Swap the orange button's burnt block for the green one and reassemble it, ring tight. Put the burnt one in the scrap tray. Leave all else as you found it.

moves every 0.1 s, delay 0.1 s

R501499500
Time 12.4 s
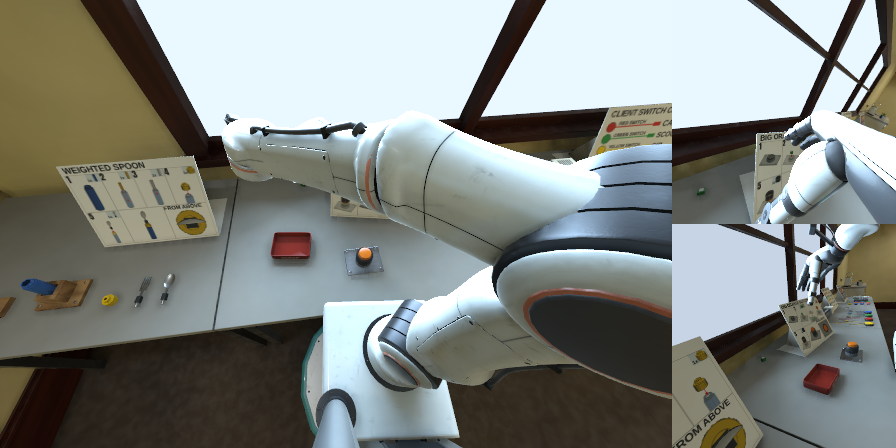C556 R487609380500591541571471564136t521485675i530648677m506649678r482650673l460647646e541529263

B498503500
B492509500
B484518500
B476527500
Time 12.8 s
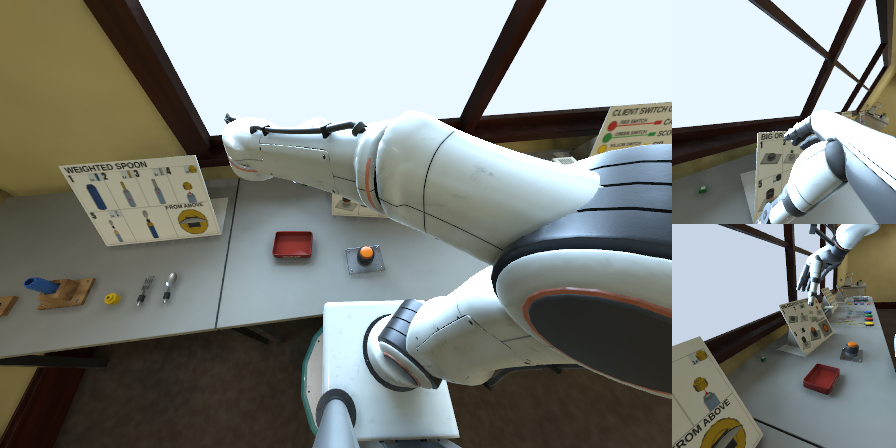C556 R487609380500591541571471564136t521485675i530648677m506649678r482650673l460647646e540529263

R499499497 B471535501
B466541501
B461546501
B458549500
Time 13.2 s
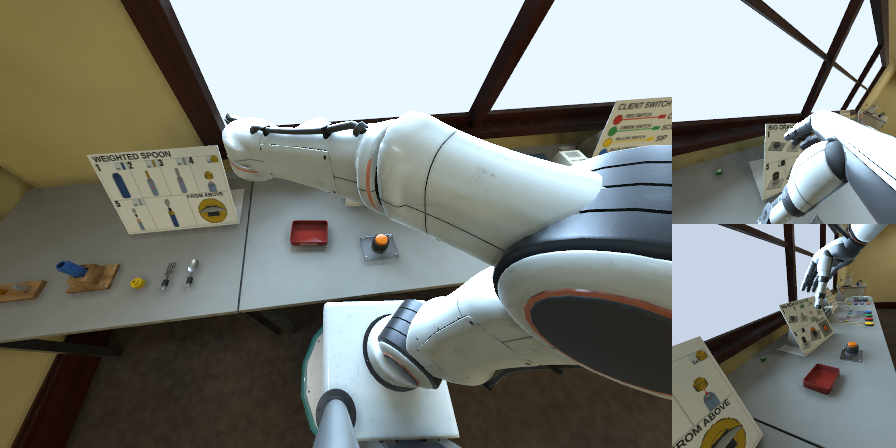C556 R487609379500591541571471564136t521485675i530648677m506649678r482650673l460647646e543529265

B458550500
B459548501
B461545501
B465541501
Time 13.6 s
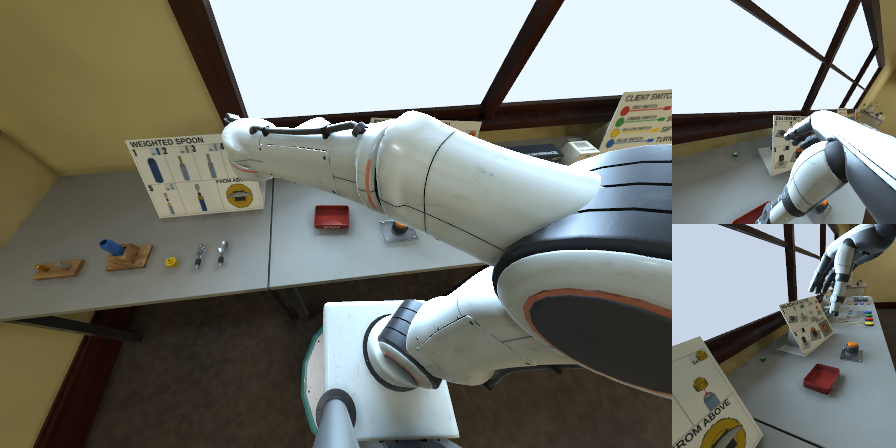C556 R487609380500591541571471564136t521485675i530648677m506649678r482650673l460647646e541529264

B471534501
B477528500
B484519500
B492509500
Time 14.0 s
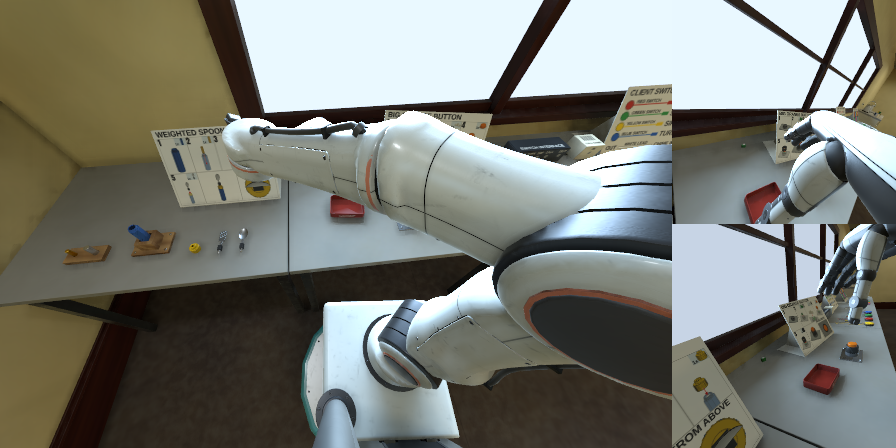C556 R487608380500591542571471564136t521484675i530648677m506649678r482650673l460647646e542529264

hold
hold
hold
hold
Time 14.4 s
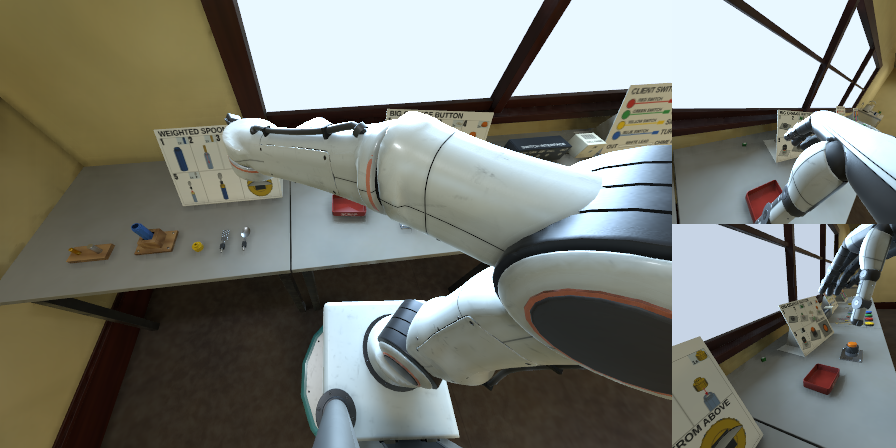C556 R487609380500591541571471564136t521484675i530648677m506649678r482650673l460647646e541529263

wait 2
R501500500
R501504500e500504500
R501510499e500511500
R501517499e500518500
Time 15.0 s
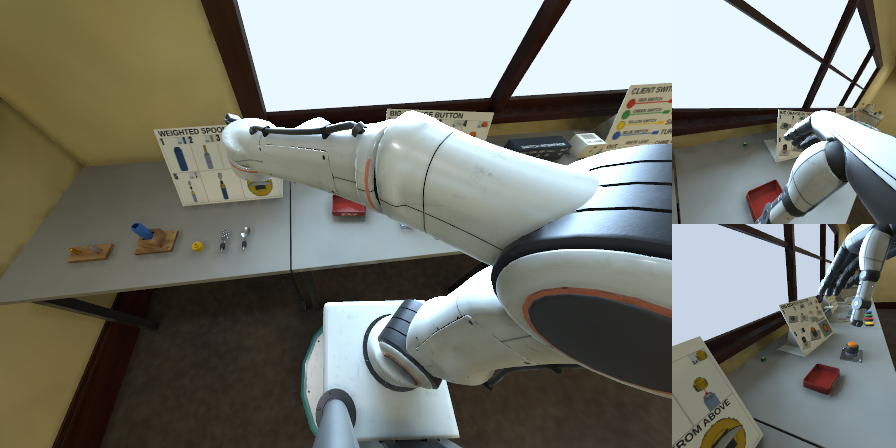C556 R487609380500591541571471564136t521484675i530648677m506649678r482650673l460647646e541530264

R501521500e500520500
R501525500e499521501
R501524500e499521501
R501521500e500521500
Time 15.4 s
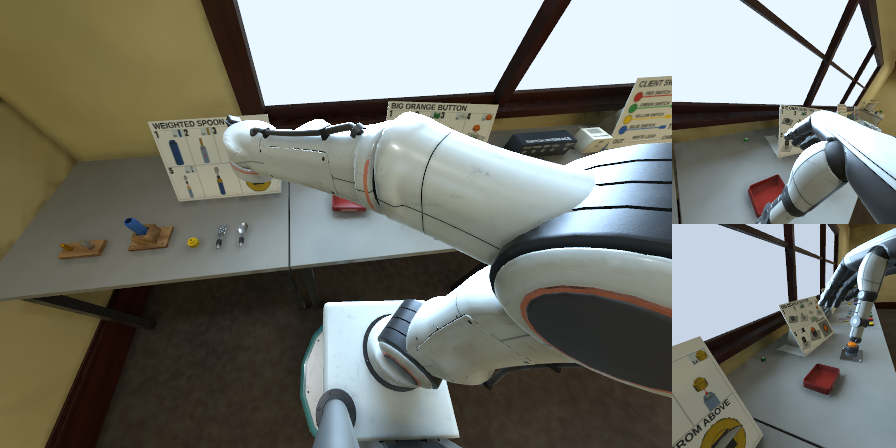C556 R487610380500591541571471564136t521484675i530648677m506649678r482650673l460647646e540529264

R501520499e500521500
R501519499e500520500
R501519500e500520500
R501519500e500520500
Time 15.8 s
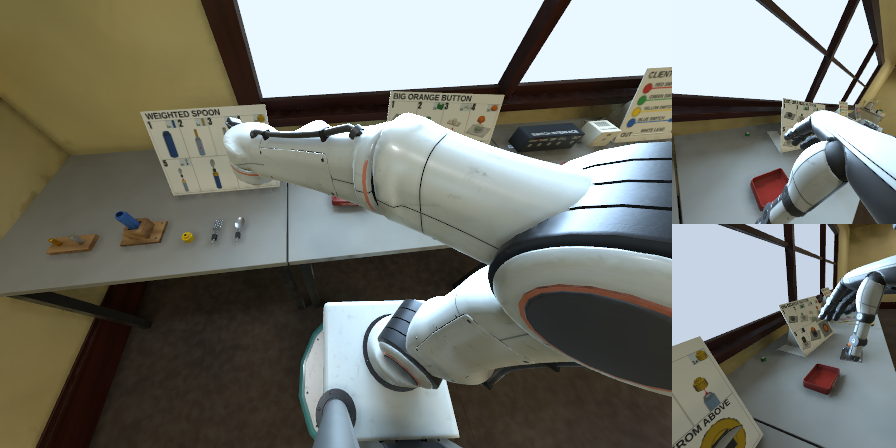C556 R487610379500591541571471564136t521484675i530648677m506649678r482650673l460647646e540530264

R501520500e500520500
R501520499e500520500
R501519499e500520500
R501517500e501520499
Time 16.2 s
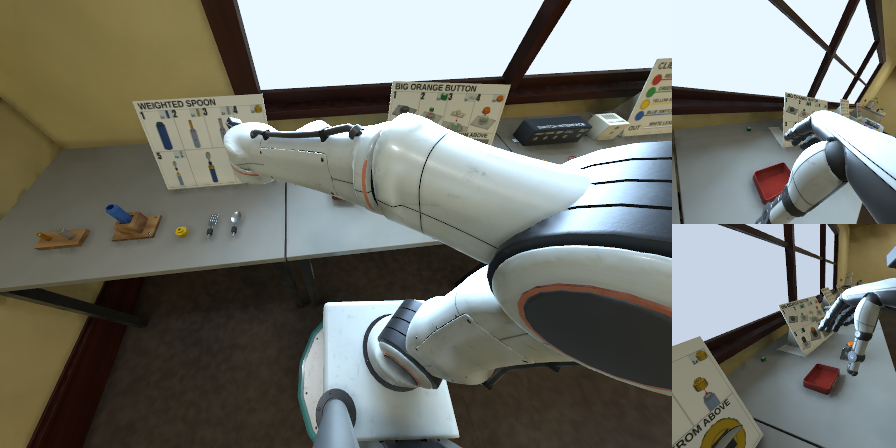C556 R487611379500591541571471564136t521484675i530648677m506649678r482650673l460647646e540530264

R501511500e502520498
R501504500
hold
hold
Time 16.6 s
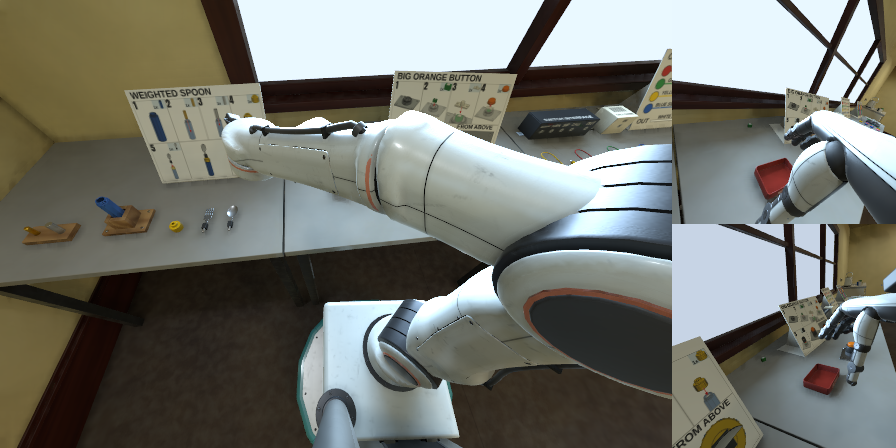C556 R487608380500591541571471564136t521484675i530648677m506649678r482650673l460647646e541529263

hold
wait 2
Rr500499500
Ri502500500m501500500r500474501l501492504
Ri503500500m502500500r501432485l504456509
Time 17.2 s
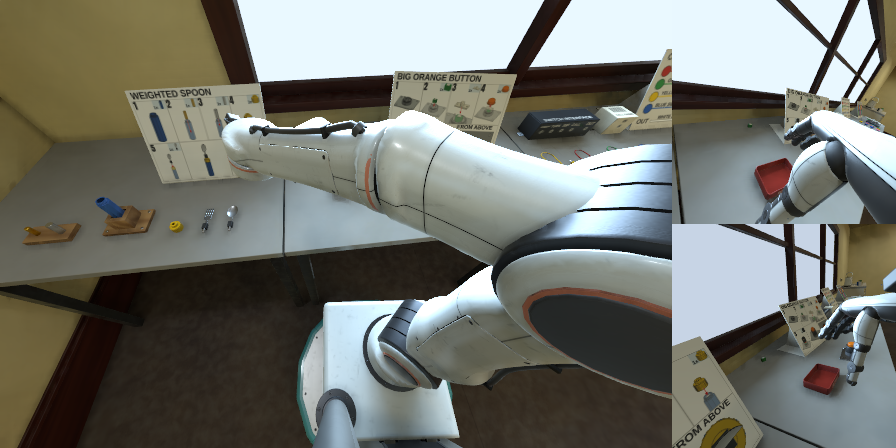C556 R487609380500591541571471564136t521485675i530648677m506649678r482648673l460647646e541529264

Ri503500500m503500500r503413443l509416484
Rr503441428l509420443
Rr502477446l506459435
Rl501494461
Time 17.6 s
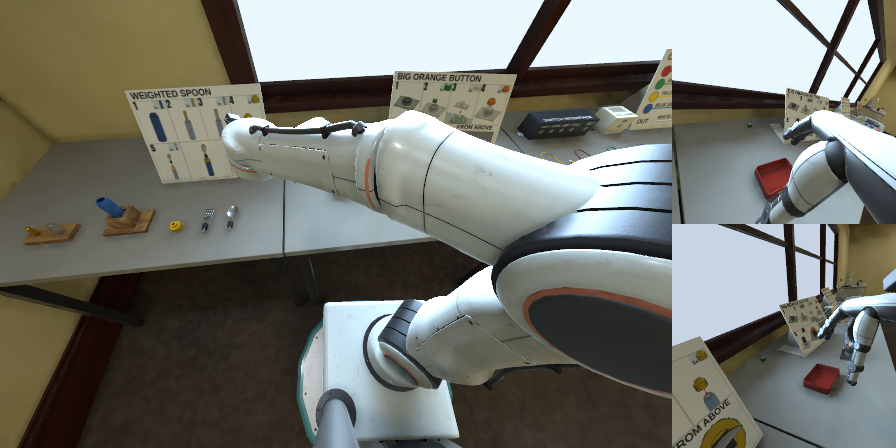C556 R487609380500591541571471564136t521484675i533648677m508649678r485559620l469561629e541529264

Rr501499496l500502485
R502500500t500502501i500495501m500498500r501501493
R505500500500502501500t500507501i500489501m500492500r500501494l500500496
R508500500499505502500t500513502i500486501m500488500
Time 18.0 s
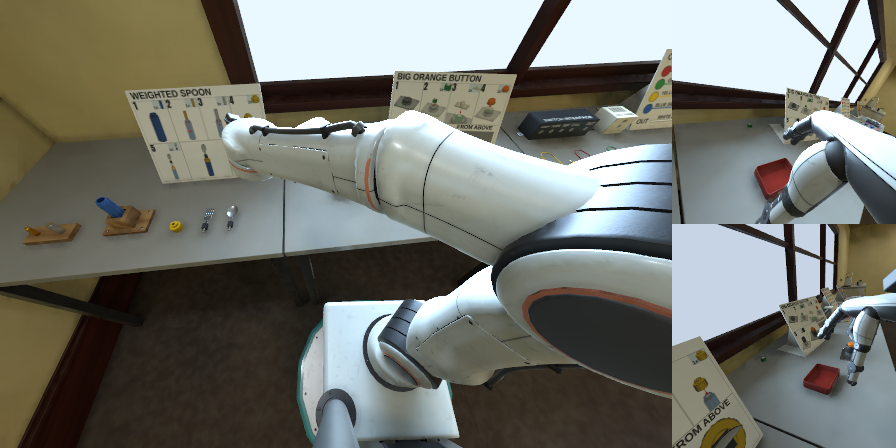C556 R487609380500591541571471564136t521485675i533645678m509648678r486557596l470555586e541529263

R514501500498508504500t500514501i501489500m500488500
R520501500497511505500i501489500m500488500
R525500501497514506500i500489500m500488500
R527501502497516506500t500503498i500489500m500488500
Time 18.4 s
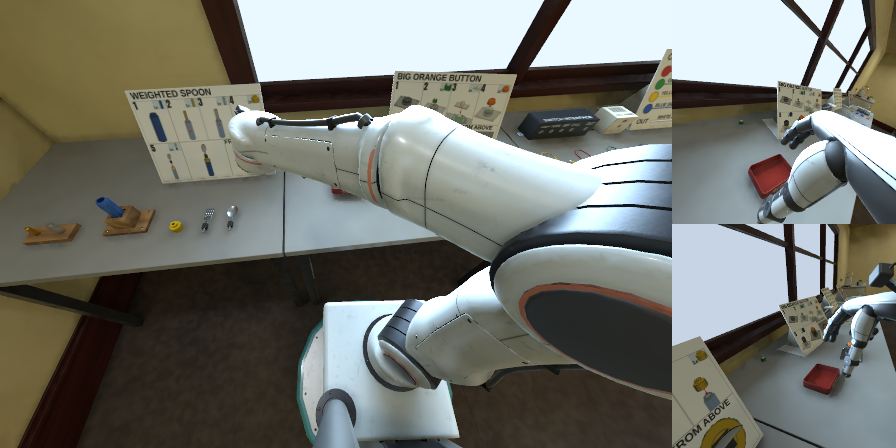C556 R493609380500592539579477556110t522501678i534630678m509634678r486557594l469555585e541529264

R528502502496517506500t500508500i500491500m500488500
R529502501496518506500t500511500i500496500m500495500
R529502501496518506500t500512500i500497500m500495500
R529502502496518505500t500506500i500496500m500496500r500501499l501500499
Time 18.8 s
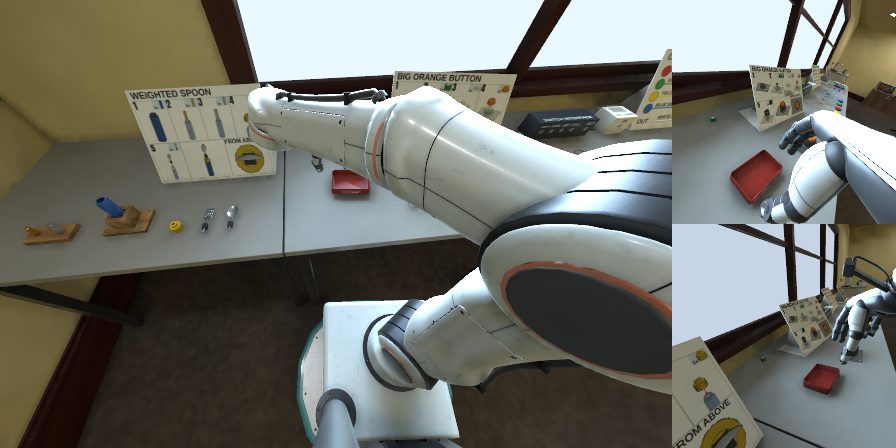C556 R506610380499594533594490532088t522510677i534618678m509620678r486557594l469555585e539529266

R529501502496518505500t500499500i500499500m500498500r500501500l501500500
R528502501496518505500t500502500
R528502501496517504500t500512499i499495499m500494499r500500498l500500498
R529502502496517504500t500501500i500501500m501500500r500499500l500500499
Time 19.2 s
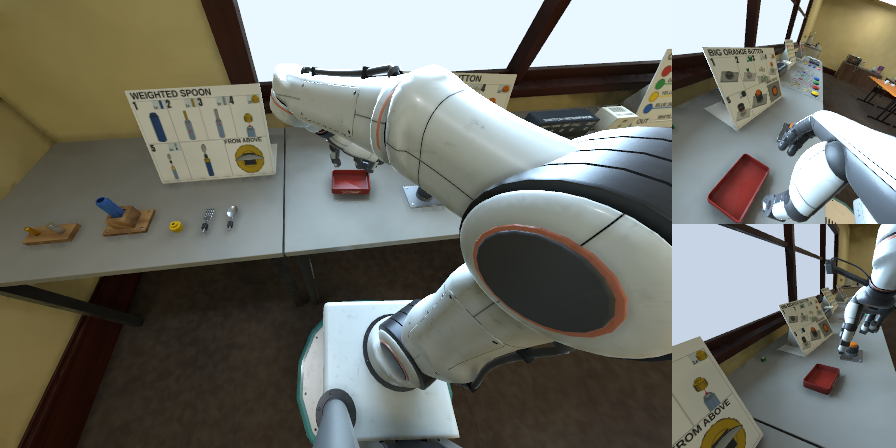C556 R517611381499596528600499509083t522513677i534616678m509617678r486557594l470555585e537529268

R529502502496518504500t500499500m500501500l500500501
R528501501496518503500r500500501l500500501
R528502501496518503500i500501500m500501500
R528502502496518503500
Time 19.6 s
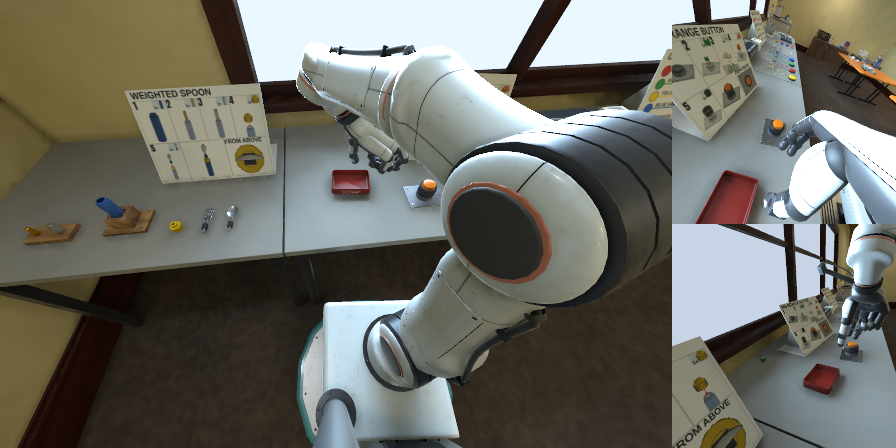C556 R531612381499598522597505478080t521516677i534617678m509617678r486557594l469555585e535530276

R528502502496518503500
R528503501496518503500l501500500
R529503501497518502500
R529503502497518502500
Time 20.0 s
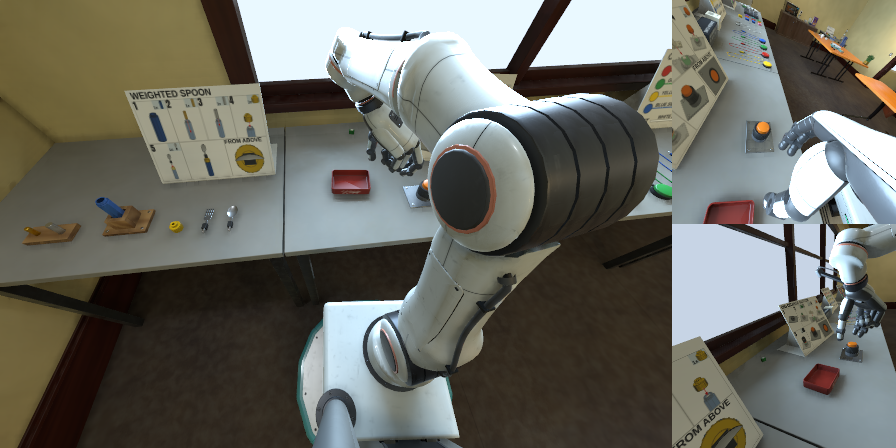C556 R543614382499599516587509451080t521516677i534617678m509617678r486557594l470556585e535531285

R528503501496518502500
R529504501496518502500
R529505501496518502500
R528506501496518501500
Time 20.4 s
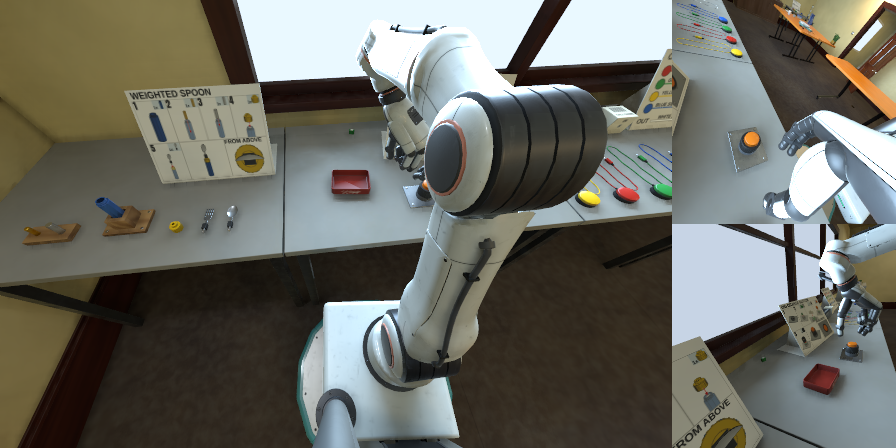C556 R554615382500599512573508432080t521516677i534617678m509617678r486557594l470556585e537533292

R528507502496518501500
R528507501496518501500
R528508501496518501500
R527510501497517500500
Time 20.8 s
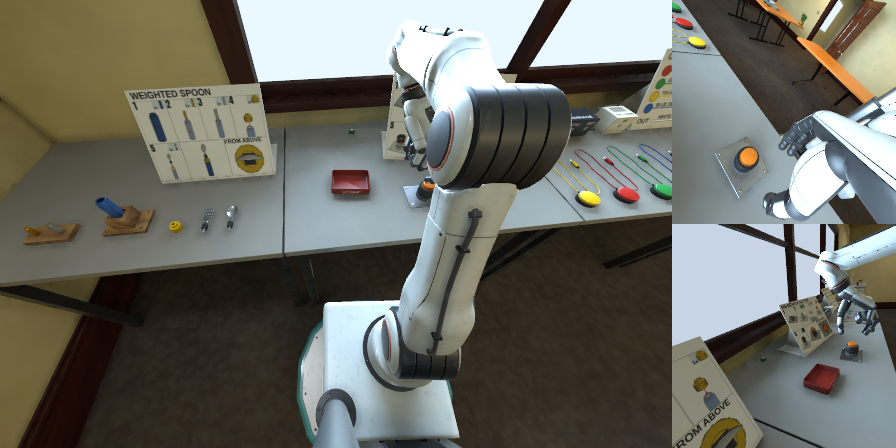C556 R567618383500600505548504412080t521516677i534617678m509617678r486557594l470556585e542539306

R523511501497514500500
R519511500498512500500
R513512500499508500500
R507512499499505500500
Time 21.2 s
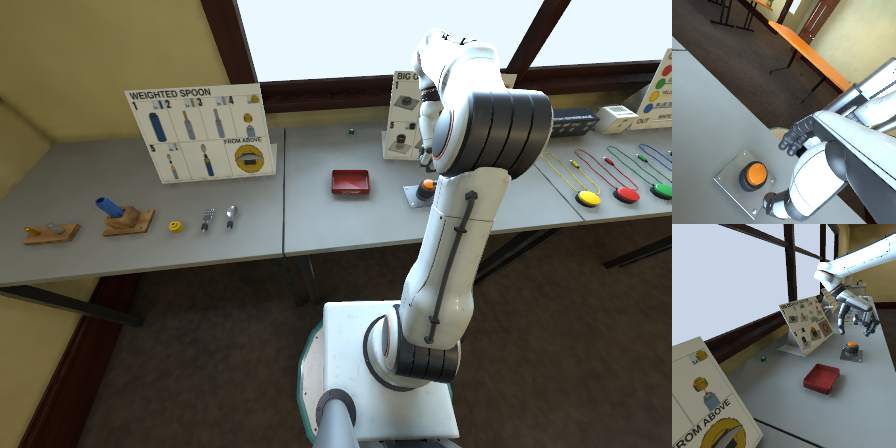C556 R576623383500600500528500404080t522516677i534617678m509617678r486557594l470556585e547544313

R503507499
hold
R500499499
hold
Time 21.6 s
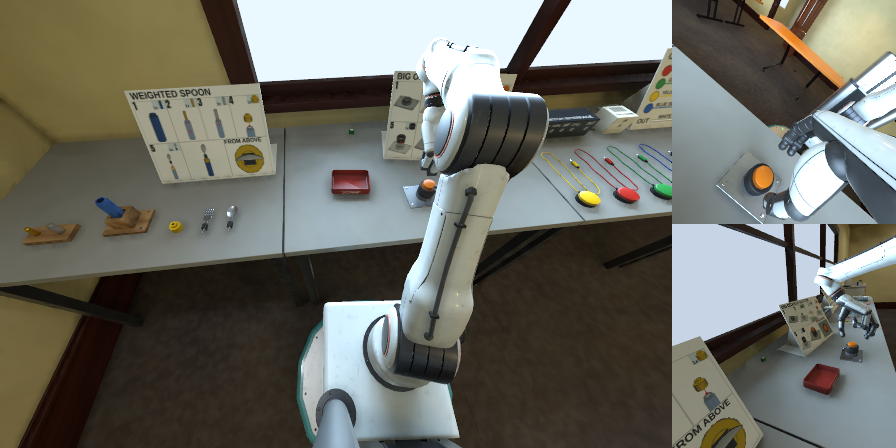C556 R578626383499600499525500403080t522516677i534617678m509617678r486557594l470556585e548545314

hold
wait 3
R500498499
hold
hold
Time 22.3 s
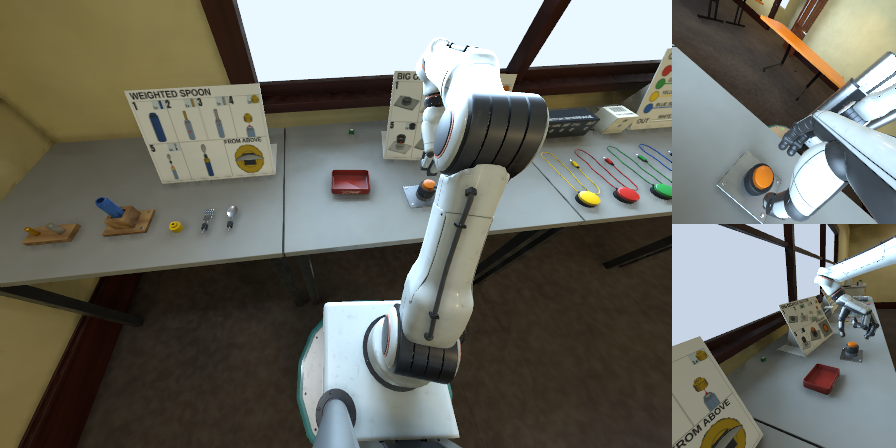C556 R578626383500600499525500403080t522516677i534617678m509617678r486557594l470556585e548545314

hold
R501500500500502500500t500502500i500498500m500498500
R502501500500505500500t500504500i500499500
R504504501500509500500t501516499i500493499m500493499r500501497l500500498
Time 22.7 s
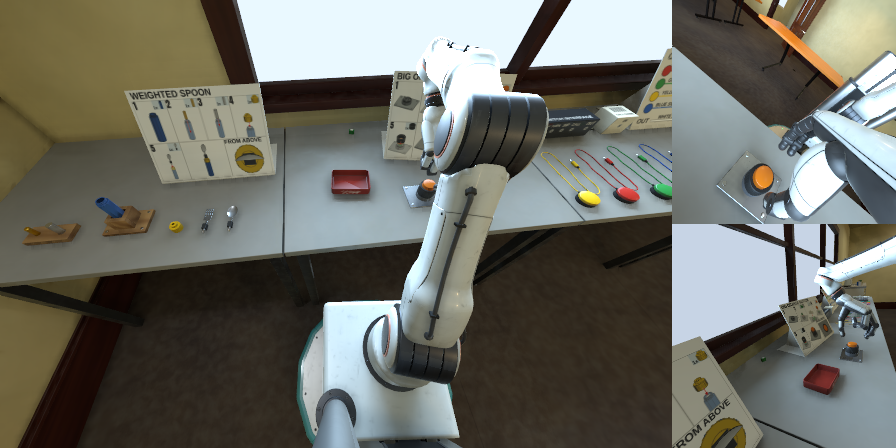C556 R578626384500600500523500403078t522516677i534616678m509616678r486557594l470556585e548545314

R504507502501512500500t500501500i500499500m500499500r500501500l501500500
R504511502501515500500t500512499i500492500m500493499r500500498l500500498
R502515501500517500500t499494500i500501500m500501500r500500502l500500501
R502518500500518500500m500501500
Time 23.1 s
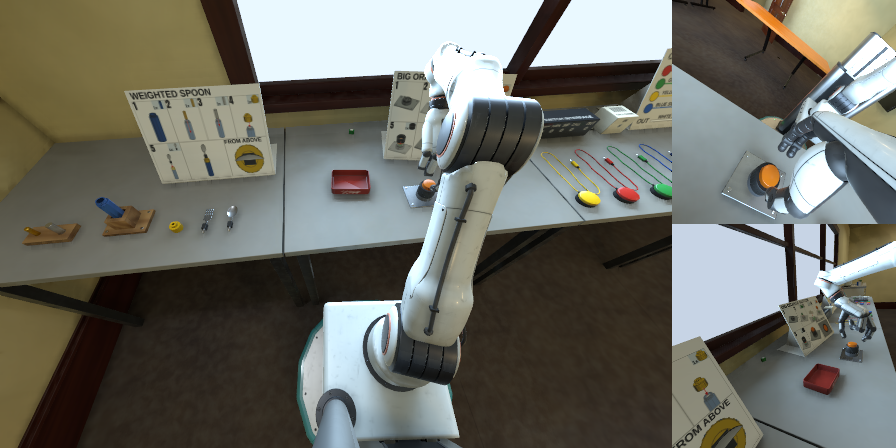C556 R579631385500600500500500400061t522527676i534610678m509610677r486557592l470556583e552549319

R501519500500517500500i500503500m500503501
R500518499501515501500
R500516499501514501500
R500513499501511500500
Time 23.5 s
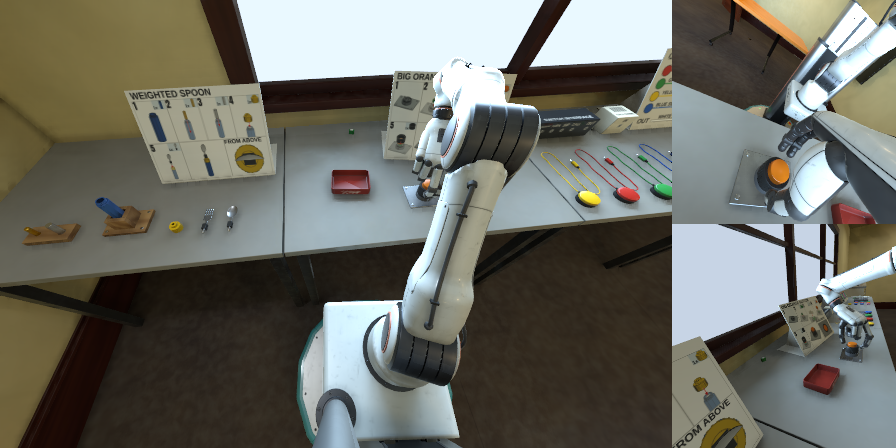C556 R580640385500600499476499403072t521520676i534613678m509613678r486557594l470556584e556552322

R500510499501509500500
R500507499501506501500
R500505499500504501500
R500502499
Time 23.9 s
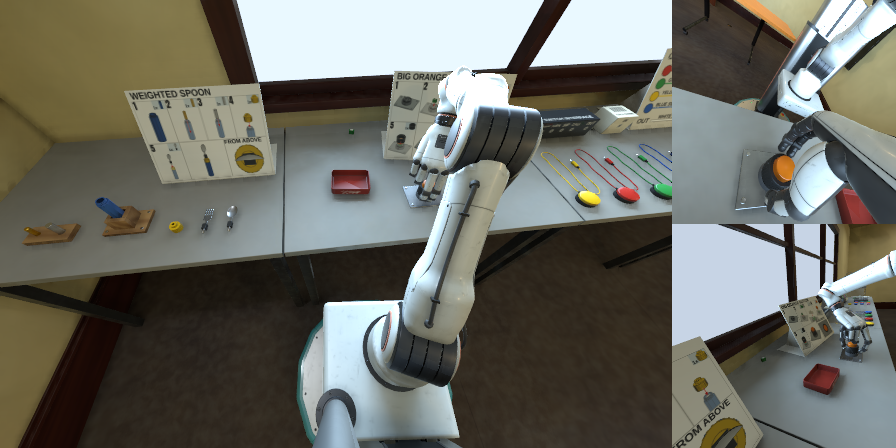C556 R580643385500600500466500406072t521520676i534613678m509613678r486557594l470556584e557553322

hold
R500499499501500500500
R500499499
hold
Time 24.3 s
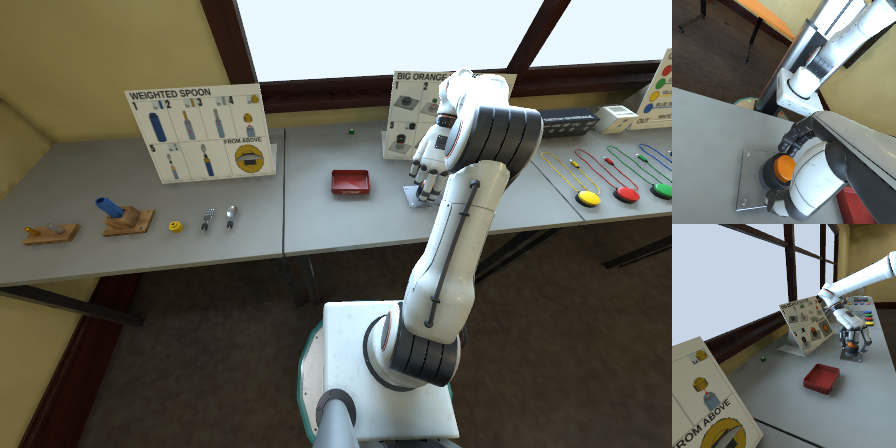C556 R580644385500600500465500406072t521520676i534613678m509613678r486557594l470556584e557553323

Rt500504500i500497500m500497500
Rt500509500i500492500m500491500
Rt500513500i500488500m500488500
Rt500501500i500499500m500499500
Rt501505499i500499499m500500499r500500498l501500499
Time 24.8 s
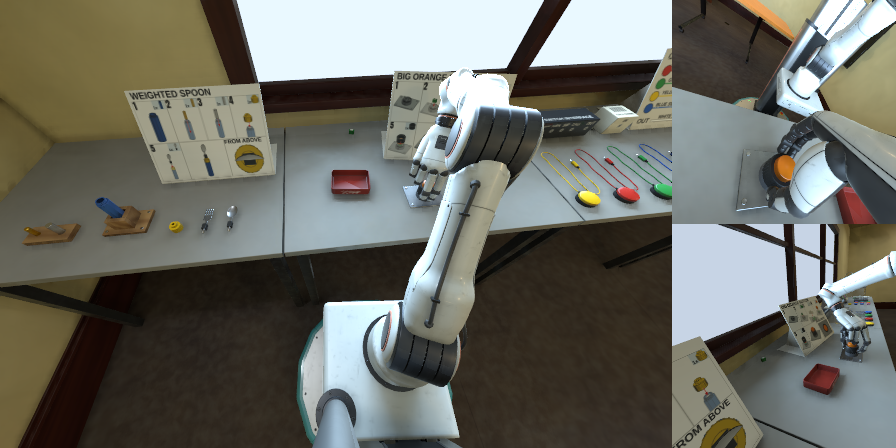C556 R580644385500600500465500406054t521528677i534603678m509603678r486557594l470556584e557553322

Rt501513498i499497499m500497498r500500496l501500496
Rt502523496i499490498m499490497r500500496
Rr500500496l501501496
R499499498500496500500t502524495i499491499m500490498r500500496l501501496
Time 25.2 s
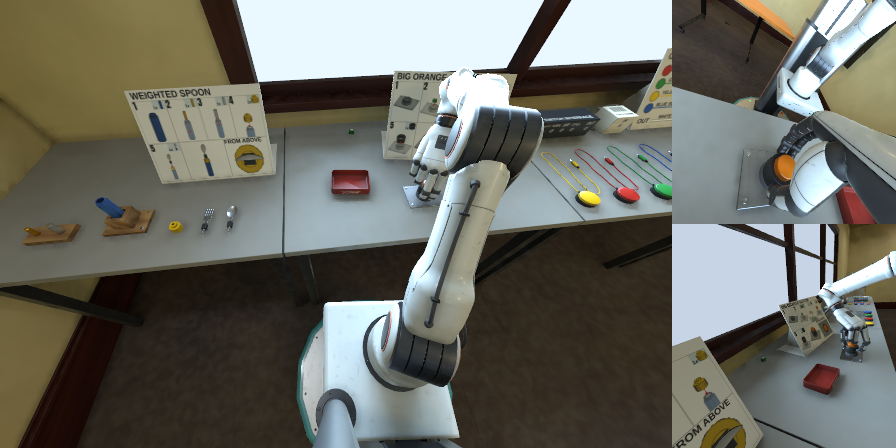C556 R580644385500600500465500406052t521529676i533602677m509603677r486557590l470556581e557553322

R499499498500479500500r500500496
R499499498500460499500r500501496l500501497
R500499498500451499500t498524495r500501496l500501497
R500499498500449499500t496524495r499501496l500501497
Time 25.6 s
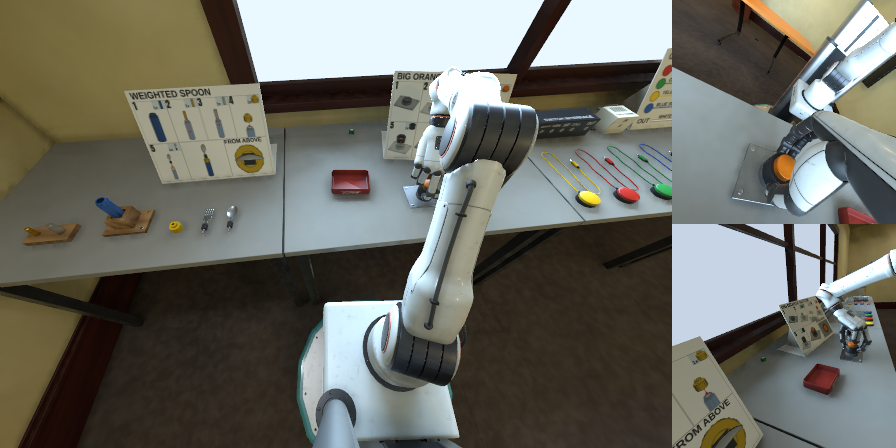C556 R580644385499600500495500400051t525529676i533602678m509601677r486557586l470557577e553551321

R500499498499448499500i500491498r499501496l500501497
R500499498499450499500
R500499498500449499500
R500499498500450499500i499492499r500502498l500501499
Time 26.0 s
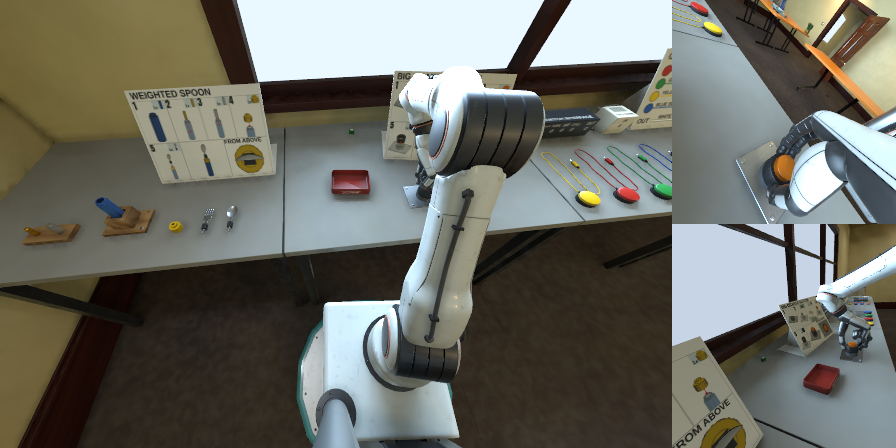C556 R580644385499600500566500424050t522529676i534601677m509602677r486558581l469559573e545542311

R500499498500453499500
R500499497501454499500
R500499497501455499500
R500499497501458499500
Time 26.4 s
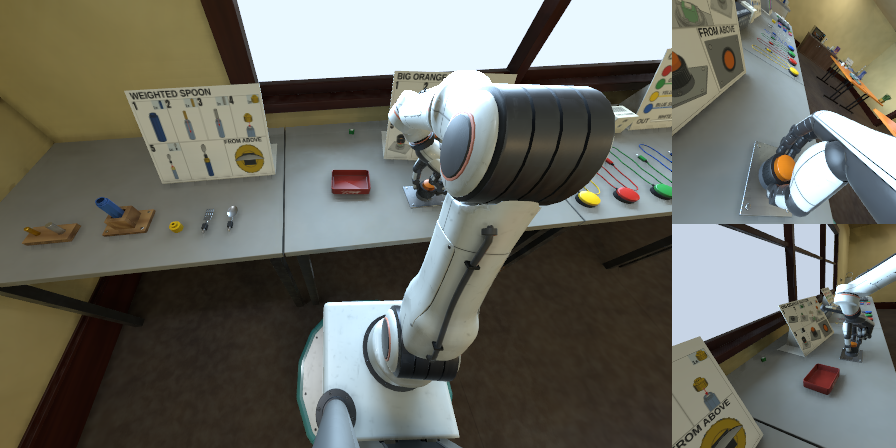C556 R580644386499600499600501496051t522530676i534601678m509602677r486560580l469560572e541532287

R500499497501458500500
R501499497501459500500
R501499497501464500500
R501500497501468500500
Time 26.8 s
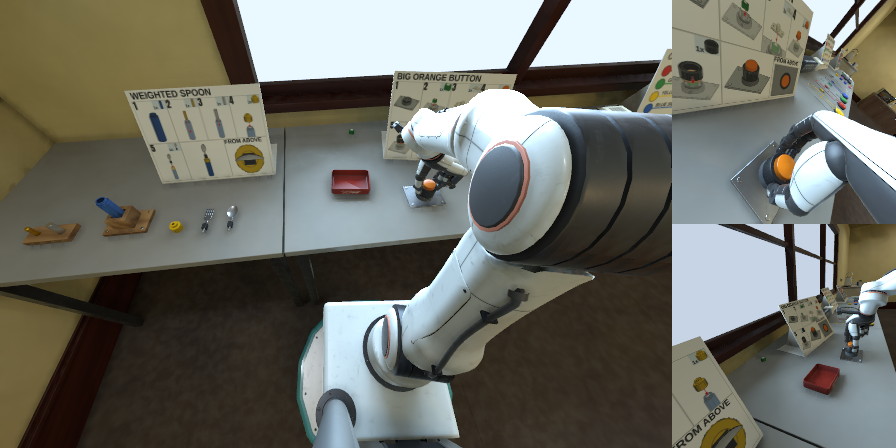C556 R579644386500600499583501555050t522530676i534602678m509603677r486560580l469560572e541529272

R501500497501474500500
R501500497500478500500
R501500498500482500500
R501500498500486501500
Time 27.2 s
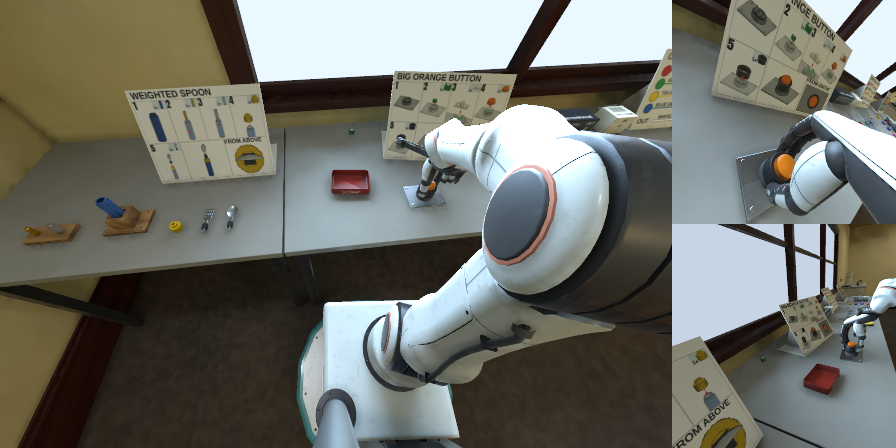C556 R579643385500600499557500582050t522531676i534602678m509603677r486560580l469560572e541529268

R501500498500488501500
R501500498500489501500
R501500498500489500500
R501500498500489500500
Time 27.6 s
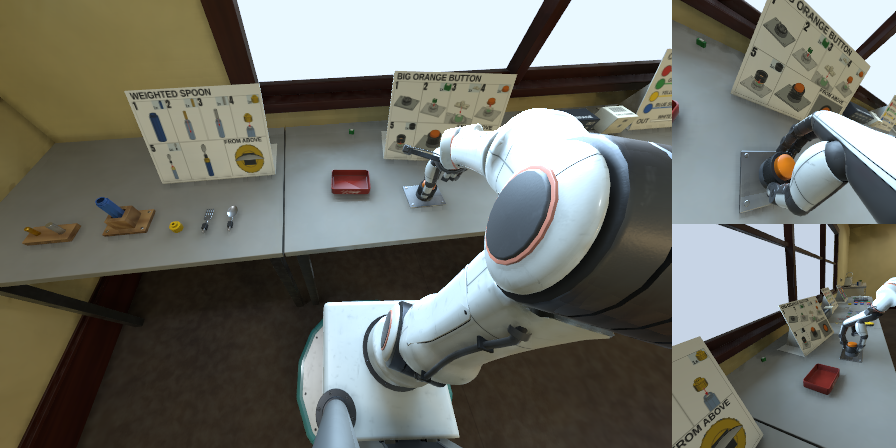C556 R579643385500600500541500591050t522531676i534602678m509603677r486560579l469560572e541529268

R501500498500489501500
R501500498500489501500
R501500498500489500500
R501500499500489500500
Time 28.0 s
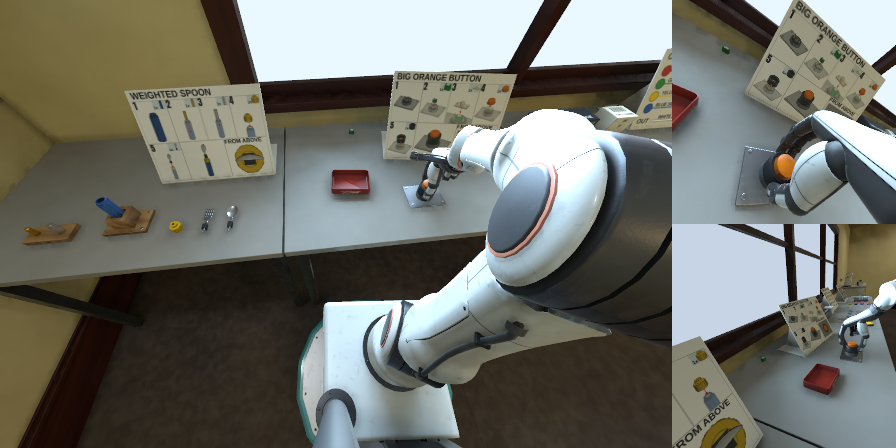C556 R579643385500600500525500597050t522531676i534603678m509604678r486560579l469560572e541529268

R501500499500488501500
R501500499500487501500
R501500499500485500500
R501500499499483500500
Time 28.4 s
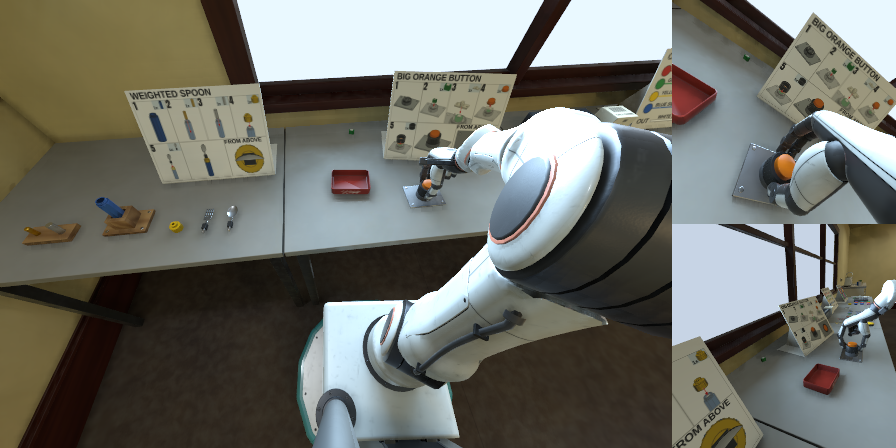C556 R579643385500600500509500600050t521531676i534603678m509604678r486560580l469560572e542529270

R501500499500481501500
R501500499500478501500
R501500499500475500500
R501500499499471500500t501521496i498489498m500488497r499501500
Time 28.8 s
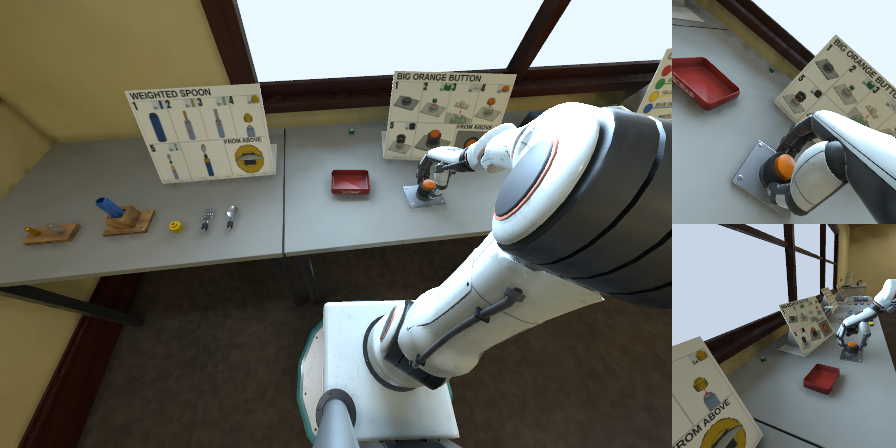C556 R579643385500600500475500597050t521531676i534603678m509604678r486560579l469560572e547530277

R501500499499468501500
R501500499499465501500
R501500499499462501500
R501500500499460500500
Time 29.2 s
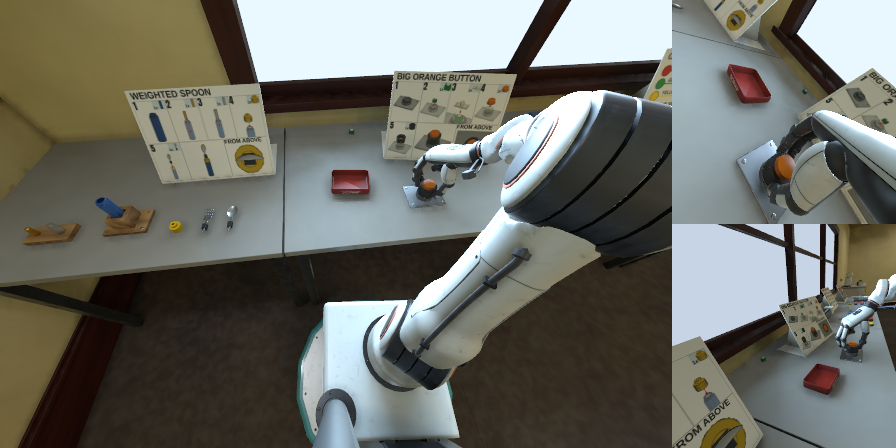C556 R579643385501600501432500574050t520531677i533602678m509604678r485561580l469560572e555534288

R501500500499459500500
R501500499498463501500
R500500499498477501500
R500500500498492500500
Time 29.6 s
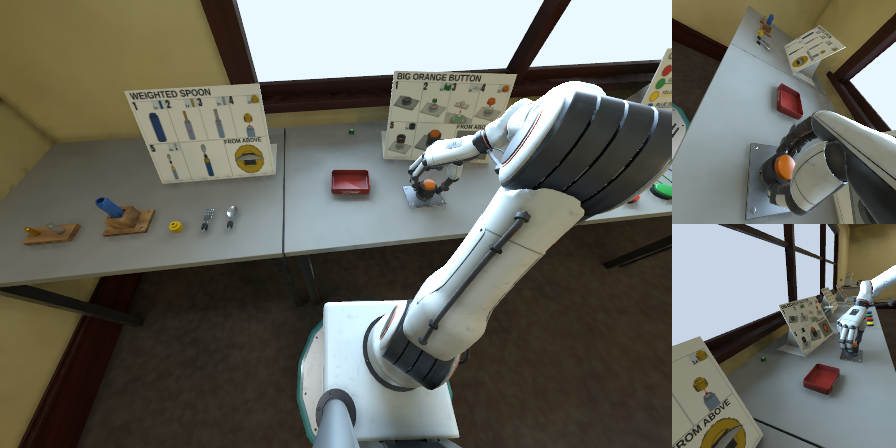C556 R580643385500600501403500526050t521531677i533602678m509603678r485561580l469560572e562540300

hold
R500500499
Rt502517497i499492499m500492498
R500500499500501500500t501506499i500497499m500497499
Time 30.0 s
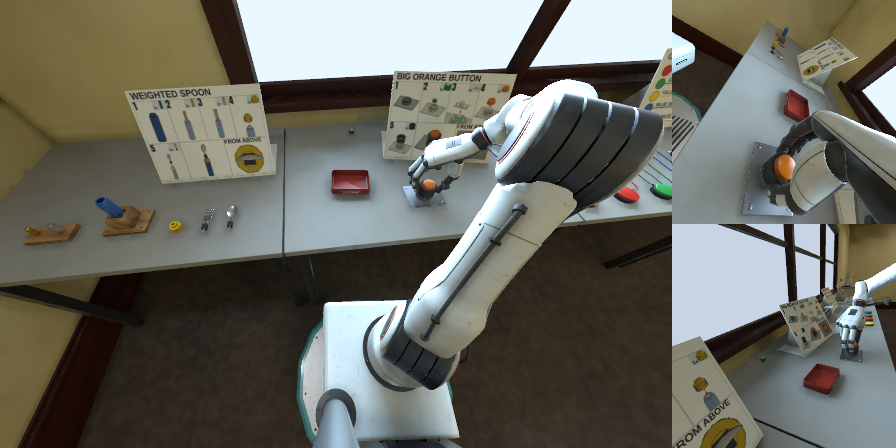C556 R580643385500600500403500523051t520531677i533602678m509603678r485561580l469560572e563540301

Rt500499500i500501500m500501500
R500500499500501500500t500499500i500501500m500501500
R500500499500502500500t500498500i500502500m500502500
R500500499500503500500t500498500i500502500m500502500
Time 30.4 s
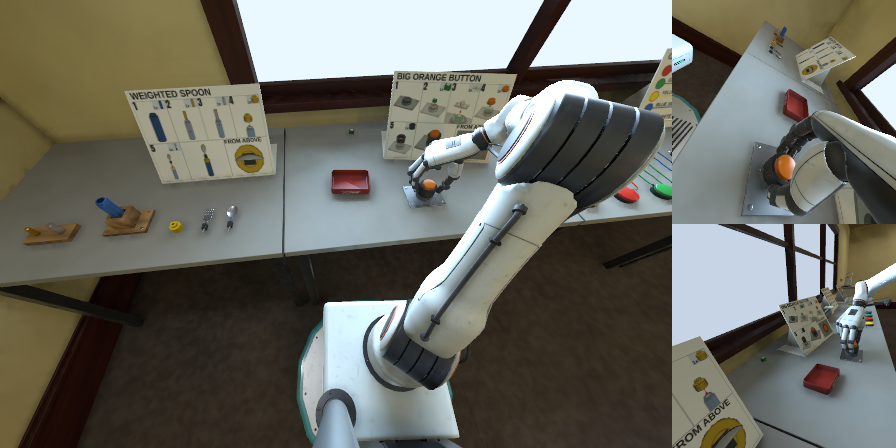C556 R580643385500600500403500525054t520529677i534604678m509605678r485561580l469560572e563540301

R500499499500504500500t501494500i500506500m500506500r500499502l500499502
R500499499501511500500t501492500i500508500m500508500r500498506l500500504
R499499499501520499500t501494500i500506500m500505500r500498505l500498505
R499499499500530499500m500501500r500498509l502497508
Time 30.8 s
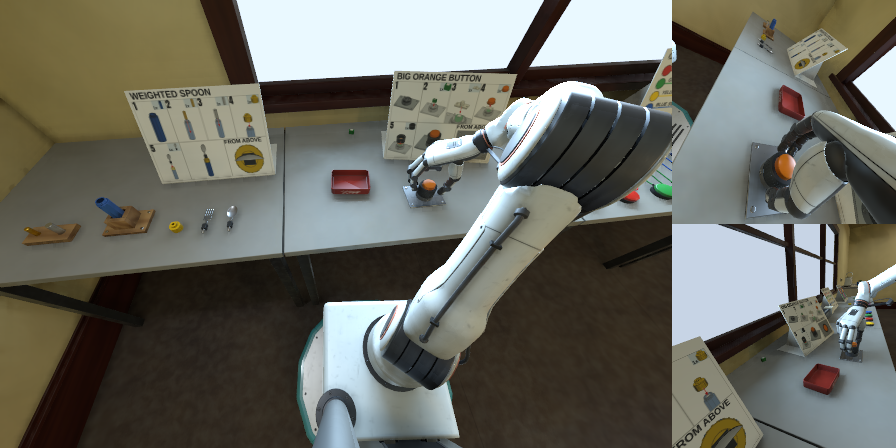C556 R580644385500600500407500537068t521522677i534611678m509612678r485559584l468559575e562539299

R499498499501537500500
R500498499501540500500r500499507l501500504
R500498499501538499500r500500503l500500503
R499498499502536499500r500500502
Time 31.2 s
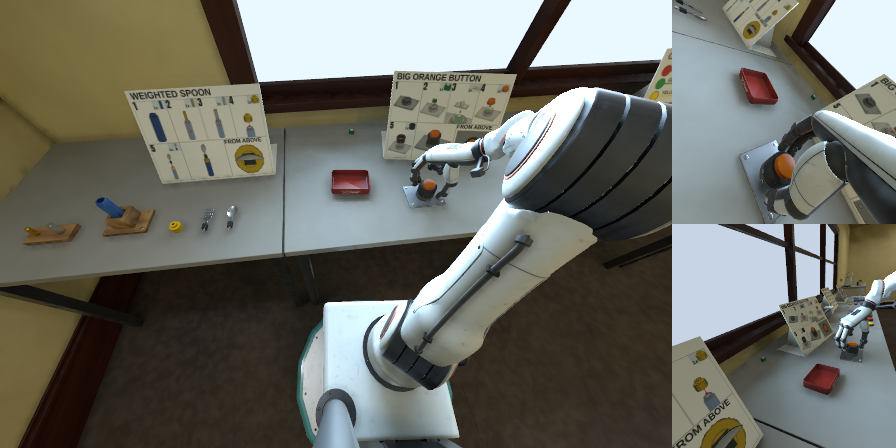C556 R580644385499600498440501580070t521521677i534612678m509612678r486557592l469556582e555533287

R499498499502532499500
R499498499501528499500
R499499499501525499500
R499499500501522498500
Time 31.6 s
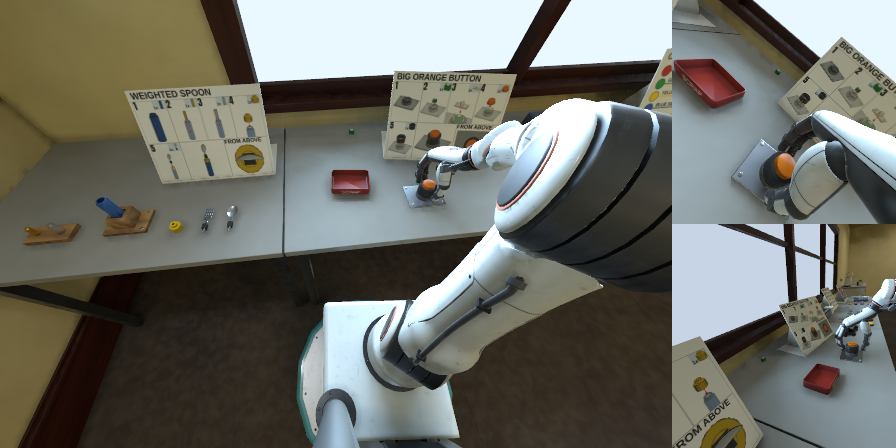C556 R580644385499600499488501599070t521520677i534612678m509612678r486557593l469556584e545530274

R500498500501519498500
R499498500501516499500
R499499499500514499500
R500499499500513499500
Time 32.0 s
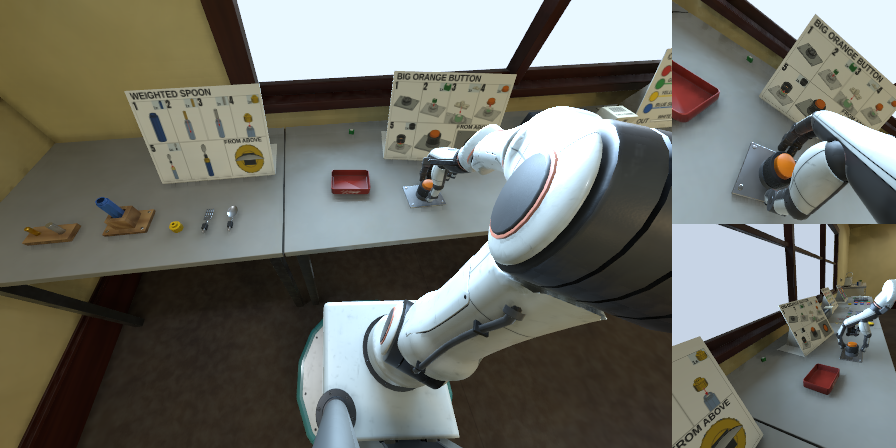C556 R580643385499600500511500599070t521520677i534612678m509612678r486557593l469556584e543529271

R500499500500512499500
R500500500500511499500
R499500500500511499500
R499499499500510500500
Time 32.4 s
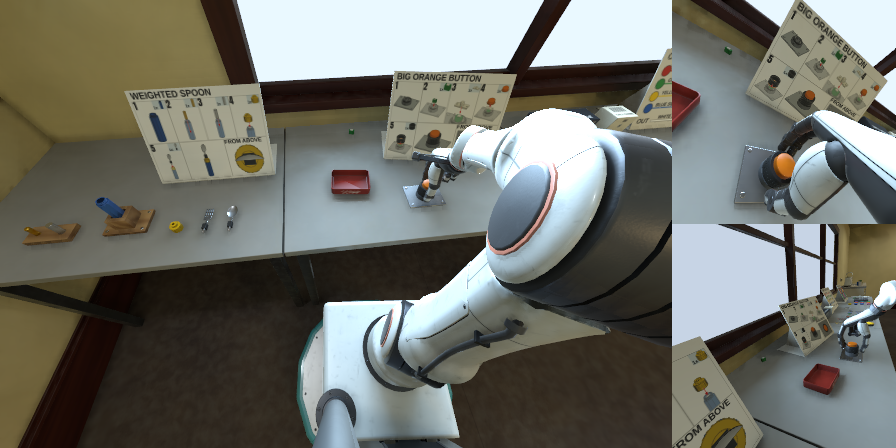C556 R580644385500600500529500596070t521520677i534612678m509612678r486557593l469556584e541529268

R500499500500510500500
R501500500500511500500
R500500500500512499500
R500499499500512499500
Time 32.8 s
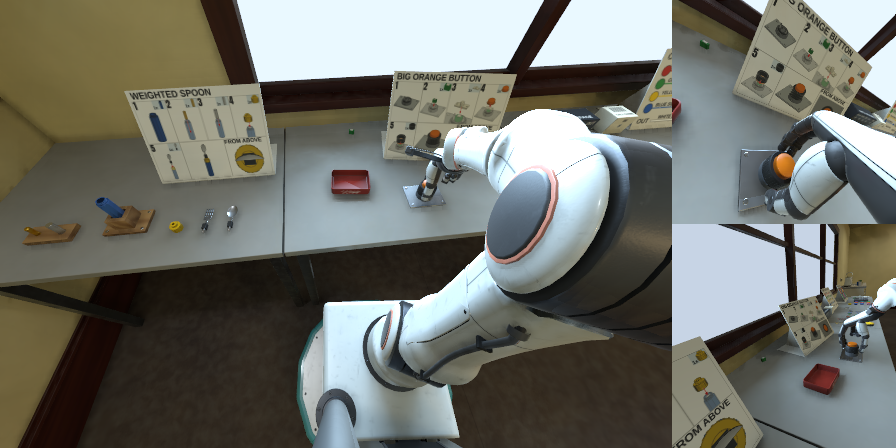C556 R580643385500600500547500588070t521520677i534612678m509612678r486557593l469556584e541529267

R500499499500513500500
R500500500500516500500
R500500500499518500500
R500499500499523499500
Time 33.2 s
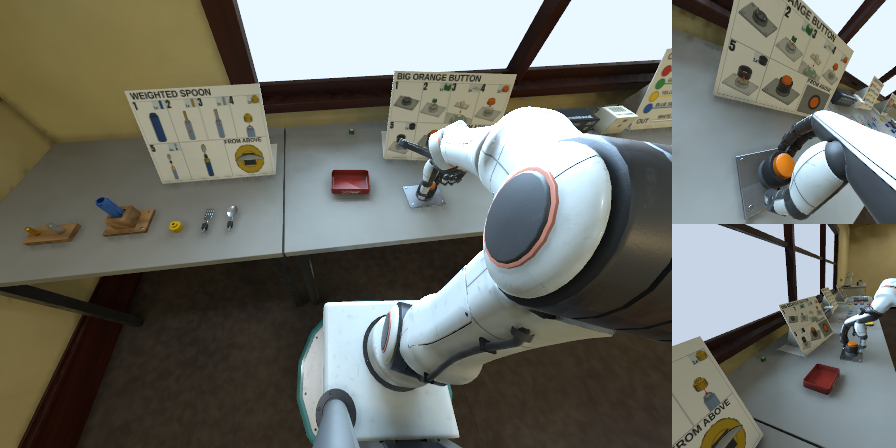C556 R580643385499600500566501575070t521520677i534612678m509612678r486557593l469556584e541529269

R500499500500529499500
R500500501500534500500
R500500500499538500500
R499500500499542500500
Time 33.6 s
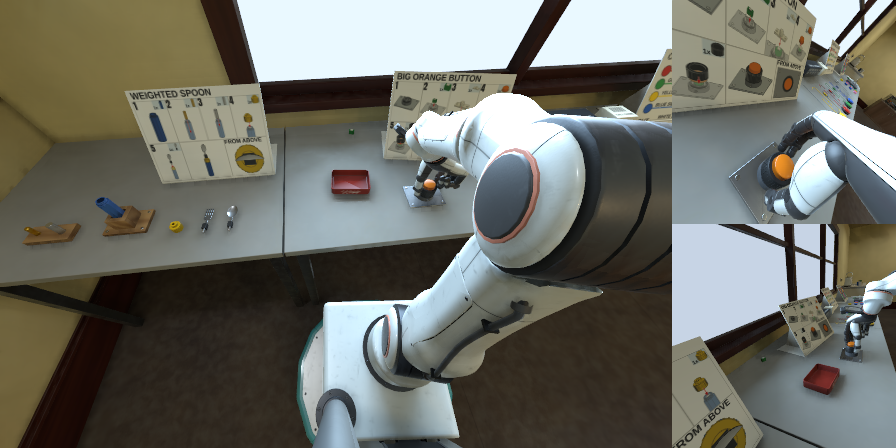C556 R580643385499600501594500534070t521520677i534612678m509612678r486557593l469556584e541530278

R499501500499543500500
R499502500498543500500
R499501499498545501500
R499501499499548501500
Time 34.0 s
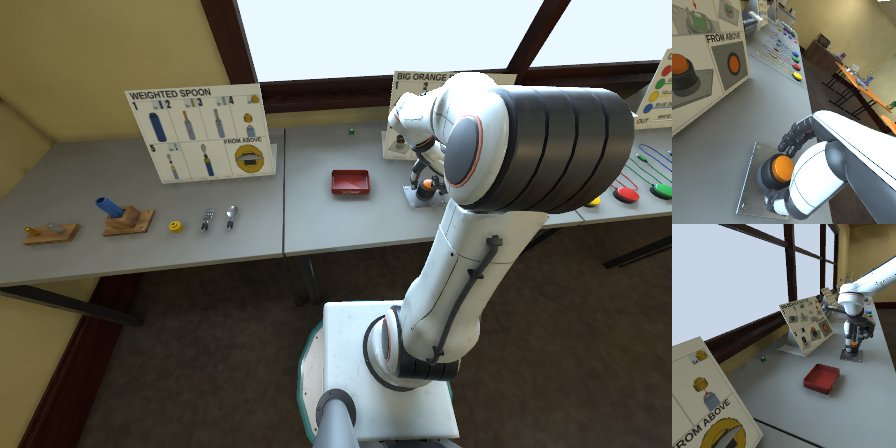C556 R580643385501600501595500469070t521520677i534612678m509612678r486557593l469556584e541535296

R499502499499550501500
R499502499499550502500
R499502500499550502500
R499501500499551502500
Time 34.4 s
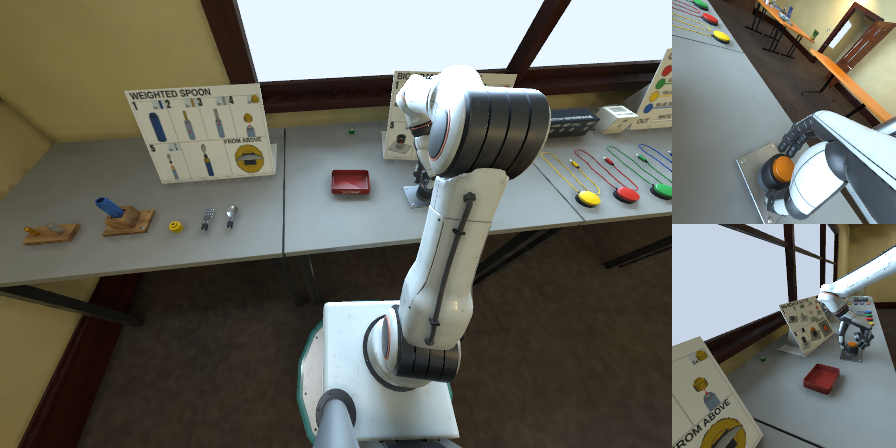C556 R580643385502600501546500411070t521520677i534612678m509612678r486557593l469556584e546545315

R499502499500550503500
R499501499500551502500
R499500499500547502500
R499500500501529502500
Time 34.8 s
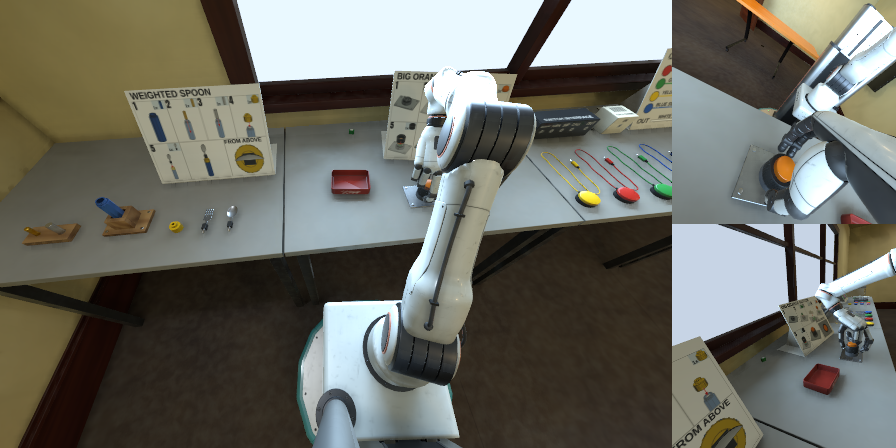C556 R580643385502600499473500404070t521520677i534612678m509612678r486557593l469556584e556553322

R500499499501509503500
hold
R499500500
R499500500t500503500i500497500m500497500
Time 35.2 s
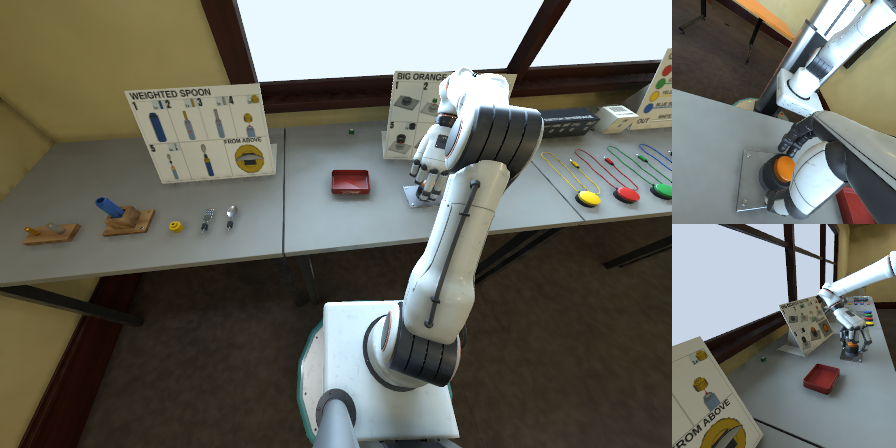C556 R580643385500600500465500406070t521520677i534612678m509612678r486557593l469556584e557553322

Rt500509500i500492500m500492500
Rt500512500i500488500m500488500
Rt500501500i500499500m500499500
Rt500505499i500499499m500499499r500500499l501500499
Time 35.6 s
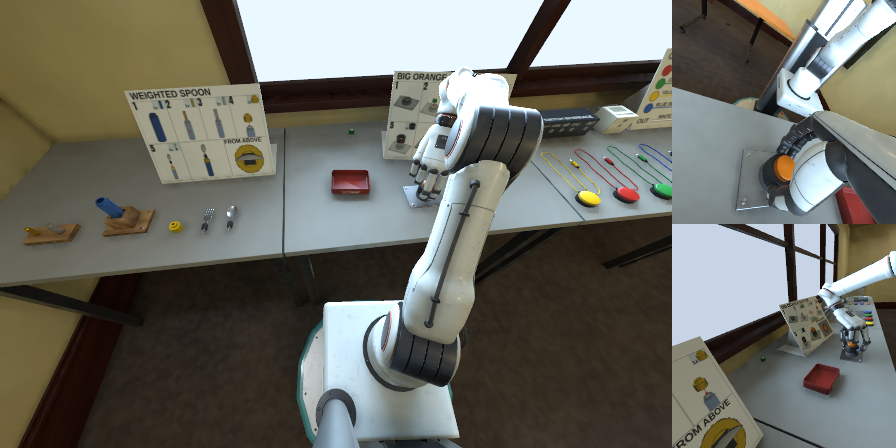C556 R580643385500600500466500406054t521528677i534602678m509603678r486557593l469556584e557553322

Rt501512498i499497499m499498499r500500496l501501496
R500499499500497500500t501517497i499493499m499493498
R500499498500479500500r500500496l501501496
R499499498500460499500t501518497i500492499m500493499r500500496l501501497
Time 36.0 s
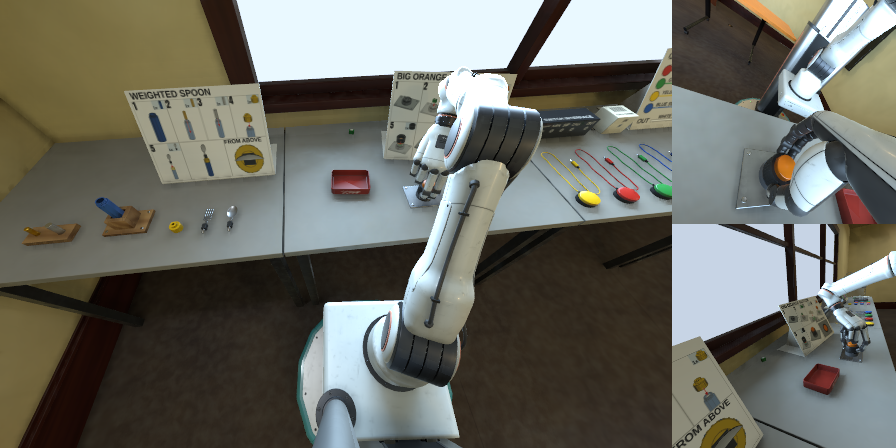C556 R580644385499600500478500403051t521529676i533602677m508602677r486557589l470557580e556553322

R499499498500451499500i500493499r500501496l501501497
R499499499500450499500r500501496l500501497
R499499499500450499500r500501496l500501497
R499498499500450499500r500501496l500501497
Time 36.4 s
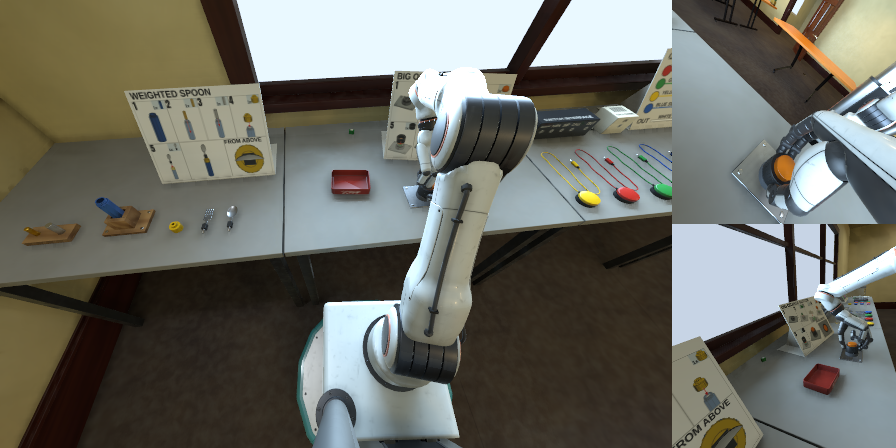C556 R580643385499600500550501414051t522529677i534601678m509601677r486558584l469558576e546545314

R500499498500450499500r500501496l500501497
R500499498500451499500
R500498498500451499500t499518496r500502498l500500498
R500499498500453499500
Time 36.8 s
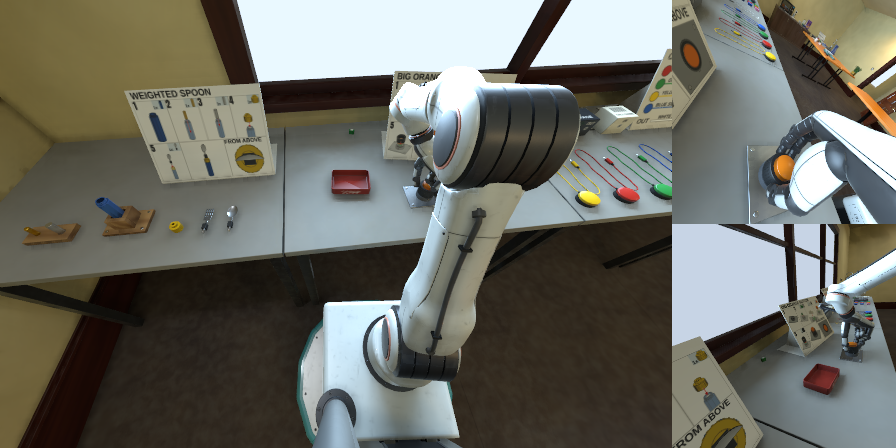C556 R580643385499600499596500471051t523529677i534601678m509601677r486559581l469559573e542535297

R500499498501456499500
R500498498501458500500r499501499
R500499498501459500500
R501499498501460500500
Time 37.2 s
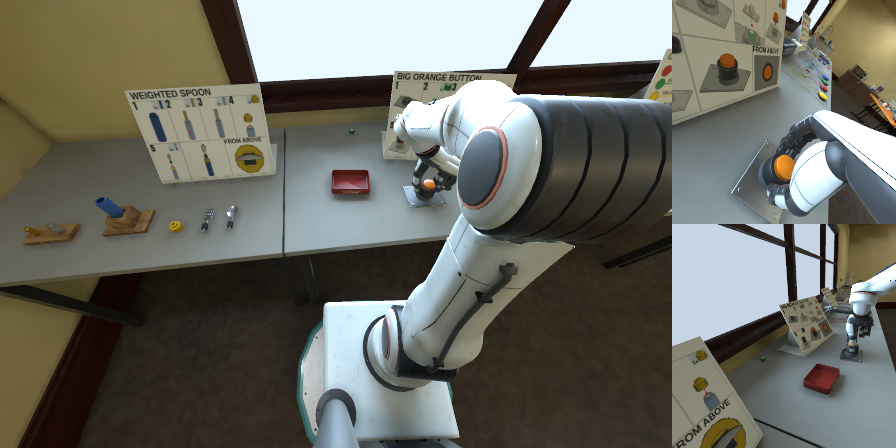C556 R580643386500600499594501535050t522530676i534601678m509602677r486561580l469559572e541530279

R501499498501464500500
R501499498501468500500
R501499498501473501500
R501499498501478501500
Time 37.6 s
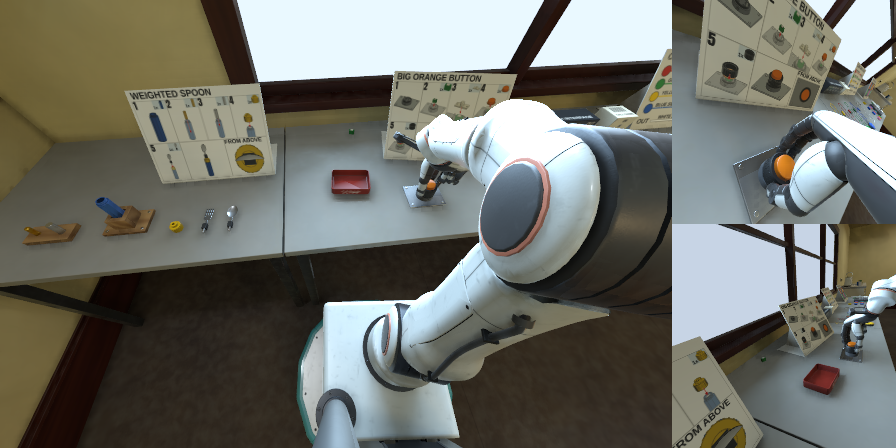C556 R579643386500600499569501573050t522530676i534602678m509602678r485561579l469559572e541529271

R501499498501483501500
R501499498501486501500
R501499498501488500500
R501499499500488500500
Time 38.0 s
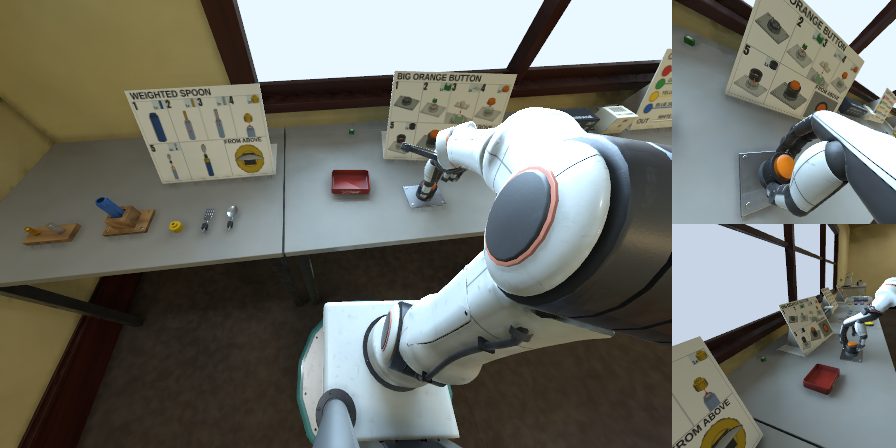C556 R579643385500600500549500587050t522530676i534602678m509602678r485561579l469559572e541529268

R501499499500489501500t498516497i499492499m500493498
R501499499500489501500
R501499499500489500500
R501499499500489500500
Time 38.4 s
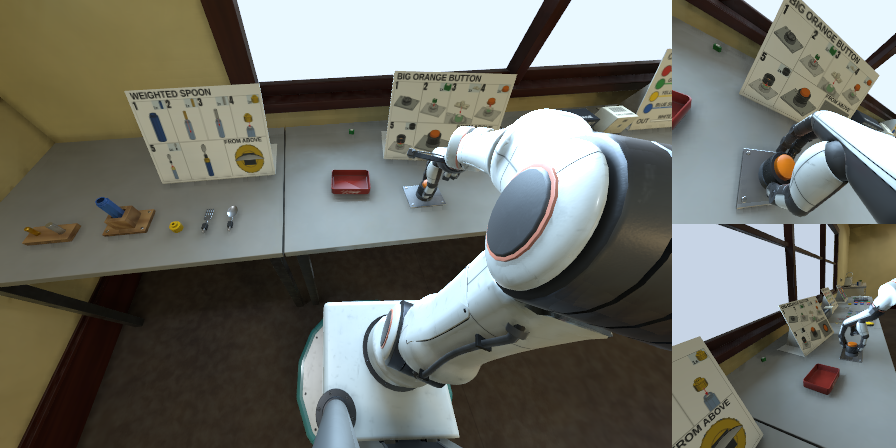C556 R579643385500600500533500594050t522530676i534602678m509602678r485561579l469559572e541529268

R501499499500489501500
R501499499500489501500
R501499499500488501500
R501499499500487500500
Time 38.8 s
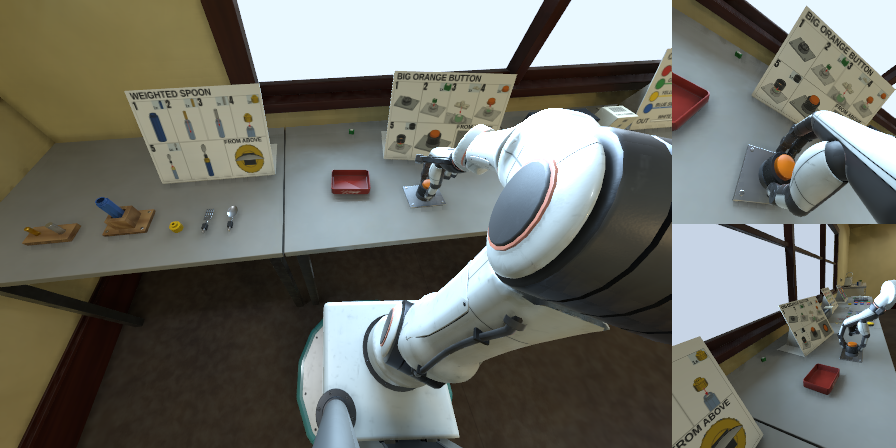C556 R579643385500600500514500599050t522531676i534602678m509603678r485561579l469559572e542529269

R501499499500485500500
R501499500499483501500
R501499500500481501500
R501499500500478500500
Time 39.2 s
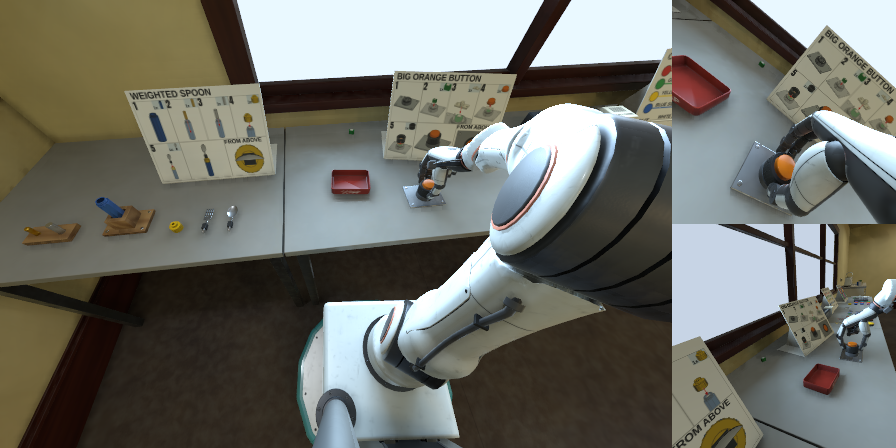C556 R579643385500600500489500599050t521530676i534602678m509603677r485561579l469559572e545530273

R501499500500475500500
R501499500499471501500
R501499500499468501500
R501499500499465501500
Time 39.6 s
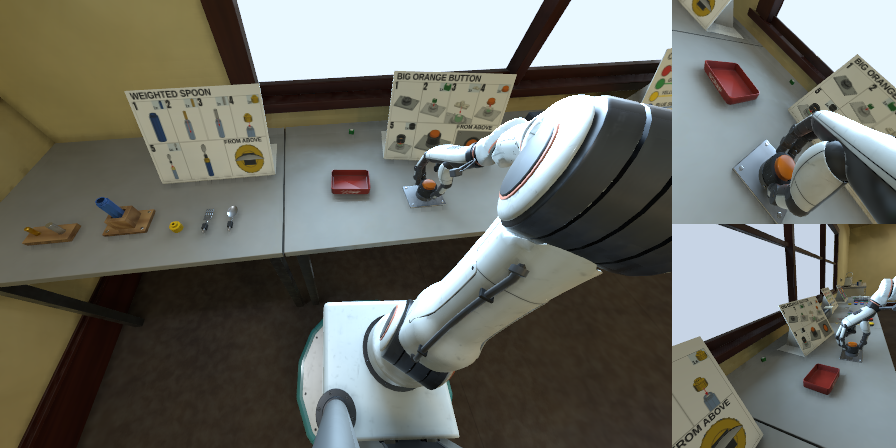C556 R579643385501600500454500589050t521530676i534602678m509603678r485561579l469559572e549531279

R501499500499463501500
R501499500499462501500
R501499500499460500500
R501499500499461500500
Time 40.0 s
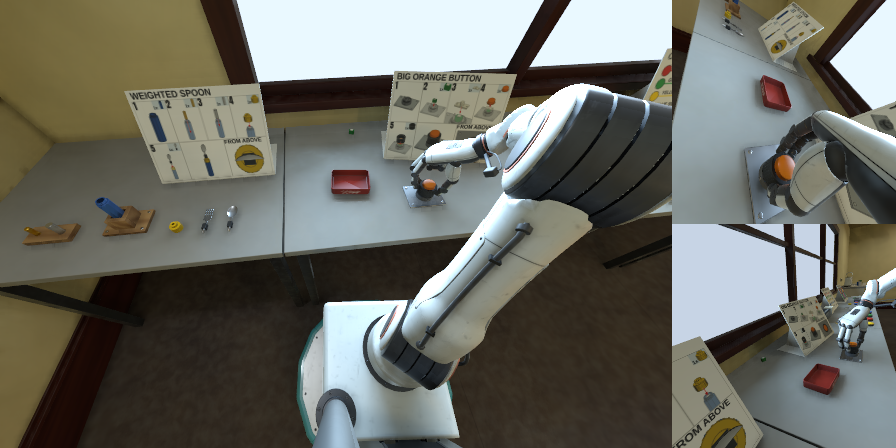C556 R579643385501600501410500543050t521530676i534602678m509603678r485561579l469559572e560537295

R501499501498476501500
hold
R500499500
hold
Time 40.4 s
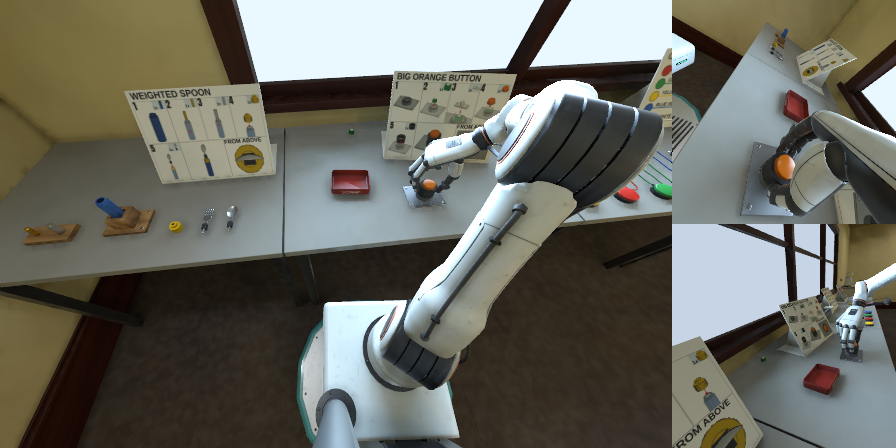C556 R580643385499600500403499523050t521530676i534602678m509603677r485561579l469559572e563541301

Rt500512498i499494498m500494498
Rt500504500i500498500m500498500
R500499500501501499500t500499500i500501500m500501500
R500499500501502499500t500499500i500501500
R500500499500502500500t500498500i500502500m500502500
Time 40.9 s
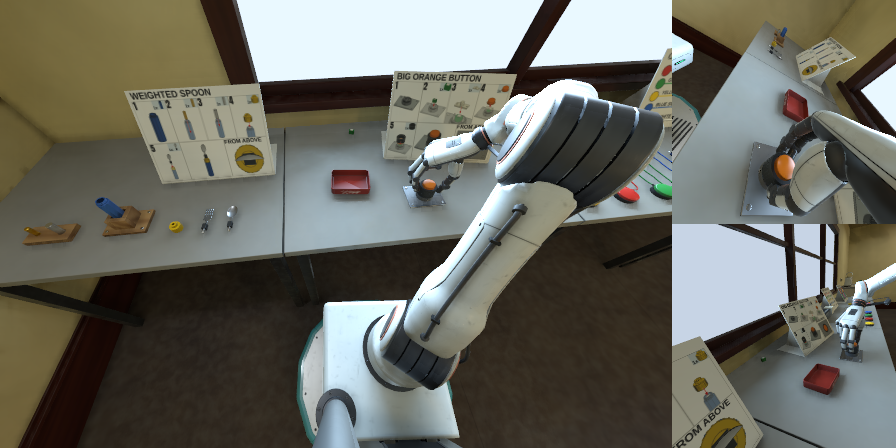C556 R580643386500600500403500525054t521528677i534603678m509604678r485561579l469559572e562540301

R500500499500502500500t500498500i500502500m500503500
R500499499500504500500t500495500i500507500m500506500r500499502l500499502
R500499499500512500500t500493500i499508500m500507500r501496505
R500499499500520500500r500498508l501497507
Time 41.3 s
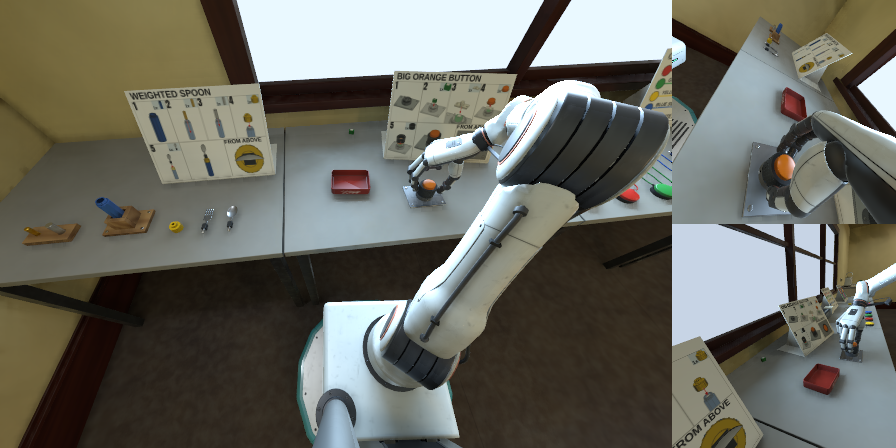C556 R580643385500600500406500534065t521524677i534610678m509610678r486559582l468558574e562539299

R499499499500529500500r500499506l501499504
R499499499501537500500r500500504l501498507
R499498499501539499500r500500503l501499506
R500498498501538499500r500500503
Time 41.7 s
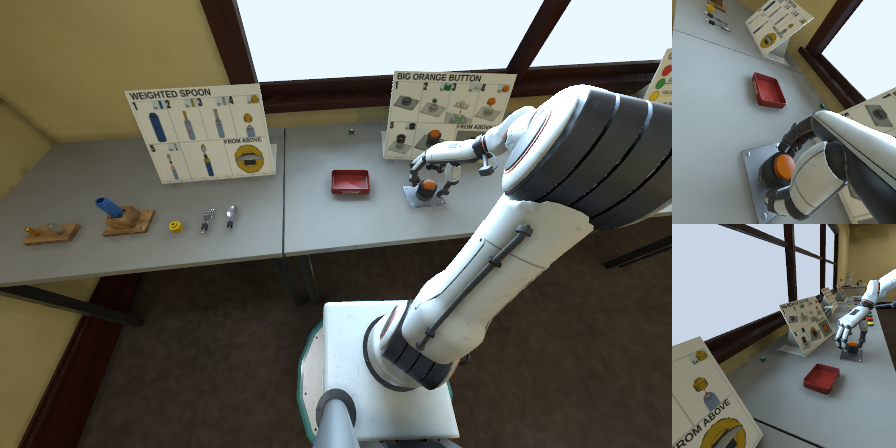C556 R580643386499600498434501575070t521521677i533612678m509612678r486558589l469556582e555533288

R499498498502535499500r500500503
R499498499502533499500r500500503l501500501
R499498499501528499500r500500503
R499499499501525499500
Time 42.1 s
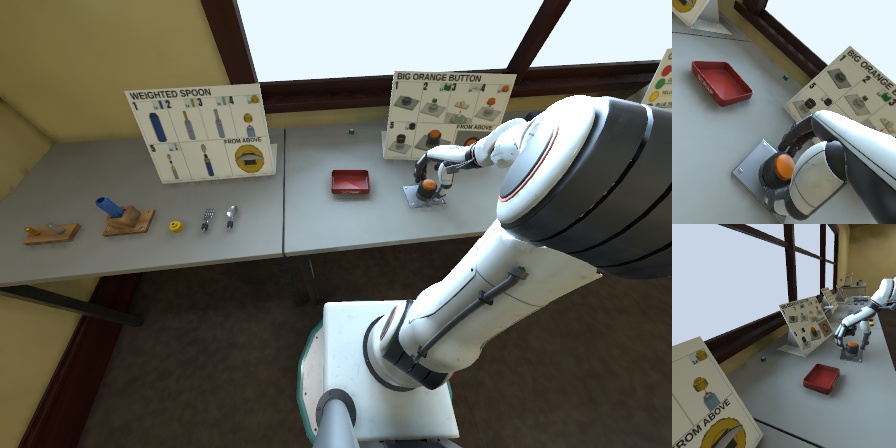C556 R580643385498600499478501598070t521520677i533612678m509612678r486558593l470555584e547530276

R499499500501522498500
R500499500501519498500
R499499499500517499500
R499499499500515499500
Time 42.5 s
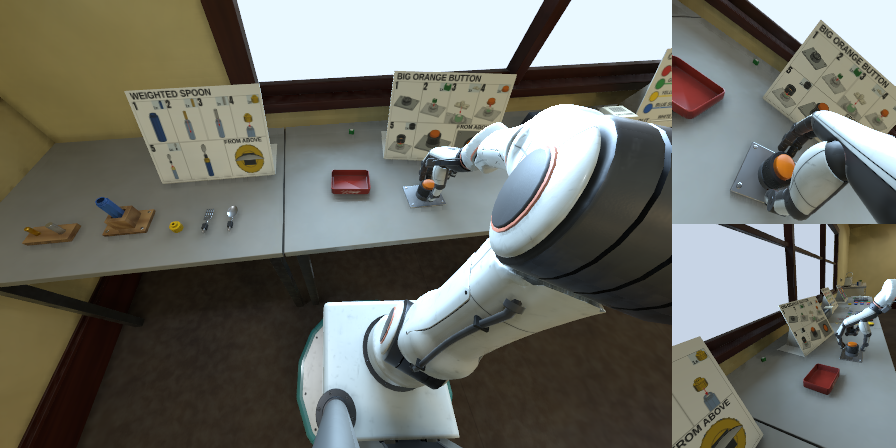C556 R580643385499600500505500600070t521520677i533612678m509612678r486558594l470555584e543529272

R500499500500513499500
R500499500500511499500
R500500499500511499500
R499500499500511499500
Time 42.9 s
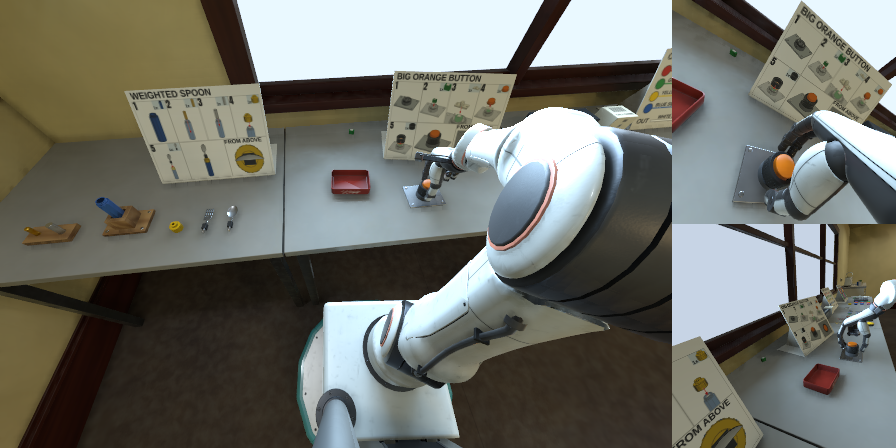C556 R580643385499600500525501597070t521520677i533612678m509612678r486558594l470555584e542529269

R500499500500511499500
R500499500500510500500
R500499500500511500500
R500500499500511500500
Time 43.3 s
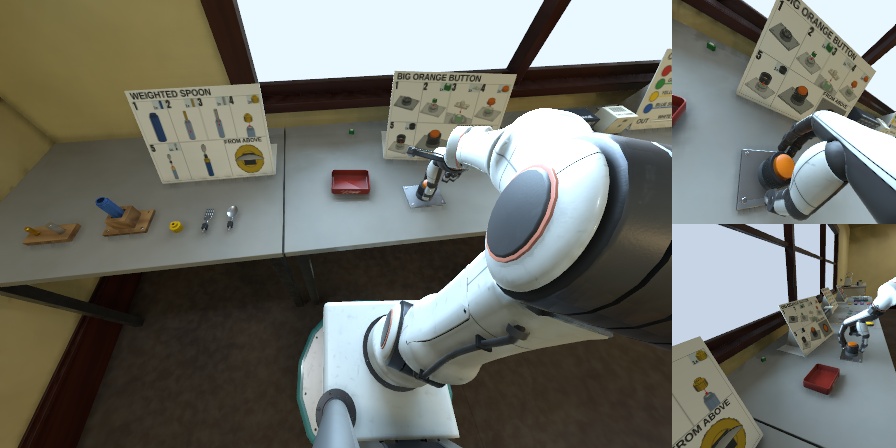C556 R580643385499600500543500590070t521520677i533612678m509612678r486558594l470555584e541529268

R500500499500512499500
R500500499500514499500
R499499500500516500500
R500499500500519500500
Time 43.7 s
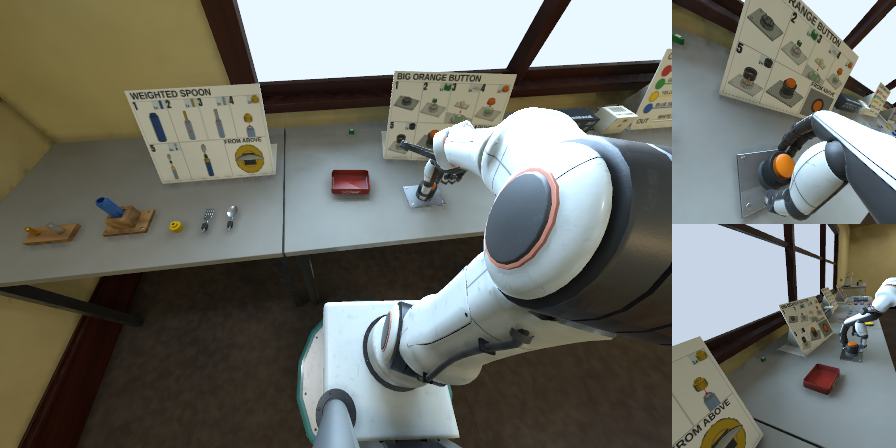C556 R580643385499600500561500580070t521520677i533612678m509612678r486558594l470555584e541529268

R500500500500524500500
R500499500499528499500
R500499501499534499500
R500500501499539500500
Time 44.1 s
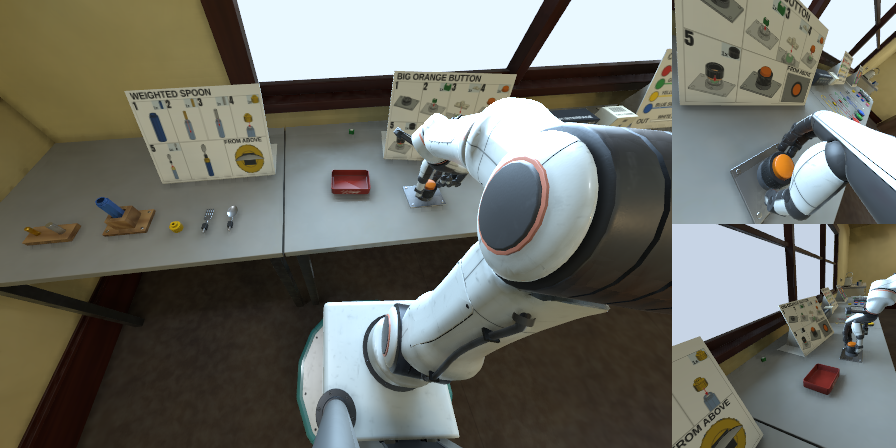C556 R580643385500600501588500547070t521520677i533612678m509612678r486558594l470555584e541530274

R499501500499541500500
R499501499499542500500
R499501499499544500500
R499501499499546501500
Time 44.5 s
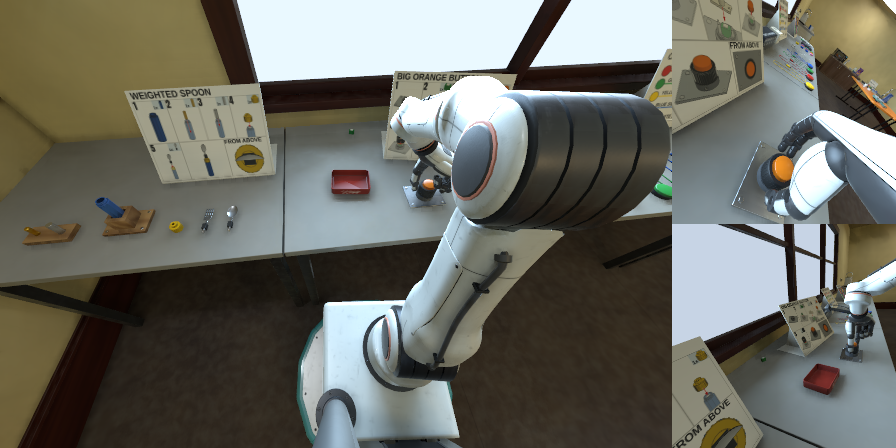C556 R580642385501600502599500484070t521520677i533612678m509612678r486558594l470555584e541533291

R499502500498546501500
R499502499498549502500
R499502499499550502500
R499501499499550502500
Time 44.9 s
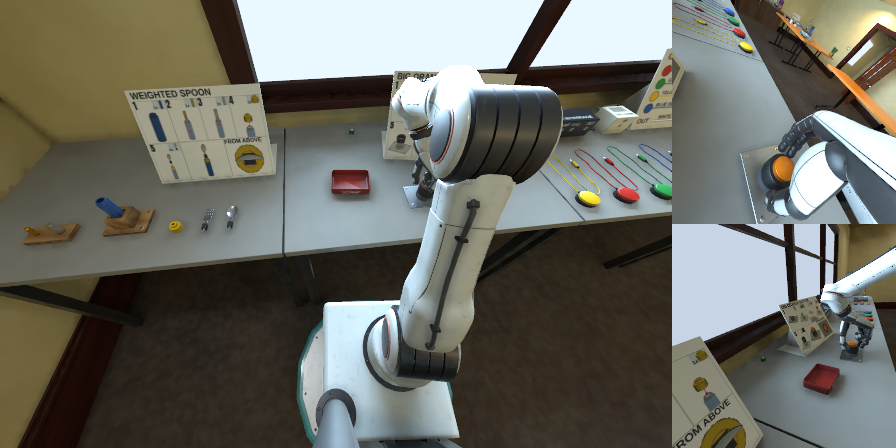C556 R580642385501600501562500422070t521520677i533612678m509612678r486558594l470555584e544542311

R499502499499550502500
R499502499500551502500
R499501499500551502500
R499500500500547502500
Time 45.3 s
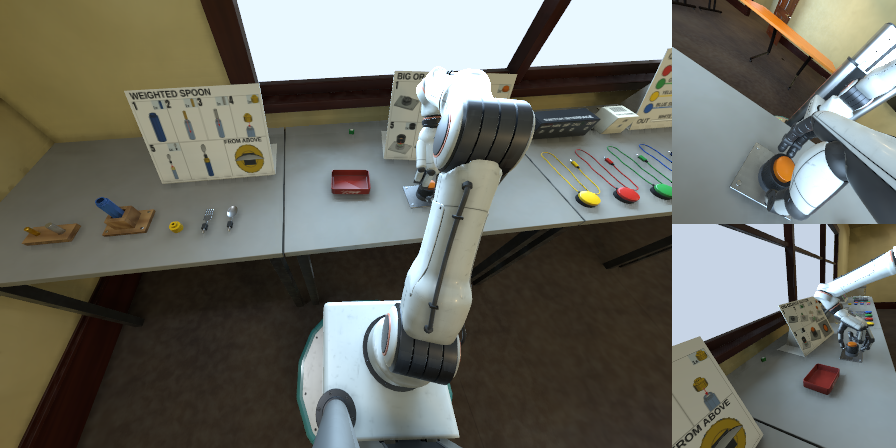C556 R580643385502600500500500400070t521520677i533612678m509612678r486558594l470555584e551550320

R500500500501528503500
R499500499501510503500
R499499499
hold
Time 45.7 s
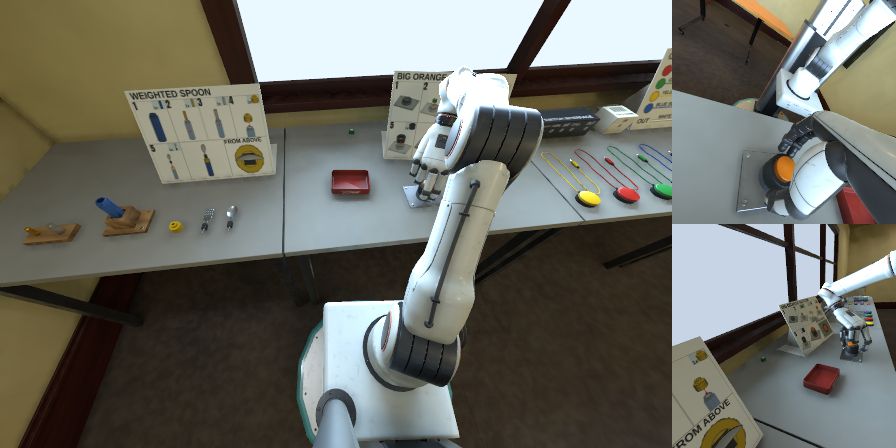C556 R580643385500600499465499406070t521520677i533612678m509612678r486558594l470555584e557553322

Rt500503500i500497500m500497500
Rt500509500i500492500m500492500
Rt500512500i500488500m500488500
Rt500501500i500499500m500499500
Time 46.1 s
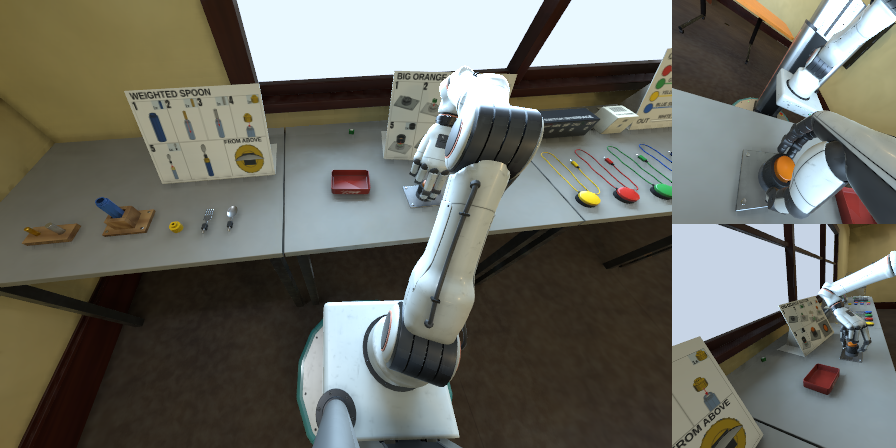C556 R580643385500600500465499406060t521526677i533607678m509607678r486558594l470555584e557553322

Rt501504499i500500499m500500499r500500499l500500499
Rt501510498i500499499m500499499r500500496l500500497
Rt501517497i499493499m500494498l501500496
Rr500500496l501501496
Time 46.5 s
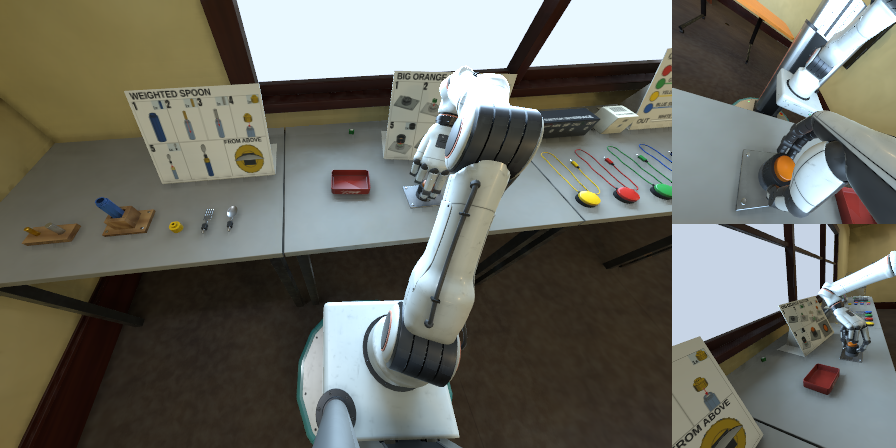C556 R580643385499600500465500406054t521528676i533603677m509604677r486558591l470555582e557553322

Rt501518497i499493499m500493499r500500496l501501496
Rr500500496
R499499498500497500500r500501496l500501497
R499499498500479500500r500501496l500501497
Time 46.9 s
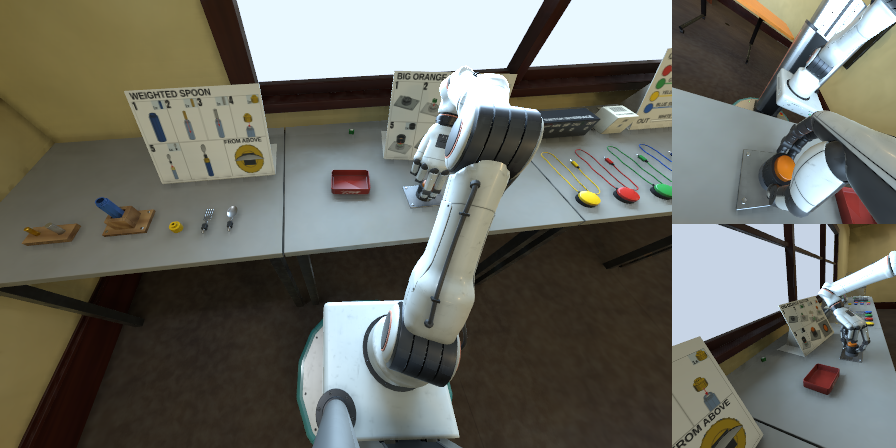C556 R580643385499600500467499406052t521529676i533602677m509602677r486558586l470557577e557553322

R499499499501460499500r499501496l500501497
R499499499500451499500r499501496l500501497
R499499499500449499500
R499499499500449499500
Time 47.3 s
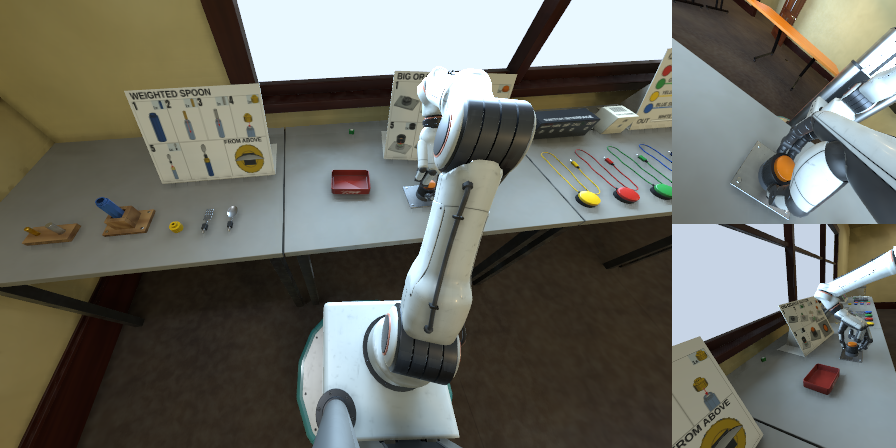C556 R580643385499600500523500403051t522529676i533602677m509601677r486559581l469558574e551550320

R499499498500449499500r500502498l500501499
R500499498500450499500
R500499498500451499500
R500499498500452499500
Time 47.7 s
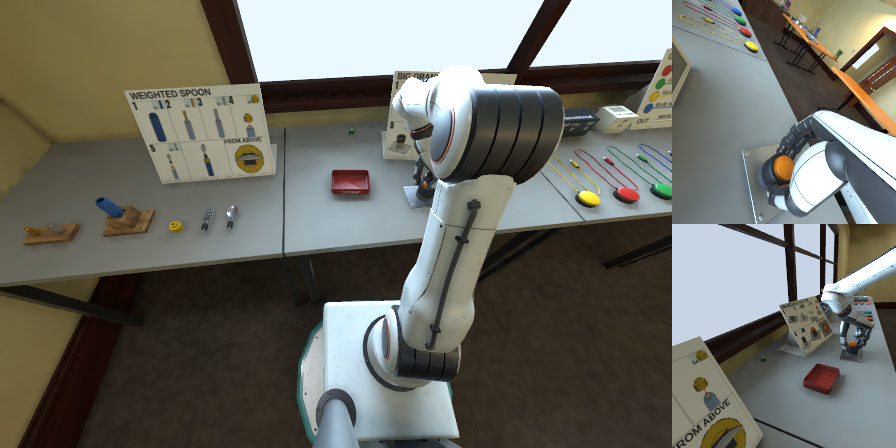C556 R580643385499600500589501454051t522529676i533602677m509601677r486560580l469559572e542537301

R500499498500454499500
R500499498501456499500
R500499498501457500500
R500499497501459500500
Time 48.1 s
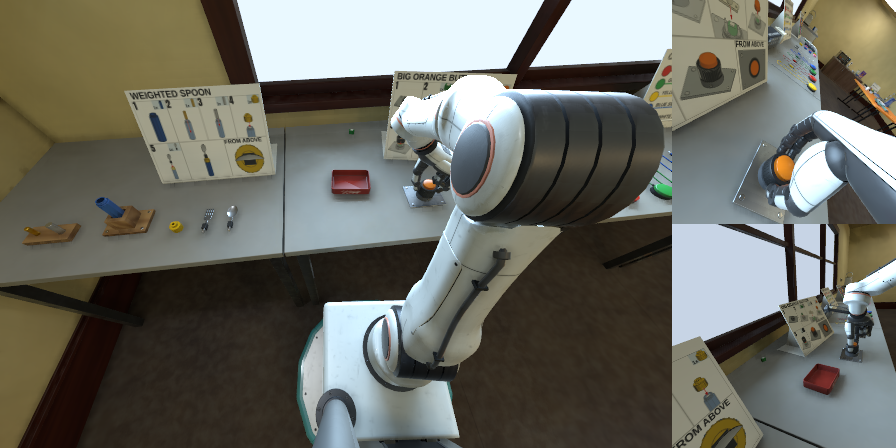C556 R580643386500600499599500512051t523529676i533602677m509601677r486560579l469559572e541532287

R501499497501460500500t498517497
R501499498501464500500
R501499498501468500500
R501499498501473500500
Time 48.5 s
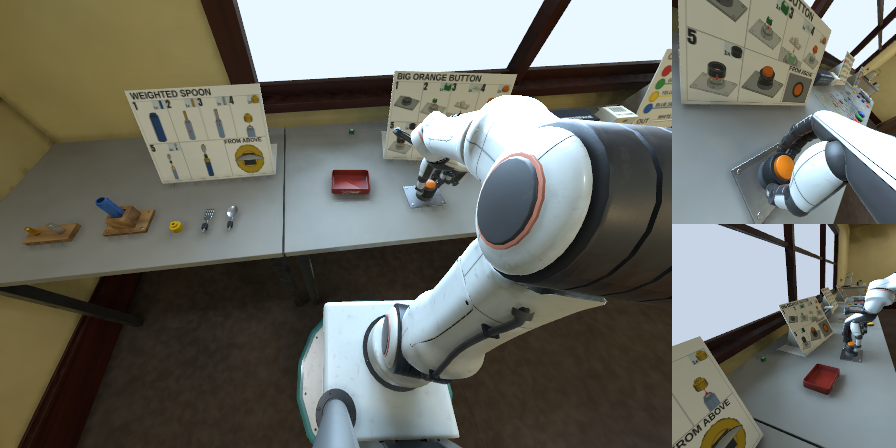C556 R579643386500600499573501569051t523530676i533602677m509602677r486560579l469559572e541529271

R501499498501479500500
R501500498501483501500
R501500498501485501500
R501500498501487501500
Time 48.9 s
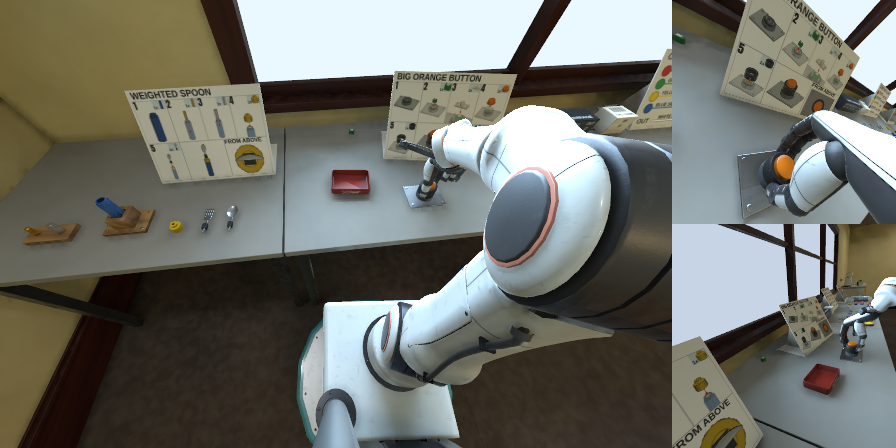C556 R579643385500600500550500586051t522530676i533603677m509603677r486560579l469559572e541529267

R501500498500488500500
R501500499500489500500
R501500499500490501500
R501500499500490501500t497515497i500492499
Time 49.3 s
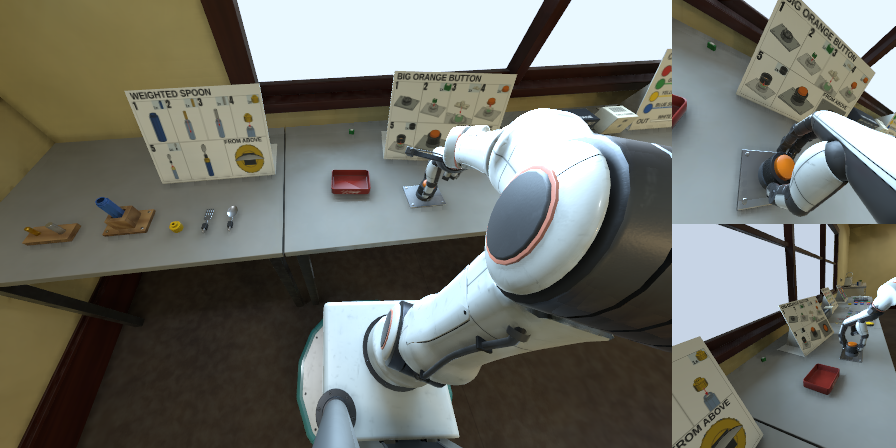C556 R579643385500600500535500594051t522530676i533603677m509603677r486560579l469559572e541529268

R501500499500489500500
R501500499500489500500
R501500499500488501500
R501500499500488501500
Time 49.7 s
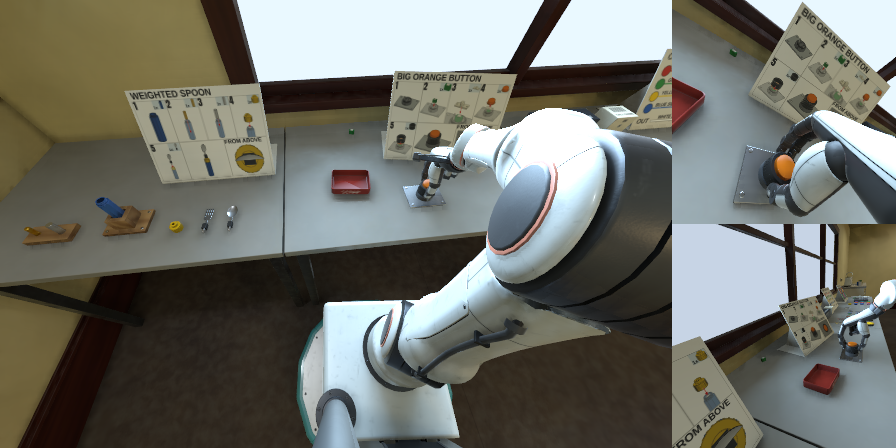C556 R580643385500600500519500598051t521530676i534603678m509603677r486560579l469559572e542529269

R501500499500486500500
R501500499500485500500
R501500499500483501500
R502499500500480501500
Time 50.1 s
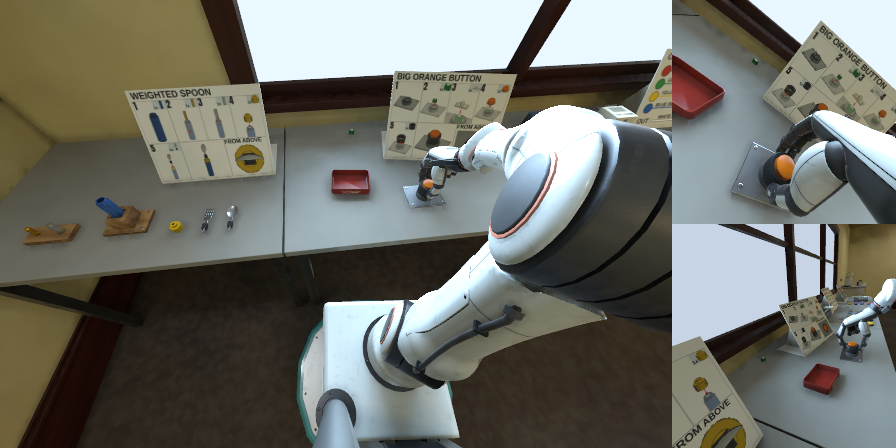C556 R579643385500600500496500600051t521530676i534603678m509603678r486560579l469559572e543529272

R501500500500478501500
R501499500500474500500
R502499500499472500500
R502500500499468501500
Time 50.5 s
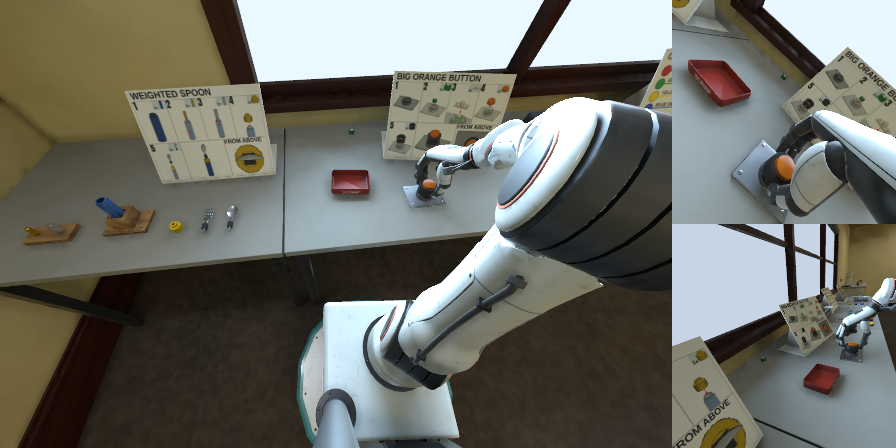C556 R579643385501600500460500591051t520530676i534603678m509603678r486560579l469559572e549531279

R501500500499465501500t500515497m500492498
R501500500499462501500
R501500500499461501500
R501500500499460501500
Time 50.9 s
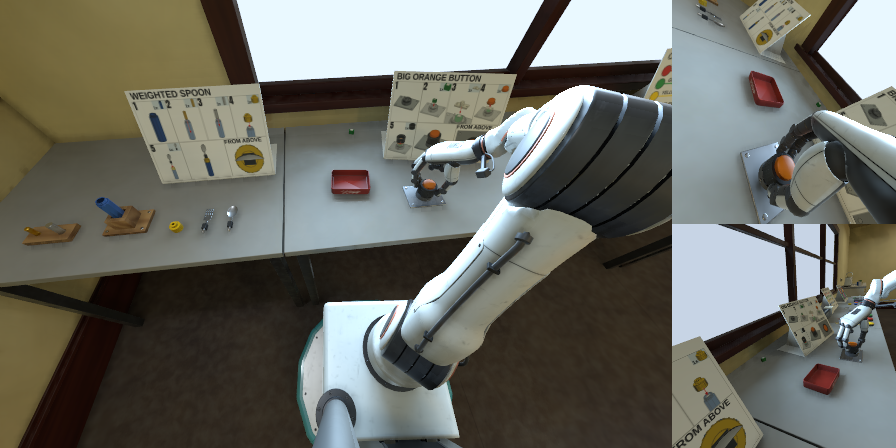C556 R579643385500600501422500563051t520530676i534602678m509603677r486560579l469559572e556534288

R501500500499462500500
R501500500498476500500
Rt501515497r500501500
R500500500
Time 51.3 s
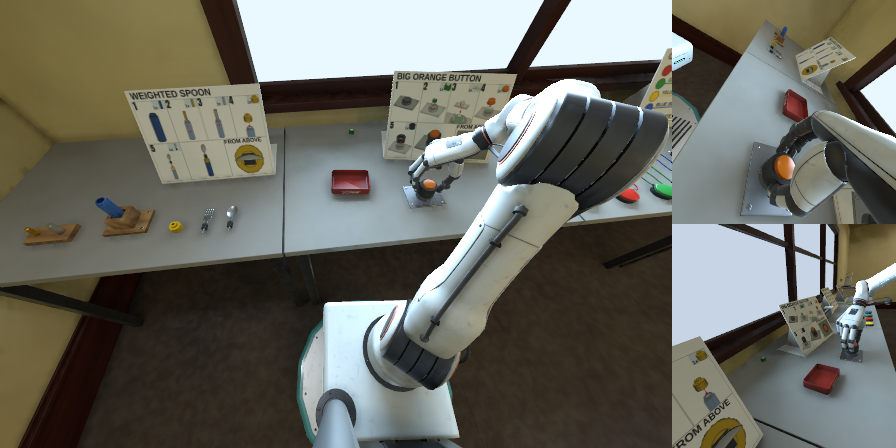C556 R580643385500600500403500523051t521530676i534602678m509603677r486561580l469559572e562540301

hold
R500499500500500500500t501512498i499495499m500494498
Rt500504500i500498500m500498500
R500500499500501500500t500499500i500501500m500501500
R500500499500502500500i500501500m500501500
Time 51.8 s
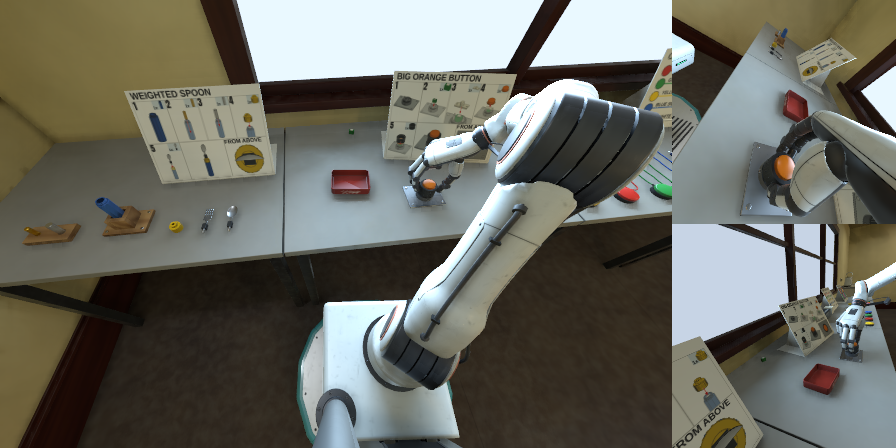C556 R580643385499600500403499523053t521529677i534603678m509603678r486561580l469559572e563540301

R500500499500502499500t500499500i500502500m500502500
R500500500500503499500t500498500i500502500m500502500
R500499500500504500500t500494500i500506500m500506500r500499502l500499502
R500499499500511500500t500493500i499507500m500507500r500500505l500500504
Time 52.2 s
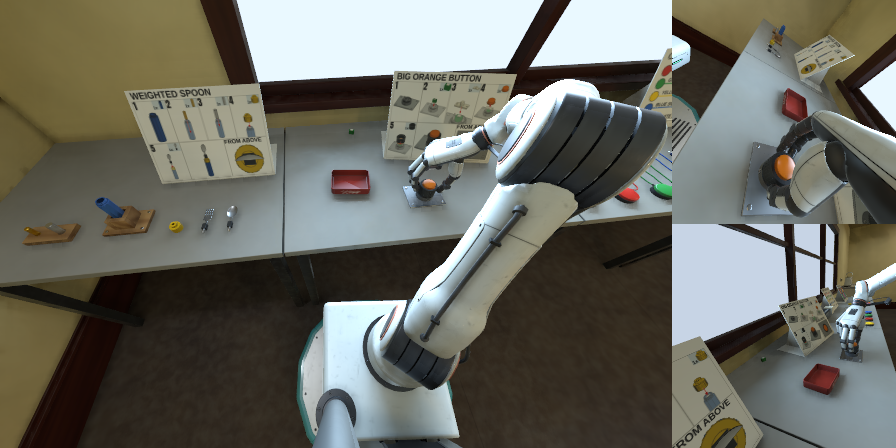C556 R580643385500600500404500526056t521528677i535605678m509606678r486561580l469559572e562540300

R499499499500520500500m500505500r500497508l501497507
R499498498501530500500r500499504l501498504
R499498499501536500500t501499500r500496506l502496505
R500498499501538499500r500497505l501499505
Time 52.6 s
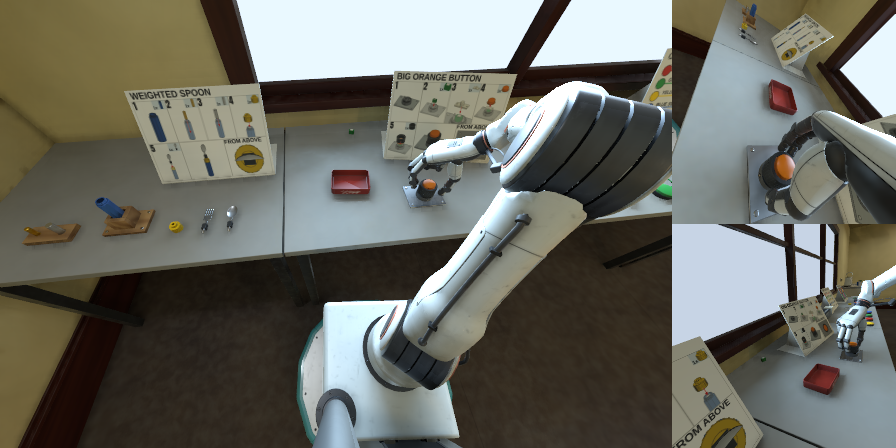C556 R580643385499600499419500559070t521521677i534612678m509612678r486559587l469556579e557535291

R500499499501537499500l501500505
R499498498502535499500r500500503l500500502
R499498498502532499500r500501502l500500501
R499498499502529499500l500500501
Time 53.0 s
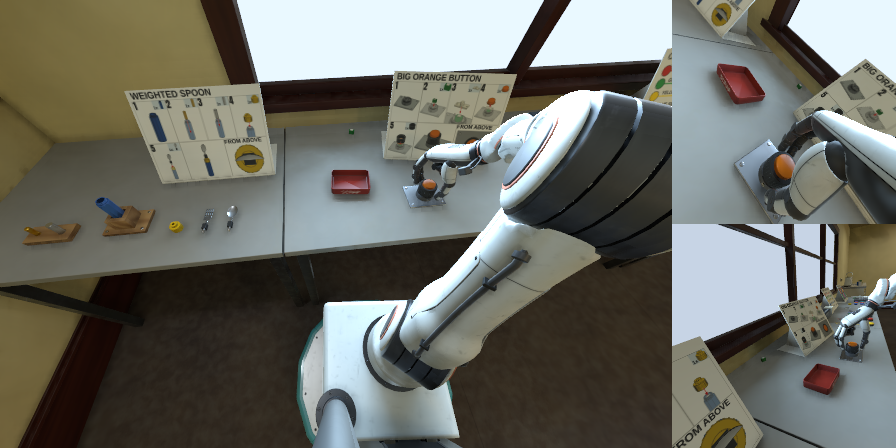C556 R580643385499600499462501593070t521521676i534612678m509612678r486556592l470555584e548531278

R499499500501525499500
R499499500501522498500
R499499499501520498500
R499499499500517499500
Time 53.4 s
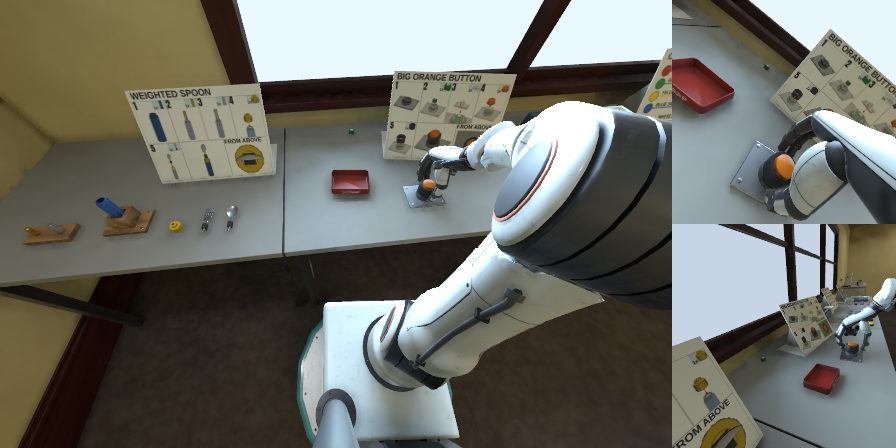C556 R580643385499600500499500600070t521521676i534612678m509612678r486557593l470555585e543529271

R500499499500515499500
R500498500500513499500
R499499500500512499500
R500500500500511499500
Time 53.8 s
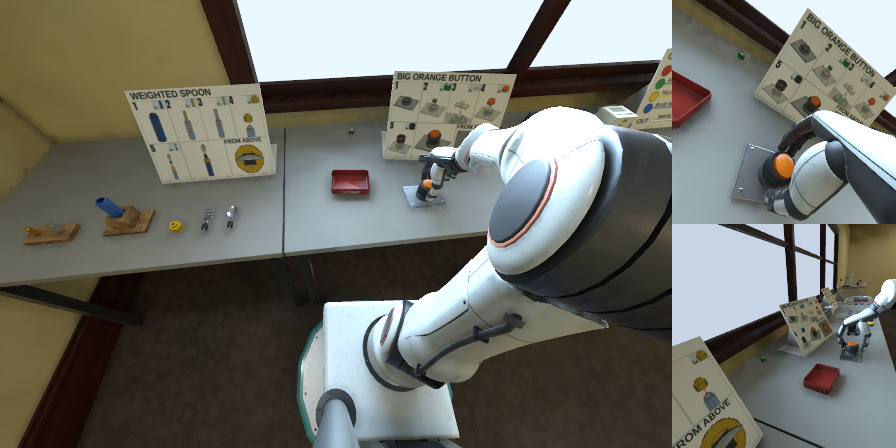C556 R580643385499600500521501598070t521521676i534612678m509612678r486557593l470555585e541529268

R500499500500510499500
R500499499500510500500
R499499499500511500500
R500500500500511499500
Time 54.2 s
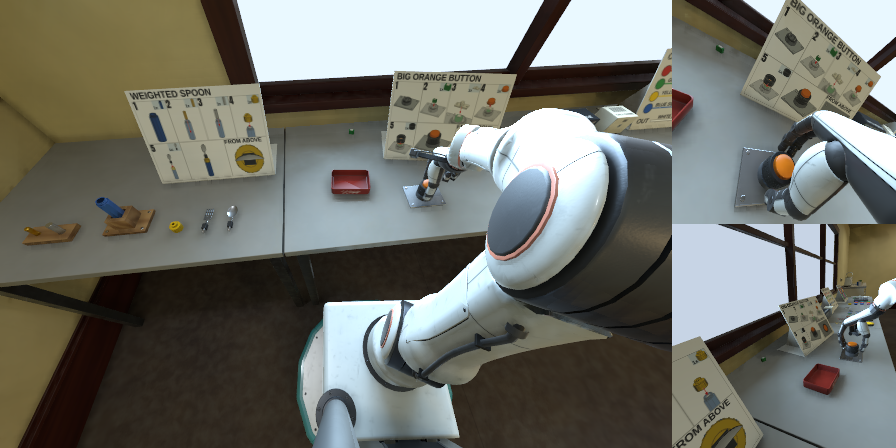C556 R580643385499600500537500593070t521521676i534612678m509612678r486557593l470555585e541529267

R500500500500512499500
R500500499500512500500
R500499499500513500500
R500499500500516500500
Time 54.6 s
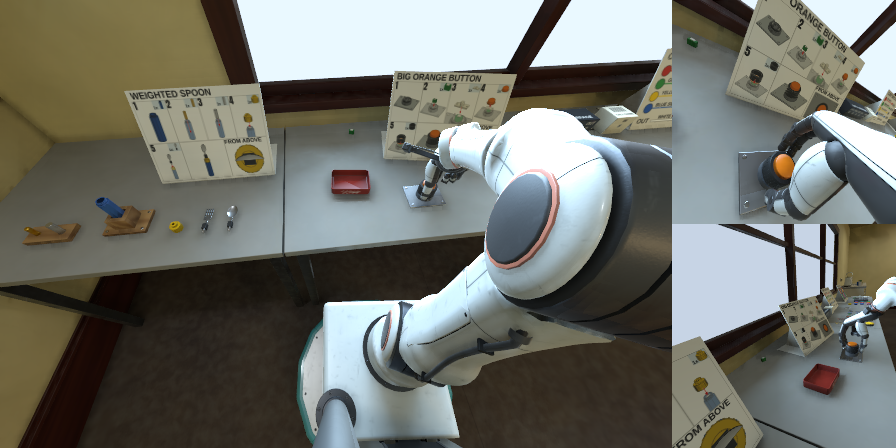C556 R580643385499600500551500586070t521521676i534612678m509612678r486557593l470555585e540529267

R500500500500519500500
R500500500499524499500
R500499500499529499500
R500499501500534500500
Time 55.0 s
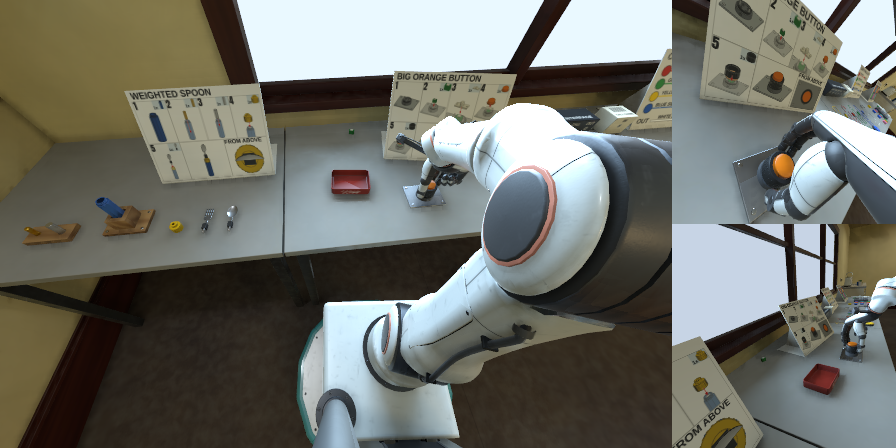C556 R580642385500600500577500563070t521521676i534612678m509612678r486557593l470555585e541529271

R500500500500538500500
R499501500499541500500
R499501500498543500500
R499501500498545500500
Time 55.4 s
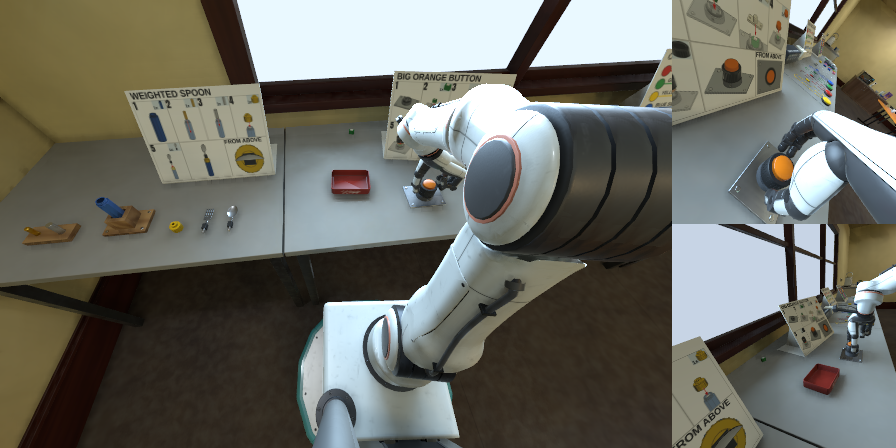C556 R580642385500600502600500510070t521521676i534612678m509612678r486557593l470555585e541532287

R499501499499545501500
R499501499499546501500
R499502499498548502500
R499502500498550502500
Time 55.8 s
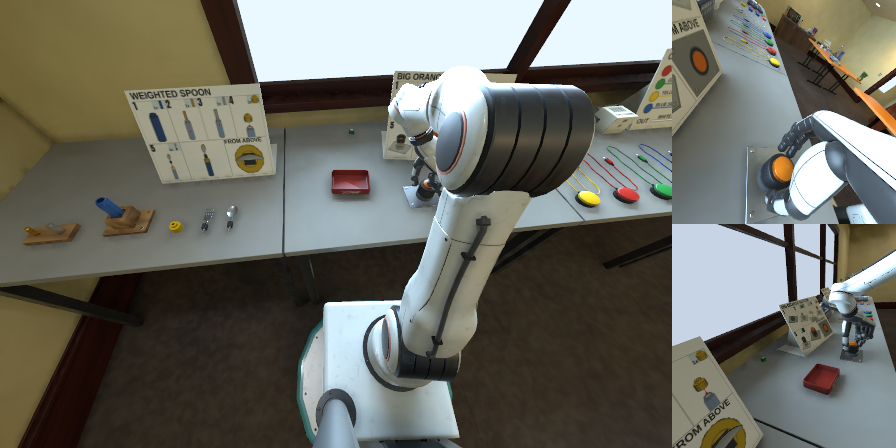C556 R580642385501600502587500451070t521521676i534612678m509612678r486557593l470555585e542537301

R499502499499550502500
R499501499500552502500
R499501499500550502500
R499501499500551502500
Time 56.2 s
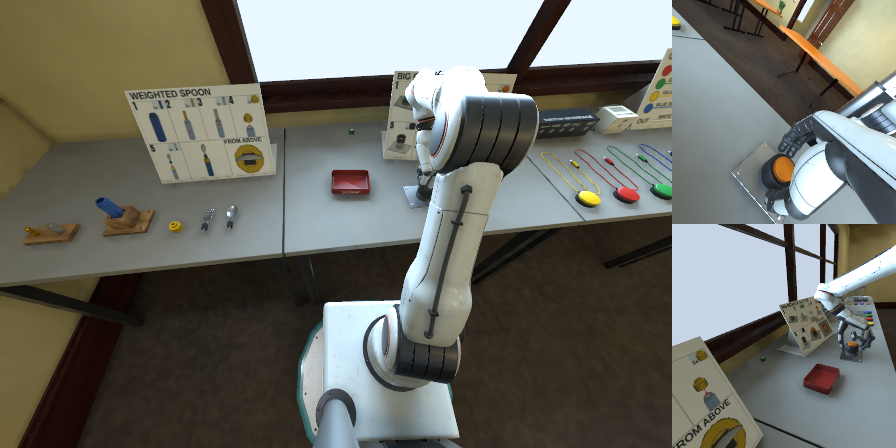C556 R580642385502600501519500402070t521521676i534612678m509612678r486557593l470555585e551550320

R499501500500546502500
R500500500500529503500
R499499499501510503500
hold
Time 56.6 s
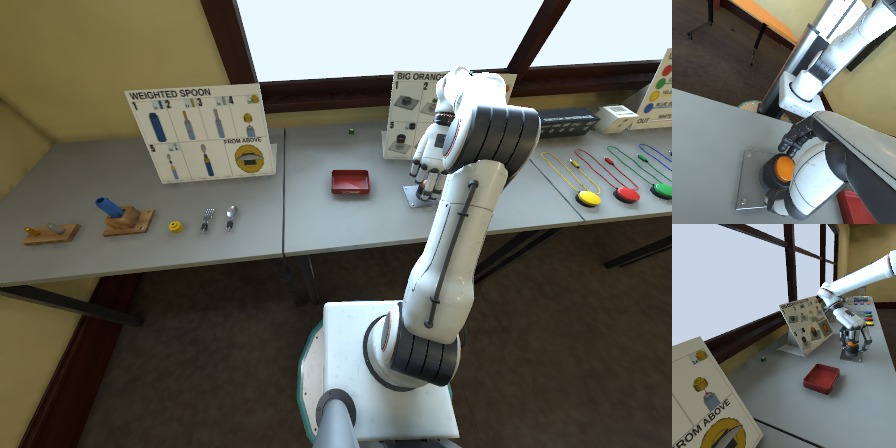C556 R580643385501600499465499406070t521521676i534612678m509612678r486557593l470555585e557553322

hold
Rt500503500i500498500m500498500
Rt500509500i500492500m500492500
Rt500512500i500488500m500488500
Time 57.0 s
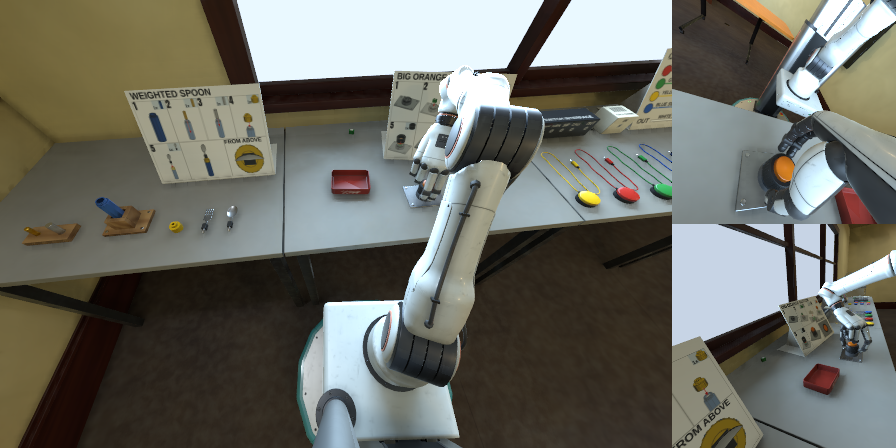C556 R580643385500600500465500406069t521521677i534612678m509612678r486557593l470555585e557553322

Rt500501500i500499500m499500500
Rt500505499i500501500m499501500r500501498l501500498
Rt501511498i500499500m500499499r500500496l501500496
Rt501517497i499494499m500493498r500500496l501501496
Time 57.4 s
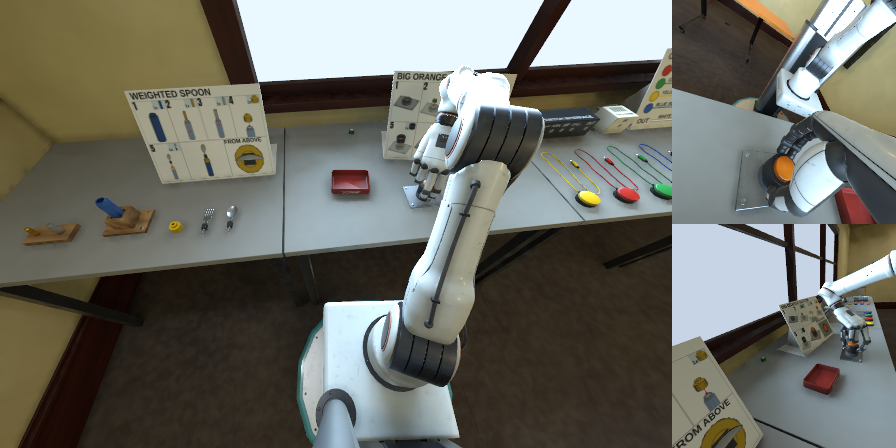C556 R580643385500600500465500406058t521527676i534606678m509607678r486557592l470556584e557553322

Rr500500496l501501496
Rt501518497i499493499m500493499r500500496l501501496
Rr499500496
R499499498500497500500i500494499r499501496l500501497
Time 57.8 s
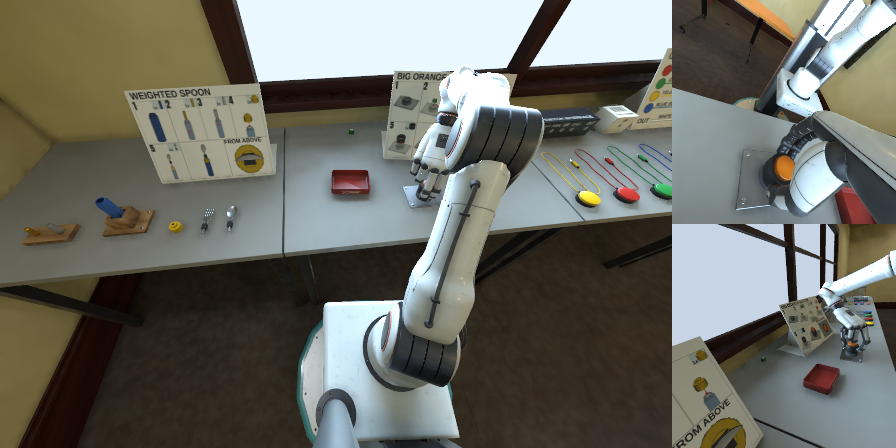C556 R580643385500600500465500406051t521529676i533602677m509603677r487557587l470557578e557553322

R499499498500479500500r500501496l500501497
R499499499500460500500r500501496l500501497
R499499499500451499500r500501497l500501497
R499499498500450499500
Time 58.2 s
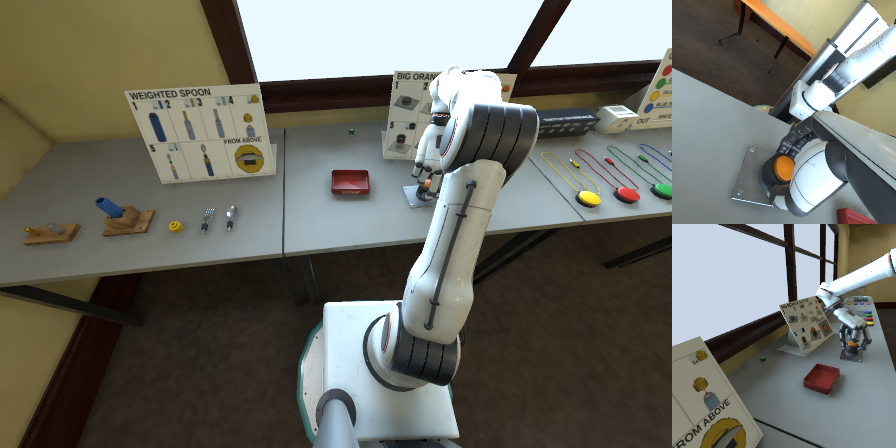C556 R580643385499600500505500400051t522529676i534601677m509602677r486558582l470558575e551549319

R499499498500449499500r499502498l500501498
R500499498500450499500
R500499498500450499500
R500499498500451499500r500502499
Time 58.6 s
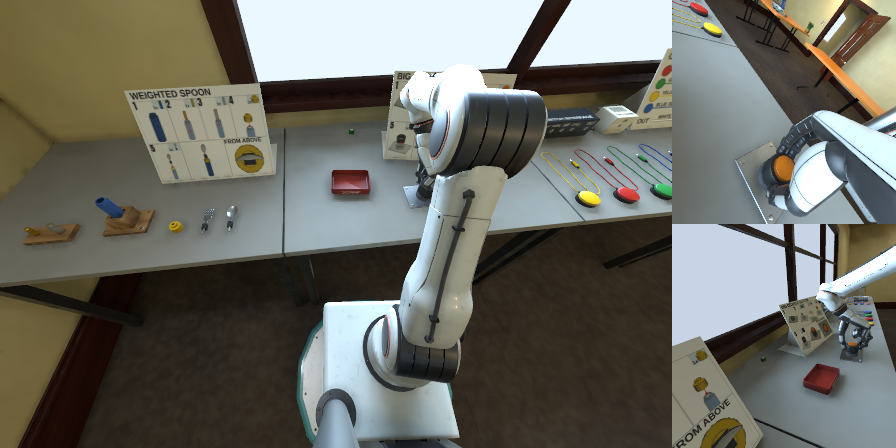C556 R580643385499600500565501424051t522529676i534601677m509602677r486559580l469559572e545542310

R500499498500452498500
R500499498500453499500
R500499498501456499500
R500499498501457500500
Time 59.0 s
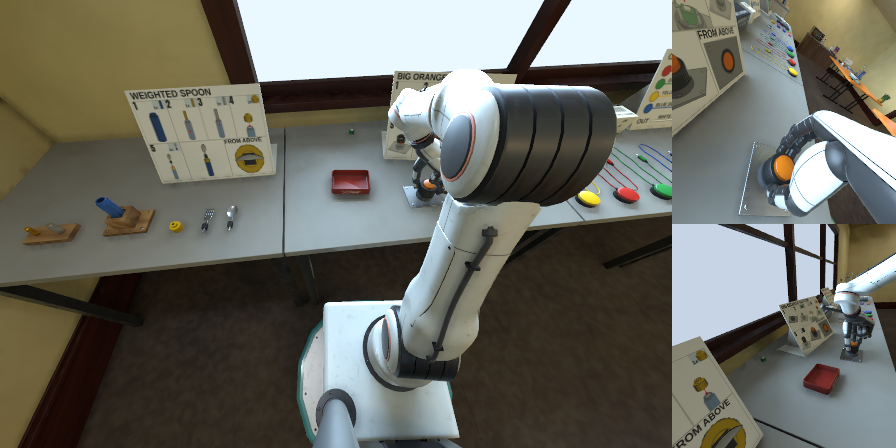C556 R580643386499600499600501496051t523529676i534601677m509602677r486561579l469559572e541532287

R500499497501459500500
R501499497501461500500
R501499498501464500500t498517497
R501499498501467500500
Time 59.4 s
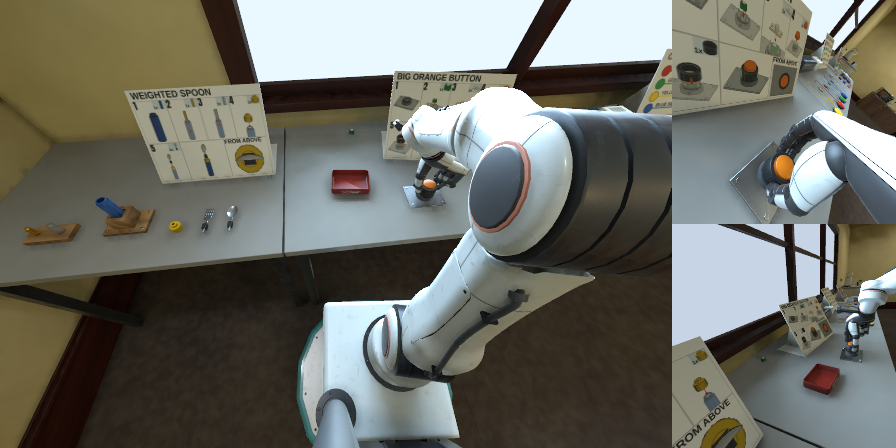C556 R580642385500600498584501554051t523530676i534602677m509603677r486561579l469559572e541529272

R501499498502474500500
R501500498501479500500
R501500498501482500500
R501500498501485501500
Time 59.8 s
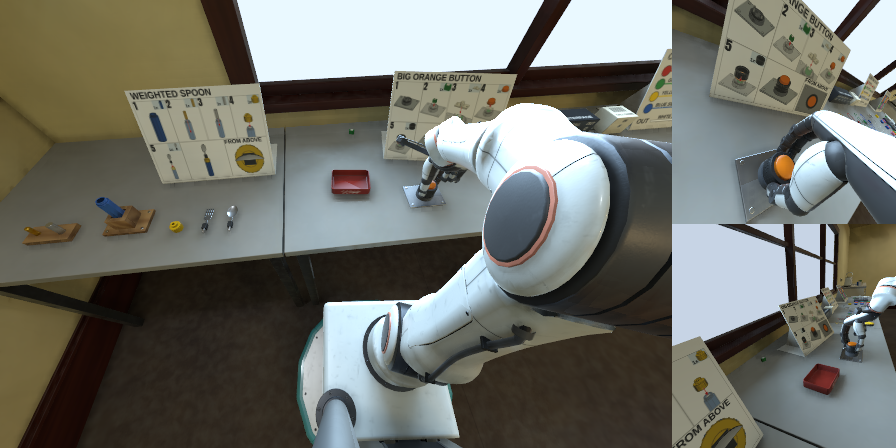C556 R579642385500600499561501580051t522531676i534603678m509603678r486561579l469559572e541529268

R501500498501487501500
R501500499500488500500
R501500499500489500500
R501500499500489501500
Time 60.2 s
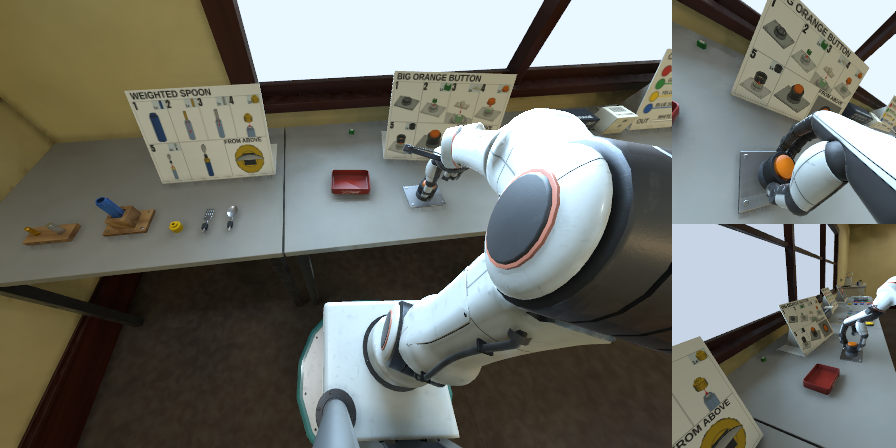C556 R579642385501600500540500591051t522531676i534603678m509604678r486561579l469559572e541529267

R501500499500490501500
R501500499500489500500
R501500499500489500500m500492498
R501500499500488501500
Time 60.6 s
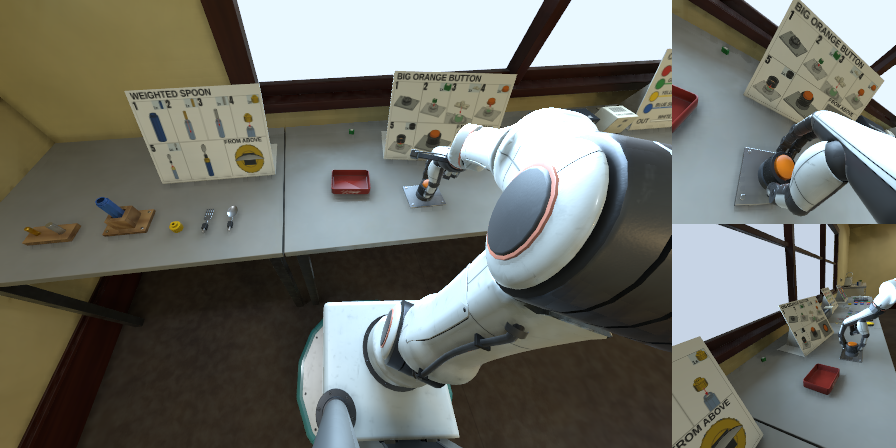C556 R580642385501600500525500597051t522531676i534603678m509604678r486561579l469559572e541529268

R501500499500487501500
R501500499500487501500
R501500499500485501500
R501500499500483500500
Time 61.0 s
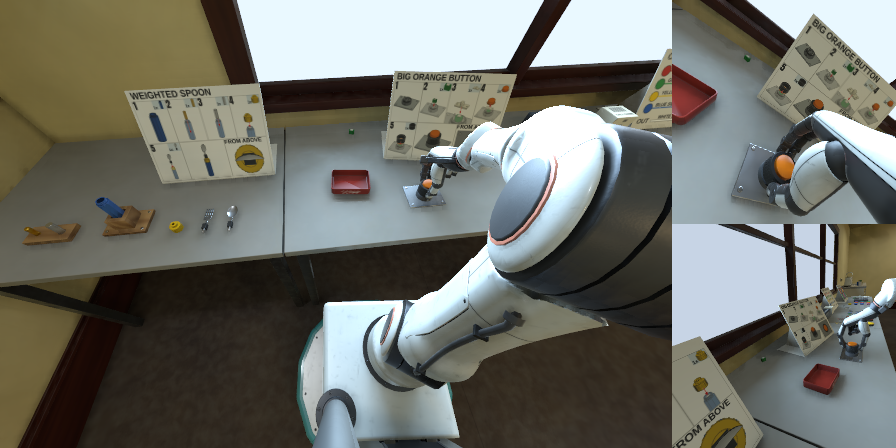C556 R580642385500600500506500600051t522531676i534603678m509604678r486561579l469559572e543529271

R501499499500480500500
R501500499500477501500
R501500500500475501500
R501500500500472501500
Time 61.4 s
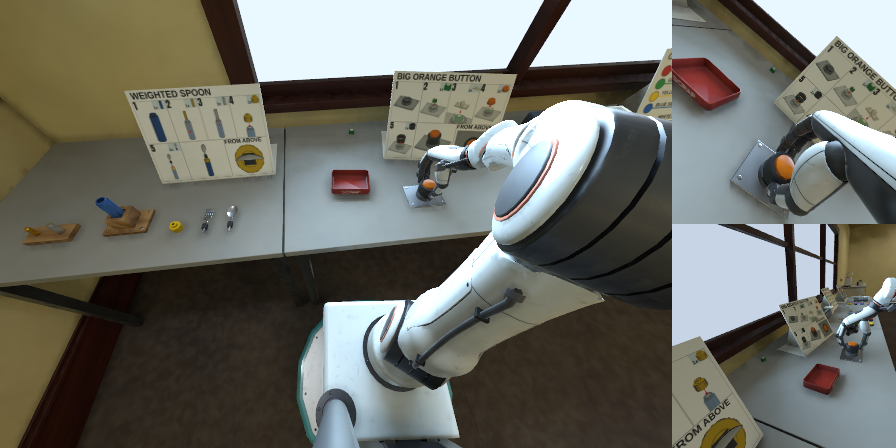C556 R580642385500600500475500597051t521531676i534603678m509604678r486561579l469559572e547530276

R501500500500468501500
R501500500499465501500
R501500500499463501500
R501500500499461501500
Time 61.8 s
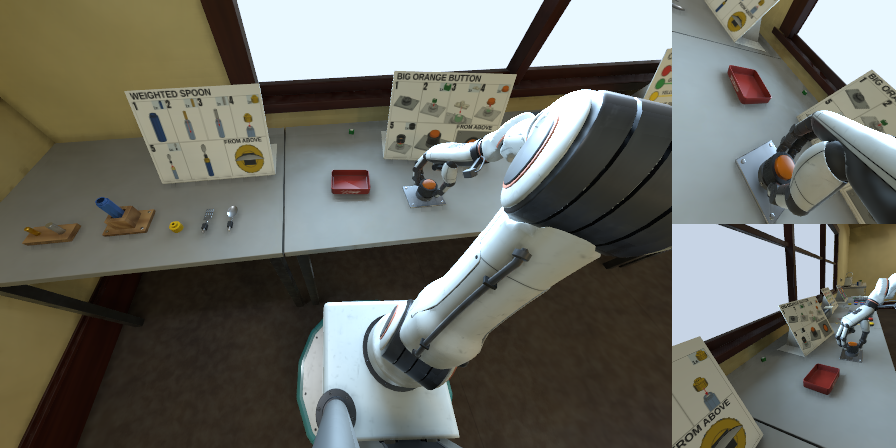C556 R580642385501600501432500573051t521531676i534603678m509604678r486561579l469559572e556534288

R500500500499460501500
R500499500499463501500
R500496500498476500500
R500493500
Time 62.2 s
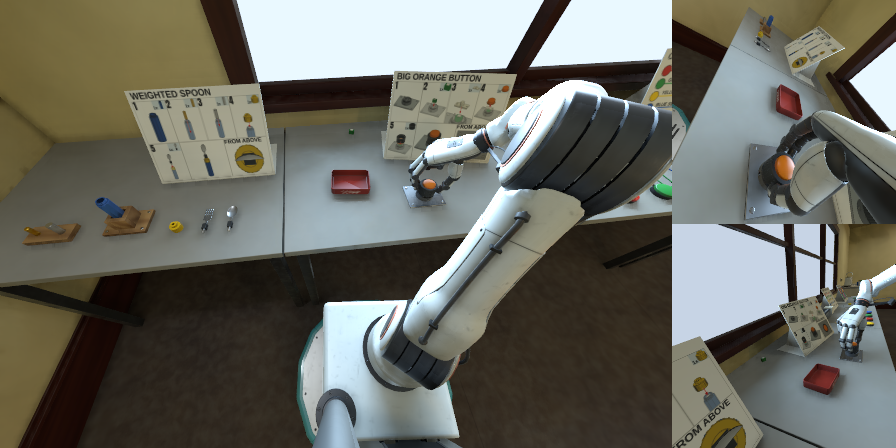C556 R580642385500600501404500530051t520531676i534603678m509604678r486561579l469559572e561539299

R500494499499499501500
Rt502515497m499491497
R500499499
hold
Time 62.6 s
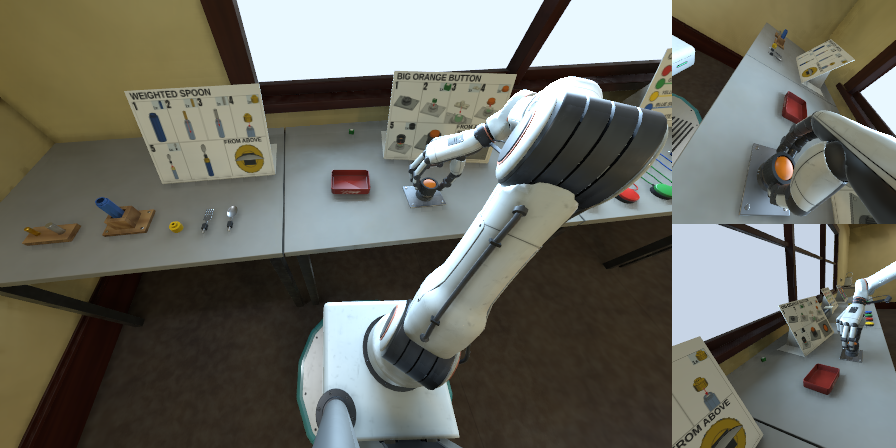C556 R580640385500600500403500523051t521531676i534603678m509604678r486561579l469559572e562540300

R500498500
R500494499
R500488499
R500479499
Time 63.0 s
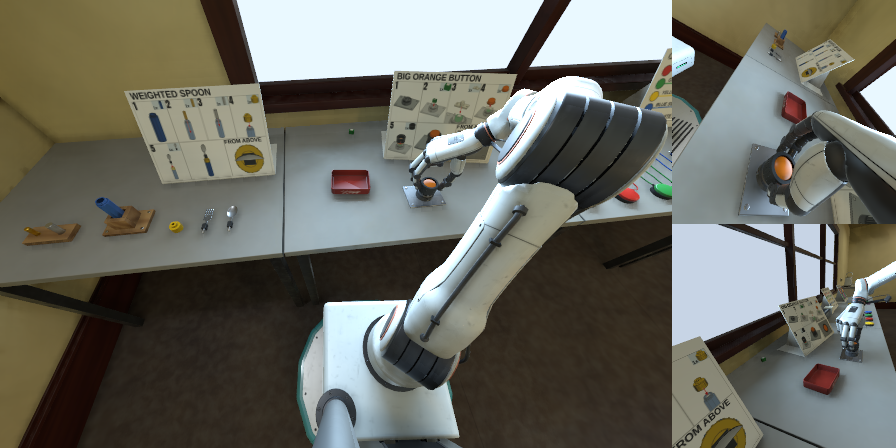C556 R580639385500600500403500523051t521531676i534603678m509604677r486561579l469559572e562540300

R497474498
R481474494
R464480489
R452488485
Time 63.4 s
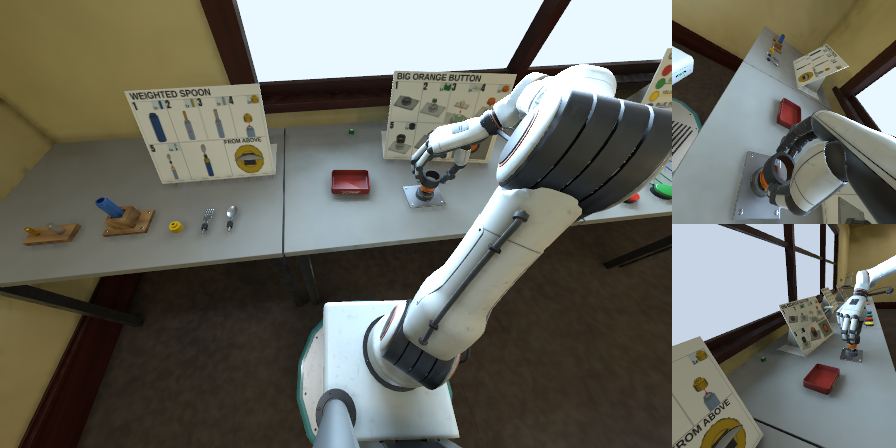C556 R574629384500600500403500523051t521531676i534603678m509604677r486561579l469559572e556536294

R449498483
R452511484
R458522487500501501500
R470531491
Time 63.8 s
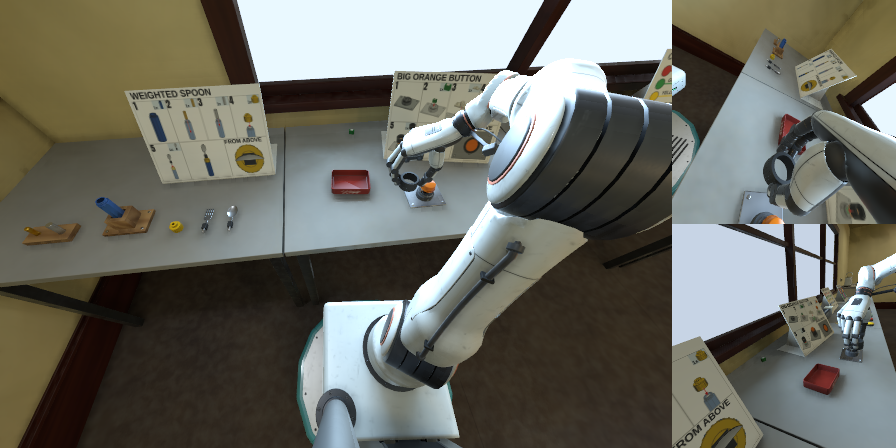C556 R554630377501600500403501523051t521531676i534603678m509604677r486561579l469559572e548532284

R482534494
R492531497
R497527498
R500519499
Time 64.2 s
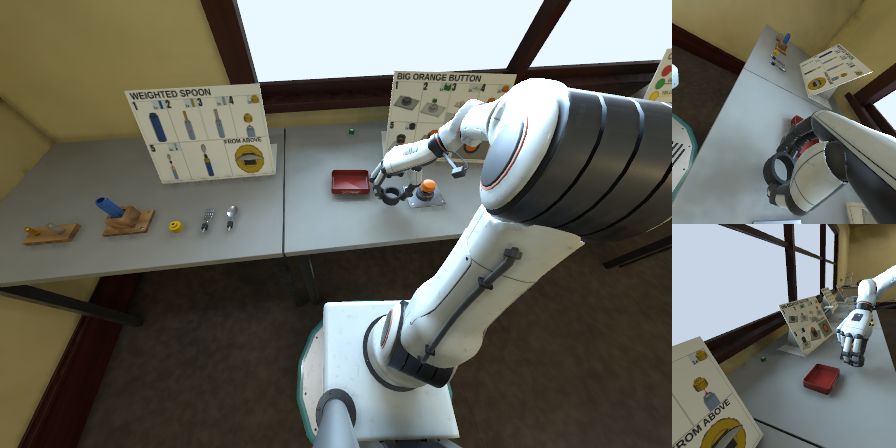C556 R547643375500600499403500524051t521531676i534603678m509604677r486561579l469559572e548532286

R500513499
R500506499
hold
hold
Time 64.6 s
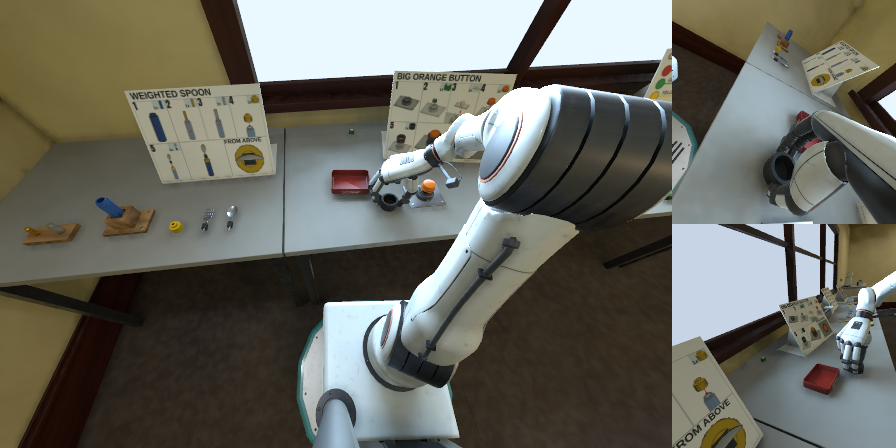C556 R547649375500600500403500524051t521531676i534603678m509604677r486561579l469559572e549533289

R501500500t501512498i499495499m500494498
Rt500504500i500498500m500498500
Rt500499500i500501500m500501500
Rt500499500i500501500m500501500
Rt500498500i500502500m500502500
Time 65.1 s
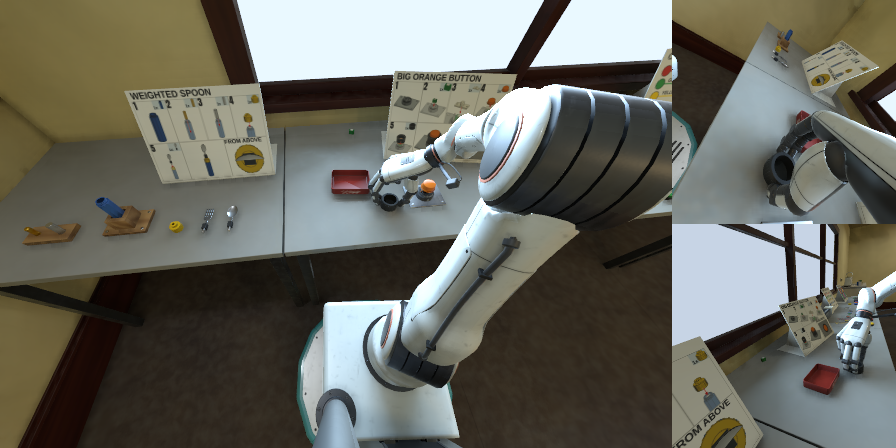C556 R547649375500600500403500524055t521529677i534605678m509606677r486561579l469559572e549533289

Rt500498500i500502500m500502500
Rt500493500i500506500m500506500r500499502l500499502
Rt500493500i500506500m500506500
Ri500505500r500497509l501497507
Rr500498506l501498505
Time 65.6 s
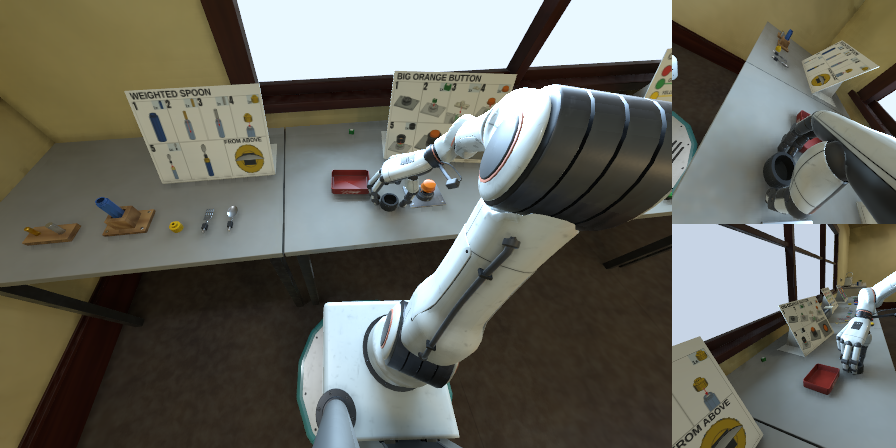C556 R547649375500600500403500524067t521522677i534610678m509611677r486560581l469558574e549533289

R500498499l502497505
R500494499r500500503l501499506
R500488499
R500481500r500500503
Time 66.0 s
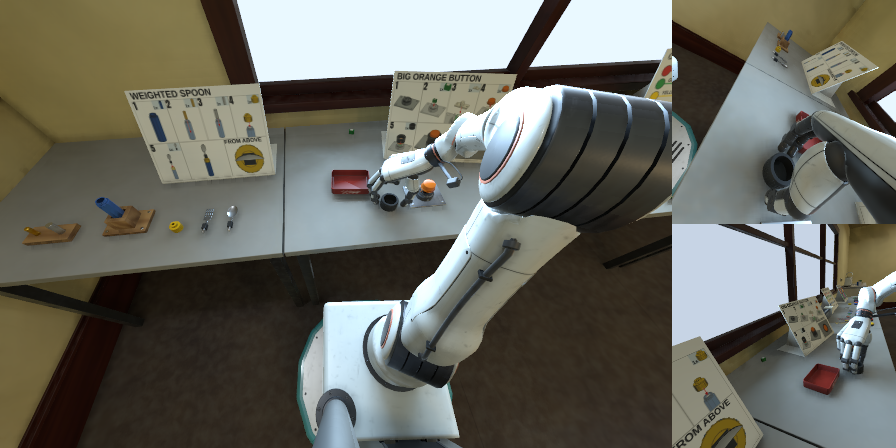C556 R547647375500600500403500524069t521521677i534612678m509612677r486558589l470555583e548533287

R500475500r500500503
R500476499r500500503l500500501
R500482499r500500503
R500490500r500499502
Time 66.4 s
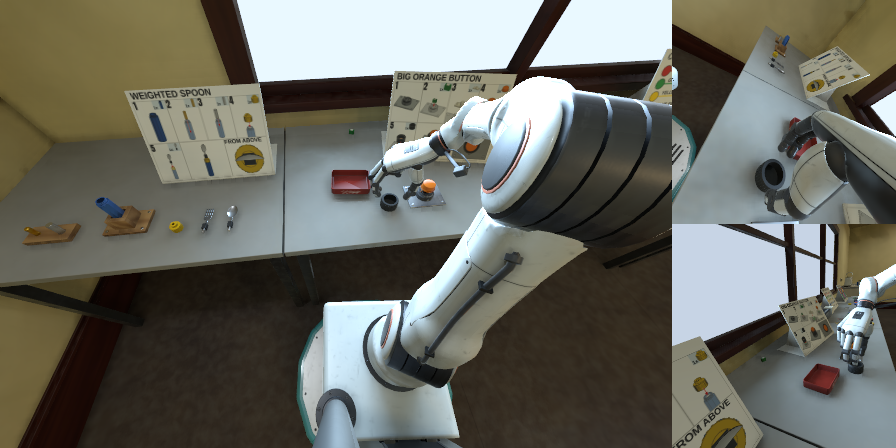C556 R547637375500600500403500524069t521521677i534612678m509612677r486558593l470555585e547531284

hold
hold
R500500499
Ri500501500
Rt500496501i499506502m500494498
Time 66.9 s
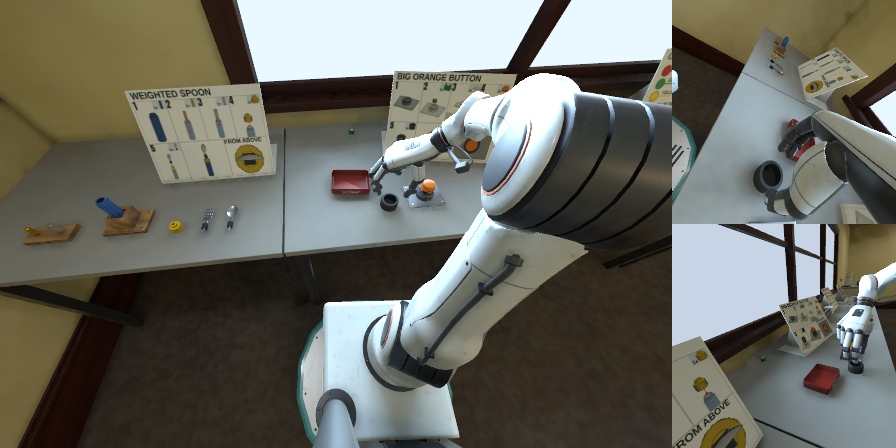C556 R547637375500600500403500524069t521521677i534612678m509612677r486557594l470555585e547531283

Rt500485502i495517503m499475484
Rt500475501i493528500m499457459
Rt500471498i491524498m500459440
Rt500478497i492518496m502479451
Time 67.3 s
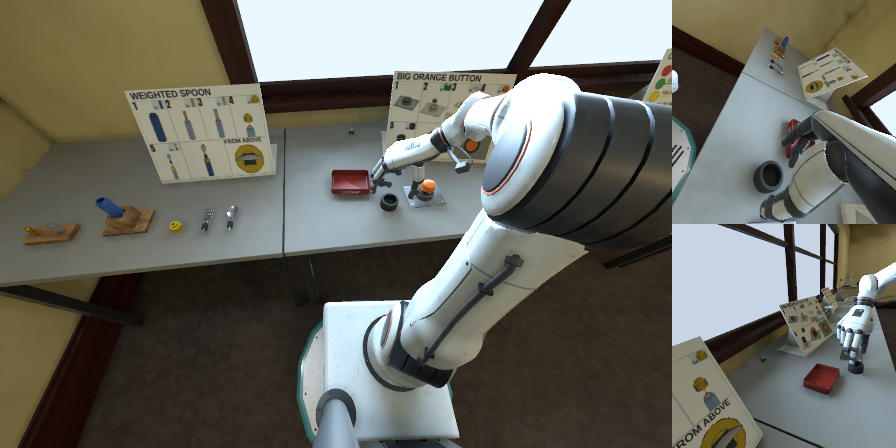C556 R547637375500600500403500524087t521496678i527640679m507568635r486557594l470555585e547531283

Rm501493472
Rm500499489
hold
Ri500501500
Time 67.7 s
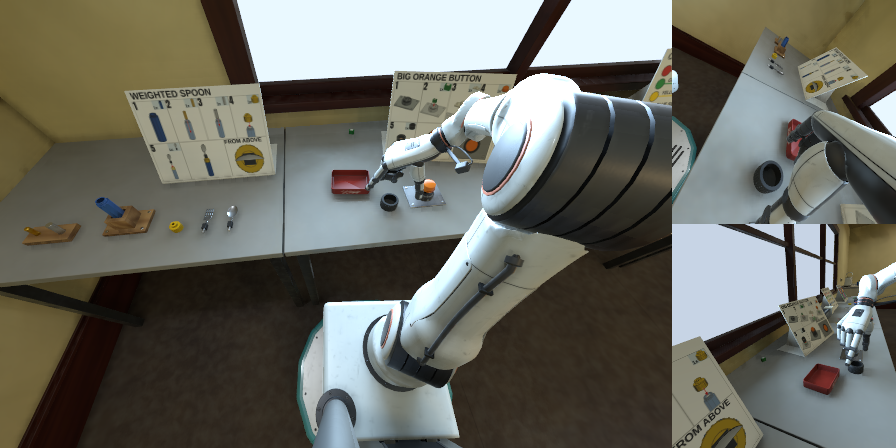C556 R547637375500600500403500524099t521485675i521648676m508562607r486557594l470555585e547531283

hold
hold
R502499500501500499500t500509502i500497501
R504498500501501499500t500515502i500492501
R506497501502503498500t500516501i500488501
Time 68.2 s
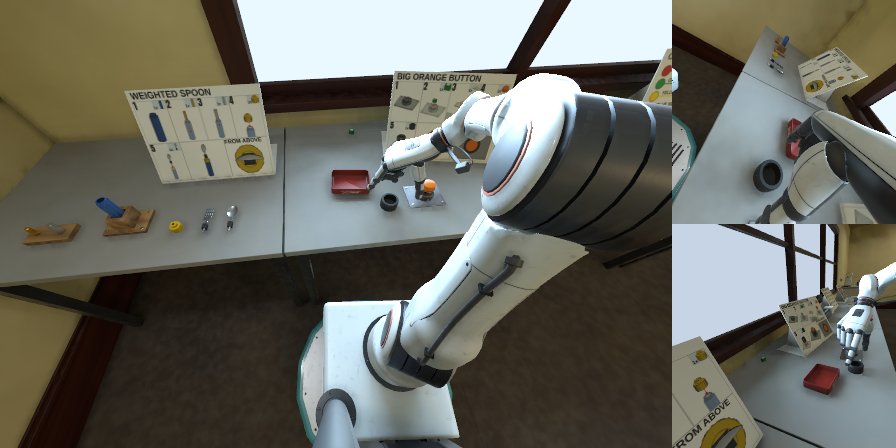C556 R548636375501600501403500524088t521492677i522642678m508562606r486557594l470555585e547531283

R508497501503504497500t500512500i500490500
R511496502504504497500t500510499i500494498
R514495503506505497500t500512500i500494499
R516494503507506496500t500514500i500489500
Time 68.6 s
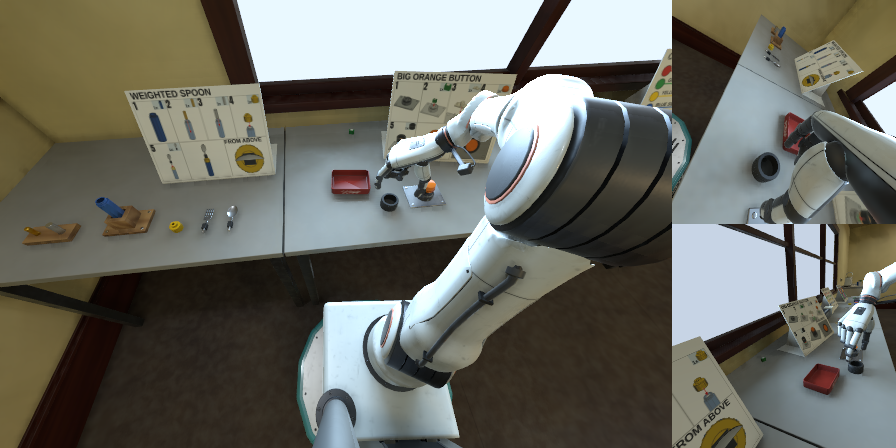C556 R553635377505600507405503531066t521508676i522630678m508562606r486557594l470555585e546530279

R517494503507507495500t500513500i500487500
R518494503508507495500t500510500i500488500
R519494504508507495500t500508500i500489500
R519494504508508495500t500501500i500490500
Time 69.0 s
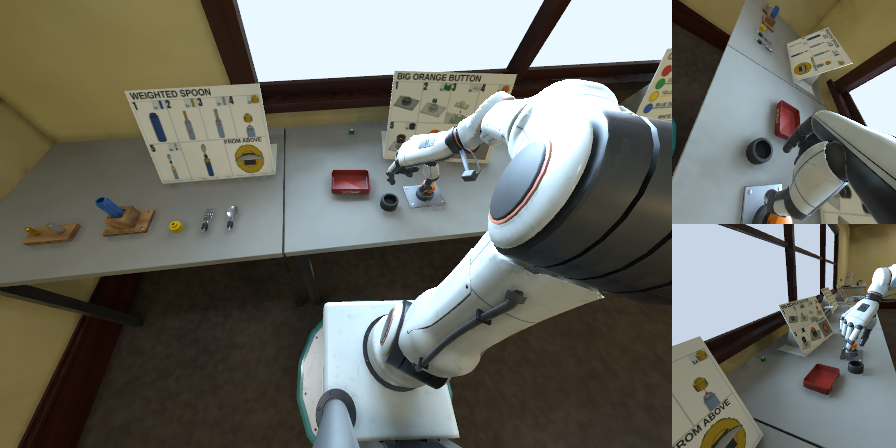C556 R561633379513598517409505542044t521522677i522614678m508562606r486557594l470555585e544529273

R518494504508507496500t500501500i500495500
R519495503509507496500t500502500i500496500
R519495504509507496500t500504500i500496500m500500499r500500499l501500499
R517497503508507496500t500501500i500498500m501500500r499500500l501500500
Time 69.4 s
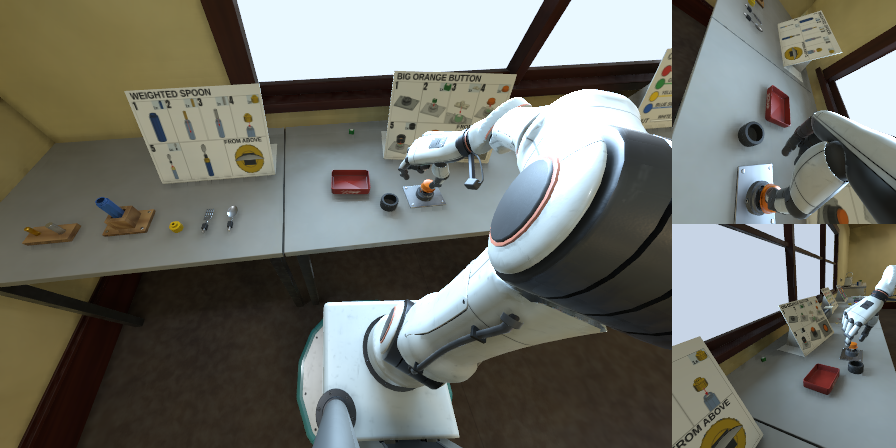C556 R568631381519595525414504551040t521524677i522608678m508562606r486557594l470555585e542529269

R516497503507506496500t500504500i500496500
R513498503507505497500t500501500i500501500
R511499503506504498500t500501500
R510500502505503498500t500499500m499500500
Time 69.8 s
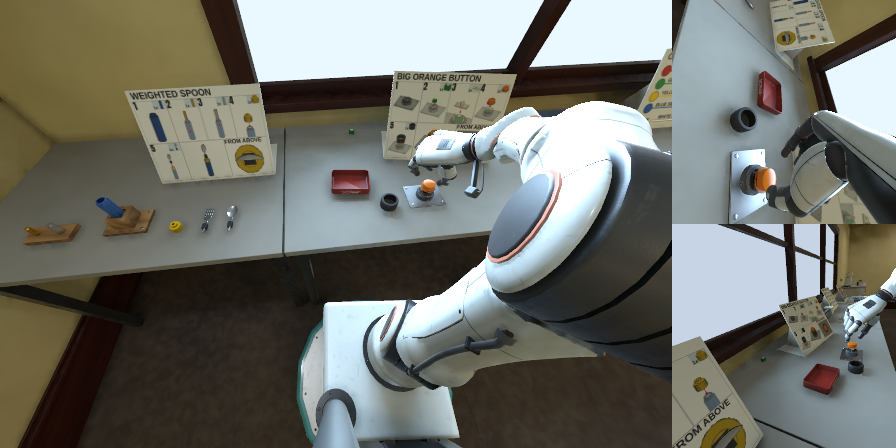C556 R576630384526591533419501559036t521527677i522607678m509562606r485557594l470555585e540529265

R508500501504503498500
R505502500503502498500t500499500
R503503500502501499500
hold
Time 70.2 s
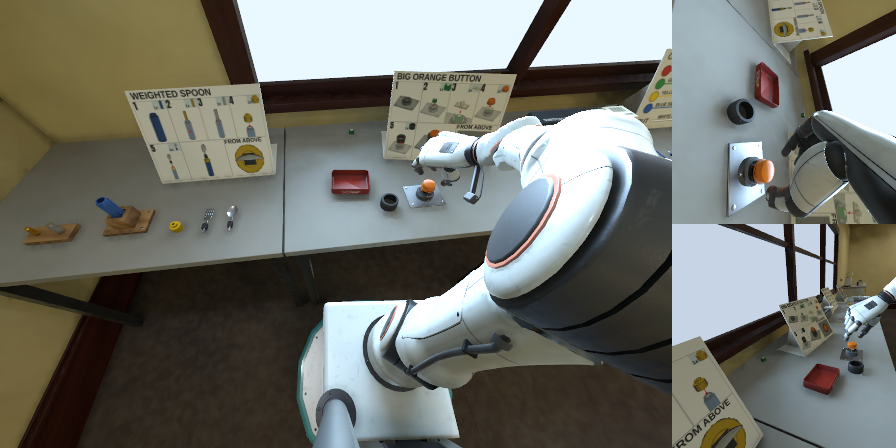C556 R579630384529588537421500562037t521526677i522607678m508562605r485557594l470555585e539529264

R501500500
hold
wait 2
R500505501
R500510503
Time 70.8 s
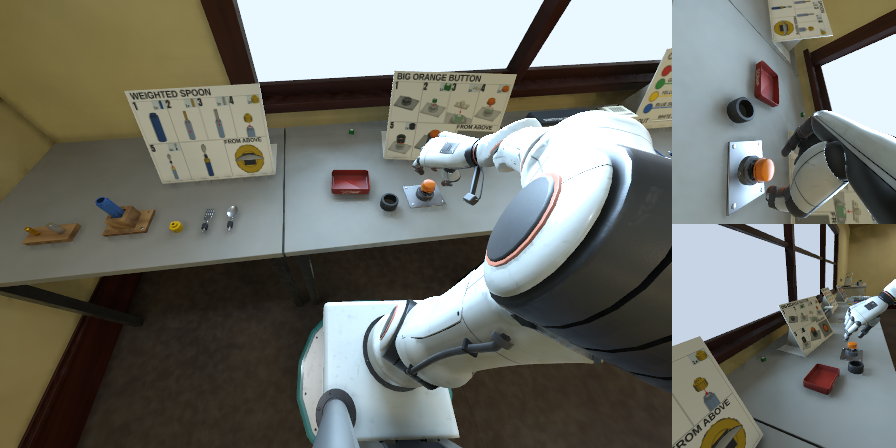C556 R579631385529588537421500562037t521526677i522607678m508562605r485557594l470555585e540529265

R500515502
R500516500
R500514500501500500500
R500509500
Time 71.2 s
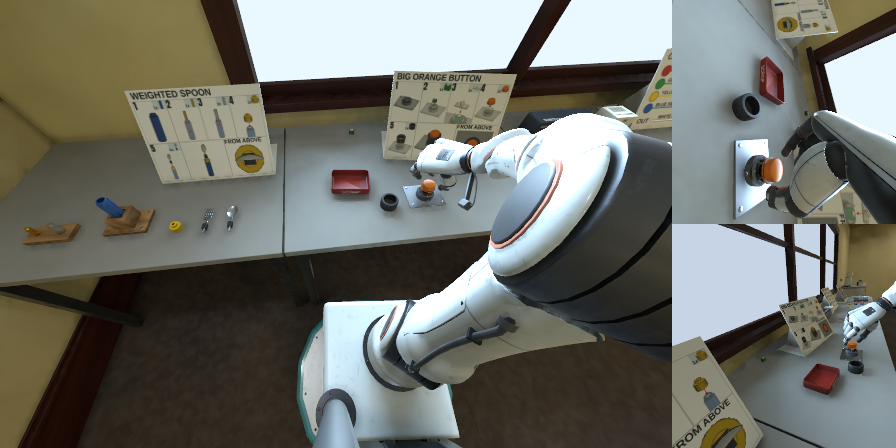C556 R579637385529588537421500562037t521526677i522607678m508562605r485557594l470555585e541529267

R500505499
hold
hold
hold
Rt500506500i499494500
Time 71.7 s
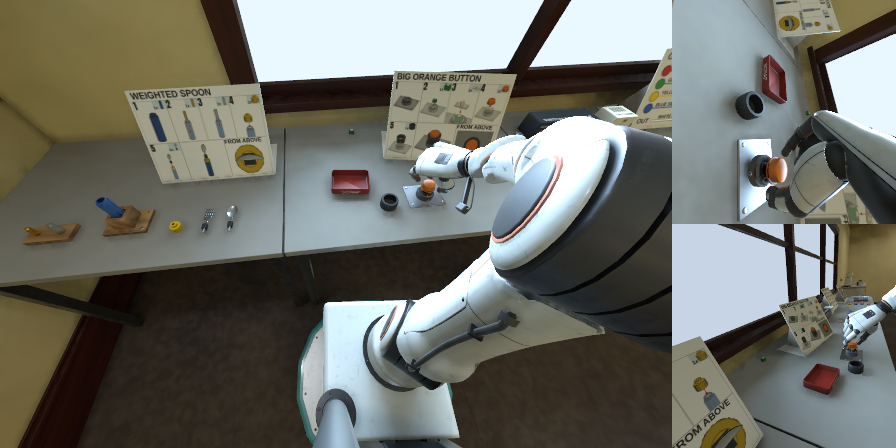C556 R579639385529588537421500562037t521526677i522607678m508562605r485557594l470555585e542529268

Rt500512500i499489500
Rt500512500i500488500
Rt500506500i500492500
Rt500502499i500496499m500500499r500501499l500500499
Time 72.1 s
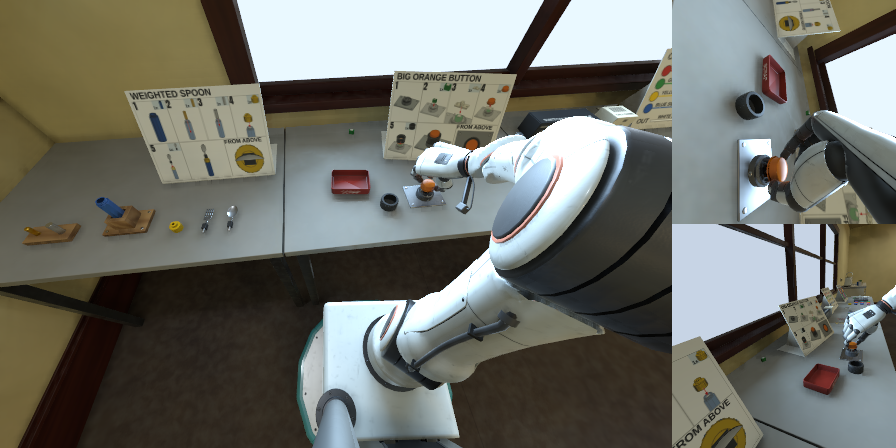C556 R579639385529588537421500562022t521536677i522597679m509562605r485557594l470555585e542529268

Rt501506498i501493498m500500496r500501496l500501497
Rt501511497i501489497m500500495l501500496
Rm500500495r500500496l501501496
R500498500t501511498i501489498m500500495r500500496l501501496
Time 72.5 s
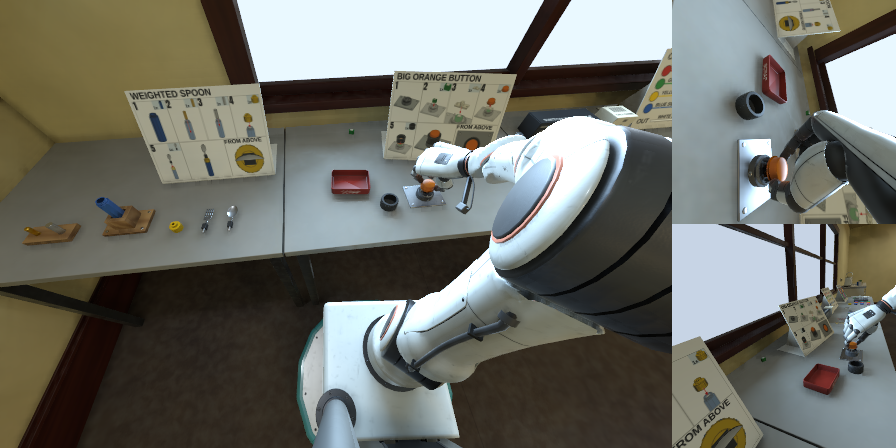C556 R579639385529588537421500562020t522537676i522595678m509562600r486557590l470556581e542529268

R500495500m500500496r500501496
R500490500m500500496r500501496l501501497
R500486499m500500496r500501496l500501497
R506485497500502500500m500500496r500501496l500501497
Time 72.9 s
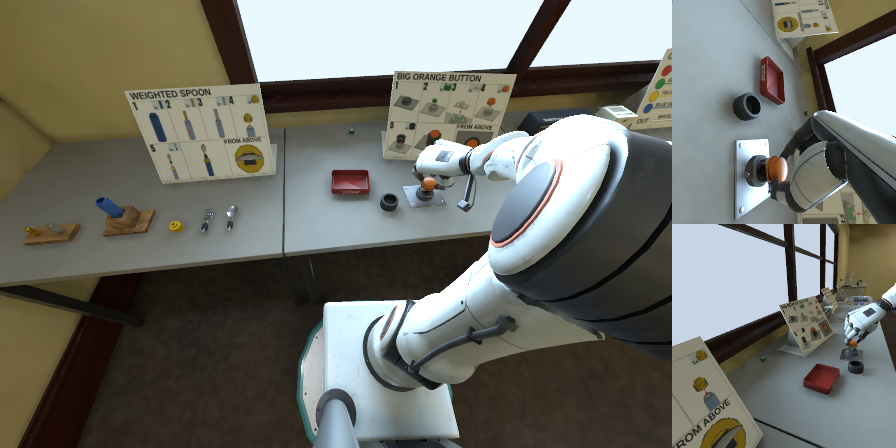C556 R579636385529588537421500562020t522537676i522595678m509562595r486558585l470558577e541529267

R517486493499507500500m500500496r500501496l500501497
R529488489499511501500m500501497r500501497l500501497
R537493486499514501500
R544498483500517500500m500502498r499502498
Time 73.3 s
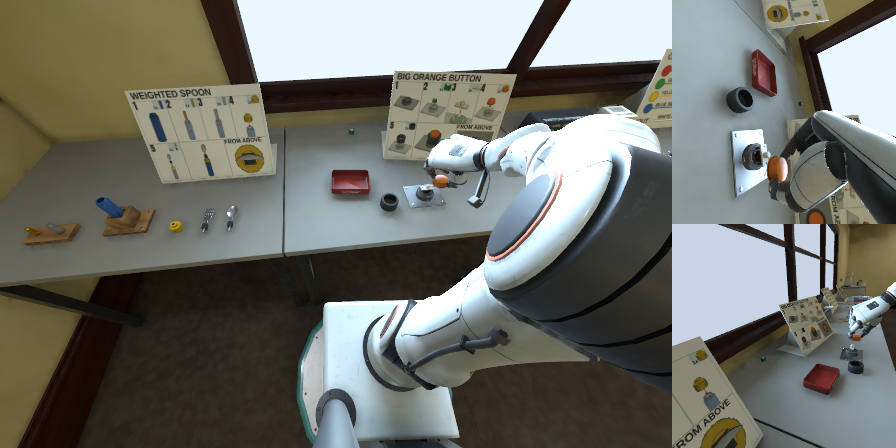C556 R588631382532589533429499571020t522537676i522595678m509562591r486559581l469559573e540529264

R545503483500518499500
R542510483500517498500
R536519486500515498500
R527526489500511498500
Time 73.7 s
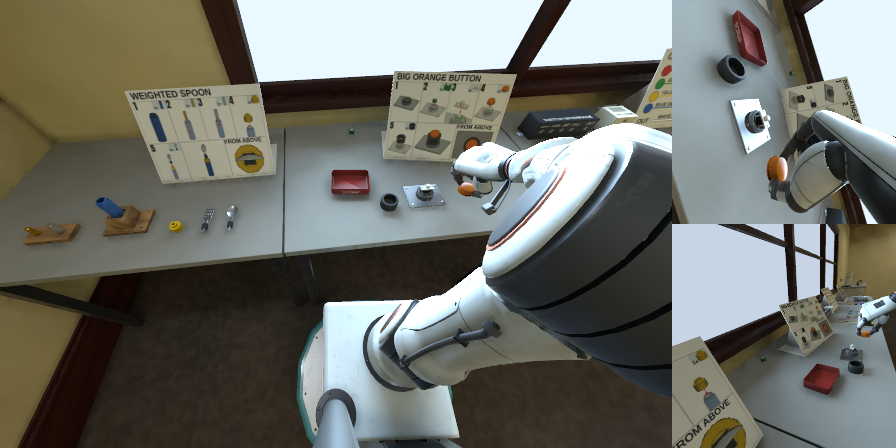C556 R609635374540589523451499587021t522537676i522595678m509564589r485560580l469559572e540529265

R517529493500507498500
R509528496500504498500
R503524498
R500520499
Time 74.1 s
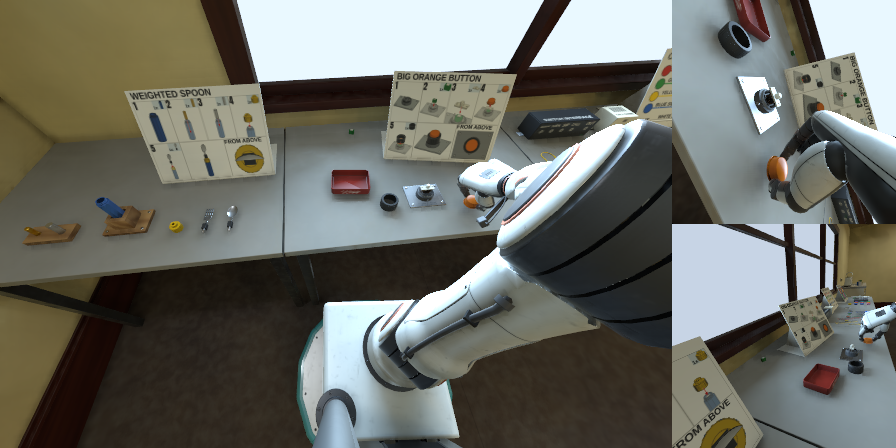C556 R614647372543588520458500591021t522537676i522595678m509564589r485560580l469559572e545529270

R500513500
R499507500
R499503499
hold
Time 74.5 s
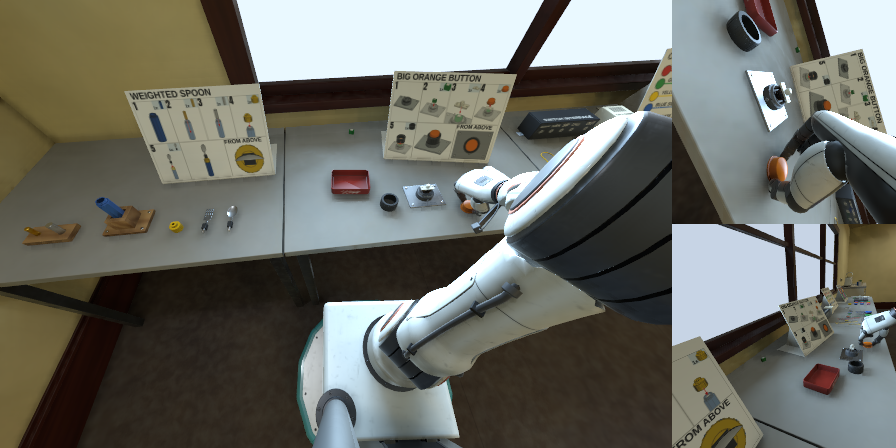C556 R614651372543588520458500591021t522537676i521595678m509564589r485560580l469559572e547530272

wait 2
R500501500t500505499i501494499
Rt501500500i500499500
Rt500499500i500501500
Rt500499500i500502500
Rt500498500i500503500
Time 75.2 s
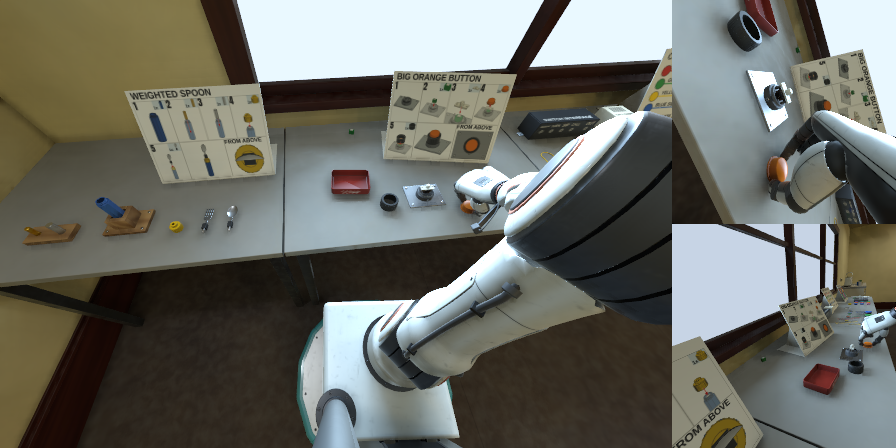C556 R614651372543588520457500590023t521536676i521596678m509564589r485560580l469559572e547530272

Rt500497500i500503500
Rt500491500i500510500m500498506r500499502l501498503
Rt500489500i500511500m500499508r500497509l501496505
Rt501490500i501510500m500500508l501498507
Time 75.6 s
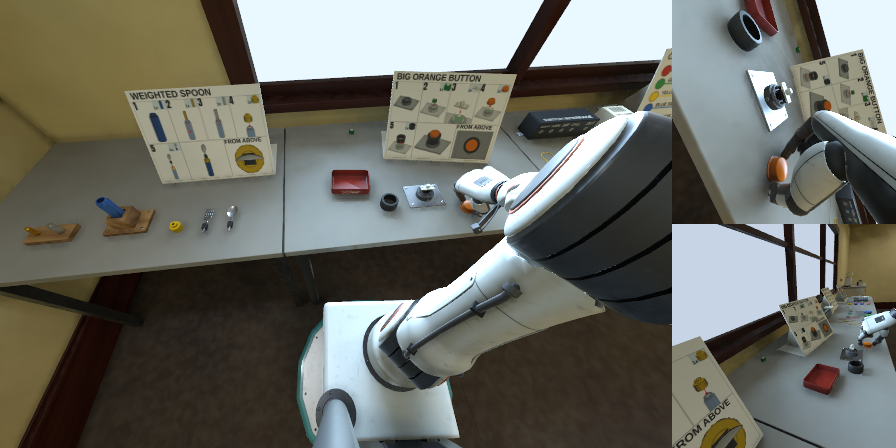C556 R614651372544588520457500590031t521530676i521602678m509563592r486560581l469558574e547530272

Rt501493501i501506500m500500509r500499504l501499504
R500498500m500499507r500500503l501500502
R499493500t500503500i500501500m500499506r500500506l501499505
R500486500t500510499i500493499m500500501r500500504l501500504
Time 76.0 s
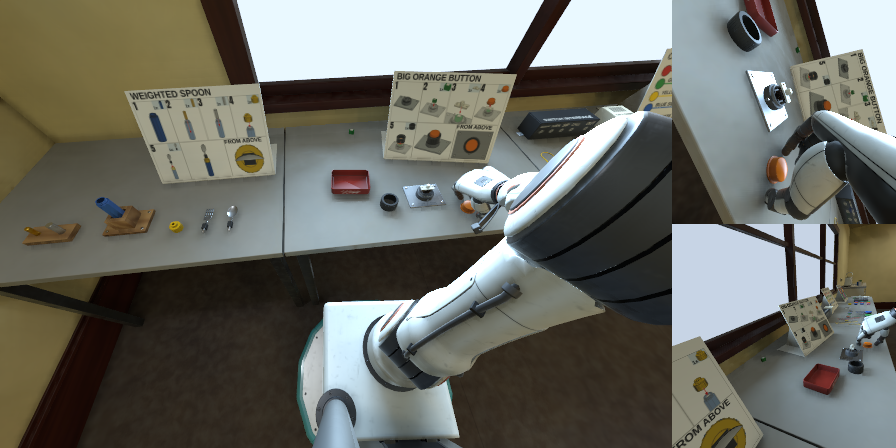C556 R614650372543588520458500591043t522522677i522610678m509562603r486557589l470556580e547530272

R500479499t500515498i500488499m500500495r500501497l500501499
R500477499t500501500i499500500m500500501r500500501l500500502
R500481500i499502501
R500487500m500500503r500500503l500500503
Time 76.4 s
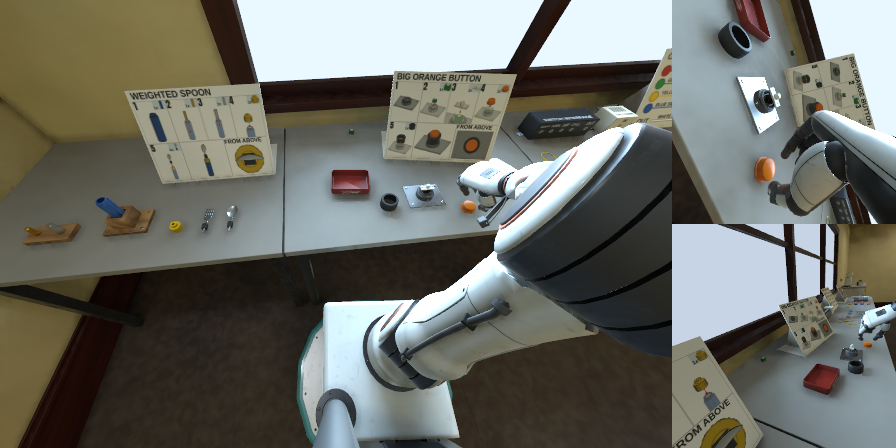C556 R614642372544588521457500590030t521531676i521604677m509562603r486558591l469555583e543529268

Rm500500501r500500501l501500501
Rm500500501
hold
R500499500
Rt500499501i500502501
Rt500490502i500509501
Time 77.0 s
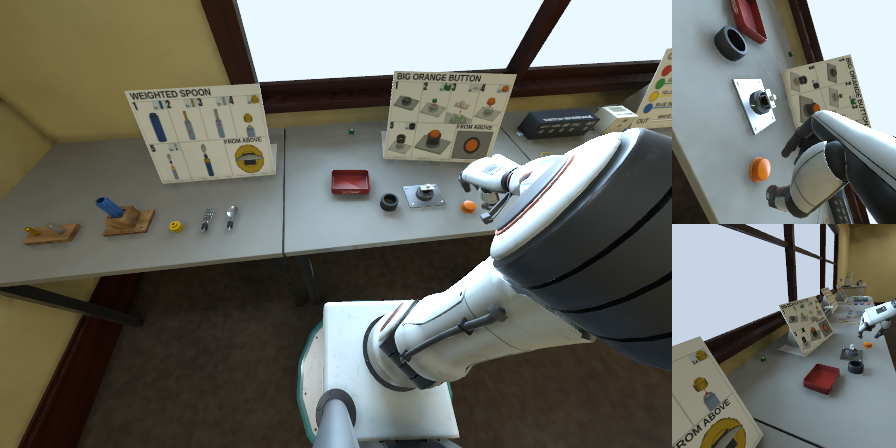C556 R614640372543588520457500590036t521527677i521606678m509562605r486557594l470555585e542529267

Rt500480503i500525502
Rt500467499i500536498
Rt501473498
Rt501482497i501515497
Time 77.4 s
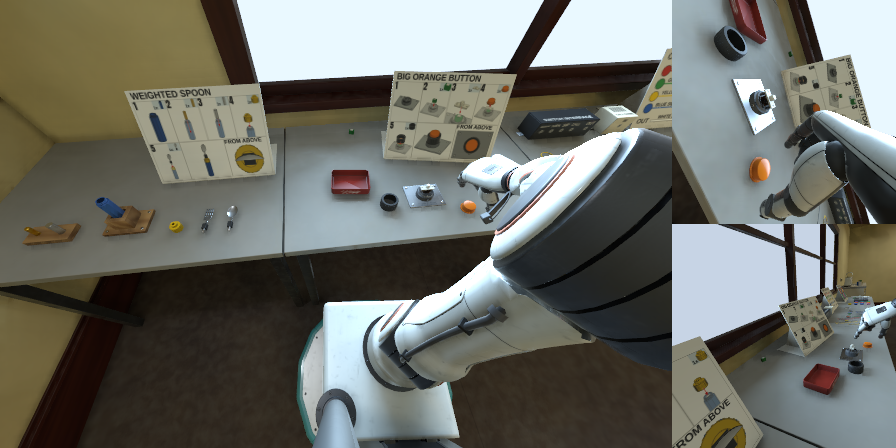C556 R614640372543588520457500590085t521496678i521642678m509562605r486557594l470555585e542529267

Rt500489497i501507498
Rt499493498
hold
hold
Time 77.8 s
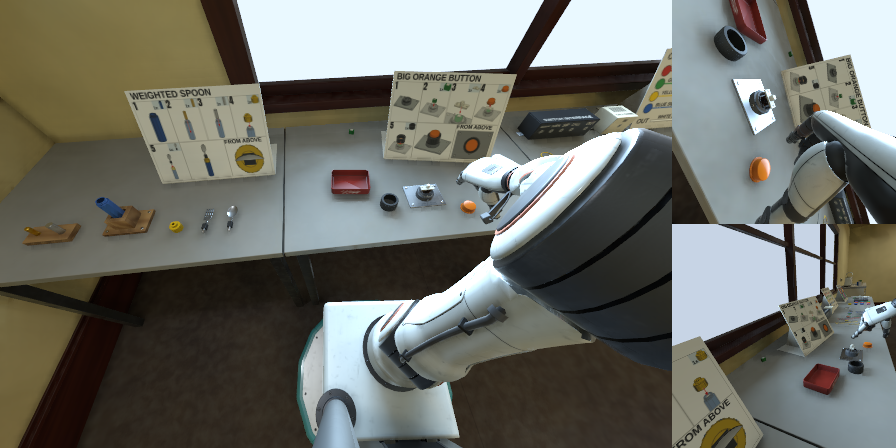C556 R614640372543588520457500590097t521484675i522644678m509562605r486557594l470555585e542529267

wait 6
R499499500500501501500t500509502i499499500
R498499501t500514502i499494500
R497499502500501501500t500517502i499491500
R497499502500501502500t500513500i500493499
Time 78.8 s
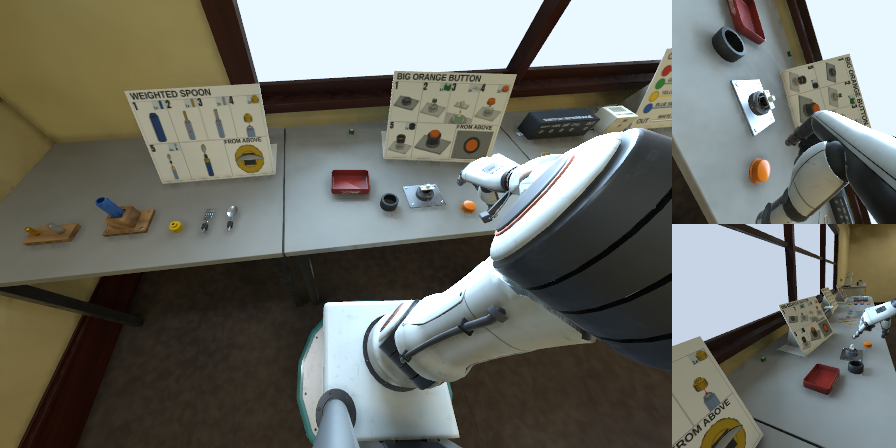C556 R614640372543588520458500591082t521495677i521635680m509562605r486557594l470555585e542529267

R496498502499501502500t500511500
R494498502499501503500t500510500i500495499
R493497503500502503500t500511500i500490500
R493497504500502504500t500510500i500490500
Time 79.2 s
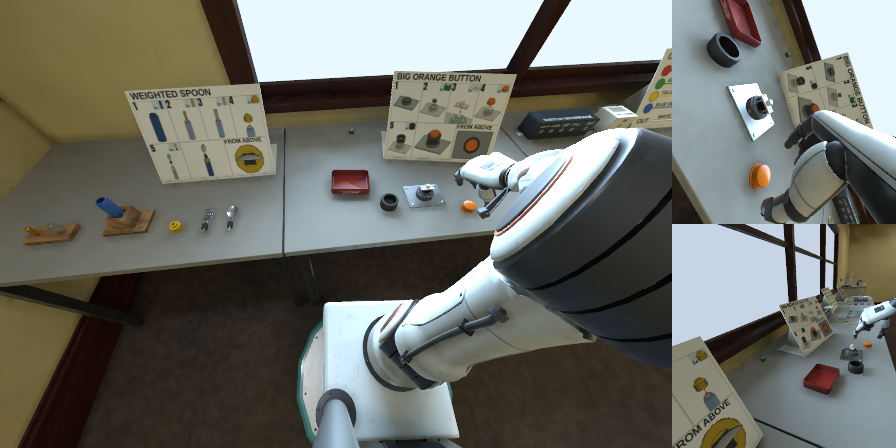C556 R611639373539590518461499592061t521511677i521626678m509562605r486557594l470555585e542529267

R492498504499502504500t500509500i500490500
R491498504499503505500t500508495i500490497
R490497505499503505500t500509488i500489491
R489496506499503506500t501509484i501488484
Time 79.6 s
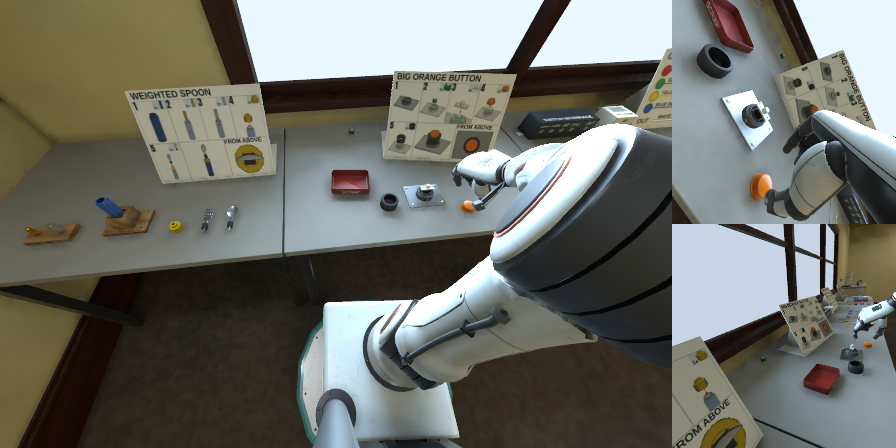C556 R607638375534593515465498594041t521524672i521611675m509562605r486557594l470555585e542529267

R489496506499503506500t500504490i502488482
R489497506499503506500t501504490i502490488
R489497506499504506500t502509493i502490495
R489497506499504506500t502509496i501496500
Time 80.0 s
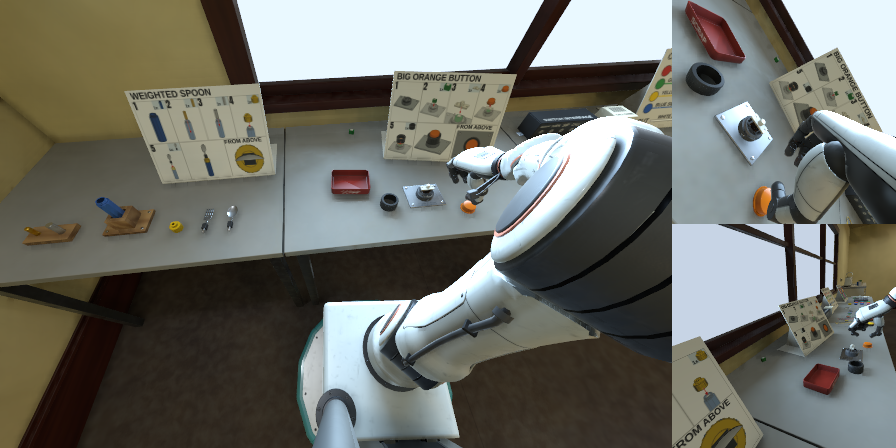C556 R602637378526596511470497595026t523532657i524597657m509562605r486557594l470555585e542529268

R488497506499503506500t501504497i500500499m500500499r500500499l500501499
R488498506498503506500t499496499i500497499m499500500r500499500l500501500
R488497506498504506500t500500499m499500500
R489497506499504506500t501505500m500500501r500500501
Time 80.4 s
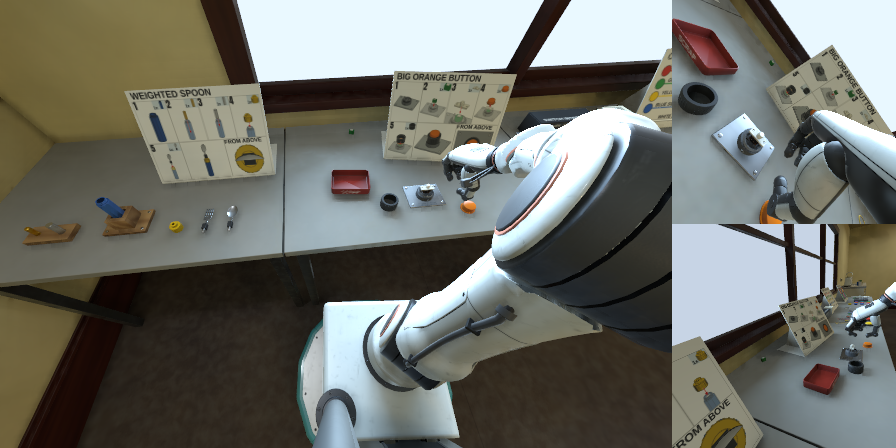C556 R597636380518598508475497597022t523534655i524594656m508562605r486557593l470556585e543529269

R489498506499503505500
R490499506498503505500t500501500i500499500l500499500
R491499505498503505500t500501499i501497499m500500499r500500499l500500499
R491498505499503505500t499500500i500499500m500501500r500500499l501500500
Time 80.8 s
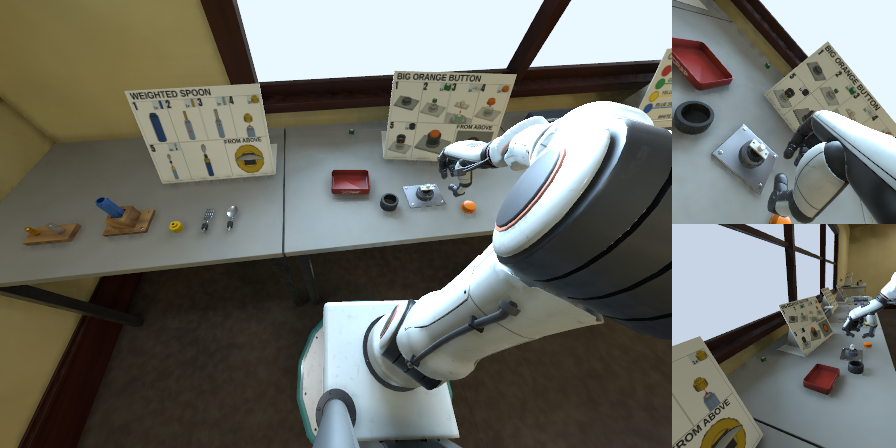C556 R591636383510599504481498598016t524539655i525592656m509561605r486557594l469556585e544529270

R491499504499503504500t500501500i500499500l501500500
R492500504499502504500t500504499i500497499m500500498r500500498l501500498
R493501503499502503500t501502500i500501500m500500501r500500501l500499500
R494501503499502503500i500501500m500500501r500500501l500500501
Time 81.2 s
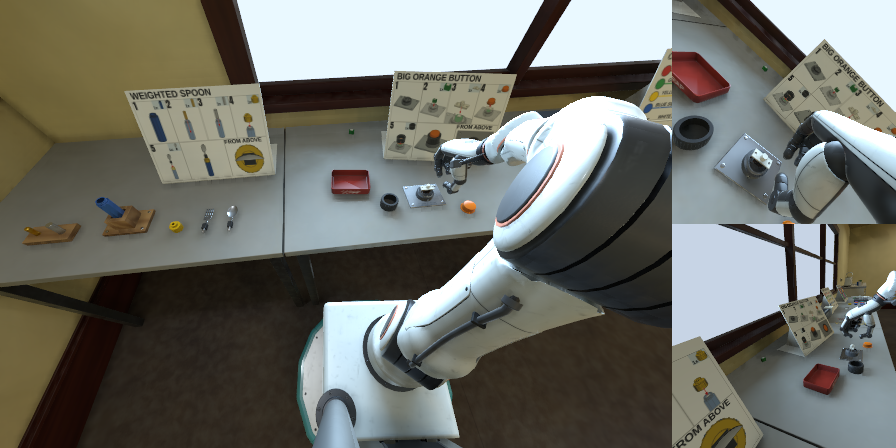C556 R587636384504600502485499599012t524542654i525590656m509562604r486557592l470556583e544529272

R495500503499502503500l500500501
R496500503
R496501502500501502500
R497503501499501502500
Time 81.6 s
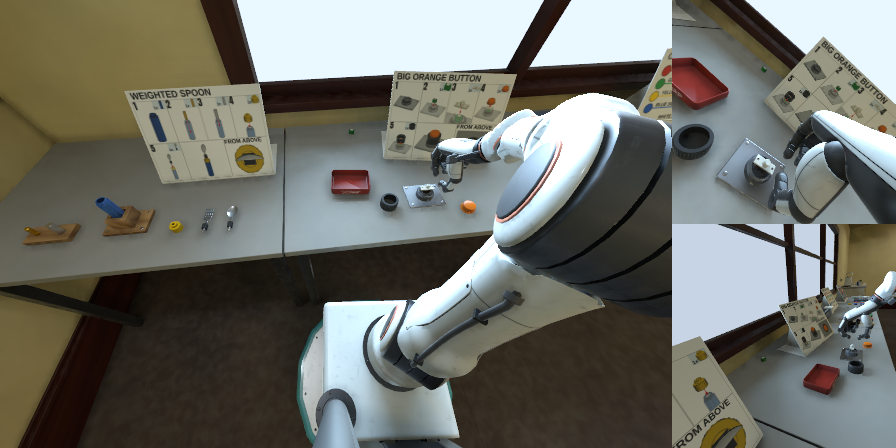C556 R585637386501600500487500599013t525542655i525592656m509562606r486557594l470556585e545530273

R498503500
R499502500
hold
hold
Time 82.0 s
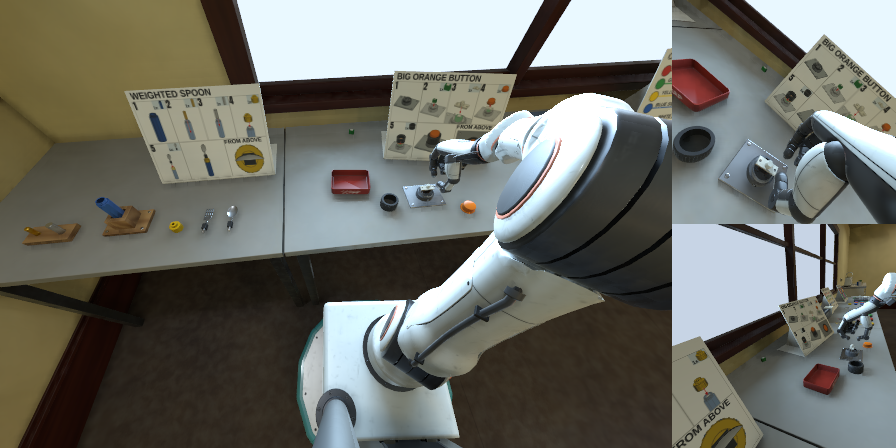C556 R585638386500600500488500599013t525542655i525592656m509562606r486557594l470556585e545530274

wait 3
R494503500
R489506501
R489513501
R493518500
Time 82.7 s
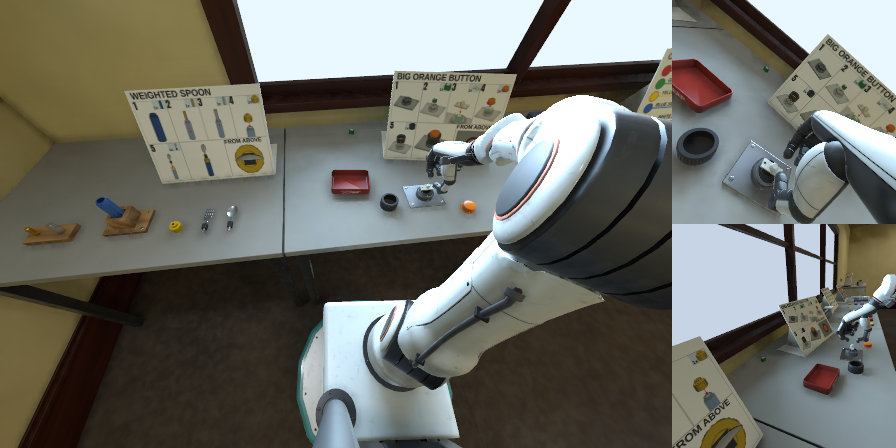C556 R582640386500600500488500599013t525542655i525592656m509562606r486557594l470556585e545530274

R497517499
R499511500
R500505500
hold
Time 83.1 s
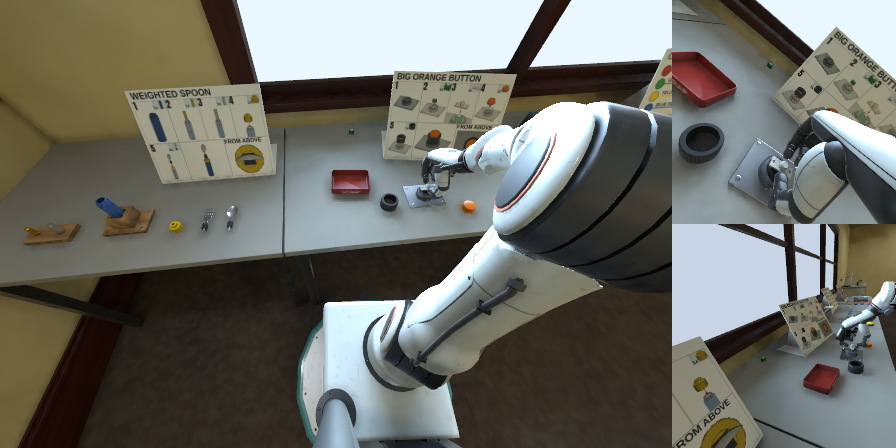C556 R581646386500600499488501599013t525542655i525592656m509562606r486557594l470556585e546530276

hold
hold
Rt499505500i500496500
hold
Rt500505500i500495500
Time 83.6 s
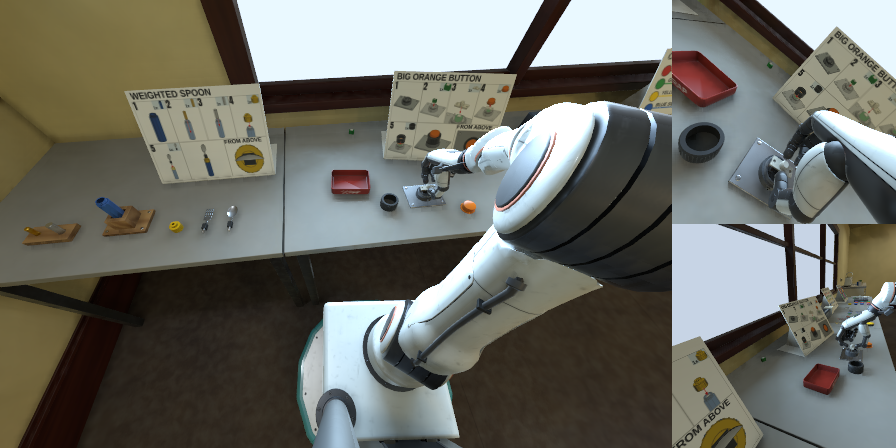C556 R581646386500600500488500599009t524545654i525589656m509562606r486557594l470556585e546530276

Ri500495500
hold
Rt500497500i500495500
Ri501495500
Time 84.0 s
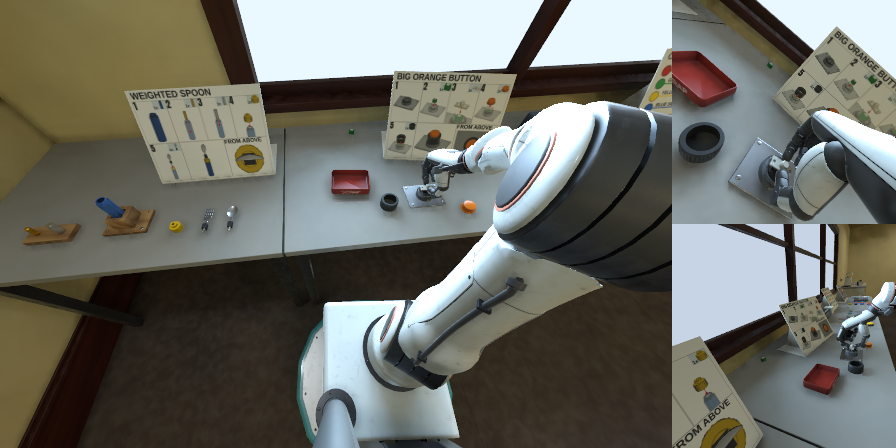C556 R581646386500600500488500599005t524547655i525584657m509562605r486557594l470556585e546530276

Rt500497500i501495500
Rt500504499i500498499m500500499
Rt501508498i501496497m500500496r500501496l500500497
R499500499t501511497i501493496m500499495r500500496l501500496
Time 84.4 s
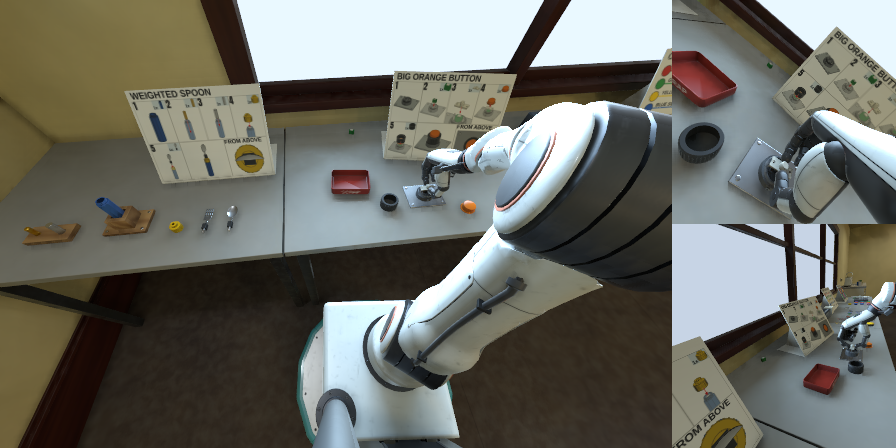C556 R581646386500600500488500599003t524547654i526581656m509562604r486557593l470556584e546530276

Rt501506498i501496498m500500495r500500496l501501496
R499497499t501503499i500498499m500500495r500500496l501501496
R500491499r500501496
R505486502
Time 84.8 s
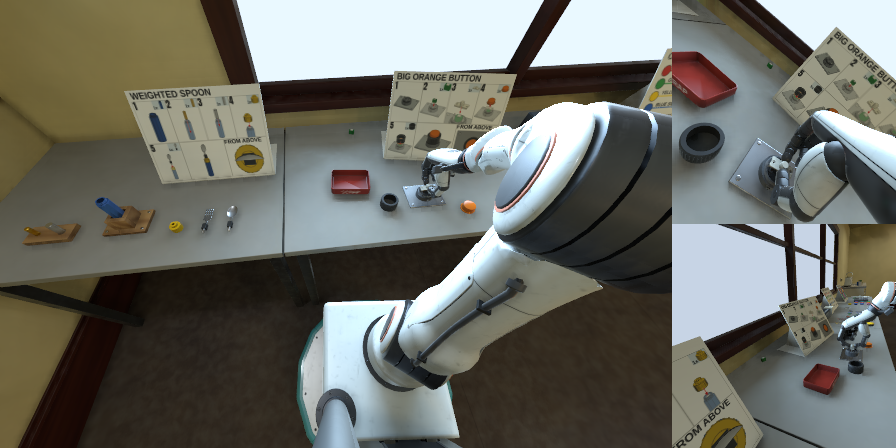C556 R580645386500600500488500599003t524548655i526581656m509562598r486557587l470557579e546530275

R514484507
R525487514t501505498i501495498m500501499r499501499l500501499
R535492519
R539498521t500507498i501494498m500501497r500501498l500501498
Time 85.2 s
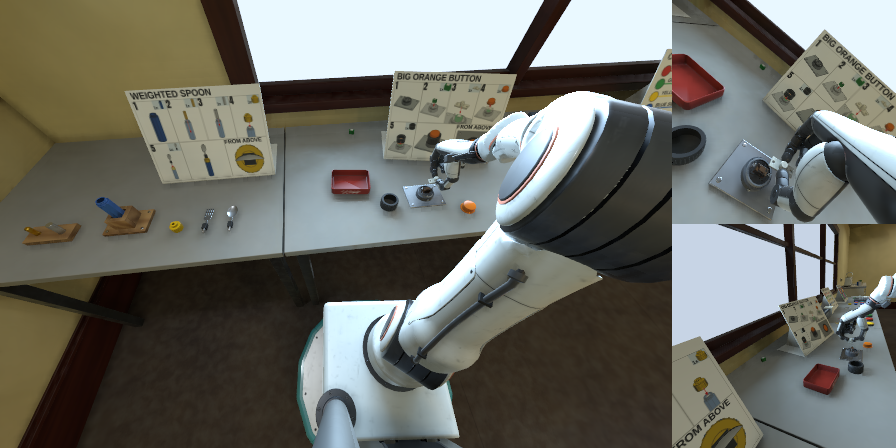C556 R590640392500600499487501599003t525548655i526581656m509562596r486558586l470558577e550531281

R540503521t501508497r500501497
R534510518501501500500i501493497m500500497l500500498
R528518514t501509496m500500497r500501497l500500498
R520522509i501492496r500502498l500501498
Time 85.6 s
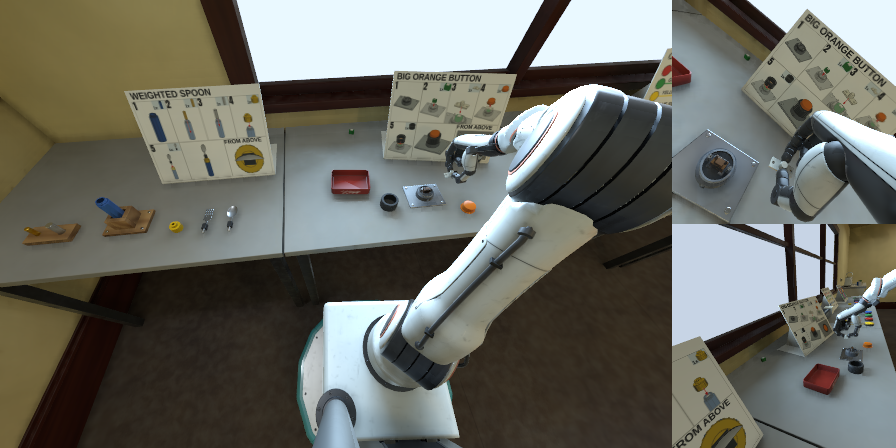C556 R605644400499600499488501599003t524548655i526581656m509563593r486559583l469558575e560536292

R512523506t501510496m500501497r500502498
R505522503
R501520501r499501498l501500499
R500515500
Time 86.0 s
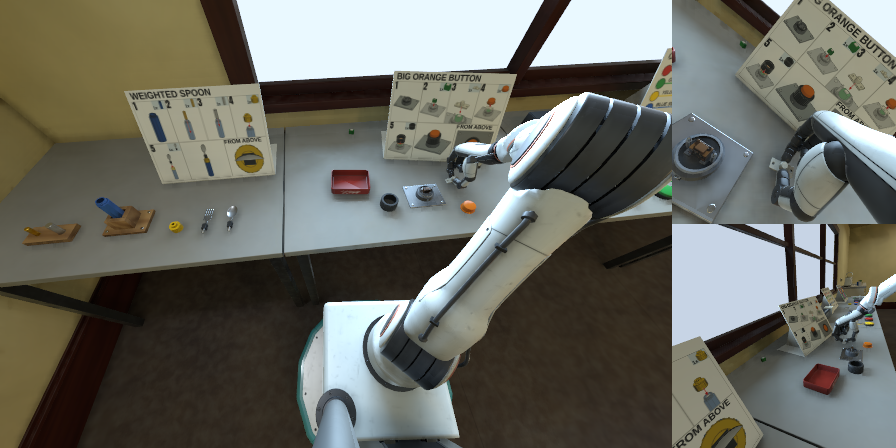C556 R609654402499600499488501599003t523548655i526581656m509564590r486561581l469559574e564539298

R500511499
R499506499
R499504499
Rt502507497i501495498
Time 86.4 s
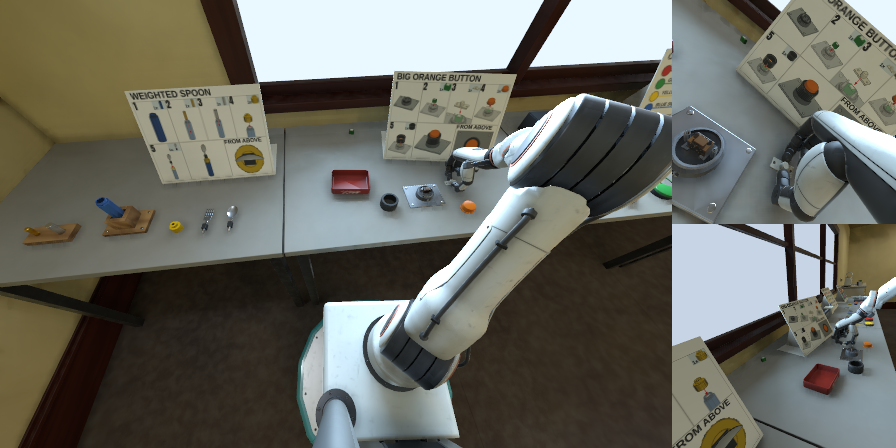C556 R609657402499600500488500599003t523548654i526581656m509564590r485561580l469559573e565540299

Rt502504498i500497499m500499502r500499502l501499502
Rm500499504r500498504l501499503
R500499500m500499505r500498505l501499504
hold
Rm500500503r500499502l501499502
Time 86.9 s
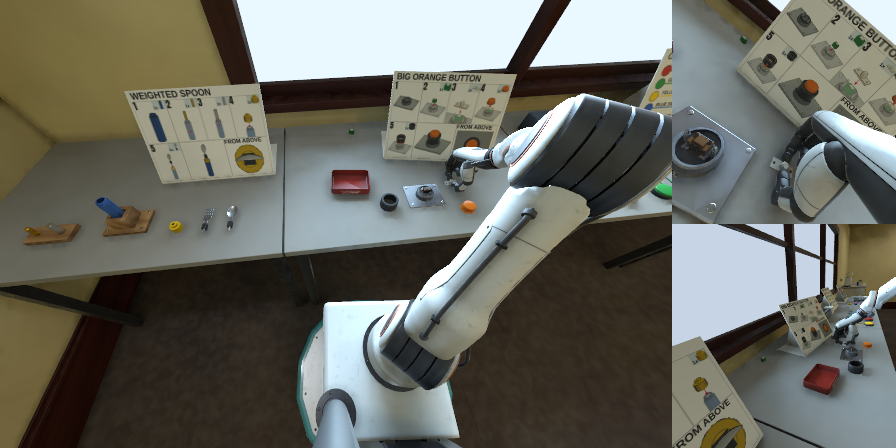C556 R609656402499600500488500599003t523548654i526581656m509563594r486559584l469558576e565540299

R499500499
hold
R500499499
hold
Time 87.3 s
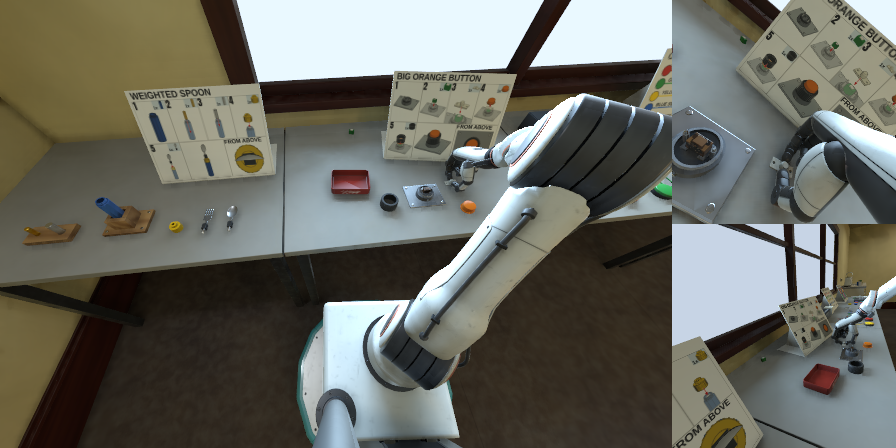C556 R609656402500600500488500599003t524548654i526581657m509562596r486558586l470557578e565540298

hold
Rt502506498i501495498m500500499r500501499l500501499
Ri501496498
Rt500502499i500498499l501500500
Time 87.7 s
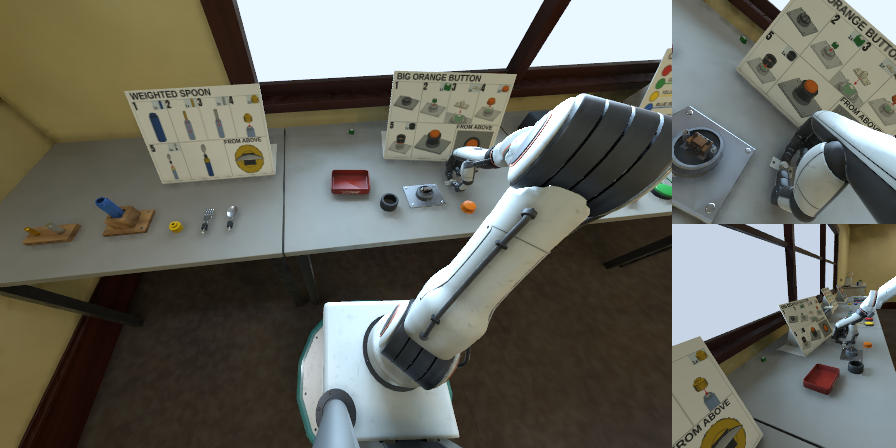C556 R609656402500600500488500599003t524548654i526581657m509562595r486559585l469557577e565540298

Rt500499500i500501500m500500501r500499501l500499501
Rt500498500
Rt500498500i500502500
Rt500497500i499503500l501500500
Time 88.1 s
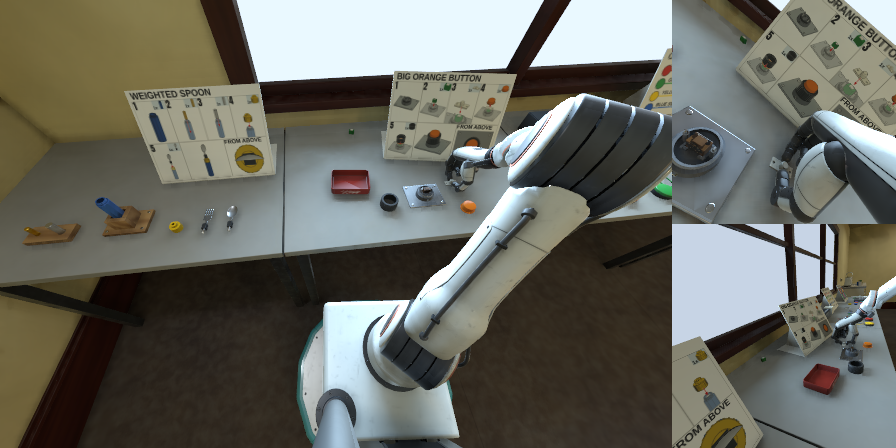C556 R609656402500600500488500599004t524547654i526582657m509562596r486558586l469556578e565540298

Rt500495500i499507500m500500501r500500501l501500501
Ri499509500m500500503r500500503l501500502
Ri499509500r500498504l501499503
Ri499506500m499499507r500498504l501499504
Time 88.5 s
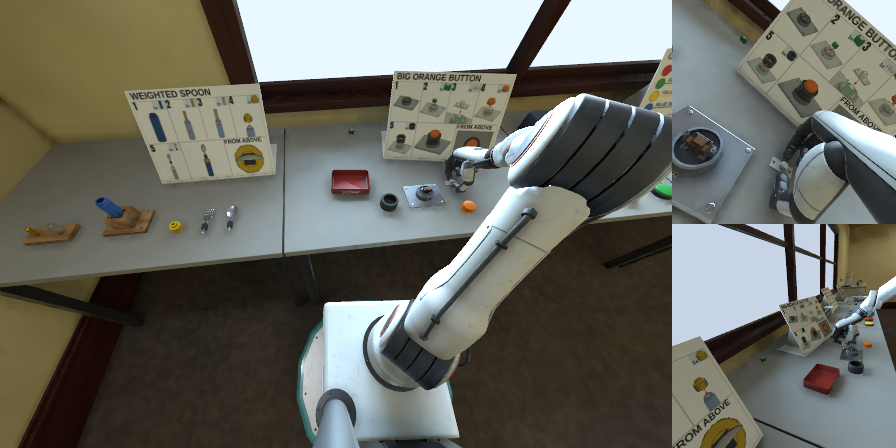C556 R609656402500600500488500599014t524542654i525591656m509562599r486558589l469556580e565540298

Rr500500503
Rt501501500m500500505r500500503l500500503
hold
R499498499i500499500r500500502
R498496498
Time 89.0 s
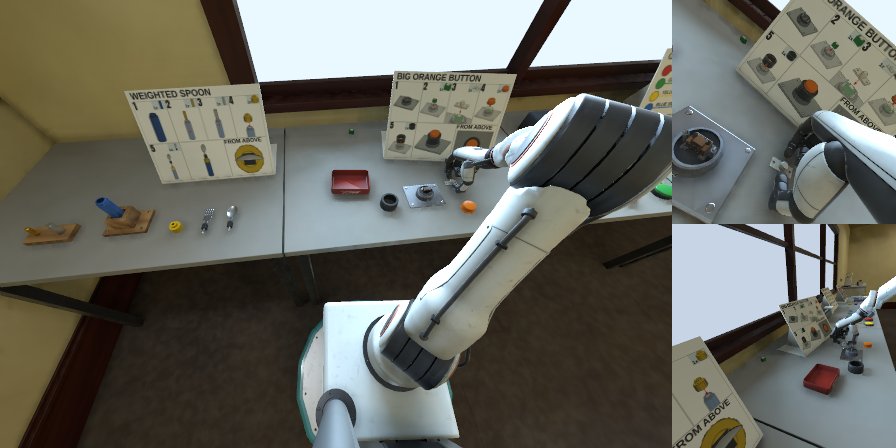C556 R609656402500600500488500599015t524542654i524594656m509562605r486556593l469555584e565540298

R498489498i500498500
R498481498i500498500
R493474495i500498500
R485473490
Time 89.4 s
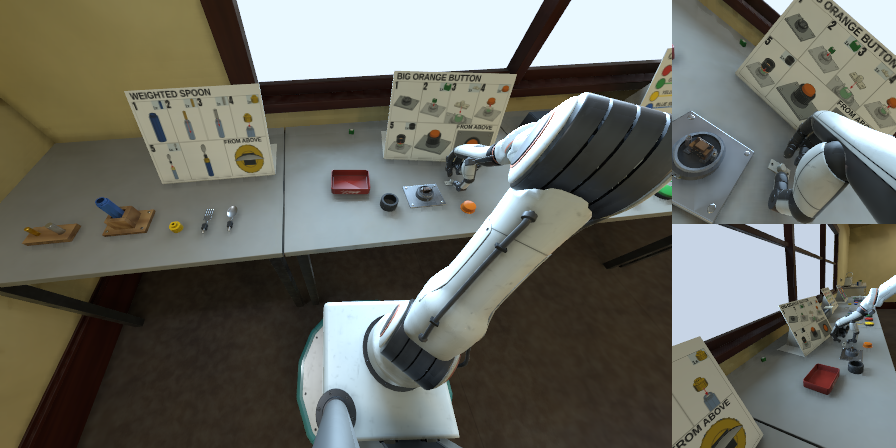C556 R609651402500600500488500599014t525542654i524593656m509562605r486557594l469555584e562538295

R474477484
R467485479
R465493478
R469497480
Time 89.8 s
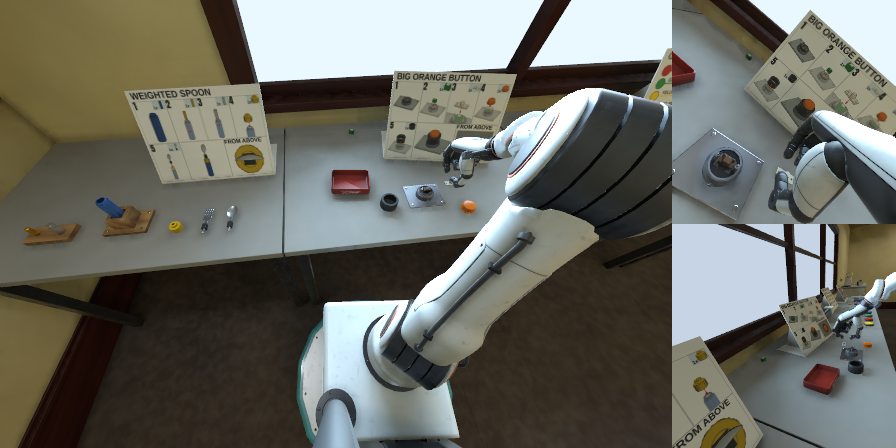C556 R597643394500600501489499599013t525542654i524592656m509562605r486557594l469555584e553532284

R474499484
R479500486
R484500490
R489500493
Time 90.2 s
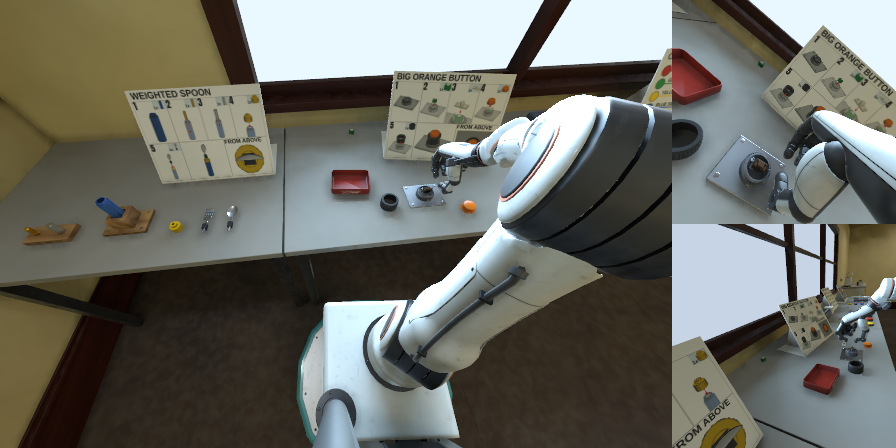C556 R587642388500600501488499599013t525542654i524592656m509562605r486557594l469555584e547530277

R495500496
hold
R500500500
hold
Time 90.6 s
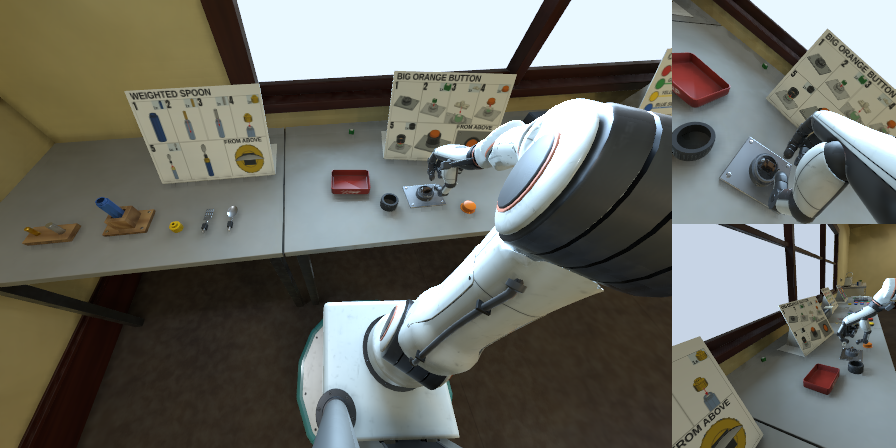C556 R585642386500600500488500599013t525542654i524592656m509562605r486557594l469555584e547530276

hold
R495501499t500501500i500498500
R491504499t499500500i500499500
R490509499t500503499i501496498m500500498r500501498l501500498
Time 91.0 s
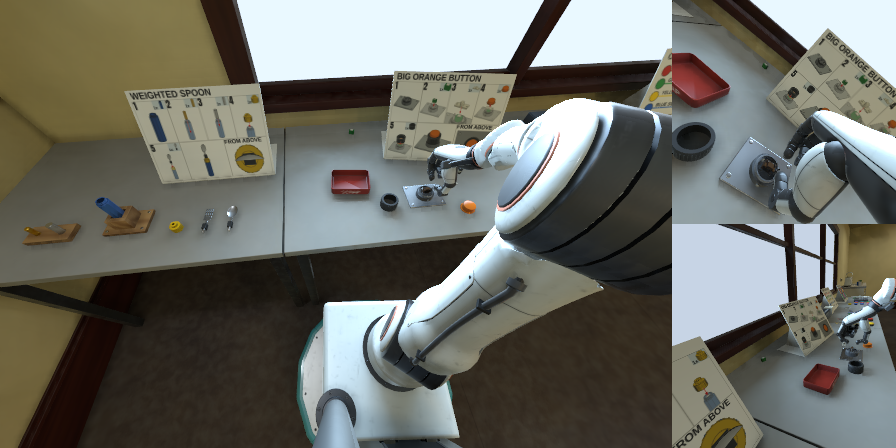C556 R583643386500600500488500599013t525543654i524591657m509562605r486557594l469555584e546530276

R493513499t500499500i500499500m499500500r500501500l501500500
R497512499t500502499i500497499m500500499r500500499l501500500
R499509499t500500501i500499501m500500502r500500501l500500501
R499505499t500502500i500498500m500500501
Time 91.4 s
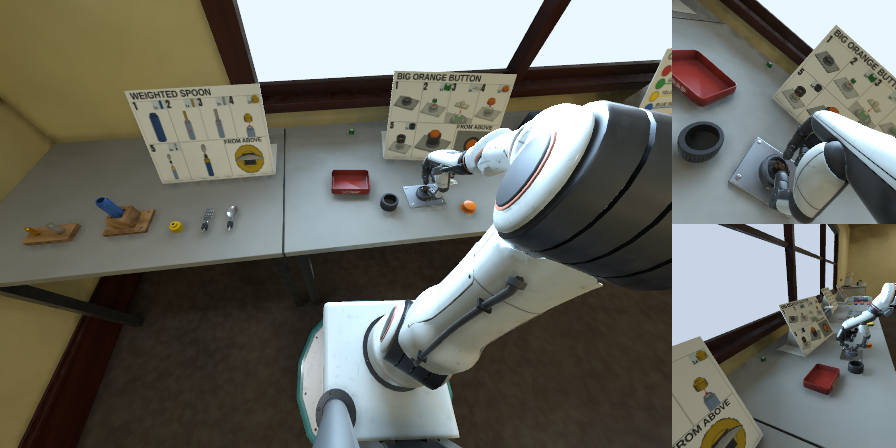C556 R581648386500600500488500599010t524544654i525589656m509562604r486557593l470555584e547530277

Rt501505499i501495499m500500497r500500497l500501497
R500499500t500501500i500499500m499500500r500500501l500500501
Ri500501501m500500501
hold
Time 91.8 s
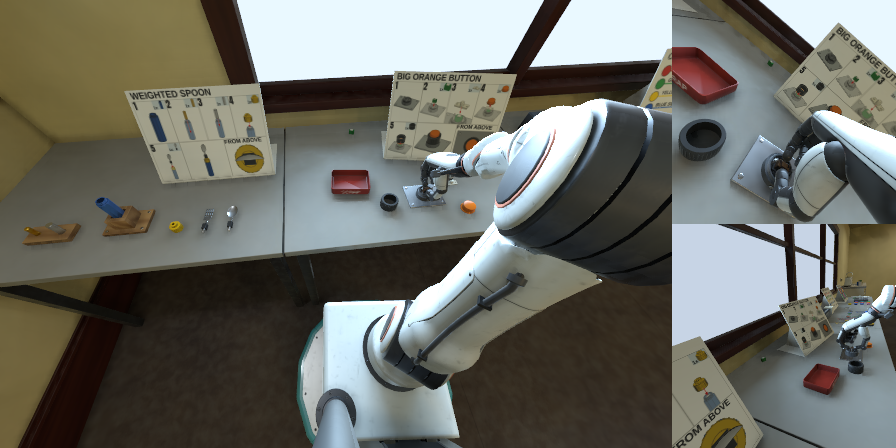C556 R581649386500600500488500599005t525547653i525586656m509562603r486557592l470556583e547530277

hold
Rt500504501i500495500
hold
Rt500504500i500495500
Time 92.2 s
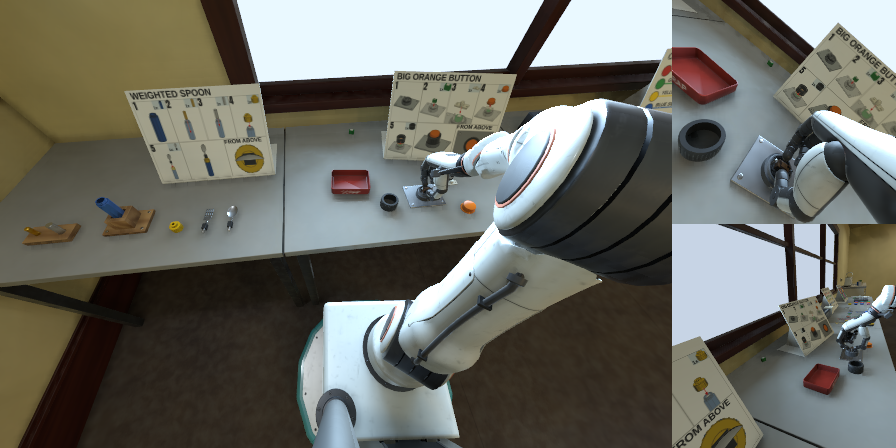C556 R581649386500600500488500599004t524548655i525585657m509561605r486557594l470555585e547530277

Rt500504500i501495500
hold
Rt500498499i500499499
Rt500502498i500497498m500500499r500500498l501500498
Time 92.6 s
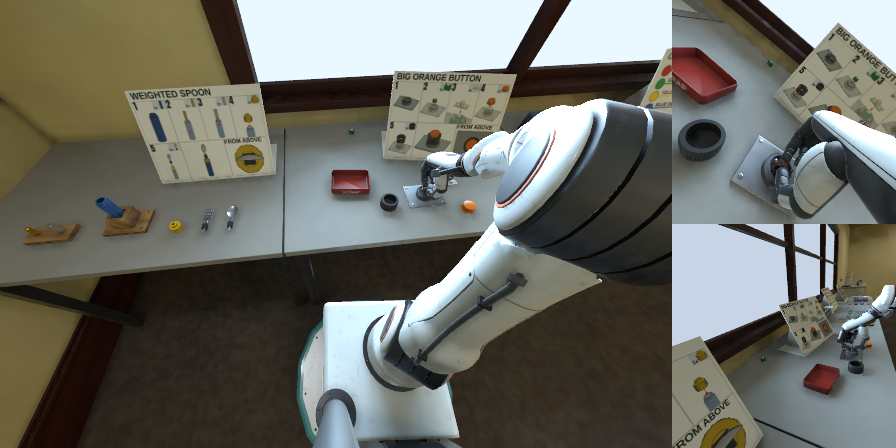C556 R581649386500600500488500599001t524550655i526582658m509561605r486557594l470555585e547530277

Rt501506496i501494496m500500495r500500496l501500496
Rt501508496i501492496r500500496
Rt501507497m500500495r500500496l501501496
R500497499t501508497i501492497m500500496r500500496l501501496
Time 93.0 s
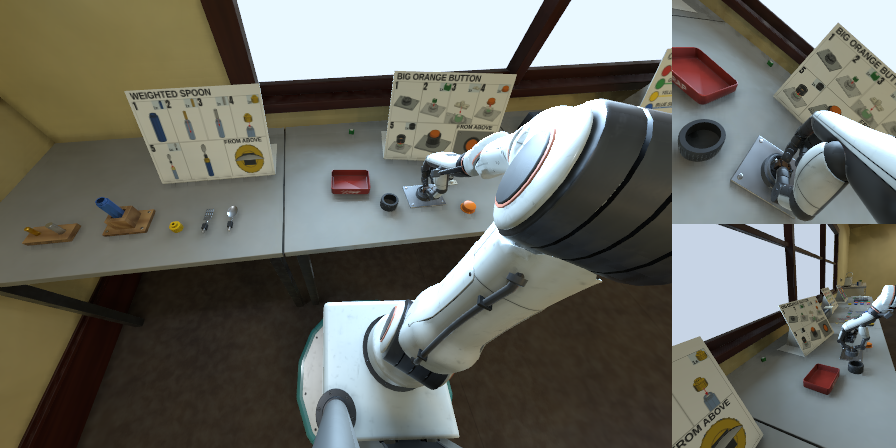C556 R581649386500600500488500599000t525550654i526581656m509562600r486557590l470556581e547530277

R500493499m500500496r500500496
R500488500m500500496r499501496l500501497
R500483500m500500496r499501496l500501497
R494480500501497500500m500500496r500501496l500501497
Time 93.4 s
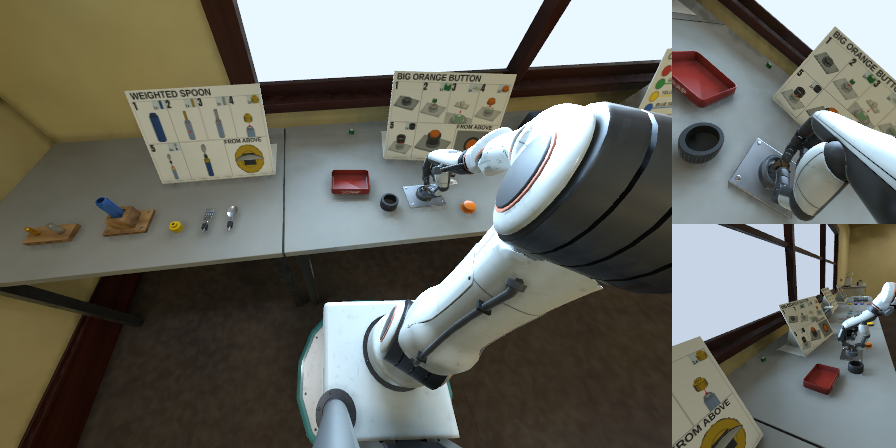C556 R581645386500600500488500599000t524550654i526580656m509562595r486558585l470557577e546530276

R485480502503491500500m500500496r500501496l500501497
R477484504504486499500
R473490506505483499500m500501498r499502498l500501498
R471495506505482500500
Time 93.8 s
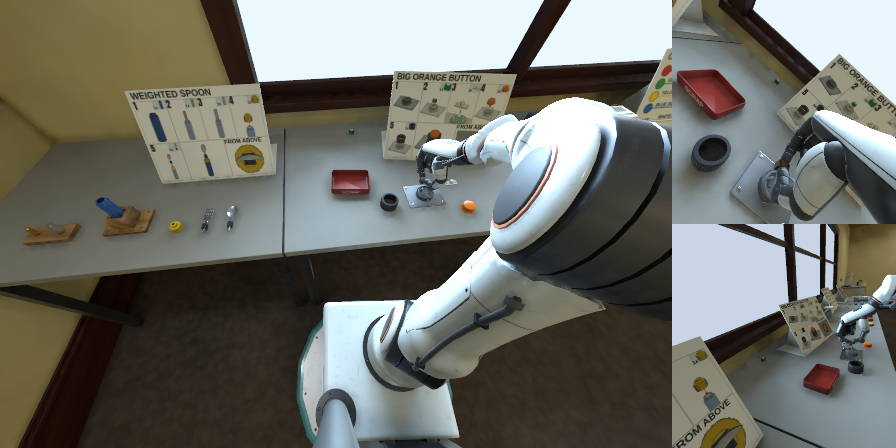C556 R572637388501600506470494595000t524550654i526580656m509562591r486559581l469559573e544529272

R471498506506482500500m500502498r499502498l500501499
R471499506506482499500
R470499505506482499500
R471500506506482499500
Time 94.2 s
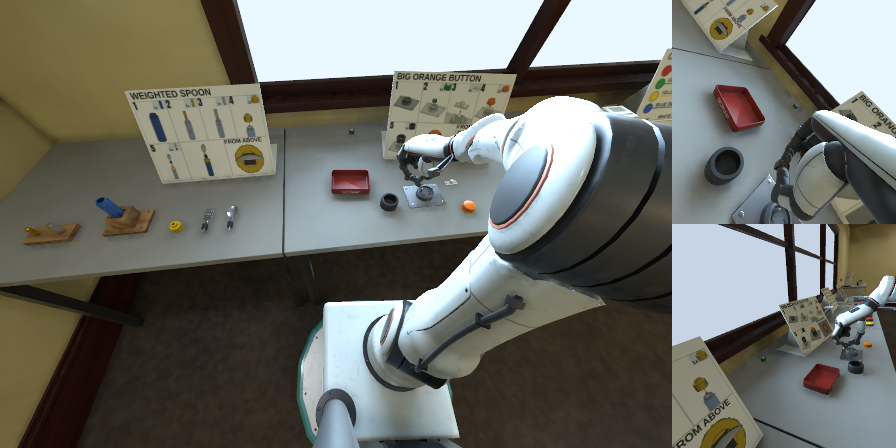C556 R559637391501599515445488583001t524550654i526580656m509564589r485560579l469560572e544529273

R471501506506482498500
R470501506506482497500
R471501505506482497500
R471501506506482497500
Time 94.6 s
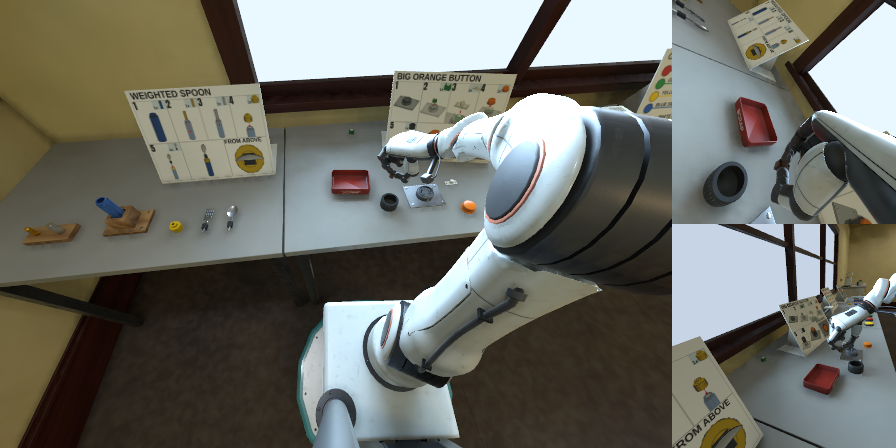C556 R546637394501597524424485563001t524550654i526580656m509564589r485560579l469560572e544530276

R471501506506483497500
R471501505505483496500
R471501505505483495500
R471501506506482495500
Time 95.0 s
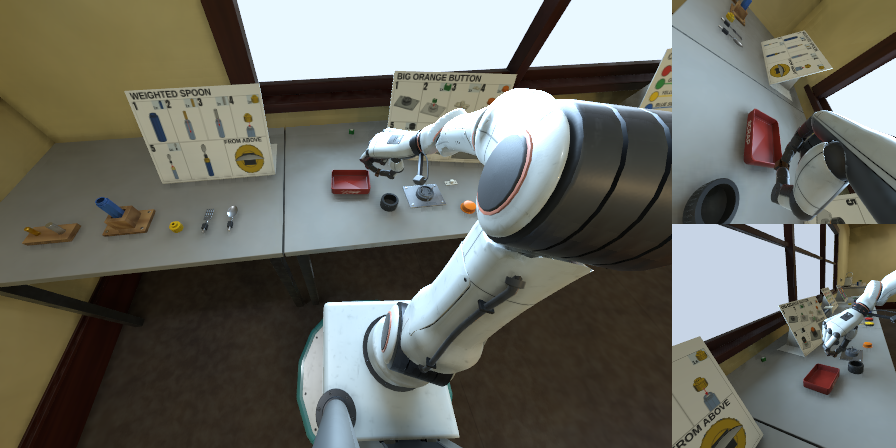C556 R533637397501595532409488540001t524550654i526580656m509564589r485560579l469560572e543530280

R471502506506483495500
R471503506506483495500
R472502505506484495500
R476503504505486495500
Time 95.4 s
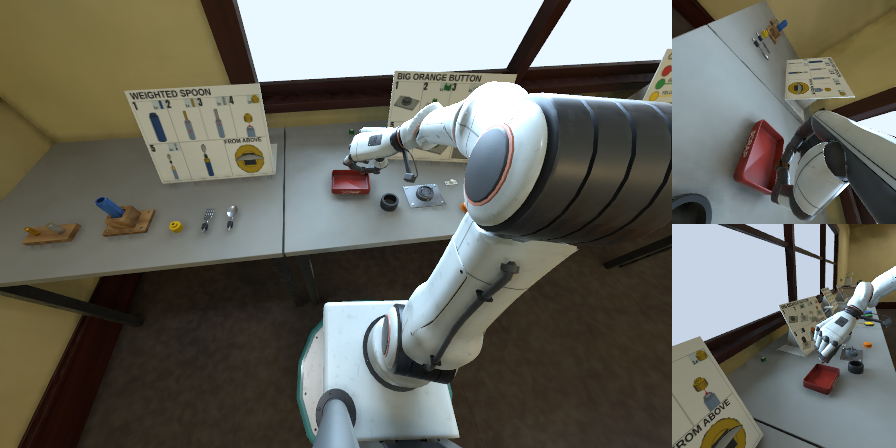C556 R521638400500592540401494515001t524550654i526580656m509564589r485560579l469560572e542531284

R480504504504488495500
R485505503503491496500
R489506501502494498500
R494504500
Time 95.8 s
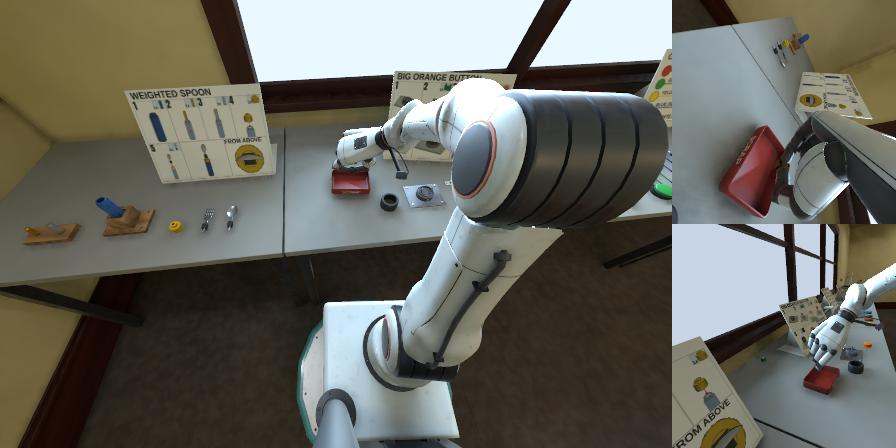C556 R514641402500590544400500501001t524550654i526580656m509564589r485560579l469560572e541532287

R498501500501499500500
hold
hold
R502505499500500501500
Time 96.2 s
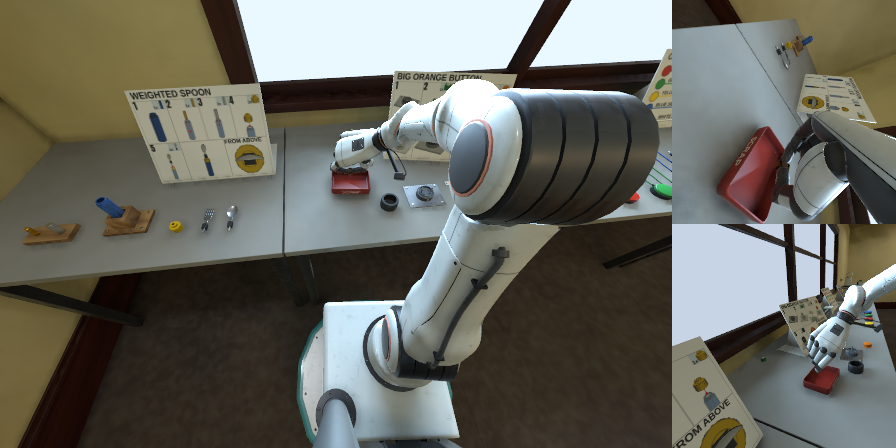C556 R513641402500589545400500499001t524550654i526580656m509564589r485560579l469560572e541532288

R502512499
R502518499
R501519499
R500516499
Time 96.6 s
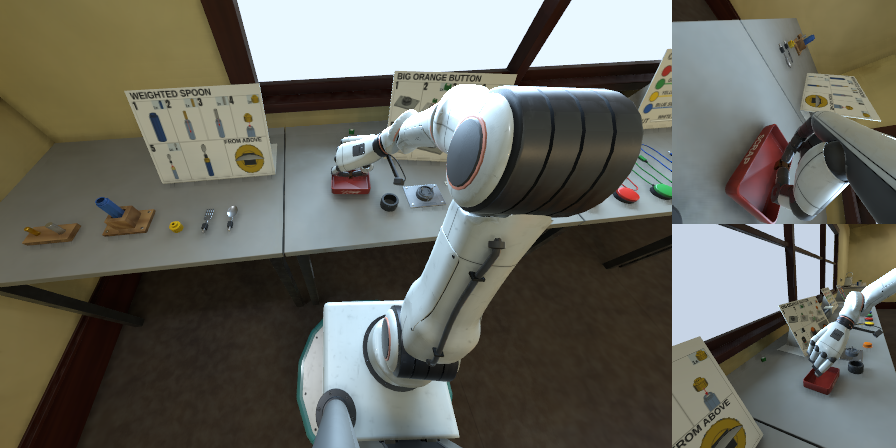C556 R513647402499589545400500499001t524550654i526580656m509564589r485560579l469560572e541533290

R500510499
R500505499
hold
hold
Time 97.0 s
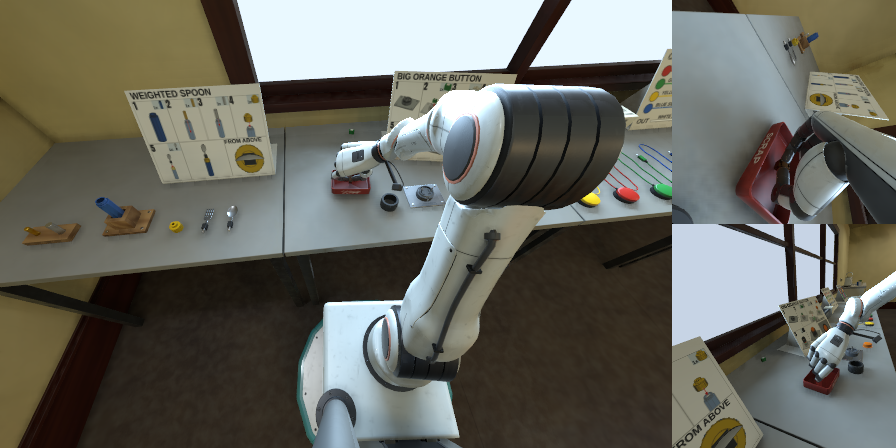C556 R513652402499589545400500499001t524550654i526580656m509564589r485560579l469560572e542534293

hold
Rt501504498i501496498
Rt501500500i500499500
Rt500499500i500501500
Rt500498500i500502500
Rt500498500i500502500
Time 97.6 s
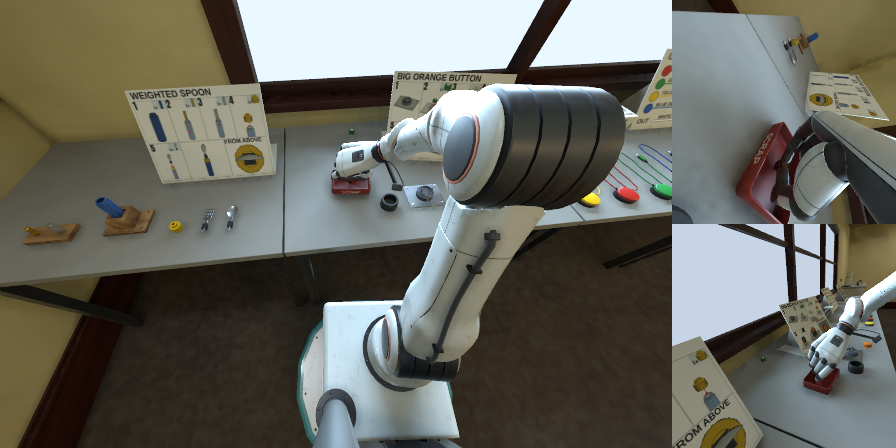C556 R513652402499589545400500499003t525549654i526581657m509564589r485560579l469560572e542534293

Rt500497500i500503500
Rt500496500i499505500m500498506r500500504l501497503
Rt500498500m500497510r500498505l500498504
Rm500497511r500498510l501497508
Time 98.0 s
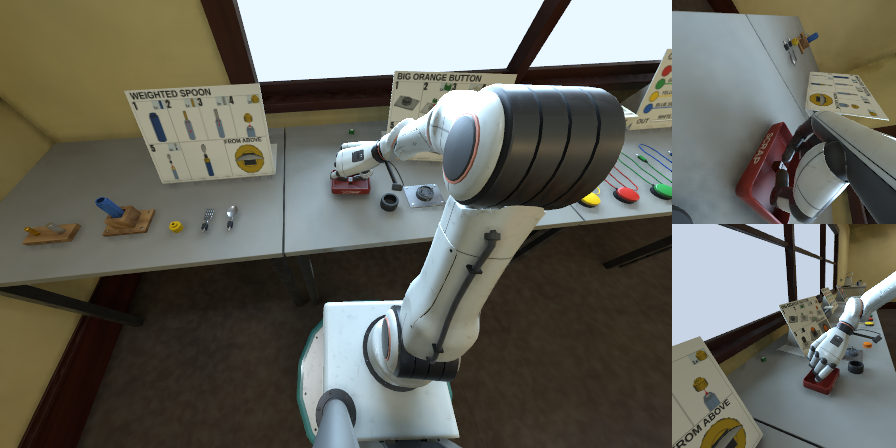C556 R513652402499589545400500499007t525546654i526585657m509563590r485560580l469559573e542534293

Ri500501500m499500509r500498507l501499504
R501496500m499502505r500500505l502497505
R501492499m500500503r500500503l501499504
R500485499m500500503r500500503l501500502
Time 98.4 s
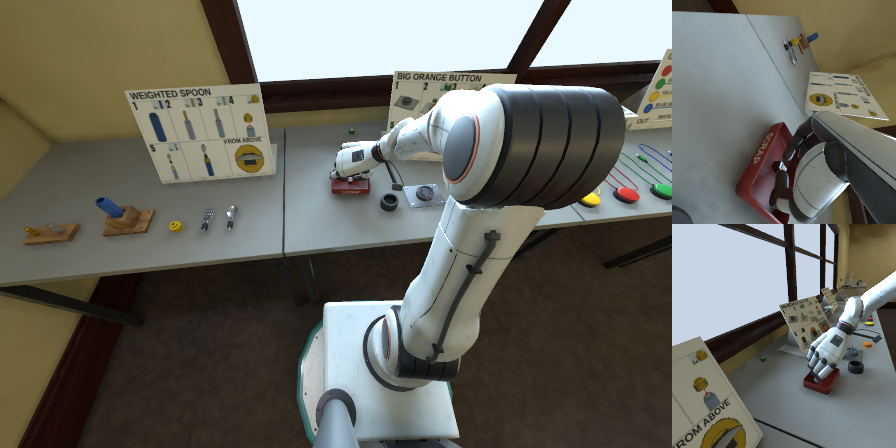C556 R513651402499589545400500499009t525545654i525588657m509562603r486558590l470555581e542533292

R500479499r500500503l500500502
R501475504499502501500m500501502r500499502l500501502
R501472513497507503500
R501476520494512506500
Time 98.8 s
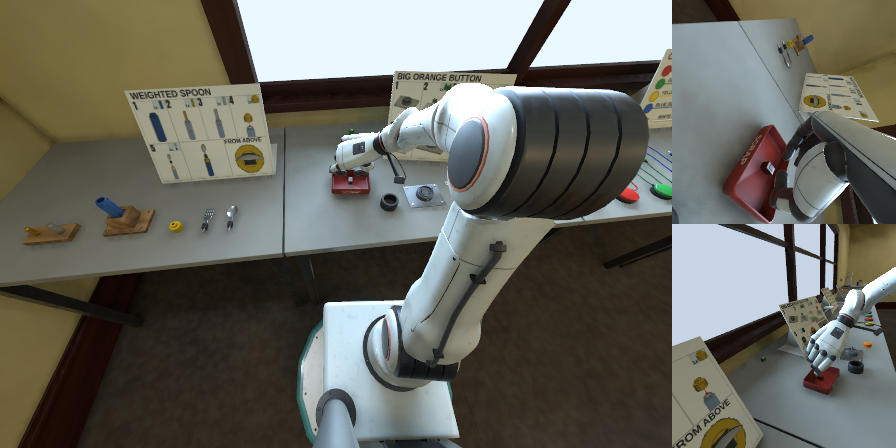C556 R513642404499590544400498502008t525545654i525588657m509561605r486557593l469555584e541532289

R501483524493515507500
R502490525494516506500
R502493525495516506500
R501495525495516506500
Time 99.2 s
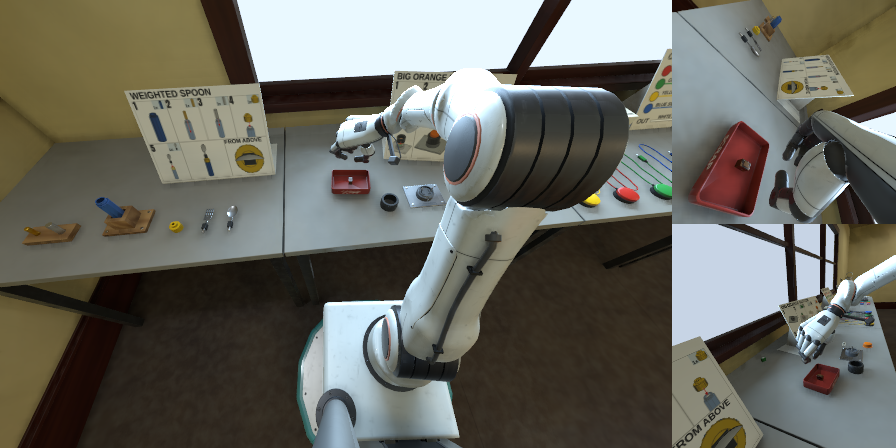C556 R514635414500594535404491525009t525545654i525588657m509562605r486557594l469556584e542534295

R501496525495516506500
R501496525495516505500
R502497525495517504500
R502497526495517504500
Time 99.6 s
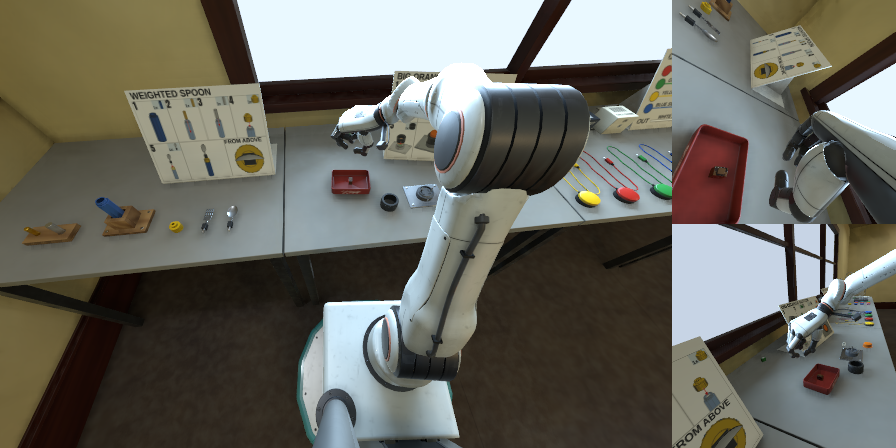C556 R514634425499597525414487549009t525545654i525588657m509562605r486557594l469556584e541537302

R502498525496517504500
R501498525496517503500
R501499525495517502500
R502499526495517502500
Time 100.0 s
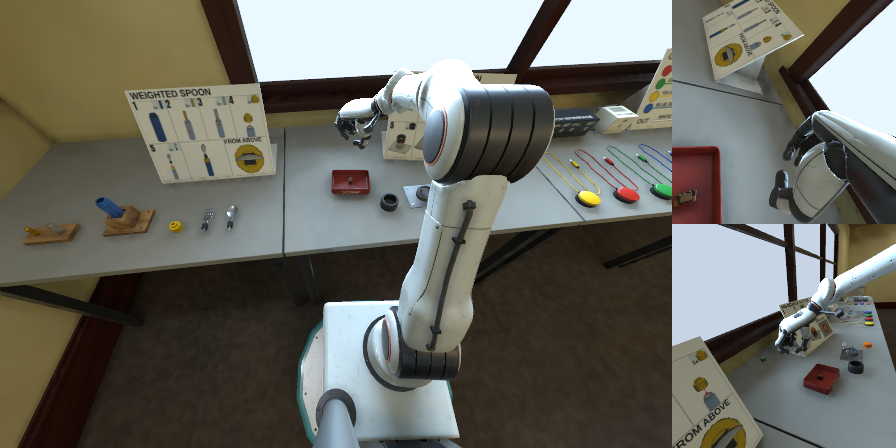C556 R514634434499599517427488568009t525545654i525588657m509562605r486557594l469556584e541540307

R502499525495517502500
R501499525495517501500
R501500525495518500500
R503501525496518500500
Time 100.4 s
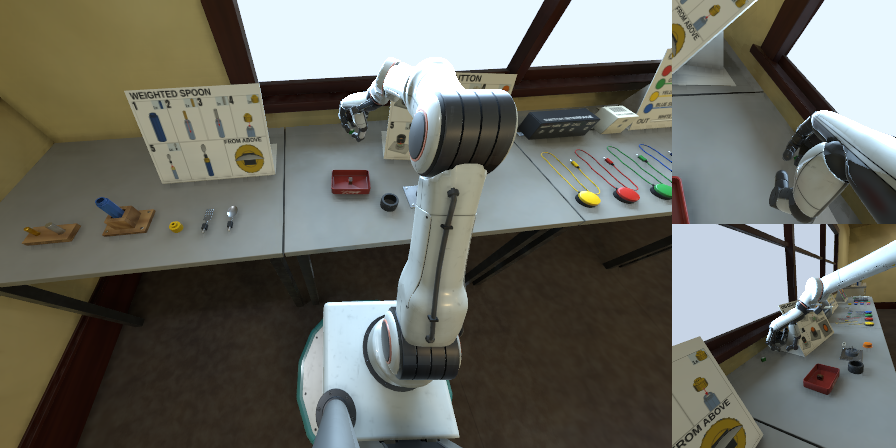C556 R515634447499600505451495587009t525545654i525588657m509562605r486557594l469556584e538547317

R503501525497517500500
R502501526498517500500
R503502526499518499500
R504504526501519499500
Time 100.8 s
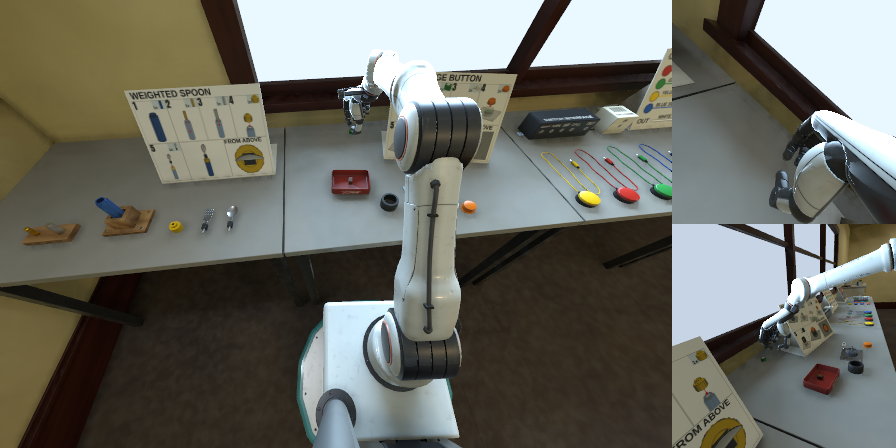C556 R516635458499600499476501597009t525545654i525588657m509562605r486557594l469556584e536555326

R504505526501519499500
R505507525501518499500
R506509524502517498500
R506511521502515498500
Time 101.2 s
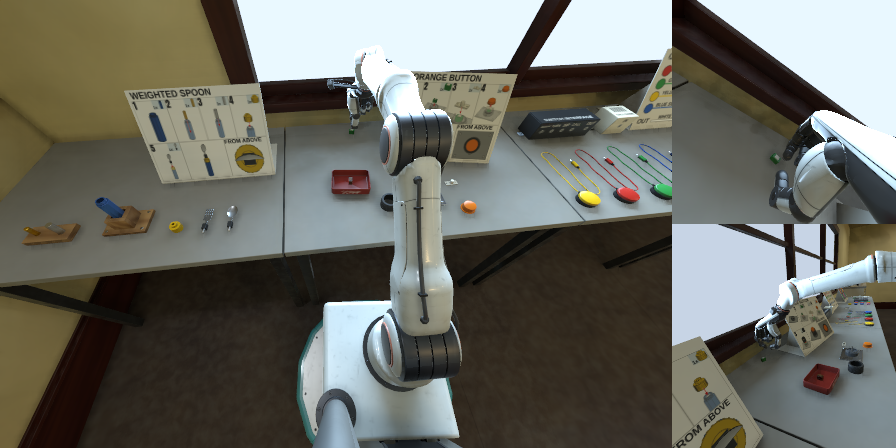C556 R518637468499600499501501600009t525545654i525588657m509562605r486557594l469556584e533562333

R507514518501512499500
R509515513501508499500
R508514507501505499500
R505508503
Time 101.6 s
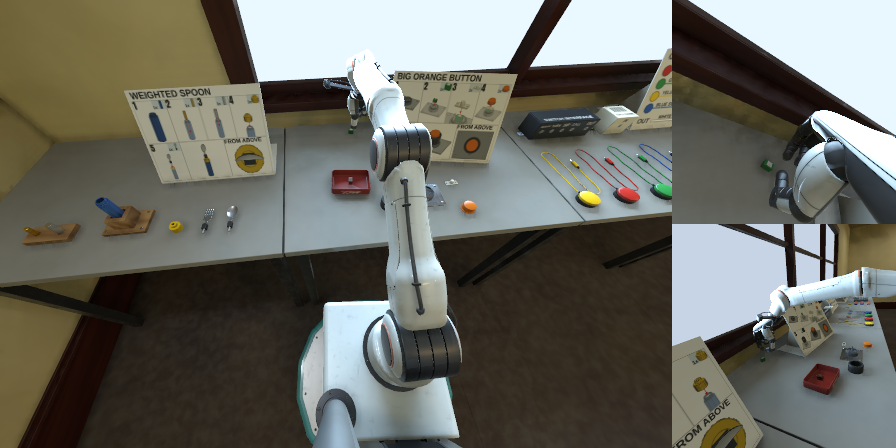C556 R521644476499600500520501598009t525545654i525588657m509562605r486557594l469556584e531573340

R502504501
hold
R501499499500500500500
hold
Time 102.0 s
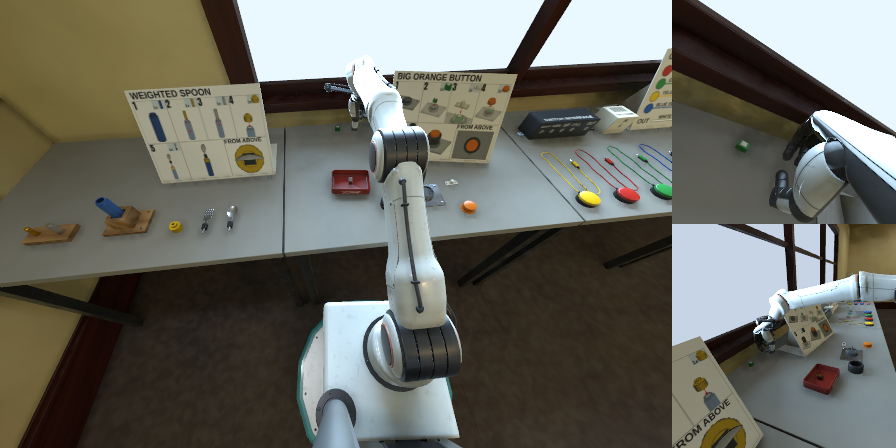C556 R522646477500600500521500598009t525545654i525588657m509562605r486557594l469556584e531574341

hold
hold
R495499501501499500500t500499501i500501500
R489499503502498500500
R481500507502497499500t500499500
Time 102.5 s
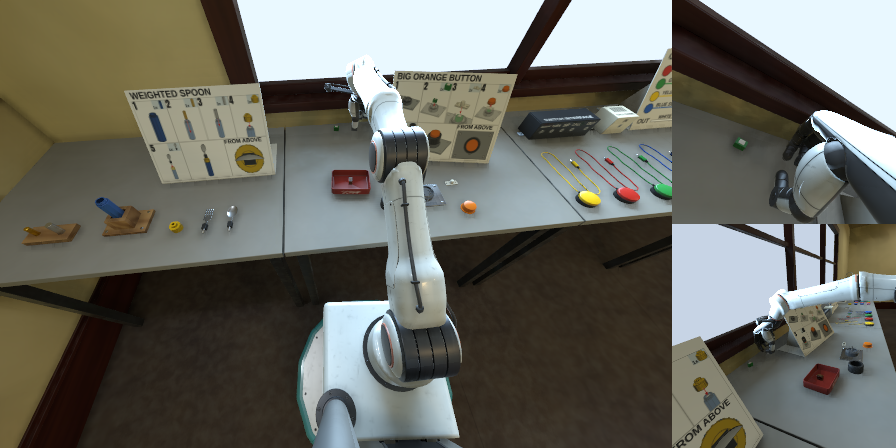C556 R520646478500600501520499598009t525544655i525589657m509562605r486557594l469556584e530574341

R476501510503496499500
R474502509504496500500
R477501508504496500500
R482499507503497500500
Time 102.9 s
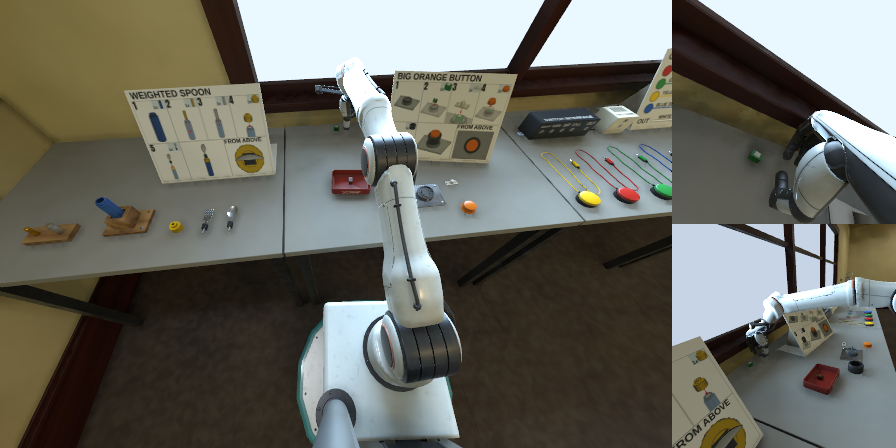C556 R511646481501600504515496599010t525544654i525589657m509562606r486557594l469556584e527579343

R489500505502498500500
R495499502
hold
Ri500501500
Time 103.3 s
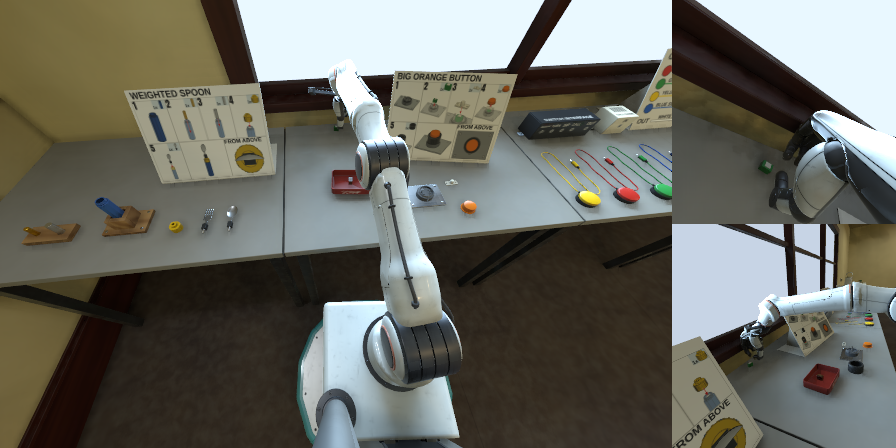C556 R506647484501600507512493599010t525544654i525588657m509562606r486557594l469556584e525582344

Ri500502500
hold
Ri499502500
hold
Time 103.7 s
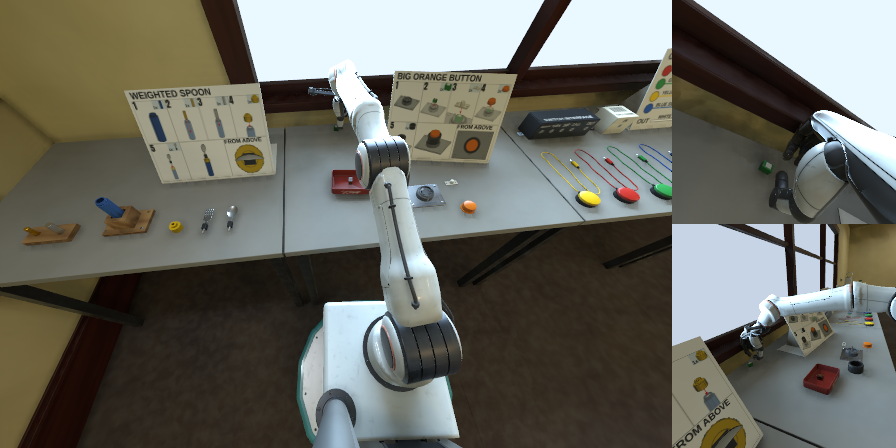C556 R505647484500600508512492599010t525544654i525589656m509562606r486557594l469556584e525582344

Ri499502500
R500499499
R495500500500499500500i499503500
R490504502500498500500
R488511502499497499500
R490517502i499506501
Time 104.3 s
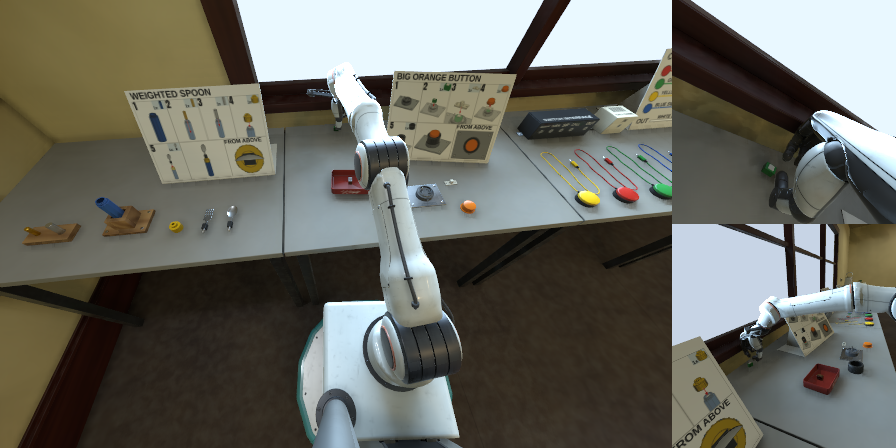C556 R503648485499599510512490599008t525544654i525585655m509562605r486557594l469556584e524582344

R493520501i499508501
R497518500i498510502
R500513500i498512502
Ri498512502
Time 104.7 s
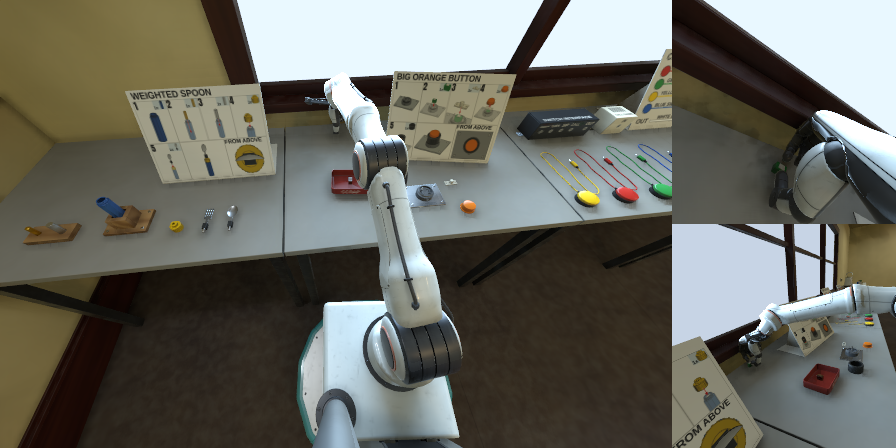C556 R501652486498599513512487598008t525544654i525584655m509562606r486557594l469556584e523580344

Ri498513502
R501509500493497497500i498514502
Ri498515503
Ri498516503
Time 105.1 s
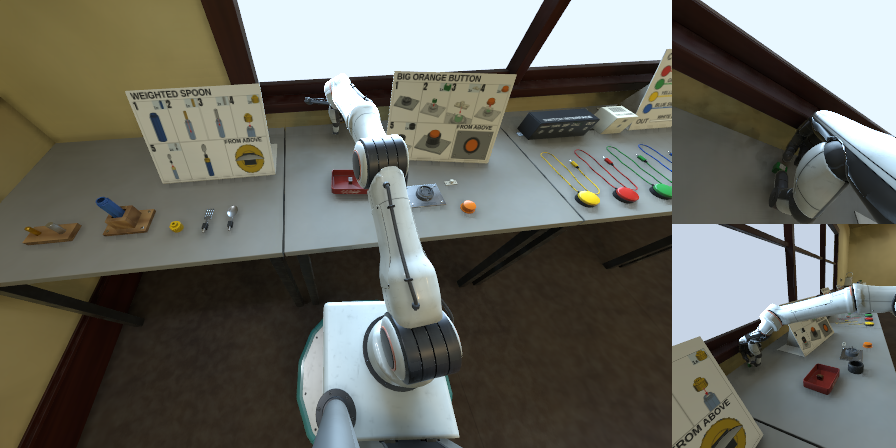C556 R501652486498599514513487598009t525544654i525586656m509562606r486557594l469556584e523580343

R502508501t500502500i498514503
R502508501495498496500
R502508501498499496500i498514502
R502506500500500496500
R502503500501501496500
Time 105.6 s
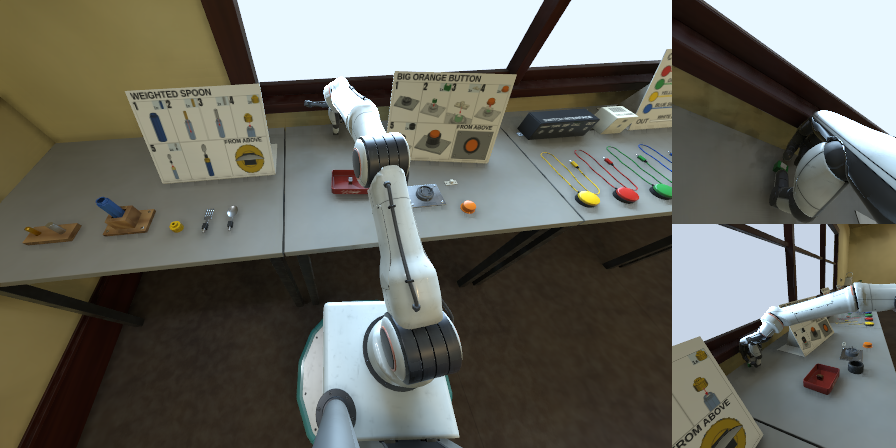C556 R501654485499598518513482598010t525546654i524591657m509562606r486557594l469556584e523576341

R502501500501502497500i499507500
R501498499501501498500i500504500
R502497499i500502500
R502496499498500499500i500499500
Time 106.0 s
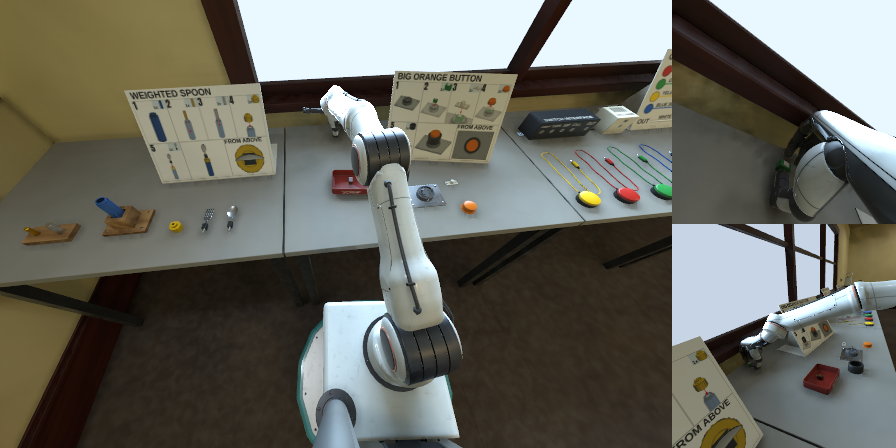C556 R501655485502597524514476596012t525546654i524596658m509562606r486557594l469556584e522574339

Ri500498500
Ri500497500
Ri500496500
Ri501496499
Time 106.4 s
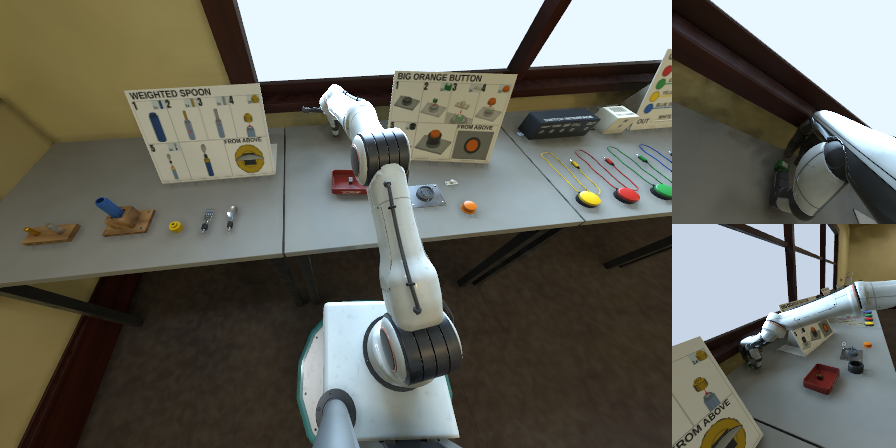C556 R501654485503597522514477596011t525546654i524594658m509562606r486557594l469556584e522574339

Ri501495499
hold
hold
hold
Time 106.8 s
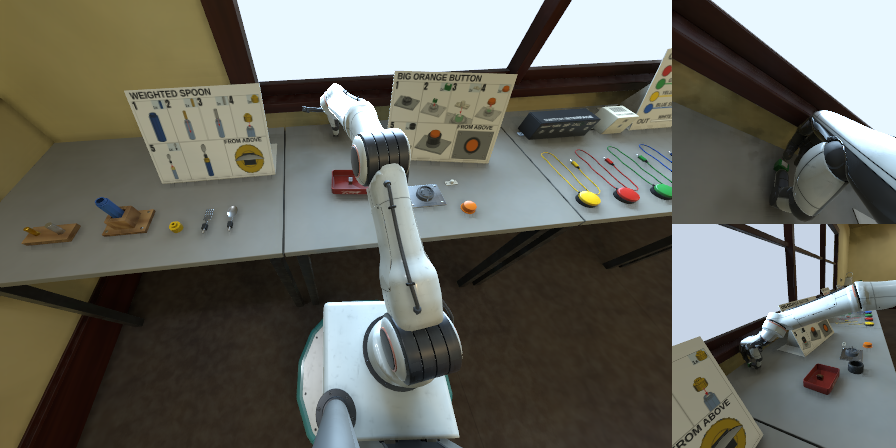C556 R501654485503598522514478597008t525546654i525588657m509562606r486557594l469556584e522575339

Rt500503500i501495500
Rt500508500
Rt500503500i500495500
Rt500503500i500495500
Rt500498499i500498499
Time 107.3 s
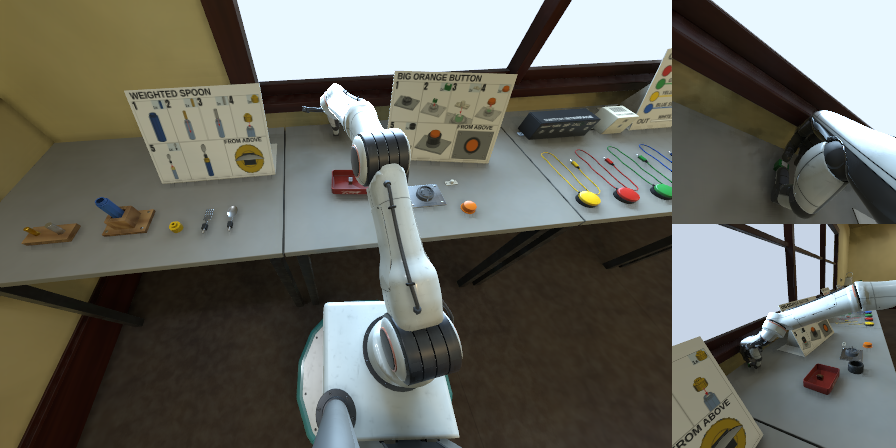C556 R501654485503598522514478597001t524550655i526583657m509562606r486557594l469556584e522575339

Rt501503498i501495497m500500497r500500497l501500498
Rt501507496i501493495m500499495r500500496l501501496
Rt501509496i501493496r500500496
Rt501510496i501492497m500500495r500500496l501501496
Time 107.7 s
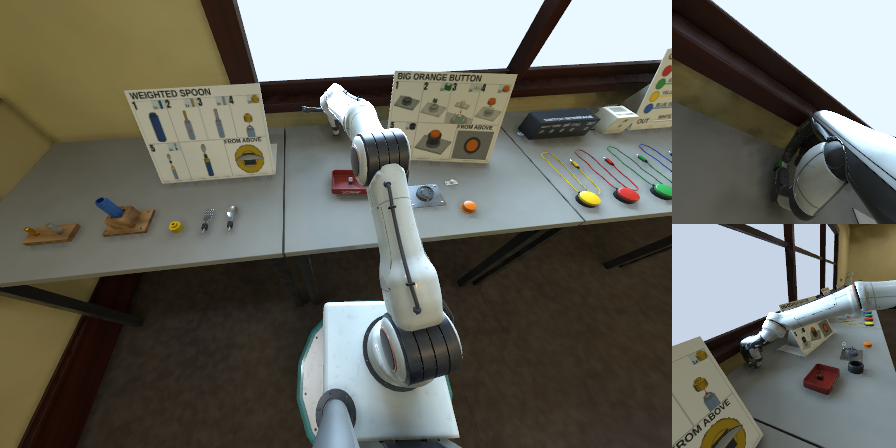C556 R501654485503598522514478597000t525550654i526581655m509561602r486557591l470556582e522575339

Rm500500495r500500496l501501497
Rr500501496l501501497
Rm500500496r500501496l500501497
Rm500500496r500501496l500501497
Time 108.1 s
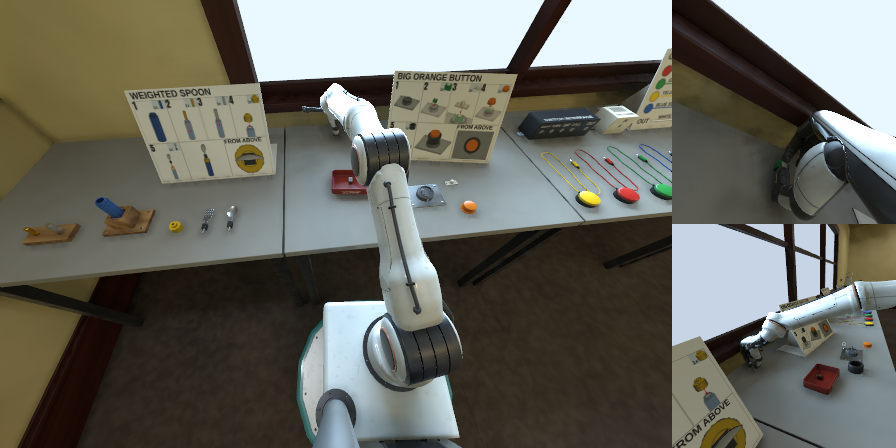C556 R501654485503598522514478597000t524550654i526581656m509561596r486558586l470558578e522575339

hold
Rm500501496r500501496l500501497
R501495498
R501489497
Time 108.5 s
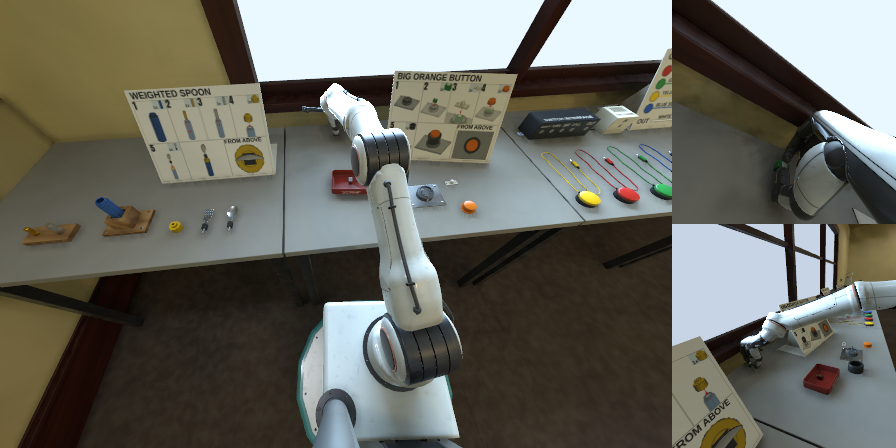C556 R501654484503598522514478597000t524550654i526581656m509562591r486558581l469559574e522574339

R501479494m500502498r499502499l500500499
R502469489
R505464479499499500500
R508468467498498500500
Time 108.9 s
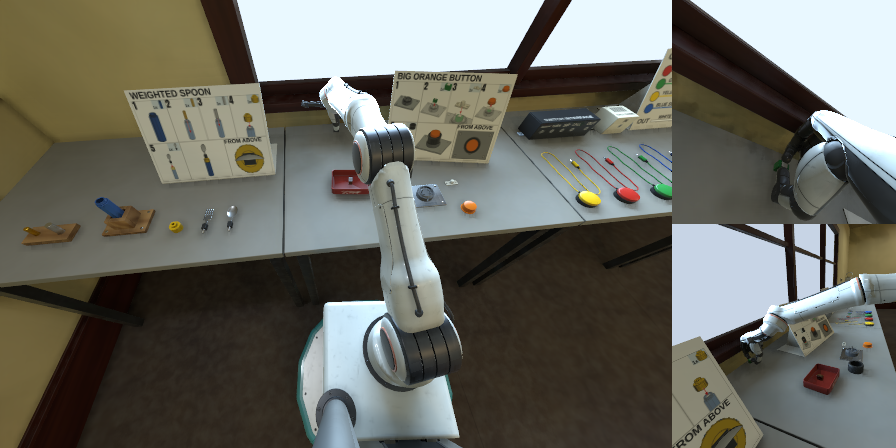C556 R502644481503597522514478596001t524550654i526581656m509564589r486560580l469559573e524565334

R512477457497497500500
R515487451496496500500
R518496449495496500500
R520499448494496500500
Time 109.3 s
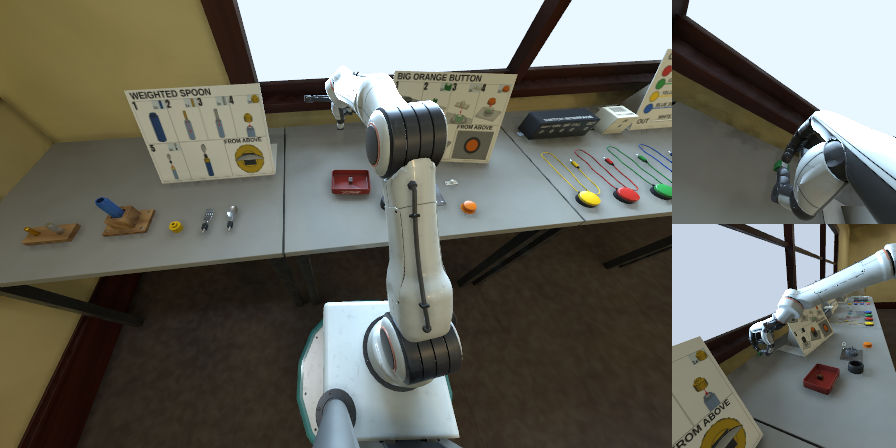C556 R506636466503598520510480597001t524550654i526581656m509564589r485560580l469559572e527552322

R523500451494497500500
R526500451495497500500
R529500454495496500500
R533500455495496500500
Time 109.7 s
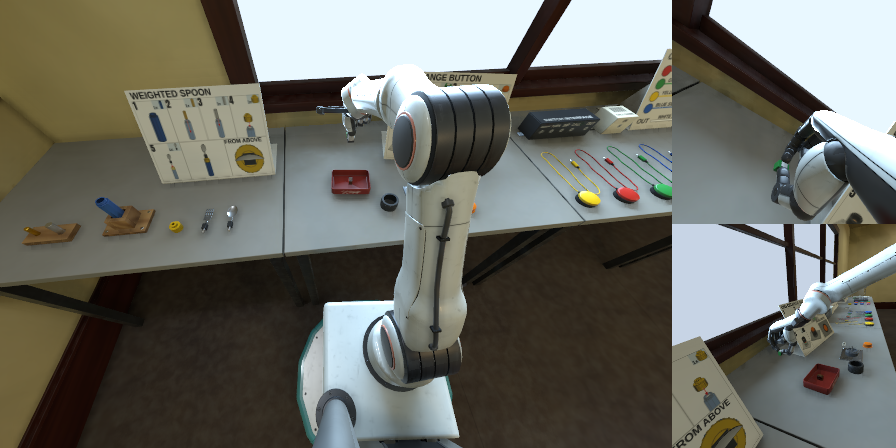C556 R517636441502599515504485599001t524550654i526581656m509564589r485560580l469559572e535538302

R535499458495497500500
R537500458495497500500
R538499461495497501500
R540499464495497501500
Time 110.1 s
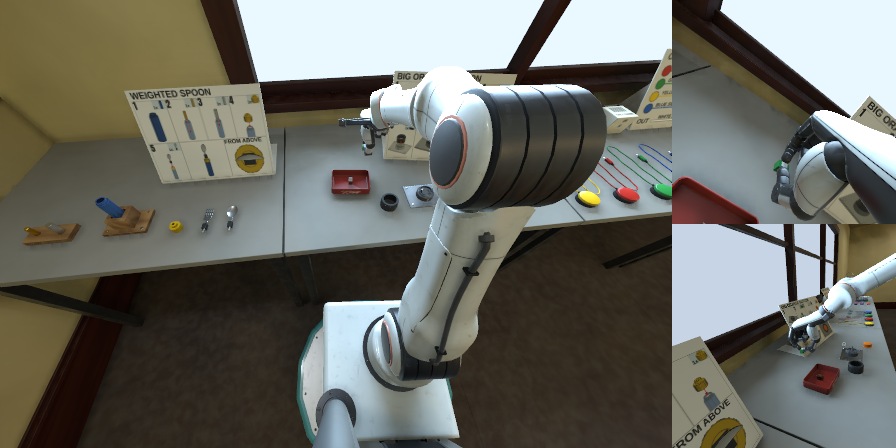C556 R532636423501599510499490599001t524550654i526581656m509564589r485560580l469559572e540532288

R541499466496497500500
R544500465496497500500
R545500466497497500500
R545500467497497500500
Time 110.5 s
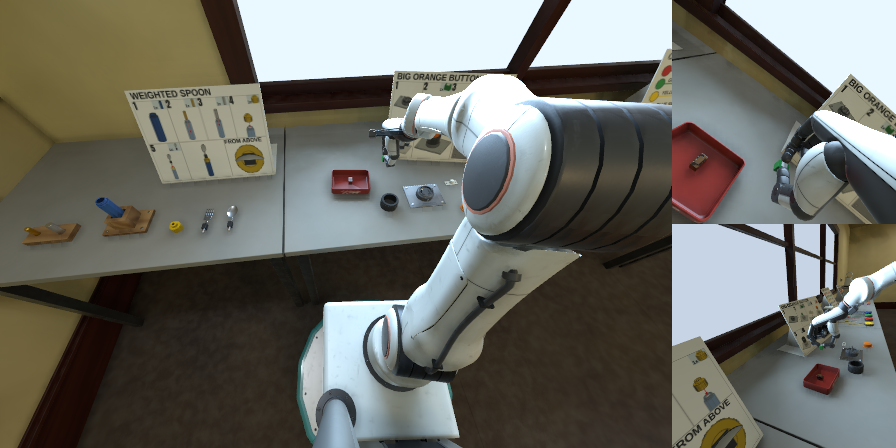C556 R550636408501600506494494600001t524550654i526581656m509564589r485560580l469559572e542530278

R544500468496498500500
R543500469496498500500
R541502471497498500500
R536503475497498500500
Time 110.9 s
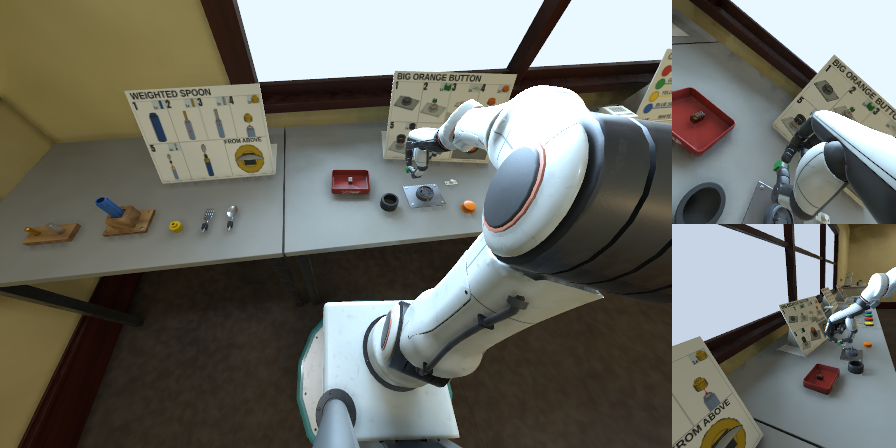C556 R569636395500600503491497600001t524550654i526581656m509564589r485560580l469559572e543529272

R530505479497498500500
R522508484
R514511490
R506512496498500499500
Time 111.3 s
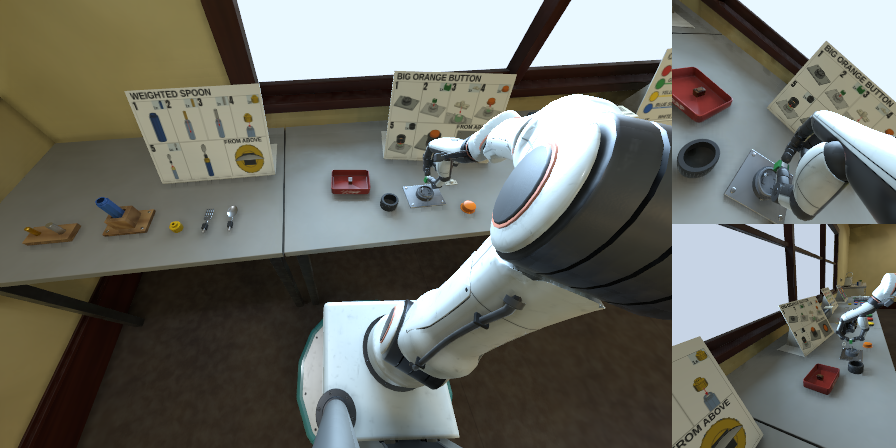C556 R580638387499600501489499599001t524550654i526581656m509564589r485560580l469559572e544529272

R502509499
hold
R500500499500500500500
hold
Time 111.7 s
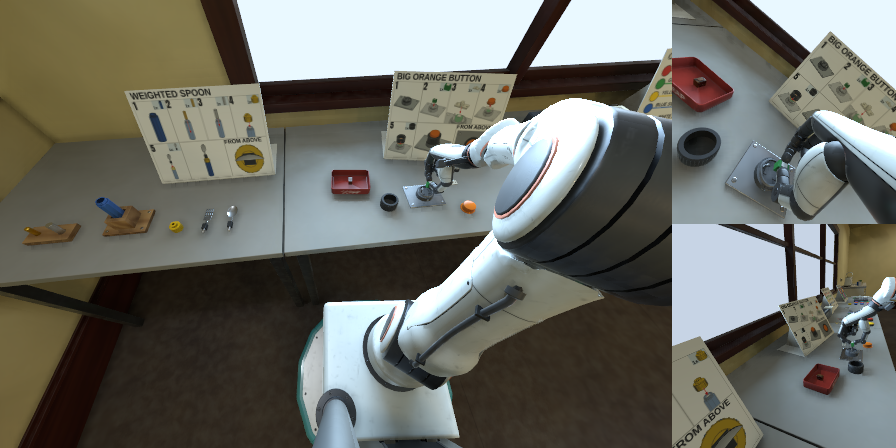C556 R581642386500600500488500599001t524550654i526581656m509564589r485560580l469559572e545530274

hold
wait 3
R500500500503503500500
R499500499505507500500
R498500498506508500500
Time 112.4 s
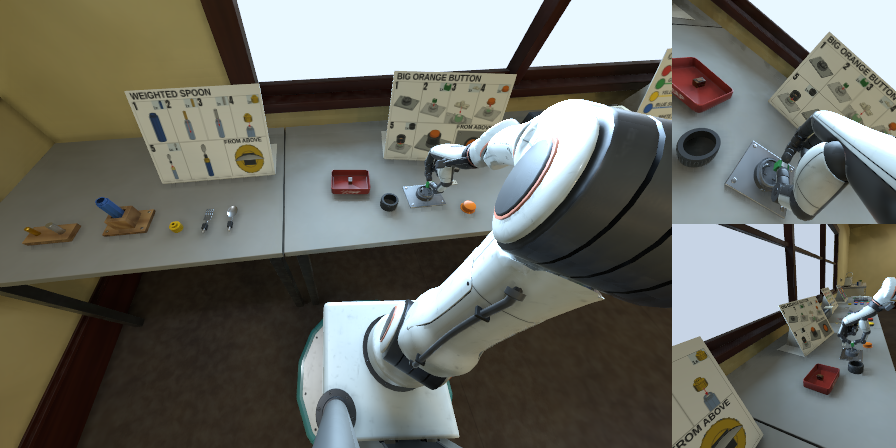C556 R581642386500600501490499600001t524550654i526581656m509564589r485560580l469559572e545530273

R498501499506508499500
R499503499503505500500
R500505499499501501500
R500508500497500501500
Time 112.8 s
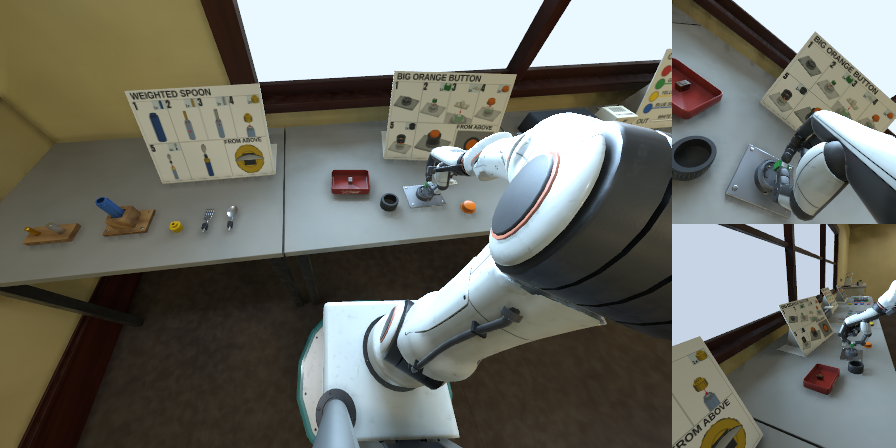C556 R581642386500600508501492600001t524550654i526581656m509564589r485560580l469559572e543529270

R500510501496500500500
R500508501495500501500
R500506500495500503500
R500504500494500503500
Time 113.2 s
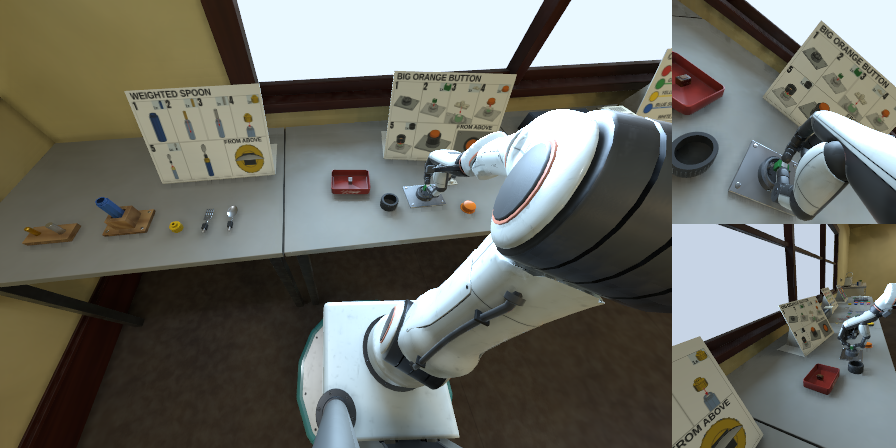C556 R581647386498600501501499600001t524550654i526581656m509564589r485560580l469559572e545530275

R500502500493500502500
R500501500
R500502499
R502501499500500500500t502510495i501493497r500501499
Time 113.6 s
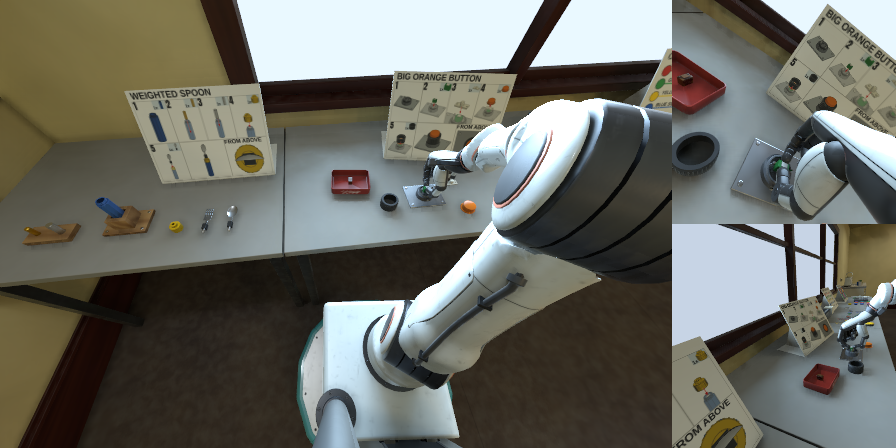C556 R581648386495600494501506600001t524551654i526581656m509564589r485560580l469559572e547530278

R503501500500500499500
R501502500500500495500
R499502500501499491500
R498502502501499493500
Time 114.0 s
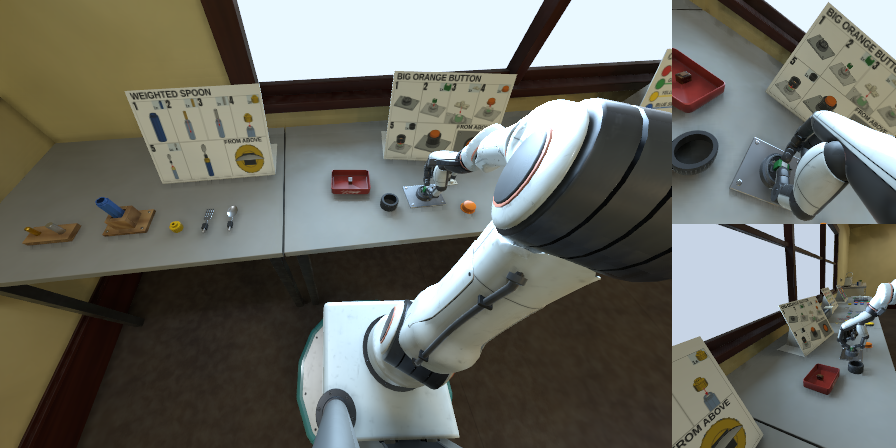C556 R581648386500600494501506600001t525550654i526581656m509564589r486561579l469559572e546530277

R498501503501500498500
R499501502504500501500
R500501500507500503500
R500501499507500502500
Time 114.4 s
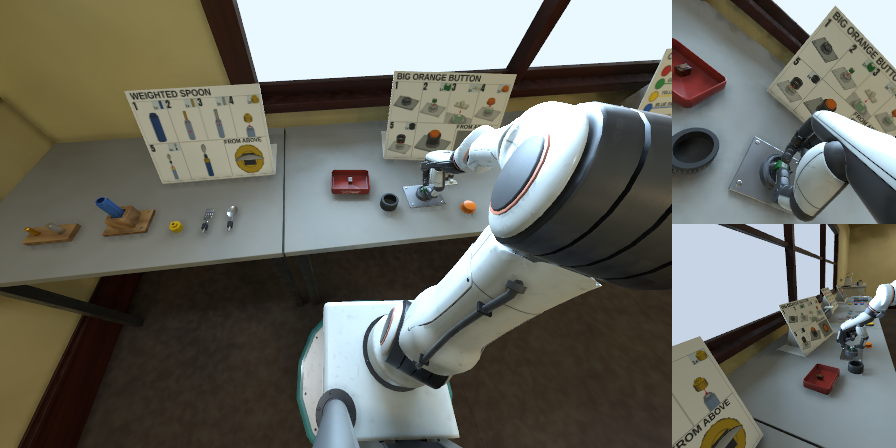C556 R581649387503600497501503600001t524549654i526580656m509564589r486561579l469559572e545530276

R500502499506500501500
R500502499
R500502499502500500500
hold
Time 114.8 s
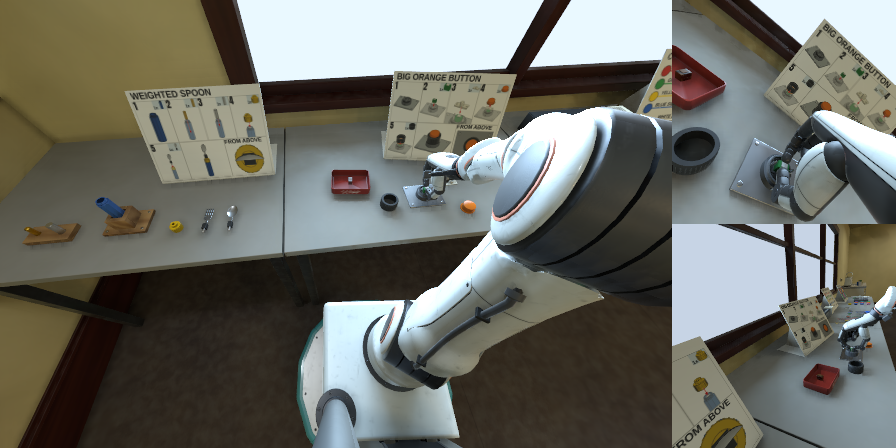C556 R581649387501600505501495600001t524550654i526580656m509564589r486561579l469559572e545530274

hold
hold
R500500500
hold
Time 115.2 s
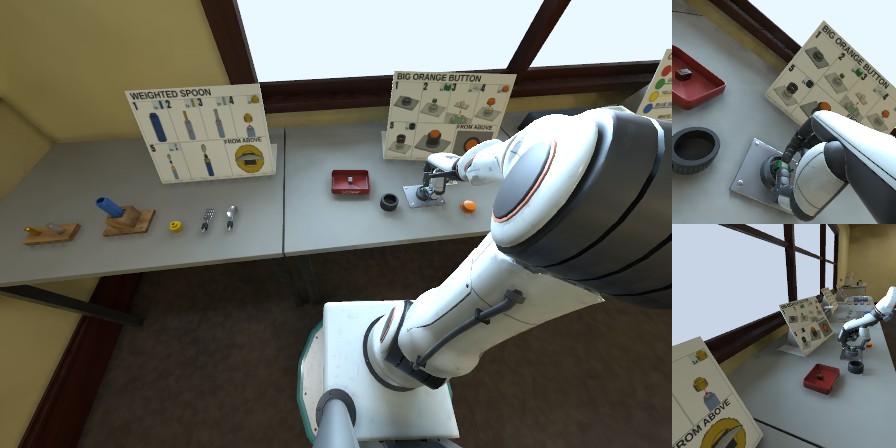C556 R581649387501600506500494600001t524550654i526580656m509564589r486561579l469559572e545530274

R500500500
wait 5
Rt502508497i501496499
Rt500502499i500499500
Rt500499500i500501500
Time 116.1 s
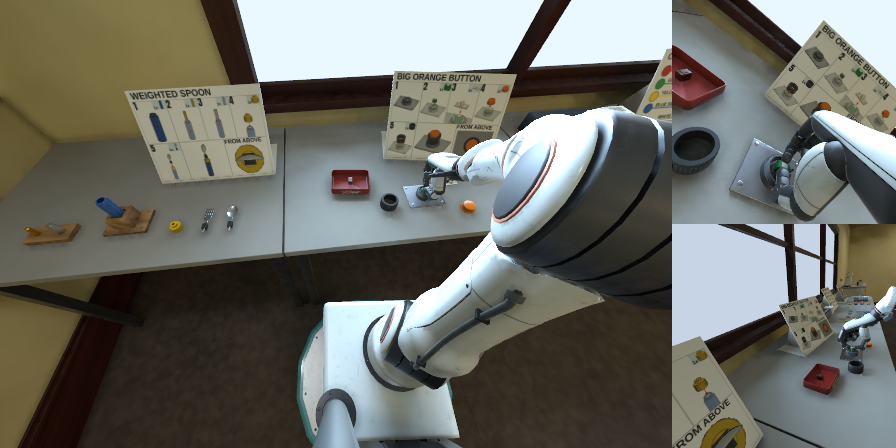C556 R581649387501600506501494600001t524550654i526580656m509564589r486561579l469559572e545530274

Rt500498500i500501500
Rt500498500i500502500
Rt500497500i499503500
Rt500496500i499504500r501500500l499500500
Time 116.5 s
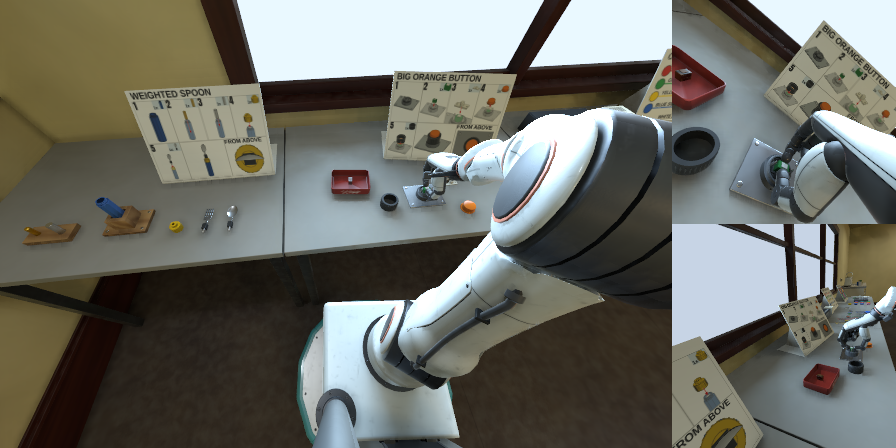C556 R581649387501600506501494600005t524547654i526583656m509564589r486561579l469559572e545530274

R500499499i499504500m500500501r501500501l499500501
Rt501499500i500503500m500499507r500499502l500499502
Ri500502500m500499508r499497509l502497507
R500499500m500500508r499498506l502498505
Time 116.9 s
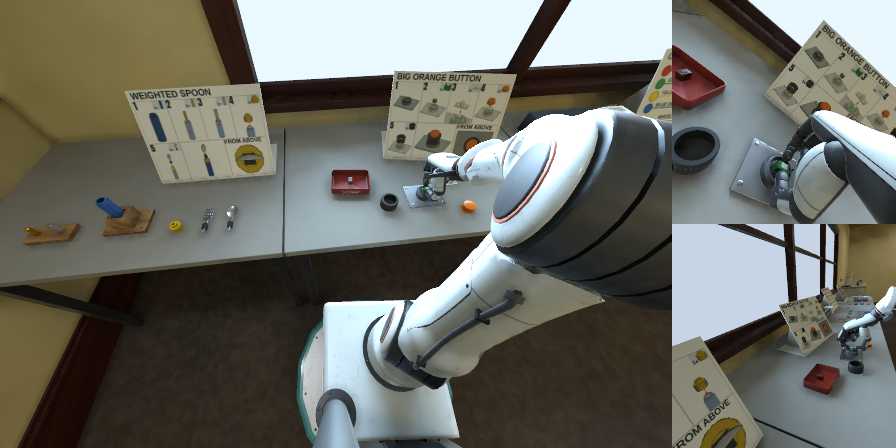C556 R581649386501600506501494600009t524544654i525587656m509563595r486559583l468558575e544530274

R500496500i500501500m499500508l502498507
R500493500m499499507r500498505l501499506
R500487499m500498506
R504482501t500501501m500500502r500498504
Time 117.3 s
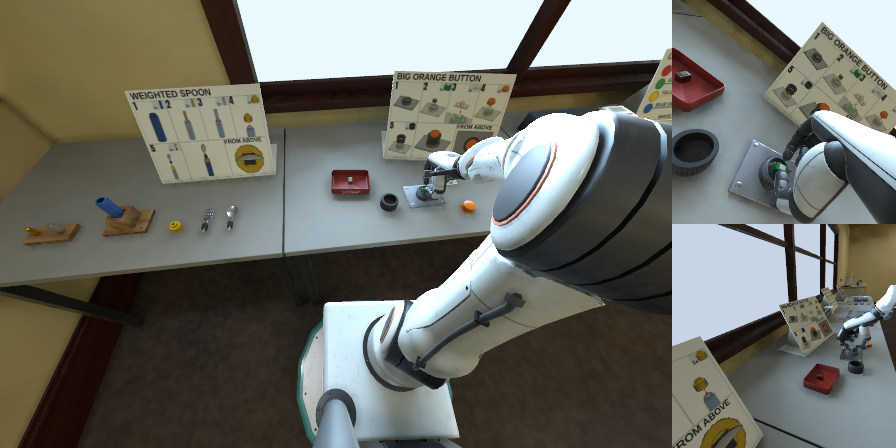C556 R581646386501600506501494600009t525545654i525588656m509562604r486556591l470555583e544529272

R517482508499498500500m500500502r500500503
R532487515498497501500r500501502
R542493520497496501500r500501502
R546497522498495500500l500500501
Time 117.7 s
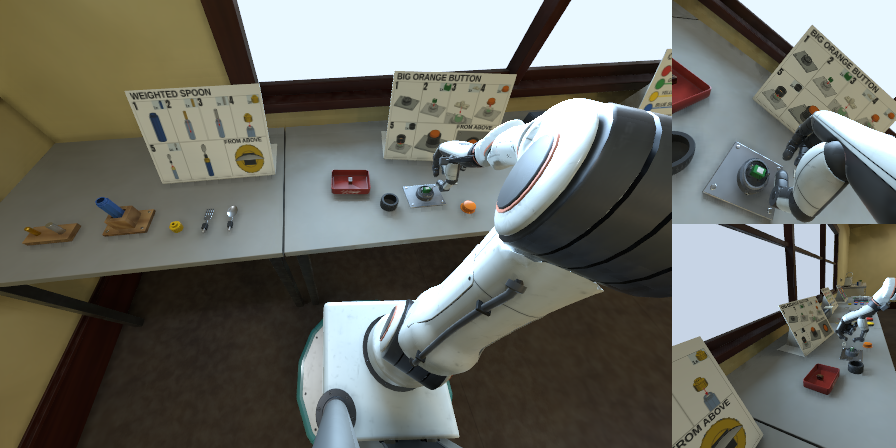C556 R593640392500600503496497600008t525546655i525588656m509562605r486557593l470556584e549531279

R545502522498495500500
R540506519498496500500
R531511515499497500500l501500500
R521515511500497500500
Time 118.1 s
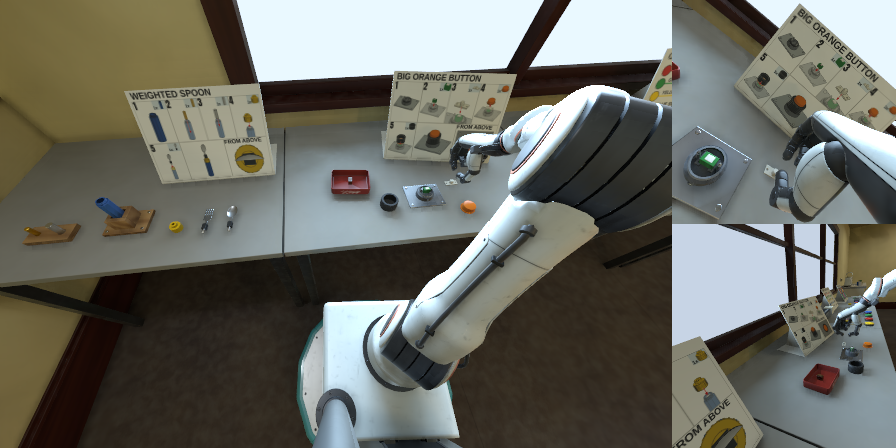C556 R610643401499600499489501599008t525546655i525588656m509562605r486557594l469556585e562537293

R511514505
R505511502
R501505500
R499501499
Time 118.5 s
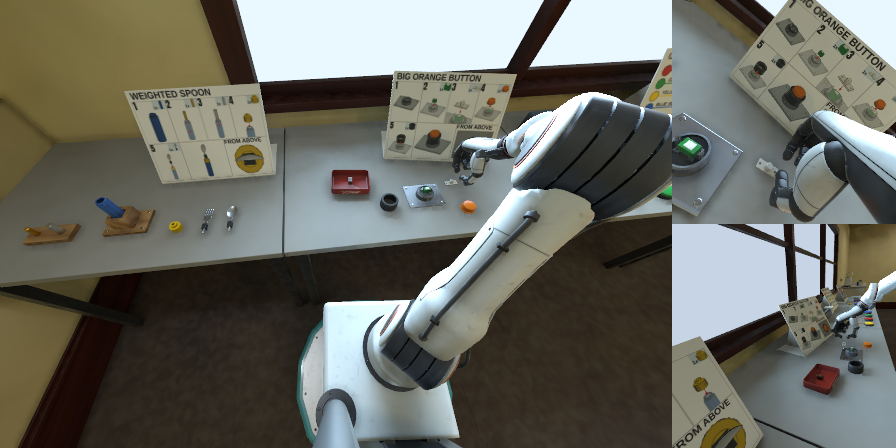C556 R613648402499600499488501599008t525546655i525588656m509562605r486557594l470556585e565539297

hold
hold
hold
R494502499500499500500t500496500i499503500
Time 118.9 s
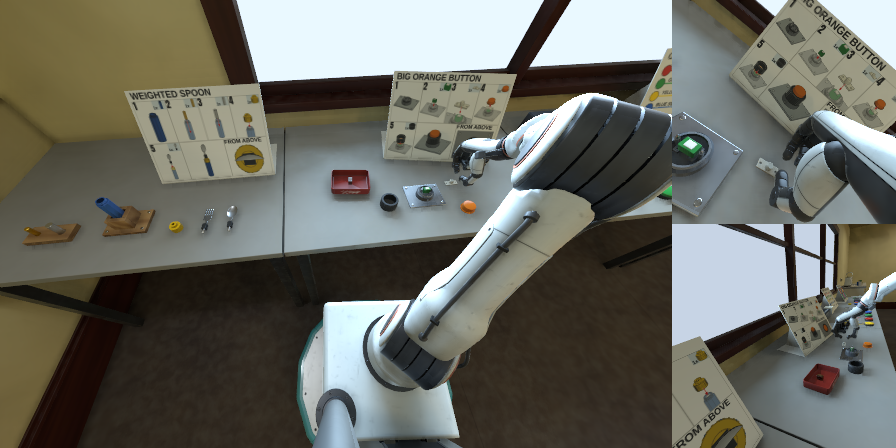C556 R613648402500600500488500599008t525546655i525588656m509562605r486557594l470556585e565539297

R489505499i499504500
R489512499500499500500
R493517499
R497517499500499500500
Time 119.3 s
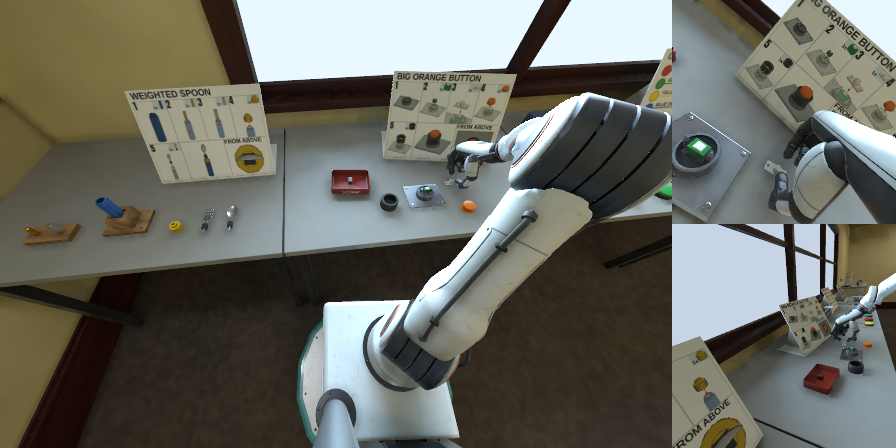C556 R609653402500600499487500599014t524542655i524592656m509562605r486557594l470556585e565539298

R499511500
R500505499
hold
hold
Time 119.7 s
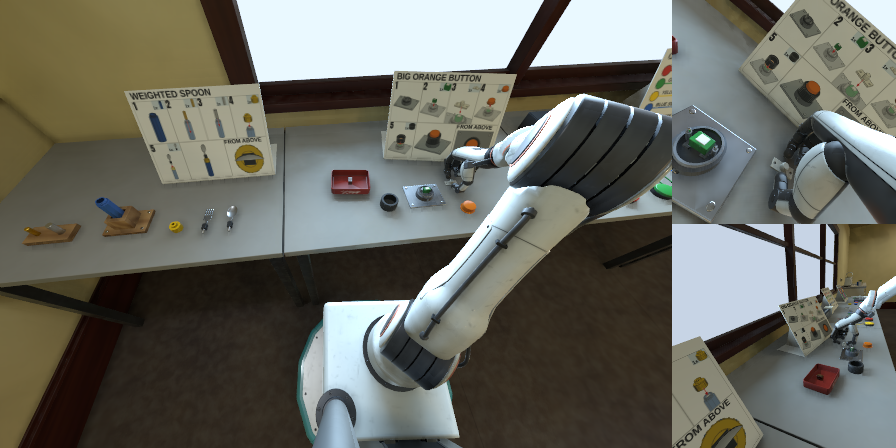C556 R609656402500600500486500599014t525542655i525592656m509562605r486557594l470556585e565540299

hold
Rt500507500i500496501
hold
Ri501496501
Ri501495500
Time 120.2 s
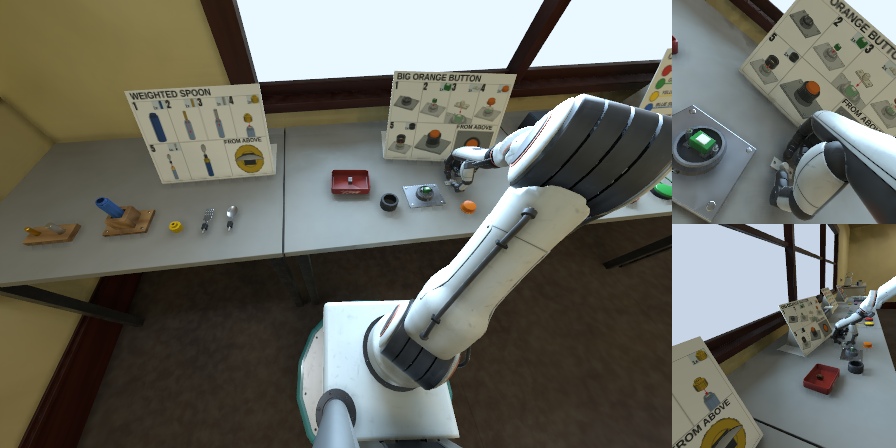C556 R609656402500600500486500599006t525548655i525589656m509562605r486557594l470556585e565540299

Ri501495500
Rt500501499i500495500
R499500499t500503500i500496501
Ri500496501
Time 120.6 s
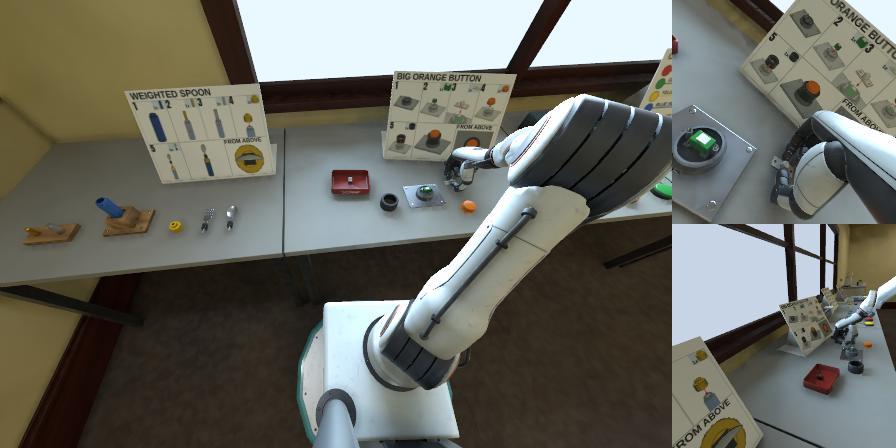C556 R609656402500600500486500599002t525549655i526584656m509562605r486557594l470556585e565540299

Rt500501499i500499499r500500499
Rt501504497i501496497m500500496r500501496l500500497
Rt501508495i501493495r500500496l501500496
Rm500500495r500500496
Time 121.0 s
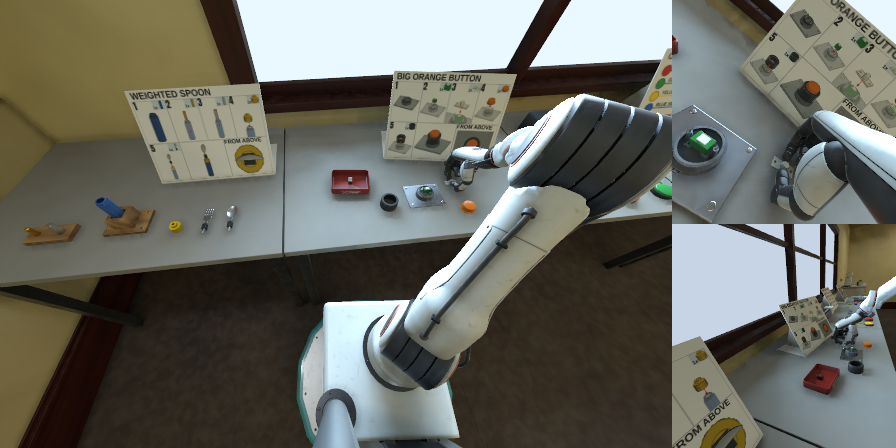C556 R609657402500600500486500599002t525549655i526583656m509562602r486557591l470556582e565540299

R500497499t500509496i501492497m500500495r500500496l501501496
R500493499t501509496r500500496
R500486500m500500496r500501496l501501497
R500480500i502491496m500500496r500501496l500501497
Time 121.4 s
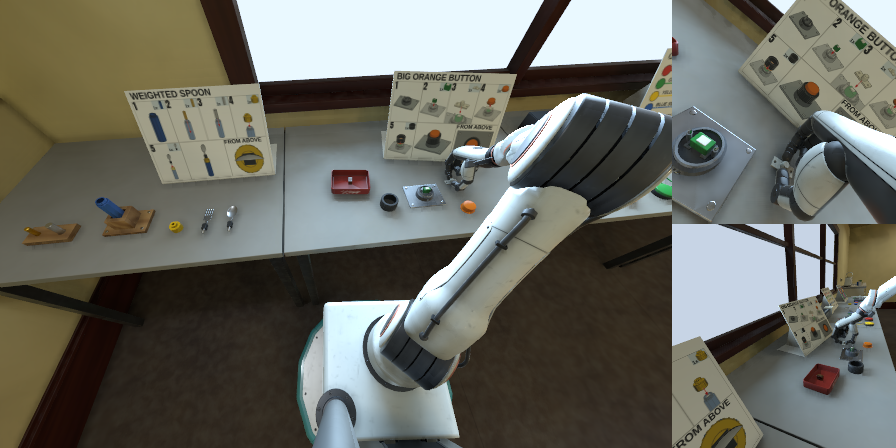C556 R609654402500600500486500599002t524549655i525583657m509562597r486557586l470557578e565540298

R494472497
R485464491m500500496r499501496l500501497
R473467484500501500500m500500496l500501497
R462480478
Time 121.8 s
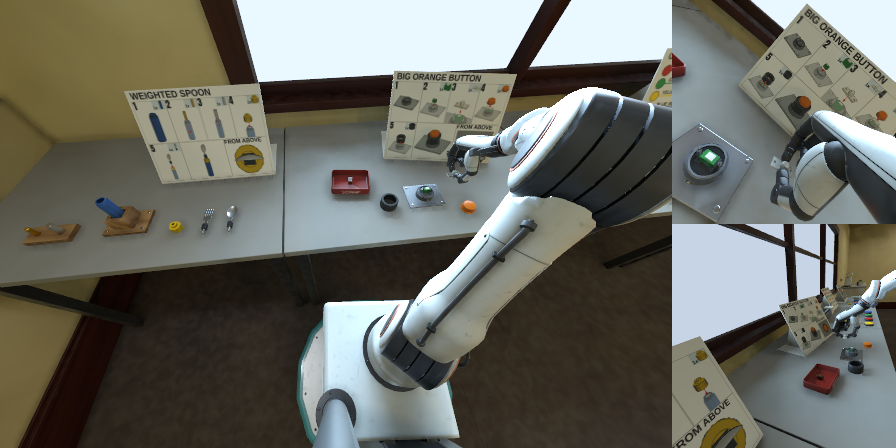C556 R605642400500600500486500599002t525549655i526583657m509562593r486558582l469558575e560536293

R456491475500501500500m500501497r500502498l500501498
R459498476499501500500
R466502480499501501500
R473506484m500501500r499502499
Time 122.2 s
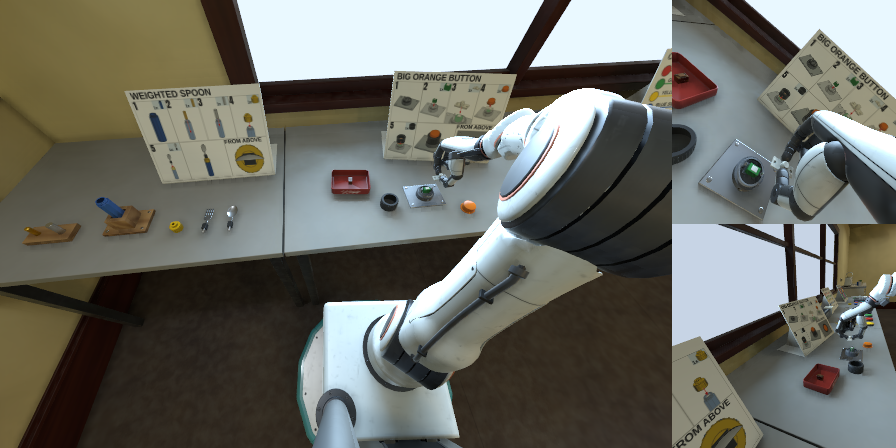C556 R586639389501600501489499599003t525549655i526583657m509563589r486560580l469559573e547530277

R481508489
R490510495
R497508498
R499504499
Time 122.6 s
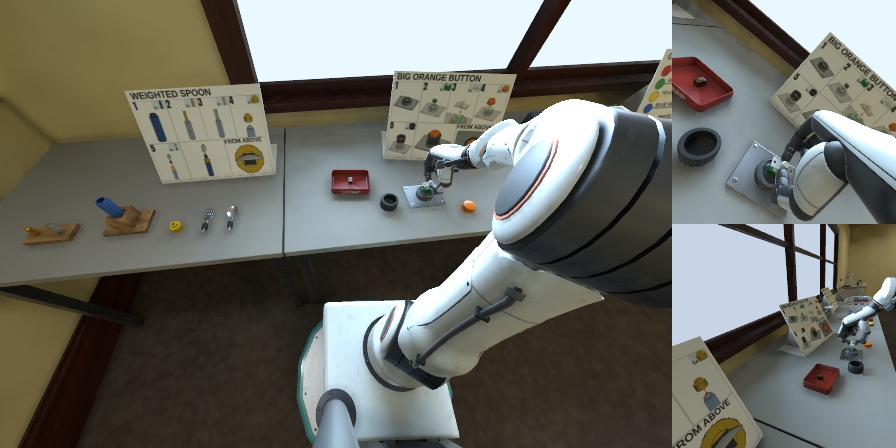C556 R581643386500600500489500599003t525549655i526583657m509564589r485561580l469559572e545530274

hold
hold
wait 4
R499502499500501501500
R499504498500502502500
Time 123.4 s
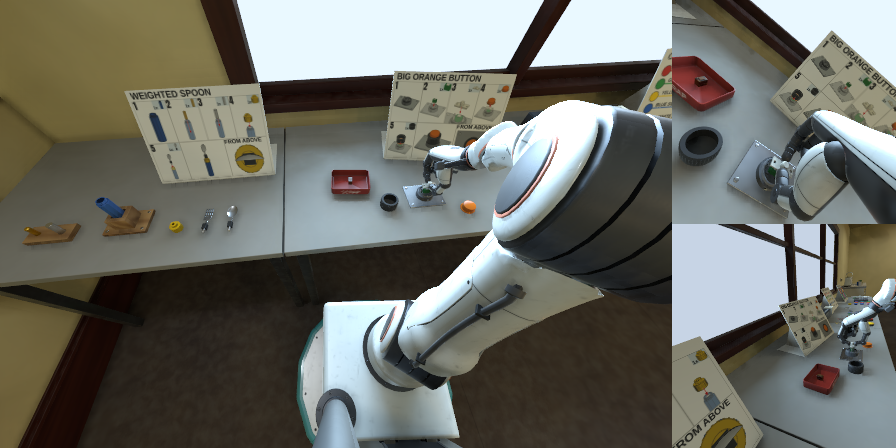C556 R581643386499600500489500599003t525549655i526583657m509564589r485561580l469559572e545530275

R499504499
R500503500
R500502500
R500501500
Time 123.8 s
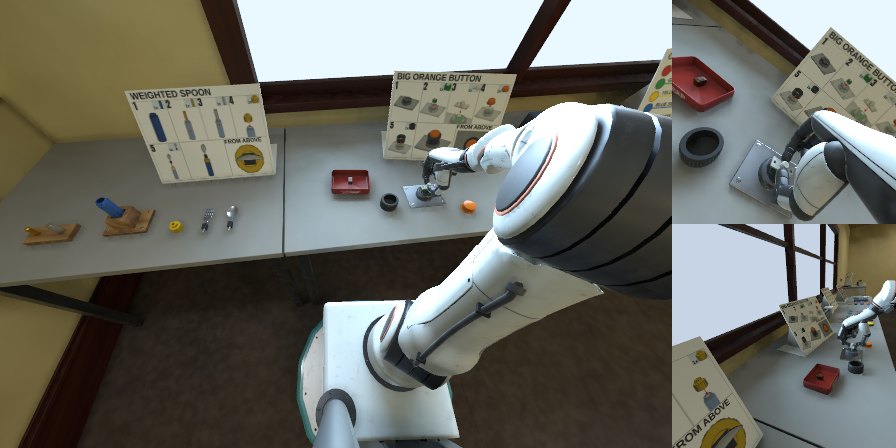C556 R580645386498600500490500600003t525549655i526583657m509564589r485561580l469559572e546530275

R499500499
R499500498
R500500498
R501500498
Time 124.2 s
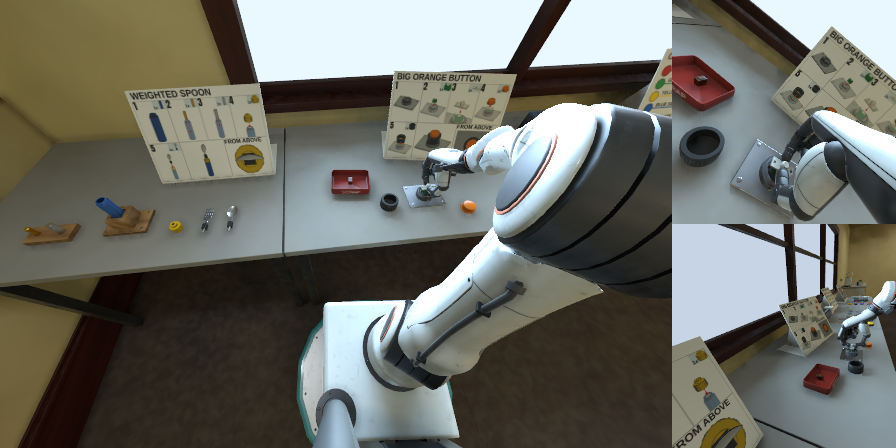C556 R580645386498600500490500600003t525549655i526583657m509564589r485561580l469559572e546530275

R501500499
R502500500
R501500500500498500500
R499499500500497500500
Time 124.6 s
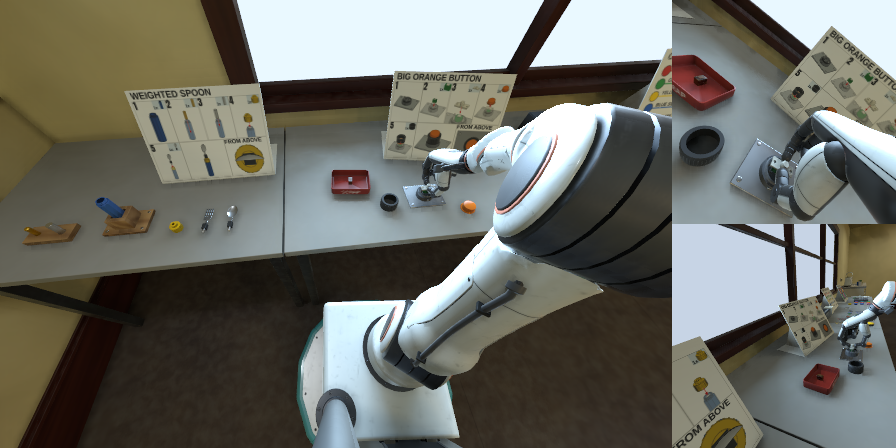C556 R581646386498600500490500600003t525549655i526583657m509564589r485561580l469559572e546530275

R499500500500502500500
R499500499500506500500
R500500499500503500500
R500500499500498500500
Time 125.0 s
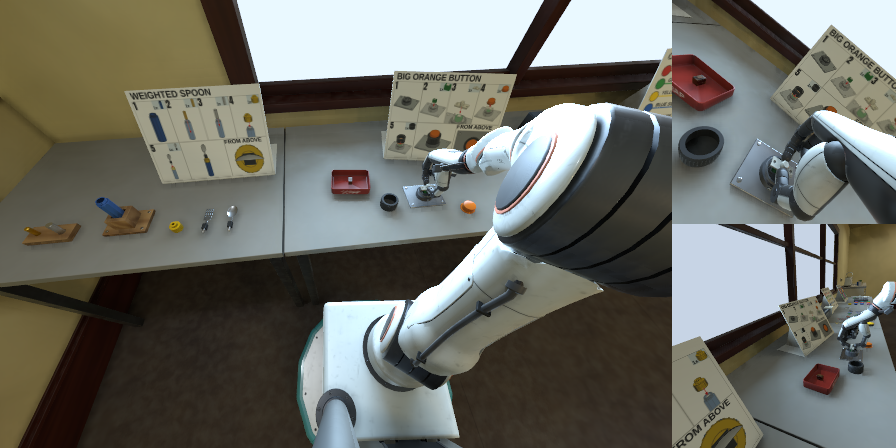C556 R580646386498600500493500600003t524549655i526583657m509564589r485561580l469559572e546530275

hold
hold
hold
R500500500
Rt500504499i500495498
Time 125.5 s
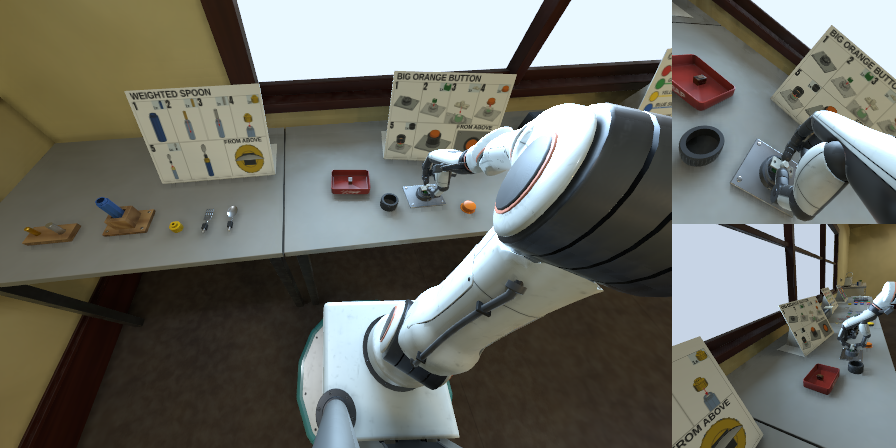C556 R580646386498600500491500600003t525549655i526583657m509564589r485561580l469559572e546530275

Rt500501500i500500501
Rt500499500i500501500
Rt500498500i500502500
Rt500497500i500503500
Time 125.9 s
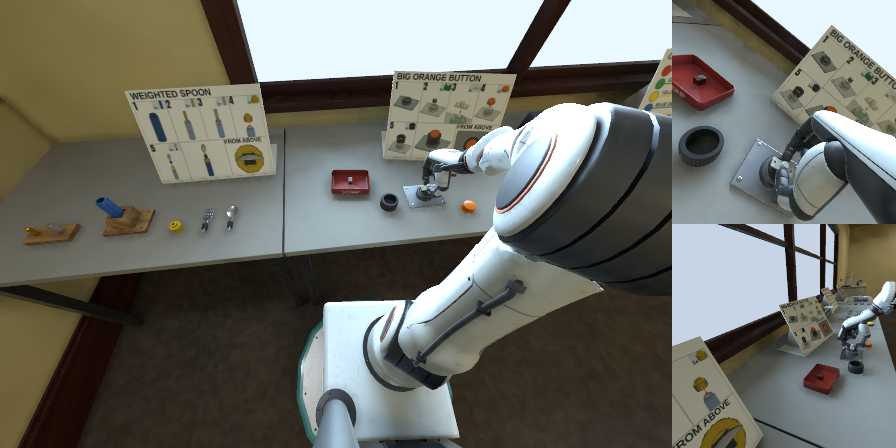C556 R580646386498600500491500600004t525549655i526584657m509564589r485561580l469559572e546530276

Rt500496500i499505500m500500502r500499501l500499501
Rt500495500i499507500m500499508r501496504l501497504
Rm500499508r501496506l501496505
Rm500500509r500498508l501498507
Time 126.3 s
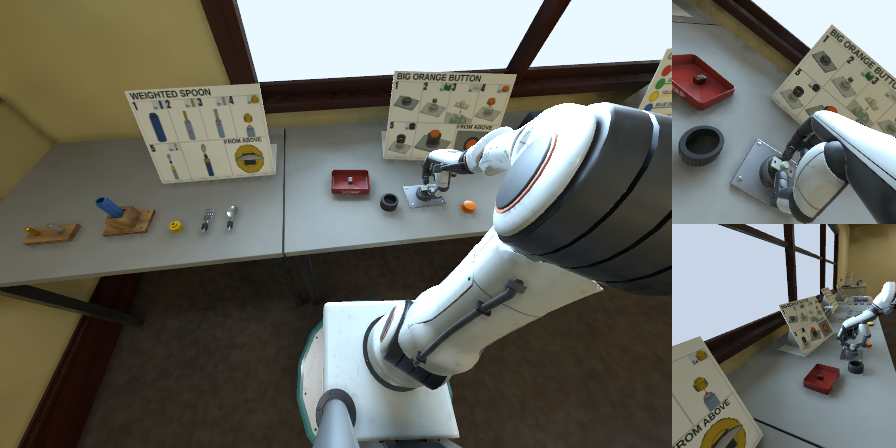C556 R580646386498600500491500600011t524544655i525590657m509563594r486558582l469557575e546530276

Rm500499508
Rm500499507r500500504l501500503
Rr500500503l501500502
R500495499r500500503l501500502
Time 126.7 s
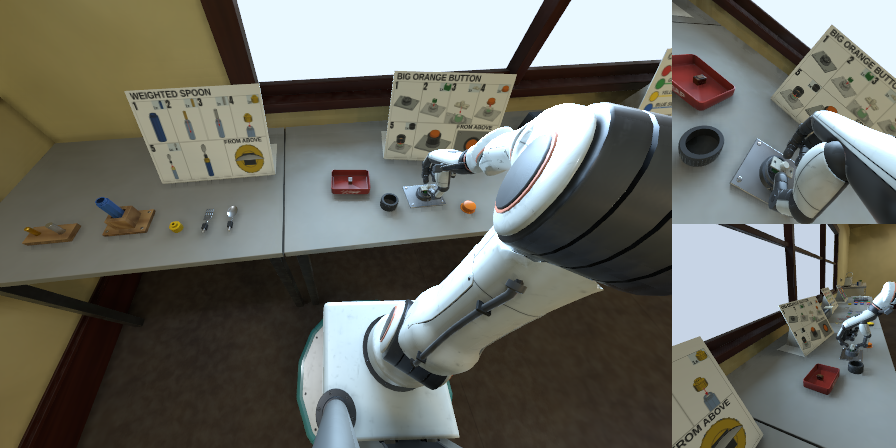C556 R580646386498600500491500600013t524542655i525592657m509562604r486557589l469556581e546530276

R500488499m500500501r500500503l500500503
R502482499r500500503
R506480500l500500502
R509482500
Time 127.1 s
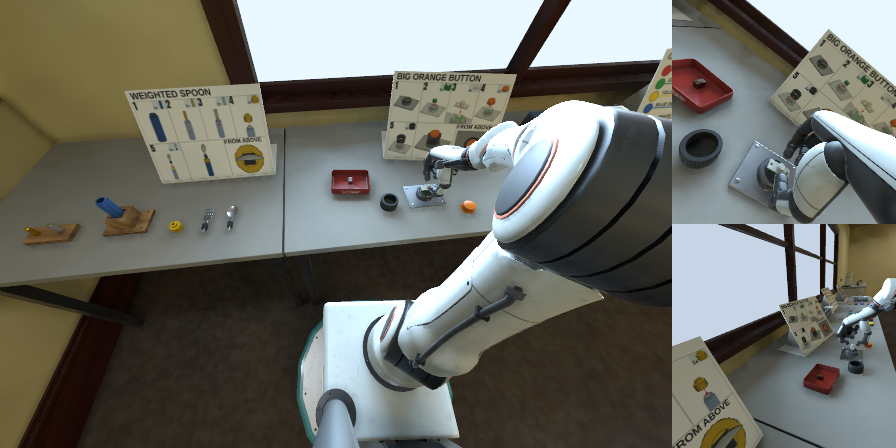C556 R581641386498600500491500600013t524542655i525592657m509562605r486557593l469555584e545530273

R509487501
R506494500
R503497500
hold
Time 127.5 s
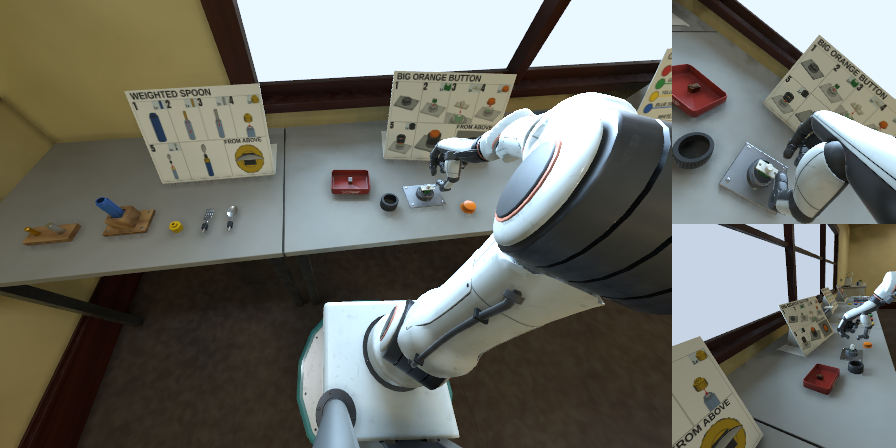C556 R584636386498600500491500600013t524542655i525592657m509562605r486557594l469555585e545530273

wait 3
Rt500499501i499501502
Rt500490511i497513513
Rt500474521i496534521
Rt500455520i496547516
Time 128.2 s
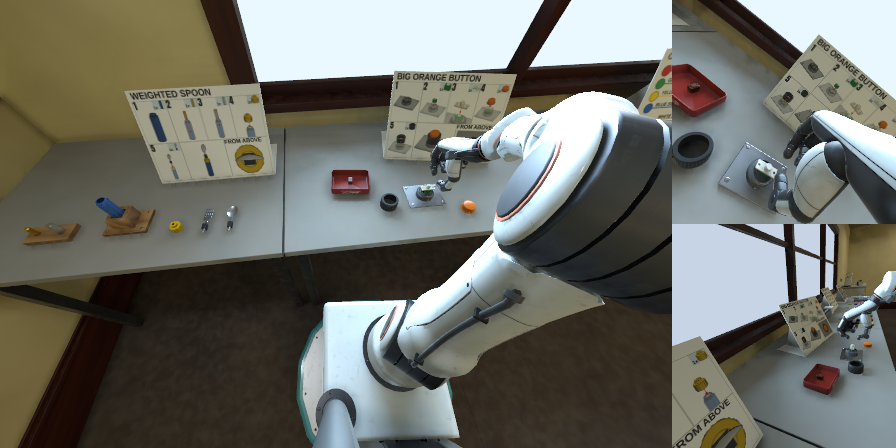C556 R584636386498600500491500600018t524539658i523596662m509562605r486557594l469555585e545530273

Rt498458510i500539505
Rt497470499
Ri502507498
Rt499494498
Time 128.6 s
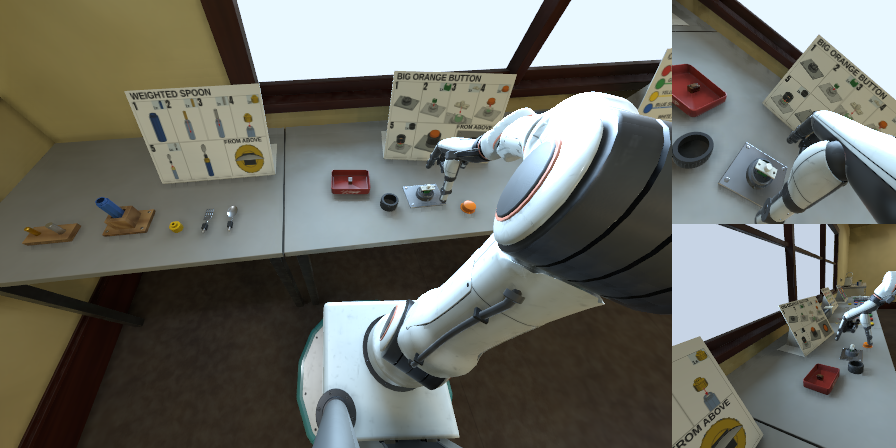C556 R584636386498600500491500600092t523490677i521645677m509562605r486557594l469555585e545530273

Ri500503499
hold
hold
hold
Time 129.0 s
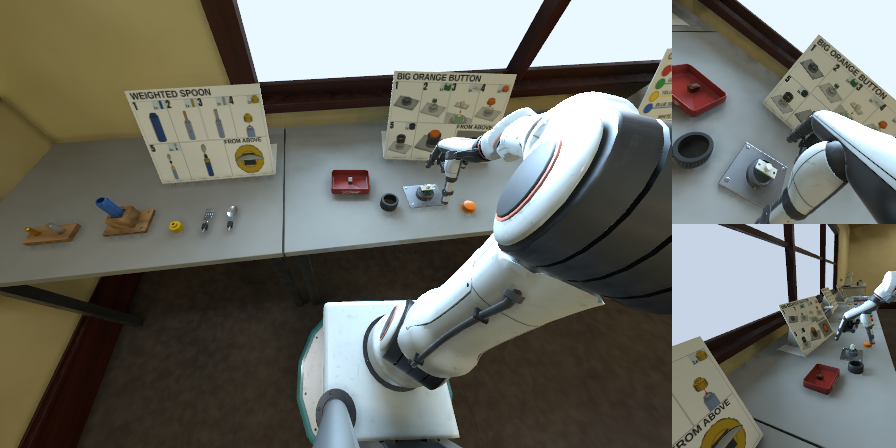C556 R584636386498600500491500600098t522484675i521647677m509562605r486557594l469555585e545530273

R502500499500499499500t500511501i500494501
R504500498501499498500t500516501i500488501
R506499496502498497500t500516501i500488501
R507498494502497496500t500513500i500492499
R510498494502496495500t500513500i500492499
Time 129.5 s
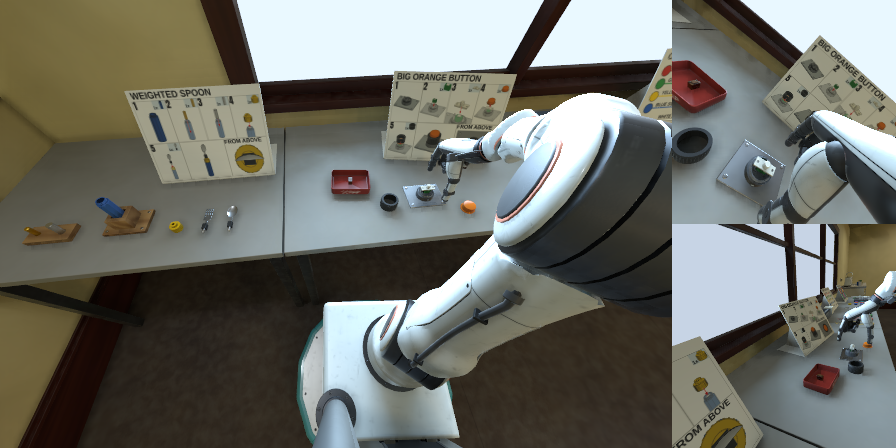C556 R586636385501600501488499599075t522501676i522633679m509562605r486557594l469555585e544529272

R512498493502496494500t500514500i500489500
R514499491503495493500t500513500i500488500
R516499490503494492500t500511500i500488500
R517499490503494491500t500510500i500489500
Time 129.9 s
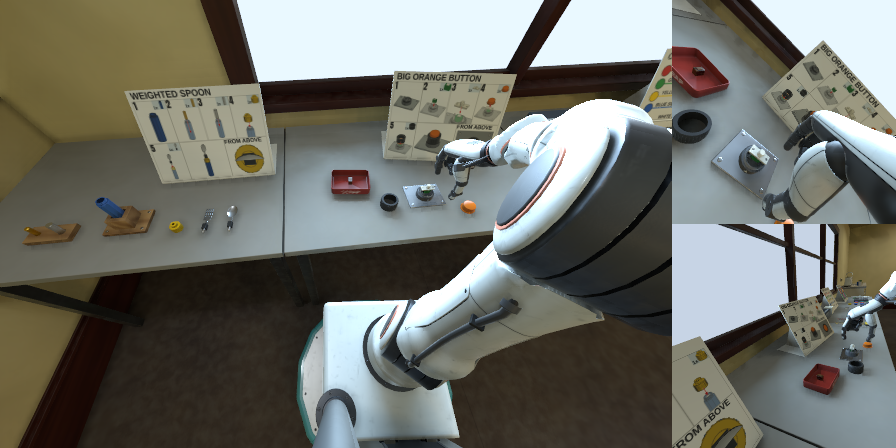C556 R593635382511599506481496598052t522518677i522620678m509562605r486557594l469555585e543529269

R518498490502494490500t500502500i500489500
R517499489502494490500t500501500i500495500
R517499489502495491500t500502500i500496500
R517500490502495491500t500499500i500499500
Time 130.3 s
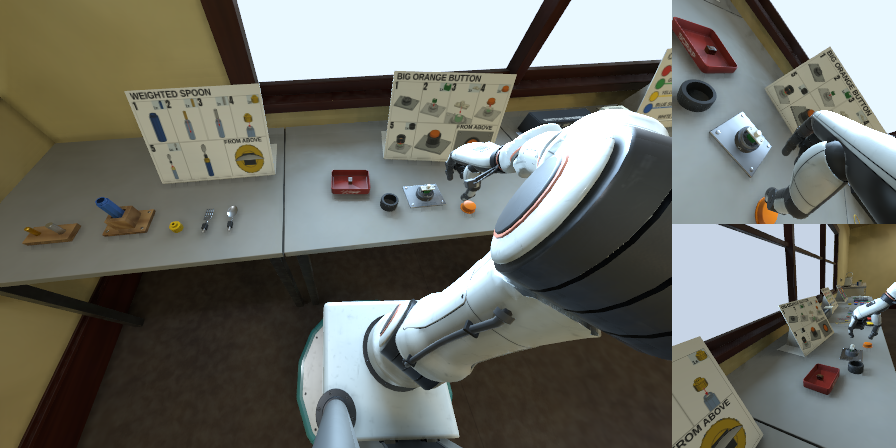C556 R600635378523597511472496596041t522523677i522609678m509562605r486557594l469555585e542529267

R517502490502494490500t500503500i500494500m500500499r500500499l501500499
R515504491501495491500i500499500m499500500r499500500l501500500
R515504491501496492500t500506499i500495499m500500499r500500499l501500499
R513506493501496493500t500501500i500502500m500500501r500500501l500500501
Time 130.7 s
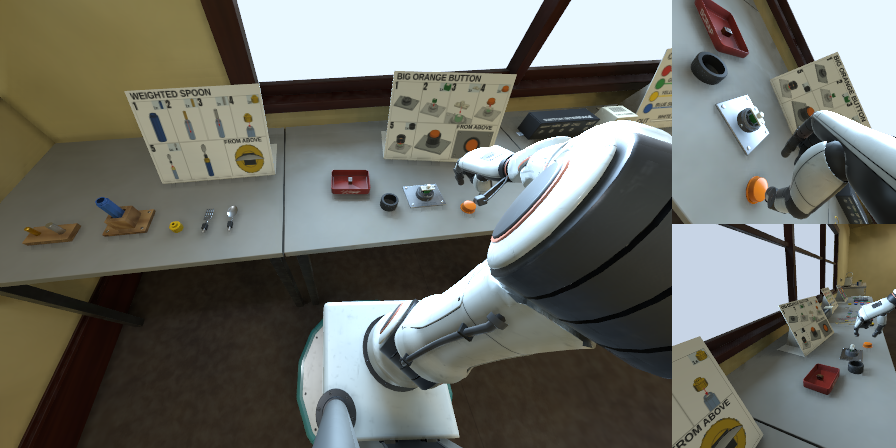C556 R609636374536592517463497593037t522526677i522605678m509562605r486557593l470555584e541529266

R511508494501496494500t499499500
R508510495500497495500
R505511496500499496500
R503509498
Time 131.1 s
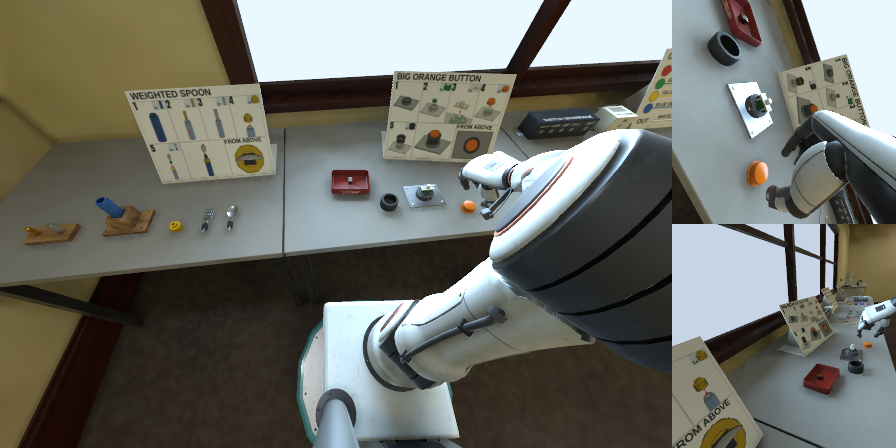C556 R614639372542588520458500591037t521526676i522607678m509562606r486557594l470555585e542529267

R501506499500500499500
R500502499
hold
hold
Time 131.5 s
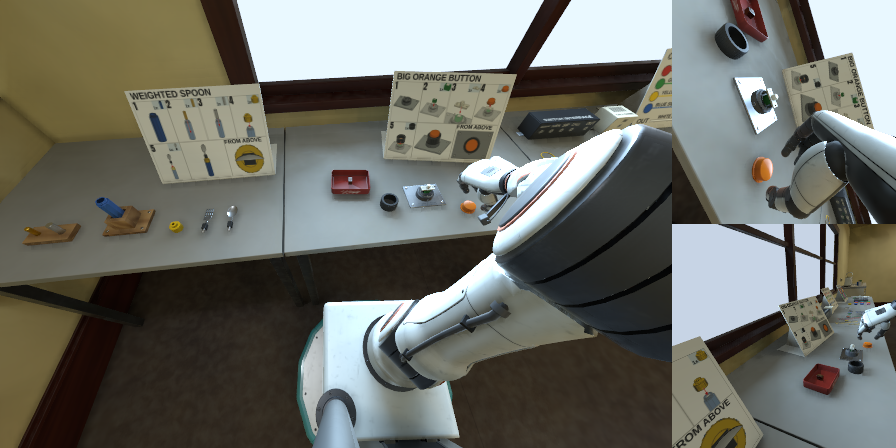C556 R614642372543588520458500591037t521526676i522607678m509562606r486557594l470555585e543529268

hold
R500500500
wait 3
R499505500
R498511501500499500500
R498516500
R500517500
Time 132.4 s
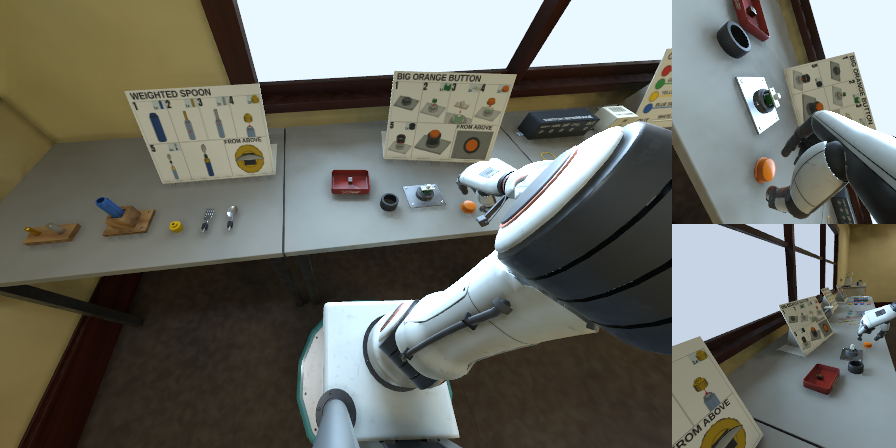C556 R614645372543588520457500590037t521526676i522607678m509562606r486557594l470555585e545529270

R500514500
R500509500
R499504499
R500501499
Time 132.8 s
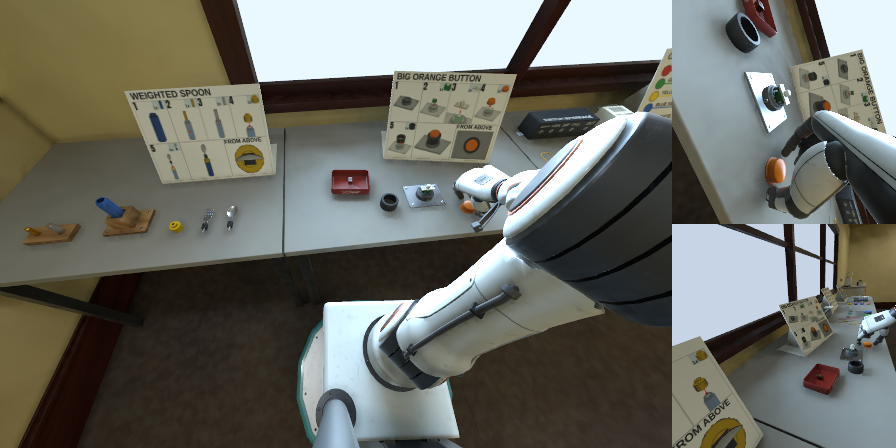C556 R614651372543588520457500590037t521526676i522607678m509562606r486557594l470555585e547530272

hold
R500500500
Rt500503500i499497500
Rt500509500i499491500
Rt500512500i500488500
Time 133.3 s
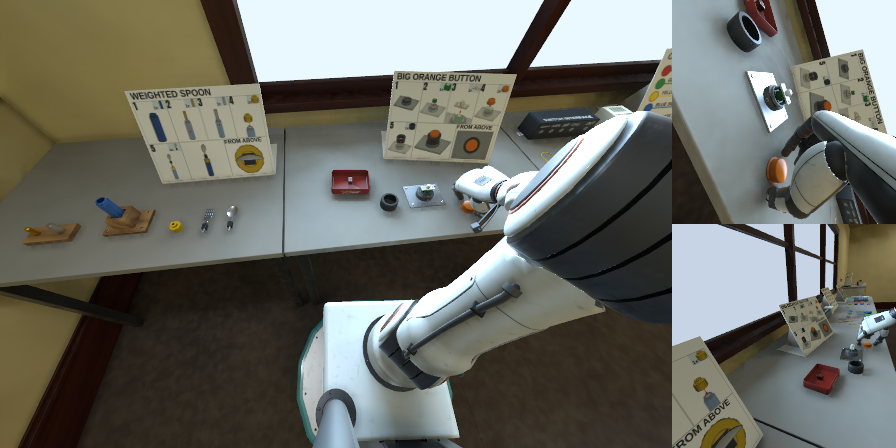C556 R614651372543588520457500590035t521527676i521606678m509562606r486557594l470555585e547530272

Rt500511500i500488500
Rt500508500i500494499
Rt500499500r500500499
Rt501504499i501492498m500500497r500500497l501500498
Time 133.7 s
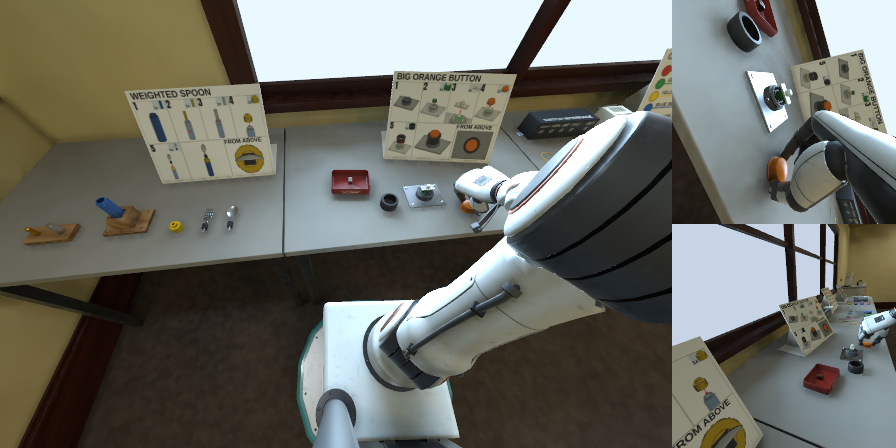C556 R614651372543588520457500590021t521537677i521596678m509561606r486557594l470555585e547530272

Rt502507498i502490498m500499495r500500496l501501496
R500499500t501505499i500495499r500500496
R500494499t501507499i500495499m500500495r500500496l501501496
R500487499m500500495r500500496l501501496
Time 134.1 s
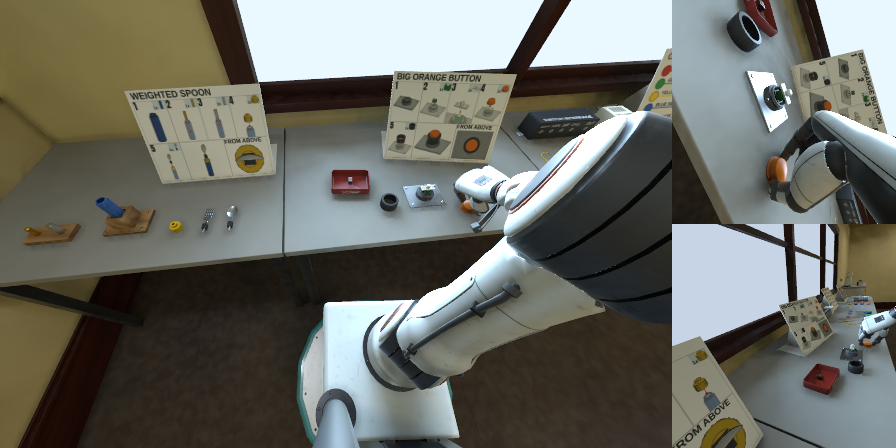C556 R614650372543588520457500590021t521535677i522594678m509561601r486557590l470556581e546530271

R499477500r500500496
R498470501t500506499m500500496r500501496l500500497
R490466504500496500500t500507499i501493499m500500496r500501496l500500497
R480466507499492501500t500509498i501491498m500500496r500501496l500501497
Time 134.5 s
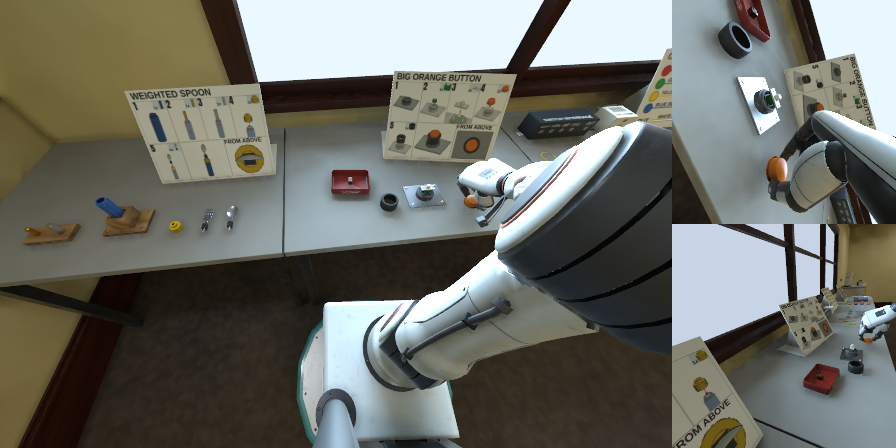C556 R613640372543588521457500590021t521536677i521595678m509561595r486557585l470557577e541529266

R468474511499488501500t500510498i501490498m500501496l500501497
R460486515499485501500t501512497i502489497r499501497
R458494516499483501500t501513497i502487497m500502498r499502498l500501498
R461499515500484501500t501513497m500502498
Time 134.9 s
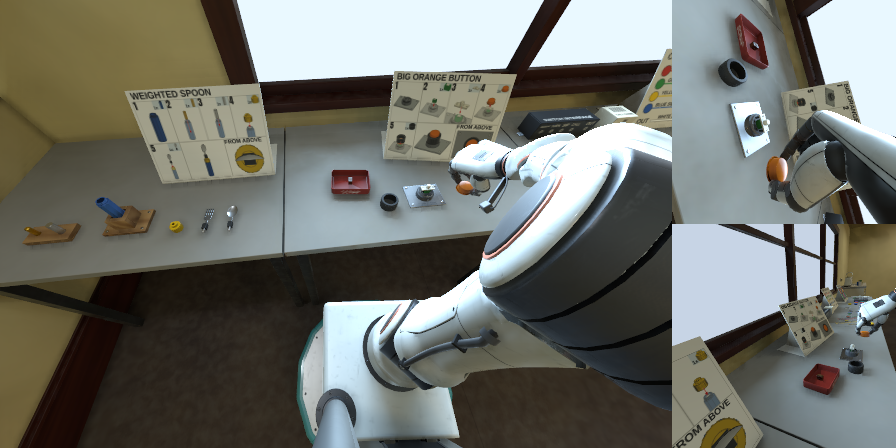C556 R599630378538588528440501580020t521537676i522594678m509562591r486558581l469558574e539529263

R464501514501486501500r500502499l500501499
R469503512501488501500r500502499
R474504509500490501500
R480506507500492501500
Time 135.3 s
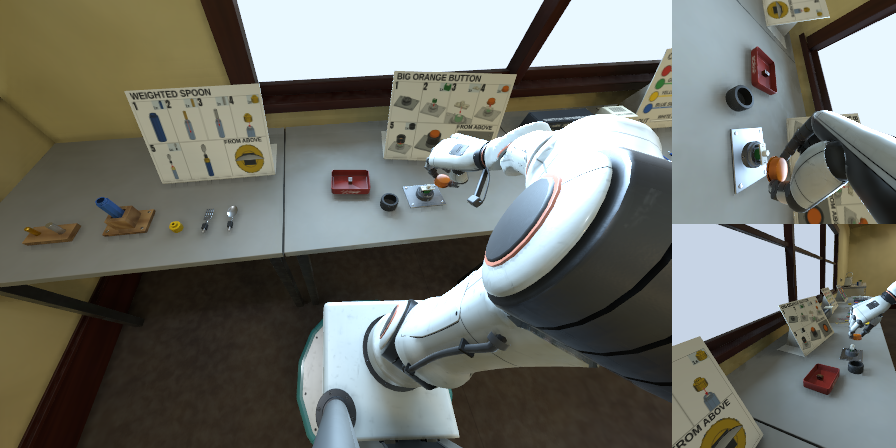C556 R584631384532588535426501567021t521537676i521594678m509564589r486561580l469559572e539529264

R488508504501494501500
R495508502
R498504500
R499501500t500509498i501491498
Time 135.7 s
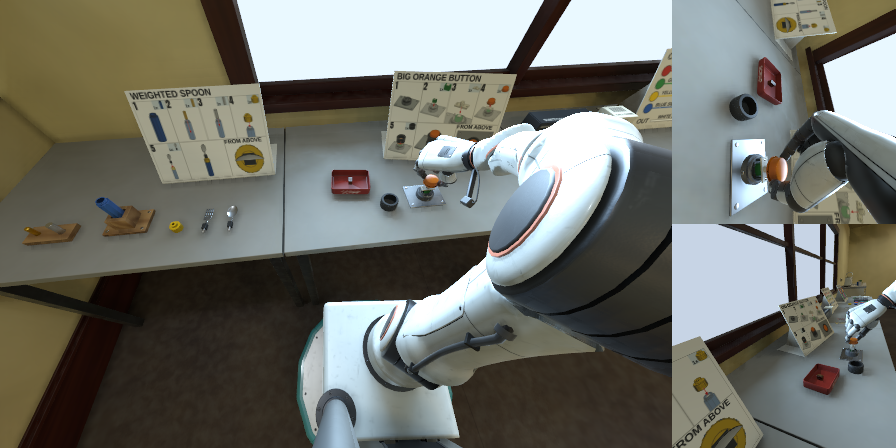C556 R579634386530588537421500562021t521537676i521594678m509564589r486561580l469559572e541529266

Rt500505499i500495499
Ri501494499m500500501l501500501
Rr500500501
Ri501494499m500499502l501499501
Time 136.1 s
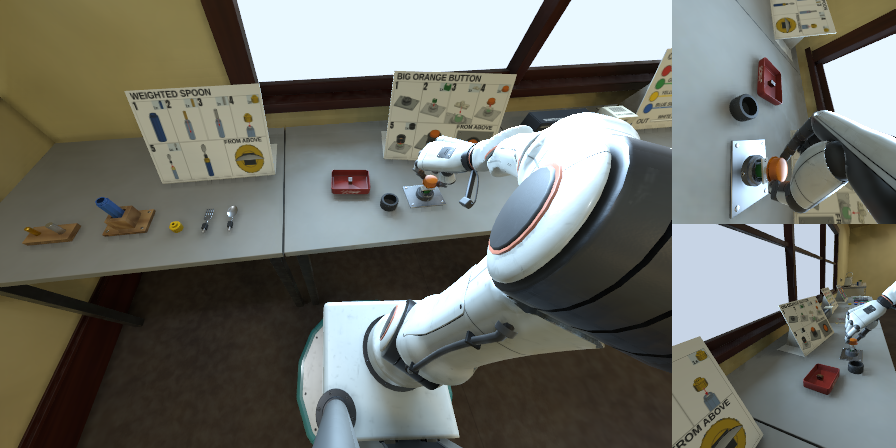C556 R579634386529588537421500562022t521536676i521595678m509564589r486561580l469559573e541529266

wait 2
R500500499
R501501499
R501502499
R500503500
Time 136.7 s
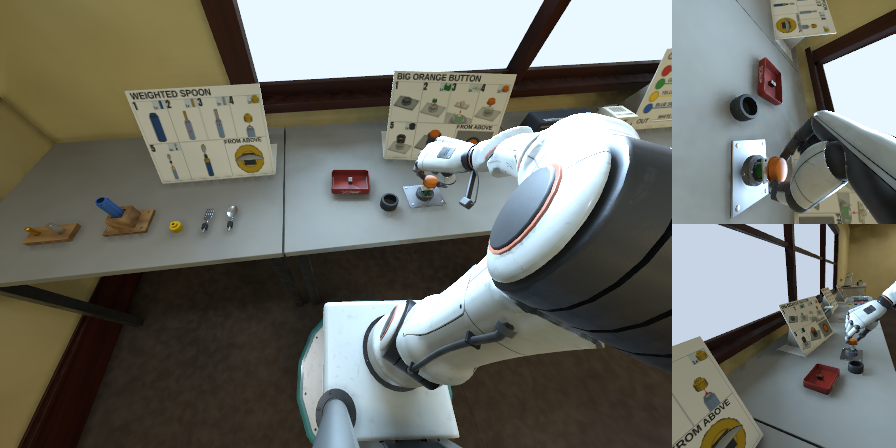C556 R579635385529588537421500562021t521536676i521595678m509563591r486561581l469559573e541529266

R500504500
R500504500
R500504499
R500505499
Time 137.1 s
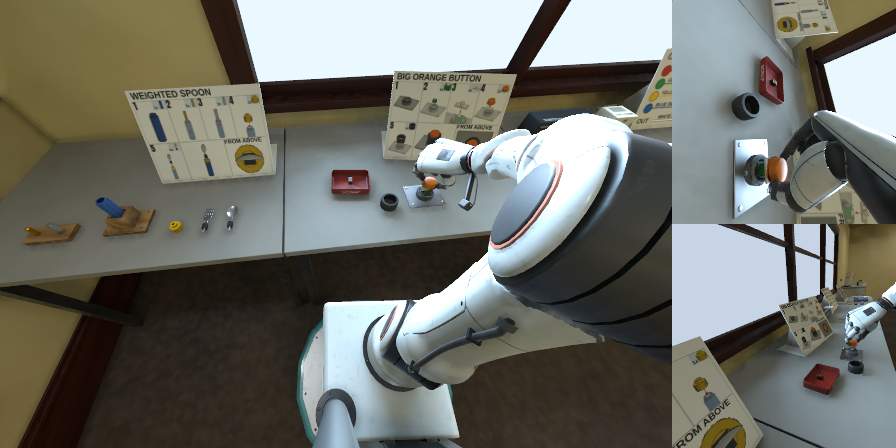C556 R579636385529588537421500562021t521536676i521595678m509563591r486561581l469559573e541529267

R500505500
R500505500
R500503499
R500501499
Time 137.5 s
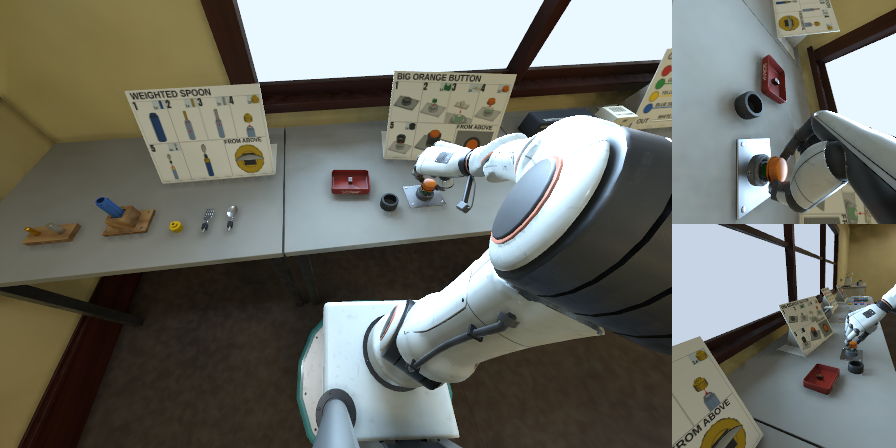C556 R579639385529588537421500562021t521536676i521595678m509563591r486561581l469559573e542529268

hold
hold
Rt500503499i500497499
Rt501500500i500499500
Rt500499500i500501500
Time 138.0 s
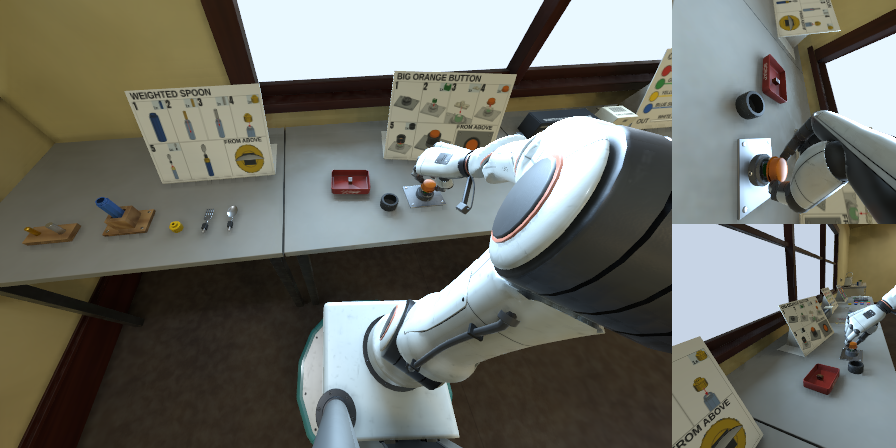C556 R579639385529588537421500562022t521536676i521595678m509563591r486561581l469559573e542529268

Rt500498500i500502500
Rt500498500i500502500
Rt500497500i500503500
Rt500492500i500509500m500499505r500499502l500499502
Rt500494500m500500508r500500505l501496504
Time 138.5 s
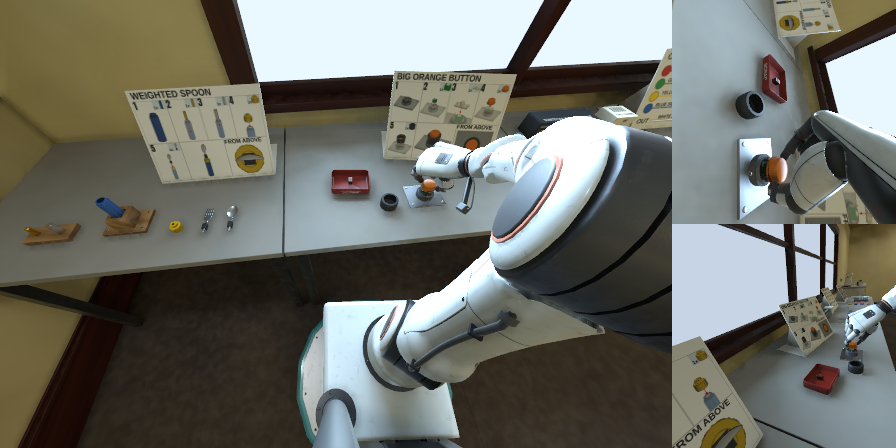C556 R579639385529588537421500562029t521531676i521600678m509563592r486561581l469558574e542529268

Rm500499510r500497508l501498507
Rm499500508r500499504
Rm499500506r500500503l501499504
Rr500500503l500500502
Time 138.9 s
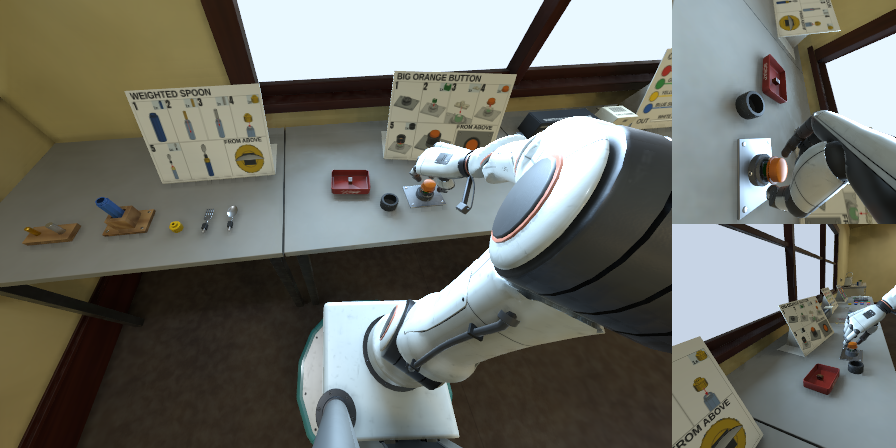C556 R579639385529588537421500562035t521527676i521606678m509562603r486559588l470556581e542529268

R500497500m500500502l500500503
R500493500i500499500r499500503l500500502
R500486499r500500503l501500502
R500480499r500499502
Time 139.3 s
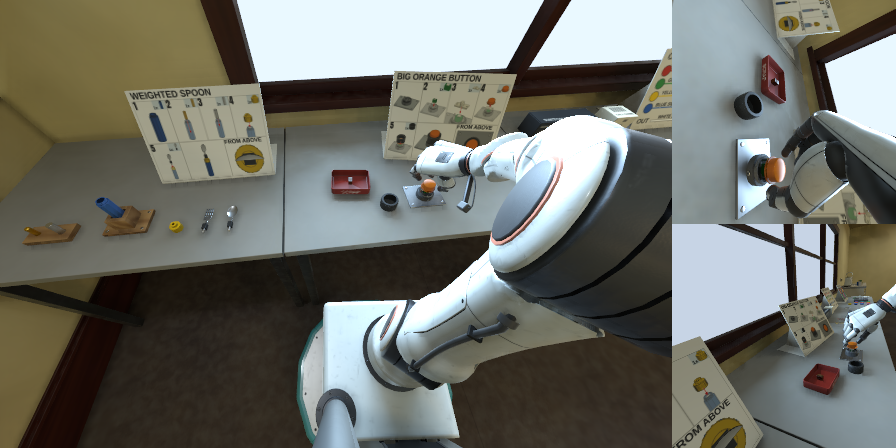C556 R579636385529588537421500562035t521527676i521606678m509562605r486559592l470555584e541529267

R500479500
R500483500r500499501l500500501
R500489500
R500495500
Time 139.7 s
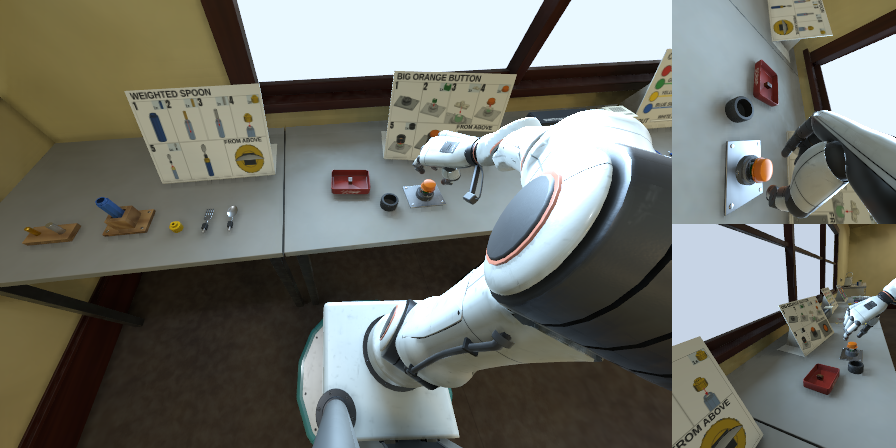C556 R579629385529588537421500562035t521527676i521606678m509562605r486557594l470555585e539529264

hold
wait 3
Rt500499500i500502500m500500501
Rt500490502i501511502m499501517
Rt500475502i502526502m498513545
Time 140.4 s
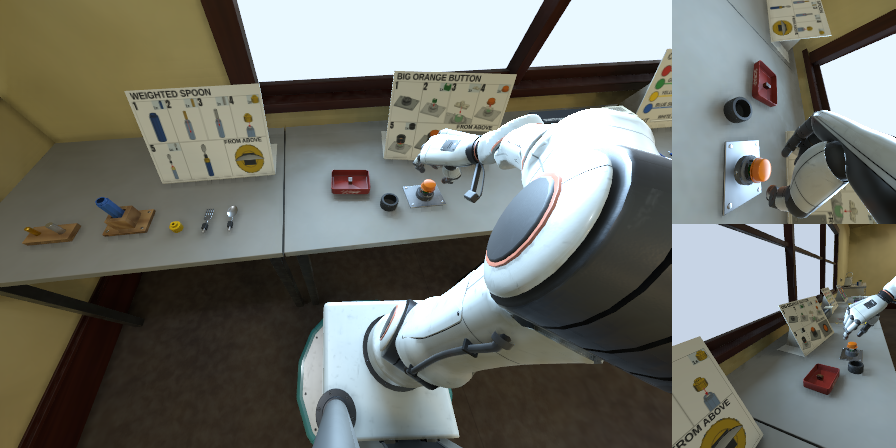C556 R579629385529588537421500562036t521527676i521607678m509562606r486557594l470555585e539529264

Rt501468500i508531500m498554565
Rt501470497i506527497m498585552
Rt500480497i509517497m502571525
Rm503533503
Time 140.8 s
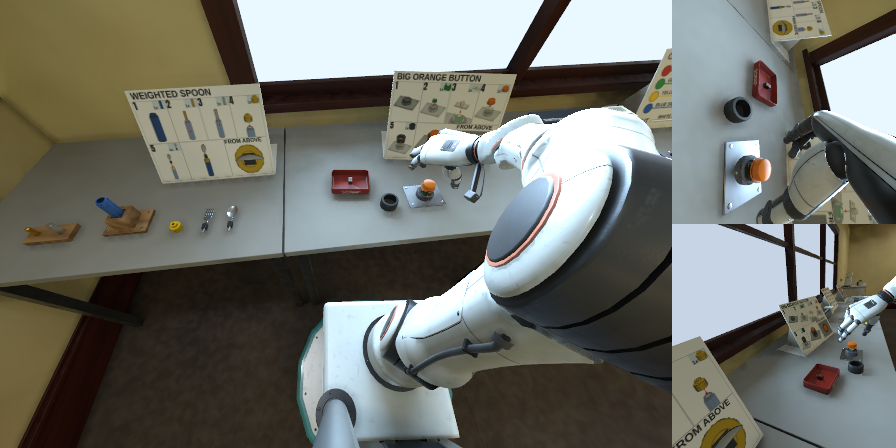C556 R579629385529588537421500562133t522488676i529646678m506639678r486557594l470555585e539529264

Rm503510499
Rm501504500
R499499499499499500500t500505501i501495500m500494500
R497499498498499501500t500511501i500489500m500487500
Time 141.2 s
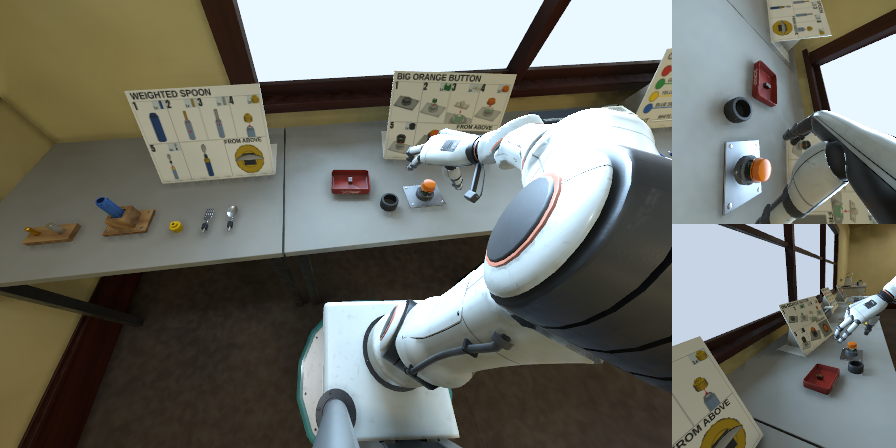C556 R579629385529588537421500562136t521485675i533646678m509649678r486557594l470555585e539529264

R493499497497498501500t500515501
R488499497495496502500t500513500i500495498m500489500
R484499496493494503500t500512500i500494499m500488500
R481499495491493503500t500513500i500489500m500488500
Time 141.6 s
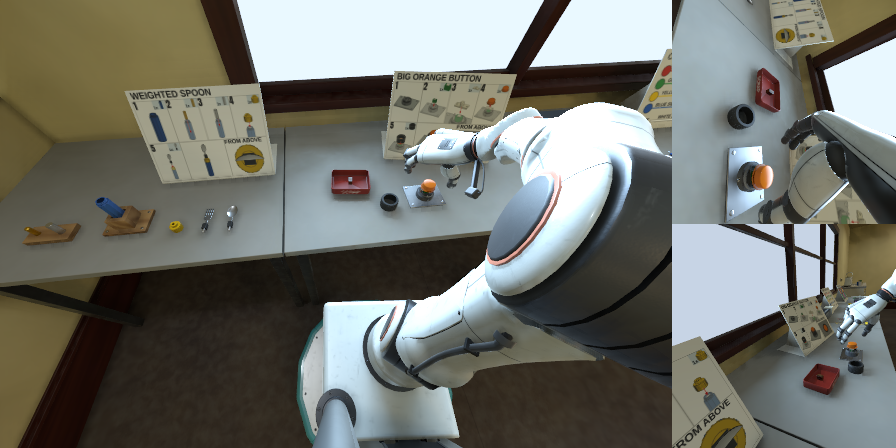C556 R574629384525591532418502557107t521503676i533633678m509630678r486557594l470555585e540529265

R479499494490492504500t500513500i500487500m500488500
R477499494489491505500t500511500i500488500m500490500
R476500493489491505500t500503500i500495500m500495500
R475500493489491506500t500503500i500495500m500497500
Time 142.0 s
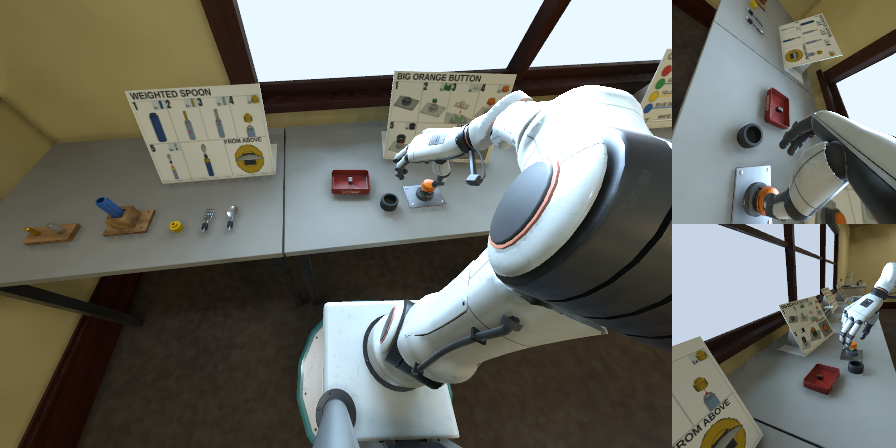C556 R564629380516596521411505545080t521516677i533619678m509617678r486557594l470555585e542529269

R476501493489491506500t500501500i500499500l500500499
R477504494490491506500t500506500i500496500m500496500r500500497l501501497
R478507495491491506500t500501500i500499500m500499500r499500500l501500500
R479510495492492506500t500506500i500496500m500497500r500500499l501500499
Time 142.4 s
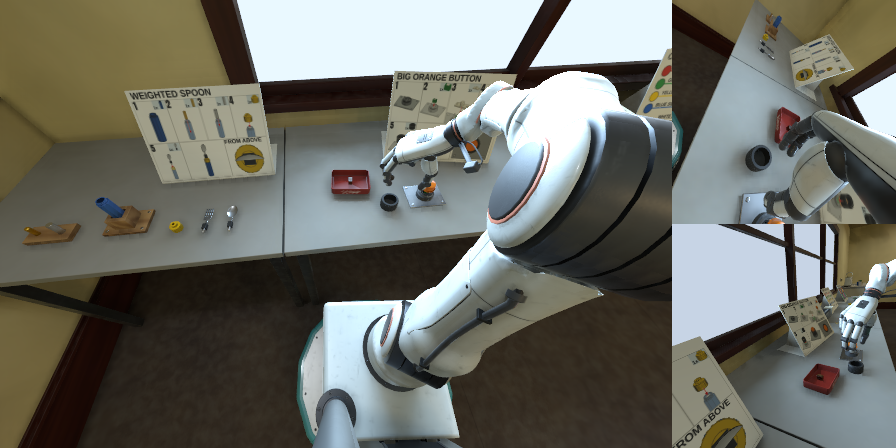C556 R553631377507599508405504531074t521520677i533616678m509614678r486557592l470556583e545530277

R484512496493494505500t500498500i500499500m500501500r500500502l500500502
R488515496495496504500l500500501
R492515497497497503500
R497511498
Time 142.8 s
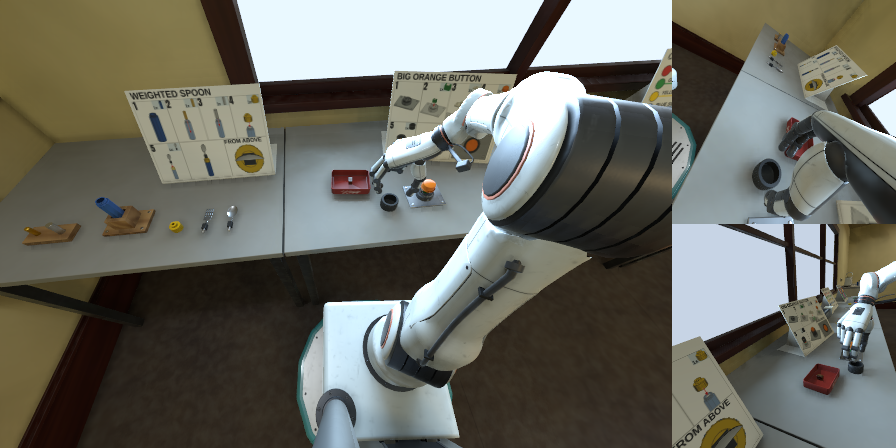C556 R547636375501600501403501525074t521519677i533614678m509615678r486557594l470555585e546531282

R499507499
R500503500500500501500
R500500500
hold
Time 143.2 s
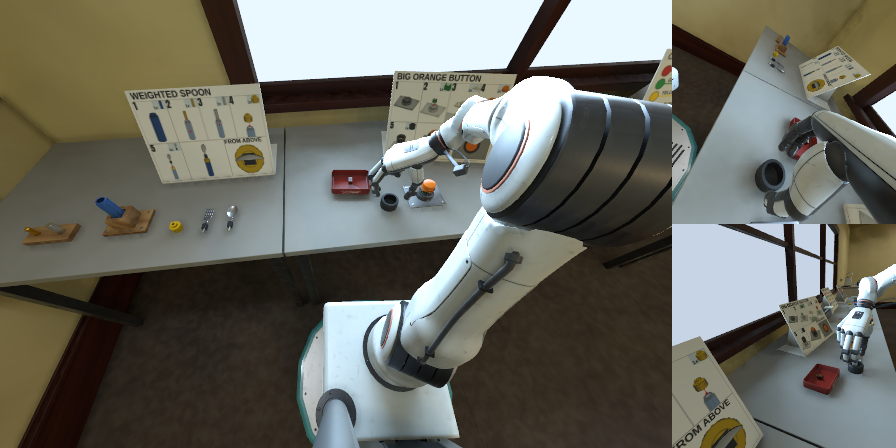C556 R547639375500600500403500524075t521518677i533614678m509615678r486557594l470555585e547532284

hold
hold
R500505500t500502500i500499500m500499500
R499512501t500507500i500497500m500497500r500500498l500500498
R499517501t500502500i500499500m500499500r500499500l501500500
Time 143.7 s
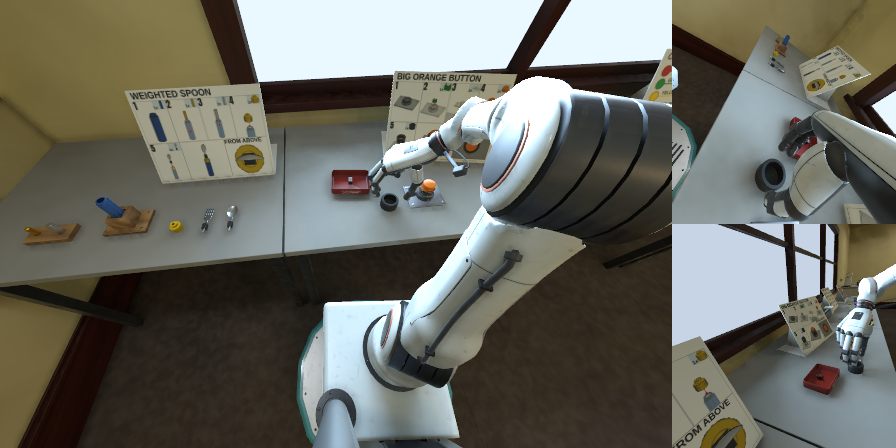C556 R547642375500600500403500524072t521520677i533613678m509614678r486557594l470555584e548532286

R499518500m500499500r500500501
R500516499r500500501l500500501
R500511499
R500505499t500499500
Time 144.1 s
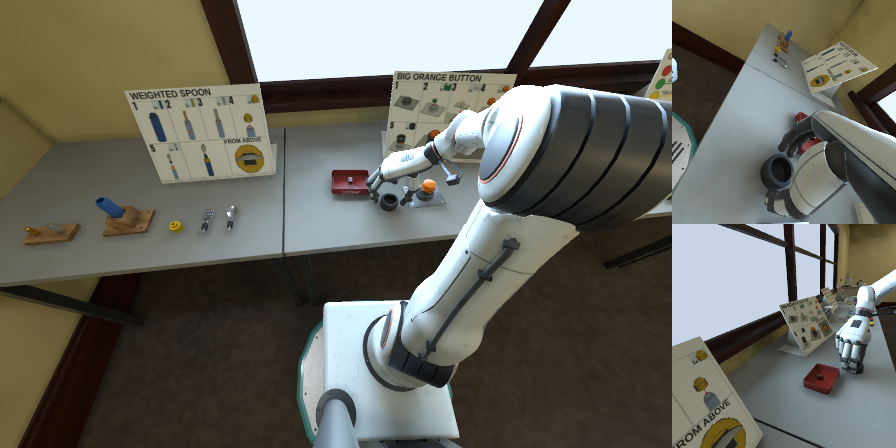C556 R546648375500600499403500524071t521521677i533613678m509613678r486557594l470555585e549533288

hold
hold
R500499500
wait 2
Rt500506500i500495500m500495500
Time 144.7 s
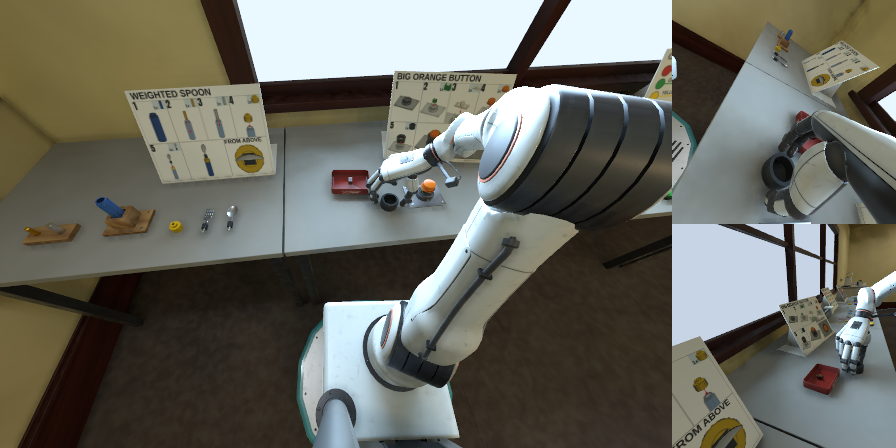C556 R546649375500600500403500524072t521520677i533613678m509613678r486557594l469555585e549533289

Rt500511500i500489500m500489500
Rt500512500i500488500m500488500
Rt500501500i500499500m500499500l501500500
Rt501506499i500499499m500499499r500500498l501500498
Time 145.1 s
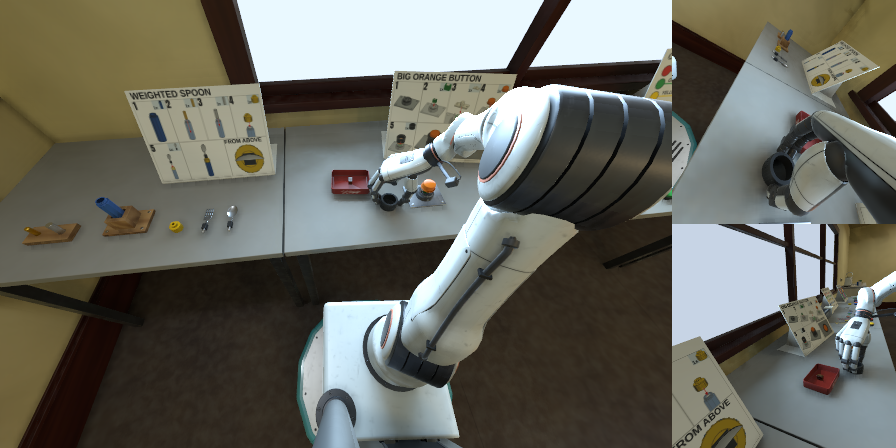C556 R546649375500600500403500524054t521528677i533604678m509604678r486557594l469555585e549533289

Rt501513498i500496499m500496498r500500496l501501496
Rt501518497i499491499m500491498r500500496
Rt501515497r500500496l501501496
R500496499t501516497i499490499m500491498r500500496l501501496
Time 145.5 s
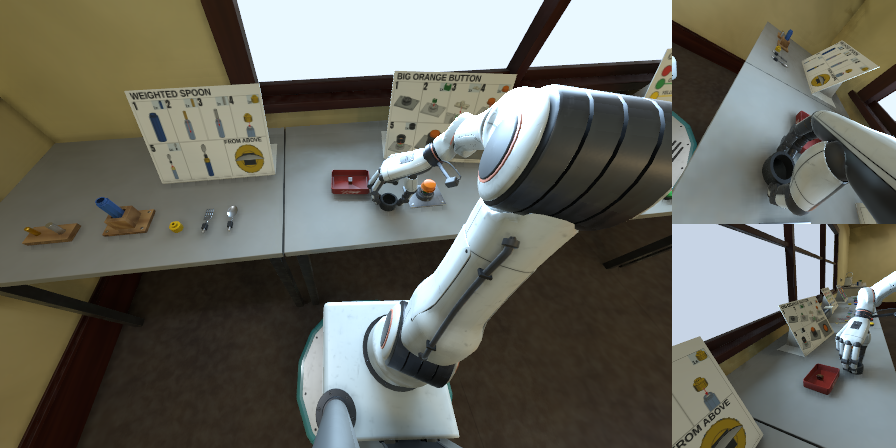C556 R546649375500600500403500524051t521531676i533604678m509604677r486557589l470556580e549533289

R500490499r500500496
R500480499r500501496l500501497
R500470499r500501496l500501497
R507464502
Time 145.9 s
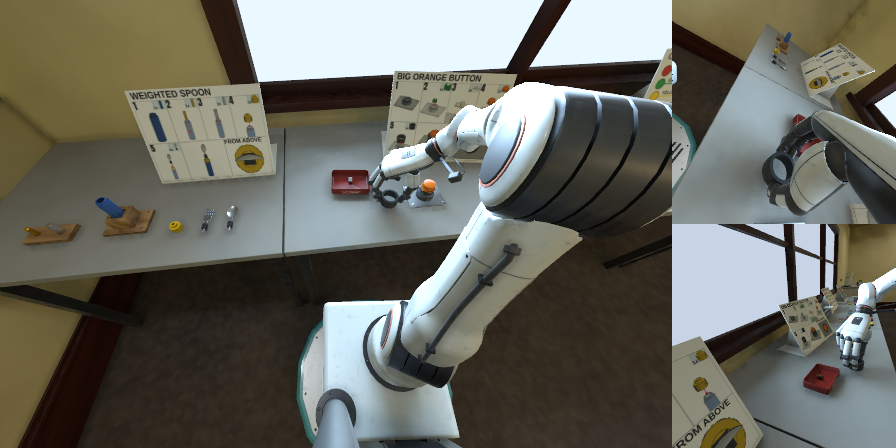C556 R546641375500600500403500524051t521531676i534603678m509603677r486558584l470558576e547532285

R520461506r499501496l500501497
R534468509
R545482512
R548494513i499491498r500502499l500501499
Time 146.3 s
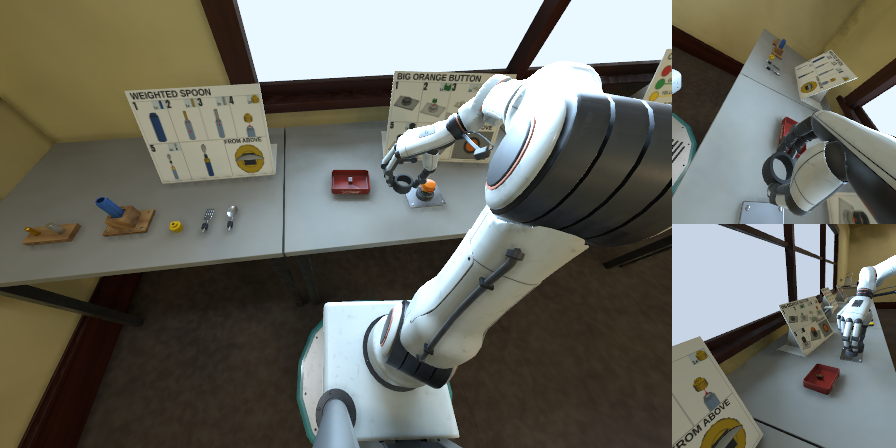C556 R556628379500600501403499524051t521531676i534603678m509603677r486558581l469559573e549532285

R546500513
R538503510499499499500
R530505508t502517497r499502499
R523506506
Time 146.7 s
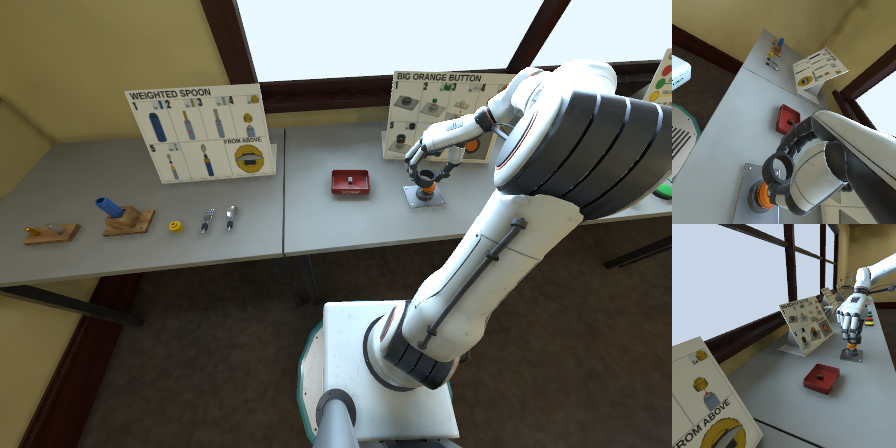C556 R576628384499600500403499523051t521531676i534603678m509603677r486560580l469560573e559537296

R514508503
R505506501
hold
R500500499
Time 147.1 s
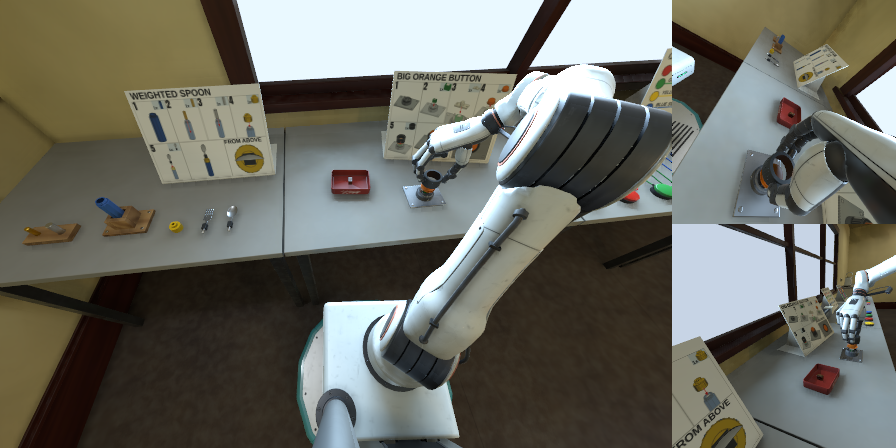C556 R580631385500600499403500523051t521531676i534603678m509603677r485561580l469560572e561539299

hold
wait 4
R500501500
R500503501
R500507501
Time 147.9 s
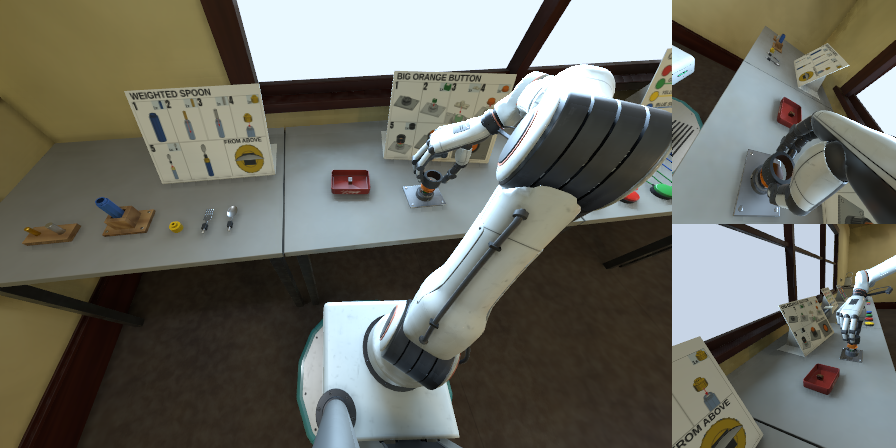C556 R580631385500600500403500523051t521531676i534603678m509603677r485561580l469560572e561539299

R500509500
R500510499
R500509499
R500508499
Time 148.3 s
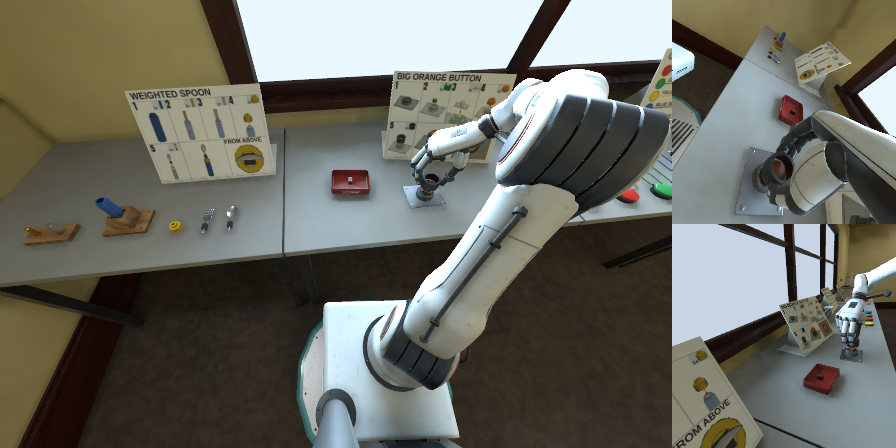C556 R580636386500600499403500523051t521531676i534603678m509603677r485561580l469560572e562540300

R500507499
R500507499
R499507499
R499507499
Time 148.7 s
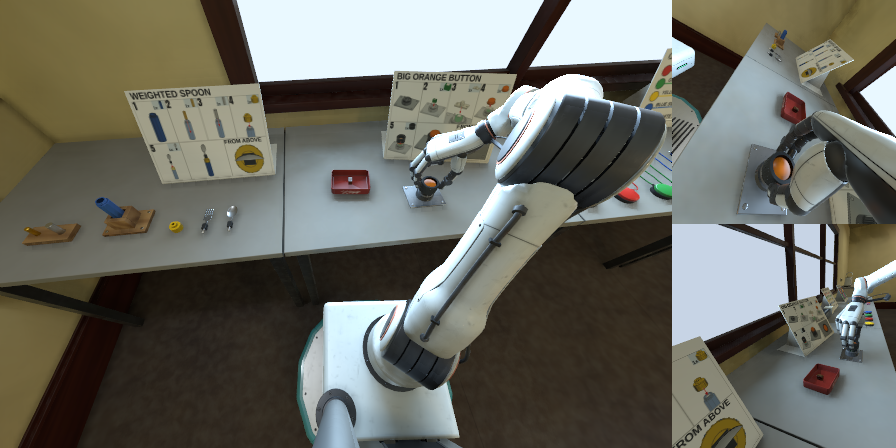C556 R580640386500600499403500523051t521531676i534603678m509603677r485561580l469560572e562540301

R500506499
R500504499
R500502499
R500501499t503517497
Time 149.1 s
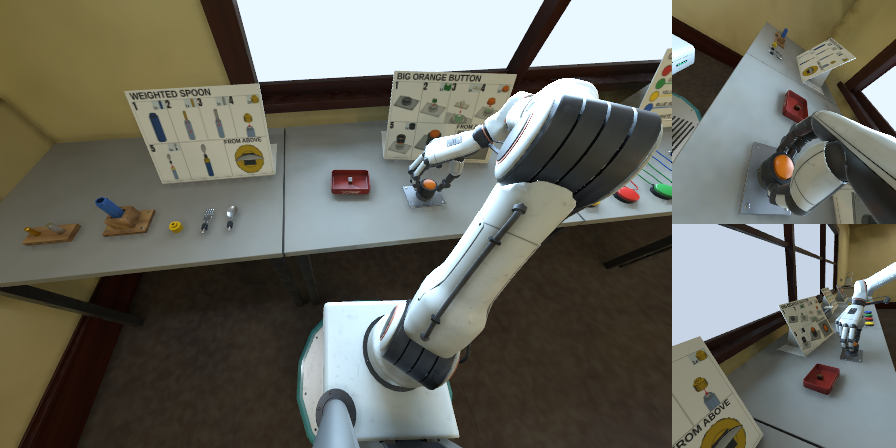C556 R580642386500600500403500523051t521531676i534603678m509603677r485561580l469560572e563541301

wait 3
R500501499500503500500
R500501499500517500500
R500501499501532500500
R499501498501539500500
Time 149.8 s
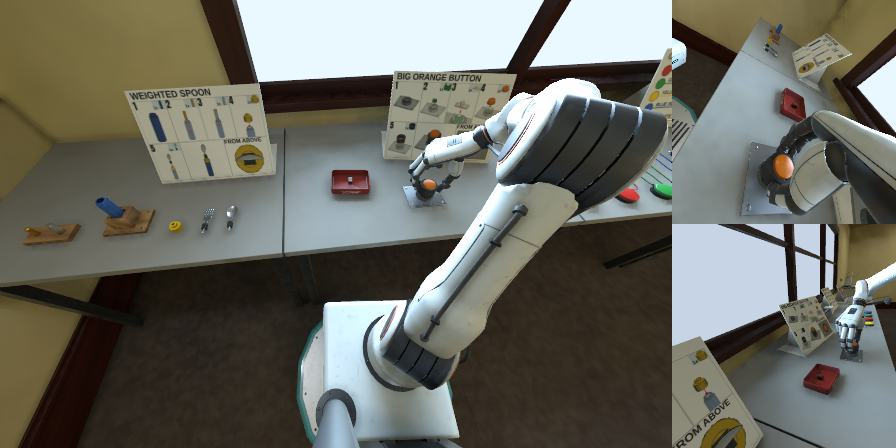C556 R580642386500600499408500540051t522531677i534603678m509603677r485561580l469560572e560537296

R499501498501540500500
R499501499501538499500
R499501499501536499500
R499501499501533499500
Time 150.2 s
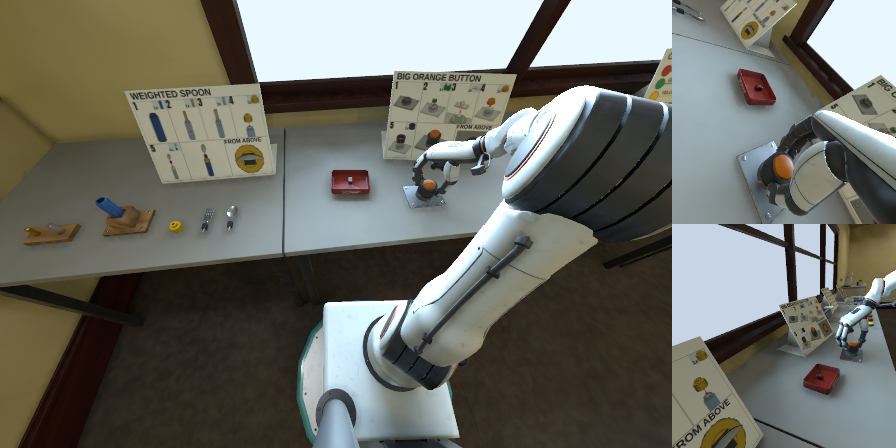C556 R580642386500600499446501584051t522530677i534603678m509602677r485561580l469560572e551532282

R499501499502530499500
R499501499502526499500
R499501499501524499500
R499501500500521499500
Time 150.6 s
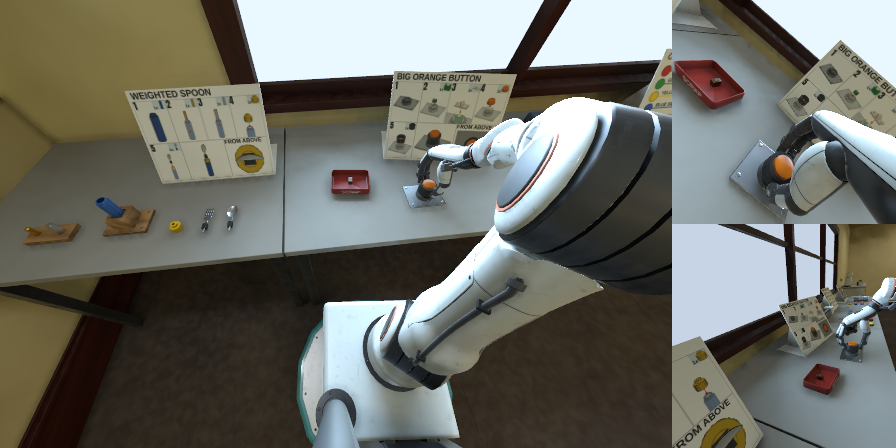C556 R580642386499600500486500599051t522530677i534603678m509602677r485561580l469560572e545530273

R499501500500518499500
R499501500500516499500
R499501500501514499500
R499501500501513500500
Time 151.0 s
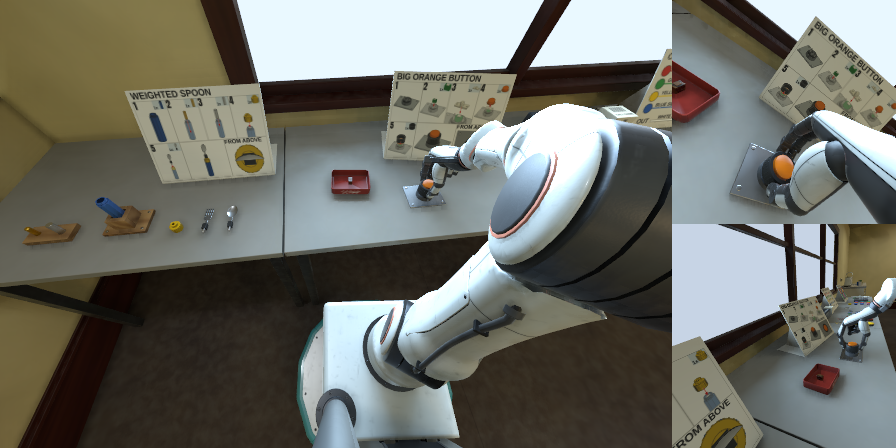C556 R580642386500600499513501599051t522530677i534603678m509602677r485561580l469560572e542529269

R500501500500512500500
R500501500500511499500
R499501500500511499500
R500501500500511499500
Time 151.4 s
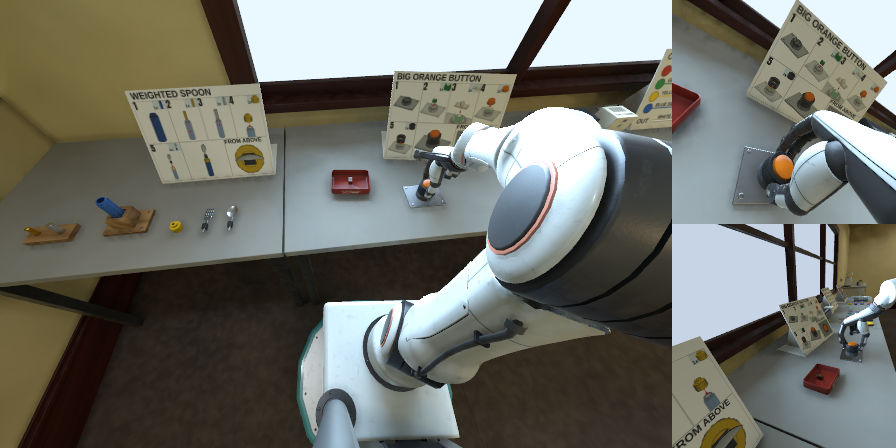C556 R580642385500600500530500595051t522530677i534603678m509602677r485561580l469560572e541529268

R500501500500511500500
R500501500500511500500
R500501500500511499500
R500501500500513499500
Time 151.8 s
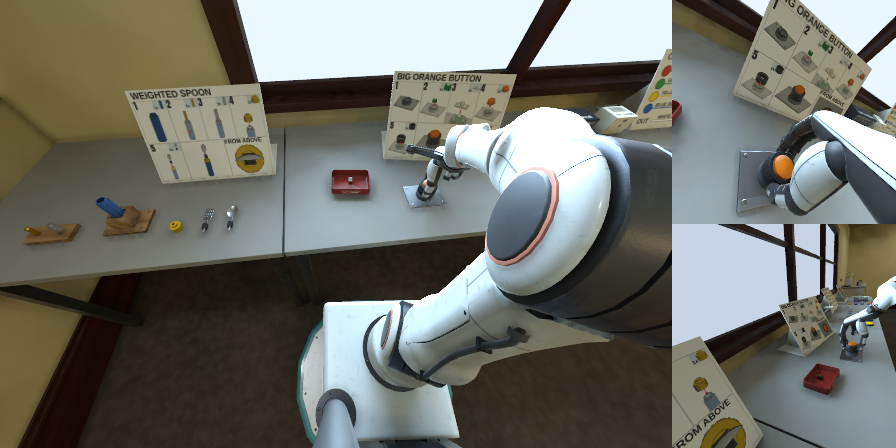C556 R580642385499600500546501589051t522530677i534603678m509602677r485561580l469560572e541529267

R500501500500514500500
R500501500500516500500
R500501500500520499500
R500501500500526499500
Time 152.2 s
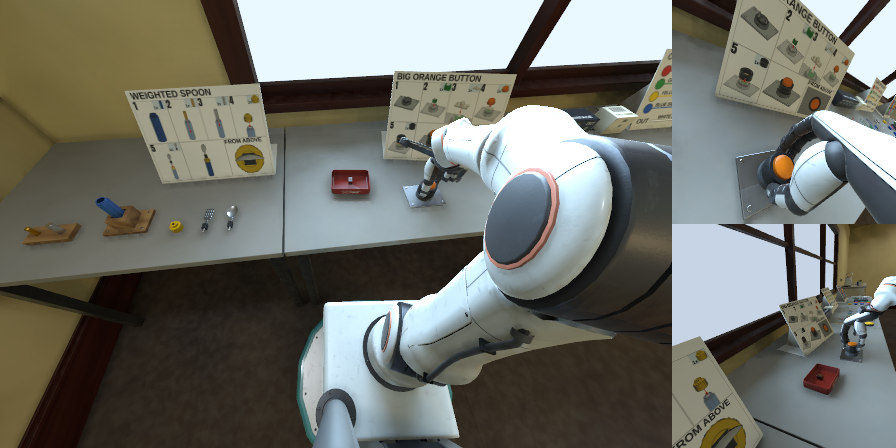C556 R580642385499600500565501576051t522530677i534603678m509602677r485561580l469560572e541529269

R501501500500530499500
R501501501500535499500
R501501501499539500500t501518497m499494499
R501500501499541500500
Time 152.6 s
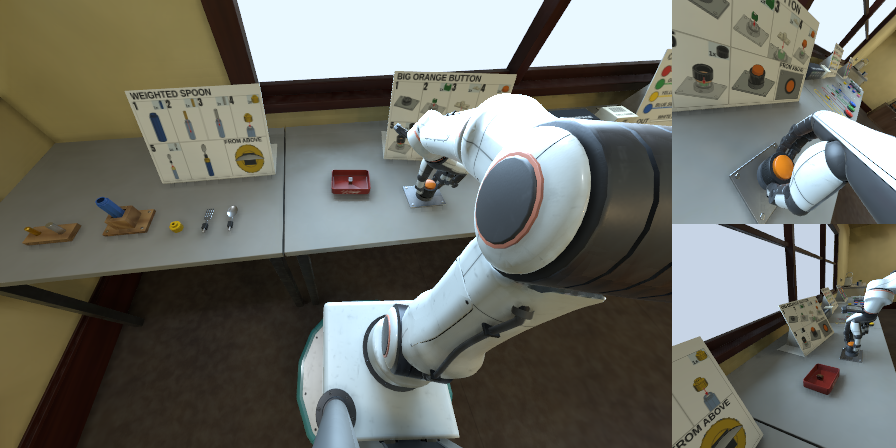C556 R580642385499600501593500538051t522530677i534602678m509602677r485561580l469560572e541530279

R501501500499542499500
R501501500499544499500
R501501500499546500500
R501501499499547500500
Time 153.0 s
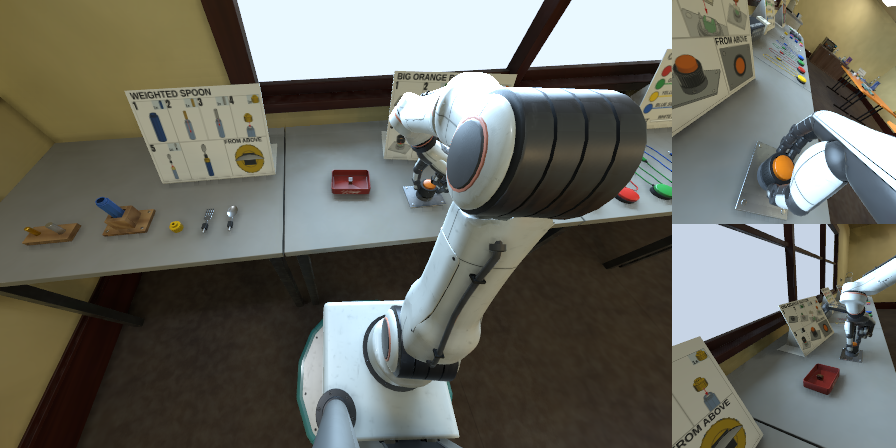C556 R580642385500600501597500474051t521530677i534602678m508602678r485561580l469560572e542535297

R501501499499549500500
R501501499499549501500
R501501499499551501500
R501501498499550501500
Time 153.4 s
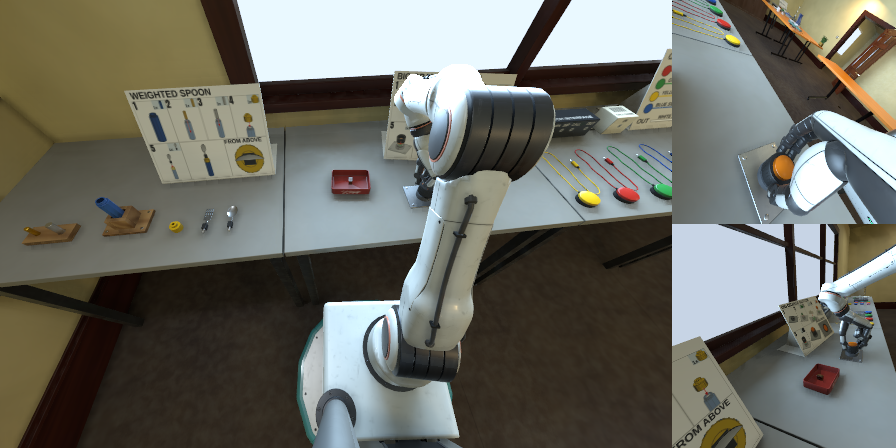C556 R580642385500600501554501416051t521530677i534602678m508602678r485561580l469560572e546545315

R501501498500550501500
R501501498500550501500
R501501498500546501500
R501501498500529502500
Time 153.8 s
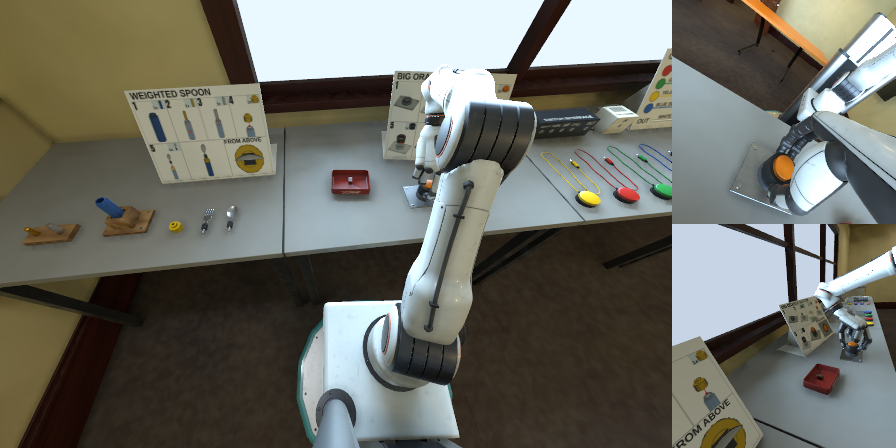C556 R580642385501600500482501402051t520530677i534602678m508602678r485561580l469560572e556552322

R501500498500510502500
Rt505518496m501494499
R500500498500500500500
hold
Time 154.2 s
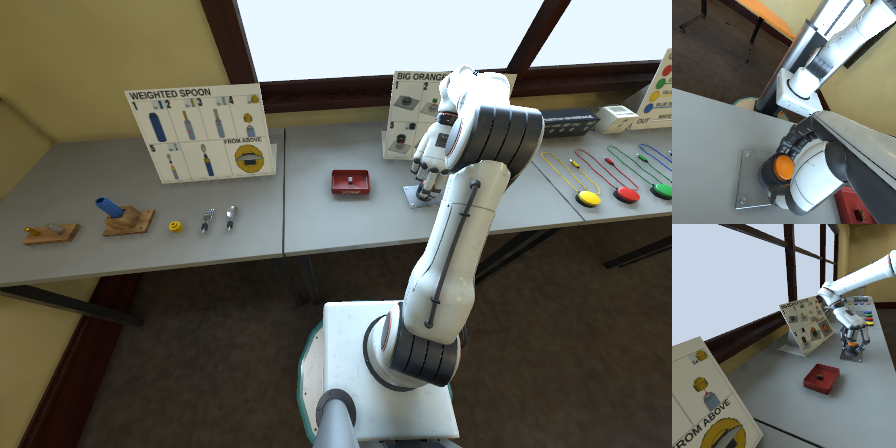C556 R580642385500600500465500406051t520530677i534602678m509602678r485561580l469560572e557553322

R500499499
hold
hold
hold
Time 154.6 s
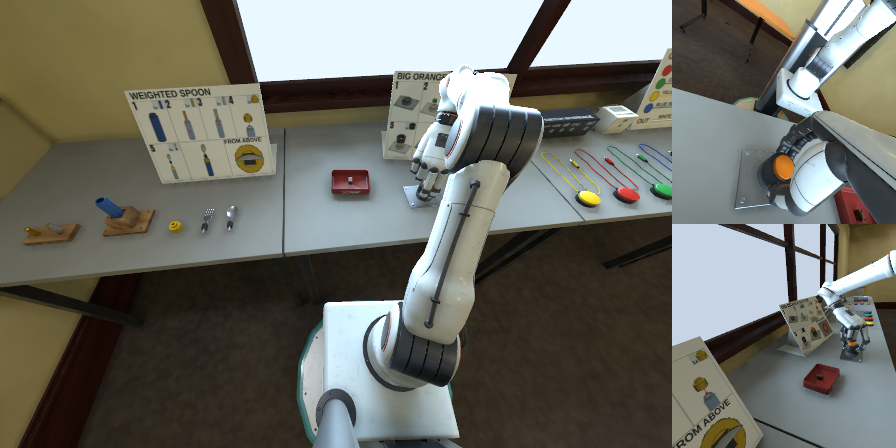C556 R579642385500600500465500406051t522530676i534602678m509602678r485561580l469560572e557553322

R500499499
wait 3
Ri498493499
R501500498500499500500t501508499i499497500m500497500
R501500497t500499500i501500500m500501500r501500500l499500500
R501501497500499500500i501501500
R501501498500498500500t500499500i500502500m500502500
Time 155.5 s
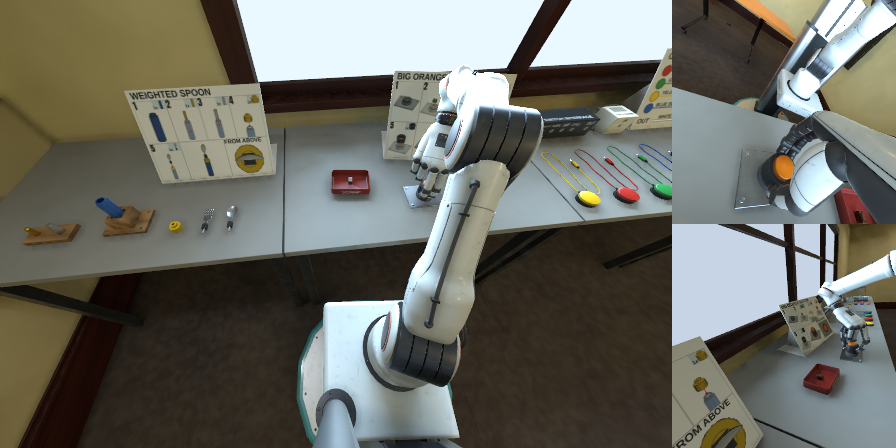C556 R580642385500600500466500406053t521527677i534602678m509602678r486561580l468560572e557553322

R500500499500497500500t501499500i500503500m500503500
R500499499500496500500t501498500i500504500m500504500r499500500l501500500
R500499499500489500500t500493500i500508500m500508500r499498505l502498504
R500499499500480499500t500493500i500506500l502497507
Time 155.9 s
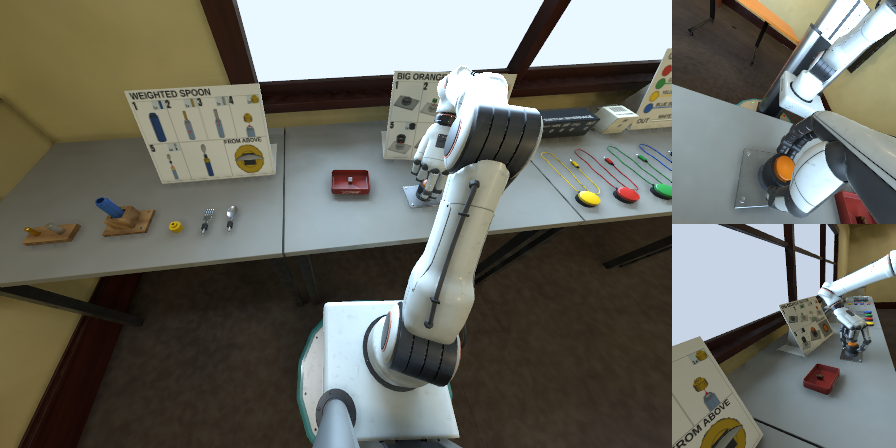C556 R580643385499600500472500404060t522525677i534606678m509607678r486561580l468560572e556553322

R499499500500466499500t500496500r500496506l501498505
R499499499500454500500i500501500r500498507l501497505
R499499499500450499500t500501500r500499507l501498504
R500498499500449499500r500500506l501498504
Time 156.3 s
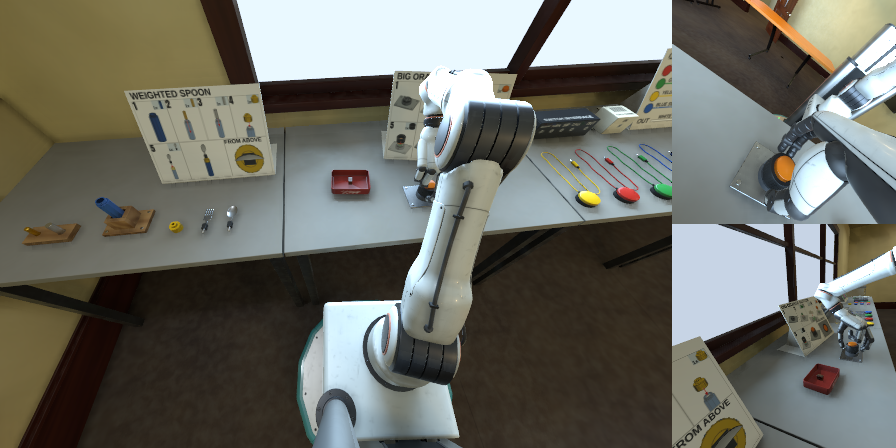C556 R580643385499600500528500404070t522520677i534611678m509612678r486557589l469556580e548547316

R500497500500449499500l501500503
R500498500500449499500r500500502
R499498499500450499500l500501502
R499498499501452499500
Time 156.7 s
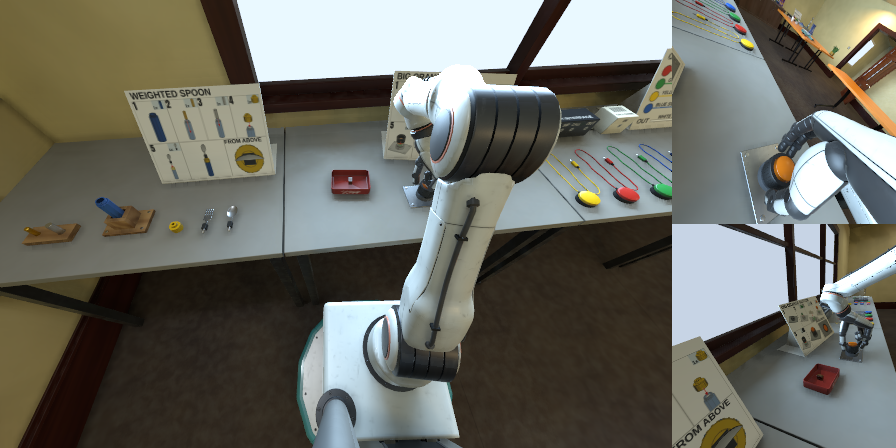C556 R580643385499600499587500451070t522521677i534612678m509612678r486557593l470555584e542537300

R500498499501455499500
R500498499501455499500
R500498499501457500500
R499498498502459500500
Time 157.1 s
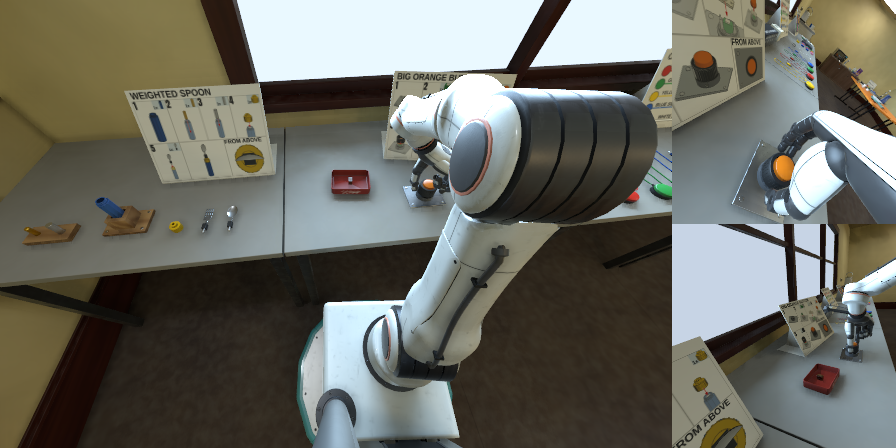C556 R580643385500600498598500519070t522521677i534612678m509612678r486557594l469556585e541531281

R500498498502461500500
R500498499501464500500
R501499499501471501500
R501499499502477501500
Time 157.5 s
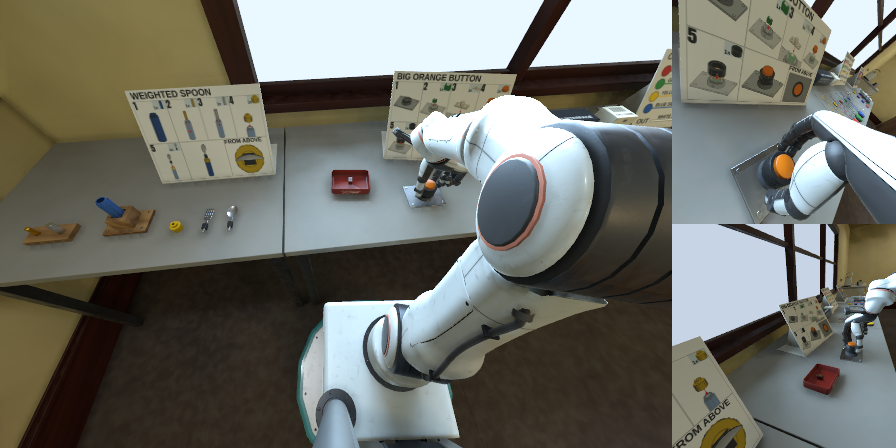C556 R579643385500600498573501569070t522521677i534612678m509612678r486557594l469556585e541529270

R501498499502480501500
R501498499501484500500
R501498500501486500500
R500499500501488501500
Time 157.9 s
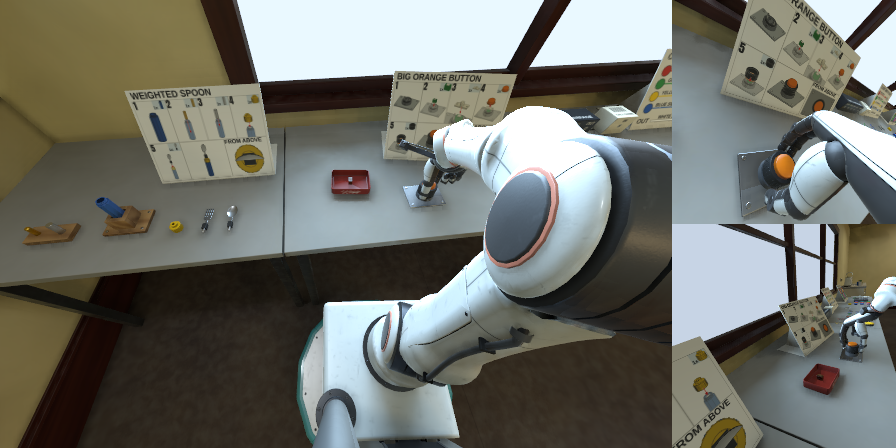C556 R580643385500600499552501585070t522521677i534612678m509612678r486557594l469556585e541529268

R501499499501489501500
R501499499501490501500
R500500500500490501500
R500500500500490500500
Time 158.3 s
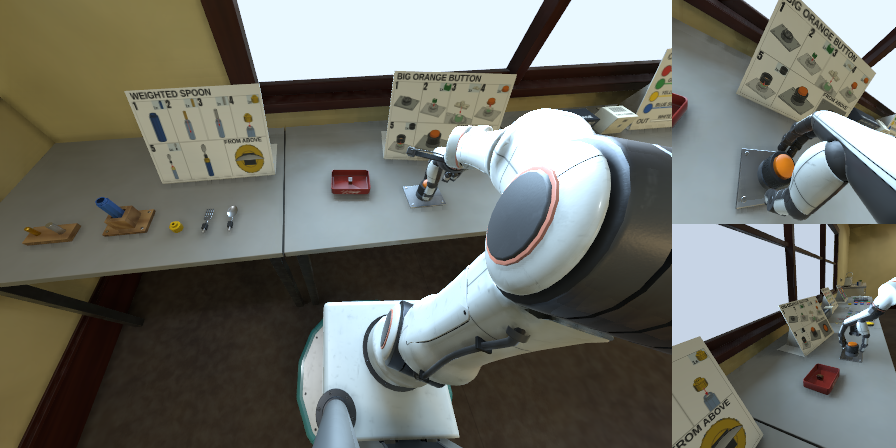C556 R580643385500600500536500593070t522521677i534612678m509612678r486557594l469556585e541529267

R500499500500489500500
R500499499501488501500
R501499500501488501500
R500499500500487500500
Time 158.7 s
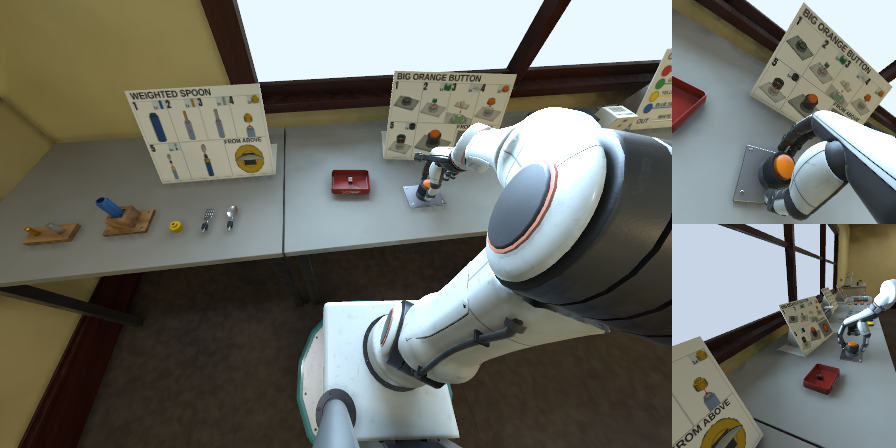C556 R580643385500600500517500598070t522521677i534612678m509612678r486557594l469556585e542529269

R500500499500485500500
R500500499500483501500
R501499500500481501500
R500500500500478500500
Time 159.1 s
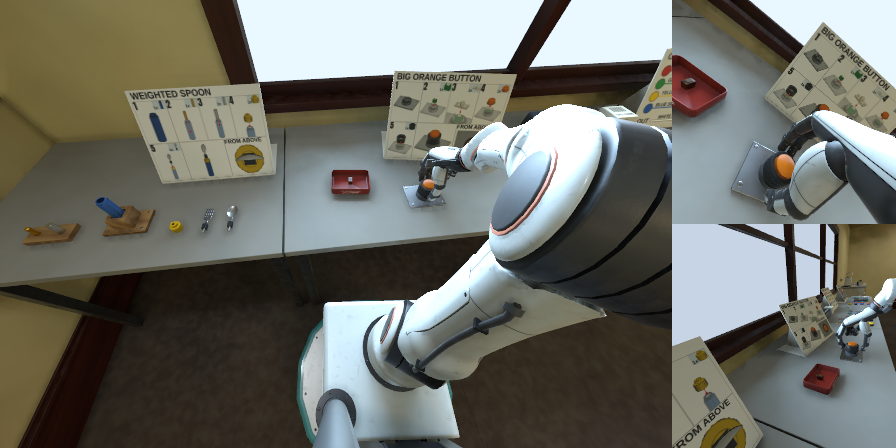C556 R580642385500600500494500600070t522521677i534612678m509612678r486557594l469556585e544529273

R501500500500475500500
R501500499500472501500
R501500499500469501500
R500500499499466501500
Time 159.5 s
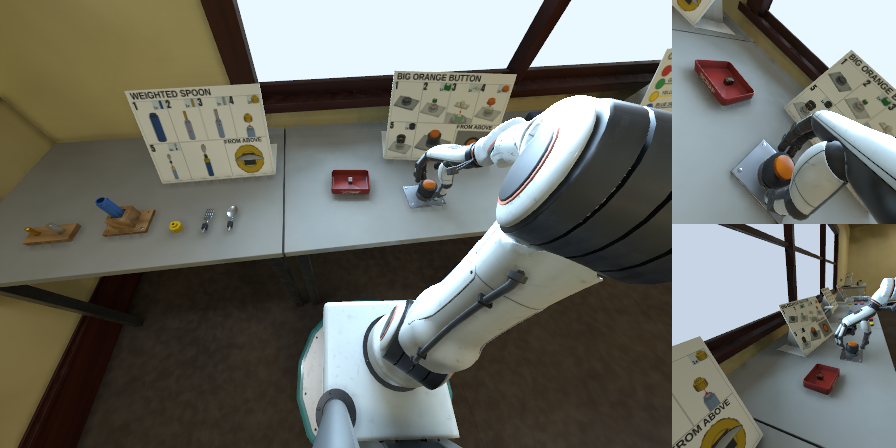C556 R580642385501600501454500589070t522521677i534612678m509612678r486557594l469556585e551531281

R500501499499463501500
R501501499499460501500
R501501499498459500500
R501501499498462500500
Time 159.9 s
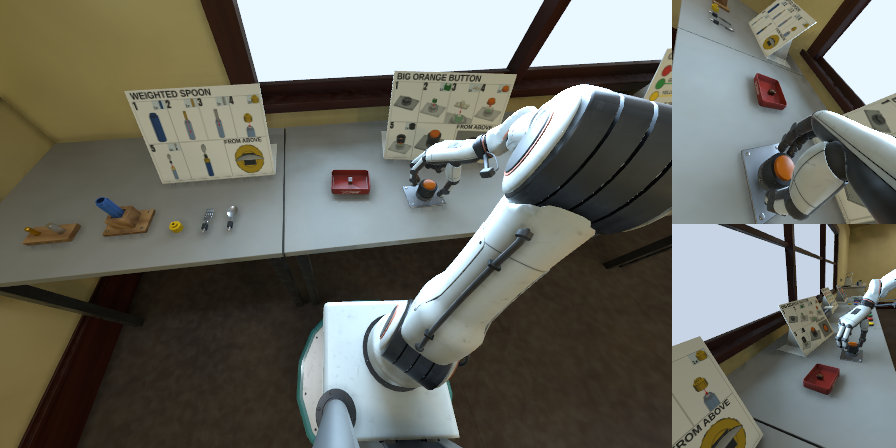C556 R580642385500600502413499549070t522521677i534612678m509612678r486557594l469556585e560537295

R501501499498477501500
hold
R500500499498499500500
hold
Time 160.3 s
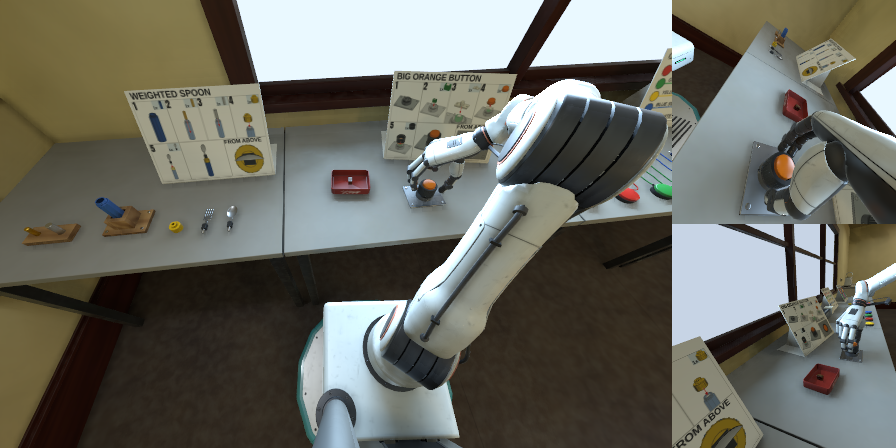C556 R580643385500600501403499523070t522521677i534612678m509612678r486557594l469556585e563540301

hold
Rt500503500i500497500m500497500
Rt500509500i500492500m500491500
Rt500512500i500488500m500488500
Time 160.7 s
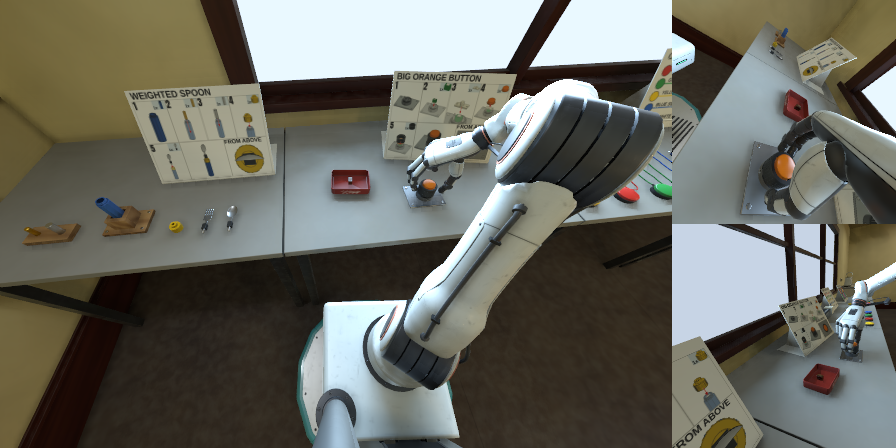C556 R580643385500600500403500523067t522522677i534610678m509610678r486557594l469556585e563540301

Rt500502500i500499500m500499500l501500499
Rt500506499i499498500m500498499r500500498l501500498
R500499499t501512498i499495499m500495498r500500496l501500496
R500499499500503500500t501518497i499491499m499491498r500500496
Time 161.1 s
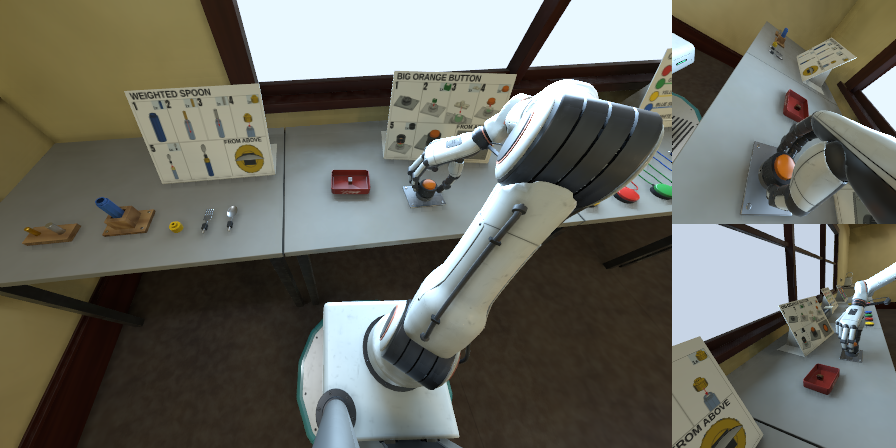C556 R580643385500600500403500523053t522530676i533604678m509604678r486557592l470556583e563540301

R499499499500517500500t501516497r500500496l501501496
R499499499500532500500t501517497i499491499m500490498r500500496l501501496
R499499499501539500500r500501496
R500499499501540499500r500501496l500501497
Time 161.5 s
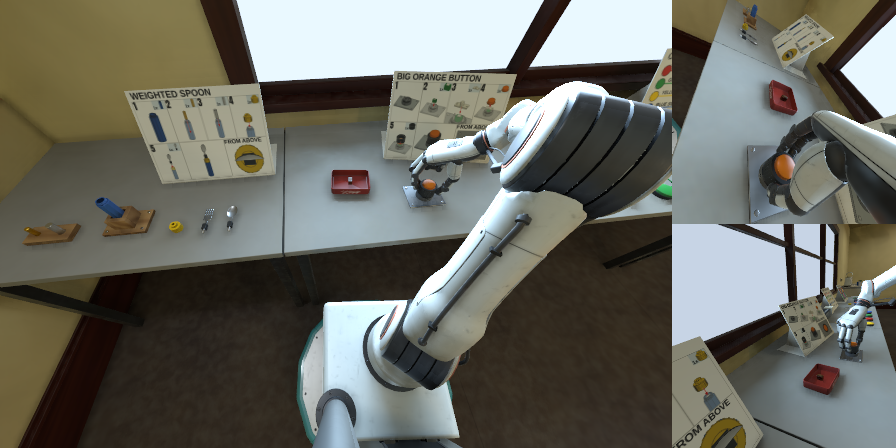C556 R580643385499600499420500559051t521530677i534603678m509603678r486557586l470557578e558536292

R500499499501538499500r500501496l500501497
R500499499501536499500
R500499499501533499500i499492498r500501496l500501497
R500499499502529498500
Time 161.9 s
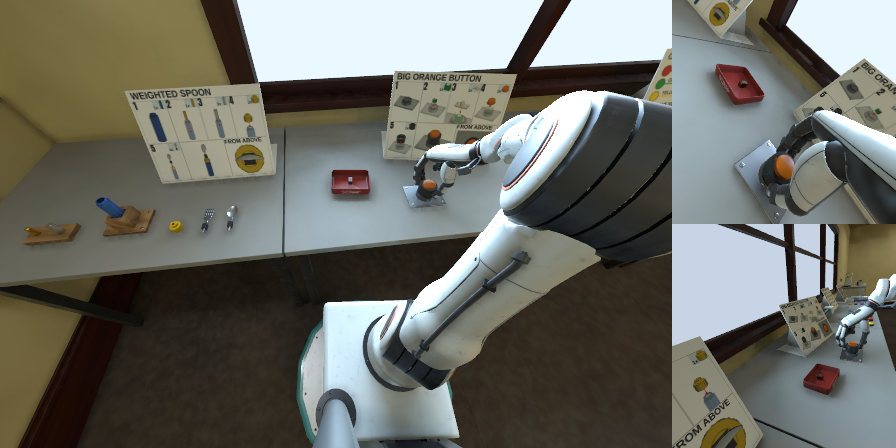C556 R580643385499600499462501593051t521530677i534603678m509603678r486558582l470558575e549531280

R500499499501527498500
R500499499501523499500r499502499l500501499
R500499499501520499500
R500499499500518499500
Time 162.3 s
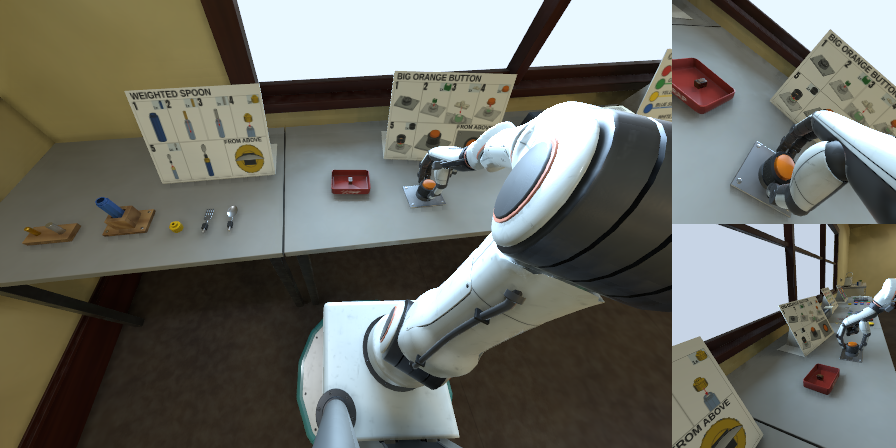C556 R580643385499600500499500600051t522530677i534603678m509603678r486560580l469559573e544529272

R500499499500515499500r500502499
R500499499500514499500
R501499499500512499500
R501499499500511499500
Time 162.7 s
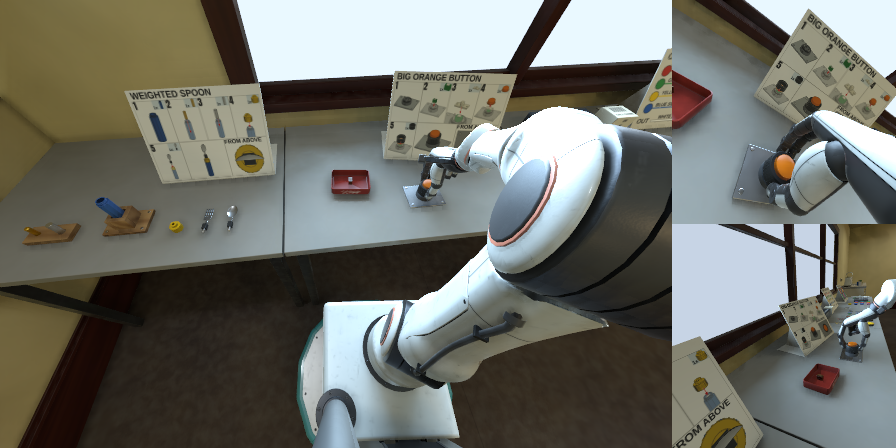C556 R580643385499600500518500598051t522530677i534603678m509603678r486561579l469559572e542529269

R501499499500511499500
R500499499500511500500
R501499499500511500500
R501499499500510499500
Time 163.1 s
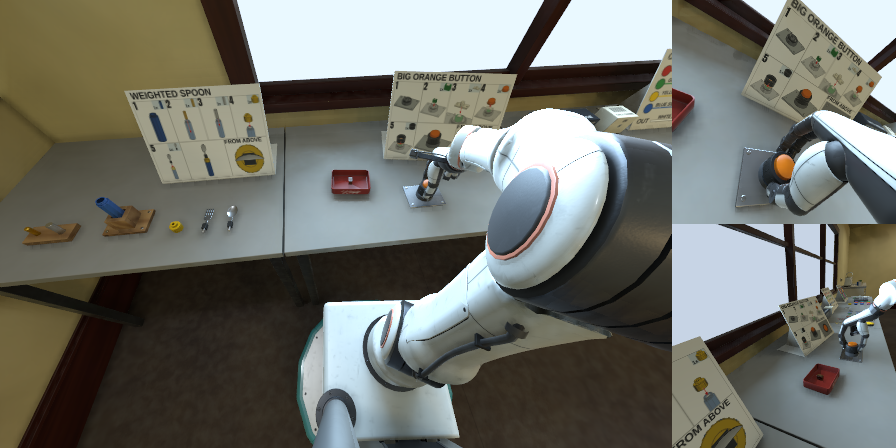C556 R580643385499600500536500593051t522530677i534603678m510603678r486561579l469559572e541529267

R501499499500511499500
R501499499500512500500
R501499499500513500500
R501499499499514500500
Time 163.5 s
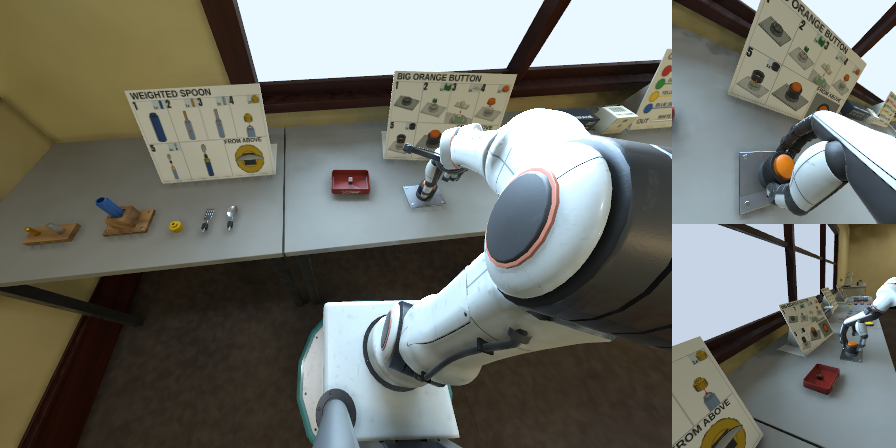C556 R580643385499600500552500586051t523530677i534603678m510603678r486561579l469559572e541529267

R501499499499517500500
R501499499500520499500
R501499499500525499500
R501499499500530499500
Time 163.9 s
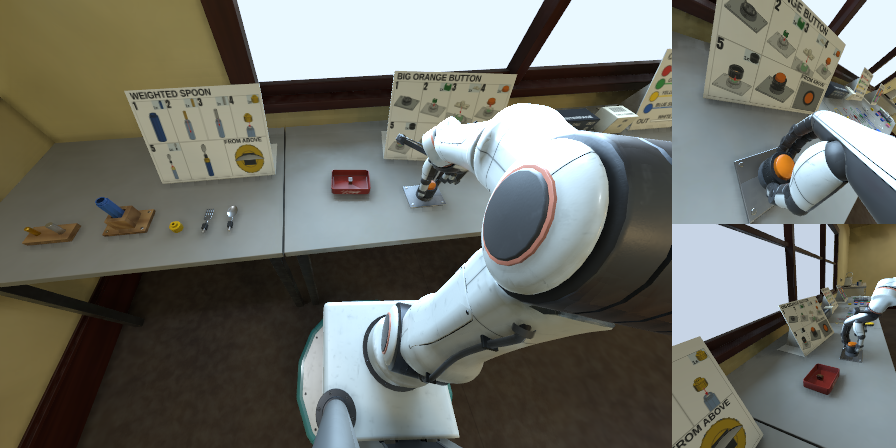C556 R580643385499600500572500570051t523530677i534603678m510603678r486561579l469559572e541529269

R501499499500534500500
R501499499499539500500t498518496m499492497
R501499499499540500500
R501499499499542500500
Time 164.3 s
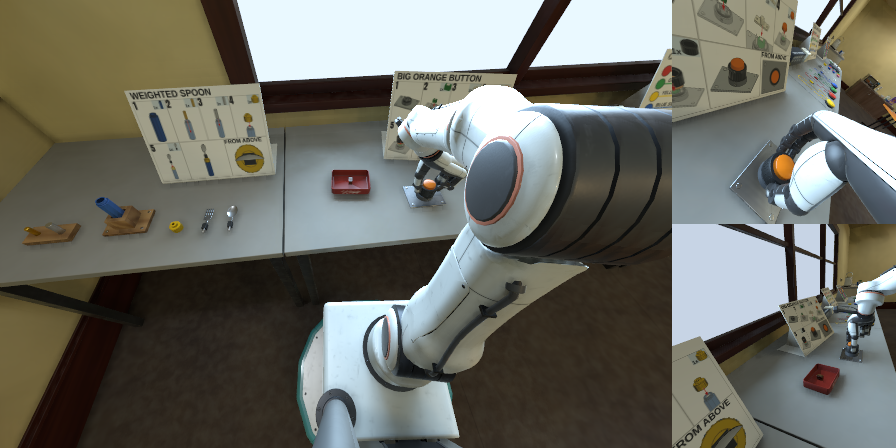C556 R580643385499600501599500515051t522530677i534603678m509602678r486561579l469559572e541531282

R501499499499544500500
R501499499498544500500
R501499498498546501500
R501499498499548501500
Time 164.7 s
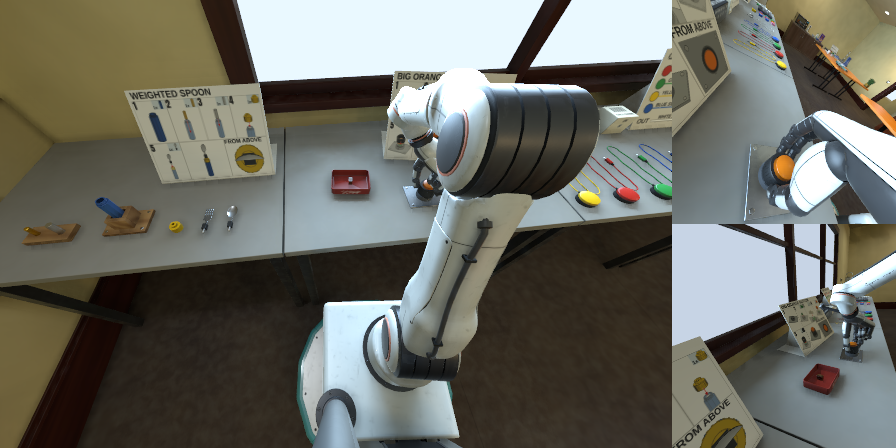C556 R580643385500600501590500457051t521529677i534602678m509602678r486561579l469559572e541535297

R501499498499549501500
R500499498499550501500
R500499498499550502500
R500499498500550502500
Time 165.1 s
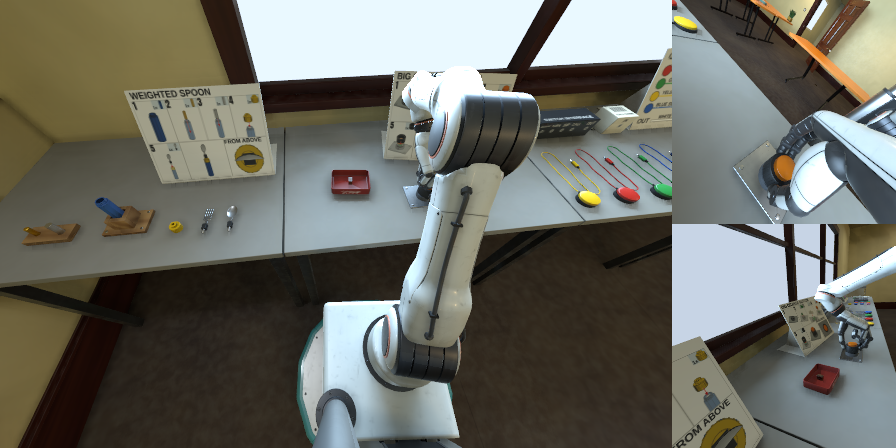C556 R580643385502600500537500407051t520529677i534601678m509602678r486561579l469559572e546545315

R500499498500550502500
R500499498500546502500
R500499499500528502500
Rt504519496i500494499m500493498
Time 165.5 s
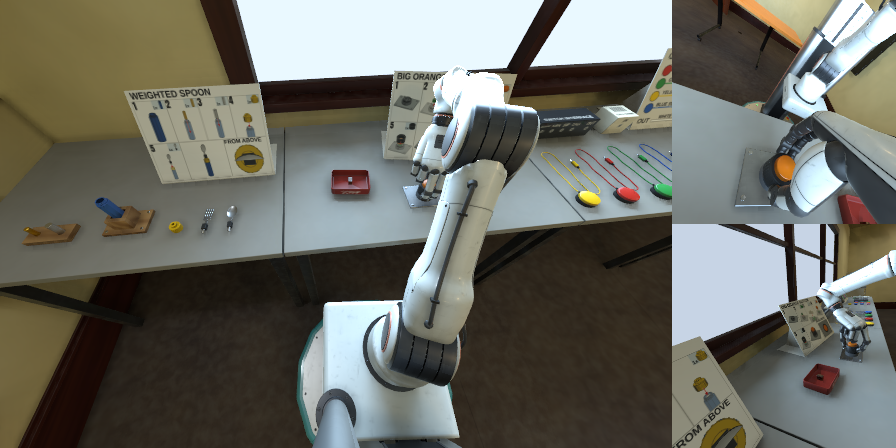C556 R580643385501600499466499406051t519529676i533601678m509602678r486561579l469559572e557553322

R499499498501501502500
hold
hold
R500499499500500500500
hold
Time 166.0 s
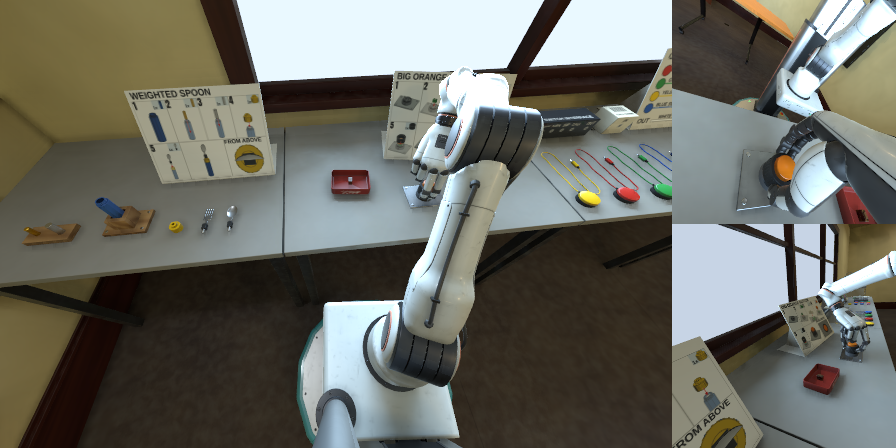C556 R580643385501600499465500406051t520529676i534601678m509602678r486561579l469559572e557553322

hold
hold
R500499498501499501500t504517497i499495499m500494498
R500499498501498501500t501507499i500498499m500497499
R500499498500497501500t500499500i500501500m500501500
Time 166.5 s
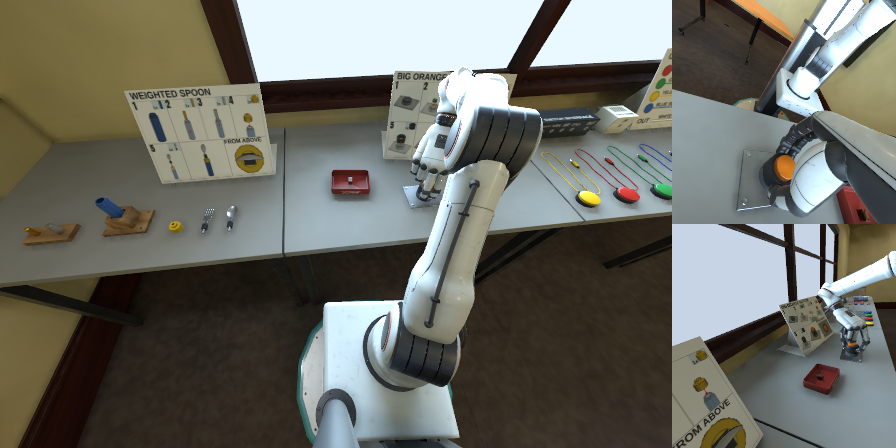C556 R580643385501600500465500406052t520529676i534601678m509602678r486561579l469559572e557553322

hold
R500499499501497501500t500499500i500502500m500502500
R499499500501495501500t500499500i500503500m500503500
R499499500500489501500t500497500i500506500m500505500r500500501l500500501
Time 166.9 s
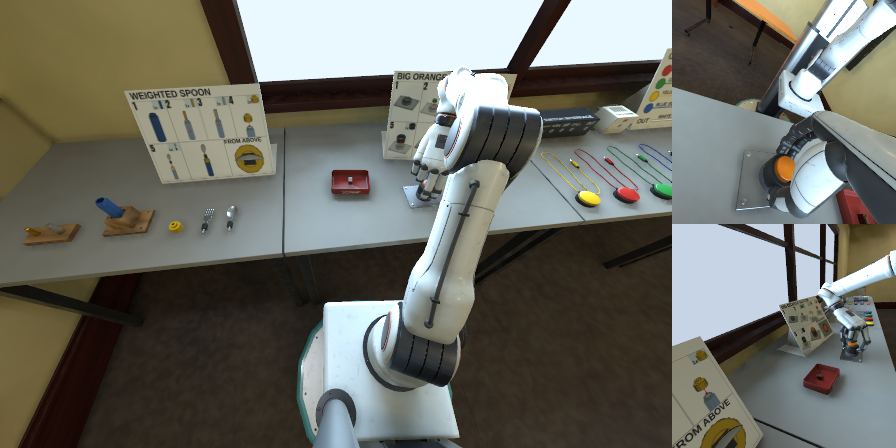C556 R580643385500600500468500405055t520526676i534602678m509603678r486561579l469559572e557553322

R499499500500480500500t501493500i500508500m500507500r500499502l500500504
R499499499500466500500t501495500m500506500r500497508l501497507
R499499499500455500500r500498505l501498504
R500499499500450499500t501500500r500498509l501497506
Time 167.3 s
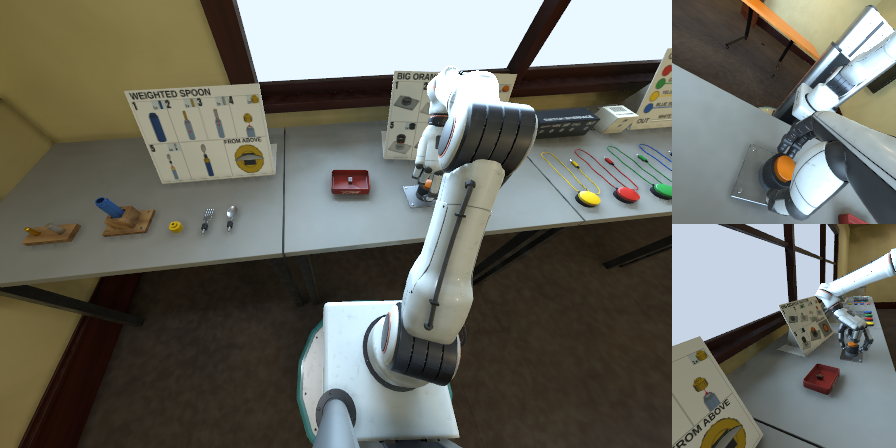C556 R580643385499600500509500400069t520520676i534611678m509611678r486559585l469558578e550549319

R500499499500449499500r500499507l501498505
R500498500500449499500r500499506l501498504
R499498500500448499500l501500503
R499498499501451499500r500500502
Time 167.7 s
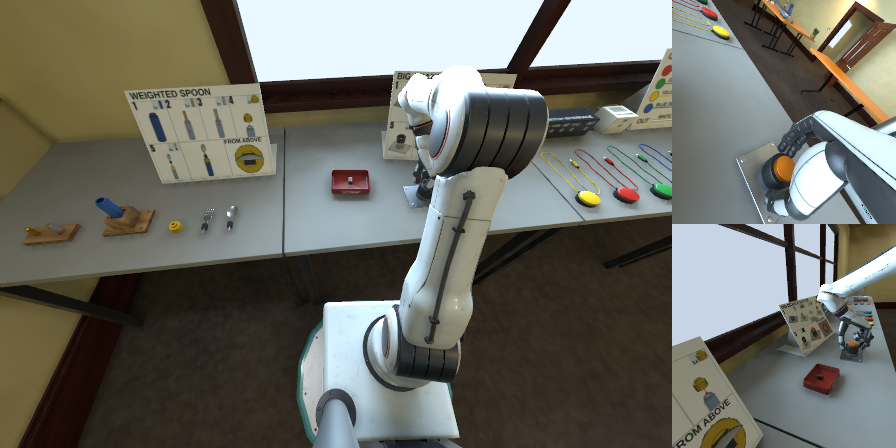C556 R580643385499600499576500435070t521520676i534611678m509612678r486557593l470555583e543539305

R500498499501452499500
R500498499501455499500
R499499499501456500500
R499499498501458500500
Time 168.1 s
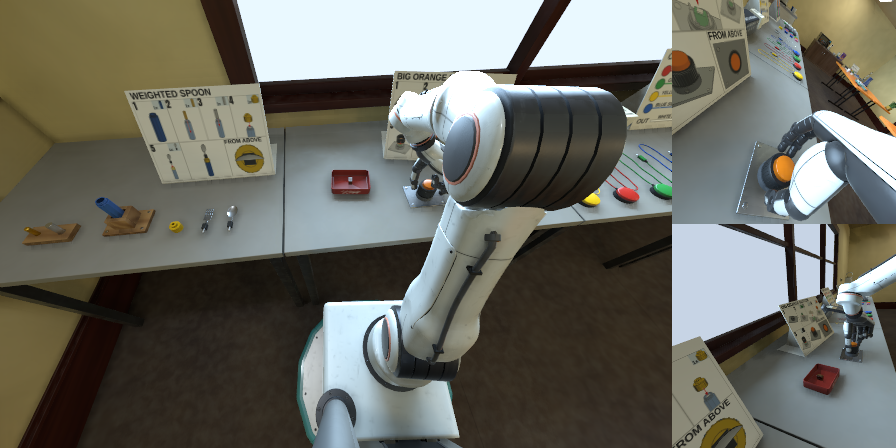C556 R580643385500600499600500494070t521520676i534611678m509612678r486557594l470555585e541533290

R500498498501458500500
R500498499501461500500
R500499499502464500500
R500499499502470501500
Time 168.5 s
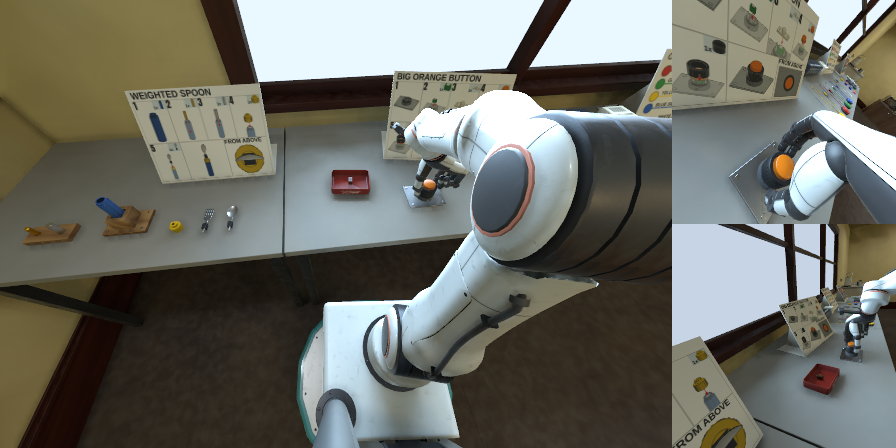C556 R580643385500600498584501554070t521520676i534611678m509612678r486557594l470556585e541529274

R501498499502477501500
R501498499501481500500
R501499499501484500500
R501499500501487501500
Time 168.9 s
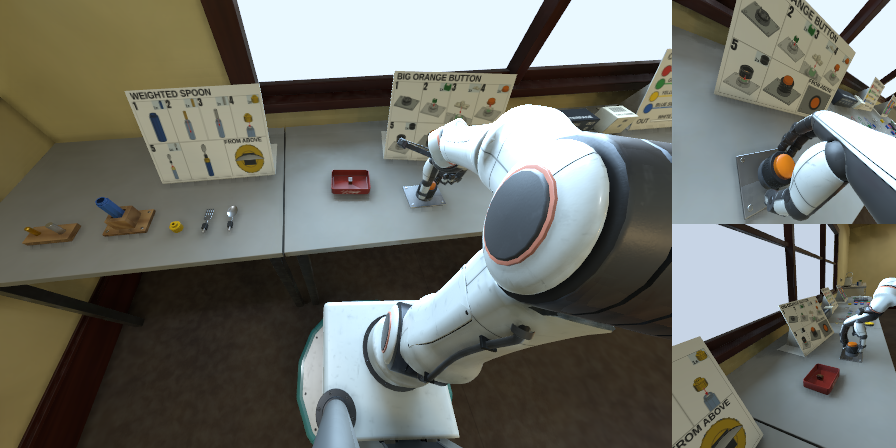C556 R580643385501600499554501584070t521520676i534611678m509612678r486557594l470556585e541529268

R501499500501488501500
R500499499501489501500
R500499499501489501500
R501500499501490501500
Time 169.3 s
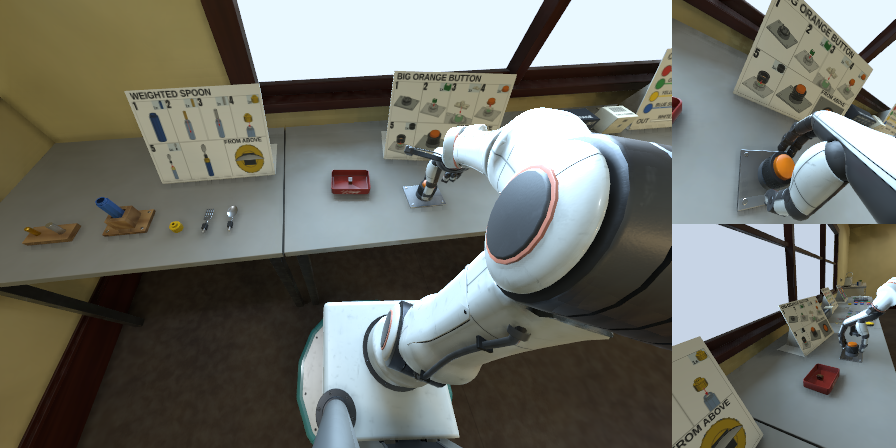C556 R580643385500600499538501592070t521520676i534611678m509612678r486557594l470556585e541529268

R500500500500490500500
R500499500500489500500
R500499500500488501500
R500499500500488501500
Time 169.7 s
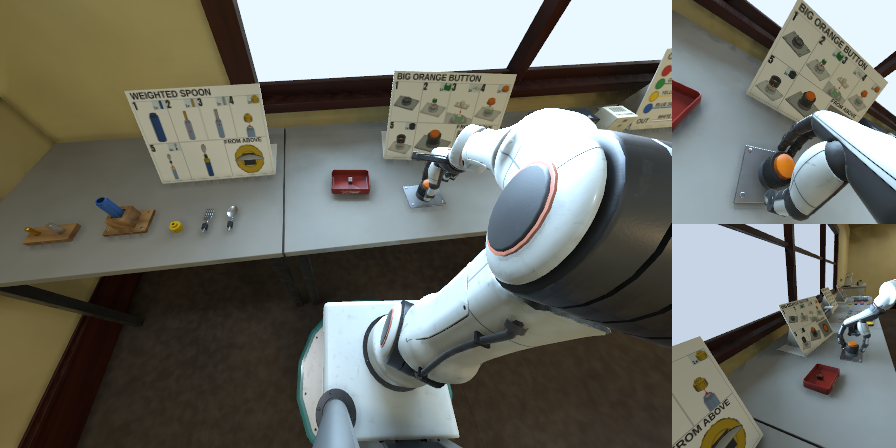C556 R580643385500600499522500598070t521520676i534611678m509612678r486557594l470556585e542529269

R500499500500487500500
R501500499500485500500
R500500499501483501500
R500499500501481501500
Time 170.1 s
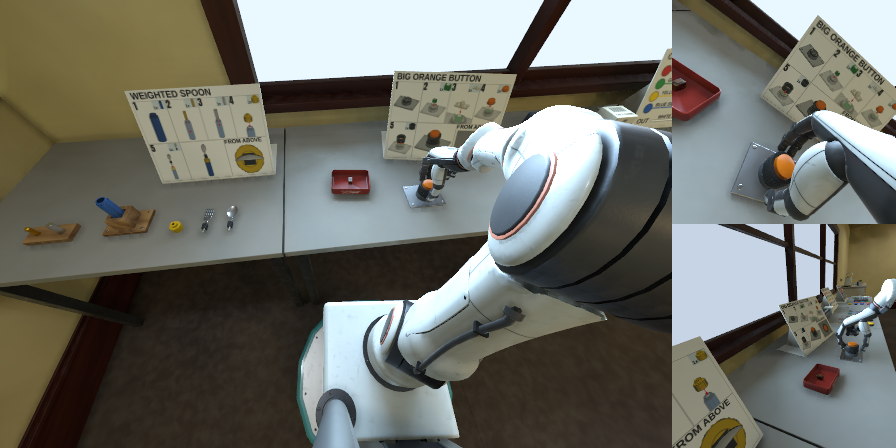C556 R580643385501600499504501600070t521520676i534611678m509612678r486557594l470556585e543529271

R500500500500479501500
R501500500500475500500
R501500499500471500500
R501500499499468501500
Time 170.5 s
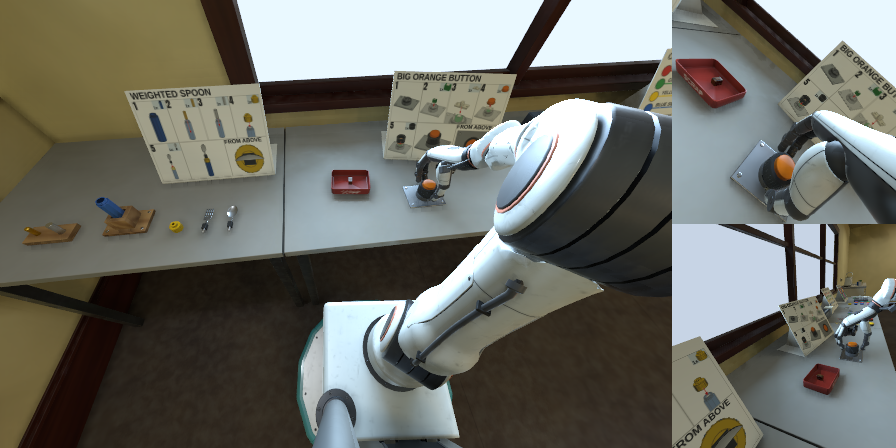C556 R580643385501600500466500594070t521520676i534611678m509612678r486557594l470556585e549531279

R501500499499466501500
R500501499499462501500
R500501499499461501500
R501501499498460501500
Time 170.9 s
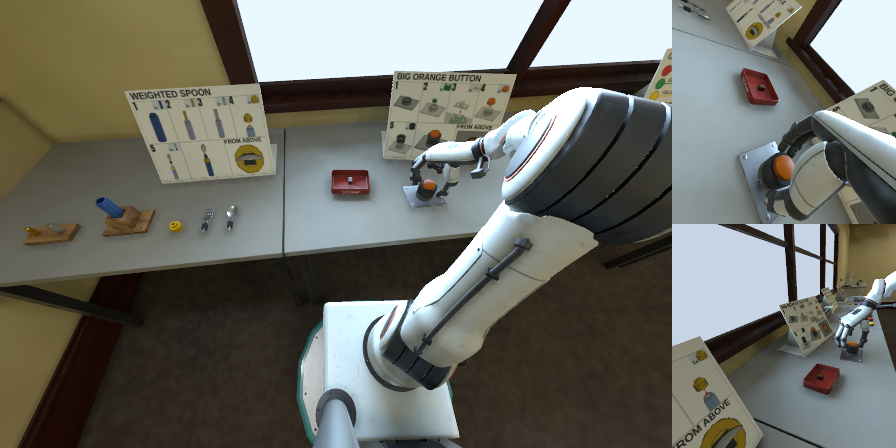C556 R579643385501600501422500562070t521520676i534611678m509612678r486557594l470556585e558535292

R501500499498462500500
R501501499498476500500
hold
hold
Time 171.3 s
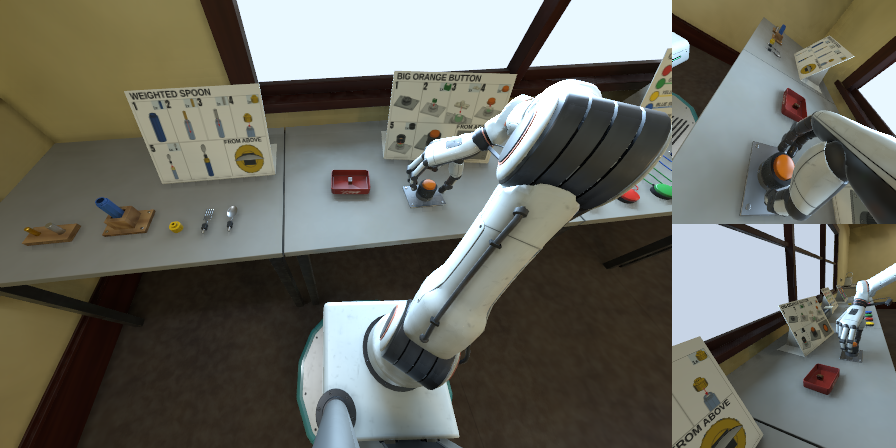C556 R580643385500600502403500524070t521520676i534611678m509612678r486557594l470556585e562540300

hold
hold
hold
Rt500506500i500495500m500495500
Rt500511500i500489500m500489500
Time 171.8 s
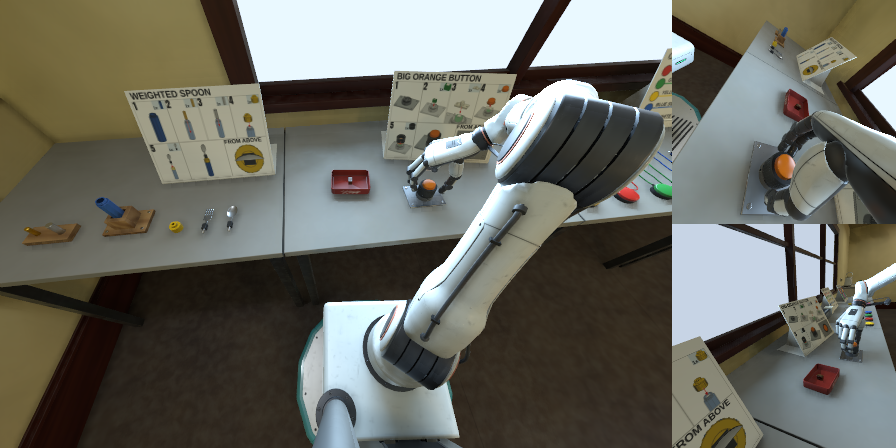C556 R580643385500600500403500523070t521521676i534611678m509612678r486557594l470556585e563540301

Rt500512500i500489500m500488500
Rt500502500i499500500m500499500r500500499
R500499499t500506499i499499500m500499499r500500497l500500497
Rt501513497i499496499m500496498r500500496
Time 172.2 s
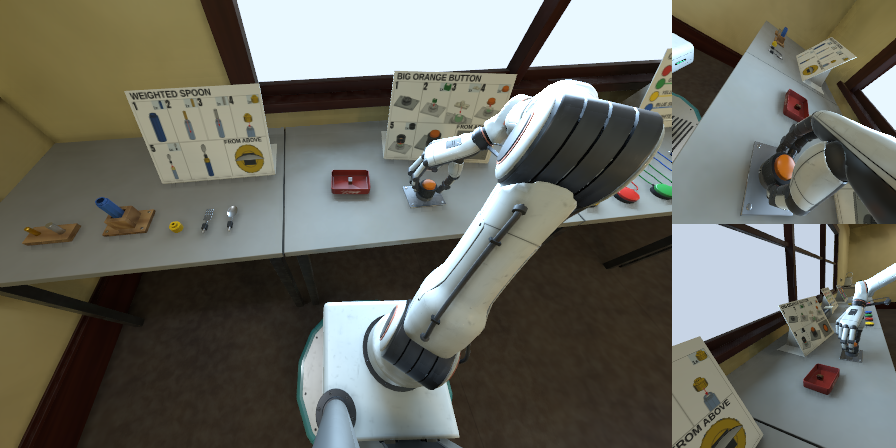C556 R580643385500600500403500523055t521528677i534604678m509605678r486557594l470556585e563540301

Rt501515497i499493499m500493498r500500496l501500496
Rt501516497i499491499m500491498r500500496l501501496
R499499499500509500500i499491499r500500496
R499499499500525500500r499500496l501501497
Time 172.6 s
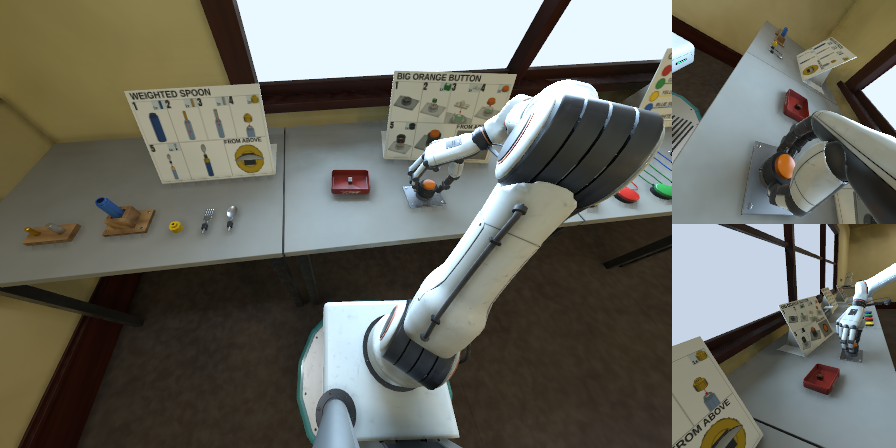C556 R580643385500600500403500523051t521531676i533604678m509604677r486557589l470556580e563540301

R500499499500537500500r499501496l500501497
R500499499501540500500r500501496l500501497
R500499499501540499500r500501496l500501497
R500499499501538499500
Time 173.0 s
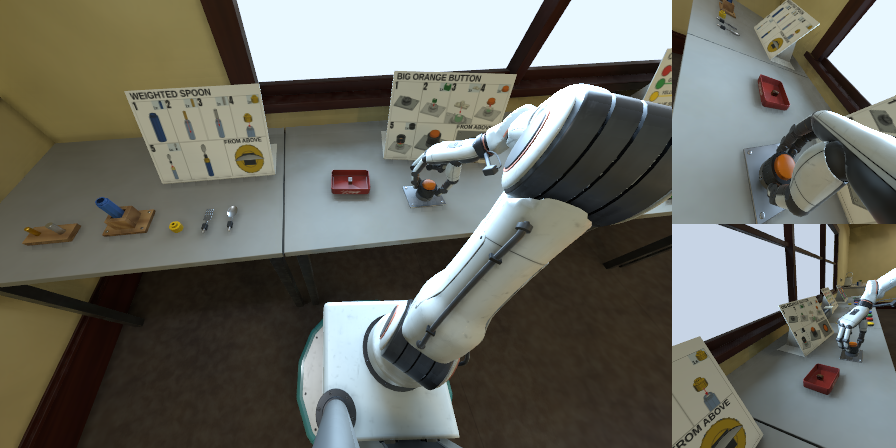C556 R580643385499600499424500565051t521531676i534603678m509603677r486558584l470557576e557535291

R500499499502534499500r499501497l500501497
R500499499502531498500
R500499499501528498500r500502498l500501498
R500499499501525499500
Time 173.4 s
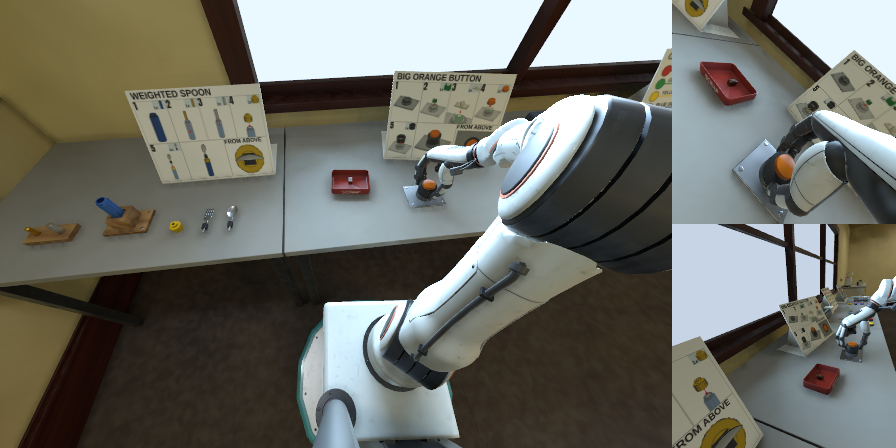C556 R580643385499600499473500596051t522531676i534603678m509603677r486559580l469559573e547530276

R500499499500522499500
R501499499500519499500r499502499
R501499499500516499500
R500499499500514499500
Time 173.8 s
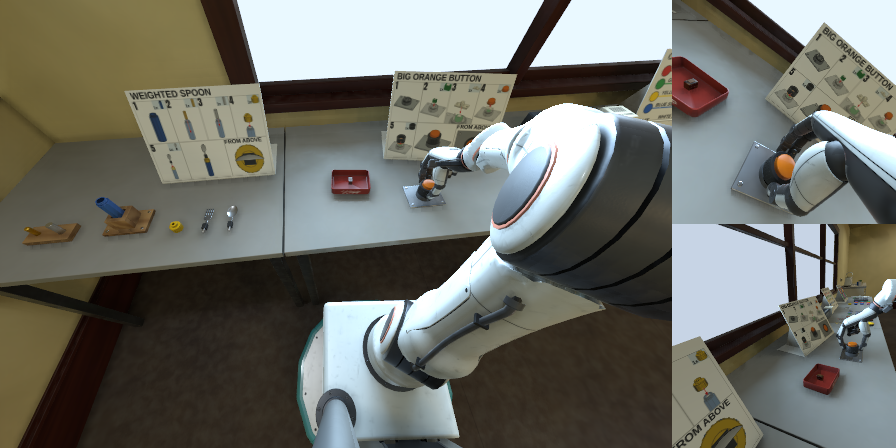C556 R580643385499600500505500600051t522531676i534603678m509603678r486561579l469559572e543529271

R501499499500513499500
R501499499500512499500
R501499499500511499500
R501499499500511499500
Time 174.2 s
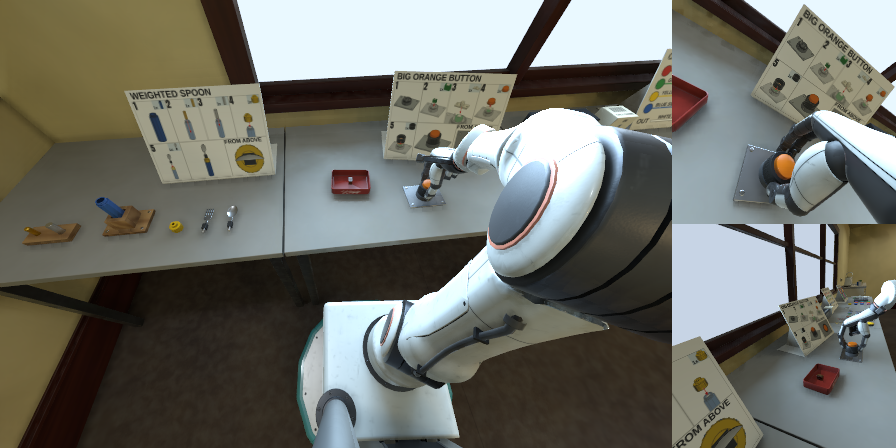C556 R580643385499600500525500597051t522531676i534603678m509603678r485561579l469559572e541529268

R501499499499511499500
R501499499499510499500
R501499499500510500500
R501499499500511500500
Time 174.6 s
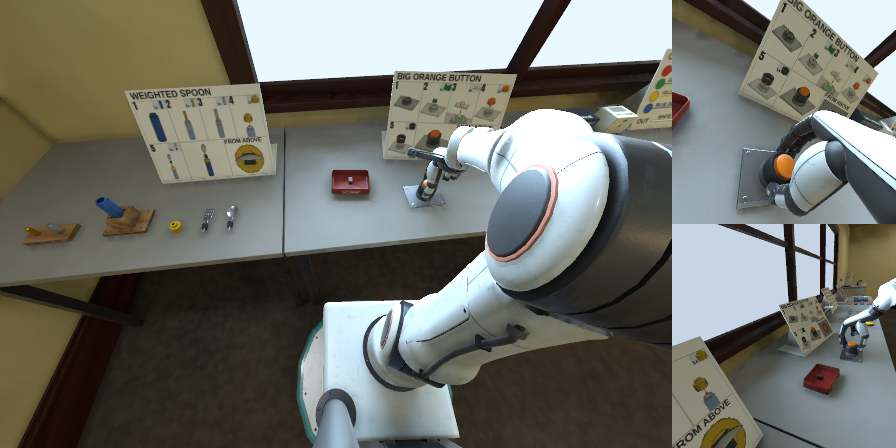C556 R580643385499600500540500592051t523531676i534603678m509603678r485561579l469559572e541529267

R501499499499512499500t498516497i499491498
R501499499499513499500
R502499499500515500500
R502499499500518500500
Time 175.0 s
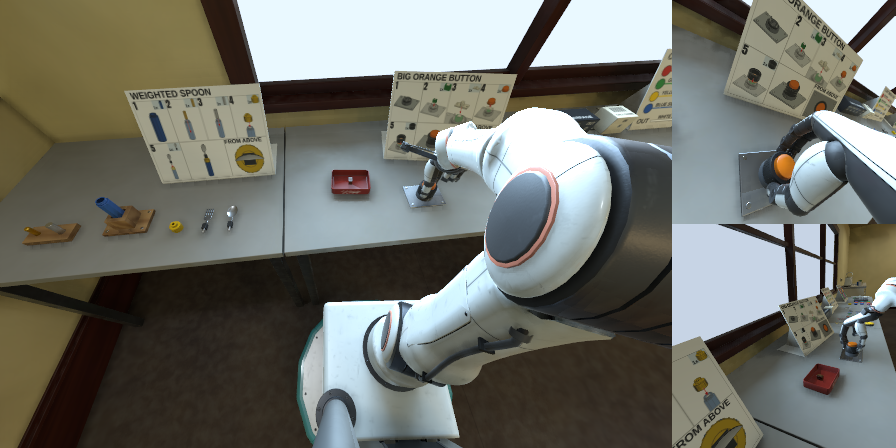C556 R579643385499600500556500583051t522531676i534603678m509603678r485561579l469559572e541529268

R501499499499523499500
R502499499499528499500
R502499499500532499500
R502499499500536500500
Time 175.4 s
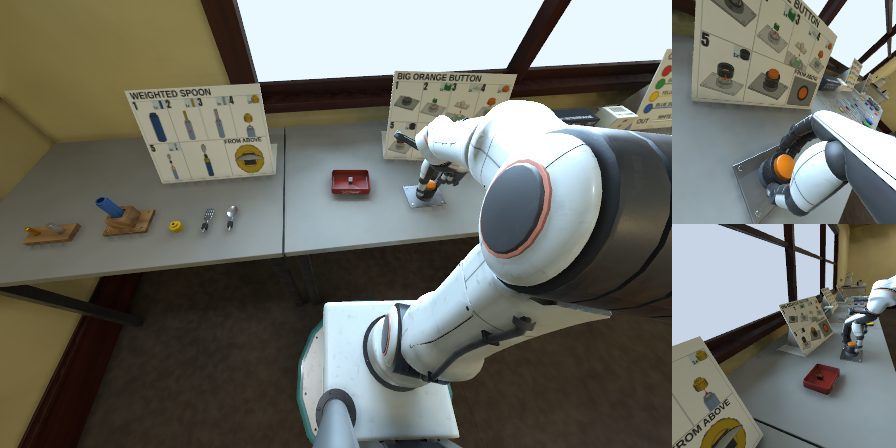C556 R580643385499600500582500557051t522530676i534602678m509603678r485561579l469559572e541529274

R502499499499540500500
R501499498499541500500
R501499498499543500500
R501499498498545500500
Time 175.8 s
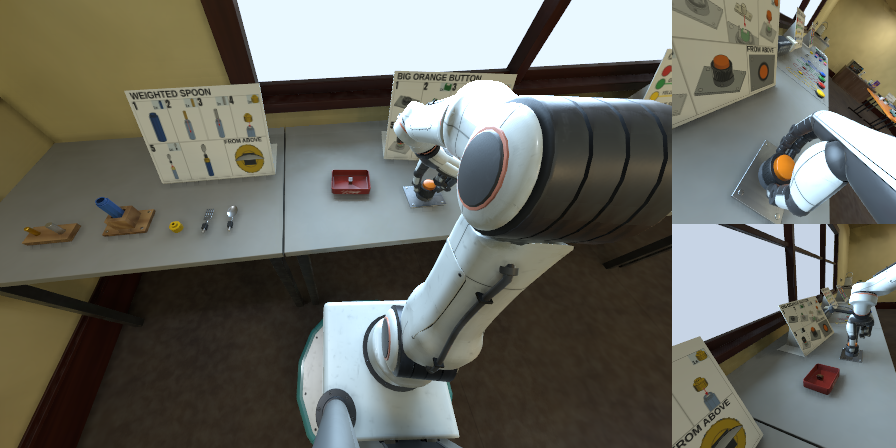C556 R580643385499600501600501508051t522529677i534602678m509602677r485561579l469559572e541531285

R501499498498547500500i499494499m499495499
R501499498499547501500
R501500498499549501500
R501500498499550501500
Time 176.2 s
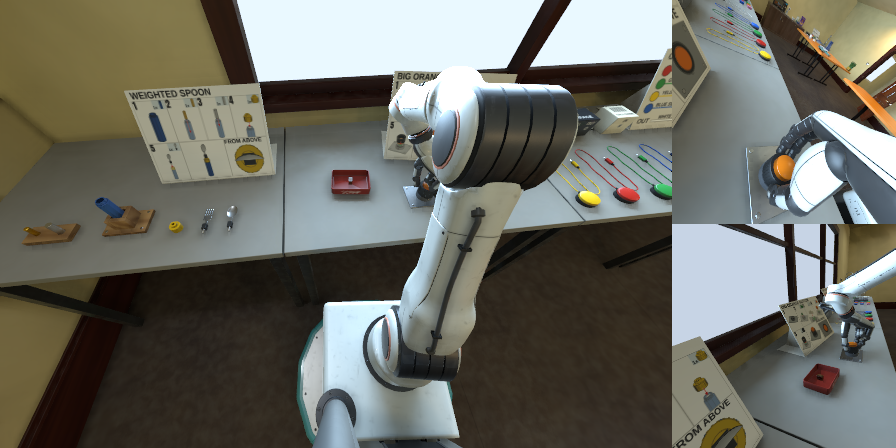C556 R580643385501600502575500434051t521529677i534601678m508602678r485561579l469559572e544541309

R501500497499550502500
R501500497499551502500
R500500498500550502500
R500500498500549502500t503518497
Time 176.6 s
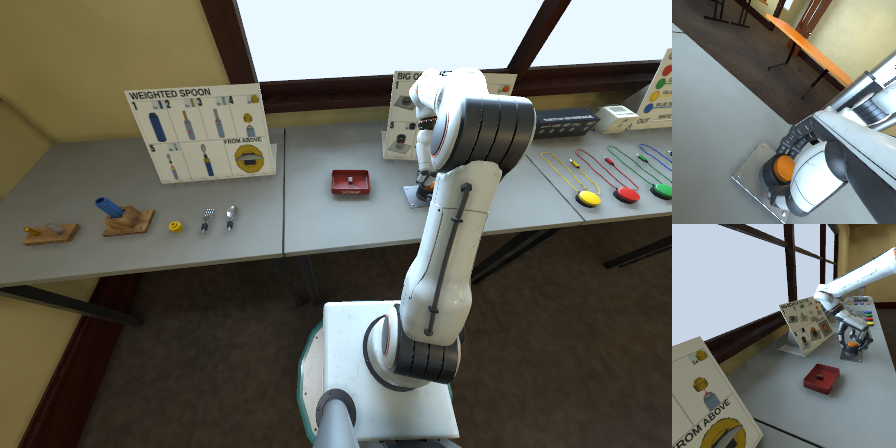C556 R580643385502600500509500400051t519529676i534601678m508602678r485561579l469559572e552551321

R500499498500537502500t503519497m500494498
R500499498500519502500t504519497
hold
R500499498501500502500
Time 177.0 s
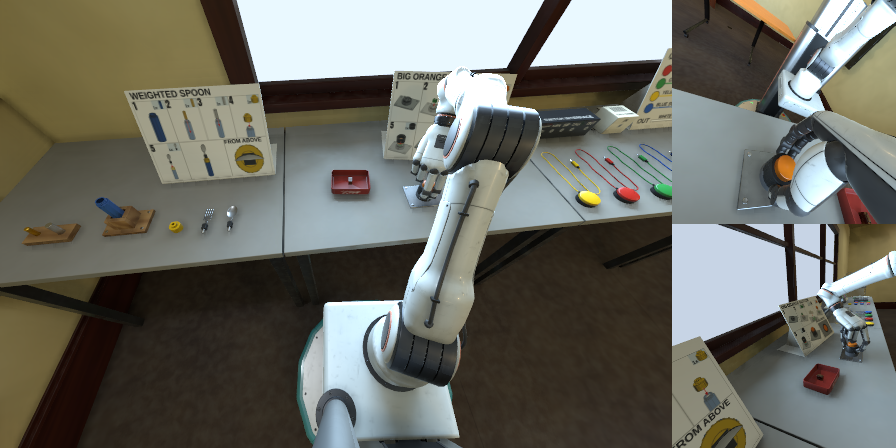C556 R580643385501600499465500406051t519529677i534601678m508602678r485561579l469559572e557553322

hold
hold
R500499499500500500500
hold
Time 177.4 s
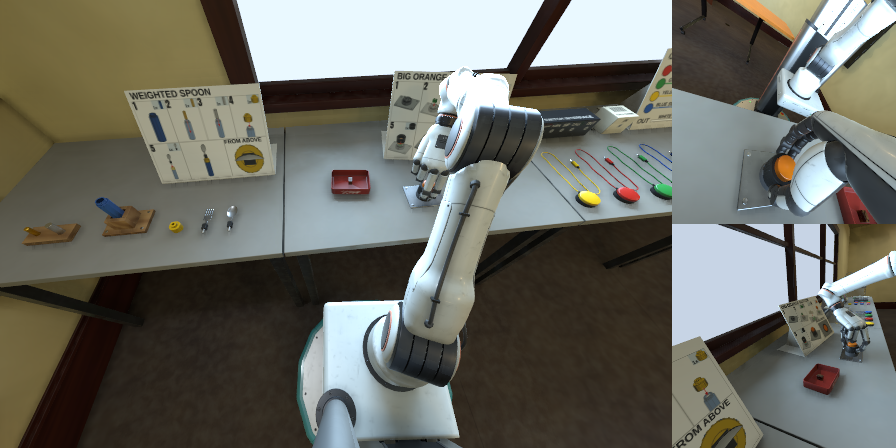C556 R580643385501600500465500406051t519529677i534601678m508602678r485561579l469559572e557553322

hold
Rt505518497
Rt503511498i500496499m500496499
R500499498500499501500t500502500i500499500m500499500
R500500498501498502500t500499500i500501500m500501500
R499500498501498502500t500499500i500502500m500502500
R499500499500498501500t500499500i500503500m500503500
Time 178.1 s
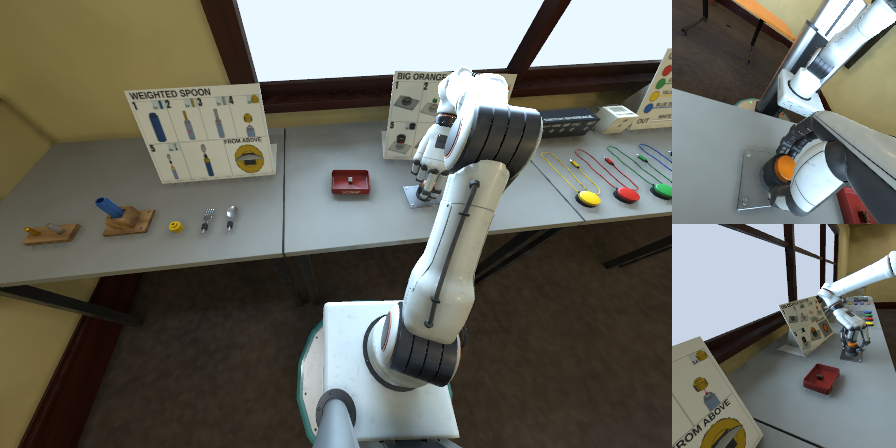C556 R580643385500600500467500406054t519527677i534602678m508603678r485561579l469559572e557553322

R499500499500497500500t500499500i500503500m500503500
R499499499500494500500t501494500i500507500m500507500r501498503l500498503
R499499499500486500500t502492500i500507500r501498505l500498504
R499499500500476500500t502494500i500506500m501505500r501497510l500497508
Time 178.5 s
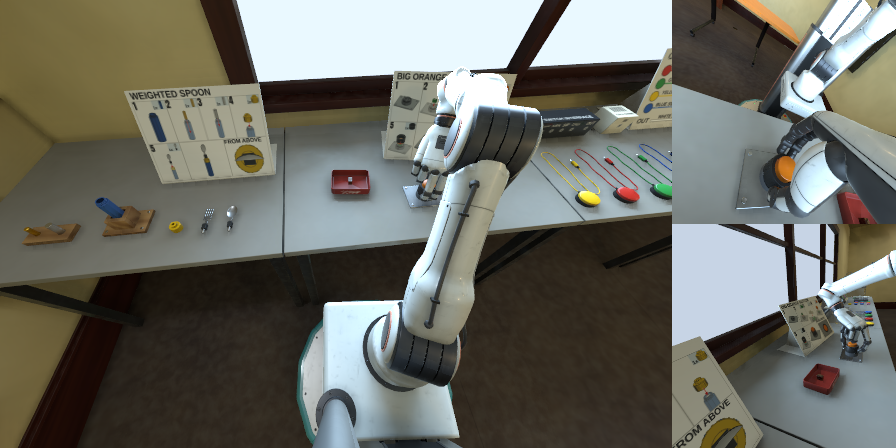C556 R580643385500600500474500403064t519523677i534608678m508609678r486560581l469558573e555552322

R499499500500463500500t502499500l500500505
R499499499500453500500t501501500r499500505l501500503
R500499499500449499500r499500503l501500502
R500498499500448499500r499500503l501500502
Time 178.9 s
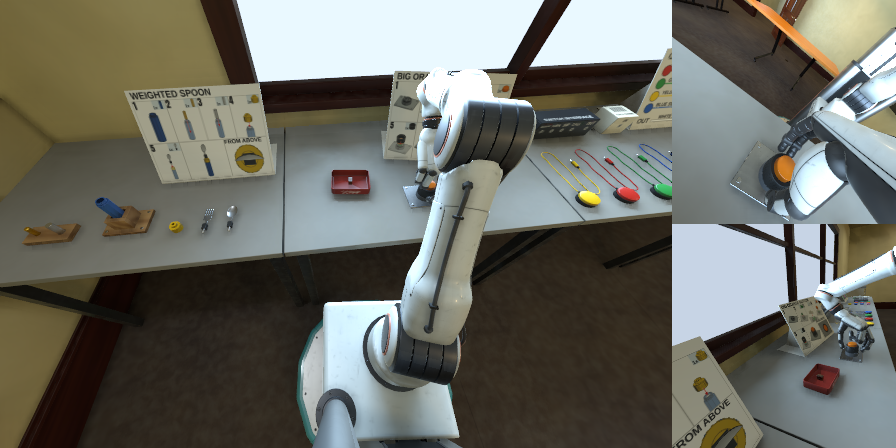C556 R580644385499600500533500406070t521520677i534612678m509612678r486558590l469557579e547546316

R499498500500448499500r500500503l500500502
R499498500500448499500r500500502l500500502
R500498499500451499500r500499502l500500502
R500498499501453499500l501500502
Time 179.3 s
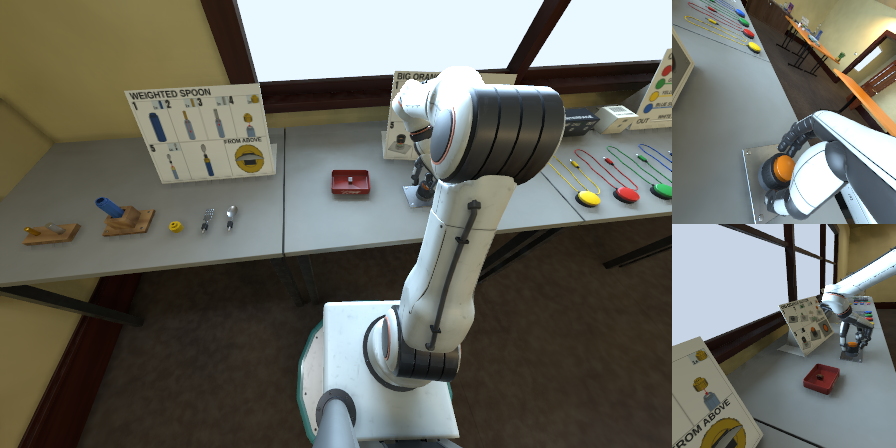C556 R580644385499600499590500457070t521520677i534612678m509612678r486558593l469557582e542536299

R499498499501455500500l501499501
R499498498501456500500l501499501
R500499498501457500500
R500499499502459500500
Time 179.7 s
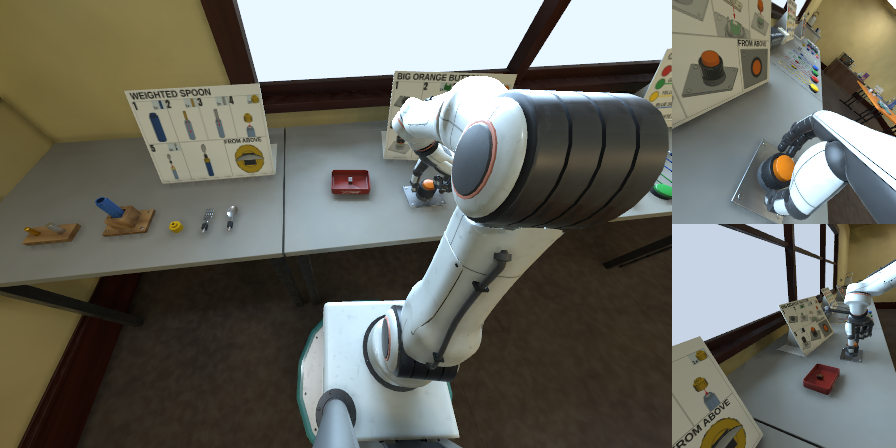C556 R580644385499600498597501523070t521520677i534612678m509612678r486557594l470556584e541530280

R500498499502462500500
R500498498501467500500
R500499499501472500500
R501499499502477501500
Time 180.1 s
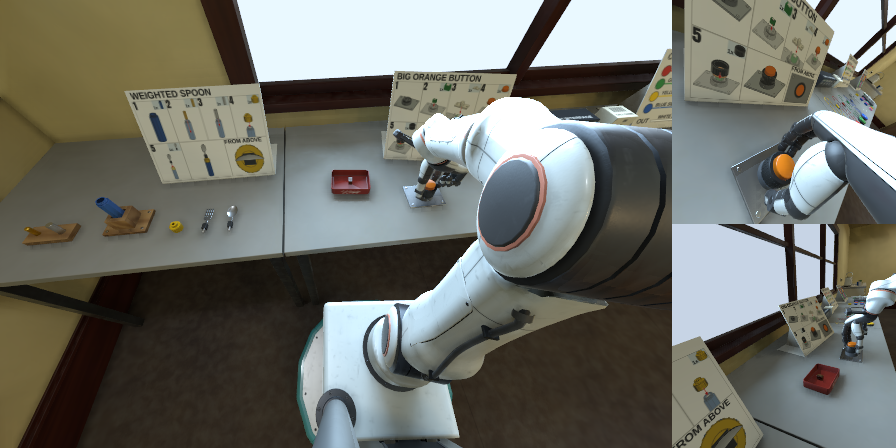C556 R580644385500600498571501571070t521520677i534612678m509612678r486557594l470556584e541529270

R501499499502482501500
R501498500501485501500
R500498500501487500500
R501499500501488500500
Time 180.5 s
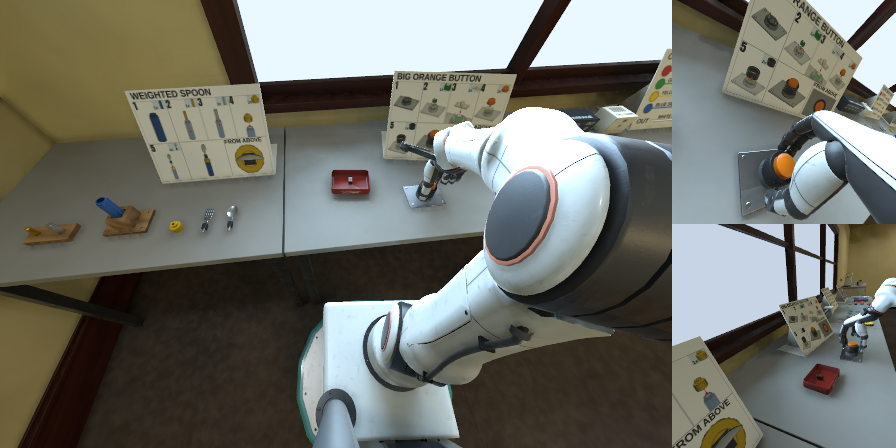C556 R580644385500600499551501586070t521520677i534612678m509612678r486557594l470556584e541529268

R501500499501490501500
R500500499500490501500
R500499499500490501500
R500499500501490501500
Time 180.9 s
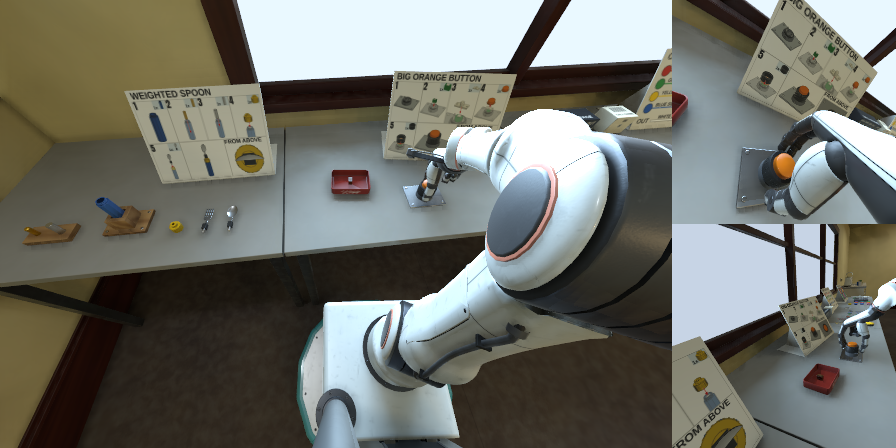C556 R580644385500600499535501594070t521520677i534612678m509612678r486557594l470556584e541529268

R501499500501489500500
R500499500500488500500
R500499500500487501500
R500500500500486501500
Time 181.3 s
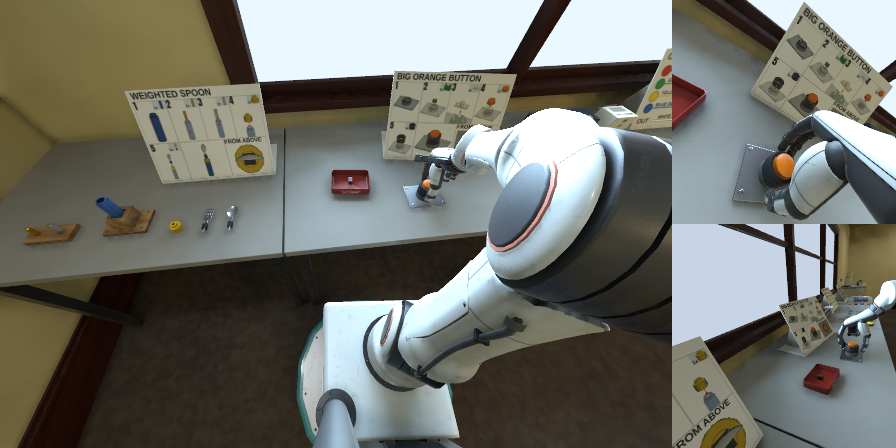C556 R580643385500600500517500599070t521520677i534612678m509612678r486557594l470556584e542529270

R500500499500485500500
R500500499500483500500
R501499500501480500500
R501500500500477501500
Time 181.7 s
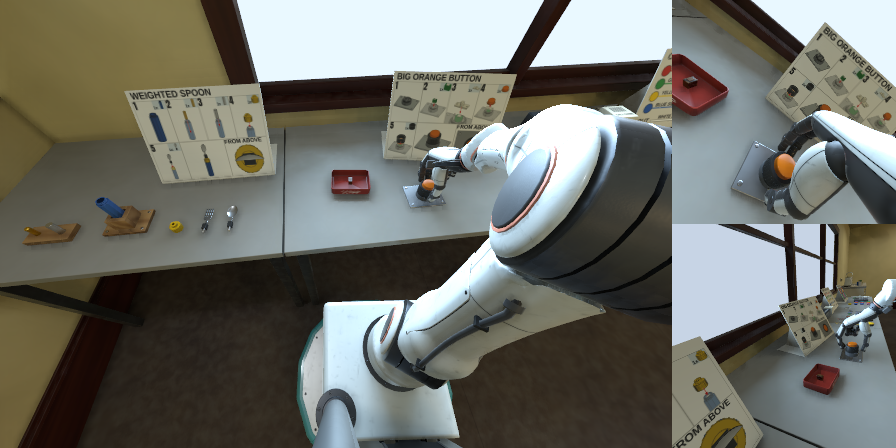C556 R580643385501600500492500600070t521520677i534612678m509612678r486557594l470556584e545530274

R500499499500474501500
R500500499500471501500
R501500499499467501500
R501501499499464500500
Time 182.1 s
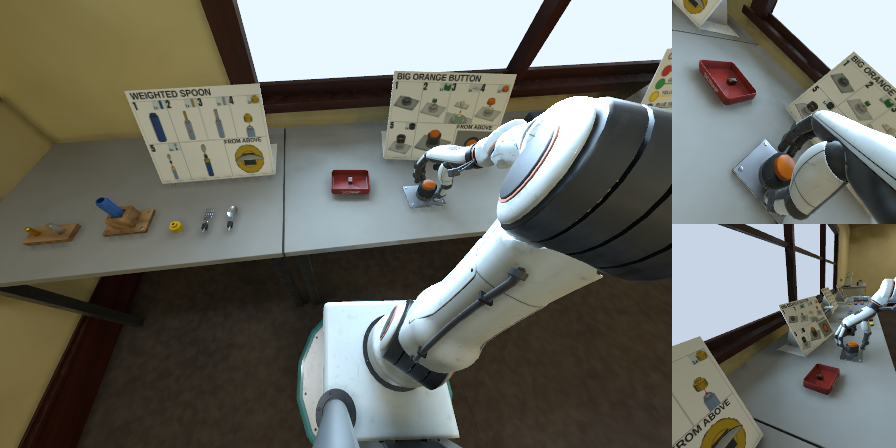C556 R580643385500600501452500588070t521520677i534612678m509612678r486557594l470556584e552532283

R501501499499462500500
R501501499498461501500
R501501499498460501500
R500501499498465501500
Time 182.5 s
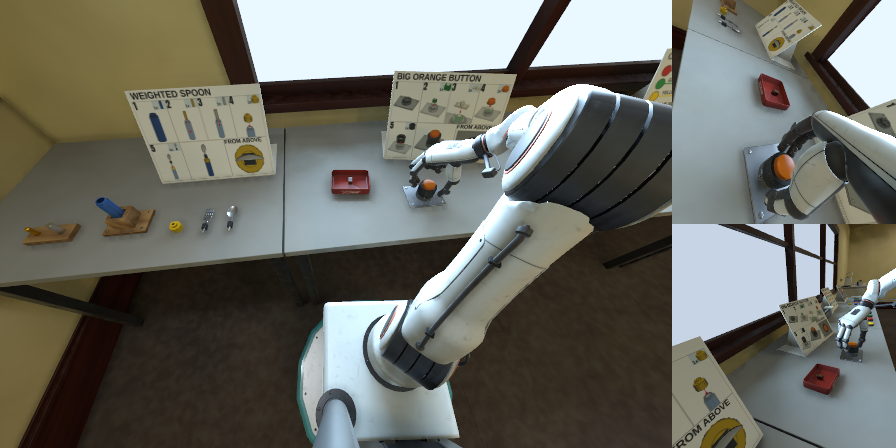C556 R580643385501600501411500546070t521520677i534612678m509612678r486557594l470556584e560538297

R500501499498481501500
hold
hold
hold
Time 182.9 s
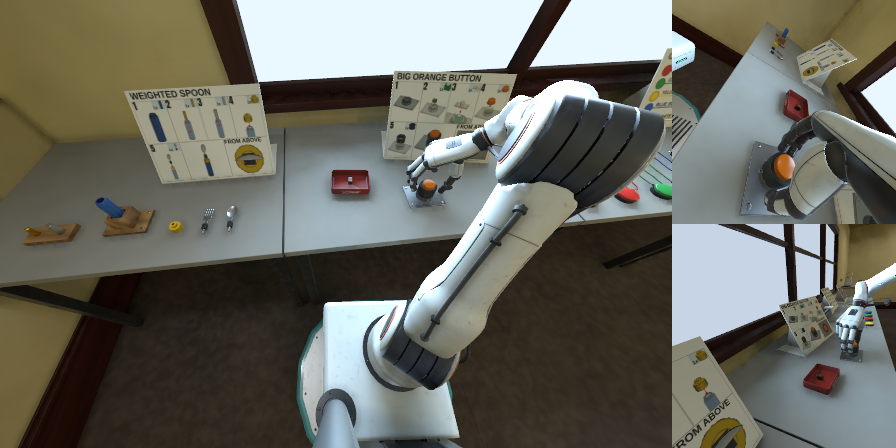C556 R580643385499600501403499523070t521520677i534612678m509612678r486557594l470556584e563541301

R500499499
Rt500502500i500499500m500498500
Rt500508500i500493500m500493500
Rt500512500i500488500m500488500
Rt500501500i500498501m500498500
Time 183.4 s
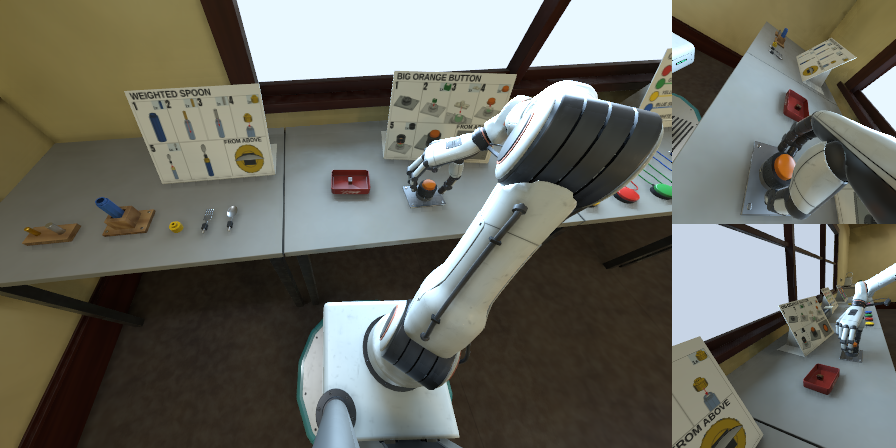C556 R580643385499600500403499523066t521523677i534610678m509610678r486557594l470556584e563541301

Rt501509499i499497500m500496499r500501498l500500499
Rt501518496i499493498m500492497r500500496l501500496
Rt502531493i498485497m499485496r500500496l501501496
Rm499485496r500500496l501501496
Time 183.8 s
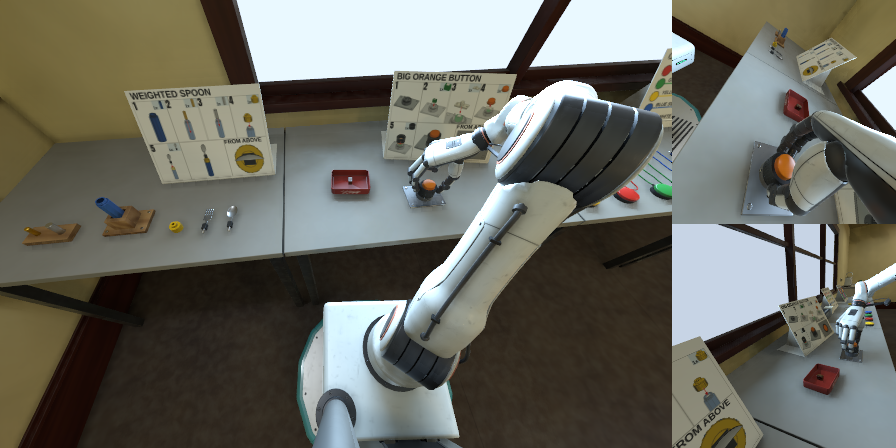C556 R580643385499600500403500523052t522531676i533604678m509604678r486557592l470556583e563541301

R499499499500501500500t502528493i499486498m499484496r500500496l501501497
R499499499500514499500i499486497r500501496l501501497
R500499499500530499500t503529493r500501496l500501497
R500499499501539500500r500501496l500501497
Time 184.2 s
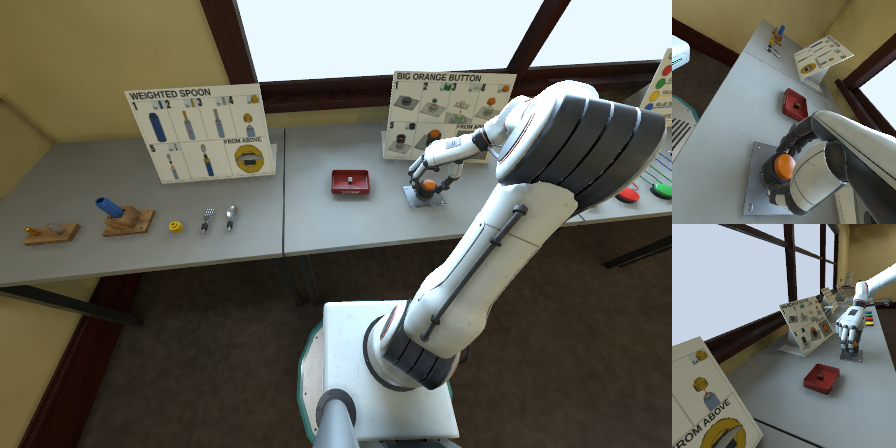C556 R580644385500600499407500537050t521531676i534602678m508603678r486557586l470557577e560538296

R500499499501541500500
R500499499501539499500m500486496r500501496l500501497
R500499499501536499500
R500499499501533499500
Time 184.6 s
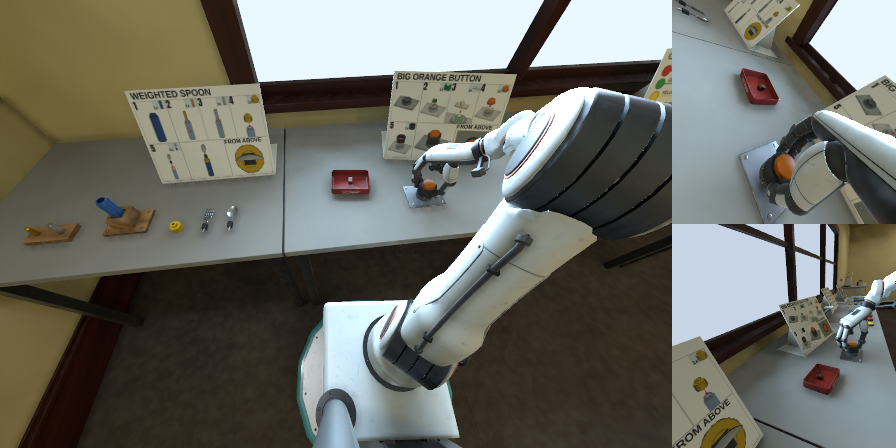C556 R580644385499600499444501583050t522531677i534602678m509602678r486558582l469559574e552532283

R500499499501530499500r499502498l500501499
R500499499501527498500
R501499499501524498500
R501499499501520499500
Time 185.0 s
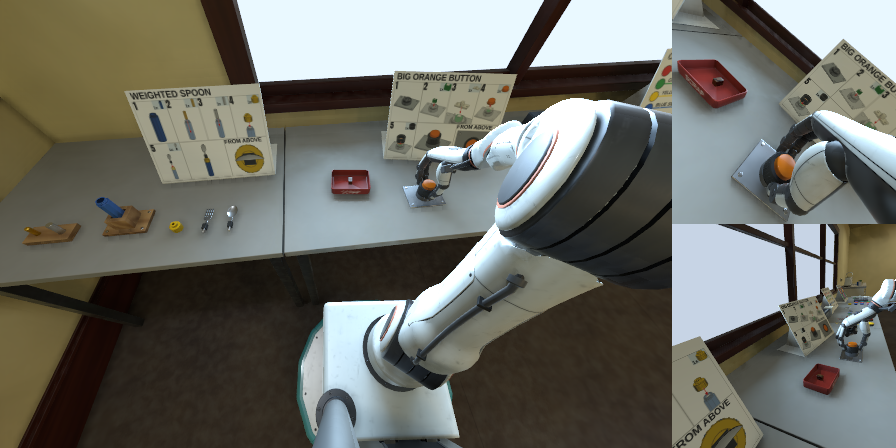C556 R580644385499600499485501599050t522531677i534602678m509603678r486560580l469560572e545530274

R501499499500519499500
R501499499500516499500
R500499499500514499500t500529492r500501499
R501499499500512499500
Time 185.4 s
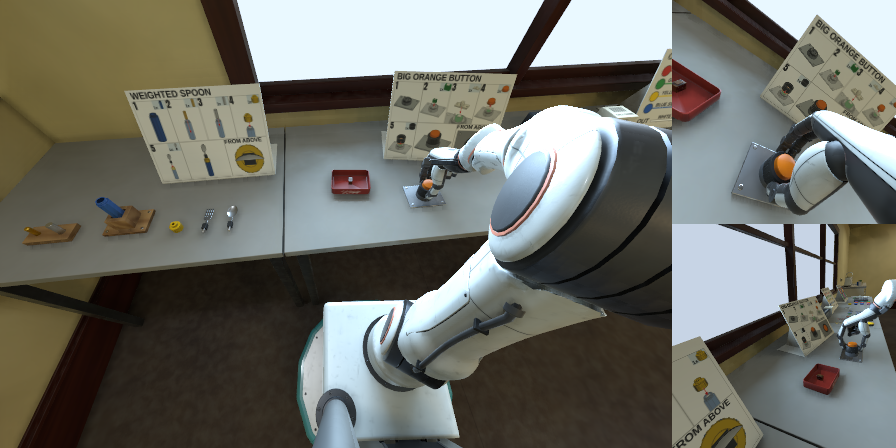C556 R580644385499600500510500599049t523532677i534602678m509603678r486560580l469560572e543529270

R501499499500512499500
R501499499500511499500
R501499499500510499500
R501499499500510499500
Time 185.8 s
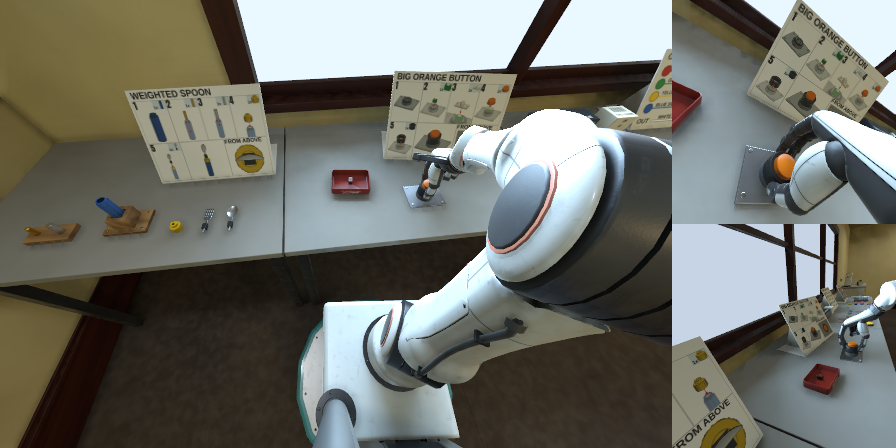C556 R580644385499600500530500595049t523532676i534602678m509603678r486561579l469560572e541529268

R501499499499510500500
R502499499499511500500
R502499499500511499500
R502499499500512499500
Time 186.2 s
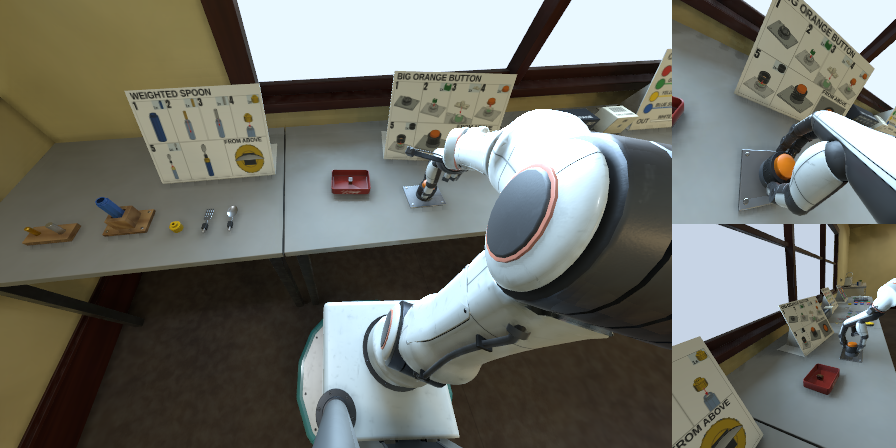C556 R580644385499600500545500589049t523532676i534602678m509603678r486561579l469560572e541529267

R502499499499514500500
R502499499499516500500
R502499499500518499500
R502499499500523499500
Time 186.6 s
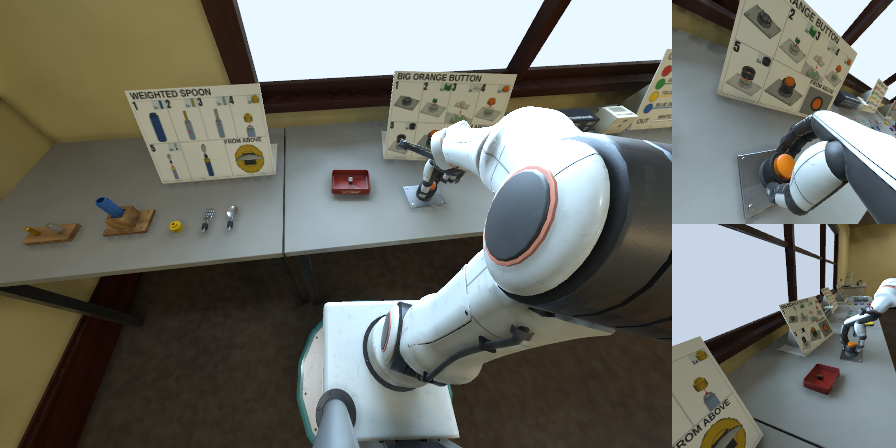C556 R579644385499600500563500577049t523532676i534602678m509603678r486561579l469560572e541529269

R502499499499529500500
R502499499499535500500t499529492
R502499499499538499500
R502499499499541499500
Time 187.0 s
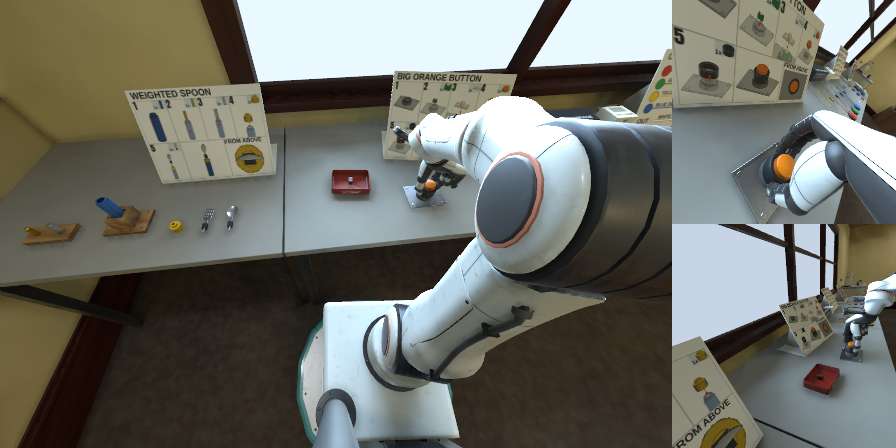C556 R579644385499600501591500541050t523531676i534602678m509602678r486561579l469560572e541530278

R502499498499543500500
R502499498498544500500
R502499498498545500500
R502499498499547501500
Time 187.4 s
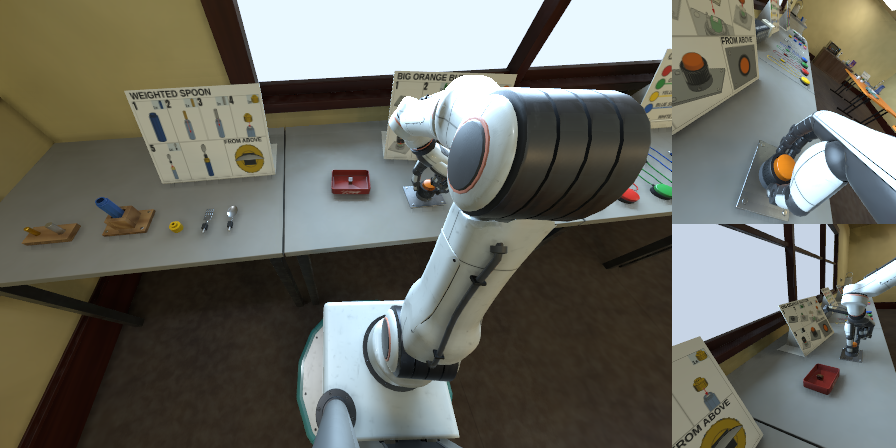C556 R580644385500600501598500478050t521530676i534601678m509602678r486561579l469560572e541535296

R502499497499549501500
R501499497498549501500i498489498
R501499497499551501500
R501499497499550502500
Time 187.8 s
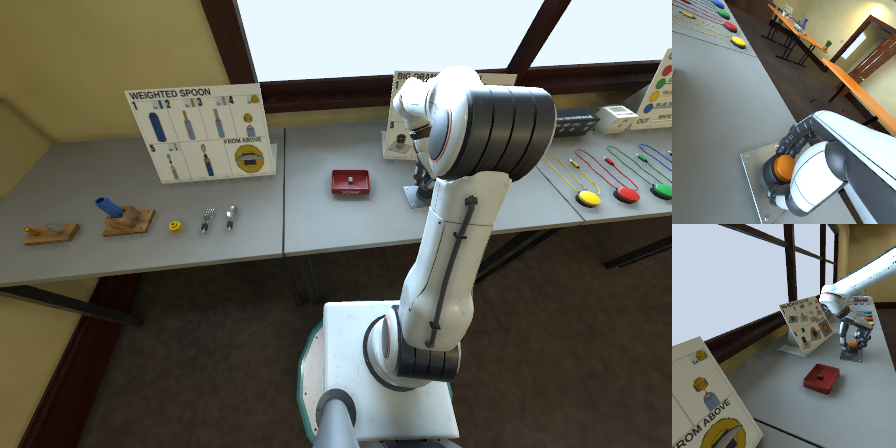C556 R580644385501600501565500424050t520530676i534600677m509601678r486561579l469560572e544542310

R501499497499550502500
R500499497500551502500t504530493i499491498m500488496
R499499497500550502500
R499499498500533502500t509528494
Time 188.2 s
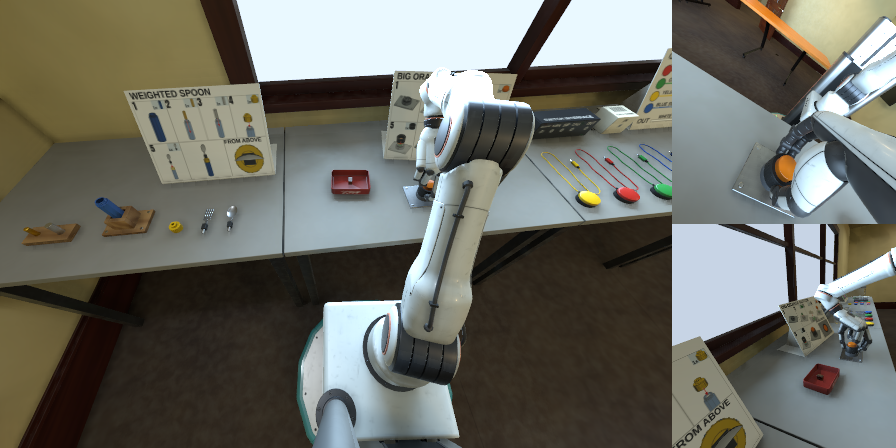C556 R580644385501600500494500400049t515530676i534600678m509602678r486561579l469560572e553551321

R498499498500515502500t516527495i498493499m499487496
Rt520525496i497494499
Rt521524496m499489497
R500499499500500500500t520523496m499490497
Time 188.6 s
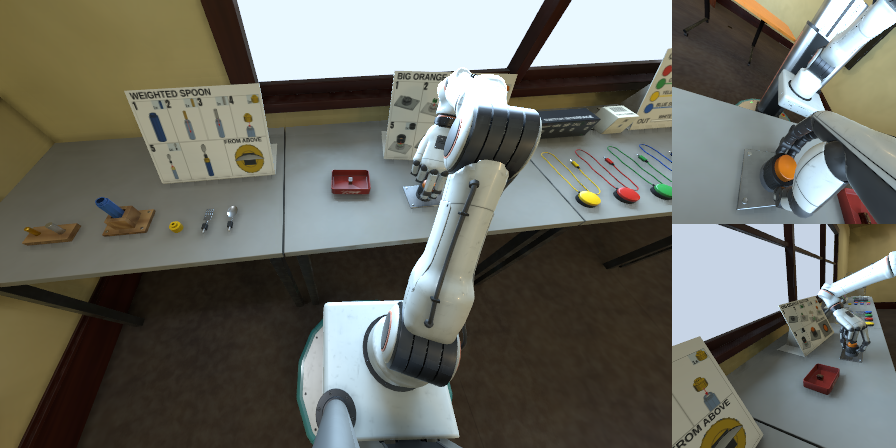C556 R580644385501600499467500406049t510530675i534600678m510602678r486561579l469560572e557553322

Rt521523496
hold
Rt521524495
Rt516523496m499491497
Rt509511499i499496499m500496499
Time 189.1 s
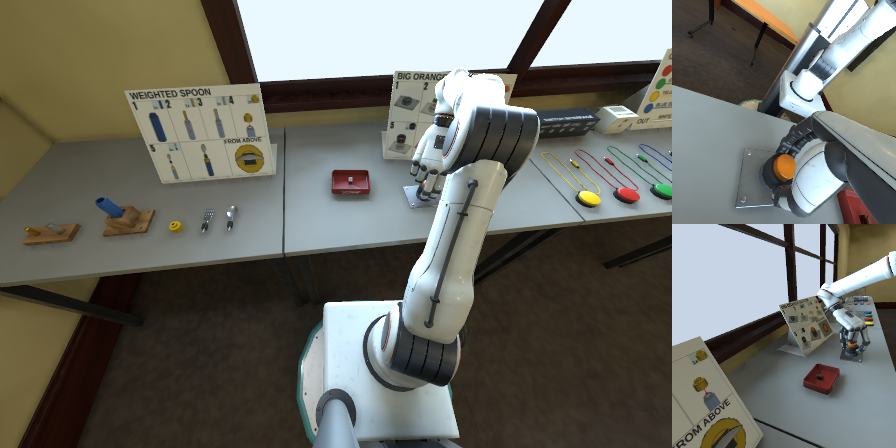C556 R580644385501600499469500405049t513530676i534601678m509601677r486561579l469560572e557553323

Rt499500500i500499500m501500500
Rt500499500i500501500m500501500
Rt501498500i500502500m500502500
Rt502498500i500503500m500502500
Rt502497500i500504500m500503500
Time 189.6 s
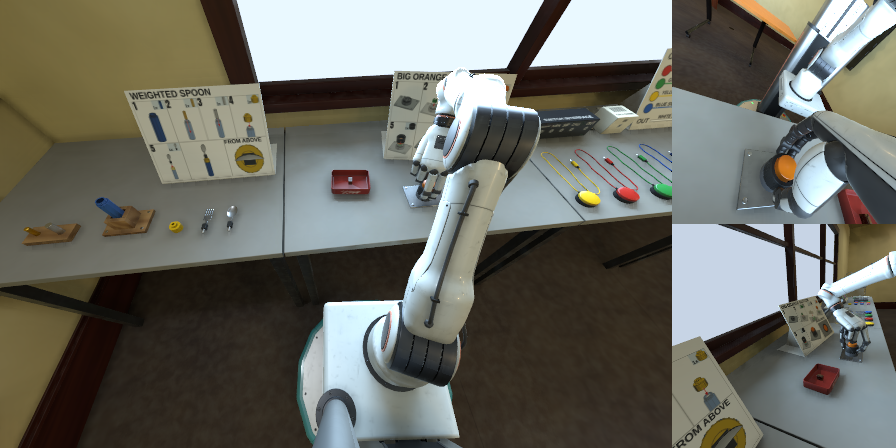C556 R580644385501600499467500406055t511527676i534602678m509604678r486561579l469560572e557553323

Rt505492500i500509500m500509500r500499502l500500503
Rt507491501i500511500m500512500r500497509l501497507
Rt507493501m500508500r501498506l501495507
Rr500499504l501497507
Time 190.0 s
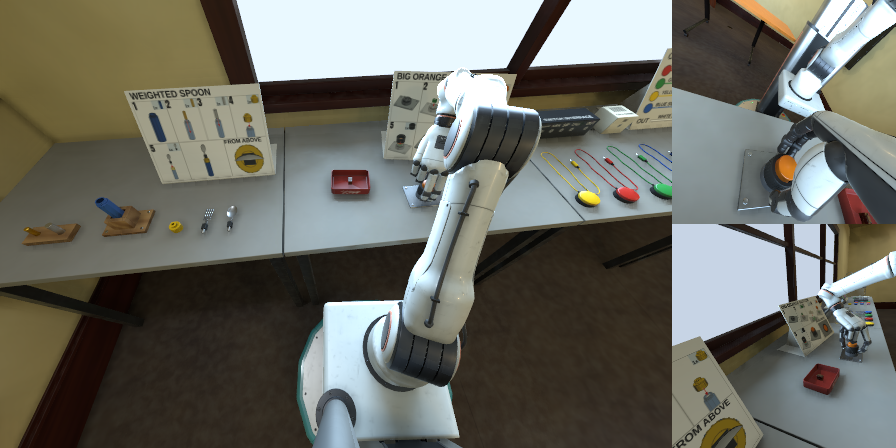C556 R580644385501600499467499406070t516520676i534611678m509613678r486559583l469559575e557553323

Rt503500500r500498505l500500504
Rl501501504
R500498499500499500500r500498504
R500495498501498501500r500500503l501499502
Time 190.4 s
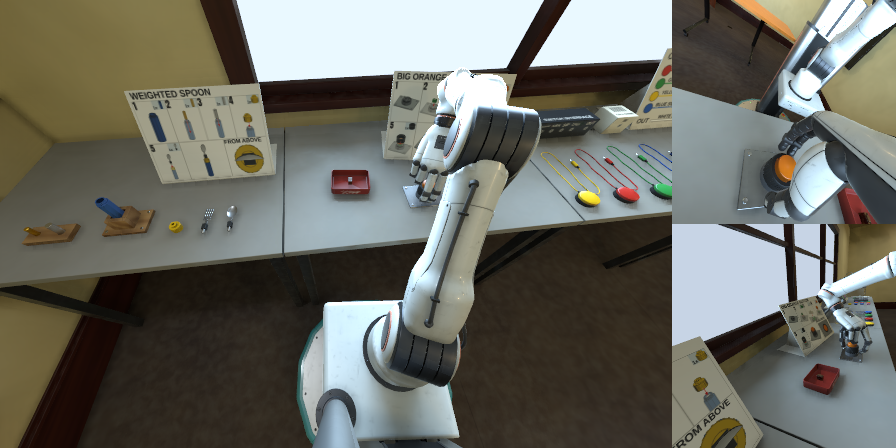C556 R580644385501600499467499406076t521518677i534615678m509616678r486556590l469556583e557553323

R500492499501495501500r500501502
R500489499500490500500
R500486499500486500500r500501501
R500483499500484500500
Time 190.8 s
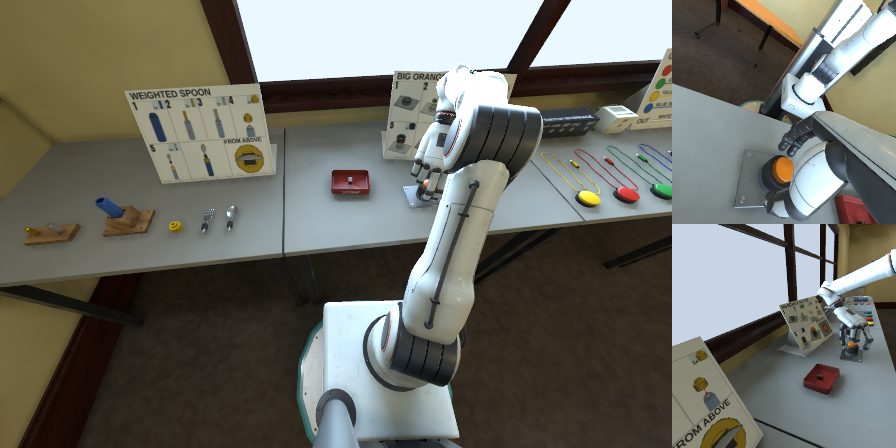C556 R580640385500600500478500403076t521518677i534615678m509616678r486557593l470555585e555552321

R500481499500483500500
R499482500500482499500
R500481499500482499500
R499481498499482499500
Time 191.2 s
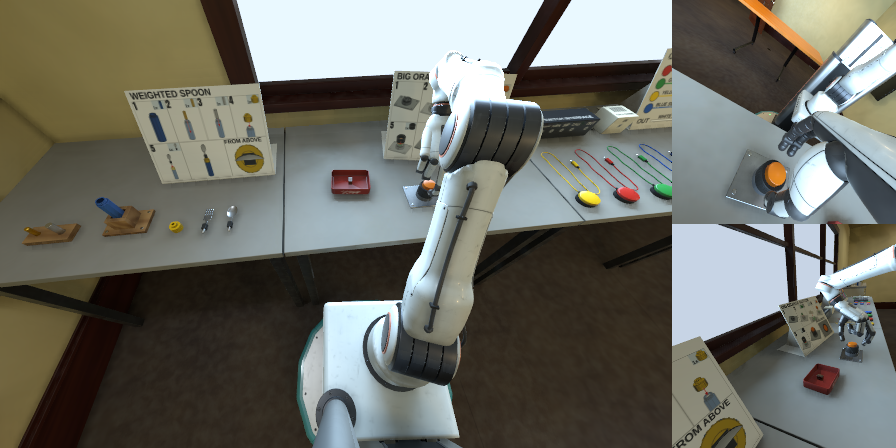C556 R580633385499600501501501400076t521518677i534615678m509616678r486557594l470555585e552549319

R499482496499482499500
R498482494499482500500
R497481492500483500500
R497481490500483499500
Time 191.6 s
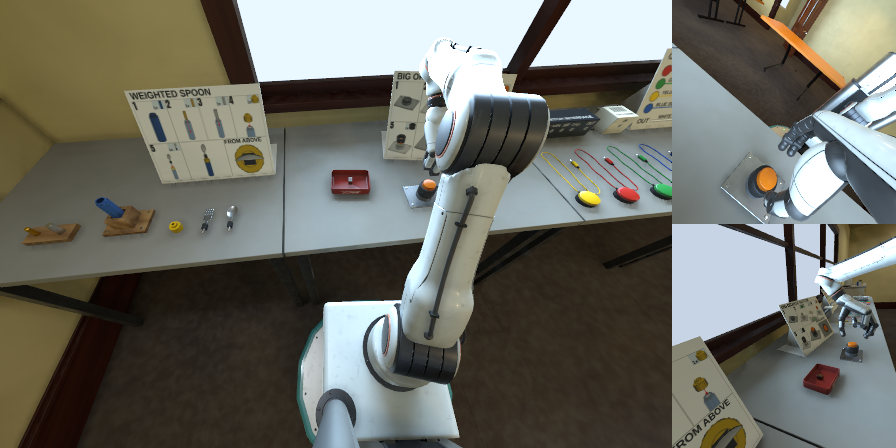C556 R580624383499600500531500405076t521518677i534615678m509616678r486557594l470555585e547543311

R496481488500482499500
R496481488500482500500
R496481487500483500500
R496481487499484499500
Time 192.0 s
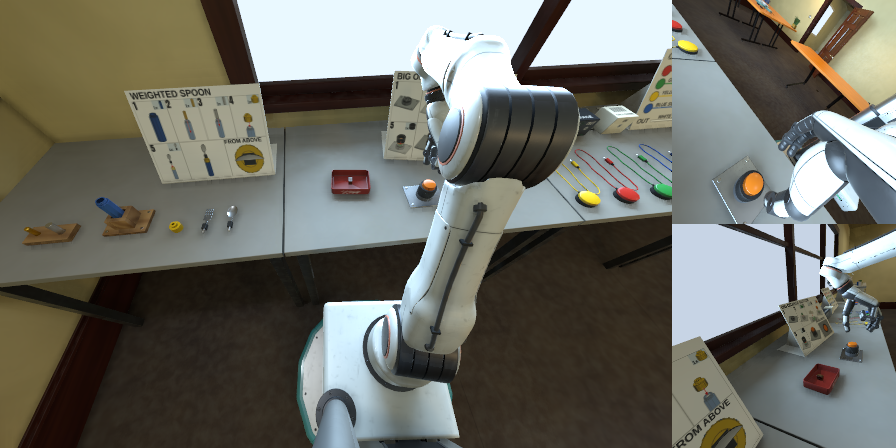C556 R578616379499600500556501417076t521518677i534615678m509616678r486557594l470555585e543536300

R497484488499486499500
R497487490500489500500
R498490492500491500500
R498493494500494500500
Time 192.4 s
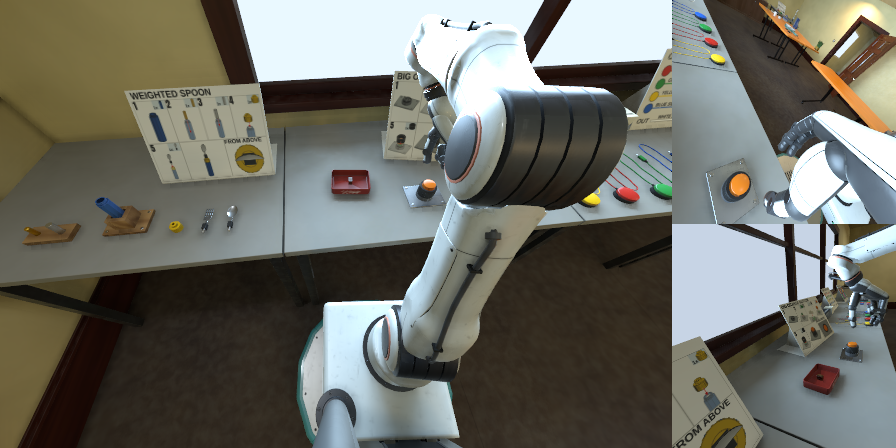C556 R577610374500600500572501430076t521518677i534615678m509616678r486557594l470555585e541533290

R499496496499497500500
hold
R500499500500500500500
hold
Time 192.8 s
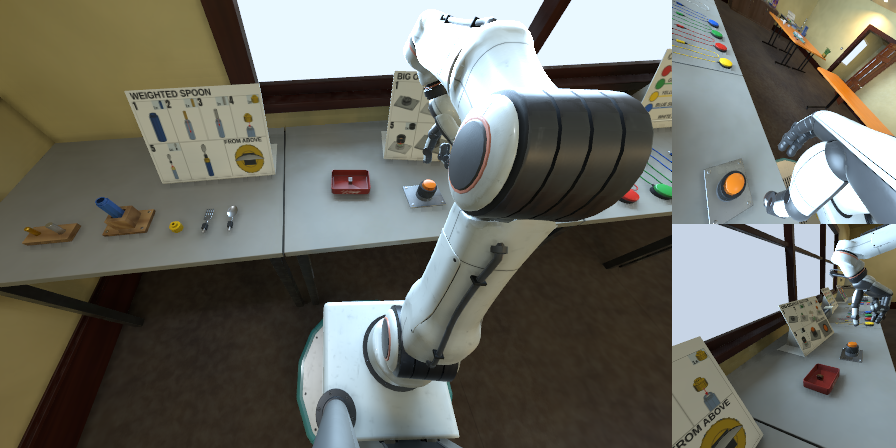C556 R576609373500600500575500433076t521518677i534615678m509616678r486557594l470555585e541532289

hold
R500500499
hold
hold
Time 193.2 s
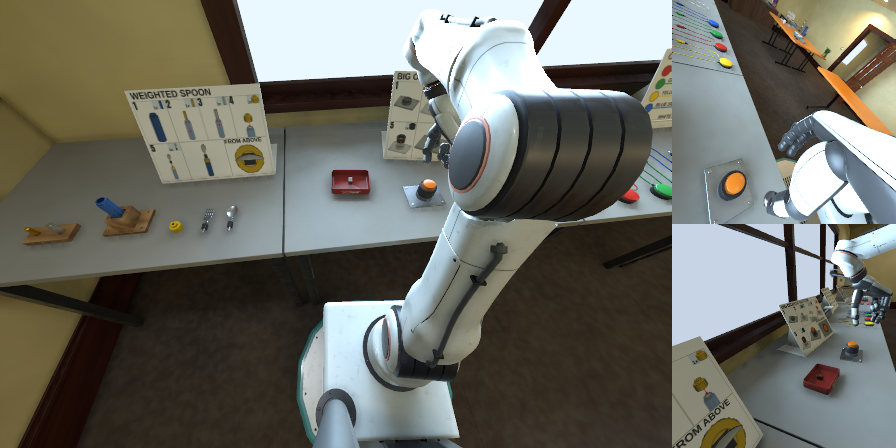C556 R576609373500600500575500433076t521518677i534615678m509616678r486557594l470555585e541532289

hold
hold
hold
hold
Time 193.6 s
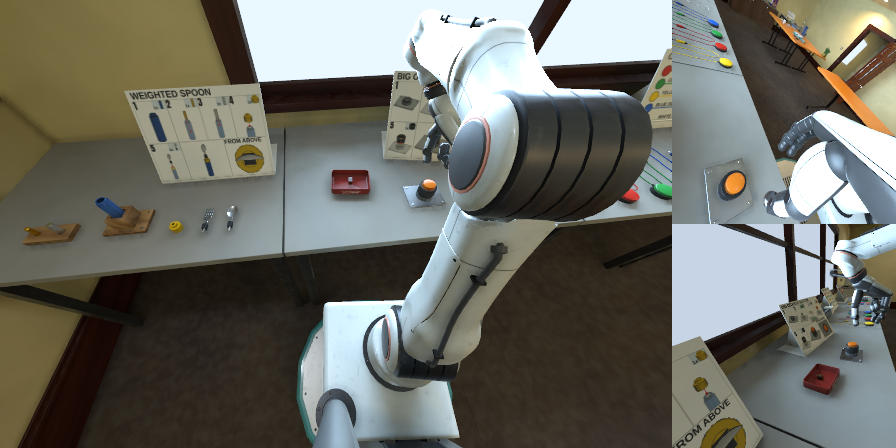C556 R576609373500600500575500433076t521518677i534615678m509616678r486557594l470555585e541532289

done
